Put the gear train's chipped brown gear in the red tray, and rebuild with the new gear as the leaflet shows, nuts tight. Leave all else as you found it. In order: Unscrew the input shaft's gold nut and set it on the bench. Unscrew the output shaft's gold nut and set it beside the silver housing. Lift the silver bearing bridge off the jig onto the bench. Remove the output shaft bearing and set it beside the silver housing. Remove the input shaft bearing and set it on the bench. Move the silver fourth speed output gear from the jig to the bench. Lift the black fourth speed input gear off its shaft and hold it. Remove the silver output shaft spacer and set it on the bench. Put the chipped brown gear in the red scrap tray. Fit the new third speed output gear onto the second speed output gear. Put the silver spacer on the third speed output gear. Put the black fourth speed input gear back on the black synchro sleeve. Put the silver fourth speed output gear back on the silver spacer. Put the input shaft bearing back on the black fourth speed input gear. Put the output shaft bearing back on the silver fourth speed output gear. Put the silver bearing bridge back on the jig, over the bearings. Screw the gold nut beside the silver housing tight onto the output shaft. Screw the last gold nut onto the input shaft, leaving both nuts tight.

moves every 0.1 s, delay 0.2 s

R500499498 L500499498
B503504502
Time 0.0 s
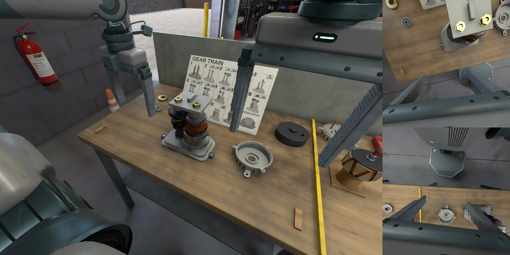C540 R538551294500600500416500555128e615495260 L459573355500600500584500445128e382504318 E534540

B510514508
B519527514
R498501504 L498502504 B526538520
B530544523
B530544523
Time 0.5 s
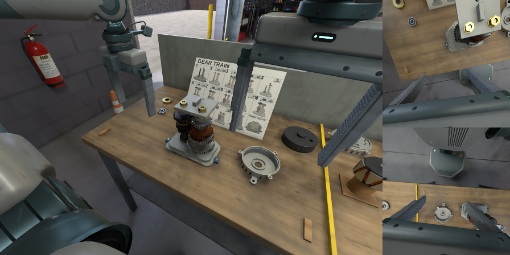C540 R537551294500600500416500555128e615495259 L458573356500600500584500445128e383504318 E533540

B526539520
B519528515
B510514509
hold
hold
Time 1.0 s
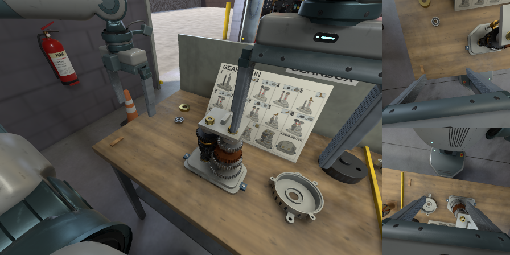C540 R538551293500600499416501555128e616495257 L459574354500600499584499445128e384504315 E534540

hold
hold
hold
hold
hold
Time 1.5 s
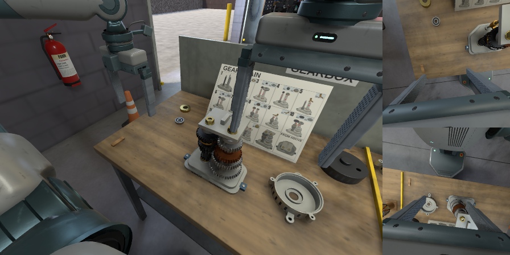C540 R537551294500600500416500555128e615495260 L459573355500600500584500445128e382504318 E534540

hold
hold
hold
hold
E488506
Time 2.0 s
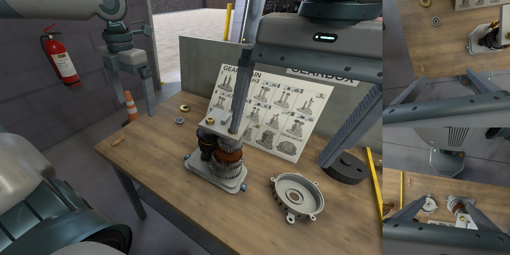C540 R538551294500600500416500555128e615495260 L459573355500600500584500445128e382504318 E534540

E463518
E435532
E420539
E428536
E453523
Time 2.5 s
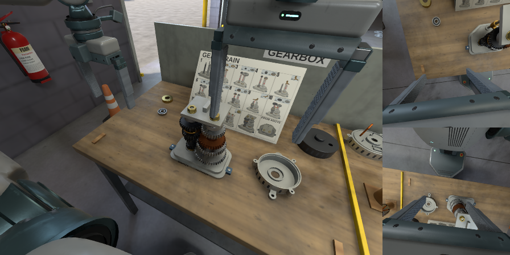C545 R526549299500600500409500541128e607493278 L438571347500600500591500459128e369502298 E524544

hold
hold
hold
hold
hold
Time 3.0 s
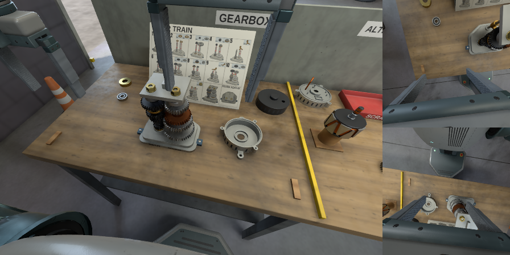C551 R510547303500600500402500521128e594490300 L414569332500600500598500479128e357499270 E512550

hold
R509500500500510500460 L510496500500504500460
R516501502500522500460 L520492502500511500460
R522502503500539500460 L531488503500528500460
R522502503500551500500e519481476 L538486504500545500460
R520501502500559500500e515476471 L539486505500558500461
R516501501501562500460e512474470 L536487504500565500500
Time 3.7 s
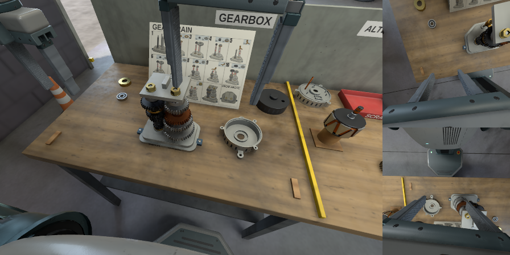C551 R514547304500600500408500540128e598489297 L419567332500600500595500468071e360496272 E512550

R515501501501564500460e509475470 L534488504500567499500
R515501502501564500460e507476470 L533488504500567499500
R515501502500564500474e506476469 L533488504500567499500
R516501502500564500500e503476469 L534488504500567499500
R516500501500564500500e501476469 L534488504500567499500
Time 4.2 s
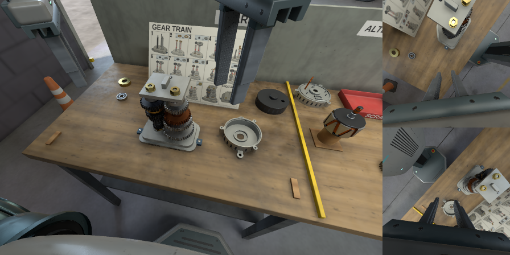C551 R520548305500600500470500595047e603479285 L433562335499600499538500407032e367492283 E512550

R515500501501564500500e499477469 L533489504500567499500
R515500502501564500500e497477469 L533489504501567499500
R515501502501564500500e494478468 L533489503501568499500
R515501502501564500500e492478468 L534490503500568500500
R516501502501564500500e491480471 L535490504500567500500
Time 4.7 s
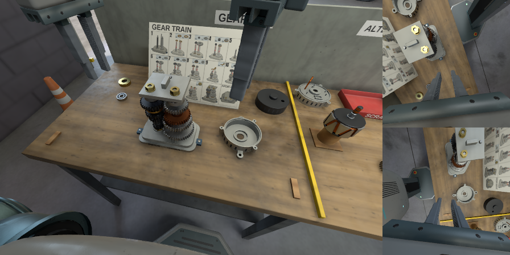C551 R527549307500600500563500578031e603467270 L448558337500600500440500420032e375491296 E512550

R516501502500564500500e496487479 L538491505500566500500
R516501502500564500500e503495488 L540492505500563499500
R515501502500564500500e509502496 L540495505500550499500
R515501501500564500500e511504499 L537499504500533499500
R516501501500564500500e513506501 L529503503500517500500
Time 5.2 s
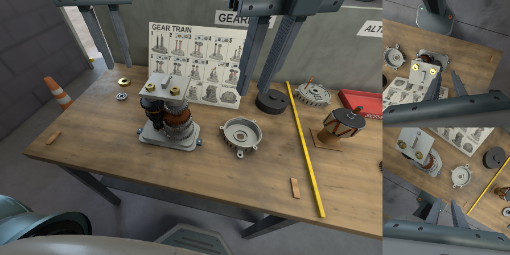C551 R532550308500600500600500509031e601462262 L460554339499600500400499491032e383491305 E512550

R516501501500564500500e515508503 L520506501
R517501502500562500500e514507500 L511506500
R518502502500558499500e514507500 L506506499
R517502502500546499500e512506499
R515501502500532499500e513508502
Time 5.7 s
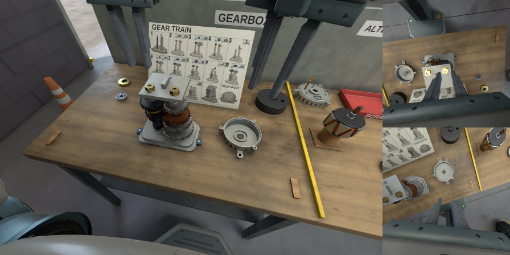C551 R538550309499600500569500428031e606465261 L471556341499600500402499521032e392490311 E512550

R512501501500517500500e513510505
R509500501500508500500e512511507
R505500500e509508506
hold
L500499499
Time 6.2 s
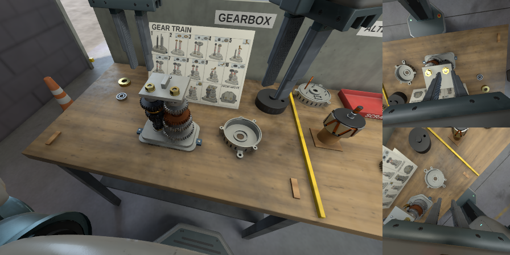C551 R544551310500600500532500405031e612468261 L472557341500600500402500520032e392490312 E512550

hold
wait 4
R501499498 L500498498
hold
hold
R500499498 L502508500
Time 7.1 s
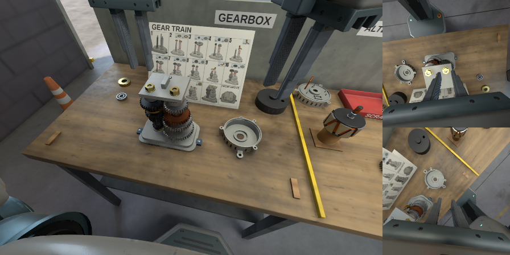C551 R544551310500600500531500405031e613468262 L472557341500600500402500520032e392490312 E512550

L503518502
L504531503
L503537503500499499500
L502536501
L501529500
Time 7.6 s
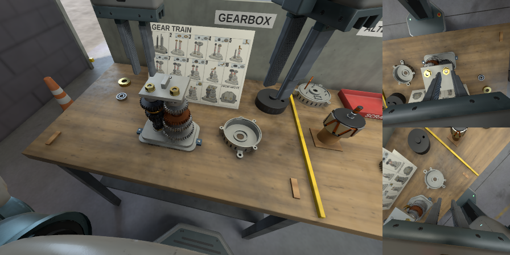C551 R544551310500600500531500405031e613468262 L472563342499600500402500520032e393491313 E512550

L501520499
L500513499
L501507499
hold
hold
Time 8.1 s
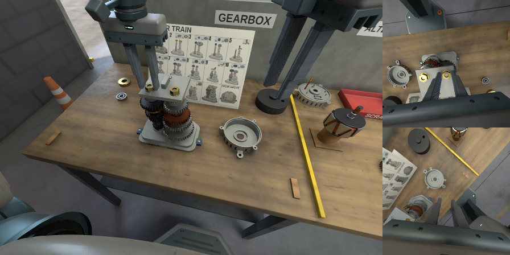C551 R544551310500600500531500405031e613468262 L473573342500600500402500520032e392495316 E512550

hold
L500499499500500500468
hold
hold
hold
L501499499500496500500
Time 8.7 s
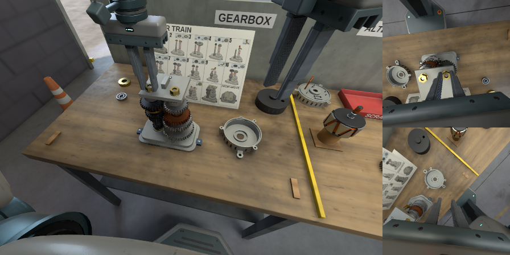C551 R544551310500600500531500405031e613468262 L473574342500600500402500520023e392495317 E512550

L501499499500477500500
L501499499500455500500e505488494
L501499499500437500500
L500499499500429500500
L500499499500427500500
L500499498500426500500e512476486
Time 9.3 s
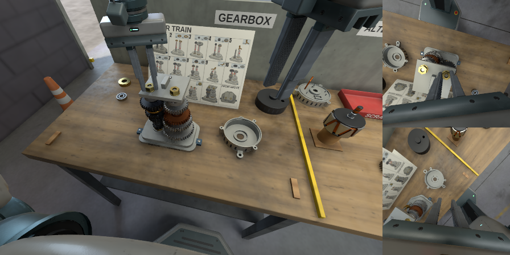C551 R544551310500600500531500405031e613468262 L473574342500600500404500472023e393492315 E512550

L500499498500426500500
L499499498500426500500
L499499498500426500500
L499499498500426500500e518476485
L499499497499425500500e514484491
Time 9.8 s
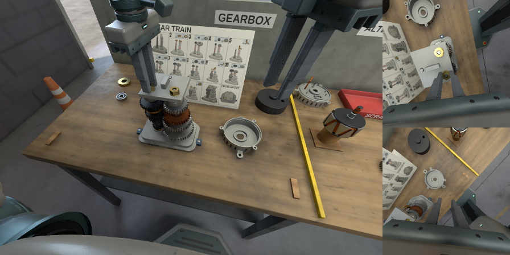C551 R544551310500600500531500405031e613468261 L473574342501600500484501401023e399480307 E512550

L499499497499425500500e508493496
L499499497499425500500e504498500
L499499496499426500500e501501502
L499499496499426500500e500502503
L499499496499426500500e500503503
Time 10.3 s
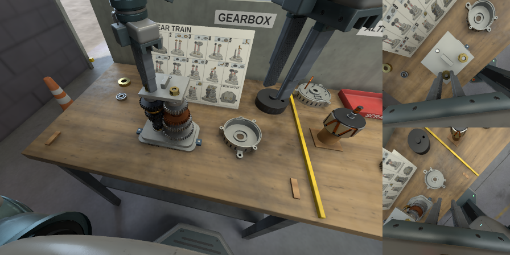C551 R544551310500600500531500405031e613468261 L473573342500600501570501429023e403475303 E512550

L500499496499426499500e499503503
L500499495499426499500e499502503
L500499495499426499500e499502503
L501499495500426499500e499503503
L501499495500426499500e499503502
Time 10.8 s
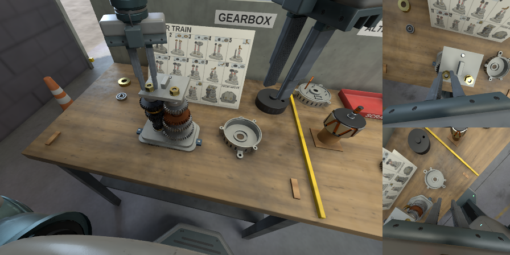C551 R544551310500600500531500405031e613468261 L473574342499600501597500524023e403475304 E512550

L501499496500426499500e499503502
L501499496500426499500e499502502
L502499496500430499500e499502502
L502499496500449499500e499502502
L502499497500471499500
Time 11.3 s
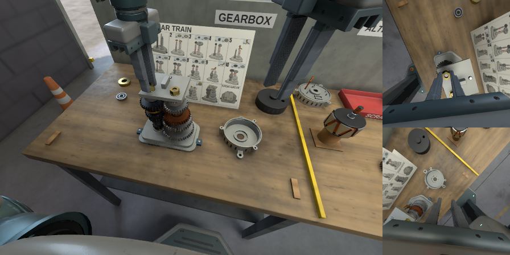C551 R544551310500600500531500405031e613468261 L472573342499600500529500596023e403475304 E512550

hold
L502499497
hold
hold
Le497505504
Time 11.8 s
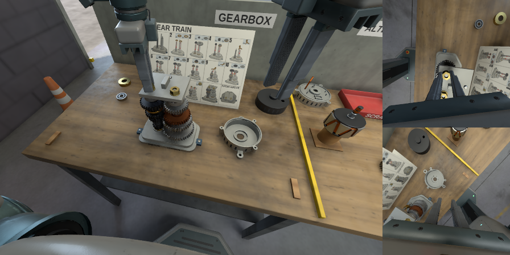C551 R544551310500600500531500405031e613468261 L472573342499600500494500600023e403475304 E512550

L502499498500501499510
Le495508506
L501499498
hold
L500500499500504500500e496507506
L500499499500522500500e488521516
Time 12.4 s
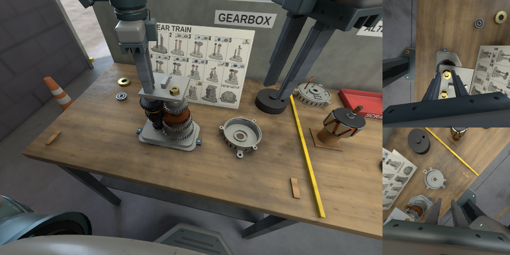C551 R544551310500600500531500405031e613468262 L473573342500600500494500600033e402477305 E512550

L500499499500544500500
L499499499500561500500e482532522
L499499499500569500500
L500499499500571500500e488529518
L500499499500572500500
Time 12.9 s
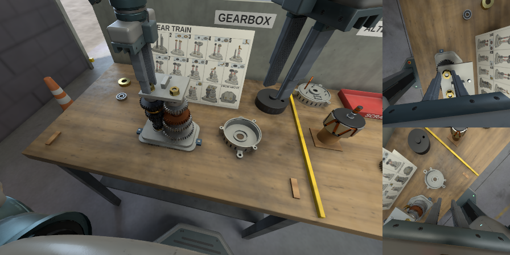C551 R544551310500600500531500405031e613468262 L473573342500600500531500595033e397484309 E512550

L501500499500572500500e492526516
L500500499500572500500
L500500499500571500500
L500499499501570500500
L500499499501570500500
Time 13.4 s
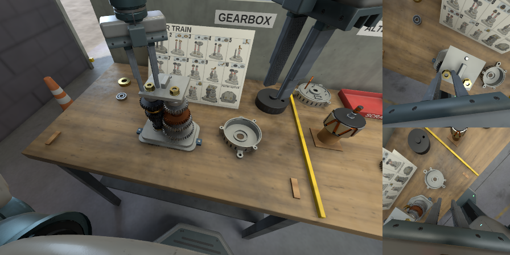C551 R544551310500600500531500405031e613468261 L473573342500600500597500525033e393494316 E512550

L501499498500571500500e497518511
L501499499500571501500
L501499499500572501500e498520513
L500499499500572500500
L500499499500572500500e497521511
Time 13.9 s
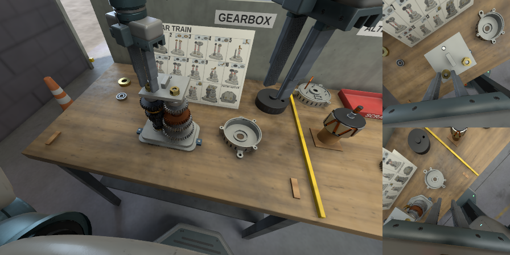C551 R544551310500600500531500405031e613468262 L473573342500600500574500433033e391500319 E512550

L500499499500572500500
L500499499501572500500e499519510
L501499499500571500500
L500500498500570500500
L500500499500570500500
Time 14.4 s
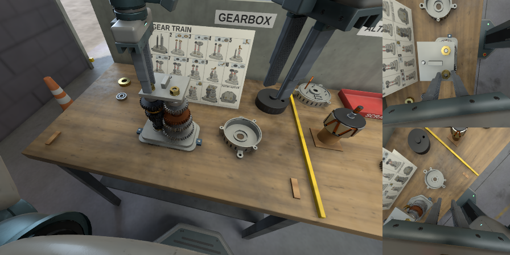C551 R544551310500600500531500405031e613468261 L473573342500600500484500401033e390508323 E512550

L500499499501569500500e500502501
L501499499501569500500
L501499499500569500500e501498500
L501499498500570500500
L500499499500570500500
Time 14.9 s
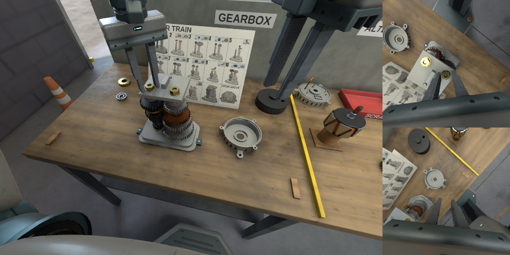C551 R544551310500600500531500405031e613468261 L473573342500600500409500458033e390511325 E512550

L500499499500557500500
L500499499500536500500
hold
L501499499500506500467
hold
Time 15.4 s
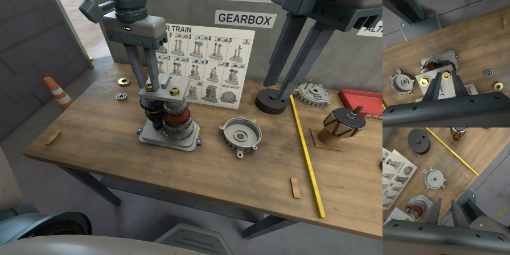C551 R544551310500600500531500405031e613468261 L473573342500600500409500541033e390512325 E512550

hold
hold
L500499499500499500500
L500499499500485500500e500492496
L500499499500464500500
L500499499500445500500
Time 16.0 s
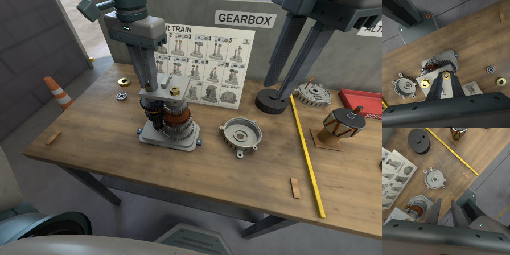C551 R544551310500600500531500405031e613468262 L473573342500600500411500546023e390512325 E512550

L500499499500434500500e502482492
L500499499500429500500
L500499499500428500500e503484492
L500499499500428500500
L500499499500428500500e504483491
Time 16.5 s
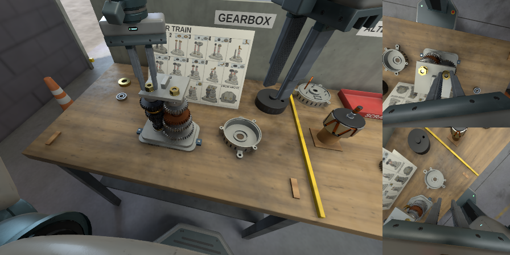C551 R544551310500600500531500405031e613468262 L473573342500600500402500479023e390506322 E512550

L499499499500428500500
L499499498500427500500e505482491
L499499498500427500500
L499499498500428500500
L499499498500428500500e508479489
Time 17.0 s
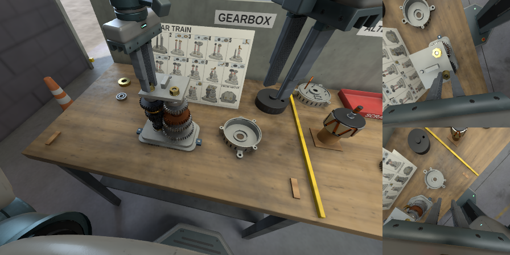C551 R544551310500600500531500405031e613468262 L473573342500600500466500406023e392498318 E512550

L499499498500428500500
L499499497500428500500
L499499497500428500500e511477487
L499499497500428500500
L499499497499427500500
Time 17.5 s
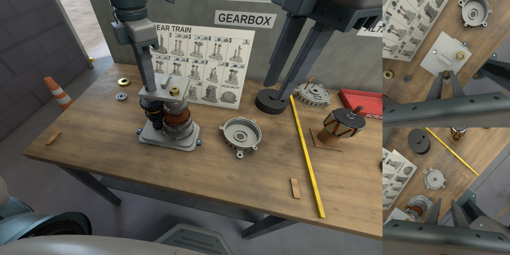C551 R544551310500600500531500405031e613468261 L473573342500600500561500421023e395489313 E512550

L499499497499427500500
L500499496499427500500e519475484
L500499496500428500500e515482488
L500499496500428500500e509490494
L500499496500428499500e504496498
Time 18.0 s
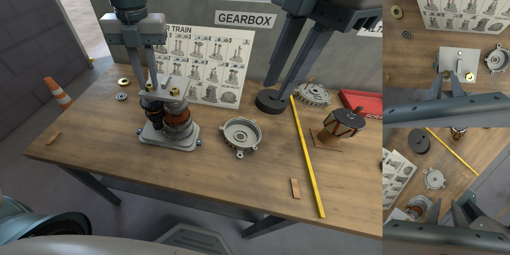C551 R544551310500600500531500405031e613468261 L473573343500600500600500510023e401478306 E512550

L500499497500428499500e502499501
L501499497500428499500e501501501
L501499497500428499500e500502502
L501499497500442499500e500502502
L501499497500463499500
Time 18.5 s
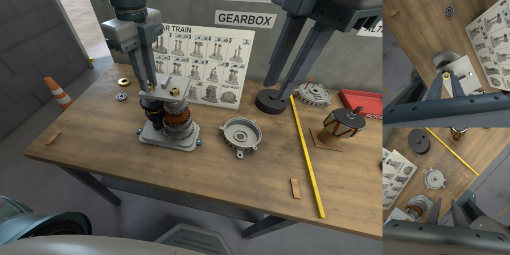C551 R544551310500600500531500405031e613468261 L472573342500600500545500589023e403475304 E512550

hold
hold
hold
hold
Le498506505
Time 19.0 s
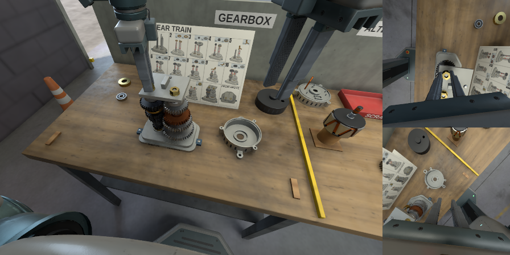C551 R544551310500600500531500405031e613468261 L472573342500600500494500600023e403475304 E512550

L501499498500501500510
Le496508507
hold
hold
L501500499500504499500
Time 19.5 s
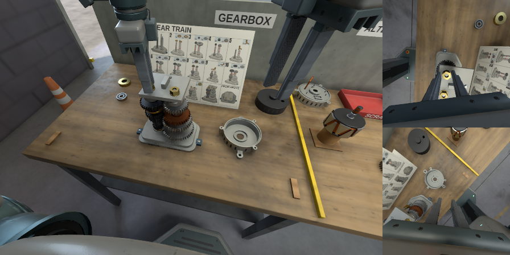C551 R544551310500600500531500405031e613468262 L473573342500600500494500600033e402477305 E512550

L501500499500523500500e487521515
L500499499500544500500
L499499499500559500500
L499499500500564500500
L500499499500567500500
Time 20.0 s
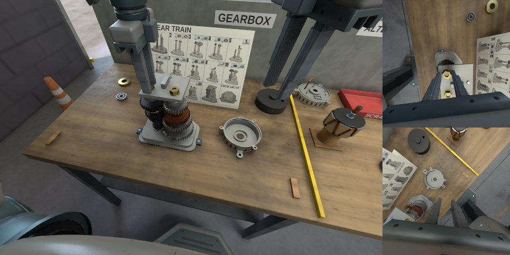C551 R544551310500600500531500405031e613468262 L473573342500600500522500597033e399481308 E512550

L501499498500569500500
L501499499500571500500e492524516
L500500499500572500500
L500500499500572500500e493525516
L500500499500572500500
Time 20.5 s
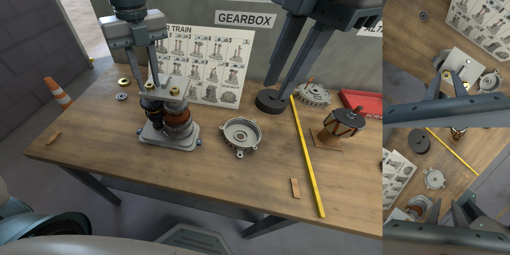C551 R544551310500600500531500405031e613468262 L473573342500600500592500539033e394490313 E512550

L500499499500572500500e496523514
L500499499500572500500
L500499499501572500500e497522512
L500499499501572500500
L500499498501572500500e499521512
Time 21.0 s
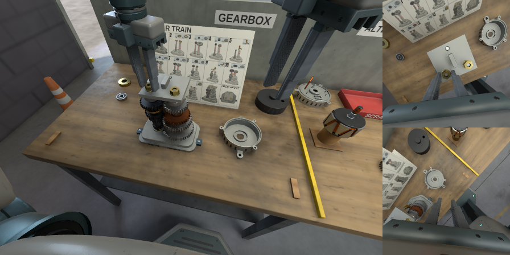C551 R544551310500600500531500405031e613468262 L473573342500600500582499443033e391499318 E512550

L501499498500572500500
L501499499500572501500e500520512
L500500499500572501500
L501499499500572500500e500518510
L500499499500571500500
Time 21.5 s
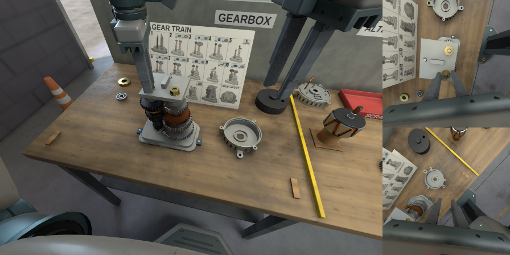C551 R544551310500600500531500405031e613468261 L473573342500600500496500400033e390507322 E512550

L500499499500570500500e500508505
L500500499501569500500e501499500
L501499499501569500500
L501499499501569500500e501497499
L501499499500569500500
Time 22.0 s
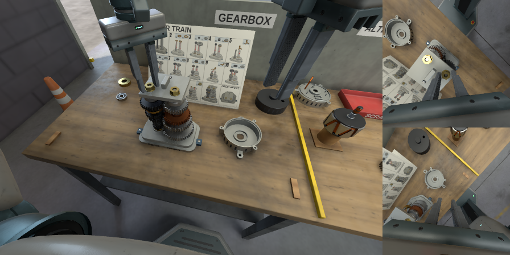C551 R544551310500600500531500405031e613468261 L473573342500600500414500448033e390511325 E512550

L500499499500568500500
L500499499500559500500e500503502
L500499499500539500500
hold
hold
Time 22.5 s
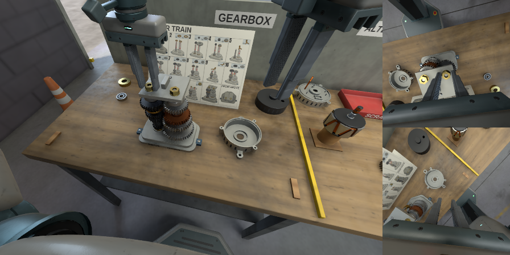C551 R544551310500600500531500405031e613468261 L473573342500600500407500536033e390511325 E512550

L501499498500502500467
hold
hold
L500499499
L500499499500489500500e501493497
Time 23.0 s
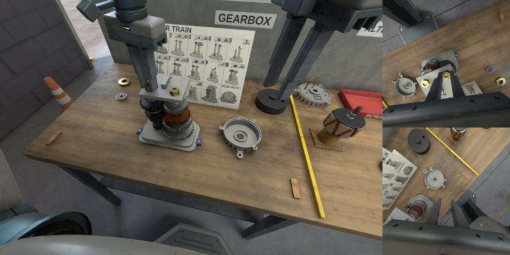C551 R544551310500600500531500405031e613468261 L473573342500600500411500546023e390511325 E512550

L500499499500468500500
L500499499500448500500
L500499499500435500500e502482491
L500499499500430500500
L500499499500429500500e503483491
L500499499500428500500
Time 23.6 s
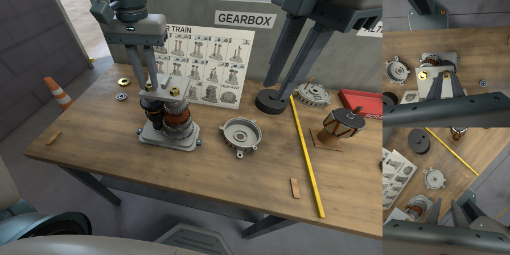C551 R544551310500600500531500405031e613468262 L473573342500600500400500502023e390506322 E512550

L500499499500428500500e504483491
L500499499500427500500
L499499499500428500500e505482491
L499499498500428500500
L499499498500428500500
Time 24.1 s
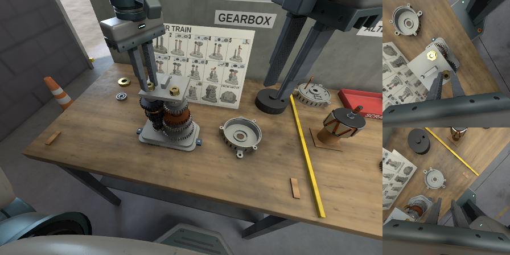C551 R544551310500600500531500405031e613468262 L473573342500600500444500417023e392498318 E512550

L499499498500428500500e509479488
L499499498500427500500
L499499498500427500500
L499499498500428500500e513476486
L499499498500428500500
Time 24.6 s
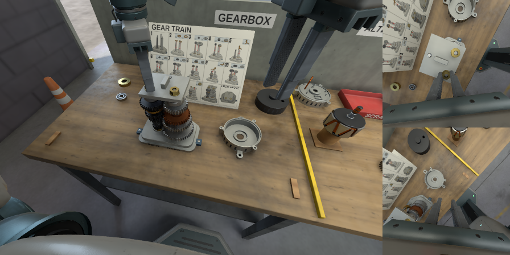C551 R544551310500600500531500405031e613468261 L473573342500600500540500409023e394489313 E512550

L499499498500428500500
L500499497500428500500
L500499497500428500500e517479487
L500499497499428500500e511488493
L500499497499427500500e505496498
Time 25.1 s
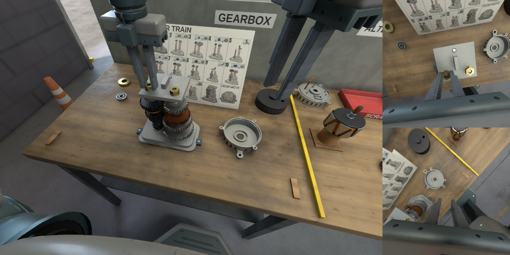C551 R544551310500600500531500405031e613468262 L473573343500600500599500485023e400479306 E512550

L500499497500427500500e502499501
L500499497500428500500e501501502
L500499497500428500500e500502503
L500499498500428499500e500502502
L501499498500438499500e501502502
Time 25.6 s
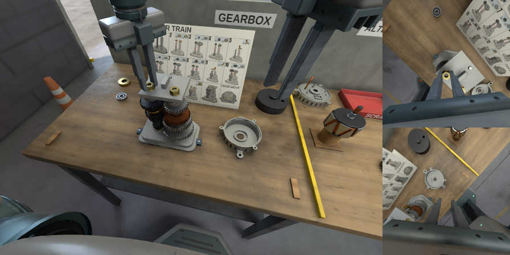C551 R544551310500600500531500405031e613468261 L473573342500600501565500576023e403475304 E512550

L501499498500459499500
hold
hold
L501499498500498500500
hold
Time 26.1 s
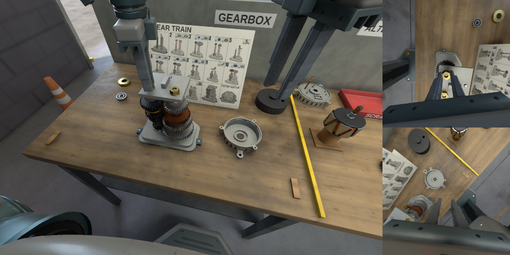C551 R544551310500600500531500405031e613468261 L473573342500600500496500600023e403475303 E512550

hold
L501499498500500500510
hold
hold
hold
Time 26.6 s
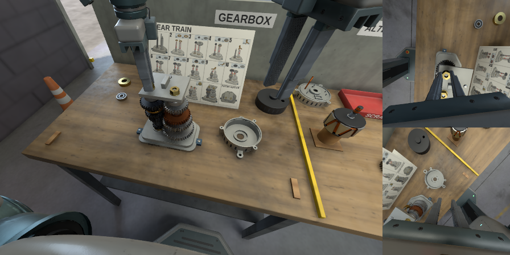C551 R544551310500600500531500405031e613468261 L473573342500600500494500600028e403475303 E512550

L500499499500503499500e496506505
L500500499500521500500e482527520
L500500499500542500500e474542529
L499500500500559500500
L499499500500568500500e481537524
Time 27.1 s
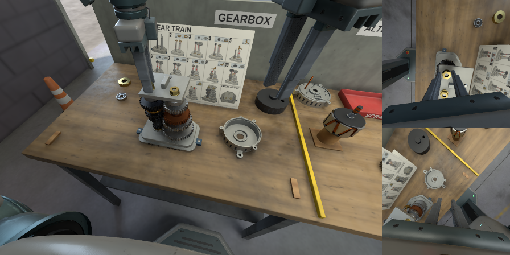C551 R544551310500600500531500405031e613468262 L473572342500600500500500600033e402477305 E512550

L500499499500571500500
R501499498 L500499498500572500500e490527517
L500499499500572500500
L500499499500572500500
L500499499500571500500
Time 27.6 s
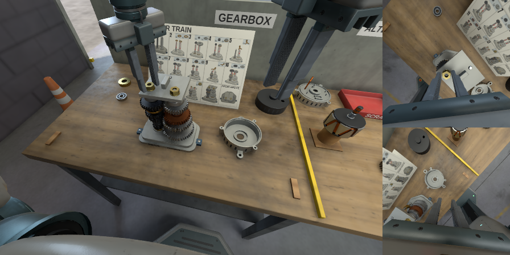C551 R544551310500600500531500405031e613468262 L473573342500600500584500554033e393493315 E512550

L500500499500570500500
L501499499500570500500e498518512
L501499499500571500500
L500499499500572501500e498520513
L500499499501572500500
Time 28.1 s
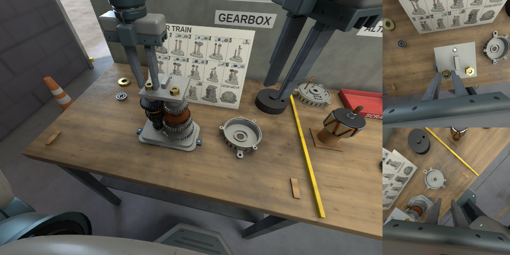C551 R544551310500600500531500405031e613468262 L473573342501600500595499469033e391498318 E512550

L500500499501572500500e498521511
L500500499500572500500
L500499499500572500500e500520511
L501499499500572500500
L501499498501571500500e501518510
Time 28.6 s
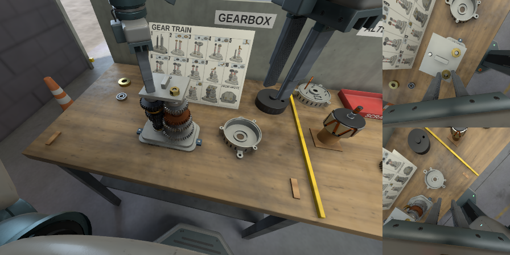C551 R544551310500600500531500405031e613468262 L473573342500600500525500403033e390506322 E512550

L501499498501570500500e500507504
L500499499501569500500
L500499499500569500500
L500499499500569500500
L500500499500569500500e502498500
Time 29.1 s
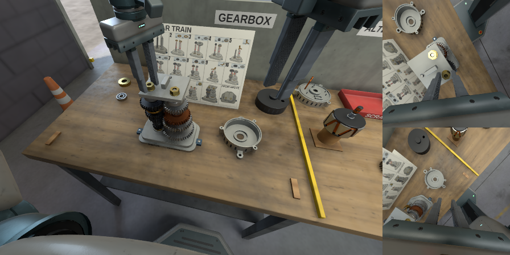C551 R544551310500600500531500405031e613468261 L473573342500600500433500426033e390511324 E512550

L500499499501569500500
L501499499501569500500e502494498
L501499498501559500500
L501499499500539500500
L500499499
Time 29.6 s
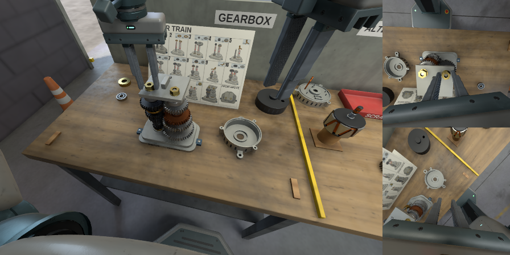C551 R544551310500600500531500405031e613468261 L473573342500600500401500513033e390511324 E512550

hold
L500499499500502500467
hold
hold
hold
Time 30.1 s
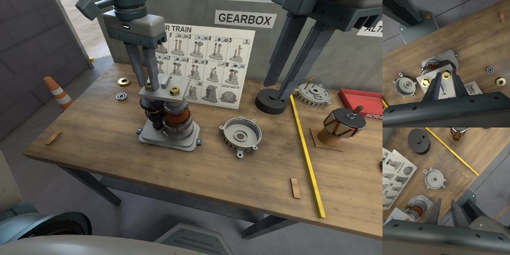C551 R544551310500600500531500405031e613468261 L473573342500600500411500545024e390511324 E512550

L500499499500490500500e501487494
L500499499500469500500
L500499499500448500500
L500499499500434500500
L500499499500429500500
L500499499500428500500e505480490
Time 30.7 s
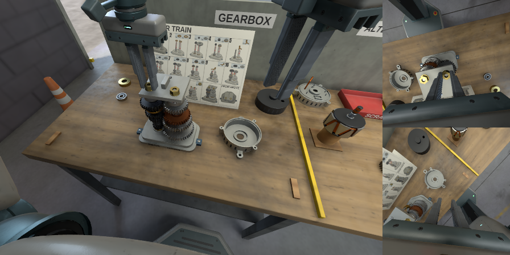C551 R544551310500600500531500405031e613468262 L473573342500600500402500521023e390506322 E512550

L500499499500429500500
L500499499500431500500e504488494
L500499499500432500500
L499499499500431500500e505487493
L499499498500430500500
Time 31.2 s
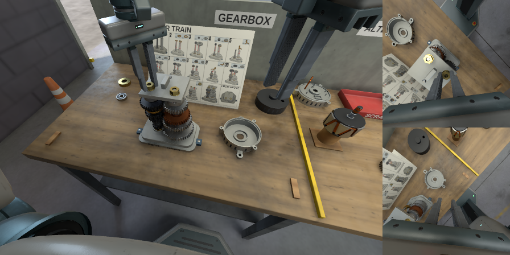C551 R544551310500600500531500405031e613468262 L473573342500600500428500430023e392497318 E512550

L499499498500429500500
L499499498500428500500e510478488
L499499498500428500500
L499499498500427500500
L499499498500427500500
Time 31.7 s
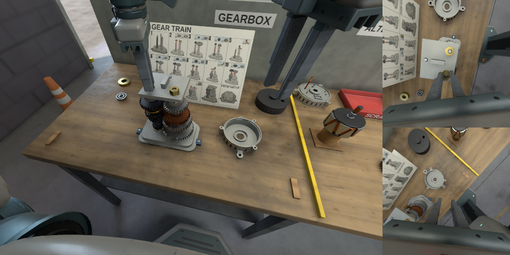C551 R544551310500600500531500405031e613468261 L473572342500600500517500402023e394490313 E512550

L499499498500427500500e515475485
L499499498500428500500
L500499497500428500500e517478486
L500499497500428500500e513484490
L500499497500428500500e508492495
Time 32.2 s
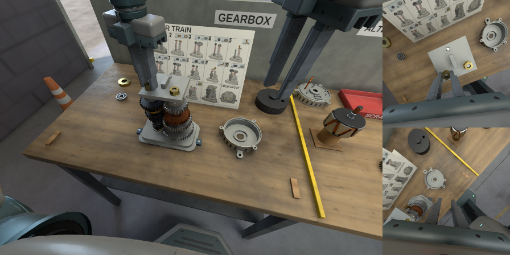C551 R544551310500600500531500405031e613468261 L473573343500600500593500462023e399480307 E512550

L500499497500428499500e503497499
L500499497500428499500e502500501
L500499497500428499500e501501502
L500499497500428499500e501502502
L500499498500428499500e500502502
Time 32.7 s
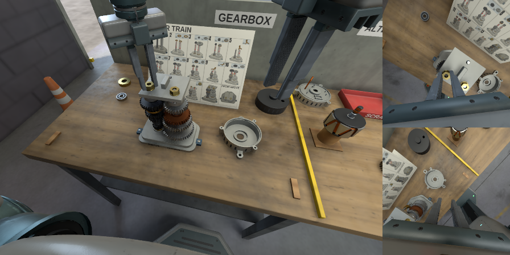C551 R544551310500600500531500405031e613468261 L473572342500600500581500558023e403475303 E512550

L501499498500434499500e500502502
L501499498500454499500
hold
hold
hold
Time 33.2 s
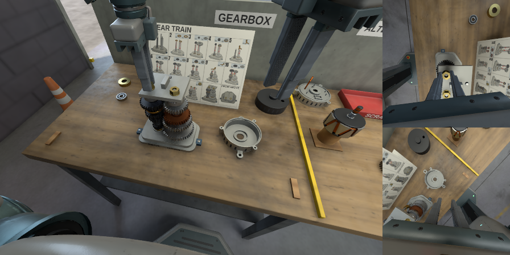C551 R544551310500600500531500405031e613468261 L472572342500600500502500600023e403475304 E512550

hold
L501499498500500500510
hold
hold
hold
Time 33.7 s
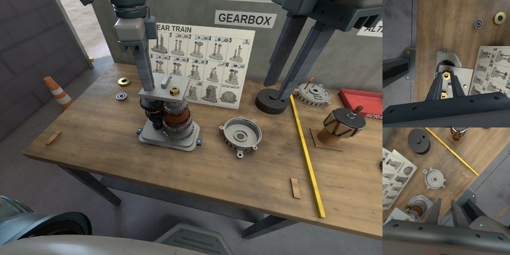C551 R544551310500600500531500405031e613468261 L473572342500600500494500600028e403475303 E512550

hold
L500500499500516499500e485522516
L500500499500538500500e474541528
L499500499500557500500
L499499500500567500500e479540526
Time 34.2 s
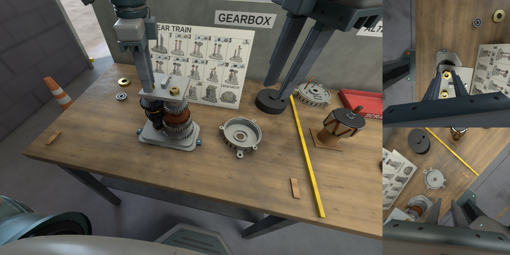C551 R544551310500600500531500405031e613468262 L473572342500600500502500600033e402476304 E512550

L499499500500570500500
L501499499500572500500
L501499499500572500500e492525516
L501499499500572500500
L500499499500571500500
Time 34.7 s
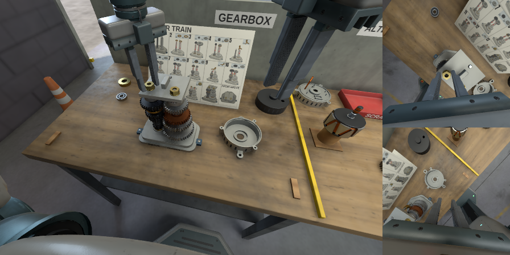C551 R544551310500600500531500405031e613468262 L473572342500600500587500549033e393492315 E512550

L500499499500570500500
L500499498500570500500
L500499498500571500500e497518511
L500500499500572500500
L500500499500572500500e498521512
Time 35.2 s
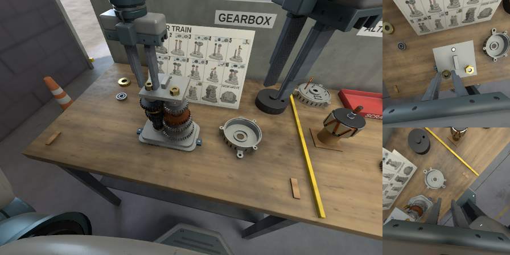C551 R544551310500600500531500405031e613468262 L473572342500600500593500464033e391498318 E512550

L500500499500572500500
L500499499500572500500e499520511
L501499499501572500500
L501499499501572500500e500519511
L500499499501572500500
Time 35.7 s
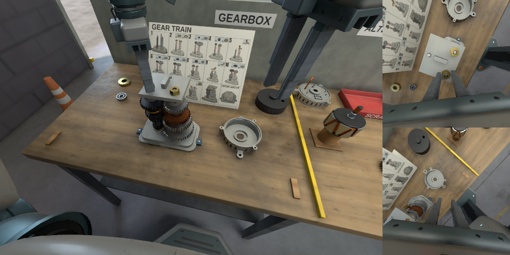C551 R544551310500600500531500405031e613468261 L473572342500600500519499402033e390505322 E512550

L500499499500571500500e501510506
L500499499500570500500
L501499499500569500500
L501499498501568500500
L500499499501568500500e501497499
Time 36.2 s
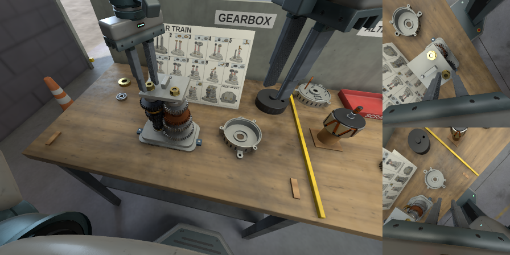C551 R544551310500600500531500405031e613468261 L473572342500600500428500430033e390511324 E512550

L500499499501569500500
L500499499500569500500e501497499
L501499498500563500500e501497499
L501500499500543500500
L500499499500523500500
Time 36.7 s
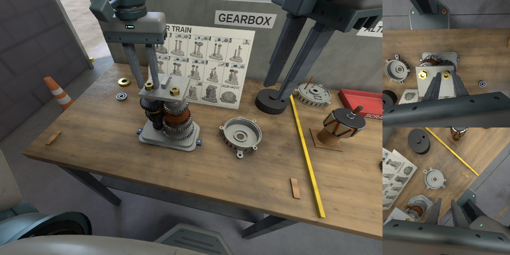C551 R544551310500600500531500405031e613468262 L473572342500600500402500518033e390511325 E512550

L500499499
L500499499500502500467
hold
hold
hold
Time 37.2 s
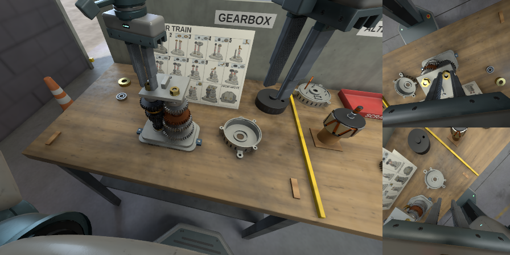C551 R544551310500600500531500405031e613468261 L473572342500600500411500545023e390510324 E512550

L500499499500494500500e501493497
L500499499500474500500e502481491
L500499499500453500500
L500499499500437500500
L500499499500431500500e504480490
L500499499500430500500
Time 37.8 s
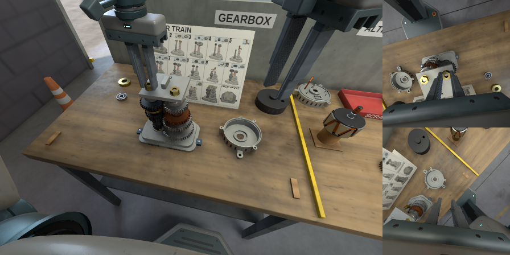C551 R544551310500600500531500405031e613468262 L473573342500600500403500525023e390506322 E512550

L500499499500430500500e505483491
L500499499500430500500e505487494
L500499499500431500500
L499499499500430500500e505486493
L499499499500430500500
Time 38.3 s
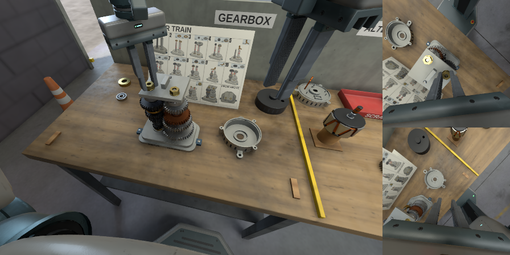C551 R544551310500600500531500405031e613468262 L473572342500600500425500434023e391498318 E512550

L499499498500429500500
L499499498500429500500e509479488
L499499498500429500500
L499499498499429500500
L499499498499429500500e514477487
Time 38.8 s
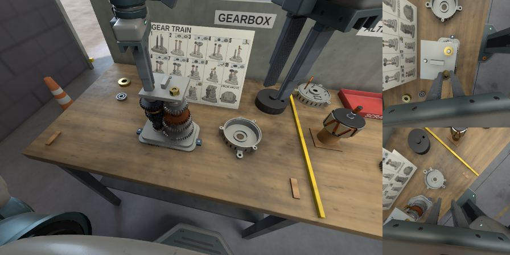C551 R544551310500600500531500405031e613468262 L473572342500600500512500401023e394490313 E512550

L499499498499429500500
L499499498499429500500
L499499497499429500500e519474484
L500499497499428500500e516481488
L500499497499428500500e510490494
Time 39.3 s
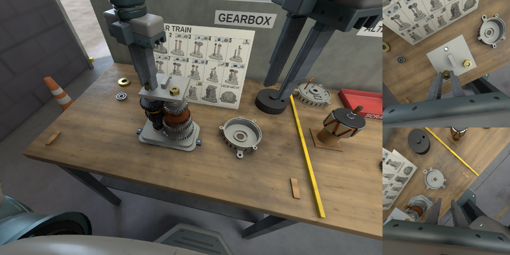C551 R544551310500600500531500405031e613468262 L473572343500600501590500456023e399480307 E512550

L500499497499429500500e505497499
L500499497499429500500e502500501
L500499497500429500500e501501502
L500499497500429499500e500502503
L500499497500429499500e500502503
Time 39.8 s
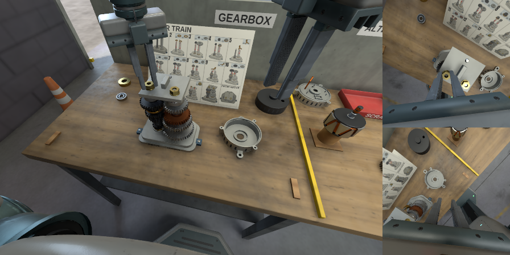C551 R544551310500600500531500405031e613468261 L473572343500600500586500551023e403475303 E512550

L501499498500434499500e499502503
L501497498500453500500e498504504
L501495498499474500500
hold
hold
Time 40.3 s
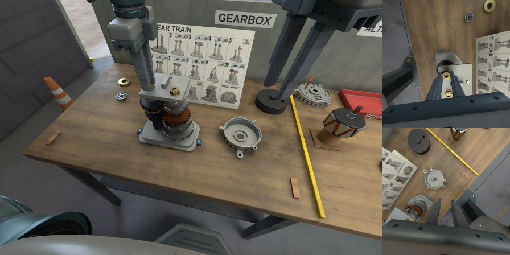C551 R544551310500600500531500405031e613468262 L473572342500600500511500599023e402475304 E512550

hold
hold
R499499500 L499498499e497504503
R492499503 L496492498e490508502
R483499508 L489485497501501500500e481513501
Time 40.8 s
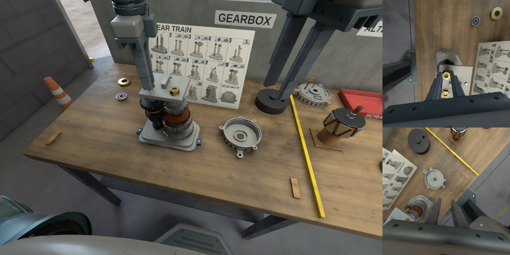C551 R544551310500600500531500405031e613468262 L473571342500600500502500600023e402476304 E512550

R468499516 L474483494501504500500e467516493
R455500523 L457486491500507500500e455520485
R444501528501501500500 L445494488500513500500e447525480
R439502530 L440501486500518500500e445529477
R438503531501501500500 L441510486500521501500e448531477
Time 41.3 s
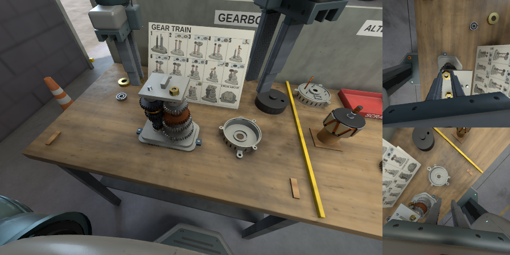C551 R534551316500600500531500405031e605467267 L464566340500600500507500600023e392480302 E512550

R439505532 L445517486500523501500
R440509532500501501500 L450525487500523501500
R441514531 L454532489500524501500
R444521529501502501500 L459539490500524501500
R450526526 L466545491500524501500
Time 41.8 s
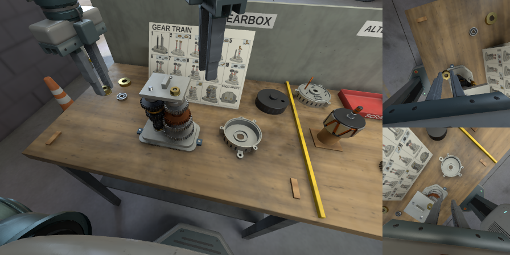C551 R510553329501600499530499405031e581468281 L441572336501600501536499593023e370494292 E512550

R463529519 L472550492500523501500e474547497
R477528512 L478553493500523501500e479545500
R489523506 L484557495500523501500e483542503
R495518502 L488559496500522501500e488537505
R499510500 L492561496500517500500
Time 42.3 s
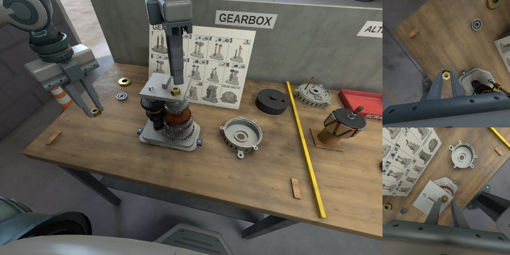C551 R493564338500600500528500404031e564475292 L429592333500600500564500577023e358513289 E512550

L495560497500512500500
L498553497501507500500
L500543498
L501531499
L501522499
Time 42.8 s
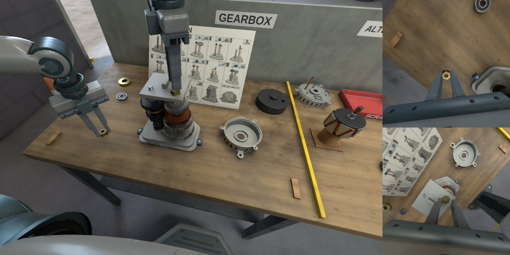C551 R492568338500600500528500404031e562477294 L426616332500600500578500562023e355525292 E512550

L501515499
L500510499
hold
L500502499500500500510
hold
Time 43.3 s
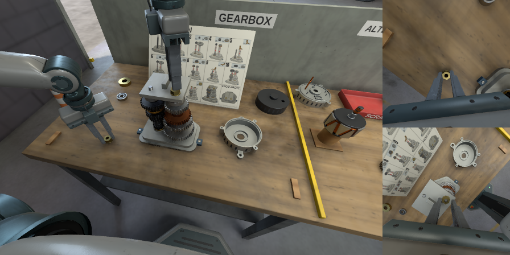C551 R492567338500600500528500404031e562477294 L426624332500600500579500562023e356527295 E512550

hold
hold
hold
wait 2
R500505499
R499511498
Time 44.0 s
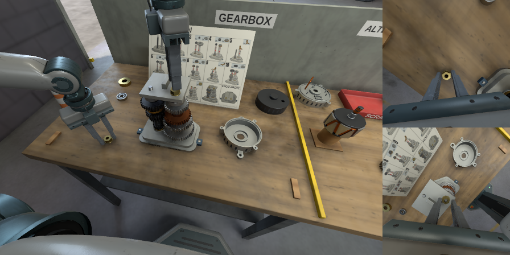C551 R492567338500600500528500404031e562477294 L425625332500600500579500562033e355527295 E512550

R499515498
R500514498
R501512499
R501508499
R501505499
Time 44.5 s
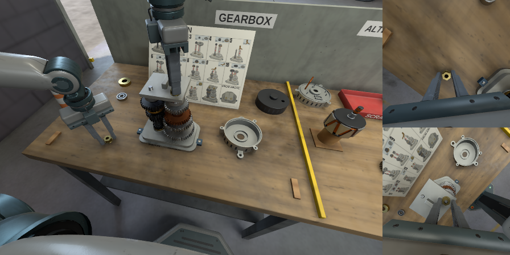C551 R492572338500600500528500404031e561478295 L425625332500600500579500562033e356527295 E512550

hold
hold
hold
R501499499500499500469
hold
hold
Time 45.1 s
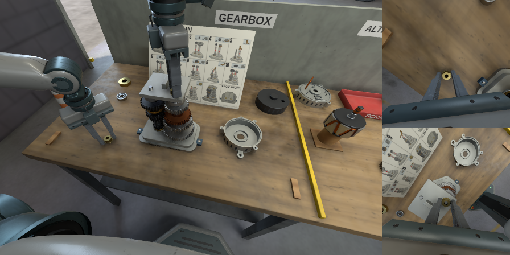C551 R492574338500600500528500404031e561479296 L425625332500600500579500562033e355527295 E512550

hold
R501499498500488500500
R501499498500467500500
R501499498500446500500
R501499498500434500500
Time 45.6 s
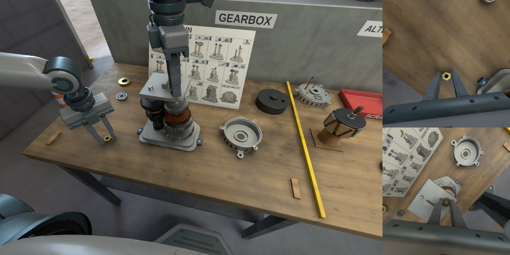C551 R492574338500600500531500405023e561479296 L426625332500600500579500562033e356527295 E512550

R501499498500429500500
R501499498500428500500
R501499498500428500500
R501499498499428500500
R501499498499428500500e508528518
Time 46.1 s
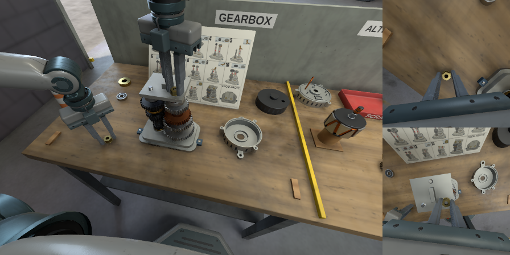C551 R492574338500600501592500460023e568488303 L425625332500600500579500562033e355527294 E512550

R501499498499428500500
R501499498500428500500
R501499498500428500500
R501499498500428500500
R501499498500428500500
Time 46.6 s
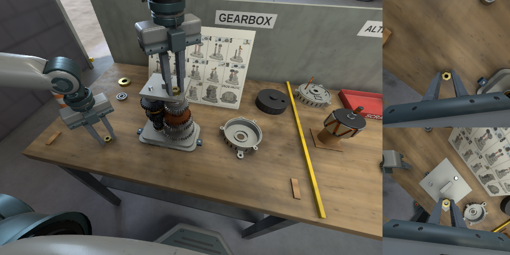C551 R491574338500600500577500564023e573501311 L425625332500600500579500562033e355527294 E512550

R501499498500427500500
R501499498500427499500e499523510
R501499498500428499500
R501499498500428499500
R501499498500428500500
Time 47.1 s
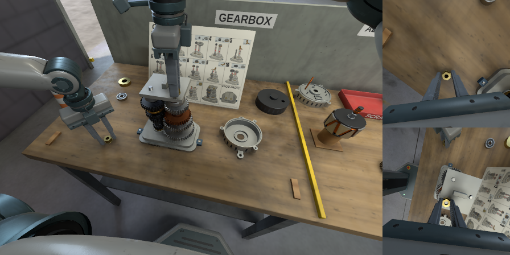C551 R491574338500600500497500600023e574509315 L425625332500600500579500562033e355527294 E512550

R501499498500428500500
R501499498500427500500e497518507
R501499498500427500500
R501499498500427500500
R501499498500428500500
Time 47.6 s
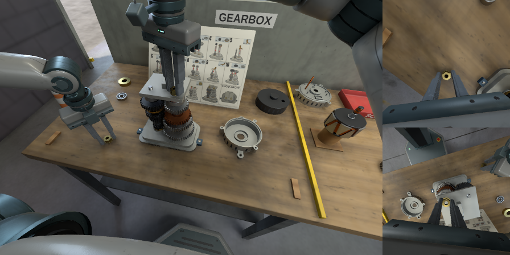C551 R491574338500600500414500551023e574518319 L425625332500600500579500562033e355527294 E512550

R501499498500428500500
R501499498500428500500
R501499498500440500500
R501499498500461500500
hold
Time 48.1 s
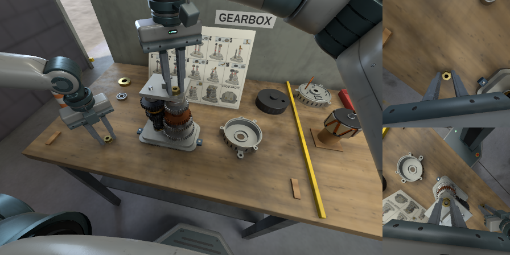C551 R491574338500600500411500455023e573524321 L425625332500600500579500562033e355527294 E512550

hold
hold
hold
R501499498500500500510
hold
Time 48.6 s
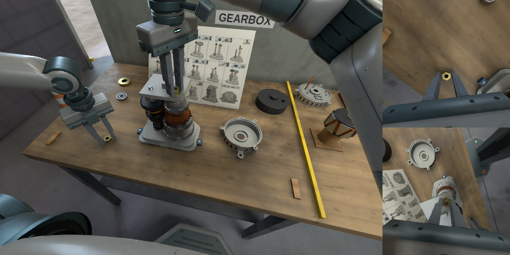C551 R491574338500600500431500427023e573527321 L425625332500600500579500562033e355527294 E512550

hold
hold
R500499499501504500500e501493498 L501499499
R500499499501522500500e502479494
R501499499500544500500
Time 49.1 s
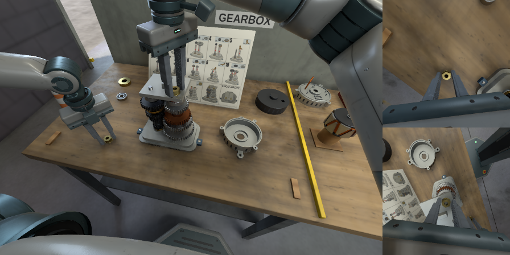C551 R491574338500600500431500427033e572527322 L425625332500600500579500562033e355527294 E512550

R501498499500561500500e502475492
R501499499500569501500
R501499499500571500500
R501499499500572501500e501481493
R501499499500572500500
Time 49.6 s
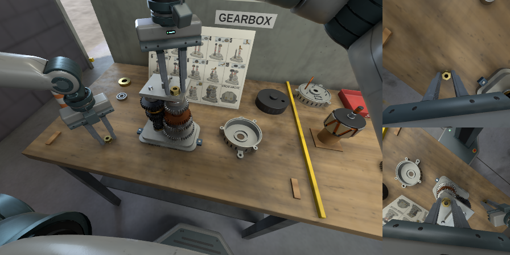C551 R491574338500600500401500485033e573518319 L426625332500600500579500562033e355527295 E512550

R501498499500572500500
R501499498500571500500
R501499498500571501500
R501499499501571501500
R501499499500571501500
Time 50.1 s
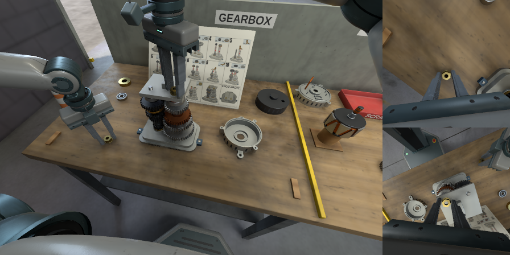C551 R491574338501600500434500575033e573510316 L426625332500600500579500562033e355527295 E512550

R501498499500571500500
R501499499500572500500
R501499499500572500500
R501499499500572500500
R501499498500572500500
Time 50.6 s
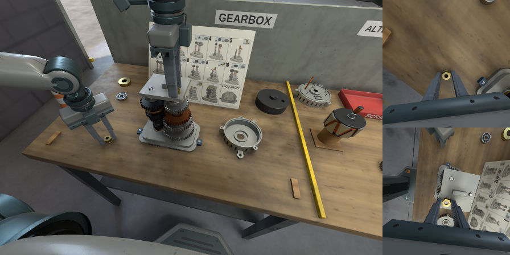C551 R492574338500600500527500596033e573502312 L426625332500600500579500562033e355527295 E512550

R500498498500572500500
R500498498501572500500e487473483
R500499499501572500500
R501499499501572500500
R501499499500573500500
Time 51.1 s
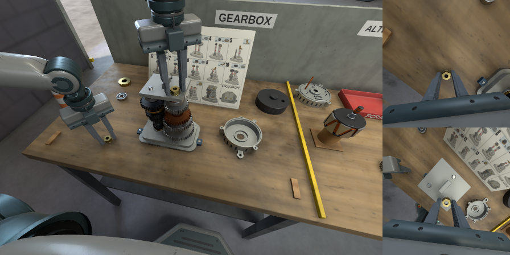C551 R491574338500600500596500529033e570493307 L426625332500600500579500562033e355527295 E512550

R501499499500573500500e481474480
R501499499500572500500
R501498499500572500500
R501498499500570500500
R501498499500552500500
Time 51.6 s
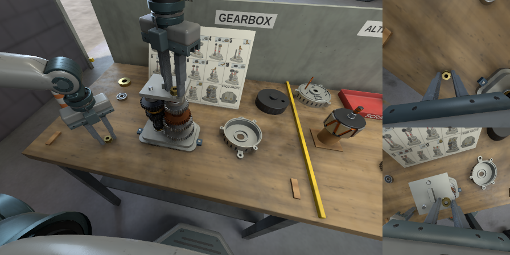C551 R491574338500600500575500434033e563482298 L426625332500600500579500562033e356527295 E512550

R501499499501530500500
hold
R501499499500503500467
R501499499
R501499499500500500500
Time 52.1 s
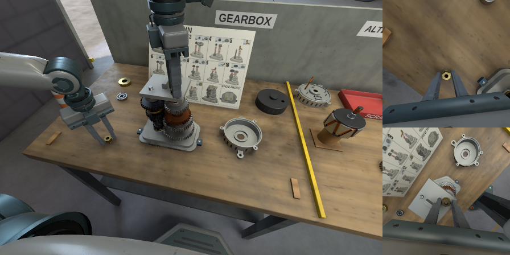C551 R492574338500600500529500404033e557475292 L426625332500600500579500562033e356527295 E512550

hold
hold
hold
R501499498500498500500
R501499498500480500500
R501499498500458500500
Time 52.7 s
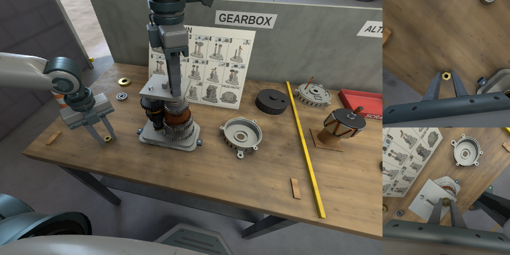C551 R492574338500600500529500404023e557476292 L426625332500600500579500562033e356527295 E512550

R501499498500440500500
R501499498500431500500
R501499498500428500500e519527523
R501499498500428500500
R501499498500428500500
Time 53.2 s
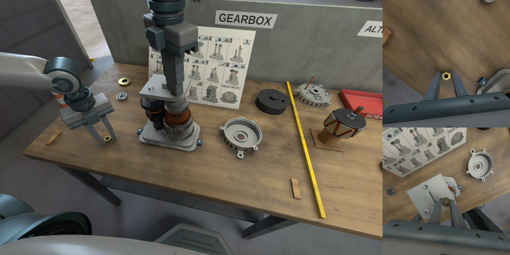C551 R492574338500600500574500433023e563481297 L426625332500600500579500562033e356527295 E512550

R501499498500428500500
R501499498500427500500
R501499498500427500500
R501499498499427500500e508529518
R501499498499428500500
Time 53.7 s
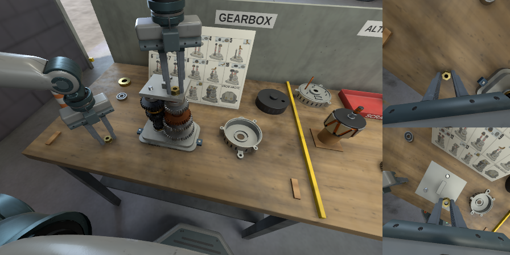C551 R491573338500600501596500526023e569491305 L426625332500600500579500562033e355527294 E512550

R501499498500428500500
R501499498500428500500
R501499498500428500500
R501499498500428500500e501525512
R501499498500427500500
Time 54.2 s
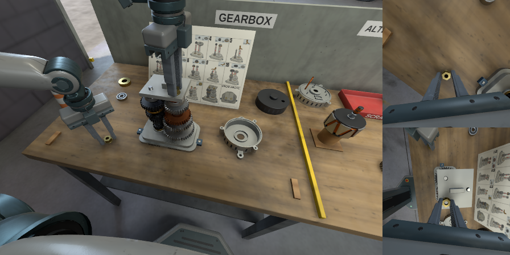C551 R491573338500600500519500598023e574504313 L426625332500600500579500562033e355527294 E512550

R501499498500427499500
R501499498500427499500
R501499498500428500500
R501499498500428500500e497519508
R501499498500428500500
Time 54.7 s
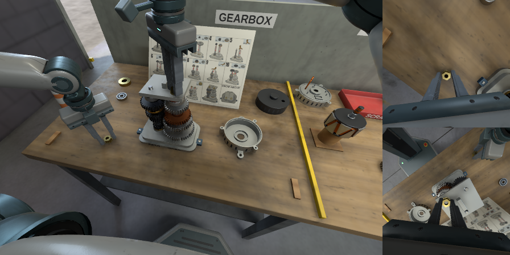C551 R491573338500600500434500575023e574512316 L426625332500600500579500562033e355527294 E512550

R501499498500428500500
R501499498500428500500
R501499498500428500500
R501499498500430500500
R501499498501448500500
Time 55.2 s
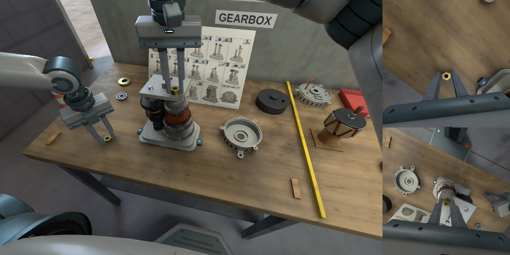C551 R492573338500600500403500475023e574521320 L426625332500600500579500562033e356527294 E512550

R501499498501469500500
hold
hold
hold
hold
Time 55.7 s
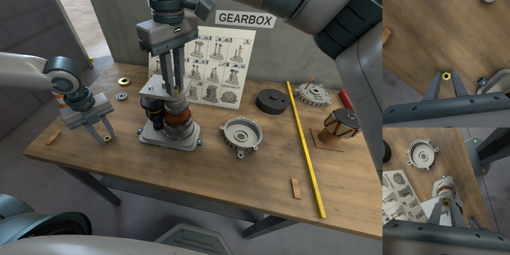C551 R492573338500600500431500428023e573524321 L426625332500600500579500562033e356527294 E512550

hold
R501499499500501500510
hold
hold
hold
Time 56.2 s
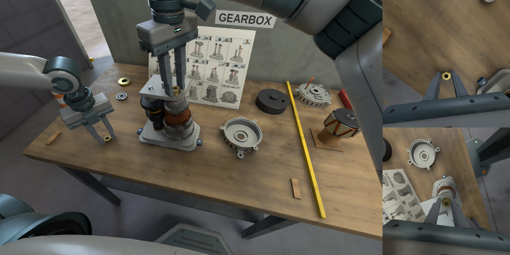C551 R492573338500600500432500427033e573524321 L426625332500600500579500562033e356527295 E512550

R500499499501504500500e500493498
R500499498500522500500e501478493
R501499498500544500500
R501499499500561500500
R501499499500569500500e501478492
R501499499500571500500
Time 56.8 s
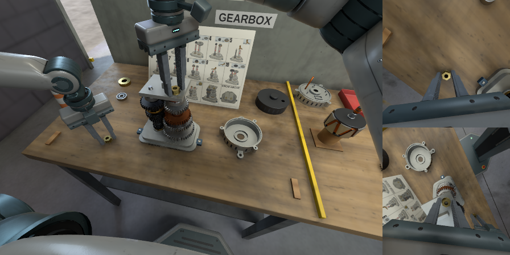C551 R491573338500600500414500449033e573517319 L426625332500600500579500562033e355527295 E512550

R501498499500572500500
R501499499501572500500
R501499499501572501500
R501499499501571501500
R501499498500570501500
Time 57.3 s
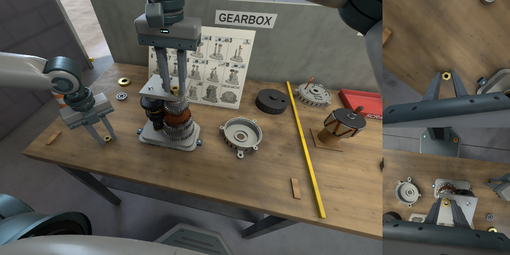C551 R491573338501600500406501535033e573511316 L426625332500600500579500562033e355527295 E512550

R501498499500570501500
R501499498500571500500
R500499499500572500500
R501499499500572500500
R500498499500572501500
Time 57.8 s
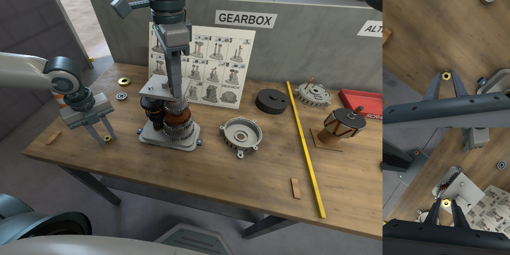C551 R491573338500600500477500597033e573503312 L426625332500600500579500562033e355527295 E512550

R501498499500572501500e491475485
R501499498500572500500
R501499498500572500500
R501499499500572500500
R501499499501573500500
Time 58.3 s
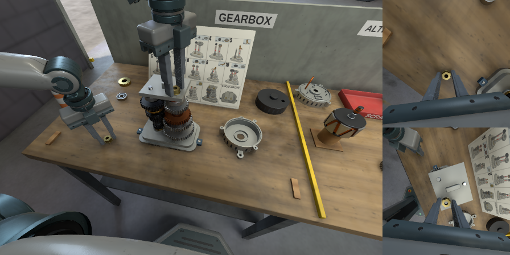C551 R491573338500600500570500571033e570493307 L426625332500600500579500562033e355527295 E512550

R501499499500573500500e481474480
R501498499500572500500
R501498499500572500500
R501498499500572500500
R501499499500572500500
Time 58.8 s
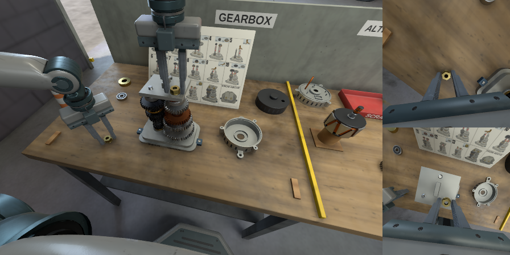C551 R491573338500600500598500479033e564482299 L426625332500600500579500562033e355527295 E512550

R501499499500570500500
R501499499500552500500
R501499499501530500500
hold
R501499499500503500467
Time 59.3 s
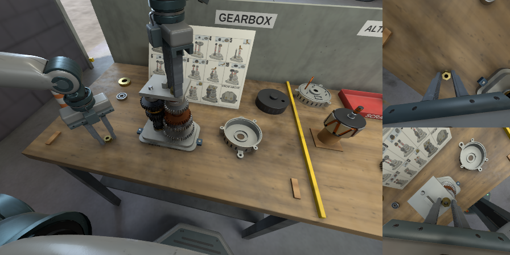C551 R491573338500600500539500408033e555473290 L426625332500600500579500562033e356527295 E512550

hold
hold
hold
R501499498500498500500
R501499498500480500500
R501499498500458500500
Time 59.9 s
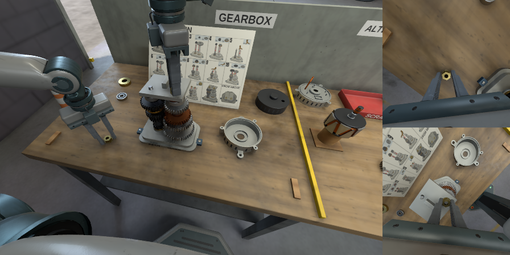C551 R492573338500600500529500404023e554473289 L426625332500600500579500562033e356527295 E512550

R501499498500440500500
R501499498500431500500e522523525
R501499498500428500500
R501499498500428500500
R501499498500428500500
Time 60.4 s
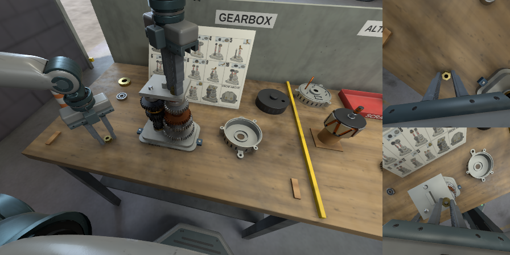C551 R492573338500600500574500433023e560477294 L426625332500600500579500562033e356527295 E512550

R501499498500428500500
R501499498500427500500
R501499498500427500500e512529521
R501499498500428500500
R501499498500428500500
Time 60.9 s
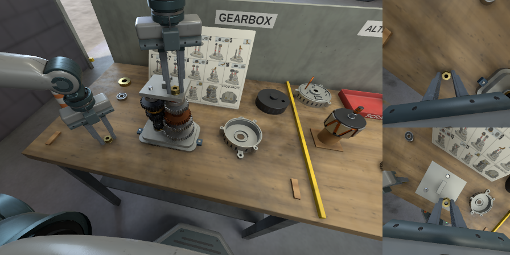C551 R491573338500600500596500527023e568488303 L426625332500600500579500562033e356527294 E512550

R501499498500428500500
R501499498500428500500e506528516
R501499498500428500500
R501499499500428500500
R501499499500428500500
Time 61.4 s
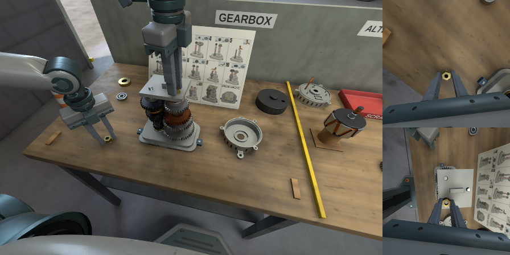C551 R491573338500600500529500596023e572499310 L426625332500600500579500562033e355527294 E512550

R501499499500428500500e501524512
R501499499500428500500
R501499499500428500500
R501499499500427500500
R501499499500427500500
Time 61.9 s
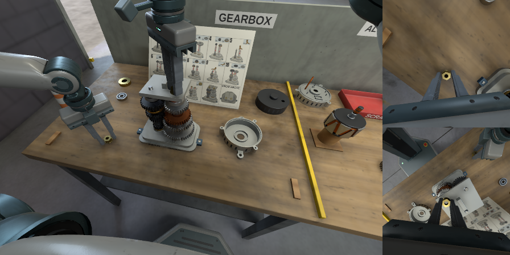C551 R491573338500600500435500576023e574508315 L426625332500600500579500562033e356527295 E512550

R501499499500428500500e497520508
R501499499500428500500
R501499499500428500500
R501499499500430500500
R501499499500448500500
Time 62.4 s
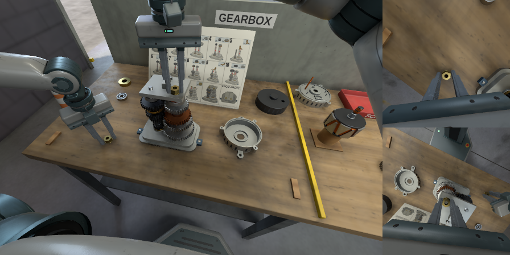C551 R491573338500600500401500485023e574517319 L426625332500600500579500562033e356527295 E512550

R501499499501470500500
hold
R501499499500496500500
hold
hold
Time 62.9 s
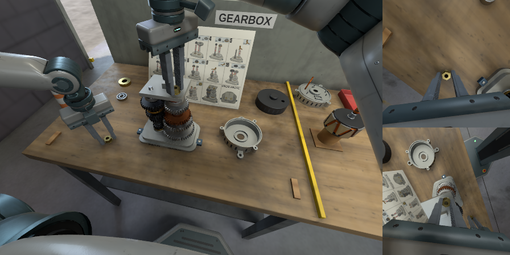C551 R491573338500600500431500428023e573522320 L426625332500600500579500562033e356527295 E512550

hold
R501499499501500500510
hold
hold
R500499498500500500500
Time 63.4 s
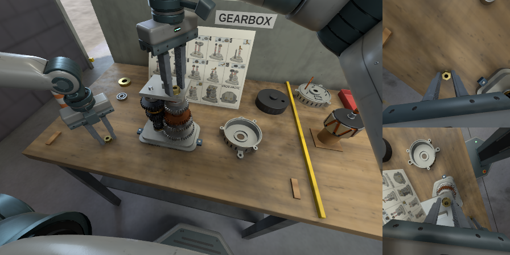C551 R492573338500600500431500427033e573522320 L426625332500600500579500562033e356527295 E512550

R500499498500510500500
R500499498500531500500e499491497
R501499499500552500500
R501499499500565500500
R501499499500570500500
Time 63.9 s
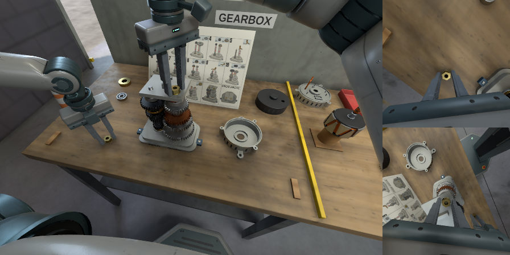C551 R491573338500600500420500440033e573521320 L426625332500600500579500562033e355527295 E512550

R501499498500572501500
R501499499500572501500e501479492
R501499499500572501500
R501498499500572500500
R501499498500572500500
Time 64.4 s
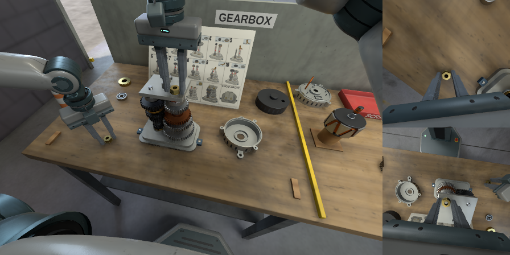C551 R491573338500600500405500533033e574514317 L426625332500600500579500562033e355527294 E512550

R501499499500572500500
R501499499500572501500
R501499499500573501500e496477489
R501498499500573500500
R501499498500572500500
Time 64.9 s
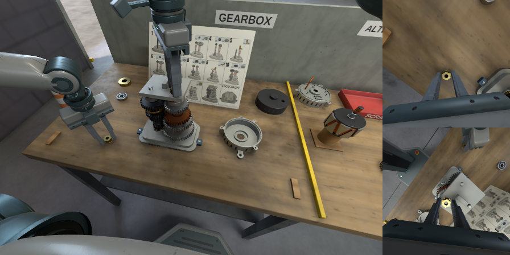C551 R491573338500600500477500597033e573505314 L426625332500600500579500562033e356527295 E512550

R500499498500572500500
R500499498501572500500
R501499499501572500500e488473483
R501499499501572500500
R501498499500572500500
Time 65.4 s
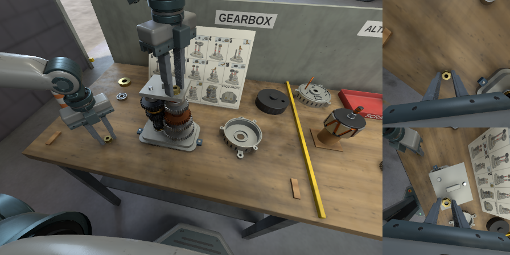C551 R491573338500600500577500564033e570493307 L426625332500600500579500562033e355527295 E512550

R501498499500572500500
R501498499500572500500
R501499499500572500500e479474478
R501499499500572500500
R501499499501572500500
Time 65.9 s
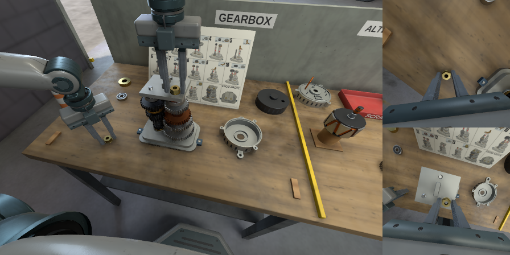C551 R491573338500600500598500479033e565484301 L426625332500600500579500562033e356527295 E512550

R500498499501572500500
R501498499501562500500
R501498499500541500500
R501499499500521500500
hold
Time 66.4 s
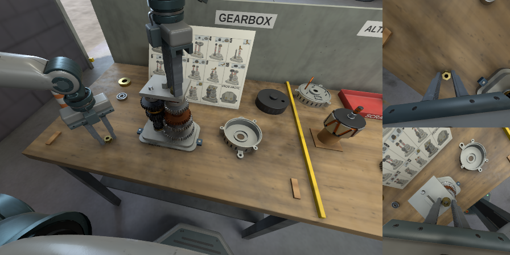C551 R491573338500600500539500408033e556474291 L426625332500600500579500562033e356527295 E512550

R501500499500502500467
hold
hold
hold
R501499498500489500500
R501499498500468500500
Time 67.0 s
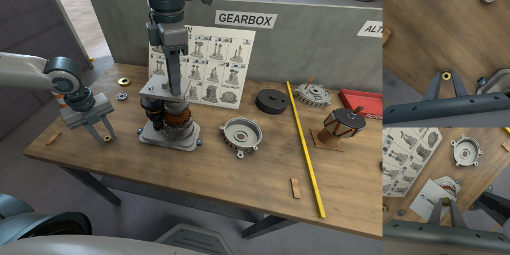C551 R491573338500600500528500404023e554473289 L426625332500600500579500562033e356527295 E512550

R501499498500448500500
R501499498500435500500
R501499499500430500500
R501499499500428500500
R501499499500428501500e520528524
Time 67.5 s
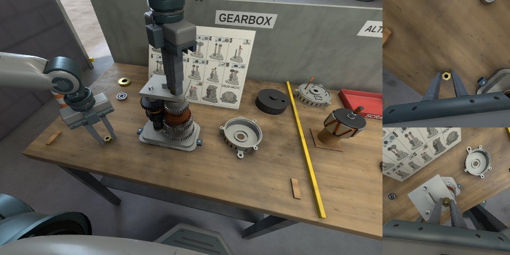C551 R491573338500600500567500426023e559477294 L426625332500600500579500562033e356527295 E512550

R501499499500428501500
R501499499500428500500
R501499499500428500500
R501499499500428500500
R501499499500428500500e509529519
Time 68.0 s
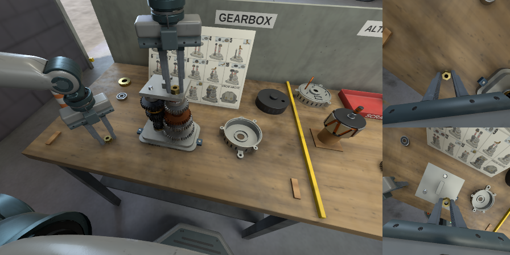C551 R492573338500600500598500517023e567487303 L426625332500600500579500562033e356527295 E512550

R501499499500428500500
R501499499500428500500
R501499499500428500500
R501499499500428500500e502526514
R501499499500428500500
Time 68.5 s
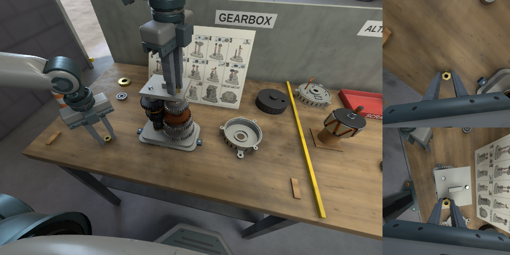C551 R492573338500600500529500596023e573500311 L426625332500600500579500562033e355527295 E512550

R501499499500428500500
R501499499500428500500
R501499498500428500500e499522510
R501499498500428500500
R501499498500428500500
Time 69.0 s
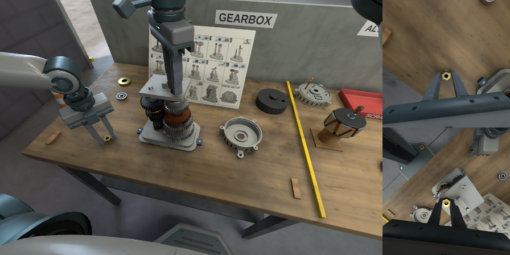C551 R492572338500600500442500582023e574508315 L426624332500600500579500562033e356527295 E512550

R501499498500427500500
R501499498500427500500
R501499498500427500500e496518507
R501499498501428500500
R501499498501438500500
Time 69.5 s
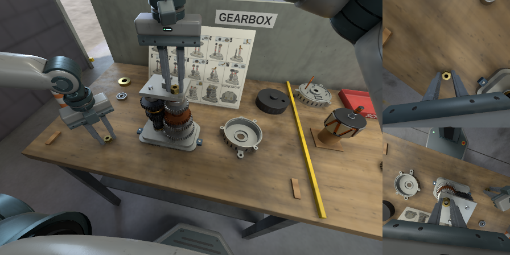C551 R492572338500600500400500495023e574517318 L426624332500600500579500562033e356527294 E512550

R501499499501459500500
hold
hold
hold
hold
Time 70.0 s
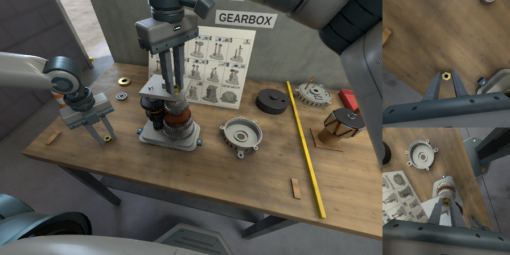C551 R491572338500600500430500429023e573522320 L426625332500600500579500562033e356527294 E512550

R501499499500500500510
hold
hold
hold
R500499498501502500500
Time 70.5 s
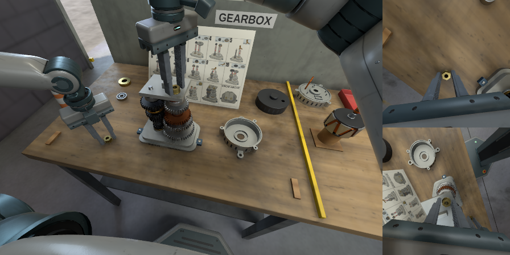C551 R492572338500600500431500427033e573522320 L426625332500600500579500562033e356527295 E512550

R501499498501520500500
R501499498500542500500
R501499499500560500500
R501499499500568500500
R501499499500571500500e501481493
R501499498500572501500
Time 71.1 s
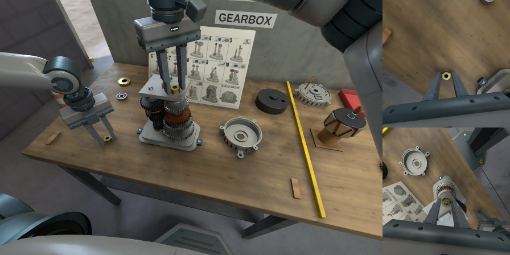C551 R491572338500600500410500456033e573520319 L426625332500600500579500562033e355527295 E512550

R501499499500572501500
R501499499500572501500
R501499499500572500500
R501499499500572500500e497478491
R500499499500572500500
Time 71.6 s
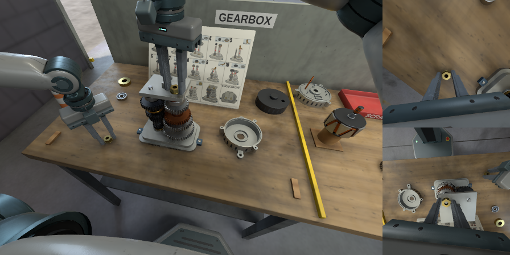C551 R491572338500600500414500551033e574512317 L426625332500600500579500562033e355527295 E512550

R500498499500572500500
R501499498500573500500
R501498498500573500500e494476487
R501499499501572500500
R500499499501572500500
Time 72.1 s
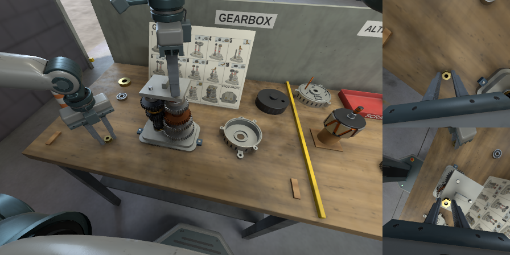C551 R491573338500600500497500600033e573503313 L426625332500600500579500562033e356527295 E512550

R500499499501572500500
R501499498500572501500e489474484
R501498498500572501500
R501498499500572500500
R501498499500572500500
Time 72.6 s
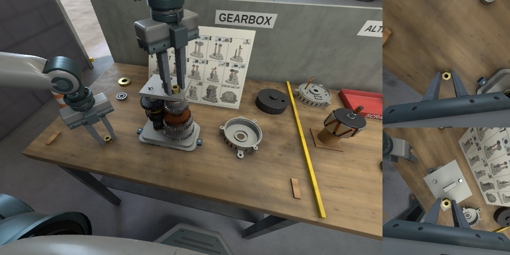C551 R491573338500600500583500556033e570492306 L426625332500600500579500562033e356527295 E512550

R501499499500572500500
R501499499500572500500
R501499499500572500500
R501499499500572500500e473475476
R501499499501570500500
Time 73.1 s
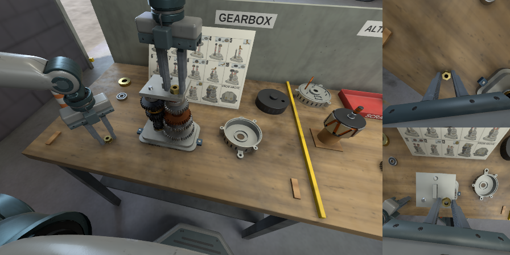C551 R491573338500600500592500460033e564482298 L426625332500600500579500562033e356527295 E512550

R501498499501552500500
R501498499500531500500
hold
R501499499500504500467
hold
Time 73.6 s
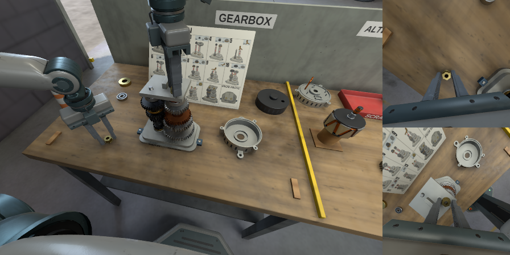C551 R492573338500600500532500405033e555473290 L426625332500600500579500562033e356527295 E512550

hold
hold
R501499498500497500500
R501499498500479500500
R501499498500457500500
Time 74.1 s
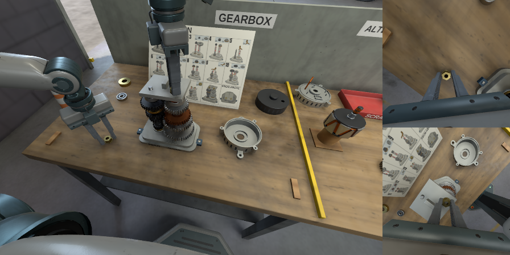C551 R491573338500600500528500404023e554473289 L426625332500600500579500562033e356527295 E512550

R501499498500439500500
R501499498500431500500
R500499498500428500500
R500499498500427500500
R500499498500426500500
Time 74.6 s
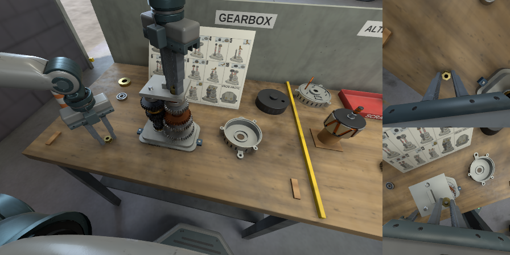C551 R492573338500600500581500441023e561478295 L426625332500600500579500562033e356527295 E512550

R501499498500426501500
R501499498500426501500e514530521
R501499498500426501500
R501499498500426500500
R501499498500426500500
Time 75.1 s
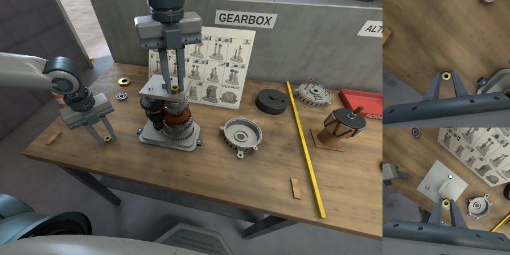C551 R491572338500600500593500538023e568489304 L426625332500600500579500562033e355527294 E512550

R501499498500426500500
R501499498500427500500e505527516
R501499498500427500500
R501499498500427500500
R501499499500427500500
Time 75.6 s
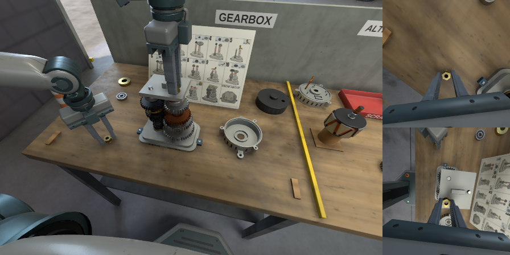C551 R491572338500600501517499599023e572500311 L426625332500600500579500562033e355527294 E512550

R501499499499427500500e500525512
R501499499500427500500
R501499499500427500500
R501499499500427500500
R501499499500427500500
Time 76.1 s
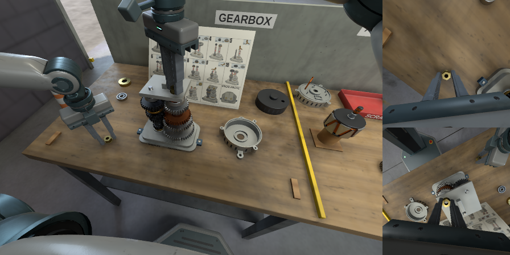C551 R491572338500600500425500566023e574510316 L426625332500600500579500562033e356527295 E512550

R501499499500427500500e497519507
R501499499500429500500
R501497498500447500500
R501496498501469499500
hold
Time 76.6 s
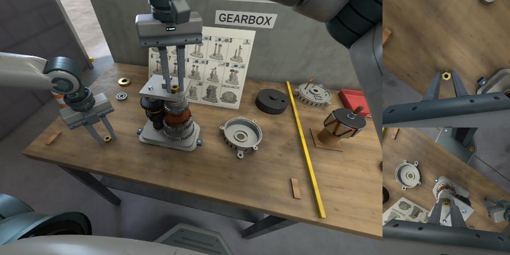C551 R491572338499600500406499465023e574519319 L426625332500600500579500562033e355527295 E512550

hold
R500498499500499500500
hold
hold
hold
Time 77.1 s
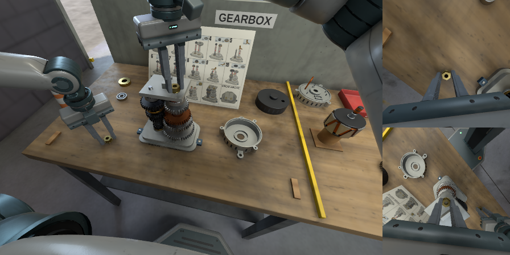C551 R491571338500600500411500455023e573519319 L426625332500600500579500562033e355527295 E512550

R505491496 L500489499
R511485492 L501479499e496500494
R525482484500503500500 L501464499e496495490
R539486476500506500500 L502453499500501500500
R551492470500512500500 L504443499500504500500
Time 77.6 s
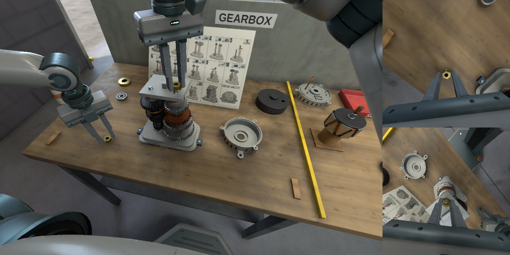C551 R493569337500600500411500455023e574518319 L426621332500600500579500562033e355527293 E512550

R557497466499517500500 L507436500499507500500
R558503465499521500500 L511432501498513500500e510469498
R557507465499523500500 L514431502498517501500e515464503
R556512465499524500500 L521433504498521501500
R555517466499524500500e556503475 L527436506498522501500
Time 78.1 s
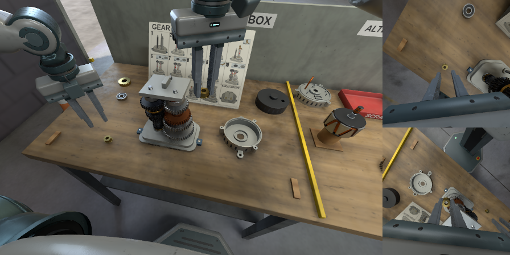C551 R513567326500600501404500473023e593516314 L427598333500600499584500554033e355520289 E512550

R554523467499524500500 L535440508497523500500
R552528469499524500500 L542445509497523500500
R547534471499524500500 L549452511497523499500
R543541473499524500500 L555460513497523499500e551462530
R537547476499524500500 L560469514497523499500e555468535
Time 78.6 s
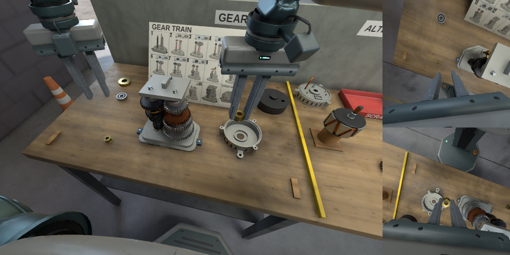C551 R534575313499600501400499506023e616517304 L439573336499600496597502526033e366502294 E512550

R532552480499524500500 L563476516497523499500e558474537
R526557484500523500500 L566484516498523499500e560479538
R520561487500521500500 L566490516498522498500e560487538
R514563490500516500500 L565498516499518498500e555501542
R509562493500511500500 L559507515499513498500e550509540
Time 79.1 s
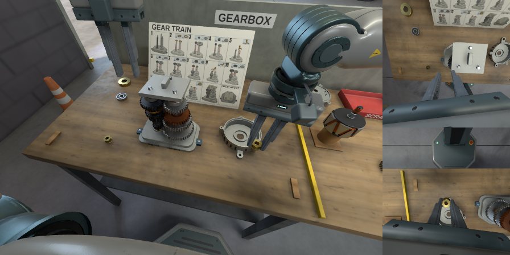C551 R547596305500600500408500539023e631528297 L463562342498600493600502494033e387489306 E512550

R504555495 L545518511500508499500e538513534
R501545497 L528527507500504499500
R500533498 L514528502
R500523498 L505525500
R500516499 L501518499
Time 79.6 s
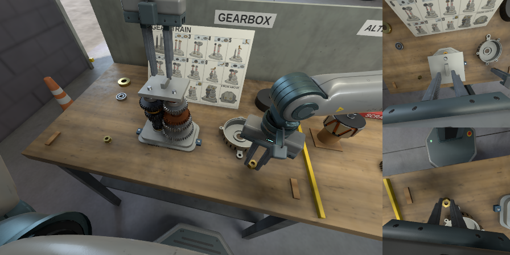C551 R550619303500600500413500550023e634544297 L483568347497600491598501478033e405490320 E512550

R500510499 L500513499
R500506499 L500507499
L500503499
hold
hold
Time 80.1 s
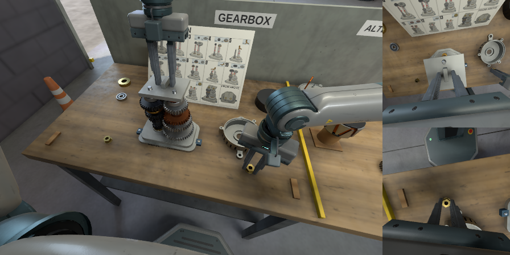C551 R551625303500600500413500550023e635549297 L484574348498600491598500478033e407493323 E512550

R499500499500500500510 L500499499500500500467
hold
hold
L500499499
hold
hold
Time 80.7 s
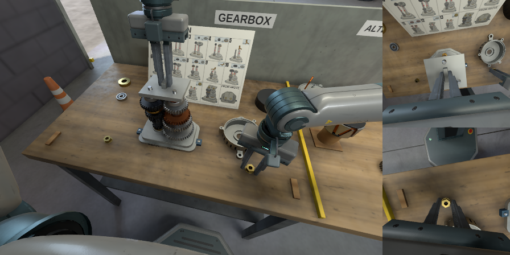C551 R550625303500600500413500550033e635550297 L483575348498600491598500478014e407493323 E512550

R500490499e501490499 L500498499501500500500
R500480499 L500498499503500499500
R500465499 L500497499505500499500
R499454499500501500500 L500496499506500499500
R497443501500504500500 L500495499506500499500
R494437503500508500500e494455496 L500493499505500499500
R489434506500513500500e488451498 L500486499
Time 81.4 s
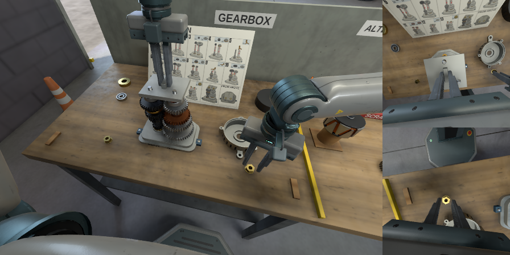C551 R550616303500600500414499550033e635543297 L483575348499600496598500478014e406492322 E512550

R483435508500518500537e482451501 L499478499
R477438512499521500500e476454505 L491471501
R472442515499523500500 L481470503
R465448519500524500500 L462476507e470505486
R459453522500524500500 L446486510e458515485
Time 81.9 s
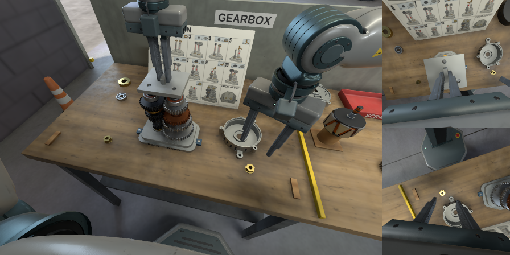C551 R546591306500600501424499565070e630523296 L483569348500600500598500478014e404489319 E512550

R454460525500524500500 L436495513e451523484
R451466528500524500500 L432504514
R448473530500524500500 L434513513
R447478531501524500500 L437523512
R446484531501523500500e442482516 L442533511e460536488
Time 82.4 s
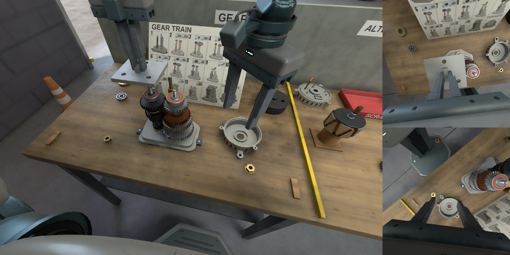C551 R530572315500600499450501587070e613508301 L463564352500600500598500478014e388494312 E512550

R445489532501523500500e441485514 L448542510
R443494533501522501500 L456550508
R443498533501520501500 L464557506
R449507530501515501500 L474561504
R458516525502509501500 L481564502e486533503
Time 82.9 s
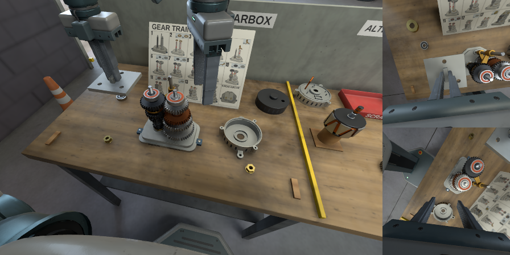C551 R508566328501600499481501598070e590501308 L440578357500600500598500478014e372508307 E512550

R473527516502505500500 L488565501e493525506
R486533508 L492564500e499519509
R496532502 L496556499e503510509
R500527500 L499546498e508501510
R501519499 L501533498e508498509
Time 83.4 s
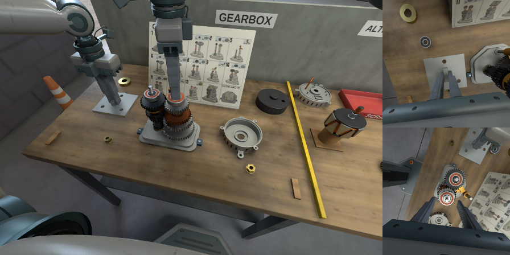C551 R492573338501600500495500600070e573504313 L432605359500600500598500478014e367520307 E512550

R501513498 L501522498e507499508
R501507498500500501500 L500514498e505501506
L500509499
L500504499
hold
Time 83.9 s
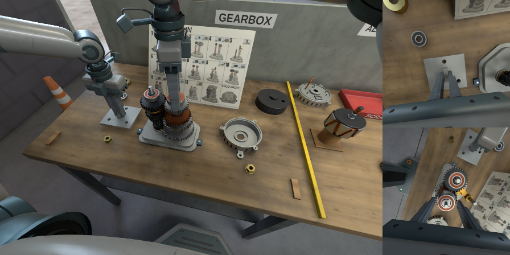C551 R491581338500600500495500600070e573508315 L432620359500600500598500478014e369521310 E512550

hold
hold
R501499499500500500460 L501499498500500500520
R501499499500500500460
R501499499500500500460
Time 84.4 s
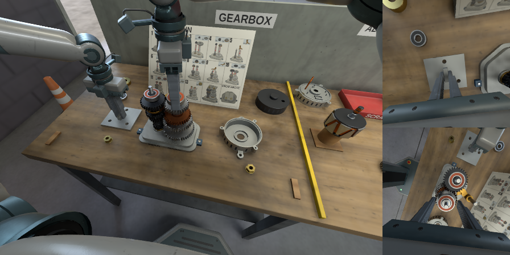C551 R492581338500600500495500600070e574508315 L431622359500600500598500478014e369521311 E512550

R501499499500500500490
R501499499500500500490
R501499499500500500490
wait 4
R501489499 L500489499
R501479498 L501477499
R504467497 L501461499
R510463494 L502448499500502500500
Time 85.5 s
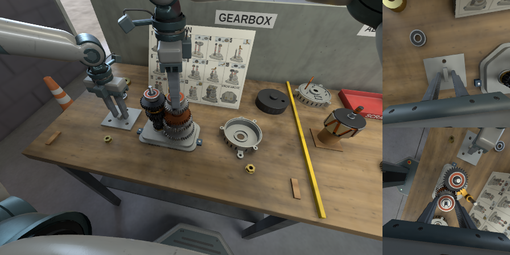C551 R492581338500600500495500600054e574508315 L431621359500600500598500478034e369521311 E512550

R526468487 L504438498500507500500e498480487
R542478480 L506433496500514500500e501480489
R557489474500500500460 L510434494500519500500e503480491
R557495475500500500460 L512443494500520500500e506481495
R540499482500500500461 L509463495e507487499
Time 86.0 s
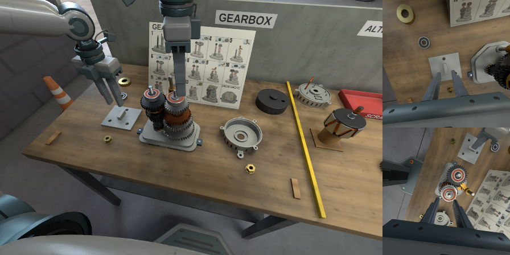C551 R498569335500600500495500600044e580502311 L432602359500600500596500472034e369514306 E512550

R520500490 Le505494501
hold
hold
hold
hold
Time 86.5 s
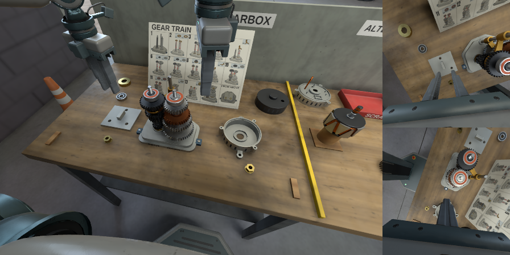C551 R512568329499600501495499600000e594501307 L435587358500600500590500456034e369509304 E512550

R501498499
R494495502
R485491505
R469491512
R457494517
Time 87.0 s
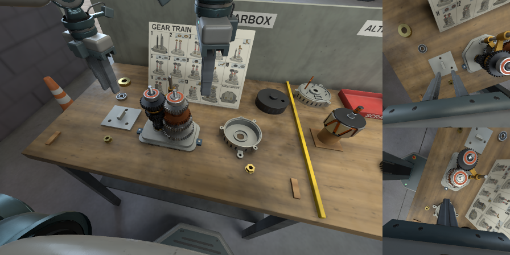C551 R512568330500600500495500600000e594501307 L435587358500600500590500456034e369509304 E512550

R451504520
R455514519500500500540
R469526513500500500540
R483532507501500500540
R494532502501500501530
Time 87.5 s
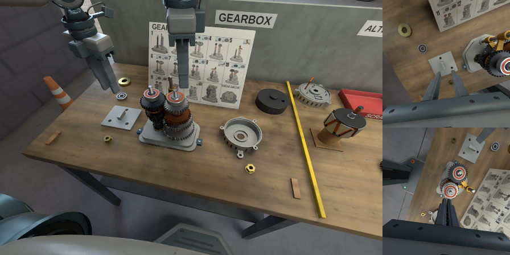C551 R496567336500600499495501600018e578502311 L435587358500600500590500456034e369509304 E512550

R499527499e499512506
R501519499
R501513499
R500507499
hold
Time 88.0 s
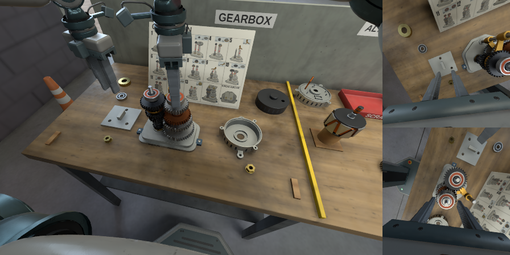C551 R492580338500600500495500600070e574508315 L435587357500600500590500456034e369509304 E512550

hold
hold
R501499499500500500460
R501499499500500500460
R501499499500500500460
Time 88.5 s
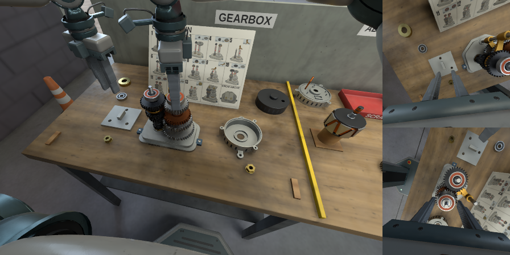C551 R492581338500600500495500600070e574509315 L435587357501600500590500456034e369509304 E512550

R501499498500500500490
R501499498500500500490
R501499498500500500490
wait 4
R501489499
R501479498 L501497499
R504467497 L501490498
R510463494 L503480498500501500500
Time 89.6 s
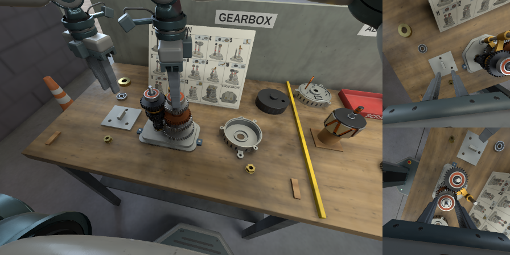C551 R492580338500600500495500600053e574508315 L435587357500600500590500456034e369509304 E512550

R526468488 L508467496500505500500
R543477480 L516458493500511500500
R558488474 L525456489500516500500
R565496471e562497481 L533460486500520501530
R568502470e565500478 L538468483500522501500
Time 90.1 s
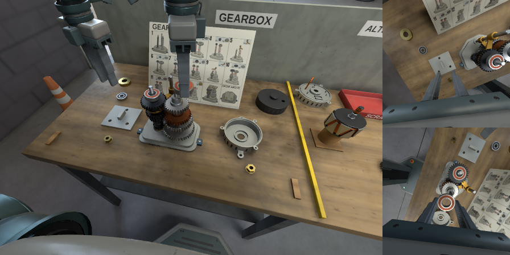C551 R503568333499600500495500600053e586502310 L439576356501600500585499448034e372503303 E512550

R568505469500500499500 L542476482500523501500e525483513
R568509469 L545483480500524500500
R567512469 L547489480500523500500
R567517469 L549494479500523500500
R566522470e562521467 L550499479500522500500
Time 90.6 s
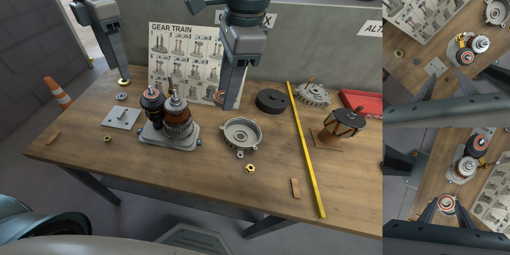C551 R527570323500600501495499600053e607502302 L453566350500600500567500426064e379496306 E512550

R564528471e559525466 L546508480499519500500
R560534472e556529466 L539517483500514500500
R555541474e551534468 L526527488500508499500
R549548477e545538471 L514532493
R541555480e538541476 L505531497
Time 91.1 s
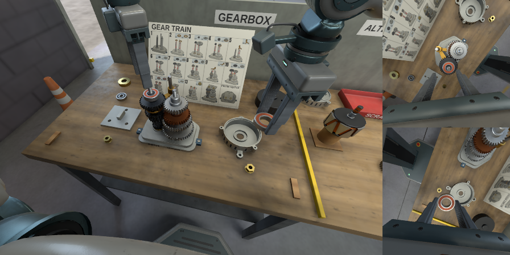C551 R552580312500600501495499600053e631510289 L471569343499600500546501411064e391491312 E512550

R534561484e532543481 L501526498
R524565488e521544491 L500518499
R517566491e514544497 L500512499
R509560494e509540502 L499507499500500500500
R504551496e505534504 L499503499500500500460
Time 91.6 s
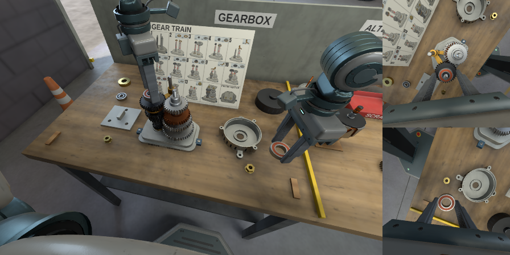C551 R567604306500600500495500600053e647527279 L473580342500600500544500410064e394494316 E512550

R501538498e501524505 L499501499500500500460
R500527499 L500499498500500500460
R500517499 L500499498500500500490
R500511499 L500499498500500500490
L500499498500500500490
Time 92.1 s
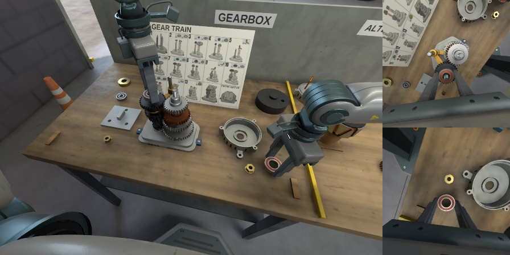C551 R569623305500600500495500600053e649539280 L473581342500600501544501410047e394495317 E512550

R500502499500500500516
hold
hold
hold
hold
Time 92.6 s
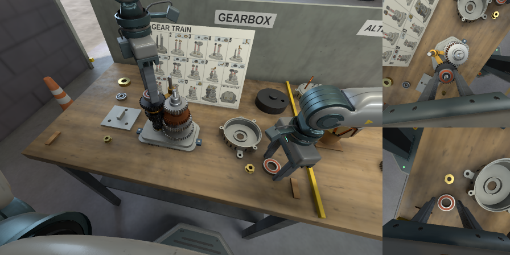C551 R569625305500600500495500600069e649541281 L473581342500600501544501410047e394494317 E512550

hold
R500490499 L500490498
R500479499 L500480498
R499463499 L497468497
R498450499 L491463495e491493488
R494439501500501500500 L475467491
R489433503500502500500e490456498 L458477486
R481432507500503500500 L443489481
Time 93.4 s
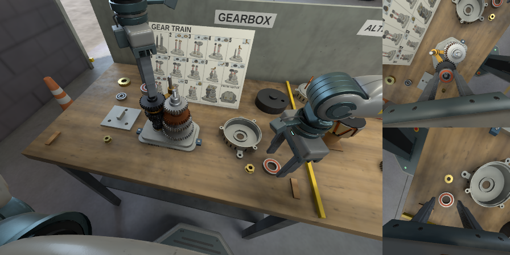C551 R569616305500600500495500600069e649536279 L472573342500600501544501410047e393492314 E512550

R474433510500504500522 L435497479499500500500
R465437513500505500500 L432504478
R459443516499506500500 L431509477e443544464
R452450519499506500500e453461529 L433516477e445552464
R447457522500506500500e448464531 L434522478
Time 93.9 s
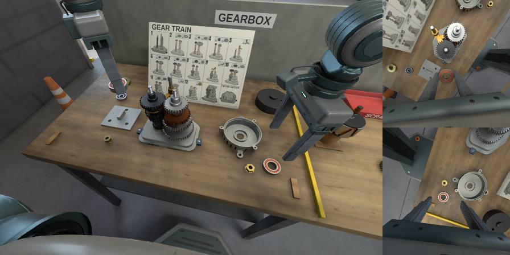C551 R562589308500600501499499600091e642519281 L451568336501600500544500410047e373499301 E512550

R442463524500506500500e444468532 L437530479
R439470525501507500500e441473532 L442537480
R437476526501507500500e438478532 L449546482
R436481527501506500500e436483530 L456553484
R435485527500506501500e435487528 L464559487
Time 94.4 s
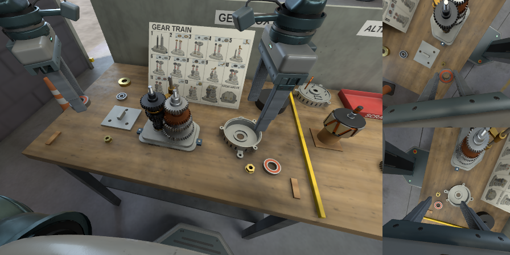C551 R540572317500600500508500600091e622504293 L425578327501600500544500410047e352523286 E512550

R435489528500506501500 L472564489
R434492528501506501500 L481566492
R435496528501506501500 L488566494
R437502526 L494559496
R442509524501503501500 L497549497
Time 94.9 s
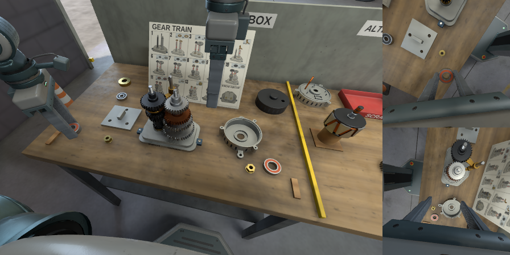C551 R511566330500600499518501598091e590498306 L411605322500600499544499410047e343552273 E512550

R457521518 L500536498
R473531511 L501526498
R489539505e487518511 L501516499
R497541501 L501510499
R500536500 L501505499
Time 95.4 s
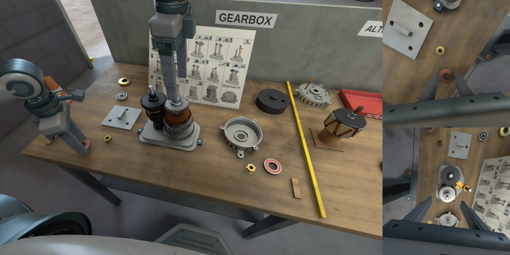C551 R493571338500600499521500598091e575502312 L410622322500600499544500410047e343556270 E512550

R500529499
R500521499
R501514499
R501508499
hold
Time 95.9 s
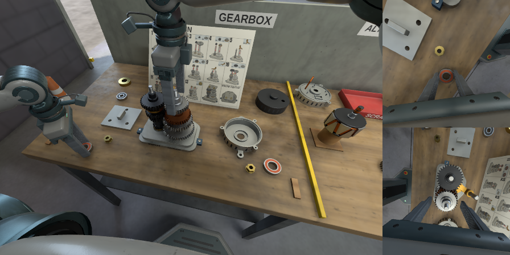C551 R492584338500600500521500598091e573508315 L409624322500600500544500410047e342557270 E512550

hold
hold
R501499499500500500460 L500499499500500500516
R501499499500500500460
R501499498500500500460
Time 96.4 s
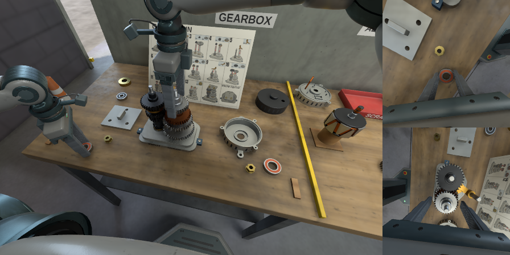C551 R492587338500600500521500598091e574509315 L409624322500600500544500410047e342557270 E512550

R501499498500500500490 L501499499
R501499498500500500490
R501499499500500500490
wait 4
R501490499 L500489499
R501479498 L501478499
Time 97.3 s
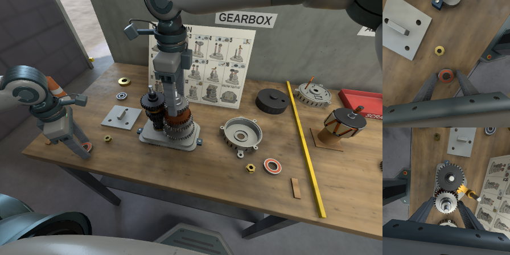C551 R492587338500600500521500598077e574509315 L409625322500600500544500410063e342557270 E512550

R501465498 L501463499
R501456497 L502452499500501500500
R505455493 L505441500500503500500
R512458487 L509434501500506500500
R524469474 L515431502500510500500
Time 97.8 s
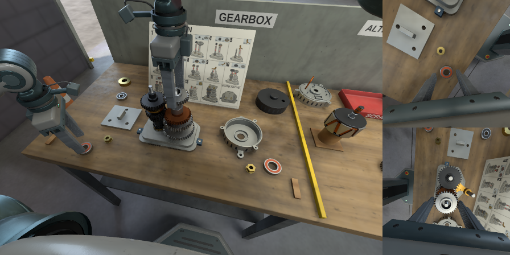C551 R492577338500600500521500598077e574505313 L410613322500600500543500410063e342556270 E512550

R535481463e536482484 L521431504500514501534e512446525
R544494454 L529434507500516501500
R548502450 L537438510499517500500
R548512449 L545445512499518500500
R547521450 L551452515500518500500
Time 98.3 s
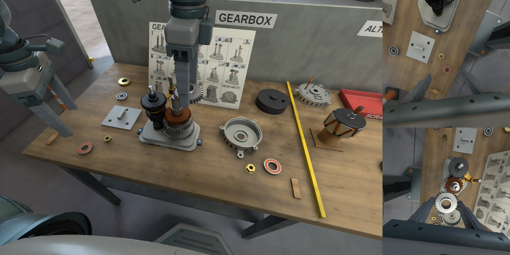C551 R503568326499600501521499598077e584498308 L417587324500600500528501404097e346538279 E512550

R543531453 L557460516500518500500
R539540457e535513492 L561468518500518499500e547443538
R533550463e527519498 L565475519500518499500e551451540
R528556469e520524504 L567482520500518499500e554458541
R521561476e513531511 L569488520501517499500e558464541
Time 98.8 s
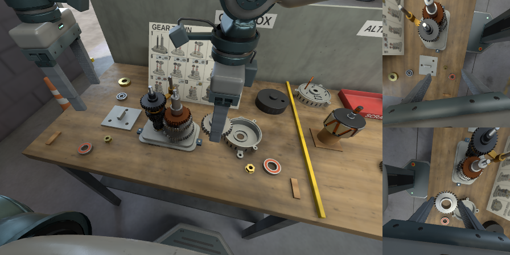C551 R520580308500600501521499598077e603499302 L438569331499600500504500400097e360510292 E512550

R516564481e507536515 L569493520501516499500e559470540
R511566487e501540519 L566501519501513499500e558478538
R507564491500500500500e497542520 L559510518500509499500e552487536
R504556494e495539518 L543523513500505499500
R502546496e495535515 L526533507
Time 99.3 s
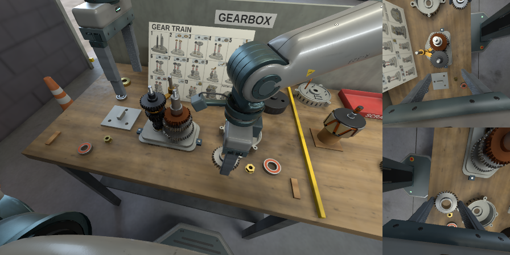C551 R527608300500600500521500598077e607514307 L466566340499600499481499402097e387494311 E512550

R501534497e497528511 L511539503501501499500
R500524498e498519507 L503540500
R500515498 L501535499
R500509499 L500529499
R500504499 L501520499
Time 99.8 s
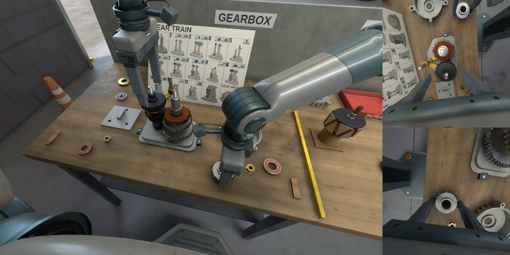C551 R528623299500600500521500598077e606524312 L473579342499600500478500402097e393496318 E512550

L500514498
hold
hold
hold
hold
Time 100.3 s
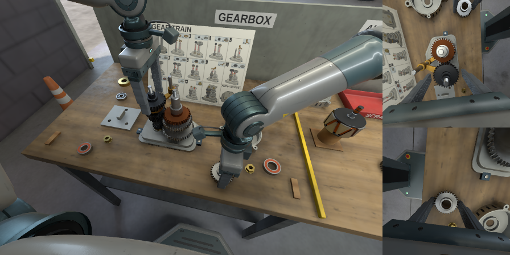C551 R528625299500600500521500598077e605526312 L473587342500600500478500402097e393499320 E512550

R501500499500500500515 L501499499500500500460
L501499499500500500460
L501499499500500500460
hold
L500499499500500500460
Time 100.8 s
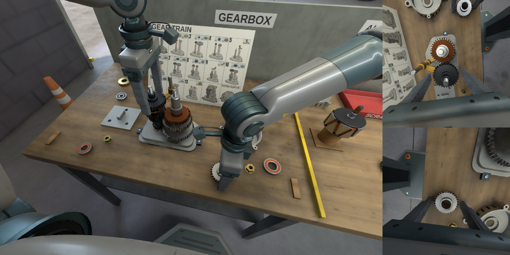C551 R528625299500600500521500598092e606526312 L473587342500600500478500402097e393499320 E512550

L500499499500500500490
L500499499500500500490
L500499499500500500490
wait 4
R500490499 L501490498
R500480499 L501479498
R500464499 L501464498
R500453499 L499453498e499485489
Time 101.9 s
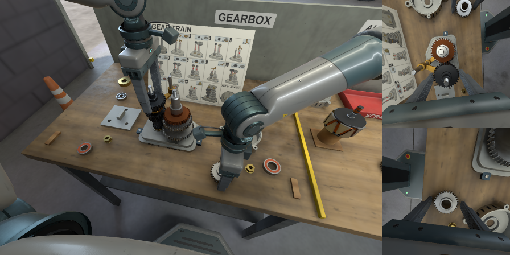C551 R528624299500600500521500598092e606526312 L473587342500600500478500402082e393499320 E512550

R498442501 L494448499e495486486
R497436503 L484450499e488491484
R493432506 L466460500
R489432510500500500463 L449472500
R484433515e492466485 L436484500
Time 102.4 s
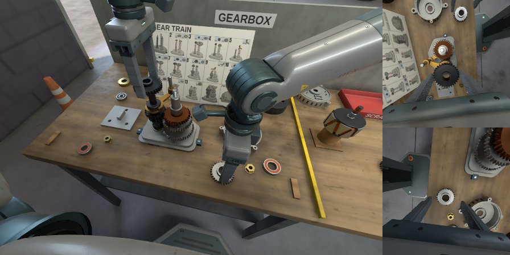C551 R527606300500600500521500598092e608513307 L471571342500600500478500402082e391494315 E512550

R480436520e486469489 L430492500
R474441526 L427497500
R469448531 L429498499e453537470
R464457537 L436498499
R460465542 L445498499
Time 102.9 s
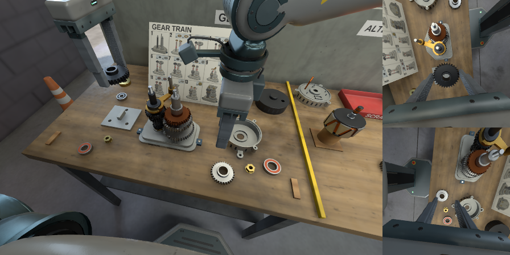C551 R521580307500600500521500598055e605499301 L447564343501600500478500402082e372502303 E512550

R457475546 L458498499
R455484548 L471498499
R455494548e445507519 L484498499
R457504546
R466516536
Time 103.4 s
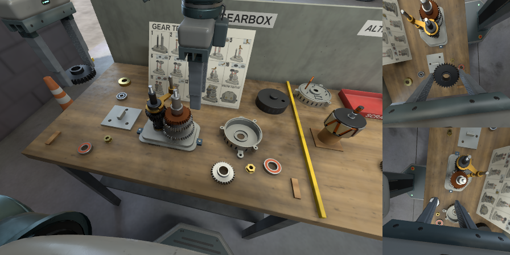C551 R505566324500600499521501598055e588496305 L426564343501600500478500402082e360513293 E512550

R477528525
R488537513
R495541505
R499542501
R500540499
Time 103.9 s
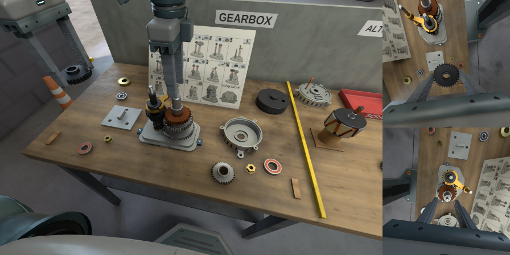C551 R492573338500600499521501598055e573502312 L424564343500600500478500402082e359514292 E512550

R501535499
R501527499
R501519498
R501513498
hold
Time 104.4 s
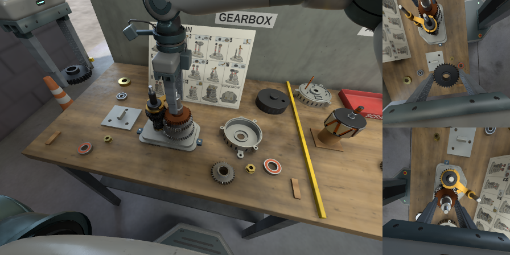C551 R491588338500600500521500598055e573510315 L424564343500600500478500402082e359514292 E512550

hold
hold
R501499499500500500460
R501499499500500500460
R501499499500500500460
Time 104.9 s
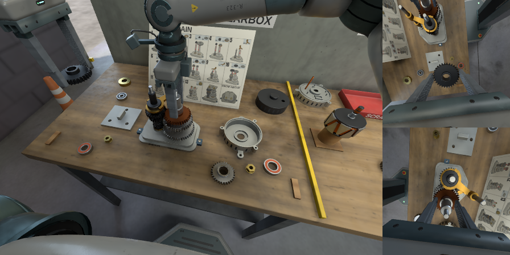C551 R491592338500600500521500598055e573511316 L424564343500600500478500402082e359514292 E512550

R501499499500500500490
R501499499500500500490
R501499499500500500490
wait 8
R501490499
R501479499
R501465499e498481492
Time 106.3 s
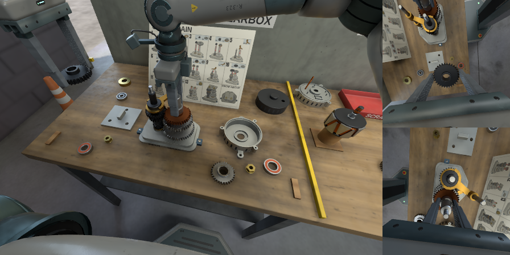C551 R491592338500600500521500598038e573512316 L424564343500600500478500402082e359514292 E512550

R501456498
R502451498 L501497498
R504451498
R517458498
R532468497
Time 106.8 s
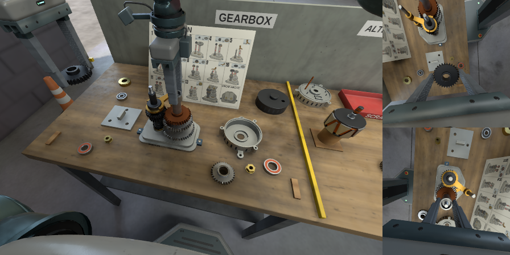C551 R492578338500600500521500598038e573505313 L424564343500600500478500402082e359514292 E512550

R550480495
R563490494
R570497494e561502484
R572502494
R572505493
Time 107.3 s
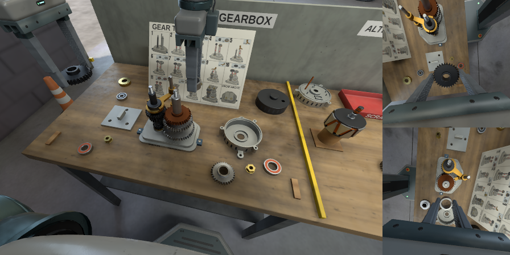C551 R507568337500600500521500598038e585500308 L424564343500600500478500402082e359514292 E512550

R572508493
R572511493
R572514493e558517474
R571518493
R569522494
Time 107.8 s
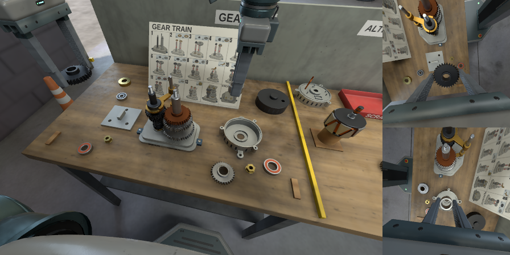C551 R536571335500600500521500598038e611504300 L424564343500600500478500402082e358514292 E512550

R567528494
R563533494
R559541495e541531475 L501497499
R553547495e536532477
R545555496e531534481
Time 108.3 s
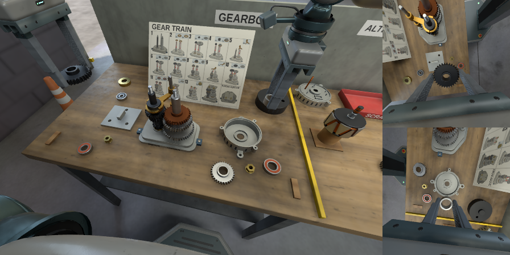C551 R563581334500600500521500598038e633513289 L424564343500600500478500402082e358514292 E512550

R537560496e525536486
R527564497e518537493
R518564497e512536498
R510558497e507532502
R505549498e503526504
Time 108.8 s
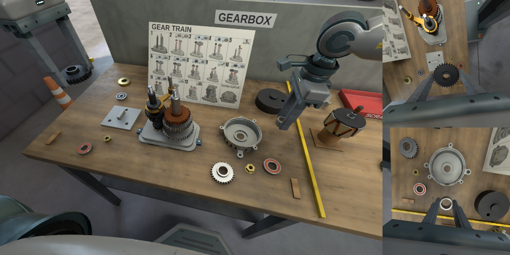C551 R578605333500600500521500598038e645527281 L424564343500600500478500402082e358514292 E512550

R502536498
R501526499
R500517499
R500511499
R500506499
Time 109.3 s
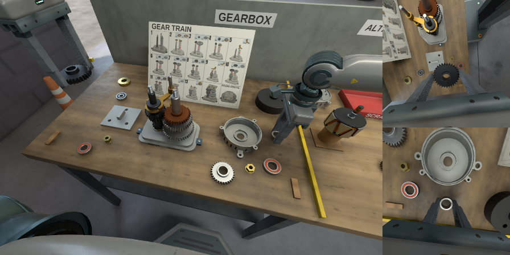C551 R580622333500600500521500598038e647537282 L424564343500600500478500402082e358514292 E512550

R500502499500500500516
hold
hold
hold
hold
hold
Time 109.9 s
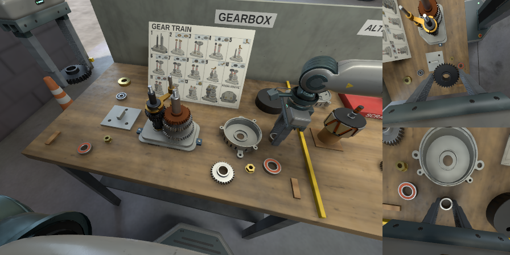C551 R580624333500600500521500598038e647538283 L424564343500600500478500402082e358514292 E512550

hold
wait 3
R501490499
R501479499
R500463499
R498451498
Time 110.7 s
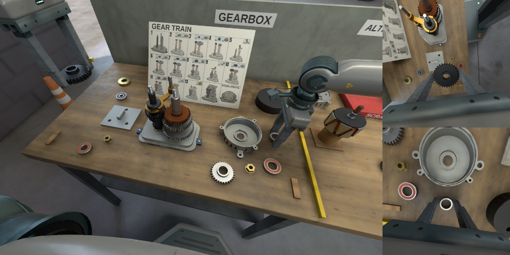C551 R580624333500600500521500598054e647538283 L424564343500600500478500402082e358514292 E512550

R494441498e495469497
R489434499e492465499
R481432500e485462505
R473434501500500500540e479463510
R463439501500500500540e472463516
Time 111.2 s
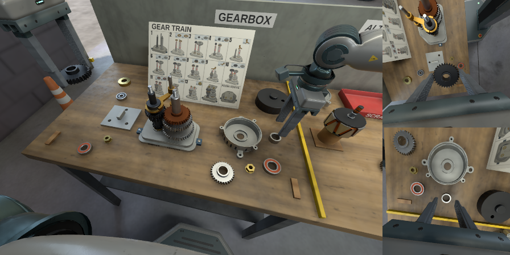C551 R579605333500600500521500598054e646529281 L424564343500600500478500402082e358514292 E512550

R456444502500500500540
R448451502500500500514
R443457502
R438464502
R435470503e448473528
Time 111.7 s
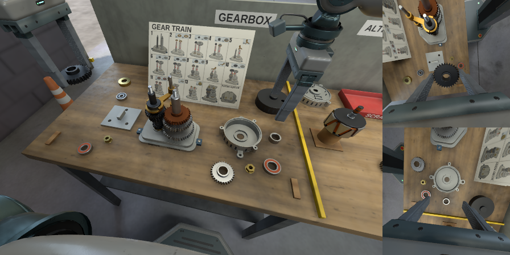C551 R562579334500600500521500598104e632512289 L424564343500600500478500402082e358514292 E512550

R433476503
R432480503
R430484503
R429488503
R429491503e436489522
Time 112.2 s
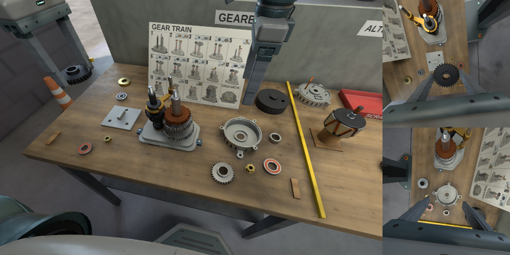C551 R538569335501600500522500598104e614503298 L424564343500600500478500402082e358514292 E512550

R429494502
R429497502
R431501503
R442511502
R455522502
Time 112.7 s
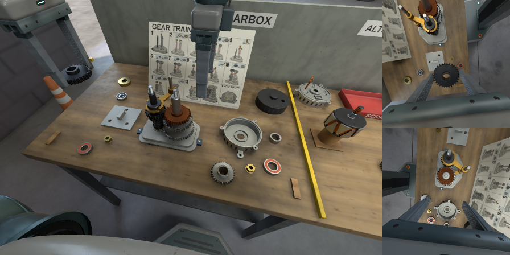C551 R509566337501600500522500598104e589498307 L424564343500600500478500402082e359514292 E512550

R474532500
R488538500
R497542498e497519510
R500543499
R500543498
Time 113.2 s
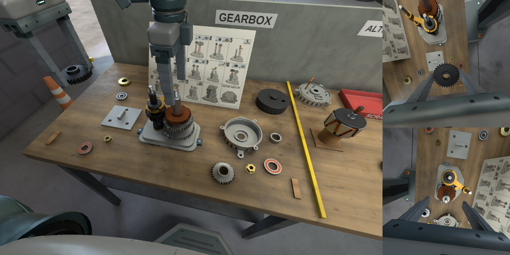C551 R492575338501600500522500598104e573503312 L424564343500600500478500402082e359514292 E512550

R500541499
R501536498
R501529499
R501520498
R501513498
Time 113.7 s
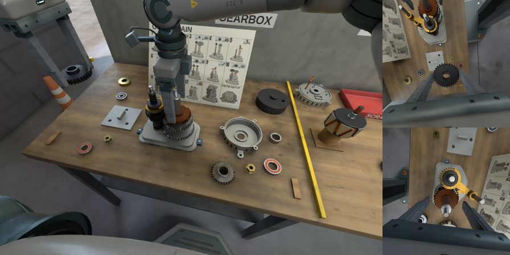C551 R492593338500600500521500598104e573512316 L424564343500600500478500402082e359514292 E512550

R501507498
R501503499
hold
hold
R501499499500500500460
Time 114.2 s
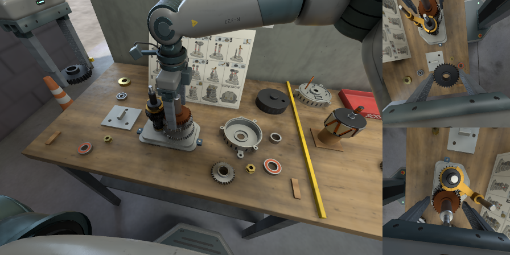C551 R492598338500600500521500598104e573514317 L424564343500600500478500402082e359514292 E512550

R501499499500500500460
R501499499500500500460
R501499499500500500490
R501499499500500500490
R501499499500500500490
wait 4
R502496498
R503493498
R503485498
R503477498
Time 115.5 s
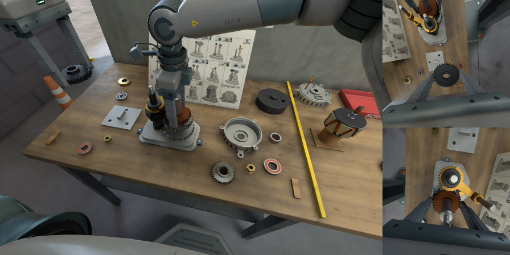C551 R492598338500600500521500598089e573514317 L424564343500600500478500402082e359514292 E512550

R501475499
R499477499
R499479499
R499478499
R500473499
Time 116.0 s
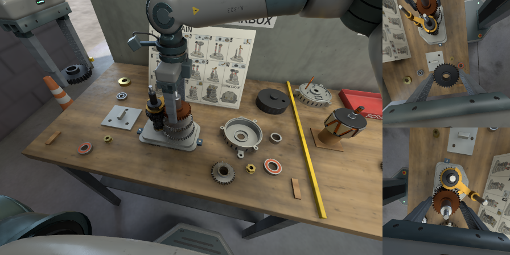C551 R492591338500600500521500598089e573510316 L424564343500600500478500402082e359514292 E512550

R501469499
R501467499
R501468499
R501467499e499484492
R501466498e497483492
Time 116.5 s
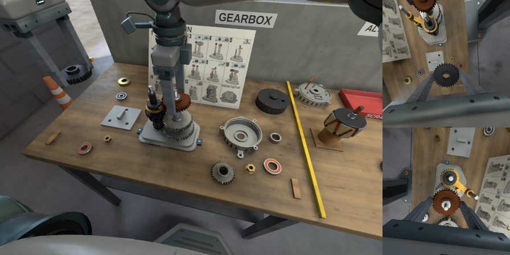C551 R492582338500600500521500598089e573507314 L424564343500600500478500402082e359514292 E512550

R501464498
R501464498
R501468498
R501474498
R501482499
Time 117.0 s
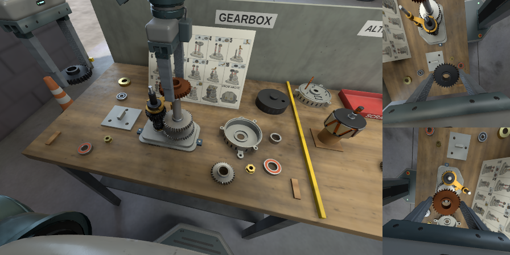C551 R492569338500600500521500598089e573499310 L424564343500600500478500402082e359514292 E512550

hold
hold
hold
hold
B500497500
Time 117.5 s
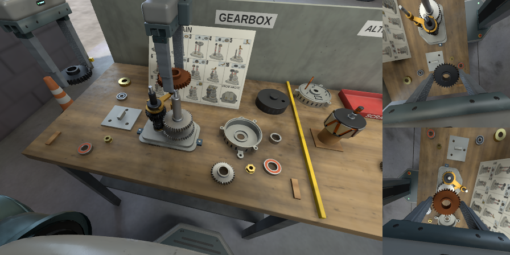C551 R492564338500600500521500598089e572498309 L424564343500600500478500402082e359514292 E512550

B499489500
B497478499
B496466499
B495455498
L503496497501500501500 B494446498
B492440498
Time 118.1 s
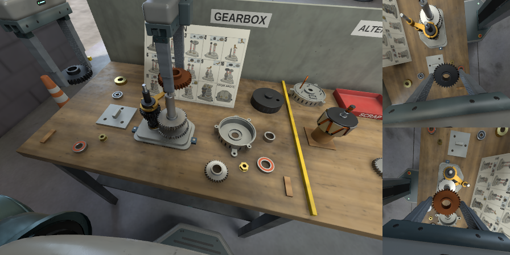C551 R493564338501600500521500598089e574498309 L425564342501600499478500402082e361514291 E512550

B492436498
B492433498
R500497498 B492433498
B492436498
L501497499 B493441498
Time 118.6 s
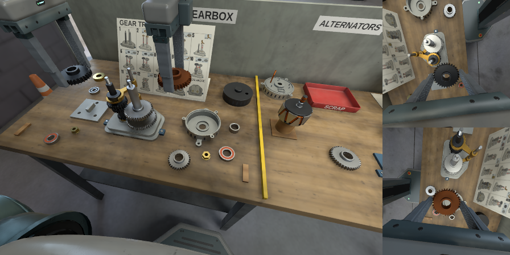C551 R492564338500600500521500598089e573498309 L424564342500600500478500402082e359514292 E512550

B494448498
B495457498
B496467499
B498478500
B499490500
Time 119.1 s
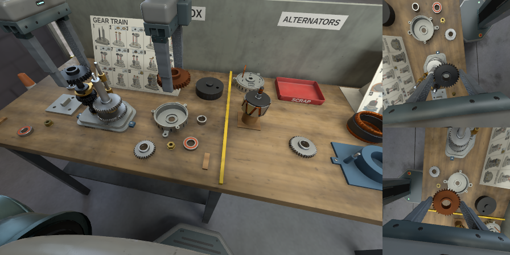C551 R491564338500600500521500598089e571498310 L424564343500600500478500402082e358514292 E512550

B501492499
B503484499
B506470500
B507457500
B509446500
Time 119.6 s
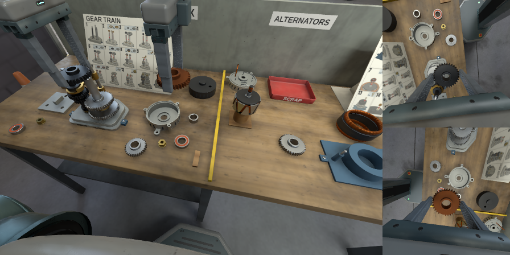C551 R492564338501600500521500598089e574498309 L424565343501600500478500402082e360514292 E512550

B510440500
B511437500
B511438500
B511441500
B509447499
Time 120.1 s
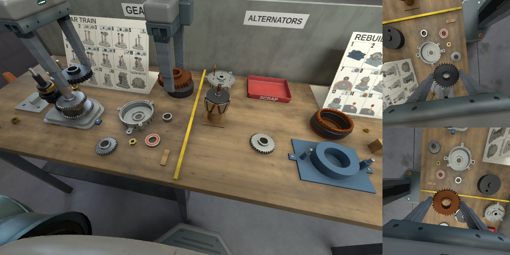C551 R492564338500600500521500598089e572498309 L425564343499600500478500402082e359514292 E512550

B508456499
B506468499
B503481500
R497498499
hold
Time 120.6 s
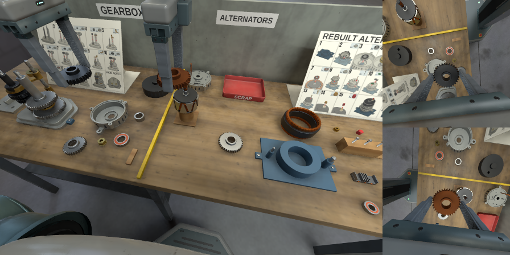C551 R491564338500600500521500598089e570498310 L424564343499600500478500402082e357514292 E512550

hold
hold
hold
hold
hold
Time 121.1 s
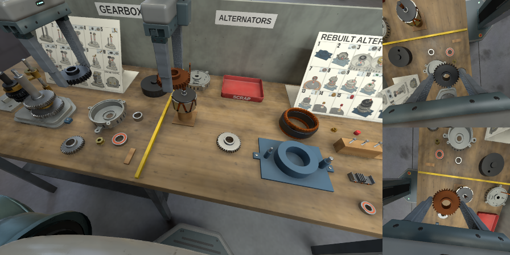C551 R492564338501600500521500598089e572498309 L424564343500600500478500402082e359514292 E512550

hold
R507497505
R517497513500499500500
R532497526500497500500
R543498536500493501500
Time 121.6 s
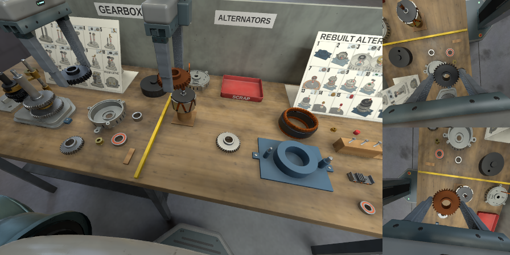C551 R492564338500600500521500598089e572498309 L424564343500600500478500402082e359514292 E512550

R550499544500486500500
R553499548501480500500
R554501548501474500500
R554501549501471500500
R555504549501470500500 L501497498
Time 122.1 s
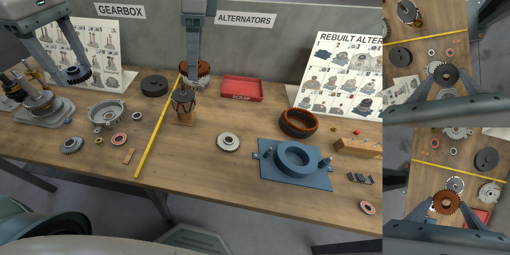C551 R509564355500600500505500600089e584506312 L424564343500600500478500402082e359514292 E512550

R555506549500469499500e509522507
R555509548500469499500e506522507
R555511548501469499500e503522508
R554515547501469500500e499522509
R553519547501469500500
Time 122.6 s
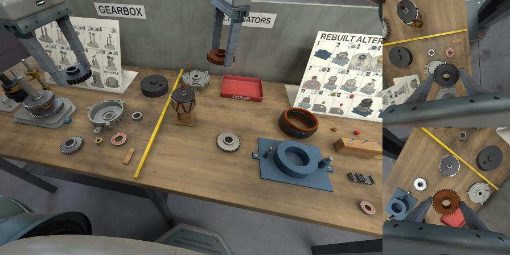C551 R529567373500600499468501595089e589513314 L424564343500600500478500402082e358514291 E512550

R551524545501469500500
R549530544501469499500
R544538540501470499500
R540545535501472499500
R532553527501477499500
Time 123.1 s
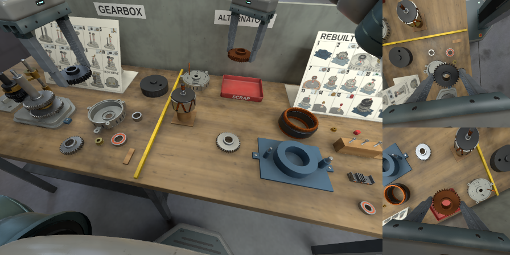C551 R551577394499600499428500569089e586525318 L424564342500600500478500402082e358514291 E512550

R524556520501483500500
R515551511501490500500
R507542505
R502530501
R500520499
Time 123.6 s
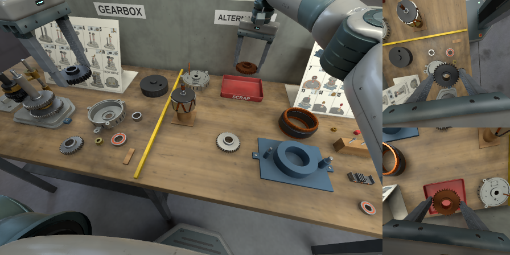C551 R563599405500600499412500548089e584538322 L424564342500600500478500402082e358514291 E512550

R500512498
R500506498
R501502497
hold
hold
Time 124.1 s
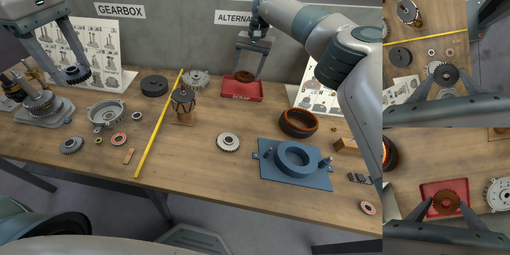C551 R563607405500600500412500547089e584542322 L424564342500600500478500402082e358514291 E512550

hold
hold
hold
R501496497
R501496496
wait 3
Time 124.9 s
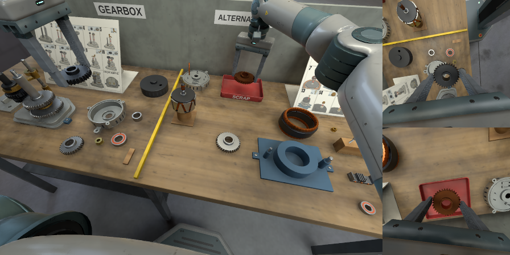C551 R563607405500600500412500547089e585542322 L424564342500600500478500402082e358514291 E512550

hold
R501506496
R501517495
R502529495
R501535496
R501531496
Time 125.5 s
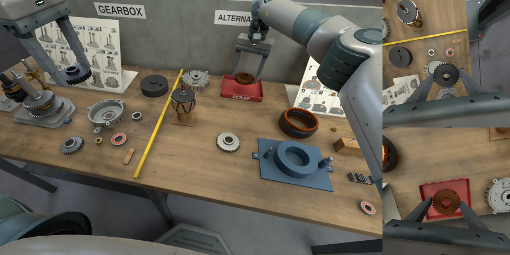C551 R563609404500600500412500547089e587543322 L424564342500600500478500402082e358514291 E512550

R500524497
R500515497
R501509498
hold
R501502498500500500515
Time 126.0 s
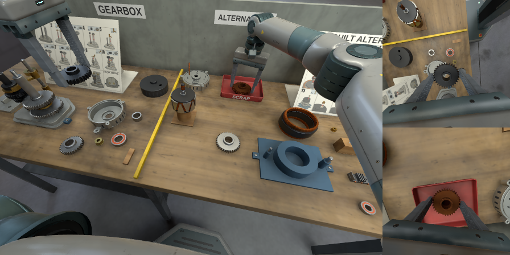C551 R563622404500600500412500547089e588550322 L424564342500600500478500402082e358514291 E512550

hold
hold
hold
hold
hold
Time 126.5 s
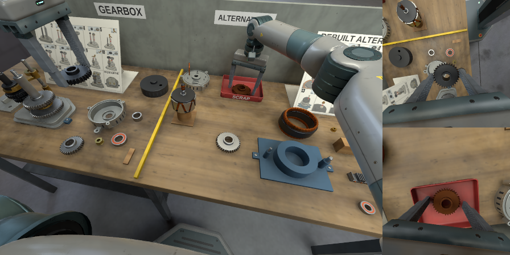C551 R563623404500600500412500547104e588551322 L424564342500600500478500402082e358514292 E512550

hold
R500490498
R501479498
R500464497
R499453493501501500500
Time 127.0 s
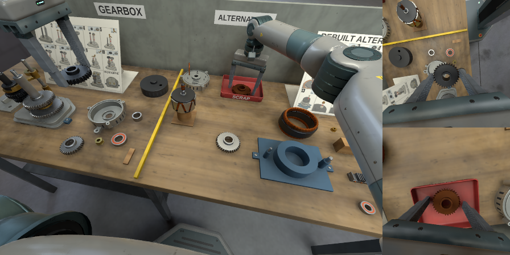C551 R563622404500600500412500547104e588551322 L424564342500600500478500402082e358514291 E512550

R496446483500505500500
R492445472500510500500
R487451458500518500500
R483460447500525500500e539468481
R480471438500530500500
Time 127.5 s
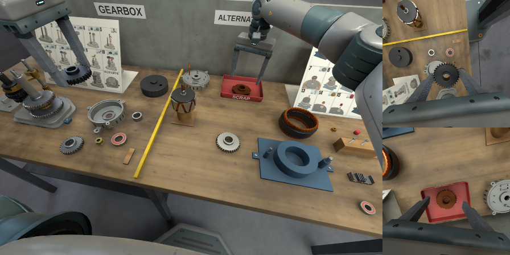C551 R561602397500600501417500555104e596538319 L424564342500600500478500402082e358514291 E512550

R479480433499532501500
R478487431499533501500
R477492431499534501500
R477497431499534501500
R477500430499534501500
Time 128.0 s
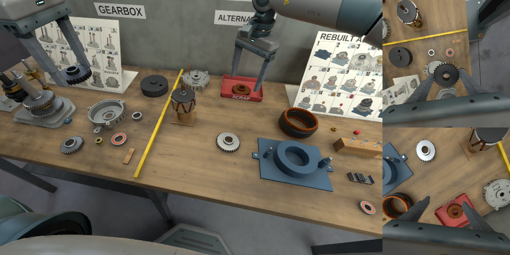C551 R553594375501600502444499583104e609529312 L424564343500600500478500402082e358514292 E512550

R477505430498534501500e515488488
R477509431499534501500
R478516433499534501500
R479524436499532501500
R482534445499526501500
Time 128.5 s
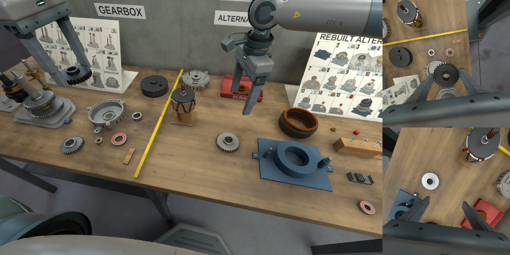C551 R543596346501600502492498600104e618523305 L424564343500600500478500402082e358514292 E512550

R486542456499519501500
R491542470499512501500e498519507
R495537483e499518506
R498527491
R500519496
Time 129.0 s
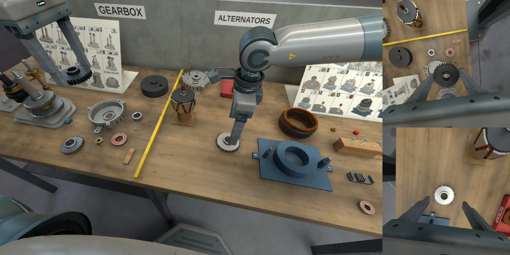C551 R537609330501600501518499598104e618526306 L424564343500600500478500402082e358514292 E512550

R500512498
R500508499
hold
hold
R501500499
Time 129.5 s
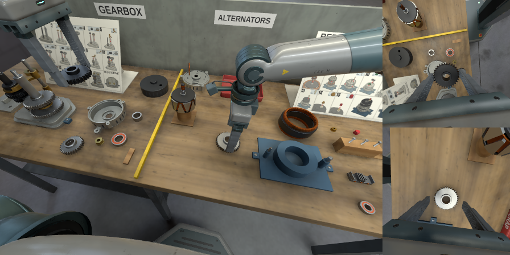C551 R537616329500600500519500598104e617530308 L424564343500600500478500402082e358514292 E512550

hold
hold
hold
hold
R501499500
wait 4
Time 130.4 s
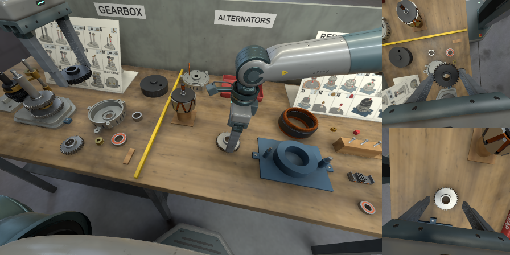C551 R537617329500600500519500598104e617531308 L424564343500600500478500402082e358514292 E512550

R500507499
R499514499
R499519498
R500519499
R500515498
R501511499
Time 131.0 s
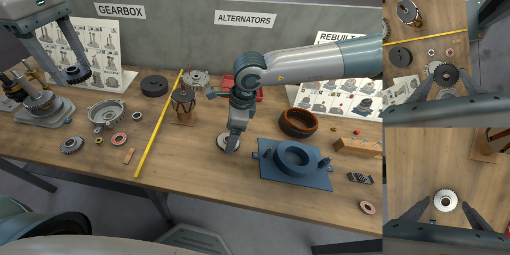C551 R537621329501600500519500598104e617533309 L424564343500600500478500402082e358514292 E512550

hold
R501503499
hold
hold
R501499499500500501460
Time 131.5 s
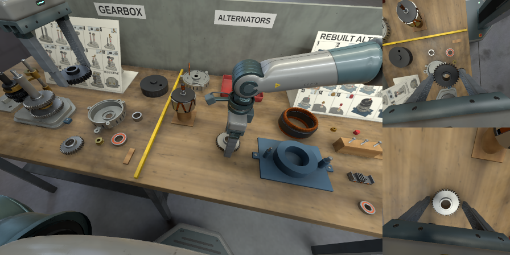C551 R537625329500600500519500598104e617536309 L424564343500600500478500402082e358514292 E512550

R501499499500500501460
R501499499500500500460
R501499499500500500490
R501499499500500500490
R501499499500500500490
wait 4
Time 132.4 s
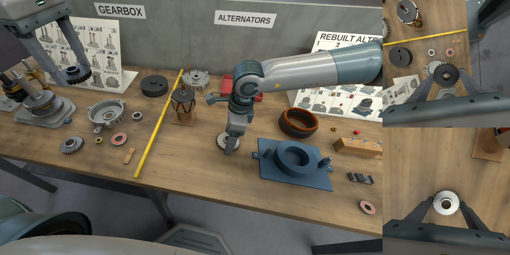C551 R537625329500600500519500598089e617536309 L424564343500600500478500402082e358514292 E512550

R500490499
R500479499
R500462499e500476495
R500450498e501468492
R498437499e498462491
R496431499e497461490
R493427500500499500500e492460491
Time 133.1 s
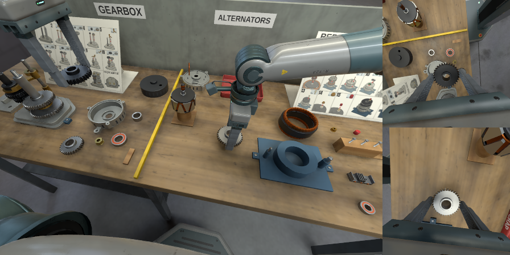C551 R537614329500600500519500598089e617531308 L424564343500600500478500402082e358514292 E512550

R490427500500498500500e489461492
R485427501e483462494
R479429502500498500500e478463496
R472432503e470465499
R464437504500498500500e463467502
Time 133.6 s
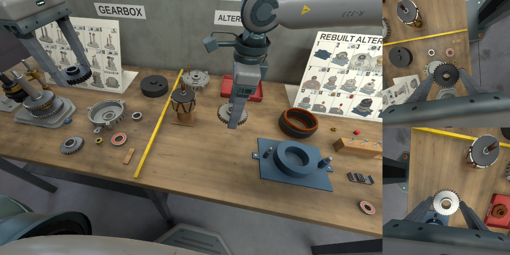C551 R533586330500600500517500598089e614515304 L424564343500600500478500402082e358514292 E512550

R456444505e454470506
R448452507501498500500e447474508
R441463508501498500500e440480511
R436474509501498501500e436487512
R435485509e435493513
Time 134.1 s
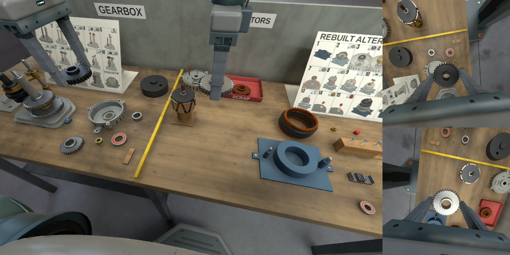C551 R514562333501600500515500599089e594500306 L424564343500600500478500402082e359514292 E512550

R437494508500499501500e437499512
R448502506
R462509504
R478512502
R491512501
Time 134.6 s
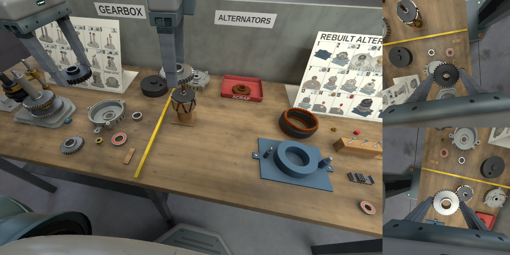C551 R492560336500600499513501599089e574498309 L424564343500600500478500402082e359514292 E512550

R498509499
R500506499
hold
hold
hold
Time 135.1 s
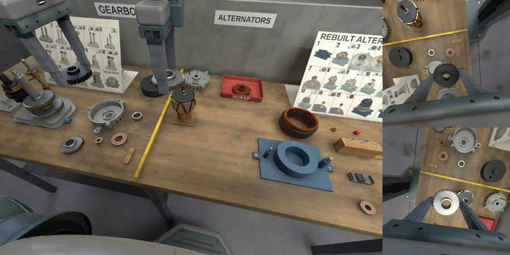C551 R488564337500600500513500599089e569500311 L424564343500600500478500402082e359514292 E512550

hold
hold
B499506500
B498517501
B496530501
B494541503
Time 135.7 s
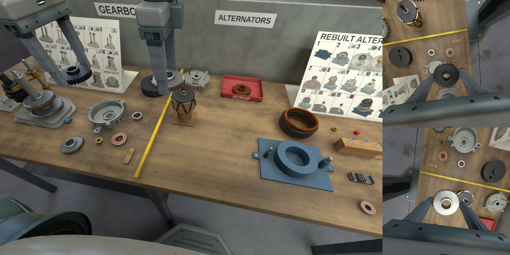C551 R488565337500600500513501599089e568501311 L424564343500600500478500402082e358514292 E512550

B492551503
B492557504
B492560504
B492559504
B492557503
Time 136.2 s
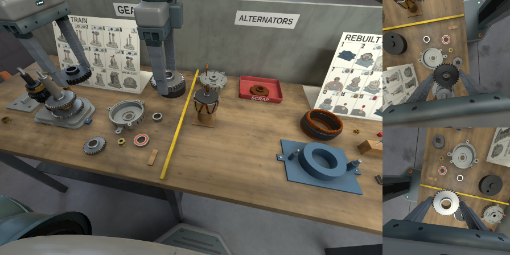C551 R487565337500600500513500599089e569501311 L424564343500600500478500402082e358514292 E512550

B492552503
B493544503
B495534503
B497523502
B499511500
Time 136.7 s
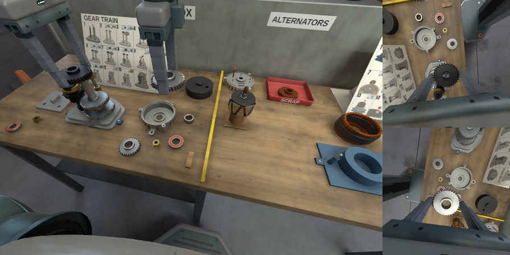C551 R488565337500600499513500599089e570501311 L425564343500600500478500402082e360514292 E512550

B501507500
B502512500
B503524500
B504535500
B505544500
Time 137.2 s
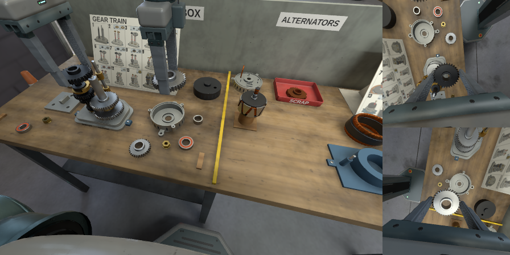C551 R488565337499600500513500599089e568501312 L425563343499600500478500402082e358513292 E512550

B506551500
B506557500
R503497498 B507561499
B507563499
B507563500
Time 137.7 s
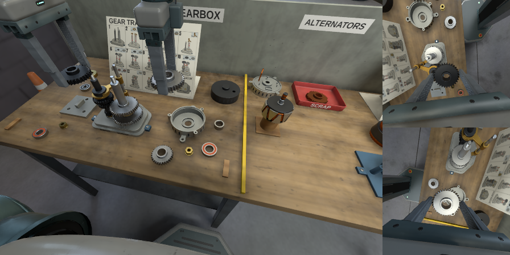C551 R487565337500600499513501599089e569501311 L424564343500600500478500402082e358514292 E512550

B507561500
B507558500
B506553500
B505546500
B505537500
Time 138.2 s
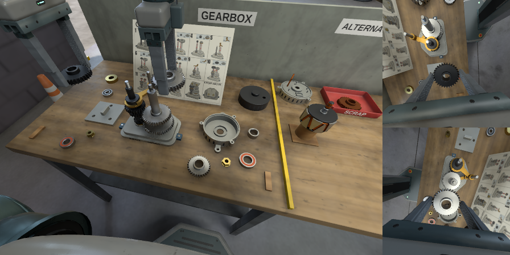C551 R488565337500600499513501599089e568501312 L425564343500600500478500402082e357514292 E512550

B503527500
B502517500
hold
hold
hold
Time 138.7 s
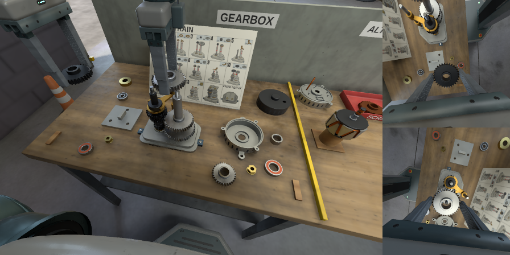C551 R489565337500600499513501599089e571501311 L425564342500600500478500402082e360513291 E512550

hold
hold
hold
hold
hold
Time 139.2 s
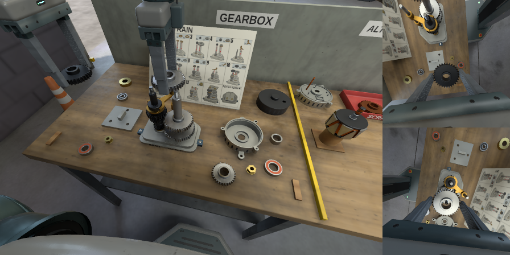C551 R488565337500600500513500599089e569501311 L424564343500600500478500402082e359514292 E512550

hold
hold
hold
R506503499
R511508499500501500500
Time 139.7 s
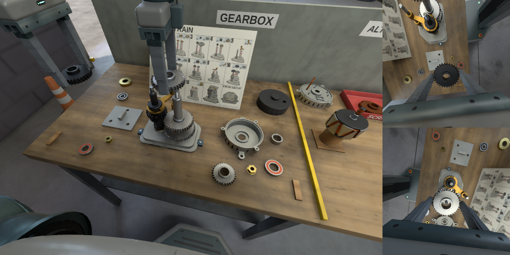C551 R488565337500600500513500599089e569501311 L424564343500600500478500402082e359514292 E512550

R514511499
R513510499500502500500
R509507498
R506504499
hold
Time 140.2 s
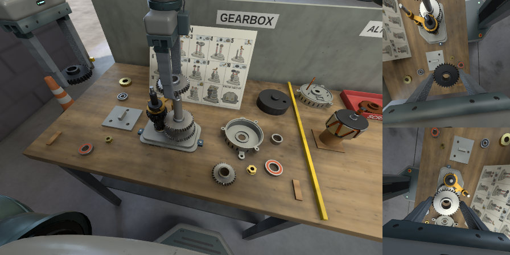C551 R491569337500600499514501599089e573502312 L424564343500600500478500402082e359514292 E512550

hold
hold
R502497498
hold
hold
hold
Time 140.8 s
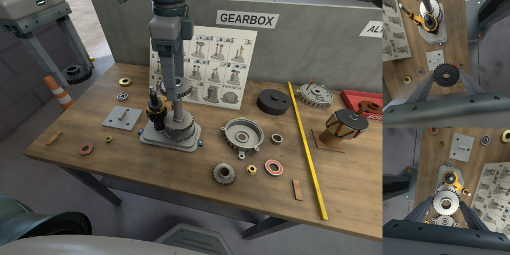C551 R493570337500600499515500599089e574503312 L424564343500600500478500402082e359514292 E512550

hold
R500497498
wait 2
R501504498501500500500
R501511498
R502515498
R501514498
R501511499
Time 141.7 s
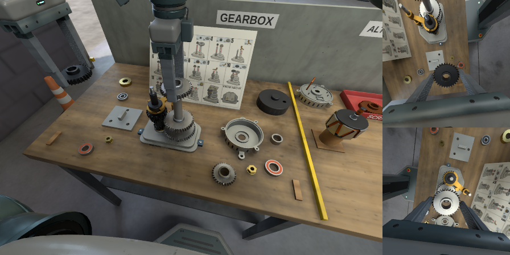C551 R493573337500600500515500599089e574504313 L424564343500600500478500402082e359514292 E512550

R501510499
R501511498
R501514498
R502517498
R503519498
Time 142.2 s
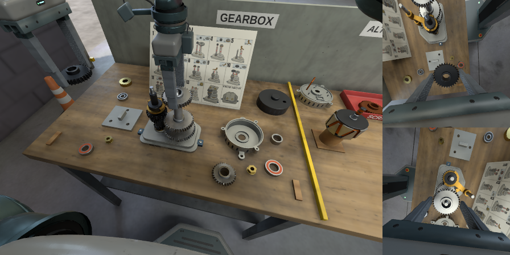C551 R493578337500600500515500599089e575507314 L424564343500600500478500402082e359514292 E512550

R503517498
R503513498
R503507498
R503503498
hold
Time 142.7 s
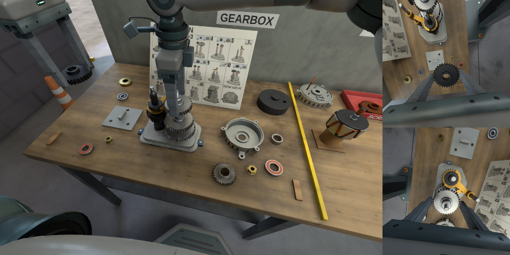C551 R493586337500600500515500599089e576511316 L424564343500600500478500402082e359514292 E512550

hold
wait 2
R503499498
R503501498
R503503498
R503504498
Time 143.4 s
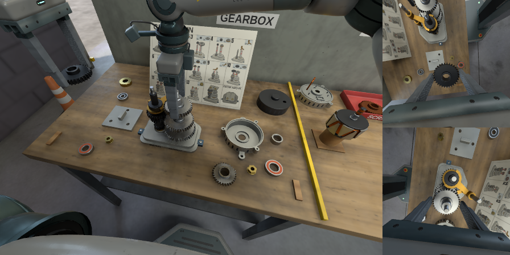C551 R493587337500600500515500599089e576512316 L425564343500600500478500402082e359514292 E512550

R503505498
R503506498
R503506498
R503506498
R502505498
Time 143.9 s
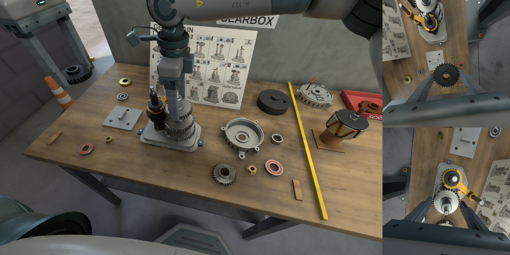C551 R493590337500600500515500599089e576513317 L425564343500600500478500402082e359514292 E512550

R502505498
R501505498
R501505499
R501505499
R501505499
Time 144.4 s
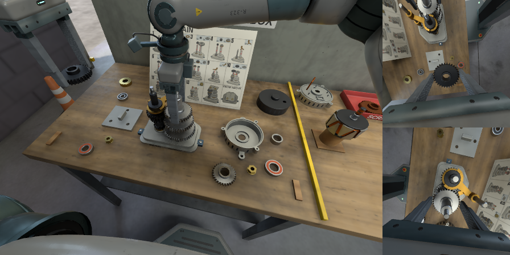C551 R493593337500600500515500599089e575515317 L425564343500600500478500402082e359514292 E512550

R501505499
R501505498
R501505498
R501505498
hold
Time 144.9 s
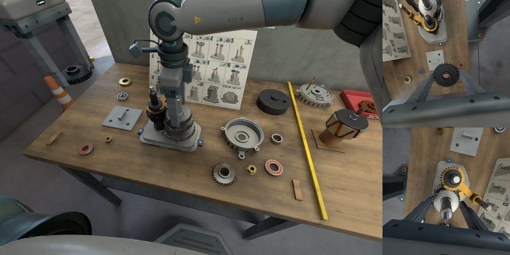C551 R493596337500600500515500599089e575517318 L424564343500600500478500402082e359514292 E512550

R501505499500500500515
Re498500500
hold
hold
hold
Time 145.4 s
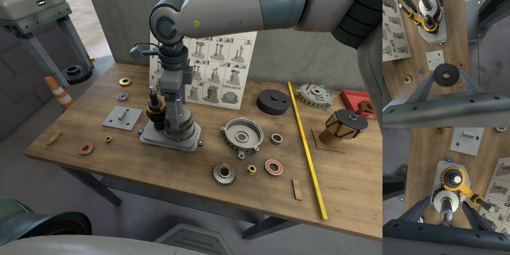C551 R493598337500600500515500599104e575517318 L424564343500600500478500402082e359514292 E512550

R501498498
hold
hold
R501490499
R501479498
R501466498
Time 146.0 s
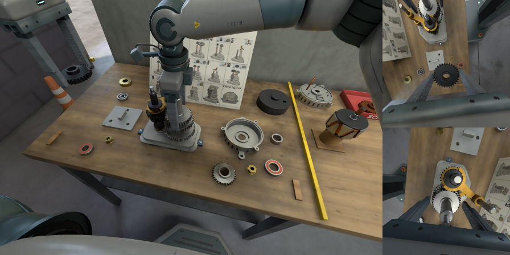C551 R493598337500600500515500599104e575516318 L424564343500600500478500402082e359514292 E512550

R501457498
R501452499
R500450499
R501450498
R504452498
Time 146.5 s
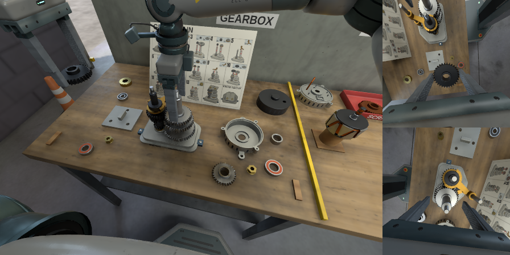C551 R493586337500600500515500599104e575510316 L424564343500600500478500402082e359514292 E512550

R516460497
R532470497
R549482495
R562490495500500500460
R569497494500501500460e561502484
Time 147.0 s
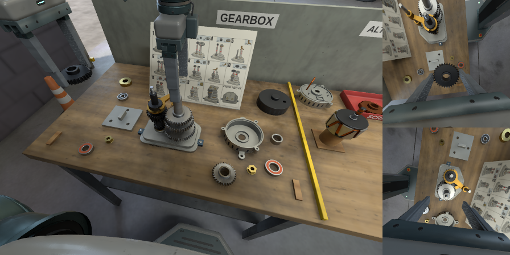C551 R498567337500600500515500599104e582502310 L425564343500600500478500402082e359514292 E512550

R571501494500501500460e562505481
R571505494500502500483e561508479
R571507494e560513478
R571510494e558515476
R571513494499501499500
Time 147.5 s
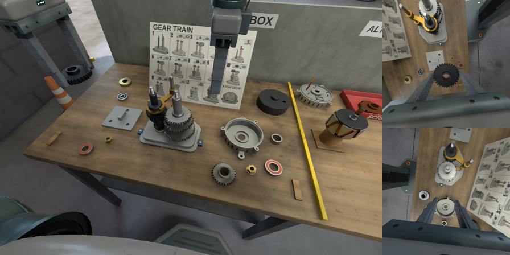C551 R522567336499600501516499599054e602503304 L424564343500600500478500402082e359514292 E512550

R570517494500502499500
R568521494
R566527494
R563532494500501500500e546528472
R559539495499502500500e542530473
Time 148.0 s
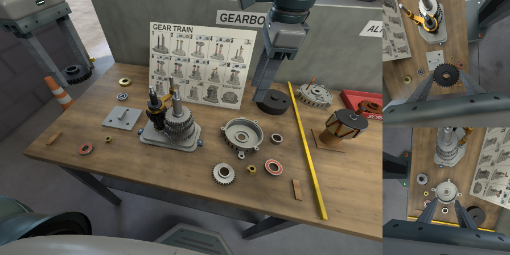C551 R553574334500600501518499598054e630512291 L424564343500600500478500402082e358514292 E512550

R554545495
R546552496
R539557496500501499500
R529560497
R520560497e513533495
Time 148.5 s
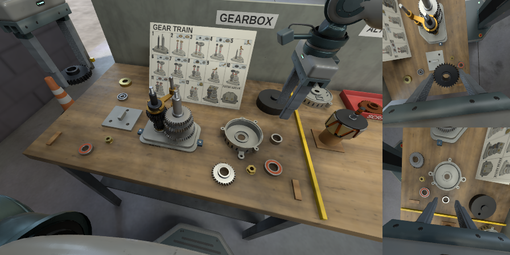C551 R573589333499600500520500598054e643523283 L424564343500600500478500402082e358514292 E512550

R512552498e507526499
R506541498
R502528499
R501519499
R501512499
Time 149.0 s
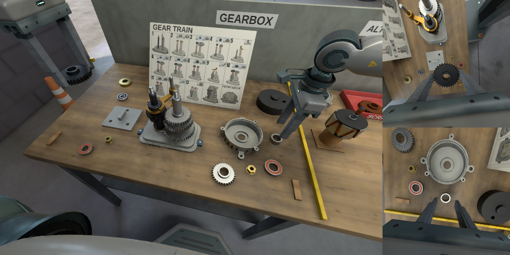C551 R581611332500600500521500598054e648535280 L424564343500600500478500402082e358514292 E512550

R501508498
R500504499
R500502499
hold
hold
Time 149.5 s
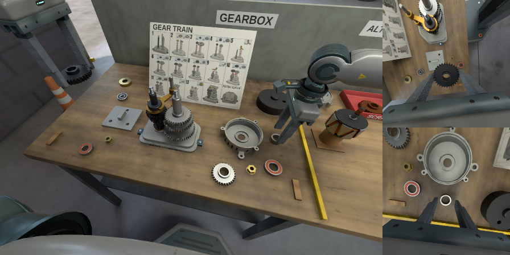C551 R581617332500600500521500598054e648538281 L424564343500600500478500402082e358514292 E512550

hold
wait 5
R500505498
R500512497
R500516497
R500516497
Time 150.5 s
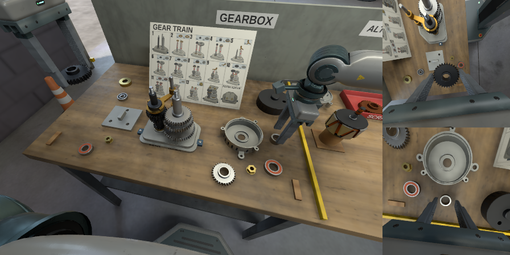C551 R581618332500600500521500598054e648538281 L424564343500600500478500402082e358514292 E512550

R501513498
R501510499
hold
hold
hold
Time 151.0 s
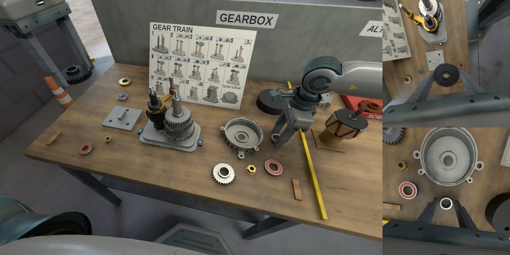C551 R581624332500600500521500598054e648542281 L424564343500600500478500402082e358514292 E512550

R500499499500501500460
R500499499500501500460
R500499499500500500460
R500499499500500500490
R500499498500500500490
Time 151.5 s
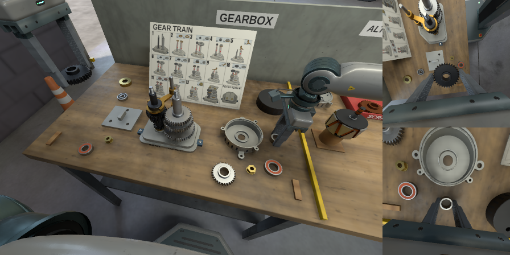C551 R581624332500600500521500598038e648542282 L424564343500600500478500402082e358514292 E512550

R501499498501500500490
hold
R501499499
hold
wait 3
R500489499
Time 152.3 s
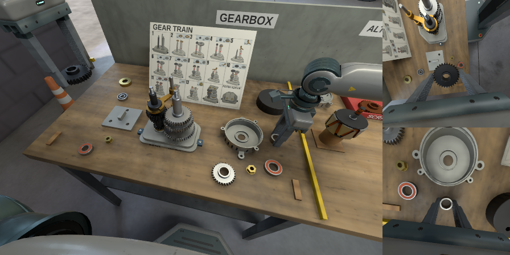C551 R581624332500600501521499598038e649542281 L424564343500600500478500402082e358514292 E512550

R500478499
R500462499e499479497
R499450498e497472497
R495439499e495467498
R490433499499500500500e490465502
R481431500e485463507
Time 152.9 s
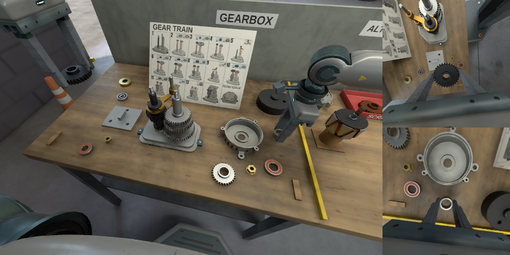C551 R581615332500600501521499598038e648537280 L424564343500600500478500402082e358514292 E512550

R473432501e479462512
R464436501e472462518
R456441501e467464522
R448448502e461466526
R442455503e456468528
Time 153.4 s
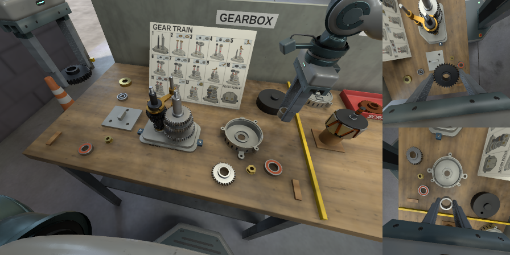C551 R573589332500600500521500598038e642522283 L424564343500600500478500402082e358514292 E512550

R437463503e450470530
R434468503e447473530
R431474503e444477530
R430479503e442480528
R429484503e439483527
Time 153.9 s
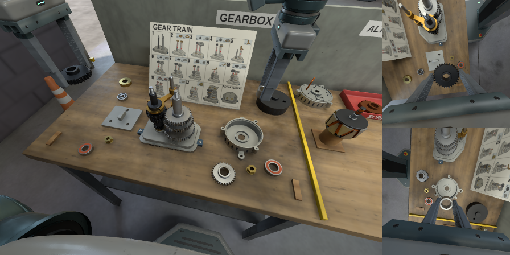C551 R550571334501600500521500598038e624509294 L424564343500600500478500402082e358514292 E512550

R428487503e437486525
R427490504e435489523
R427493504
R428497503
R432500503
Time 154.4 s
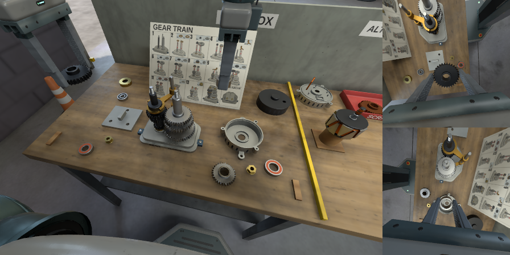C551 R521564336501600500521500598038e600501304 L424564343500600500478500402082e359514292 E512550

R444505502
R458510501
R476513500
R489514499
R496511499
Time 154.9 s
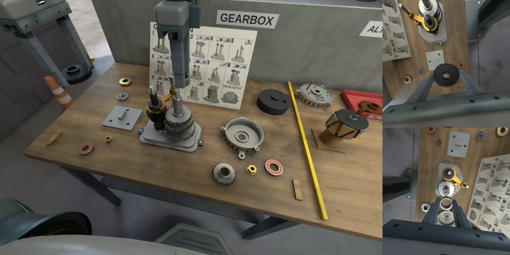C551 R496565337501600500521500598038e576500310 L424564343500600500478500402082e359514292 E512550

R499508499
hold
hold
hold
hold
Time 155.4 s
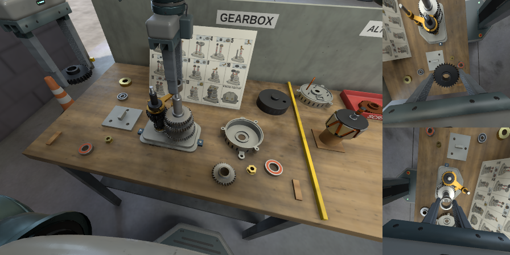C551 R492570338500600500521500598038e574503312 L424564343500600500478500402082e359514292 E512550

hold
hold
hold
R502498498
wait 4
R501507498
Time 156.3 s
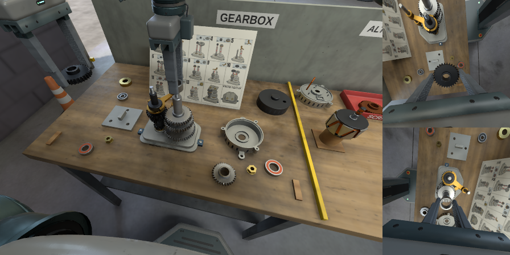C551 R493570338500600500521500598038e574503312 L424564343500600500478500402082e359514292 E512550

R501514498
R501517498
R501515499
R501512499
R501511499
R501513499e500505503
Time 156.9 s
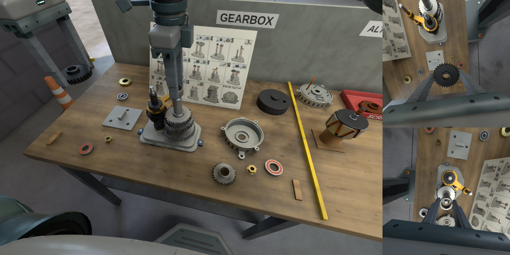C551 R493575337500600500521500598038e574506313 L424564343500600500478500402082e359514292 E512550

R501516498
R502521499
R501525499
R501526499
R501525499
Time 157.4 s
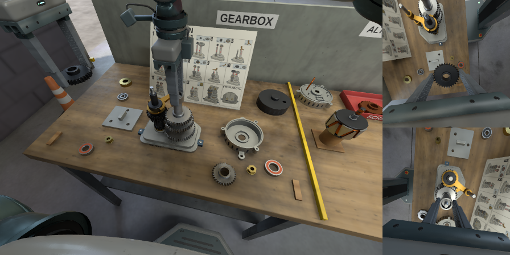C551 R493581338500600500521500598038e575508315 L424564343500600500478500402082e359514292 E512550

R502521499
R502516499
hold
R501504499501500500516
hold
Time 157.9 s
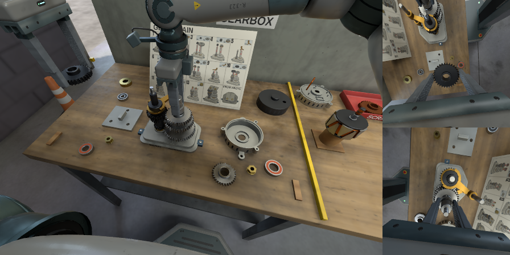C551 R493591338500600500521500598038e575513317 L424564343500600500478500402082e359514292 E512550

R501499498
R501498498500500500500
hold
R501499499
hold
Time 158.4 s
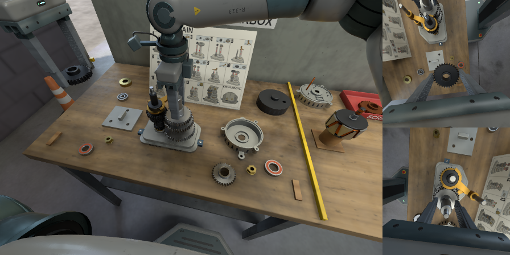C551 R493592337500600500521500598054e575513317 L424564343500600500478500402082e359514292 E512550

hold
hold
R501489498
R501478498
R501464499
R500455498 L502497498
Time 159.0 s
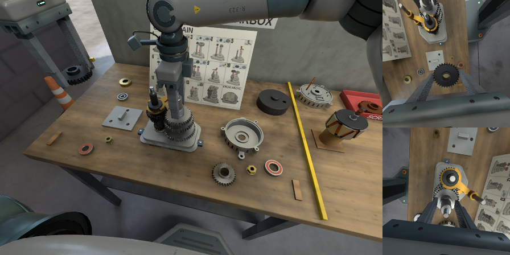C551 R493591337500600500521500598054e575513317 L424564343500600500478500402082e359514292 E512550

R501450498 L510497498
R502450496 L520497498
R511457488 L536497498
R521466478e520479485 L550497498
R534480464e535482483 L561498497500499500500
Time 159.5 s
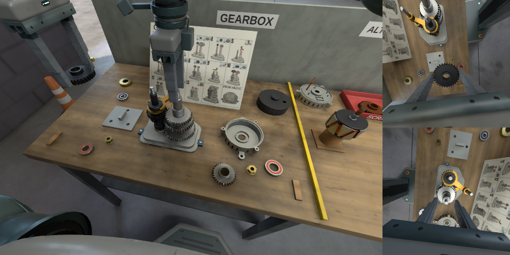C551 R493573337500600500521500598054e575505313 L428564343500600500478500402082e360513293 E512550

R544491455500500500538 L567498496
R549502448 L569499496e546471532
R550511447 L569500496500499499500
R548522448 L565502497
R545531451 L560504497500499499500
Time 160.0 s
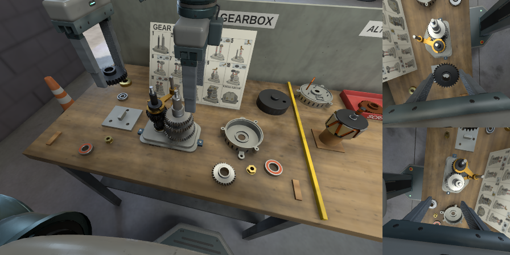C551 R507567322500600501521499598092e588498306 L452564342499600500479500402082e374500303 E512550

R541542456 L549506497
R536551461e534522497 L537507497
R529559468e525528503 L523508498
R522564474e517533509 L512508499
R516567481e510539515 L505507499
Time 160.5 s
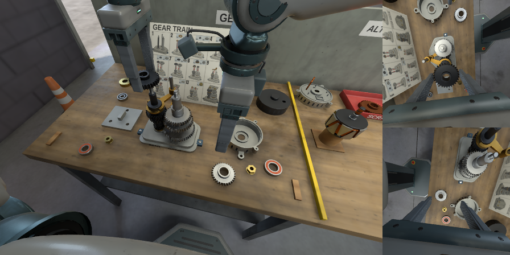C551 R523582305500600501521499598092e606502302 L472567341500600500480500402082e391491313 E512550

R511566487e504541518 L501505499
R506557492e500537517 L500502499
R503546494
R501532497
R501522498
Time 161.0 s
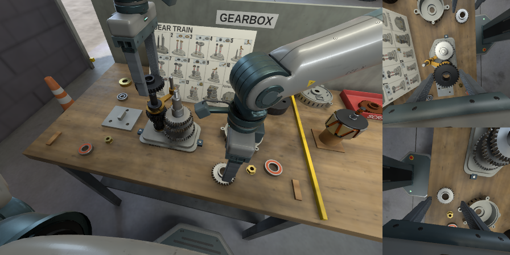C551 R529608299500600500521500598092e610515307 L474570341500600500480500402082e394492314 E512550

R501514499
R501509499
hold
hold
hold
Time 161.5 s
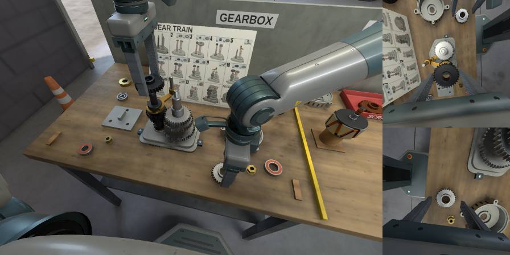C551 R529616299500600500521500598092e609522310 L474570341500600500480500402082e394492314 E512550

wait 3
R500499499
hold
hold
R498507498 L501505498
R498514498 L501512498
R498519498 L501516499
R499519498 L501514499500501500500e501510509
R500516498 L501511499e501509508
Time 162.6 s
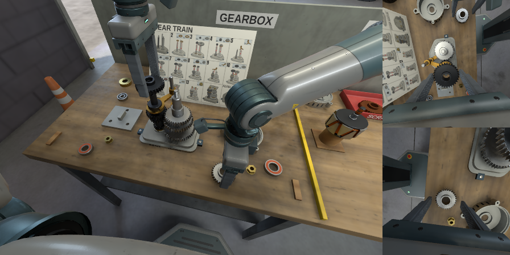C551 R529618299500600500521500598092e608524311 L474572341500600500480500402082e394492315 E512550

R500511498 L501509498
R501507499 L501511498
R500503499500500501460 L501514498
R500500499500500501460 L501519498
R501499499500500500460 L501520498
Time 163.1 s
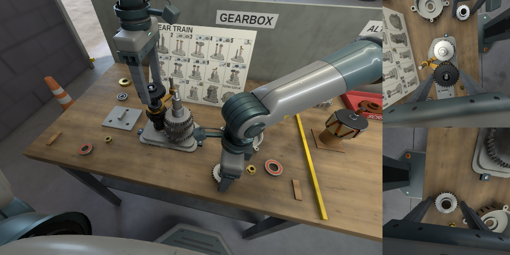C551 R528625298500600500521500598092e607529313 L474578341500600500479500402082e394495317 E512550

R501499499500500500490 L501518498
R501499499500500500490 L501513498
R501499499500500500490 L501507498
L501504498500500500515
hold
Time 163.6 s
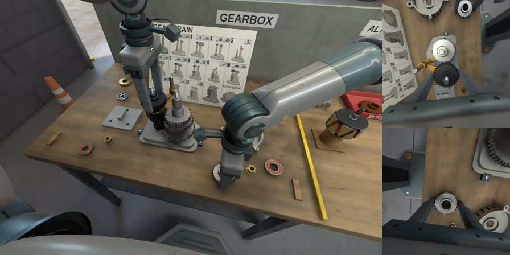C551 R528625298500600500521500598077e607530313 L474586341500600500479500402082e395498319 E512550

hold
R500499499
hold
hold
hold
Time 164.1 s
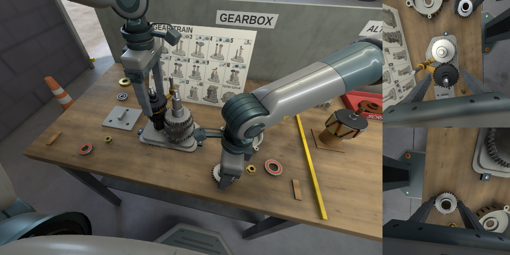C551 R528625299500600500521500598077e607530313 L474587341500600500479500402097e395498320 E512550

L500499499
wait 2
R500490499 L500490499
R500479499e503482494 L500479499
R500464499e505472490 L500465499
R500451499e507462485 L500457498
R499440500e508459482 L497454497
R497434503e507457480 L491458495
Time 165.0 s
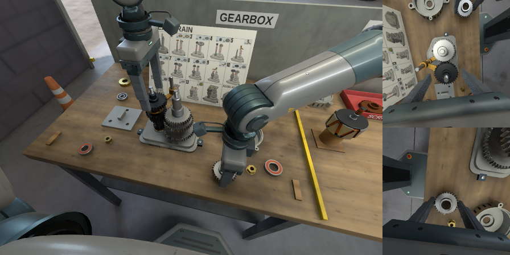C551 R528618298500600500521500598077e607526311 L474580341500600500479500402097e394496318 E512550

R494431506e504458480 L475468491500498500500
R490430509e500460481 L458478485500496500500
R485431514e494464484 L443490481500492500500
R480433519501499500500e488469489 L435497478500488500467
R475438525e480474495 L433504477500485501500
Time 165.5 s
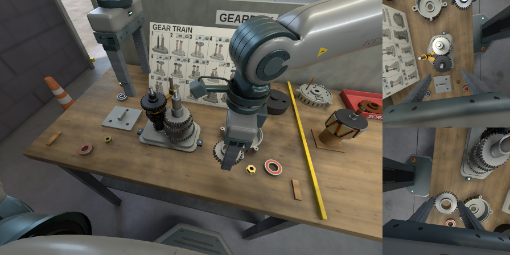C551 R525589302500600500521500598077e608506303 L463566338501600500483500401097e383494307 E512550

R470445531e473479501 L433510477500483501500
R465454537e464485507 L435516477500482501500
R460462542e458490511 L436522478499482501500
R457472546e453496515 L439530479499482501500
R455480548e449500517 L443537480499482501500
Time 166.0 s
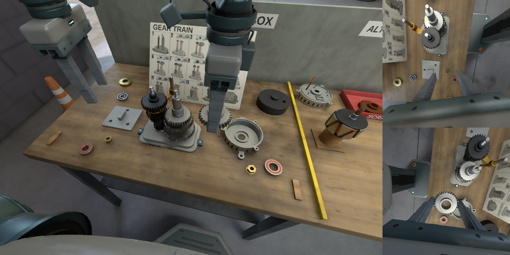C551 R515570313500600500520500598077e601498302 L439570330501600501503501400064e364506295 E512550

R455490548e448506518 L449545482500482501500
R457497545e450509517 L456551484500482501500
R466505537e459512515 L464558486500482501500
R475511527e470513512 L472562488499483501500
R487513515e483511508 L480564491499486501500
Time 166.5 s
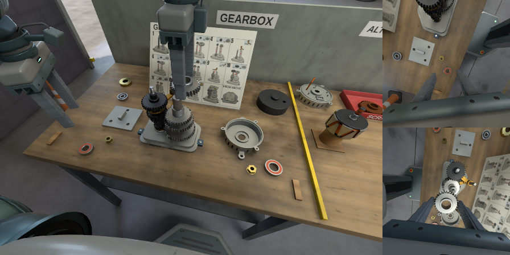C551 R497564332500600500520500598077e581498308 L417587323501600500528500404064e347533280 E512550

R494513507e491509506 L487562493500489501500
R499510501e496507504 L493553496
R500507499e498505503 L497542497
R501503499e498504502 L499529498
Re498502501 L500520498
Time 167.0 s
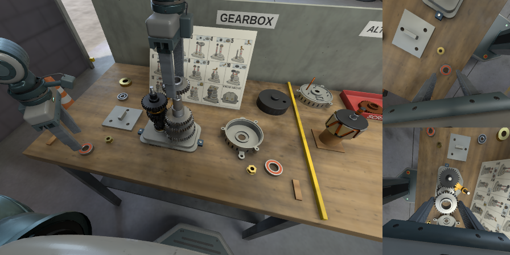C551 R492569338500600500520500598077e574502312 L410611321500600500543500410064e343554271 E512550

L500512499
L501508499
hold
hold
hold
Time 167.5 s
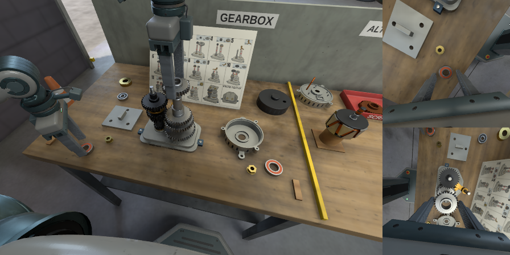C551 R492570338500600500520499598077e574502312 L410619321500600500544500410064e342557270 E512550

hold
R501499499 L500500499
R501501499 L500502499
R501503499 L500504500
R501505498 L500506500
R501505498 L500506500
R501505498 L500507499
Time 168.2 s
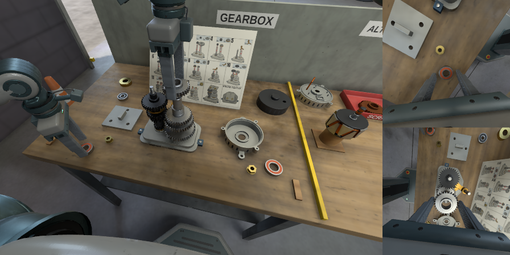C551 R492571338500600501520499598077e574503312 L410620321500600500544500410064e342557270 E512550

R501504499 L501506499
R501505499500499500500 L501506499
R501505499 L501506499
R501506498 L501506499
R500506498 L500505499
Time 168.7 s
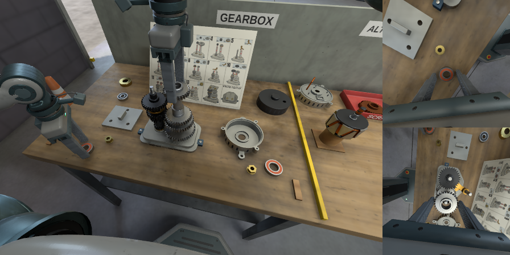C551 R492574338500600501520499598077e574504313 L410623321500600500544500410064e342557270 E512550

R500505498
R501505499 L500500499500499500460
R501505499 L501499499500499500460
R501506499 L501498499500500500460
R501506499 L501499499500500500490
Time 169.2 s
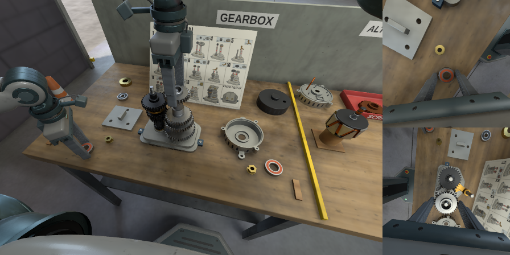C551 R492577338500600500519499598077e574506314 L410625321500600500544500410047e342558270 E512550

R501506499 L501499499500500500490
R501506499 L501499499500500500490
R501506499
R501506499
R501506499
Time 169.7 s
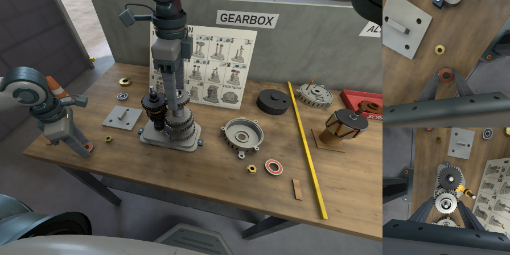C551 R492580338500600500519500598077e574507315 L410625321500600500544500410047e342557270 E512550

R501505499
R501505499
R501505499
R501506499
R501506499
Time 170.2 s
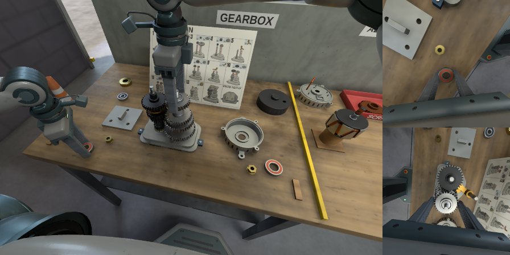C551 R492583338500600500519500598077e574509315 L410625321500600500544500410047e342557270 E512550

R501506499
R501505499
R501503499
R501502499500500500515
hold
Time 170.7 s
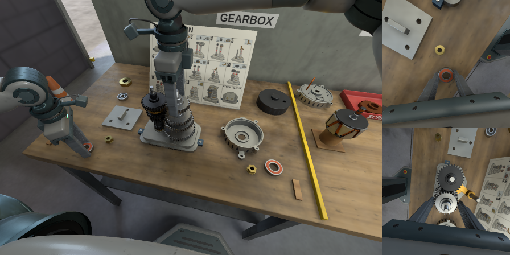C551 R492586338500600500519500598077e575511316 L410625321500600500544500410047e342557270 E512550

hold
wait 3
R500490499 L500489499
R500479499e498488495 L500479499
R500465499 L501464499
R502456498 L502453499
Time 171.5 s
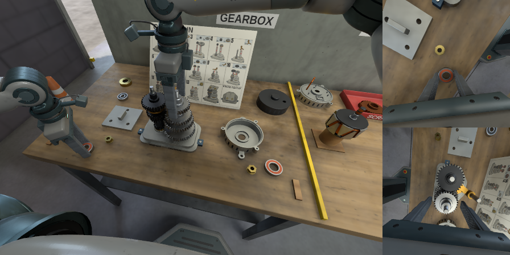C551 R492587338500600500519500598092e574511316 L410625321500600500544500410047e342557270 E512550

R505454496 L504442500
R513458493 L507435501
R528468487 L512432502
R544479480500499500500 L518431504
R558490474500497500500 L526433506e515440525
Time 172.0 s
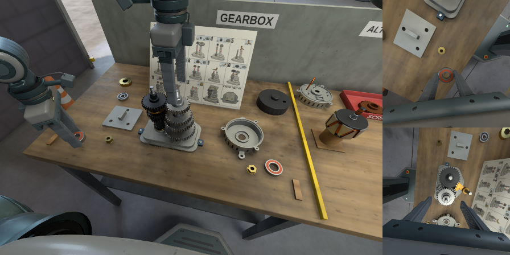C551 R494571337500600500519500598092e575503312 L411606322501600500544500410047e343552272 E512550

R565497471500496500478 L533436508
R567502470499495500500e565503479 L541443510
R567506470499494500500e565507476 L547449513
R567510470499494500500e564511474 L553457515
R567513469499494499500e564515472 L558464517
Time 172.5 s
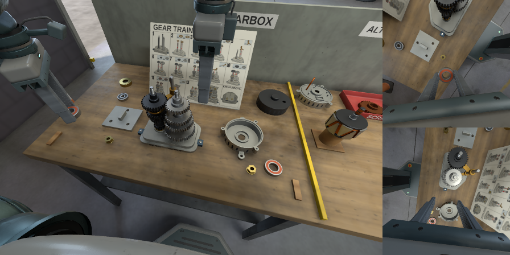C551 R514567328500600501516499599070e597500305 L420581325500600500544500410047e349528282 E512550

R567517470499494499500e562519471 L563471518
R565522470499494499500e560522469 L565478519
R563528472499494500500 L567484520
R559533473499494500500 L568490520
R555540475500494500500 L566495519e559469536
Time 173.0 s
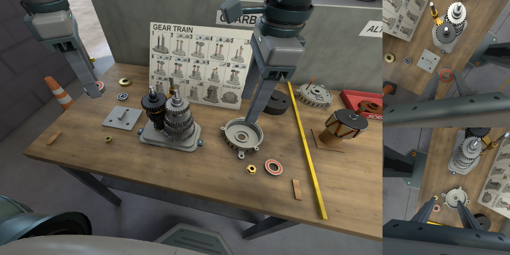C551 R541572317500600501507499600070e623506294 L443566332499600499544500410047e367502295 E512550

R550547477500494499500 L562501518e556478534
R542554480500494499500 L549507515
R535560483499495499500 L536511511
R525563487500496500500e523543487 L520513506
R517562490500497500500e515539493 L509513502
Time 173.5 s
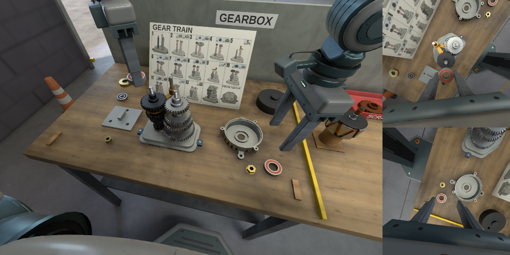C551 R562589308500600501499499600070e643520281 L468565340499600499544500410047e389489309 E512550

R510554494 L502510500
R505543496 L500508499
R502530498500499500500
R500521499
R500513499
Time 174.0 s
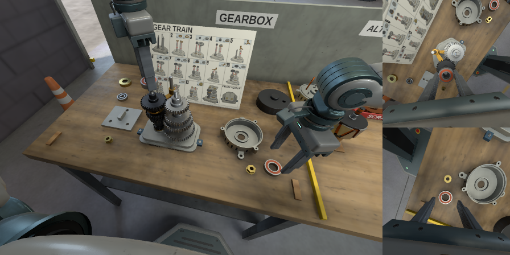C551 R570613304500600500495500600070e650536278 L473570342500600500544500410047e394489313 E512550

R500508499 L499499499
R500504499
hold
hold
hold
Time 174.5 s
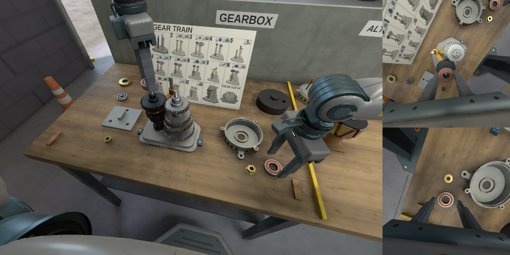C551 R570619304500600500494500600070e650540279 L473570342500600500544500410047e394489313 E512550

hold
hold
R499500499
hold
R498499499
R499499500 L500499499
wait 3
R499504498 L500506499
R499509497 L500512499
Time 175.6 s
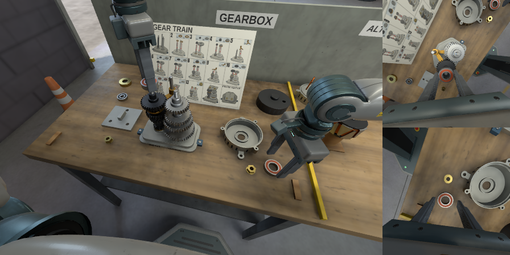C551 R570619305500600500494500600070e650540279 L473570342500600500544500410047e394489313 E512550

R499513497 L500516499
R499513498 L500514499
R499511498 L500512499
R499508498 L500510499
L500510499
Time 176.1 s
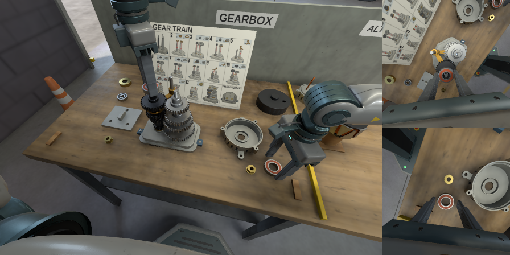C551 R569623304500600500494500600070e650542279 L473575342500600500544500410047e394490314 E512550

R500502499 L500510499
L500510499
L500510499
hold
hold
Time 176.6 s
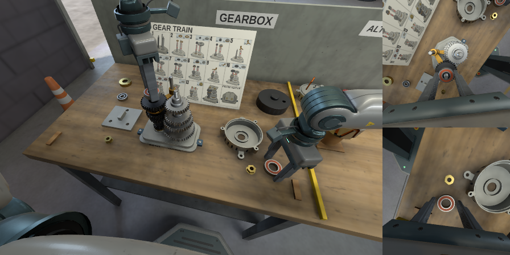C551 R569625304500600500494500600070e650544280 L473579342500600500544500410047e395492316 E512550

hold
R500499499500500500460 L500500499500500500517
R500499499500500500460
R500499499500500500460
R500499499500500500490
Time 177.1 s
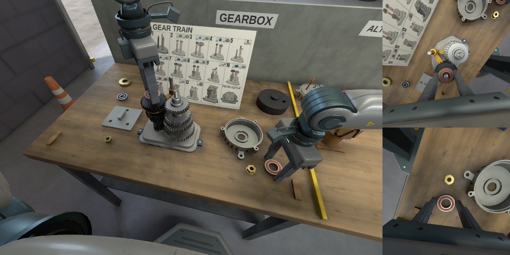C551 R569625304500600500494500600053e650544280 L473581342500600500544500410061e395492316 E512550

R499499499500500499490
R499499499500500500490
hold
hold
hold
hold
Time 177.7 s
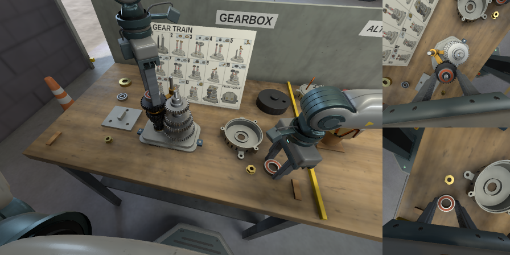C551 R569625304500600500494500600053e650544280 L473581342500600500544500410064e395492316 E512550

hold
R500490499 L500490499e499500500
R500479499 L500480499e499497497
R500463500e499474496 L499468499e498492492
R498451500 L496462499e497490489
R495440501 L484464504500498500500e489495487
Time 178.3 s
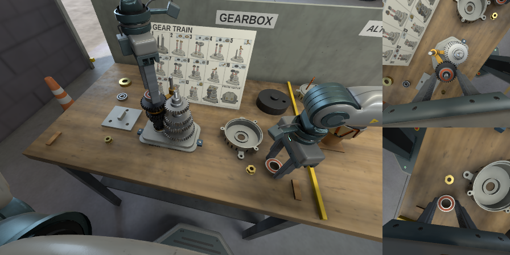C551 R569622304499600500494500600053e650543279 L473578342500600500544500410064e395492316 E512550

R491434503 L471472510500495500500e480502486
R484432506500500499500 L457483517500489500500e471510485
R477432509 L449494520500484500471e468514485
R469436512 L447503521500480500500e468517486
R462441515 L449510520500478501500e471518488
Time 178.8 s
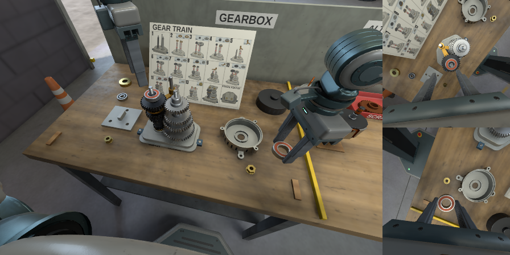C551 R565595306500600500494500600053e646524279 L462566346501600500552500415059e386492309 E512550

R455448518 L453517519500477501500e474520491
R450454521 L456524517500476501500
R445461523 L460532515501476501500
R441466525 L465538513501476501500
R438473525e441479533 L472543510501476501500
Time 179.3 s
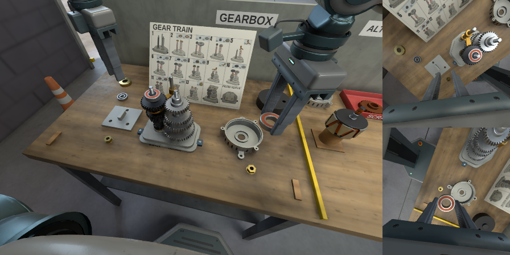C551 R550576313501600500494500600053e633511287 L445572354500600499574499433035e376498305 E512550

R437478526e439482531 L477546508500476500500
R436483526e438485529 L483549506500476500500
R436487527e437490527 L486552505500477500500
R435490528e435494526 L491554503501480500500
R435494528e435498523 L494555501501484500500
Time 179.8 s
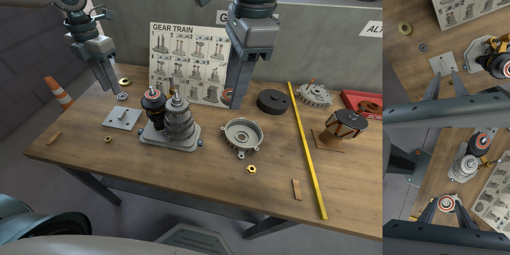C551 R525566323501600499494501600053e609502300 L434591358500600499592499462035e370507304 E512550

R436497527 L497547500501490500500
R440501525 L499538499
R451506521 L500526499500498500500
R465511515 L500517499
R480514509 L501510499
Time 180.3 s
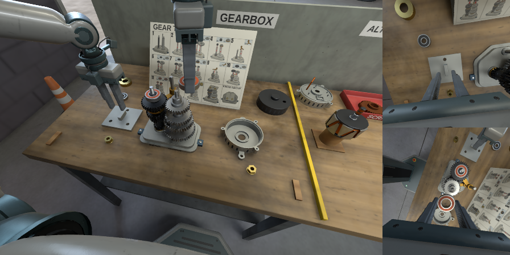C551 R499564334501600499494501600053e583500309 L432611359500600500598500478035e370514308 E512550

R491513504 L501507499
R497511501
R500508499
hold
hold
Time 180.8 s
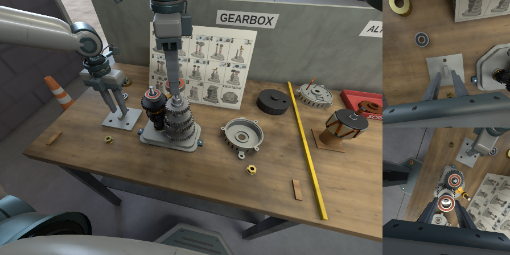C551 R492569338500600500494500600053e573504313 L432615359500600500598500479035e371515309 E512550

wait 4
R502499499
hold
hold
R502498498
hold
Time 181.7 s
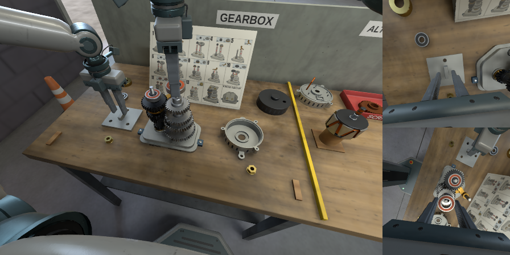C551 R492571338500600500494500600053e574504313 L432615359500600500598500479035e371515309 E512550

hold
hold
R501506499 L501505499
R501512499 L501510500501501500500
R501516499 L501515500
R501515499 L501514500e501509506
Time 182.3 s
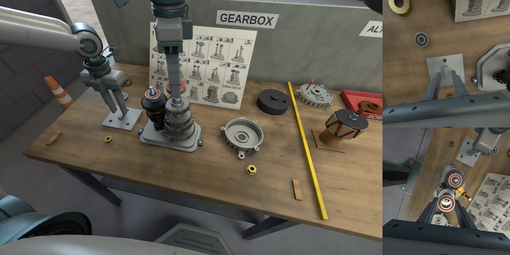C551 R492572337500600500494500600053e574505313 L432617359500600500598500479035e371516310 E512550

R501512499 L500512499
R501510498 L500508499500500500500
R501509498
R501509498 L501502499
R501509499 L501500499
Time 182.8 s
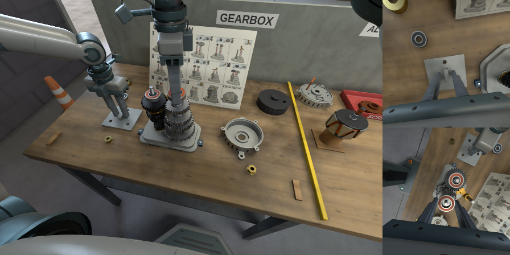C551 R492577337500600500494500600053e574508314 L432621359500600500598500478035e371518311 E512550

R501509499
R501506499
hold
hold
hold
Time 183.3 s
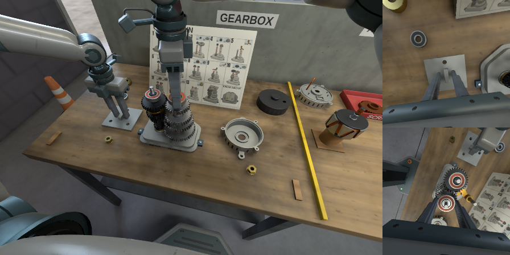C551 R492581337500600500494500600053e575510315 L432622359500600500598500478035e371519312 E512550

R501499499500500500516 L501499499500500500465
hold
hold
hold
hold
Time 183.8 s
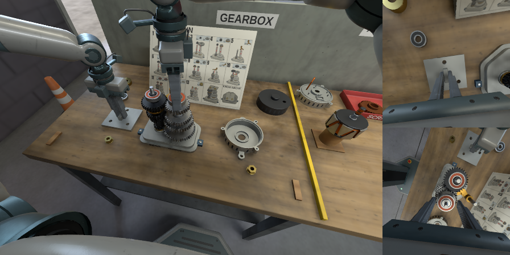C551 R492581338500600500494500600069e575510316 L432622359500600500598500478014e371519312 E512550

hold
R501490498 L500489499
R501479498 L500479499
R502466497e500483492 L501463499
R507460495e503480490 L502451498
R519464487e517481488 L504438498
R535474479e533485486 L506431498
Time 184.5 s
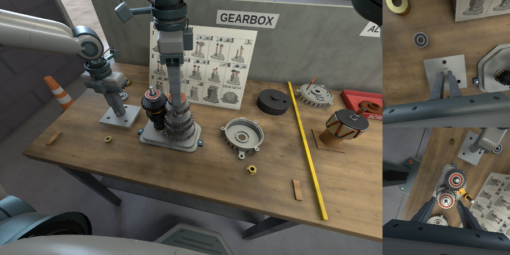C551 R493575337500600500494500600069e575507314 L432616359500600500598500478014e371517310 E512550

R549486471500501500500 L511428497
R559494466500501500469 L516428495
R563502463500502500500 L523429494e516469495
R564508461 L529432492e521468499
R563514461499502500500 L537438490
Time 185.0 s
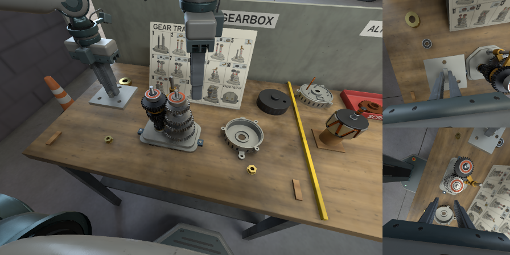C551 R508566328500600501495499600038e588501308 L436589358500600500598500478014e371507304 E512550

R562520462499502500500 L544444489
R560527464499502500500e559517475 L552453487
R557535466499502500500 L559461485
R552543469499502499500 L564471484e547471515
R546550472499502499500 L567480483500499500500e545485523
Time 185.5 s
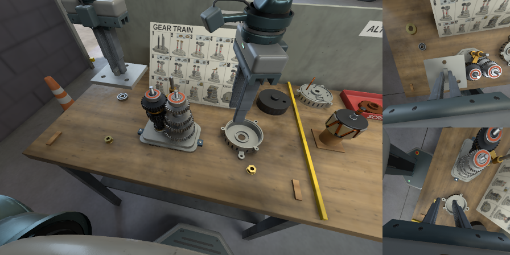C551 R533574314499600501498499600038e614504298 L451567355500600500598500478014e381493304 E512550

R538557476 L566490484e542499531
R530563481500502500500 L563497485e541503531
R521566486500502500500 L551505487e533508529
R515565489 L537510490e524512525
R508556492 L521512493e513513519
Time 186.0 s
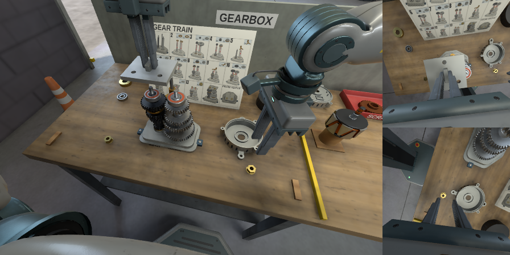C551 R549596305500600500500500600038e631516292 L477561349499600500598501479014e398486313 E512550

R504545495 L510512496
R501531498 L503509498
R500522498 L501506499
R500514499
R500509499 L500500499
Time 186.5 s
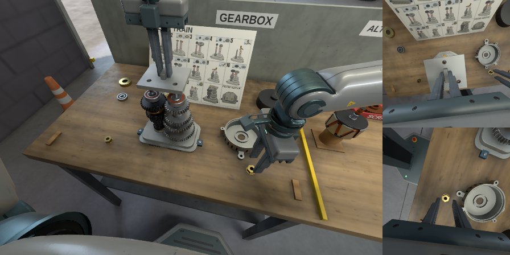C551 R552616303500600500501500600038e635531294 L484566347500600500598500479014e404490319 E512550

hold
hold
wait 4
R499500499
hold
hold
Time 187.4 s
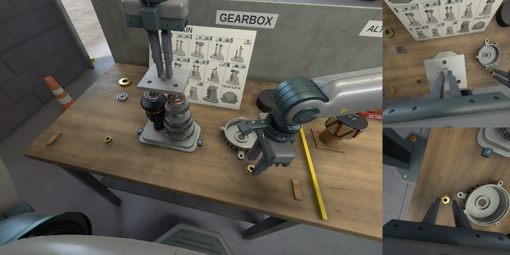C551 R552619303500600500501500600038e635534295 L484567347500600500598500479014e404490320 E512550

R499499499
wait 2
R500500499 L500499498
R499502498 L500501498
R499505497 L500503498
R499506496 L500505499
R499507497 L499505499
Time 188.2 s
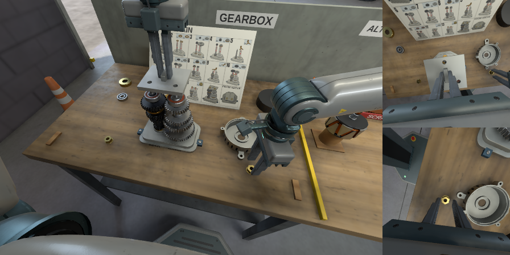C551 R552619303500600500501500600038e634534296 L484568347500600500598500479014e404490320 E512550

R499507498 L500505499
R500507499 L500505498
R500506499 L500505498
R500506499 L500505499
R500505499 L500505499
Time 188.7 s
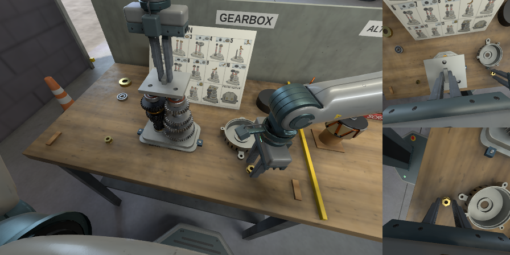C551 R551622302500600500501500600038e634537296 L484570347500600500598500479014e404491320 E512550

L500505499
L500505499
hold
hold
hold
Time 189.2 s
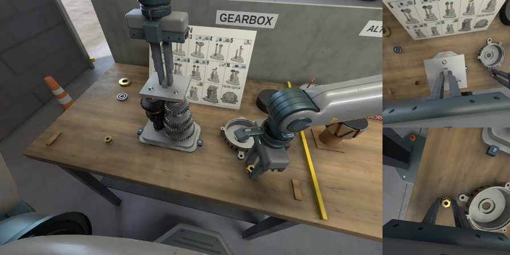C551 R551624302500600500501500600038e634538297 L484574347500600500598500479014e405492321 E512550

R500499499500500500462 L500499498500500500520
hold
hold
hold
hold
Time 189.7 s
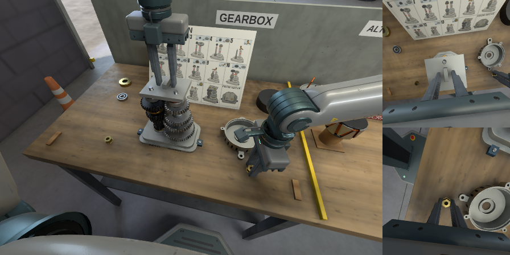C551 R551625302500600500501500600023e634539297 L484574347500600500598500479034e405492321 E512550

hold
R500498499 L500498499
R500490499 L500489499
R500479499e501483496 L498480499e499496496
R499464499e501472493 L490472496e491495491
R498452499500499500500e501464490 L479471493501498500500e481496486
R496440501500492500500e499460489 L461477488501494500500e464501479
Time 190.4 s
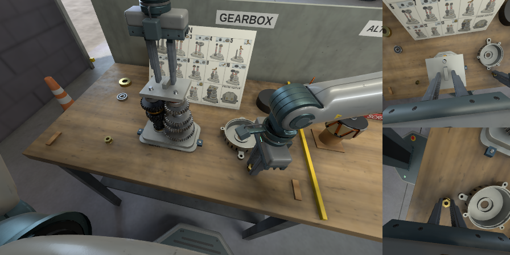C551 R551619302500600500501500600023e634534296 L484569347500600500598500479034e404491320 E512550

R493433503500483500500e496459489 L445487483500490500504e451507473
R488431506500471500500e491462493 L434497481500484500500e442515468
R483432508500461499500 L430506480499479500500e440521466
R477435512500453499500 L431514480499476500500e441527466
R471438516500450499500 L433521481499475501500e444532467
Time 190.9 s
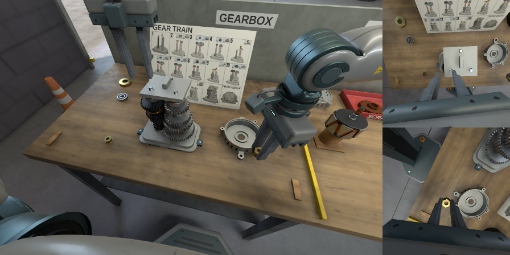C551 R549597304499600501481499598023e633521292 L466564342501600501600500491038e389492312 E512550

R464444521499448500500 L437530482500475501500e447538469
R458451524499448500500 L442539482500475501500
R452458527500448500500 L449548484500475501500
R448465530501448500500 L456555486500474501500
R445473531501448500500 L466561489500474501500e470547485
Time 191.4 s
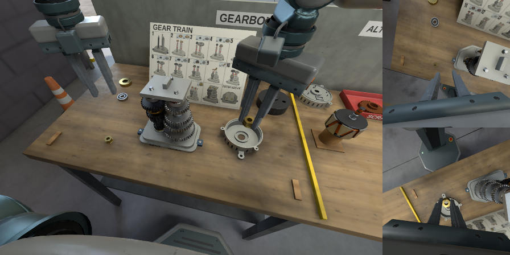C551 R536574312500600500422500563023e622511298 L440575335501600500597499526038e366506298 E512550

R444479533501448500500 L474565491500475500500
R442485534501449500500e436509530 L482567493500479500500
R441490535501451500500e436501523 L487566495500484500500
R441495534501458500500e437495516 L493557496500490500500
R444500533501468500500e440496513 L497546497500494500500
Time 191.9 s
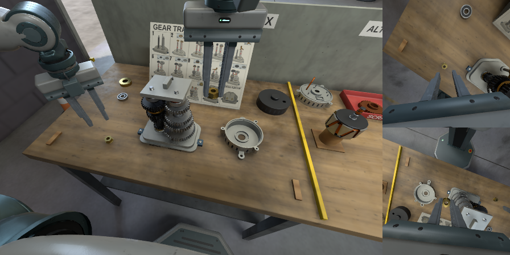C551 R514564325500600499400500496023e599512311 L428601332500600500583500556038e354524291 E512550

R454506527501480501500e451502511 L499532498
R466511520 L501521498
R480514512501496501500 L501513499
R491514506 L502508499
R497511501 L501504499
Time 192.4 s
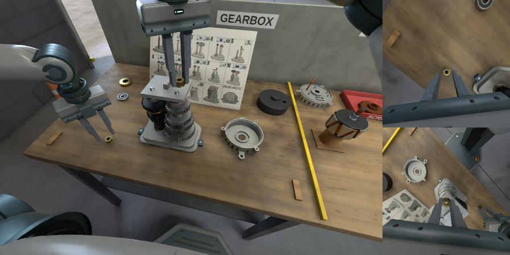C551 R494565336500600499408500460023e577512316 L427618331500600500578500562038e354531292 E512550

R500508500
R500504499
hold
hold
hold
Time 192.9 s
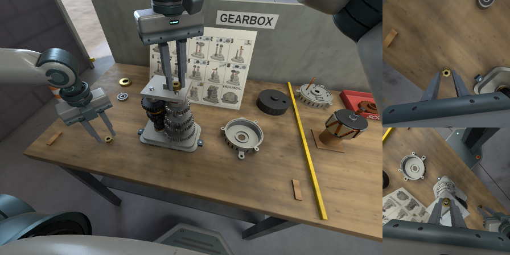C551 R492569337500600500408500460023e574515318 L427620331500600500578500562038e354531293 E512550

hold
hold
R502499498
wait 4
R501503499 L500503500500501500500
R501506499 L500508500500502500500
R501508499 L500511500
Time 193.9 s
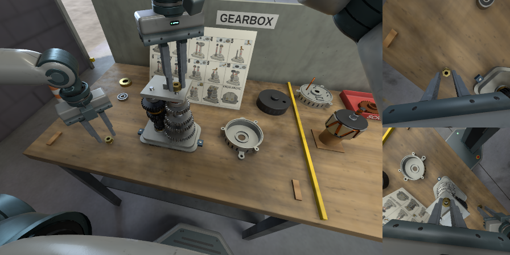C551 R493569337500600500408500460023e574515318 L427620331500600500578500562038e354531293 E512550

R501507499 L500512500
L500509499
R501502498501503500500 L500507499
R502500498501521500500
R502500498500542500500 L501501499501501500462
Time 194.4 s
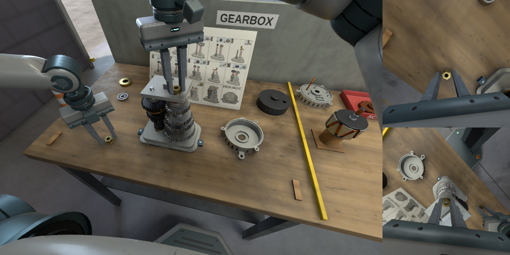C551 R492572337500600500408500460023e575517318 L426624331500600500579500561038e354532294 E512550

R502500498500559500500
R502500498500567500500e499481492
R502500498500570500500
R502500498500570500500
R502500498500570500500
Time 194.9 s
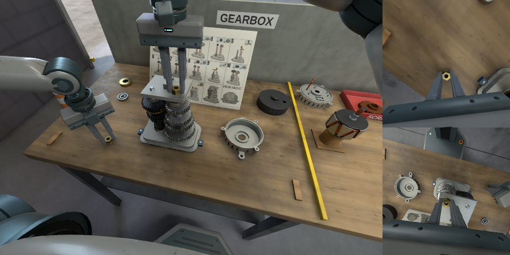C551 R492572337500600500402500522023e575513317 L426625332500600500580499560023e354533294 E512550

R502500498500570500500e496478490
R502500498500571500500
R502500498500571500500
R502500498500571500500e493476487
R502500498500570500500
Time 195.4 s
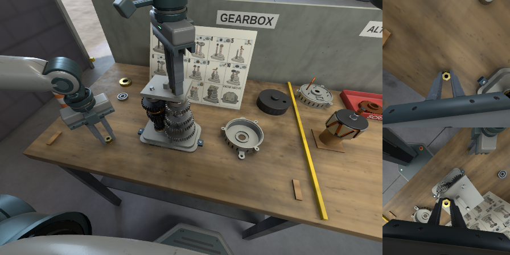C551 R492572337500600500473500596023e574502312 L426625332500600500580499560023e354533294 E512550

R503500498500570500500
R503500498500570500500e489475485
R503500498500571500500
R502500497500571500500
R502500497500571500500e483474482
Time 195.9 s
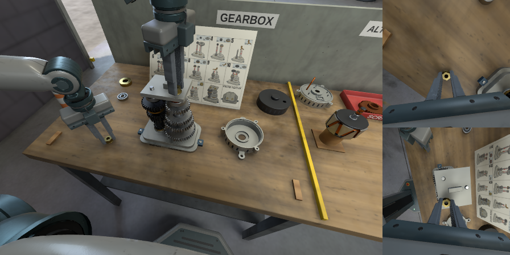C551 R492572338500600500556500583023e572494307 L426625332500600500580499560023e354533294 E512550

R502500497499570500500
R502500497499570500500
R502500497499570500500
R502500497499570500500e475476478
R502500497500571500500
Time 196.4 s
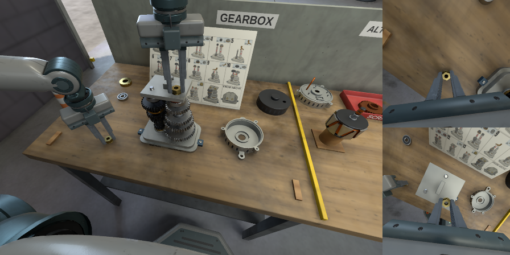C551 R492572338500600500600500500023e567483299 L426625332500600500580499560023e354533294 E512550

R502500497500571500500
R502500497500571500500
R502500497499570500500
R502500497499567500500
R502500497499549500500
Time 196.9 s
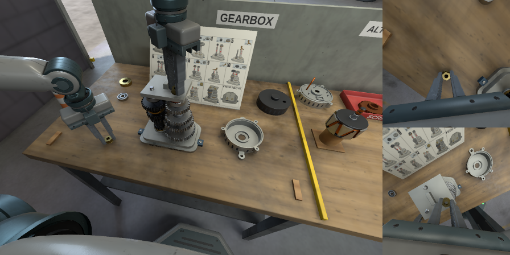C551 R493572338499600501556501417023e557473289 L426625332500600500580499560023e354533294 E512550

hold
hold
hold
hold
hold
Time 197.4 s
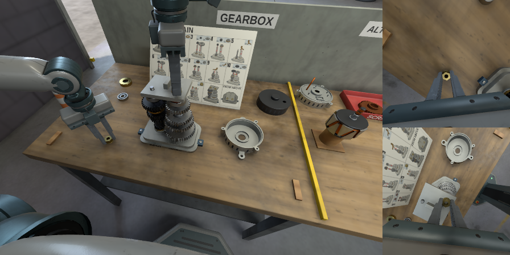C551 R493572338499600501508501400023e549469283 L426625332500600500580499560023e354533294 E512550

hold
R501500498500501499510e501504506
Re501505506
hold
hold
R500499498499496500500
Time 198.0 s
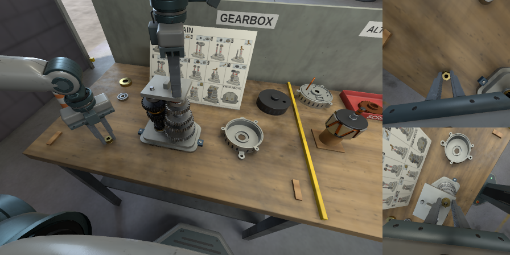C551 R493573338500600501507501400033e549469284 L426625332500600500580499560023e354532294 E512550

R500499498499477500500e518513518
R501499499500456500500
R502499500500439501500
R502499500500432501500
R501499499500429500500
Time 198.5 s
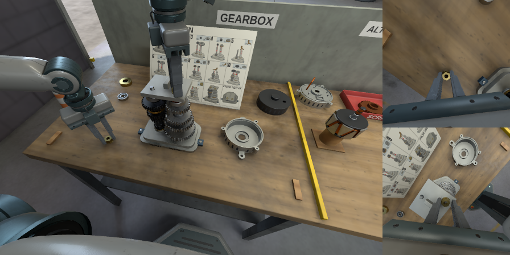C551 R493573337500600500534500406033e554472288 L426624332501600500580499560023e354533294 E512550

R500499498500428500500
R500499499501428500500
R501499499500428500500
R501499499500428500500
R501500499500428500500e514529522
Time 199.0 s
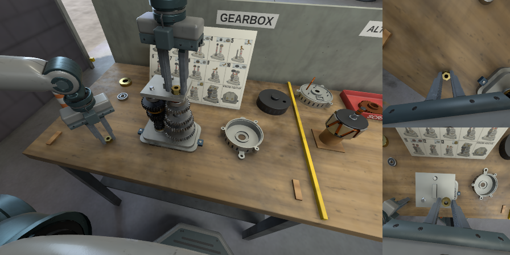C551 R493572337500600500597500477033e565482298 L426624332500600500580499560023e354533294 E512550

R501500499500428501500
R501499499500428500500
R501499499500428500500
R501499499500428500500e506527516
R501499499500428500500
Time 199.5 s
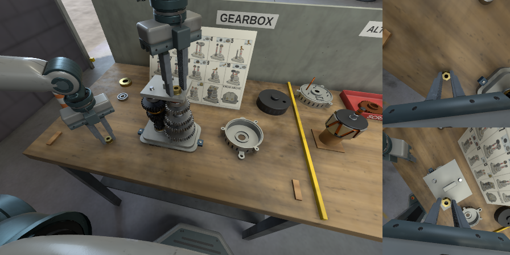C551 R492573337500600500571500570033e572493307 L426625332500600500580499560023e354533294 E512550

R501499499500428500500
R501500498500428500500
R501500498500428500500e502522511
R501500498500429500500e500516508
R501499499500430500500
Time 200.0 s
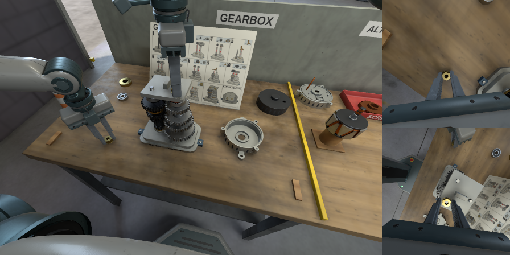C551 R493573337500600500479500598033e574504313 L426625332500600500580499560023e354533294 E512550

R500499498500430500500
R500499499500429500500
R501499499500428500500e498521509 L501499499
R501499499500428500500
R501499498500428500500
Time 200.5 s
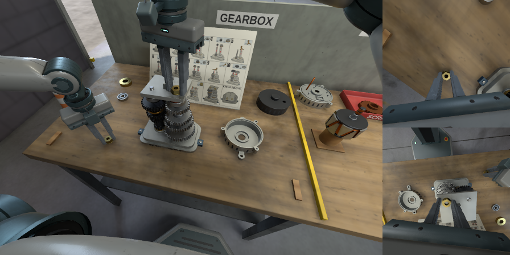C551 R493573337500600500407500536033e575511316 L426625332500600500580499560023e354533294 E512550

R501499499501430500500
R501500499501448500500
R501499499501470499500
hold
R501499498500497500467
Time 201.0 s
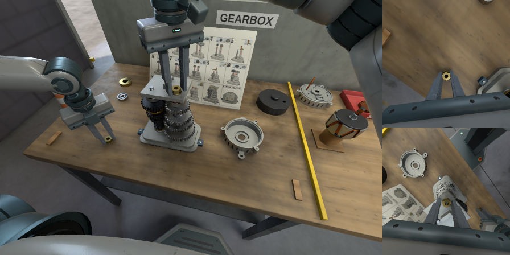C551 R493573337499600500414500449033e575519319 L426625332500600500580499560023e354533294 E512550

R501499499500499500500
hold
hold
R501499499500503500500
R501499499500521500500
R501499499500542500500e500488496
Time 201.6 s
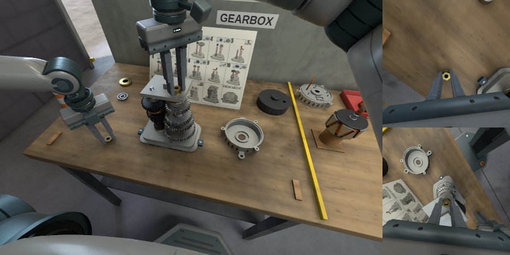C551 R493573337500600500417500444023e575520319 L426625332500600500580499560023e354533294 E512550

R501500499500560500500
R501500499500568500500
R501500499500572500500
R502500499500573500500e499479491
R502500499500573500500
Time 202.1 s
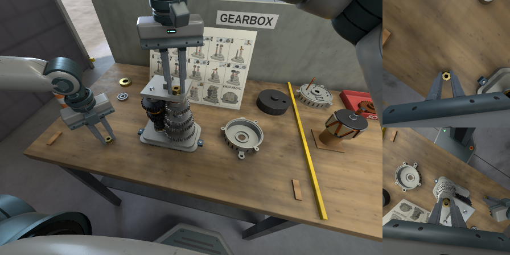C551 R492573337500600500400500495023e575516318 L426625332500600500580499560023e354533294 E512550

R502500499500573500500
R502500499500573500500
R502499499500573500500e496476489
R502499499500573500500
R503499498500572500500
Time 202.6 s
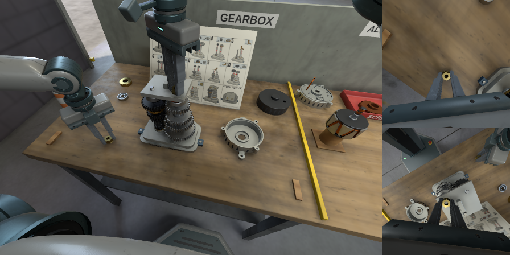C551 R492573337500600500451500587023e574505313 L426624332500600500580499560023e354532294 E512550

R503499498500572500500
R503499498500573500500e491474485
R503499498500573500500
R502499498500573500500
R502499497500573500500
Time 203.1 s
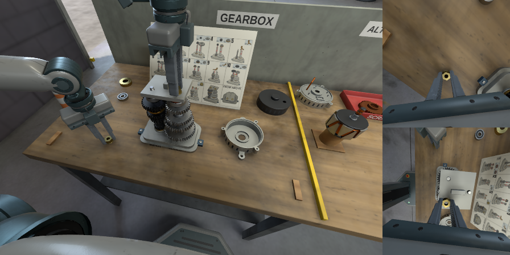C551 R492573338500600500538500593023e573497309 L427625332500600500580499560023e354532294 E512550

R502499497500573500500e483473481
R502499497500573500500
R502499497500573500500
R502499497499573500500
R502499497499573500500e475475478
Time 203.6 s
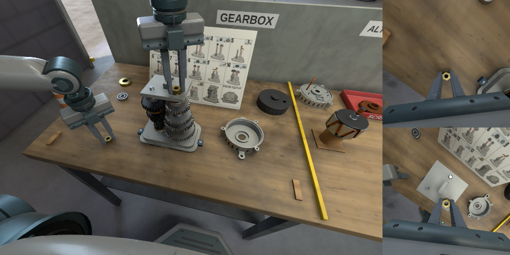C551 R492573338500600500598500517023e568485301 L426624331500600500580500560023e354532294 E512550

R501499497499572500500
R501499497500572500500
R501499497500573500500
R501499497499571500500
R501499497500553500500
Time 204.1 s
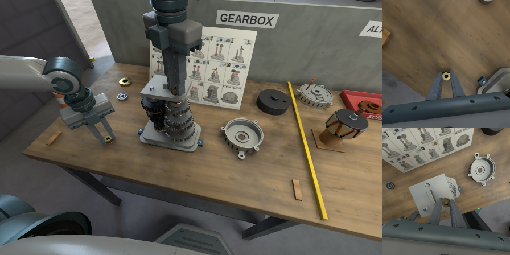C551 R493573338500600500568501426023e559475292 L426625332500600500580499560023e354533294 E512550

R501499497500531500500
hold
hold
hold
hold
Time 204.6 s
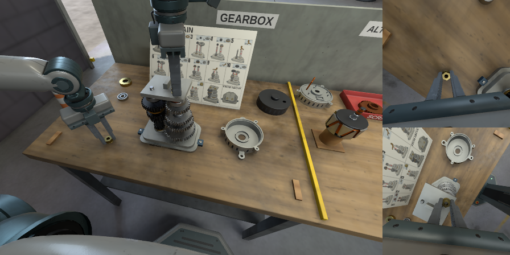C551 R493573338500600501508501400023e551470285 L426625332500600500580499560023e354533294 E512550

R500499498
R500499498500499500510e502505507
hold
hold
hold
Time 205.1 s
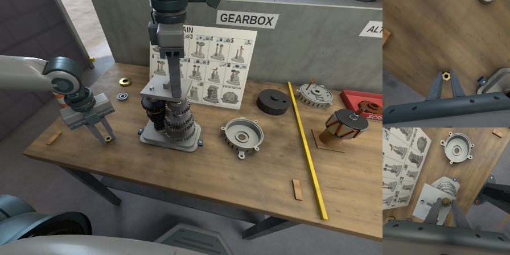C551 R493573338500600500507500400033e551470285 L426625332500600500580499560023e354533294 E512550

R501499499500497500500
R501499499500478500500
R501499499500456500500
R502500499500439500500
R502500499500431500500
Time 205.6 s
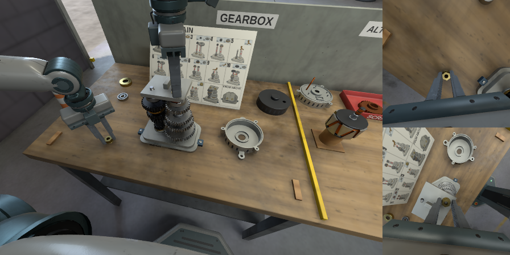C551 R493573338500600500519500402033e553471287 L426625332500600500580499560023e354533294 E512550

R501499499500429500500
R500499499500428500500
R500499499500428500500
R501499499500428500500e518528523
R501499499500428500500
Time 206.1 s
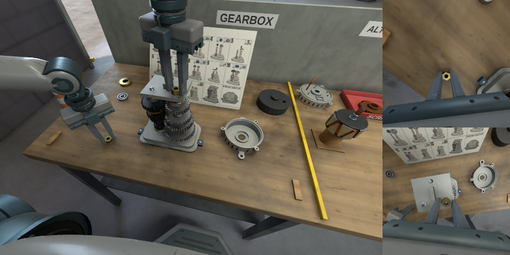C551 R492573337500600500591500459033e563479296 L426625332500600500580499560023e354533294 E512550

R501499499500428500500
R501499499500428500500
R501499499500428500500
R501500499500428500500e509527517
R501500499500428500500
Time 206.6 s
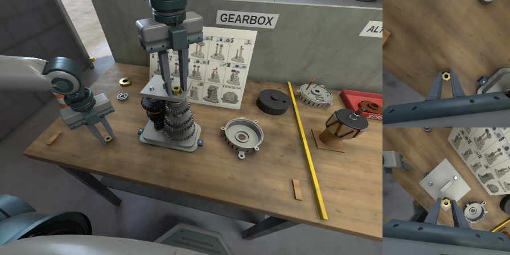C551 R493573338500600500584500555033e570490305 L426625332500600500580499560023e354533294 E512550

R501499499500428500500
R501499498500428500500
R501499498500428500500
R501499499500428500500e502525513
R501499499500428500500
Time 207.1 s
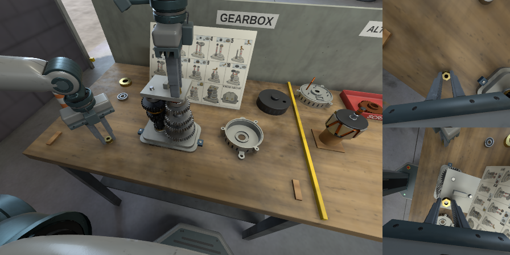C551 R493573338500600500499500600033e574501311 L426625332500600500580499560023e354533294 E512550

R501499499500428500500
R500500498500428500500
R501500498500428500500e498522509
R501500499500428499500
R501499499500428499500
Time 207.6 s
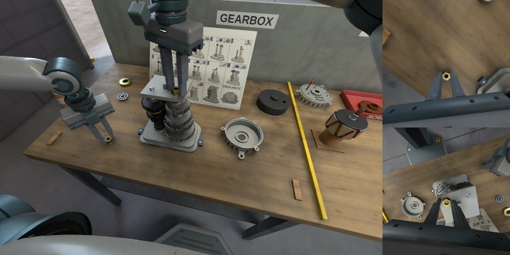C551 R493573338500600500415499552033e575511316 L426625332500600500580499560023e354533294 E512550

R500499499500428500500
R501499498500431500500
R501499499500450500500
hold
hold
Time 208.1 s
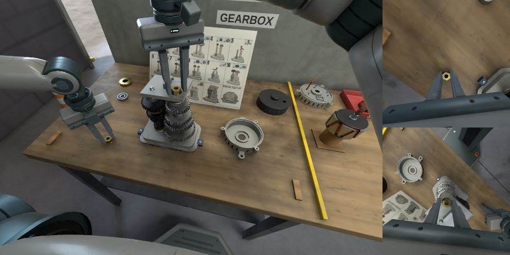C551 R493573337500600500409500458033e575519319 L426625332500600500580499560023e354533294 E512550

R501499499501497500467
hold
hold
R502499499500500500500
R501499499500504500500
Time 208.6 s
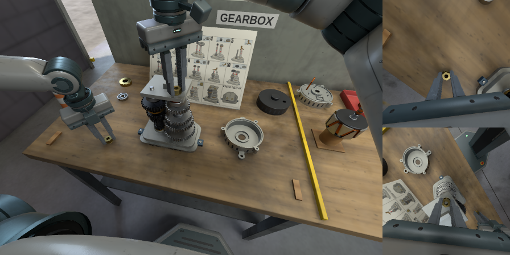C551 R493573337500600500417500444023e575521320 L426625332500600500580499560023e354533294 E512550

R501499499500523500500e499492498
R501499499500544500500
R501499499500561500500
R502499499500569500500
R502499499500572500500e500481493
R502499499500572500500
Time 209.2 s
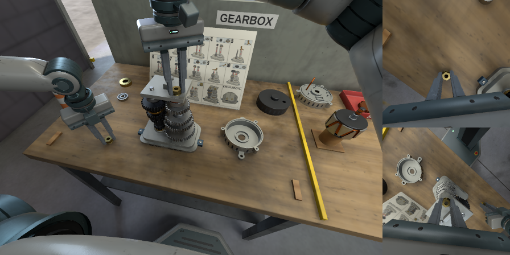C551 R492573338500600500403500478023e575518319 L426625332500600500580499560023e354533294 E512550

R502499499500572500500
R502499499500572500500e498479491
R502499499500573500500
R502499499500573500500
R502499499500573500500e495476489
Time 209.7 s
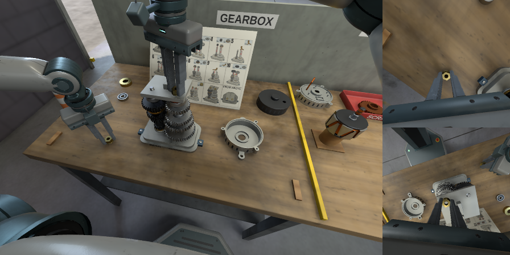C551 R492573338500600500436500577023e575508315 L426625332500600500580499560023e354533294 E512550

R502499499500572500500
R502499499500572500500
R502499498500572500500
R502499498500573500500e490474485
R502499498500573500500
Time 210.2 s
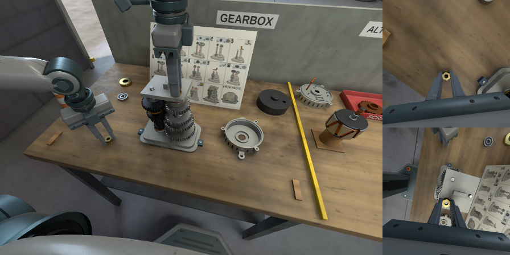C551 R492573338500600500521500598023e574501311 L426625332500600500580499560023e354533294 E512550

R502499498500572500500
R502499498500572500500
R502499498500572500500e483473481
R502499498500573500500
R502499498500573500500
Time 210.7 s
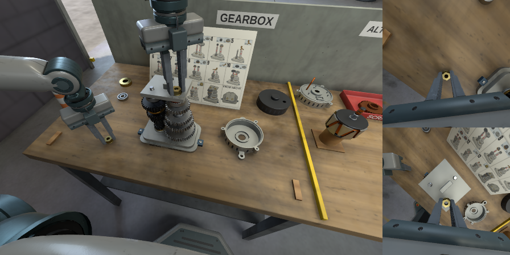C551 R492573338500600500594500535023e570490305 L426625332500600500580499560023e354533294 E512550

R502499498500573500500
R501499498500572500500
R501499498500572500500e471476476
R501499498500572500500
R501499498500569500500
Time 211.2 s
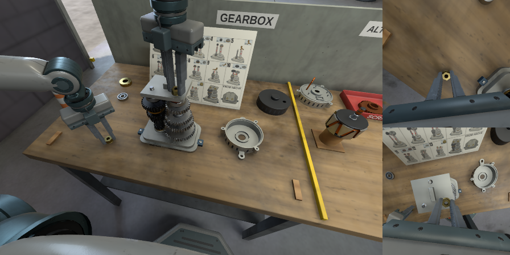C551 R493573338500600500579500439023e563479296 L426625332500600500580499560023e354533294 E512550

R501499498500550500500
R501499498500528500500
R501499498500511500500
hold
hold
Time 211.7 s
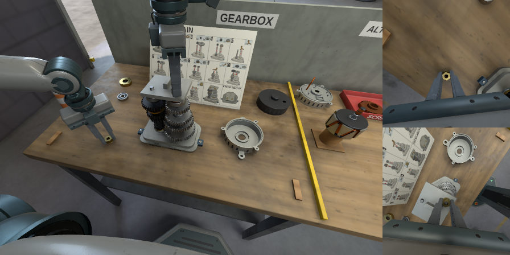C551 R493573338500600500510500401023e553471287 L426625332500600500580499560023e354533294 E512550

hold
R501499498500500500510
hold
hold
R501499499
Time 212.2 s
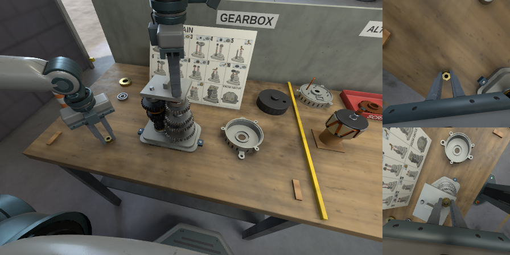C551 R493573338500600500507500400033e553471287 L426625332500600500580499560023e354533294 E512550

R501499499500488500500
R501499499500467500500
R501499499500446500500
R501499499500434500500
R501499500500430500500
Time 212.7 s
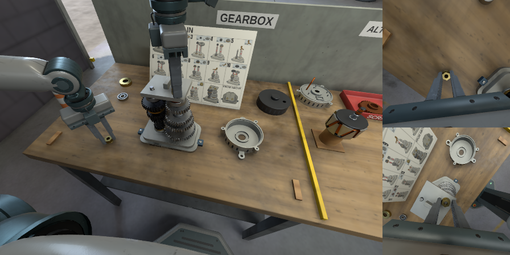C551 R493573338500600500526500403033e555472288 L426625332500600500580499560023e354533294 E512550

R501499499500429500500
R501499499500428500500
R501500499500428500500e518527523
R501500499500428500500
R501499499500428500500
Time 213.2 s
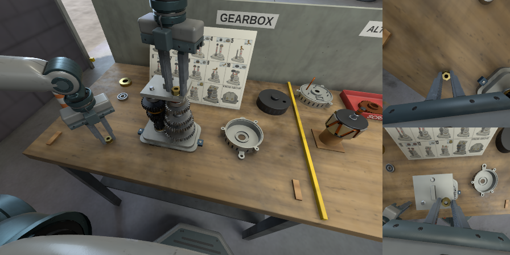C551 R493573337500600500595500468033e565482298 L426625332500600500580499560023e354533294 E512550

R501499499500428501500
R501499499500428501500
R501500499500428500500e509528518
R500499499500428500500
R500499499500428500500
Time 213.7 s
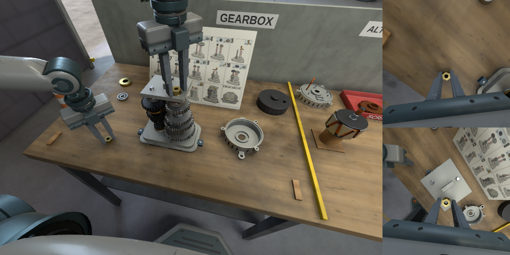C551 R493573338500600500578500563033e571493307 L426625332500600500580499560023e354533294 E512550

R501499498500428500500
R501500499500428500500e504526513
R501500499500428500500
R501499499500428500500
R501499498500428500500
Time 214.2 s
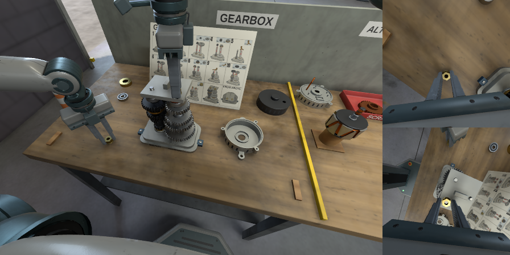C551 R493573338500600500489500599033e574503313 L426625332500600500580499560023e354533294 E512550

R501499498500428500500
R501499499500428500500e499521509
R501499499500428500500
R500499499500428500500
R501500499501428500500
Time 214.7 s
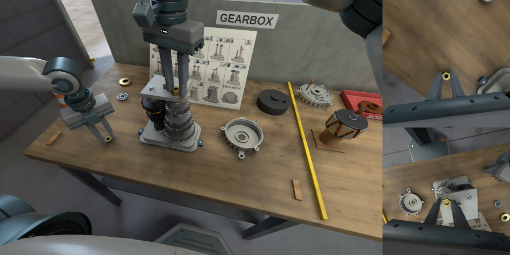C551 R493573338500600500410500544033e575513317 L426625332500600500580499560023e354533294 E512550

R501500498501428500500
R501499499501440500500
R501499498500461499500
hold
hold
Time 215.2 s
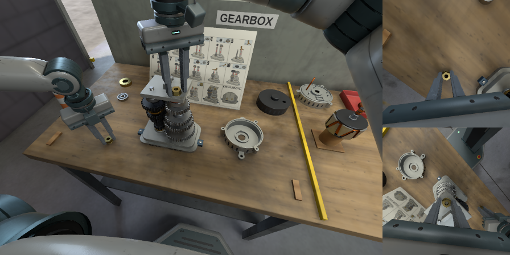C551 R492573337499600500412500453033e575521320 L426625332500600500580499560023e354533294 E512550

R501499499500498500467
R501499499
hold
hold
R501499499500512500500
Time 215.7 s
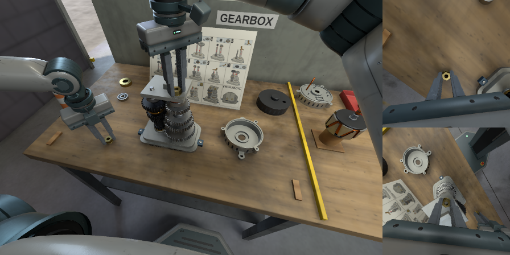C551 R493574337500600500417500444023e574522320 L426625332500600500580499560023e354533294 E512550

R501499499500534500500e501489496
R501499499500554500500
R501499499500566500500
R501499499500571500500
R502499499501572500500
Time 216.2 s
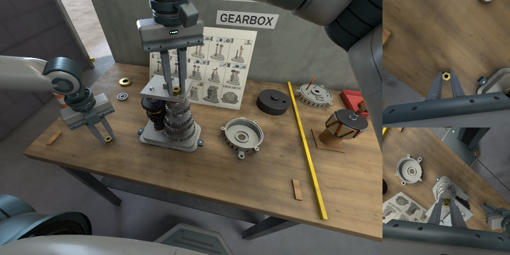C551 R492573337500600500403500477023e575519319 L426625332500600500580499560023e354533294 E512550

R502499499501573500500
R502499499500573500500e499480492
R502499499500573500500
R502499499500573500500
R502499499500572500500e496476489
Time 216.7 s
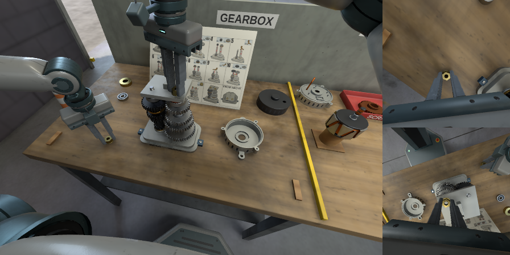C551 R492573337500600500428500570023e575512316 L426625332500600500580499560023e354533294 E512550

R502499499500572500500
R502499499500572500500
R502499499500573500500
R502499498500573499500
R502499498500573499500e489473485
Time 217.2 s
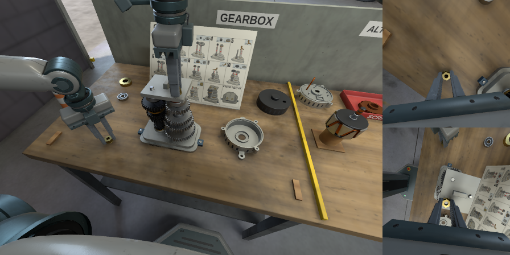C551 R492573338499600500520500598023e574502312 L426625332500600500580499560023e354533294 E512550

R502499498500573500500
R502499498500573500500
R502499498500572500500
R502499498500572500500e482473481
R502499498499572500500
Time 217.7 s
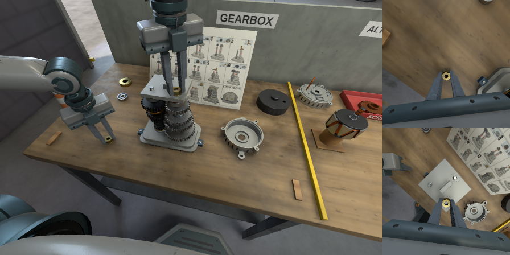C551 R492574338500600500597500525023e570490305 L426625332500600500580499560023e354533294 E512550

R502499498499573500500
R501499498499573500500
R501499498500572500500
R501499498500572500500
R501499498500572500500
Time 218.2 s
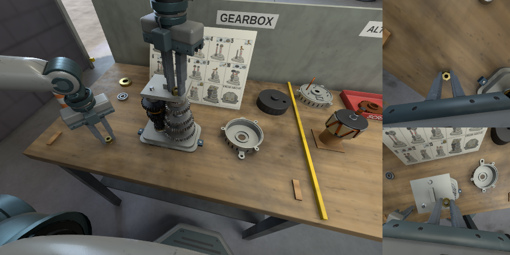C551 R492574338500600500573500431023e563479296 L426625332500600500580499560023e354533294 E512550

R501499498500560500500e472482479
R501499498500539500500
hold
hold
hold
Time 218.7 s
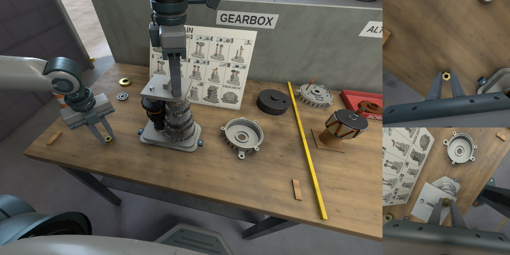C551 R493574338500600500509500400023e554472288 L426625332500600500580499560023e354533294 E512550

hold
R501499498500500500510
hold
hold
hold
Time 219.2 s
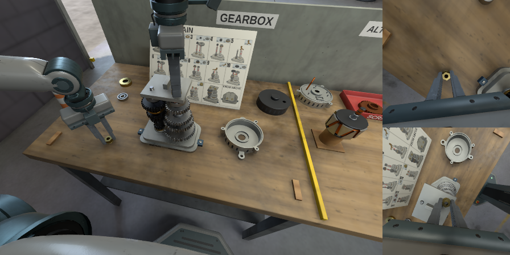C551 R493574338500600500507500400033e554472288 L426625332500600500580499560023e354533294 E512550

R501499499500497500500
R501499499500478500500
R501499499500456500500
R501499499500439500500
R501499500500431500500
R501499499500429500500
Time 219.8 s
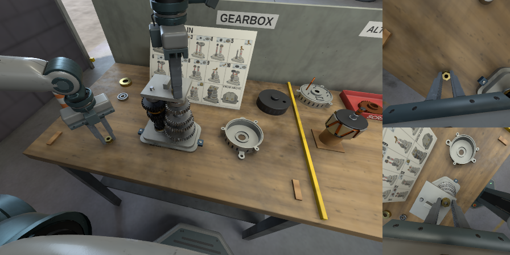C551 R493574337500600500526500403033e556473290 L426625332500600500580499560023e354533294 E512550

R501499499500428500500
R501499499500428500500
R501500499500428500500e516528522
R500500499500428501500
R500499499500428501500
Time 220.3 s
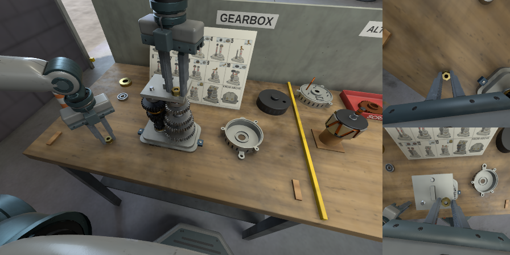C551 R493574337500600500595500468033e566484300 L426625332500600500580499560023e354533294 E512550

R501499499500428501500
R501499499501428500500
R501500499501428500500e507527516
R501499499500428500500
R501499499500428500500
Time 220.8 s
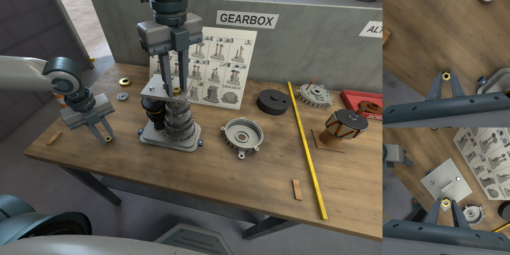C551 R493574338500600500578500563033e572495308 L426625332500600500580499560023e354533294 E512550

R501499499500428500500
R501500499500428500500e502524512
R501500498500428500500
R501499498500428500500
R501499498500428500500
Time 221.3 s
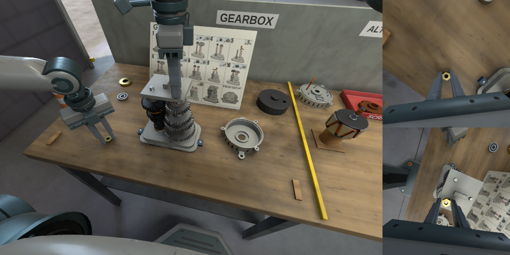C551 R493574338500600500488500599033e575505313 L426625332500600500580499560023e354533294 E512550

R501499499500428500500
R500500499500428500500
R500500499500428500500e497520508
R501499499501428500500
R501499498501428500500
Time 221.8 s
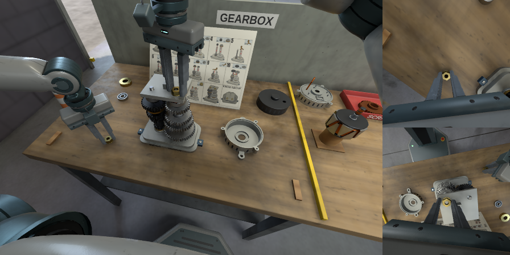C551 R493574337500600500410500544033e575515317 L426625332500600500580499560023e354533294 E512550

R501499498501431500500
R501500499500450499500
hold
R501499499500489499500
R501499498500497500467
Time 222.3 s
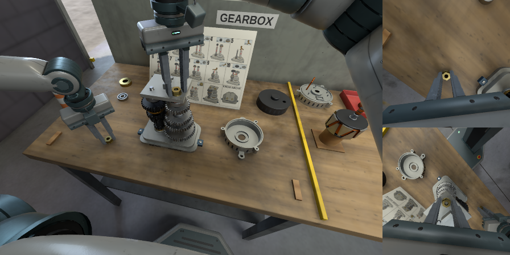C551 R492574337499600500412500452033e575522320 L426625332500600500580499560023e354533294 E512550

hold
hold
hold
R501499499500504500500
R501499499500522500500
R501499499500543500500
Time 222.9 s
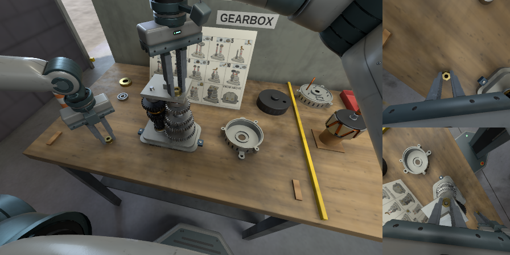C551 R493574337500600500417500444023e575522320 L426625332500600500580499560023e354533294 E512550

R501499499500560500500e501485495
R502499499500568500500
R502499499500571500500
R502499499500571500500
R502499499500571500500e499479492
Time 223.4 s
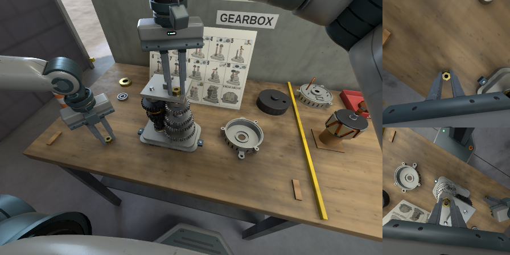C551 R492574337500600500400500496023e575518319 L426625332500600500580499560023e354533294 E512550

R502499499500571500500
R502499499500572500500
R502499499500572500500
R502499499500572500500
R502499499500571500500e495476489
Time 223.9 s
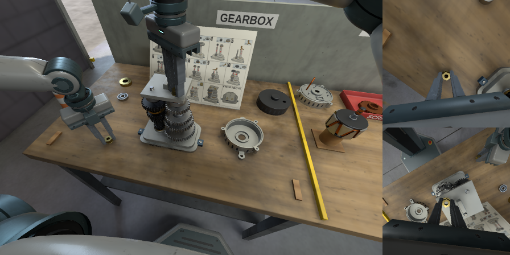C551 R492574338500600500442500581023e575510316 L426625332500600500580499560023e354533294 E512550

R502499499500571500500
R502499498500571500500
R502499498500571500500
R502499498500571500500
R502499498500571500500e488474484
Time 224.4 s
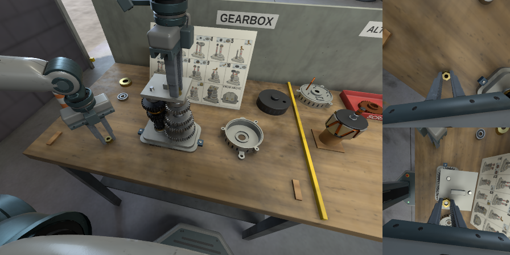C551 R492574338500600500546500589023e573499310 L426625332500600500580499560023e354533294 E512550

R502499498500572500500
R502499498500572500500
R502499498500572500500
R502499498500571500500
R502499498500569500500e480474480
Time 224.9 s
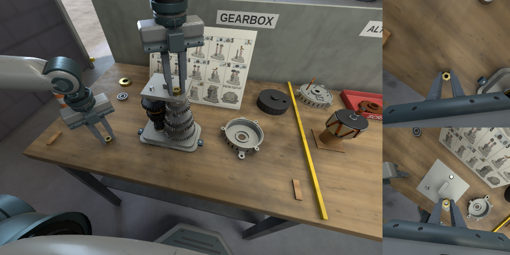C551 R492574338500600500598500520023e570490305 L426624332500600500580499560023e354533294 E512550

R502499498500560500500
R501499498500549500500
R501499498500536500500
R501499498500526500500
R501499498500516500500
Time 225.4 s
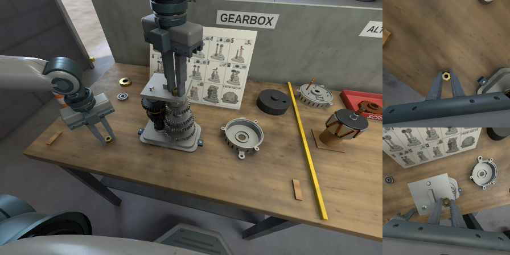C551 R493574338500600500577500436023e564480297 L426625332500600500580499560023e354533294 E512550

hold
hold
hold
hold
R501498498500502500510 L501490498
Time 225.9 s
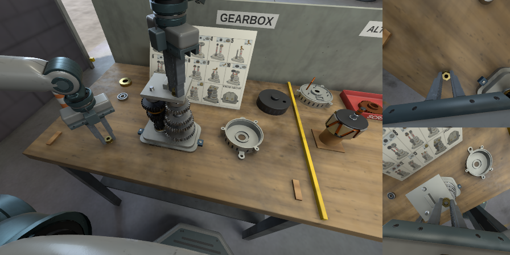C551 R492574338500600500561500421023e561478295 L426625332500600500580499560023e354533294 E512550

R501497498 L501480498
R501490498500501500500 L501465499
R502483498 L501454499500499501500e499489493
R506473497 L502444500499498501500e499485493
R513467494 L505437499499497501500
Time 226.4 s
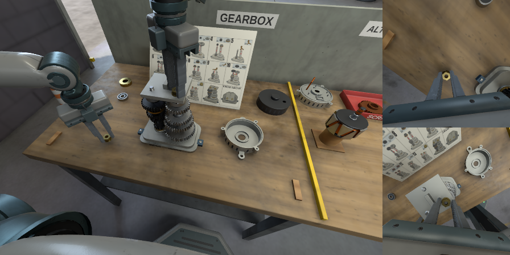C551 R493573337500600500560500420033e562477294 L426618331501600501580499560023e353530292 E512550

R528469488 L508433500499495500500
R542476482500500500540 L513431501500493500500
R554486477500500500540 L518432502500492500500e516462504
R559492475500500500540 L524434503500491500500e521457507
R561497473499500500540 L530438505500491500500e528453511
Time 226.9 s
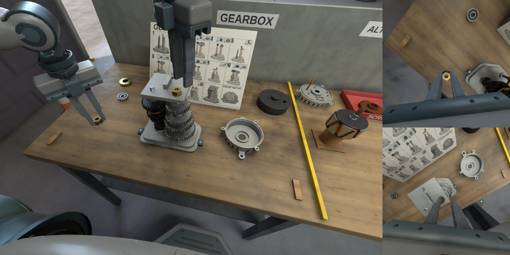C551 R502562334500600501560500420048e573471287 L429593332500600500576499565023e356519291 E512550

R561499473499500500540 L538442507500491500500e535450515
R561499473499500500540 L546450508500491500500
R561499474500500500519 L554459509500491500500
R556499476 L560470511500491500500
R549500478500500499500 L564479512500492500500e558460528
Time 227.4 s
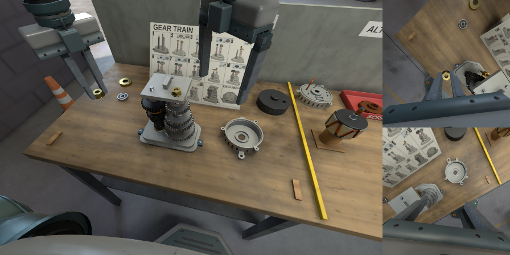C551 R523561325499600500560501420118e591469279 L440571335500600500568500573023e366503295 E512550

R538500482e529501480 L564489512500493499500e557469529
R527500487 L560498512500495499500e554478529
R516499492 L548506509e543486524
L534512506e531494520
L520514503e516503516
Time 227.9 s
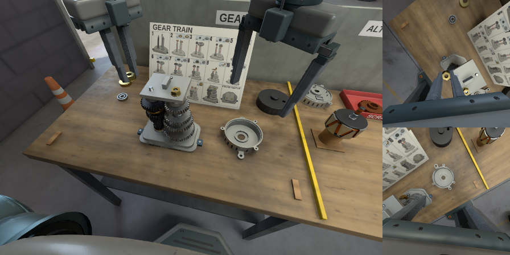C551 R541561317500600500560501420128e607469269 L464563340499600500560501580023e388487305 E512550

L509513501e506509513
L503510500e499513512
L501507499e497513510
Le498510508
hold
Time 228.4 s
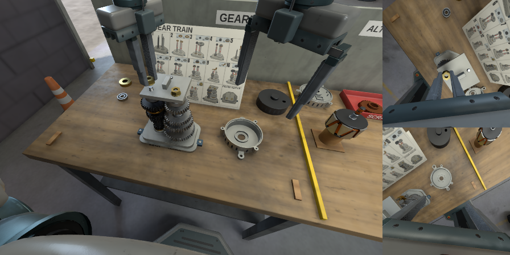C551 R543561316500600500560500420128e609469267 L473568342500600500559500581023e395487311 E512550

L500500499
hold
hold
L500503499
L500506499
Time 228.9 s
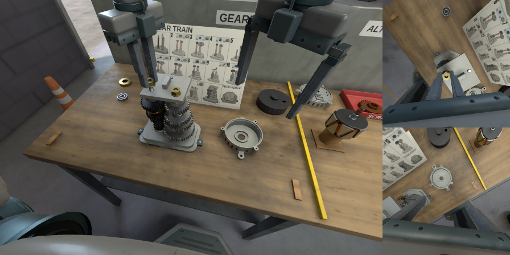C551 R543561316500600500560500420128e609469267 L474569342500600500559500581023e395489313 E512550

L500508499
L500507499
hold
L501502499501503500500
L501500498501522500500
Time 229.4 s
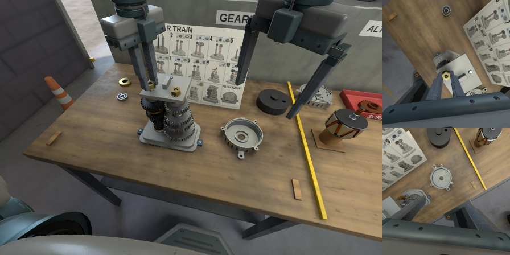C551 R543561316500600500560500420128e609469267 L473572342500600500559500581023e395490314 E512550

L501499498500543500500e496516511
L501499498500560500500
L501499498500568500500e494524515
L501499498500571500500
L500499498500572500500e496522513
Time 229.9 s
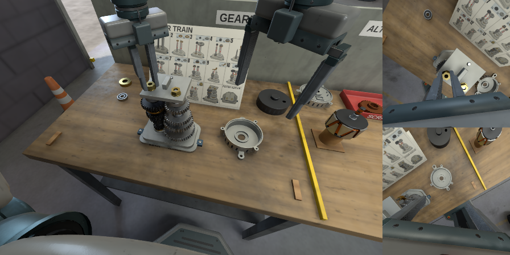C551 R543561316500600500560500420128e609469267 L473572342500600500588500547023e393493315 E512550

L500499498500572500500
L500499498500572500500e497522513
L500499498500572500500
L499499498500572500500e498522512
L499499498500572500500
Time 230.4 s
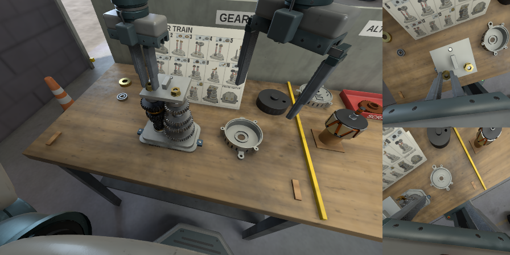C551 R543561316500600500560500420128e609469267 L474572342500600500587500451023e391501320 E512550

L499499498500572500500e498521511
L499499498500571500500
L499499498500570500500e500508504
L499499499500569500500
L498499499500569500500e500500500
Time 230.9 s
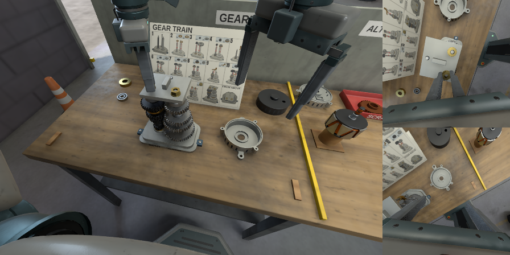C551 R543561316500600500560500420128e609469267 L474573342500600500507500400023e391509324 E512550

L498499499500569500500
L498499499500570500500
L499499500500570500500e500500500
L499499500500570500500
L499499500500569500500e502499500
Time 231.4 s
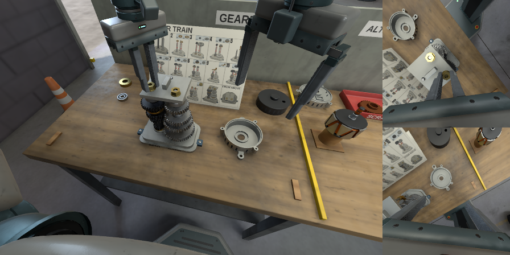C551 R543561316500600500560500420128e609469267 L474573342500600500422500437023e390510325 E512550

L499499500500569500500e500500500
L499499500500568500500
L500499500500568500500e500499500
L500499500500569500500
L500499500500570500500
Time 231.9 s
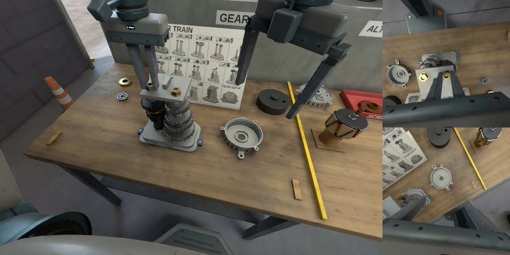C551 R543561316500600500560500420128e609469267 L474573342500600500404500528023e391510325 E512550

L500499500500559500500
L500499500500538500500
L501499500500519500500
hold
hold
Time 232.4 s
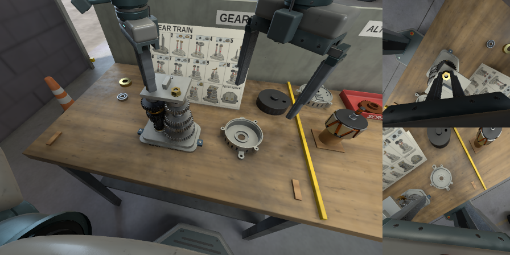C551 R543561316500600500560500420128e609469267 L473573342500600500452500588023e391511325 E512550

hold
L501499499500499500510
hold
hold
hold
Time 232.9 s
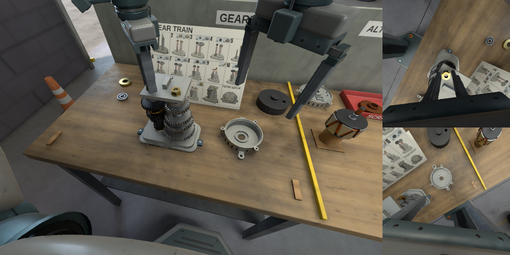C551 R543561316500600500560500420128e609469267 L473573342500600500455500589033e391511325 E512550

L500499499501496500500
L500499499501478500500e502487494
L500499499500456500500
L501499499500439500500
L501499499500431500500
L500499499500429500500e503481491
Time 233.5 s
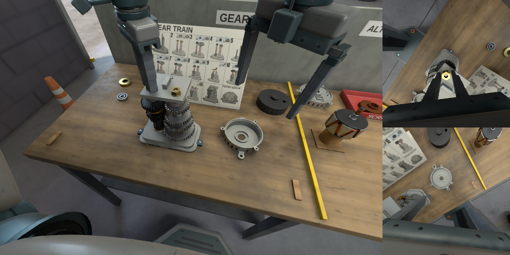C551 R543561316500600500560500420128e609469267 L473573342500600500439500579033e391508324 E512550

L500499499500428500500
L500499499501428500500e504483491
L500499498501428500500e505484492
L500499499501430500500e504488494
L501498499500432500500
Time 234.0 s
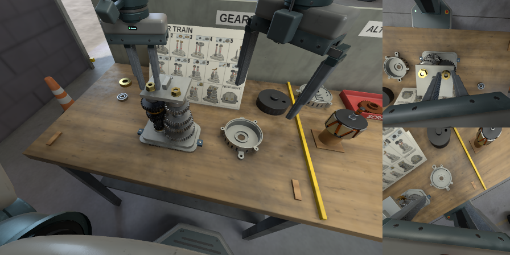C551 R543561316500600500560500420128e609469267 L474573342500600500400500493033e392500319 E512550

L500499499500432500500
L500499499500430500500e507481490
L500499498500429500500
L501499499500428500500
L501498499500428500500e511478487
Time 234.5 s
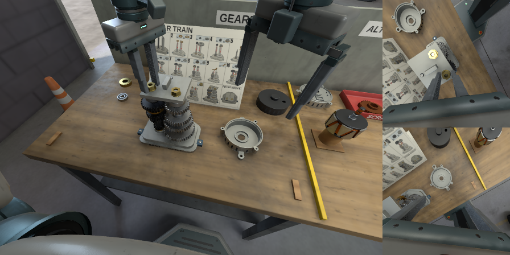C551 R543561316500600500560500420128e609469267 L473573342500600500449500414033e394493316 E512550

L500499499500428500500
L500499499500428500500
L500499499500428500500
L500498499500428500500
L500498499500428500500e516478487
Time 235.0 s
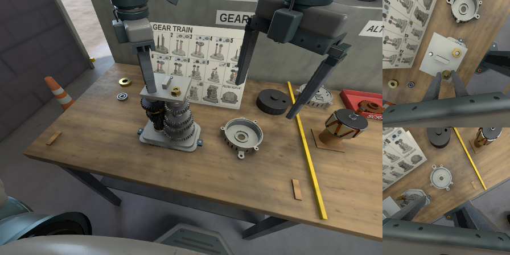C551 R543561316500600500560500420128e609469267 L473573342500600500554500416033e399481308 E512550

L500498499501428500500e511487492
L500499499500428500500e505495498
L500500499500428500500e503500501
L500500499500427500500e501501502
L500499499500427500500e501501502
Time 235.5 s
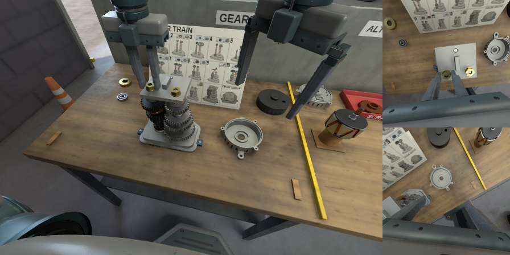C551 R543561316500600500560500420128e609469268 L473573342500600500600500500033e403476304 E512550

L501499498500429500500e501501502
L500499498500446500500e501501502
L500499499500468500500
L500499499
L500499499500496500467
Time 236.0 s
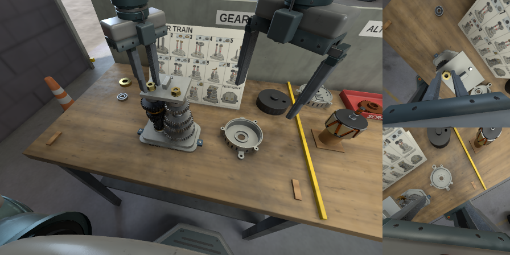C551 R543561316500600500560500420128e609469267 L473573342500600500564500577033e403476304 E512550

hold
hold
hold
L500499498501501500500
L500499498500518500500e491514511
L500499498500540500500
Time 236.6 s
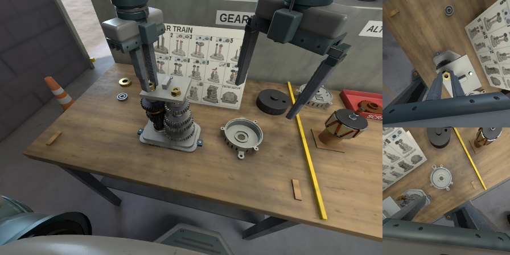C551 R543561316500600500560500420128e609469267 L473573342500600500555500584023e403476304 E512550

L500499498500559500500
L500499498500568500500e484530521
L500499498500572500500
L500499498500573500500
L500499498500573500500e489527517
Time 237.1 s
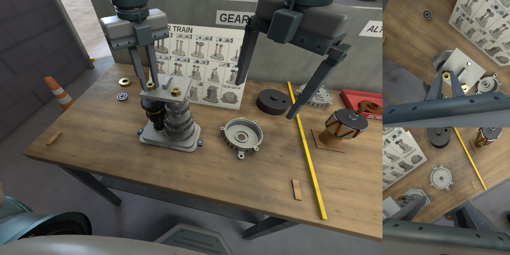C551 R543561316500600500560500420128e609469267 L473573342500600500589500545023e398482309 E512550

L500499498500573500500
L500499498500573500500e492527516
L500499498500573500500
L499499498500573500500
L499499498500573500500e495523514
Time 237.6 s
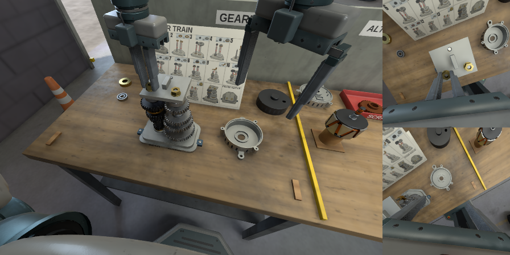C551 R543561316500600500560500420128e609469267 L474573342500600500586500449023e394493315 E512550

L499499498500573500500
L499499499500573500500e496524514
L499499499500573500500
L499499499500573500500e498522512
L499499499500573500500
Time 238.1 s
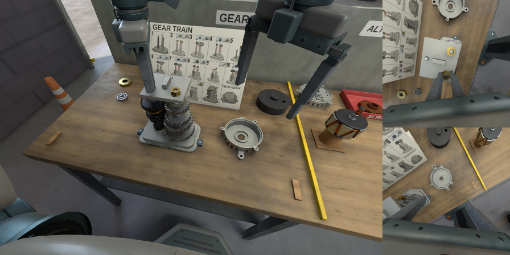C551 R543561316500600500560500420128e609469267 L474573342500600500493500400023e391503321 E512550

L499499499500573500500e499521511
L499499499500572500500
L499499499500571500500
L499499499500570500500
L499499499500569500500e501503502
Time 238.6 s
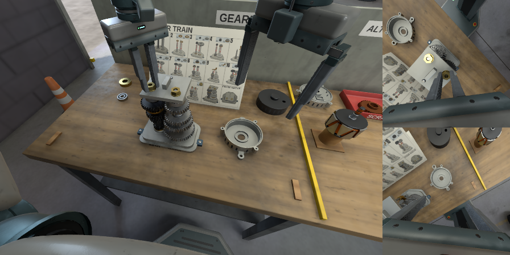C551 R543561316500600500560500420128e609469267 L474573342500600500417500444023e391509324 E512550

L500499499500569500500
L500499499500569500500e501499500
L500499499500570500500e501499500
L500499499500571500500
L500499499500560500500
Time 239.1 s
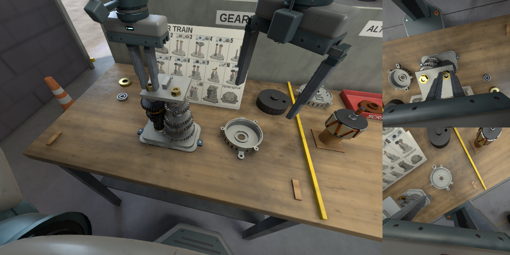C551 R543561316500600500560500420128e609469267 L474573342500600500407500536023e390511325 E512550

L500499499500539500500
hold
hold
hold
hold
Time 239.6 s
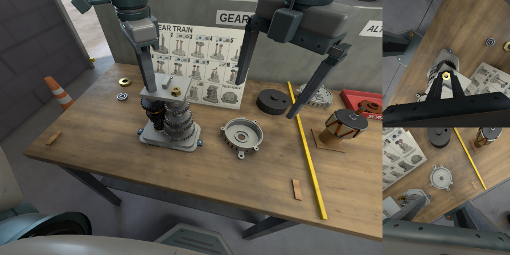C551 R543561316500600500560500420128e609469267 L473573342500600500454500589023e390511325 E512550

L500499499500500500510
hold
hold
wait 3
L501499499500496500500
L501499499501479500500e502486494
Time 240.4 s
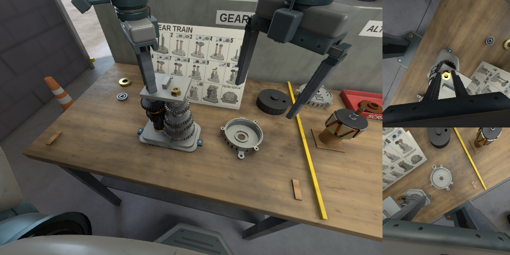C551 R543561316500600500560500420128e609469267 L473573342500600500455500589033e390512325 E512550

L501499499501458500500e502485494
L500499499500441500500
L500499498500432500500e502486493
L500499499500429500500
L501499499500428500500
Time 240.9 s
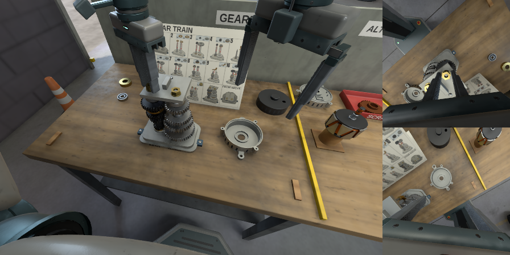C551 R543561316500600500560500420128e609469267 L473573342500600500420500561033e391508324 E512550

L500498499500428500500e504483492
L500498499500428500500
L500499498500428500500
L501499499500428500500e506480490
L501499499500428500500
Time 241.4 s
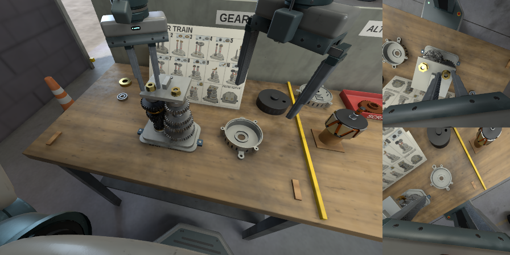C551 R543561316500600500560500420128e609469267 L473573342500600500406500466033e392501320 E512550

L500499499500428500500e508480490
L500499499500428500500
L500499499500428500500e510478488
L500499498500428500500
L500499499500428501500e513477487
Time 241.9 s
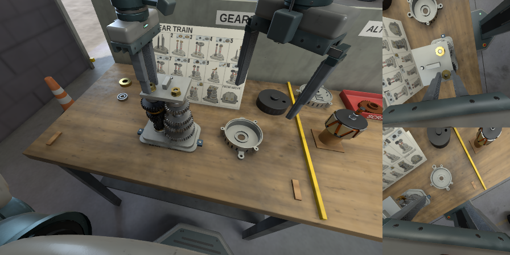C551 R543561316500600500560500420128e609469267 L473573342500600500478500402033e394492315 E512550

L501498499500428501500
L501498499500427500500
L501498499500427500500
L500499499500428500500e516478486
L500499499500428500500e511486492
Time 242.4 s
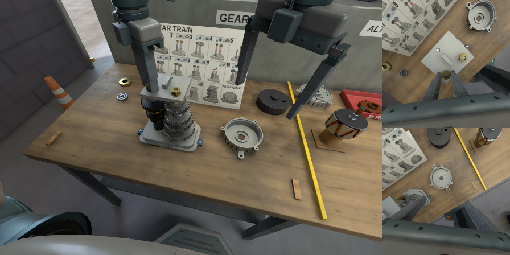C551 R543561316500600500560500420128e609469267 L474573342500600500571500430033e399482309 E512550

L500499499500428500500e505494497
L500499499501428500500e502499500
L499499499500428500500e501501501
L500499499500428500500e501501502
L500499499500430500500e501501502
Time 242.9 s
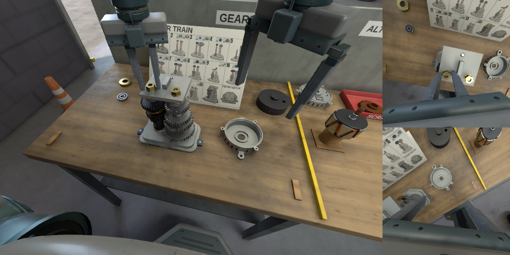C551 R543561316500600500560500420128e609469267 L474573342500600500597500523033e403476305 E512550

L500499498500448500500
L500499498500470500500e501501502
hold
L500499499500496500467
hold
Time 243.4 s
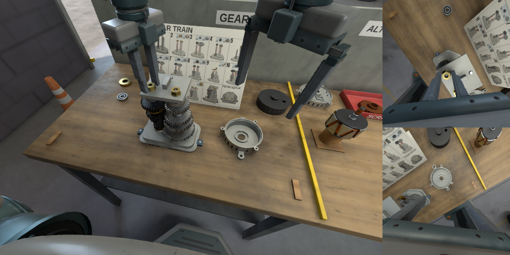C551 R543561316500600500560500420128e609469267 L473573342500600500556500583033e403475304 E512550

hold
hold
L500500499500503500500
L500500499500520500500e491515512
L500500499500542500500
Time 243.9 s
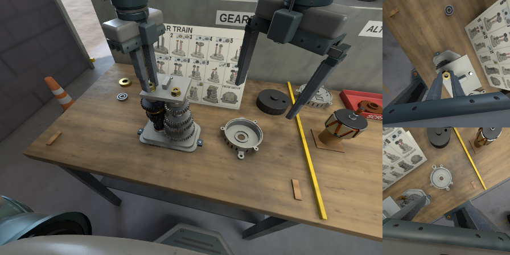C551 R543561316500600500560500420128e609469267 L473573342500600500555500584023e403476304 E512550

L500500499500560500500
L500500499500569500500e485530520
L500500499500572500500
L500500498500572500500e488529519
L500500498500572500500
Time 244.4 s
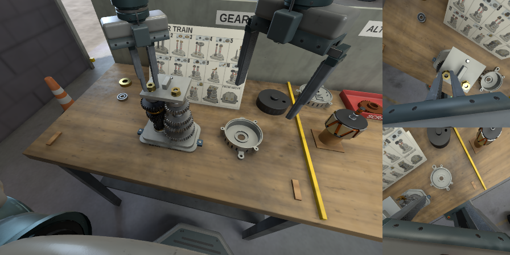C551 R543561316500600500560500420128e609469267 L474573342500600500594500534023e398483309 E512550

L500500498500572500500e491526517
L500500498500573500500
L500500499500573500500e493525515
L500500499500573500500
L500500499500572500500e495524514
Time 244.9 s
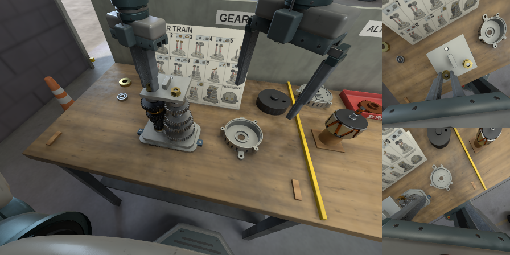C551 R543561316500600500560500420128e609469267 L474573342500600500579500439023e394493315 E512550

L499500499500572500500
L499500499500572500500e496522512
L499500499500572500500
L499500499500572500500e498521512
L499500499500572500500
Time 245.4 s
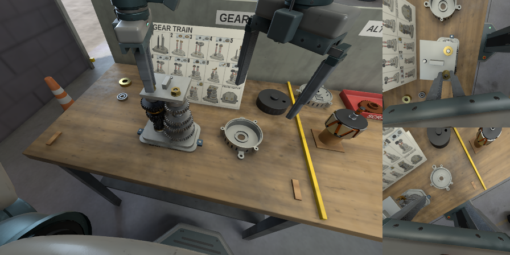C551 R543561316500600500560500420128e609469267 L474573342500600500490500400023e391502320 E512550

L499500499500572500500e499521511
L499500499500571500500
L500500499500570500500
L500500499500570500500
L500500499500569500500e501502502
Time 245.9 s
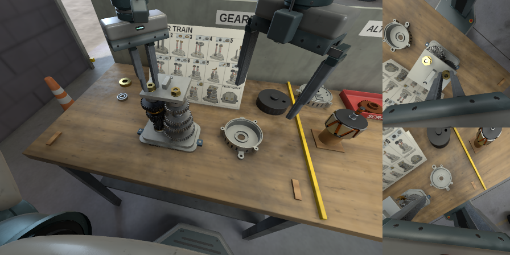C551 R543561316500600500560500420128e609469267 L473573342500600500411500454023e390509324 E512550

L500500499500569500500
L500500499500569500500e501499500
L500500499500570500500e501499500
L500500499500571500500
L500500499500558500500
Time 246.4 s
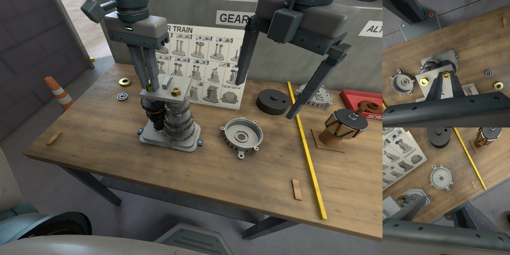C551 R543561316500600500560500420128e609469267 L474573342500600500417500555023e391511325 E512550

L500500499500536500500
hold
hold
hold
hold
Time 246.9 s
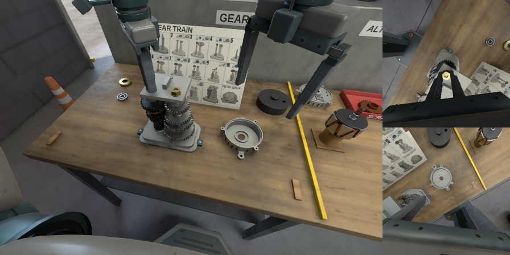C551 R543561316500600500560500420128e609469267 L474573342500600500454500589023e391511325 E512550

L500499499500500500510
hold
hold
hold
L501499499500495500500
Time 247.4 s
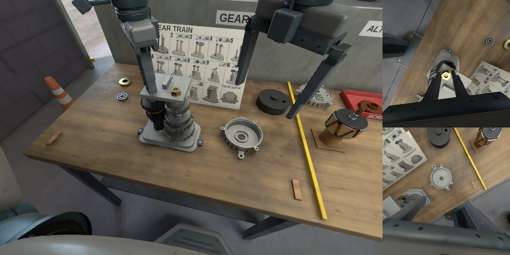C551 R543561316500600500560500420128e609469267 L473573342500600500455500589033e391511325 E512550

L501499499500477500500e502486494
L501499499500456500500e502485493
L500499499501440500500e502484493
L500499498501432500500
L500499498500429500500e503485493
L500499499500428500500
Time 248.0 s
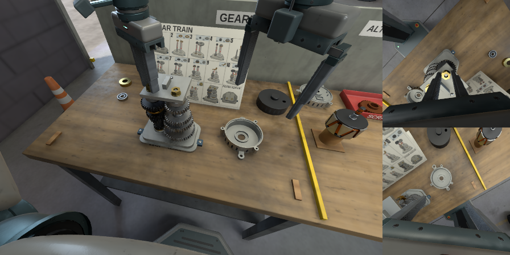C551 R543561316500600500560500420128e609469267 L474573342500600500425500566033e391507323 E512550

L500499499500428500500
L501499499500428500500e505482491
L501499498500428500500
L500499499500428500500e506482491
L500498499500428500500
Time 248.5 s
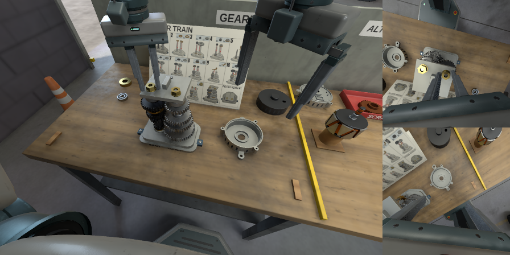C551 R543561316500600500560500420128e609469267 L473573342500600500404500474033e392500319 E512550

L500499499500427500500e508480490
L500499499500427500500
L501499499500428500500
L501499499500428500500e512477487
L500498499500428501500
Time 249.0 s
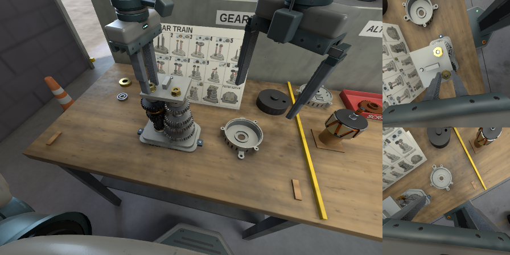C551 R543561316500600500560500420128e609469267 L473574342500600500471500404033e394492315 E512550

L500499499500428501500
L500498499500428500500e516475485
L500499499500428500500
L500499499501428500500e515479487
L500499499500428500500e511487492
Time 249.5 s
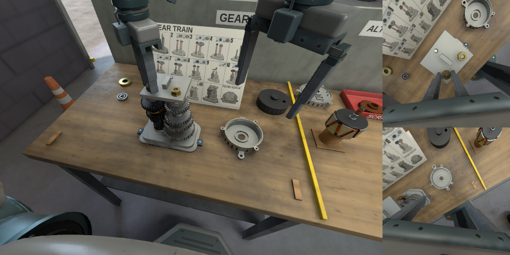C551 R543561316500600500560500420128e609469267 L473573342500600500565500424033e399481308 E512550

L500499498500428500500e506494497
L500499499500428500500e502499500
L500499499500428500500e501501502
L500499499500427500500e501501502
L501499499500431500500e501501502
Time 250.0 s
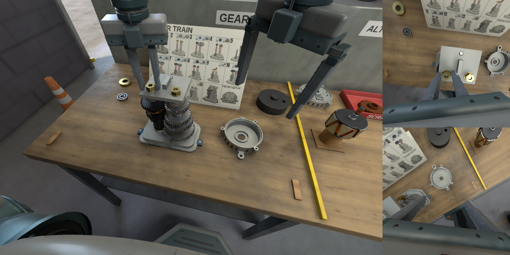C551 R543561316500600500560500420128e609469267 L473573342500600500599500514033e403476305 E512550

L500499499500450500500
L500499499500472500500e501501502
hold
L500499498501497500467
hold
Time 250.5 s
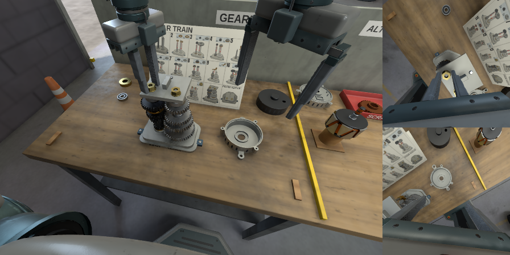C551 R543561316500600500560500420128e609469267 L473573342500600500557500582033e403475304 E512550

hold
L500499498500500500500
L500499498500504500500e498506505
L501500498500522500500e490516513
L500500498500544500500
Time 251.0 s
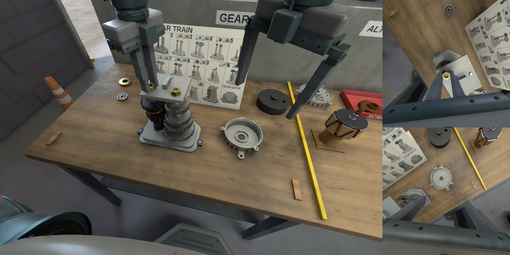C551 R543561316500600500560500420128e609469267 L473573342500600500555500584023e403476304 E512550

L500500498500561500500
L500500498500569500500e485530520
L500500498500572500500
L500500498500573500500
L500500498500573500500e490527518
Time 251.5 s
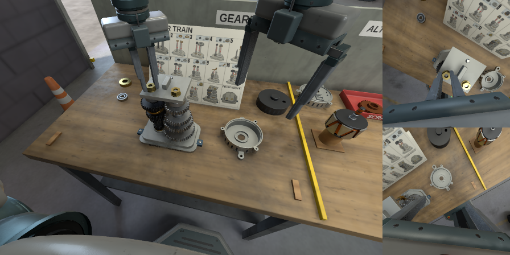C551 R543561316500600500560500420128e609469267 L473573342500600500594500533023e398483309 E512550

L500500498500573500500
L500500498500573500500e492526516
L500500498500573500500
L499500498500573500500e494525514
L499500498500574500500
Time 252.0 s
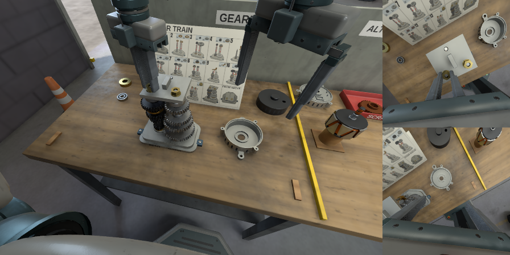C551 R543561316500600500560500420128e609469267 L474573342500600500578500438023e394493316 E512550

L499500498500573500500e496523513
L499500498500573500500
L499500499500573500500e497522512
L499500499500573500500
L499499499500573500500e499522512
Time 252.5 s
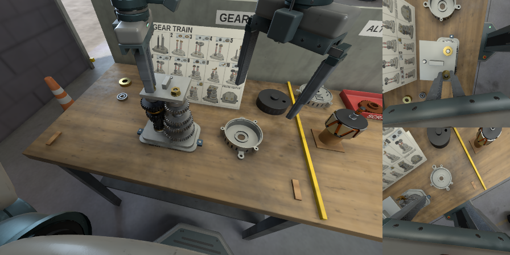C551 R543561316500600500560500420128e609469267 L474573342500600500489500401023e391502320 E512550

L499499499500573500500
L499499499500572500500e499521511
L499499499500571500500
L499499499500570500500e501510506
L499499500500569500500e501500501
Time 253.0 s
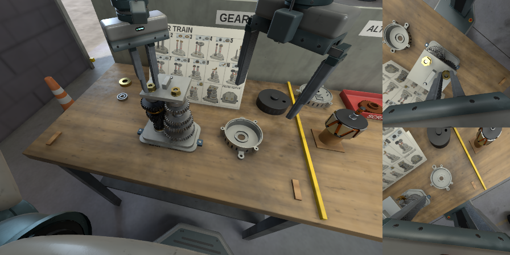C551 R543561316500600500560500420128e609469267 L474574342500600500410500456023e390509324 E512550

L500499500500569500500
L500499500500569500500e501498499
L500499500501570500500
L500499500501570500500
L500499499501556500500
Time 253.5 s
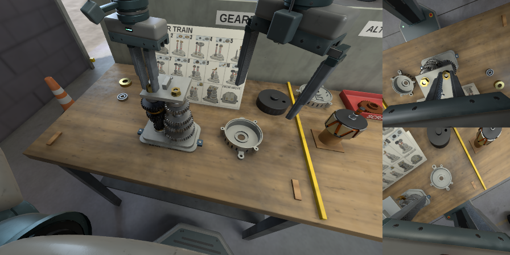C551 R543561316500600500560500420128e609469267 L474574342500600500413500549023e391511325 E512550

L500499499501534500500
hold
L500499499500505500500
hold
hold
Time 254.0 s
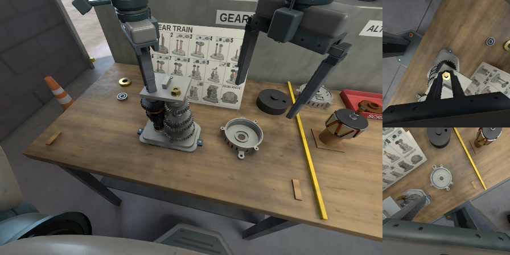C551 R543561316500600500560500420128e609469267 L473573342500600500454500589023e390512326 E512550

hold
L500499499500500500510
hold
hold
hold
L501499499501494500500e501493498
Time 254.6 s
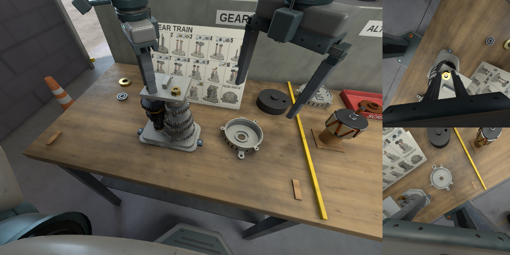C551 R543561316500600500560500420128e609469267 L473573342500600500455500589033e390512326 E512550

L501499499501474500500e502482492
L501499499500454500500e502482492
L500499499500439500500e502484493
L500499499500432500500
L500499499500429500500e503484493
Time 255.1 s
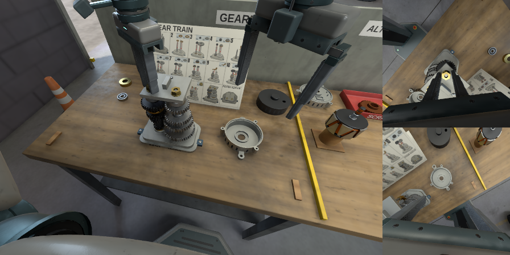C551 R543561316500600500560500420128e609469267 L474574342500600500430500572033e391508324 E512550

L501499498500428500500
L501499499501428500500e504483492
L500499499501428500500
L500499499500428500500
L500498499500427500500e506481490
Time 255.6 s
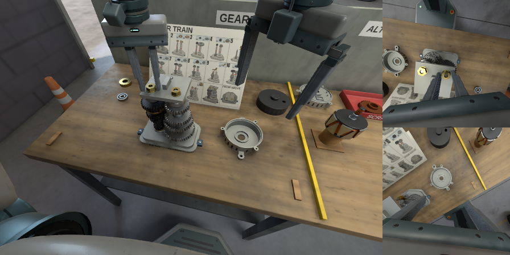C551 R543561316500600500560500420128e609469267 L474574342500600500402500482033e392502320 E512550

L500498499500427500500
L501499499500428500500
L500499498500428500500e509479489
L501499499500428500500
L500499499500428500500
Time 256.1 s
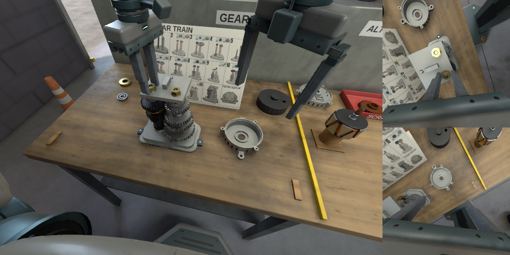C551 R543561316500600500560500420128e609469267 L474574342500600500463500407033e394493316 E512550

L500499499500428500500
L500499499500428500500e515476485
L500498499500428500500
L500498499500428500500
L501498499500428500500e516479487
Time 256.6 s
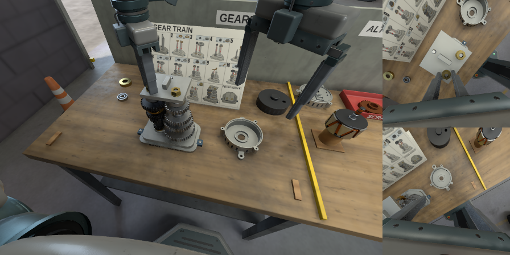C551 R543561316500600500560500420128e609469267 L473574342500600500567500425033e399481308 E512550

L501499499500427500500e511487493
L500499499500427500500e505495499
L499500499500428500500e502499501
L500500499500428500500e501501502
L500499498500428500500e501502502
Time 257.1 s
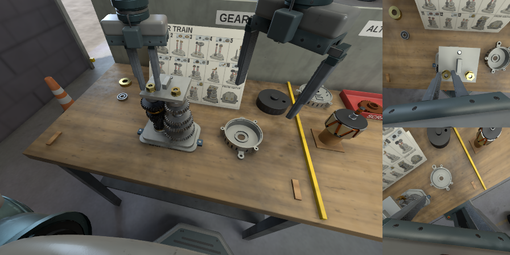C551 R543561316500600500560500420128e609469267 L473574342500600500600500507033e403476305 E512550

L501499499500433500500e501502502
L500499499500452500500
L500499499
hold
L501499498500497500467
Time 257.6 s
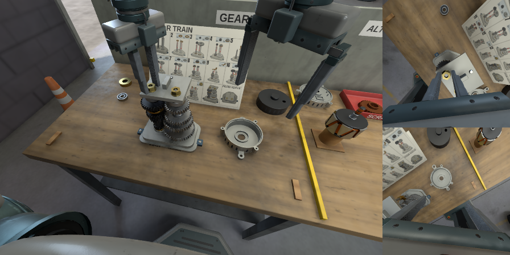C551 R543561316500600500560500420128e609469267 L473574342500600500559500581033e403476305 E512550

hold
L500499498
hold
L500499498500505500500e495509508
L501499498500524500500e480532524
L501499498500544500500e471553537
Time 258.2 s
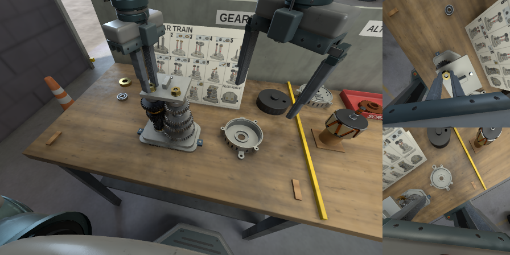C551 R543561316500600500560500420128e609469267 L473574342500600500554500584023e403475304 E512550

L500499498500560500500e472555536
L500499498500566500500
L500499498500569500500e488533520
L500499498500569500500
L500499498500568500500
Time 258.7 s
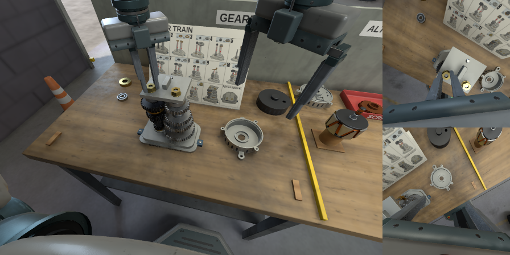C551 R543561316500600500560500420128e609469267 L474574342500600500594500533023e395490314 E512550

L500499498500567500500
L500499498500568500500
L500499498500569500500
L500499498500569500500e497520511
L499499498500569500500
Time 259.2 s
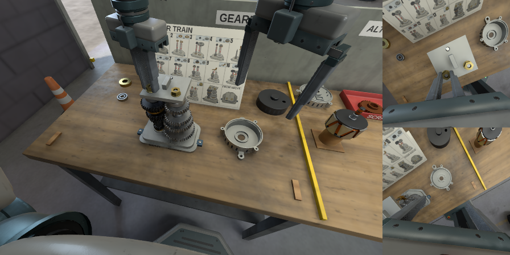C551 R543561316500600500560500420128e609469267 L474574342500600501582500443023e392498318 E512550

L499499498500569501500e498521512
L499499498500570501500
L499499499500570501500
L499499499500570501500e502507505
L499499499500569501500
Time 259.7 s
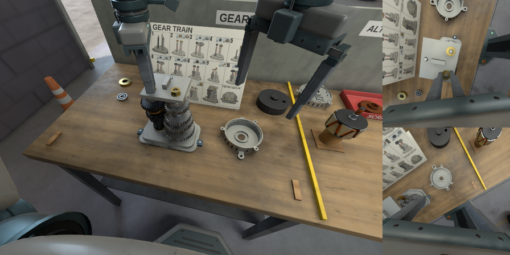C551 R543561316500600500560500420128e609469267 L474574342500600500501500400023e391505322 E512550

L499499499500569501500e502498500
L499499499500570501500
L499499499501570500500
L499499499501570500500e501499500
L499499499501567500500e502495498
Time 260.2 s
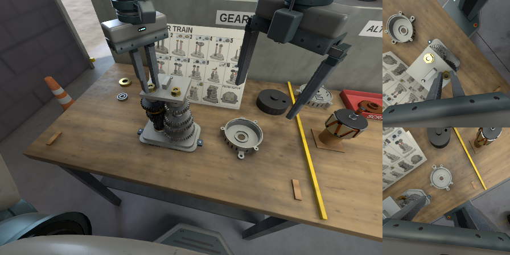C551 R543561316500600500560500420128e609469267 L474574342500600500418500442023e391507323 E512550

L499499499501559500500e503489495
L500499499501548500500
L500499499501535500500
L500499499501526500500
L500499499501516500500
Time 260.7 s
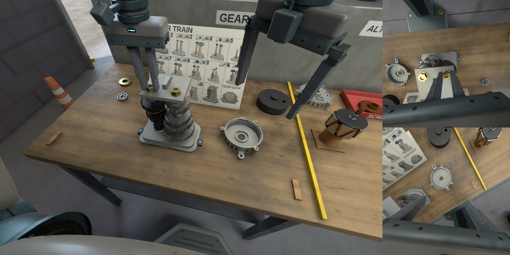C551 R543561316500600500560500420128e609469267 L474574342500600500402500521023e391505322 E512550

hold
hold
hold
hold
L500499499500502500510
hold
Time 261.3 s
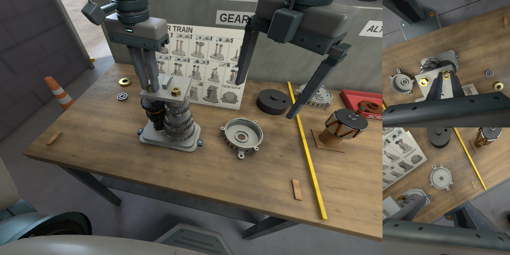C551 R543561316500600500560500420128e609469267 L474574342500600500407500537023e391506322 E512550

hold
hold
L500498499
L500490499
L499481499
L494470499
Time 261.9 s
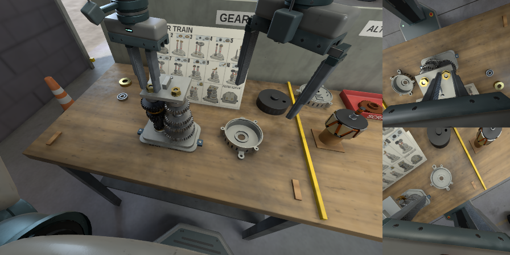C551 R543561316500600500560500420128e609469267 L473574342500600500408500539033e391506322 E512550

L484466499
L467469499
L450478499500500500540e464500470
L438487499500500500540
L433494499500500501540
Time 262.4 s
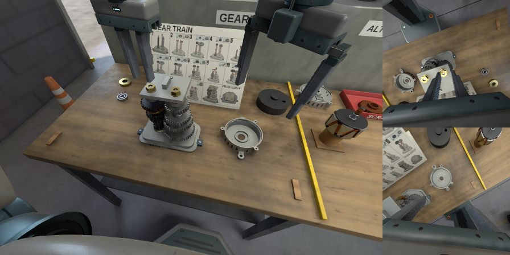C551 R543561316500600500560500420128e609469267 L469564342500600500408500539033e387503318 E512550

L431497498500500501540
L432499499500500501540
L437499499500500501520
L444500499
L456499499e477523482
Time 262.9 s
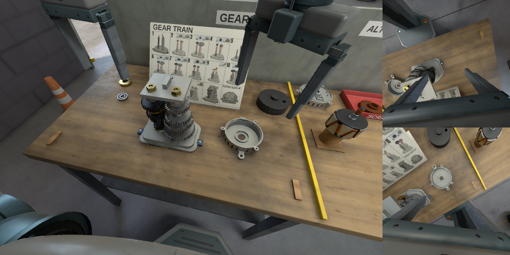C551 R543561316500600500560500420128e609469267 L443561342501600500408501539118e369509304 E512550

L468499498
L481499499
hold
hold
hold
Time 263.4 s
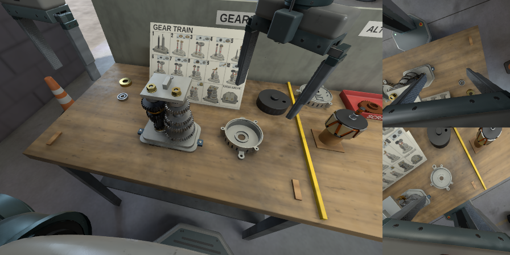C551 R543561317500600500560500420128e609469267 L426561342500600500408500539128e359518295 E512550

hold
hold
hold
hold
hold
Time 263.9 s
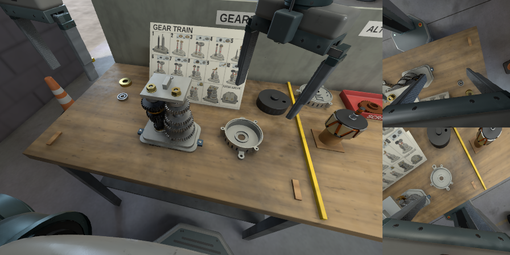C551 R543561317500600500560500420128e609469267 L425561342500600500408500539128e358518295 E512550

hold
hold
hold
hold
hold
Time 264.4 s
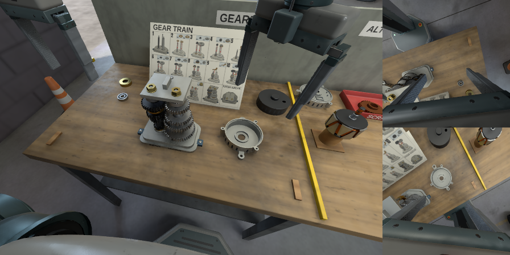C551 R543561317500600500560500420128e609469267 L425561342500600500408500539128e358518295 E512550

done
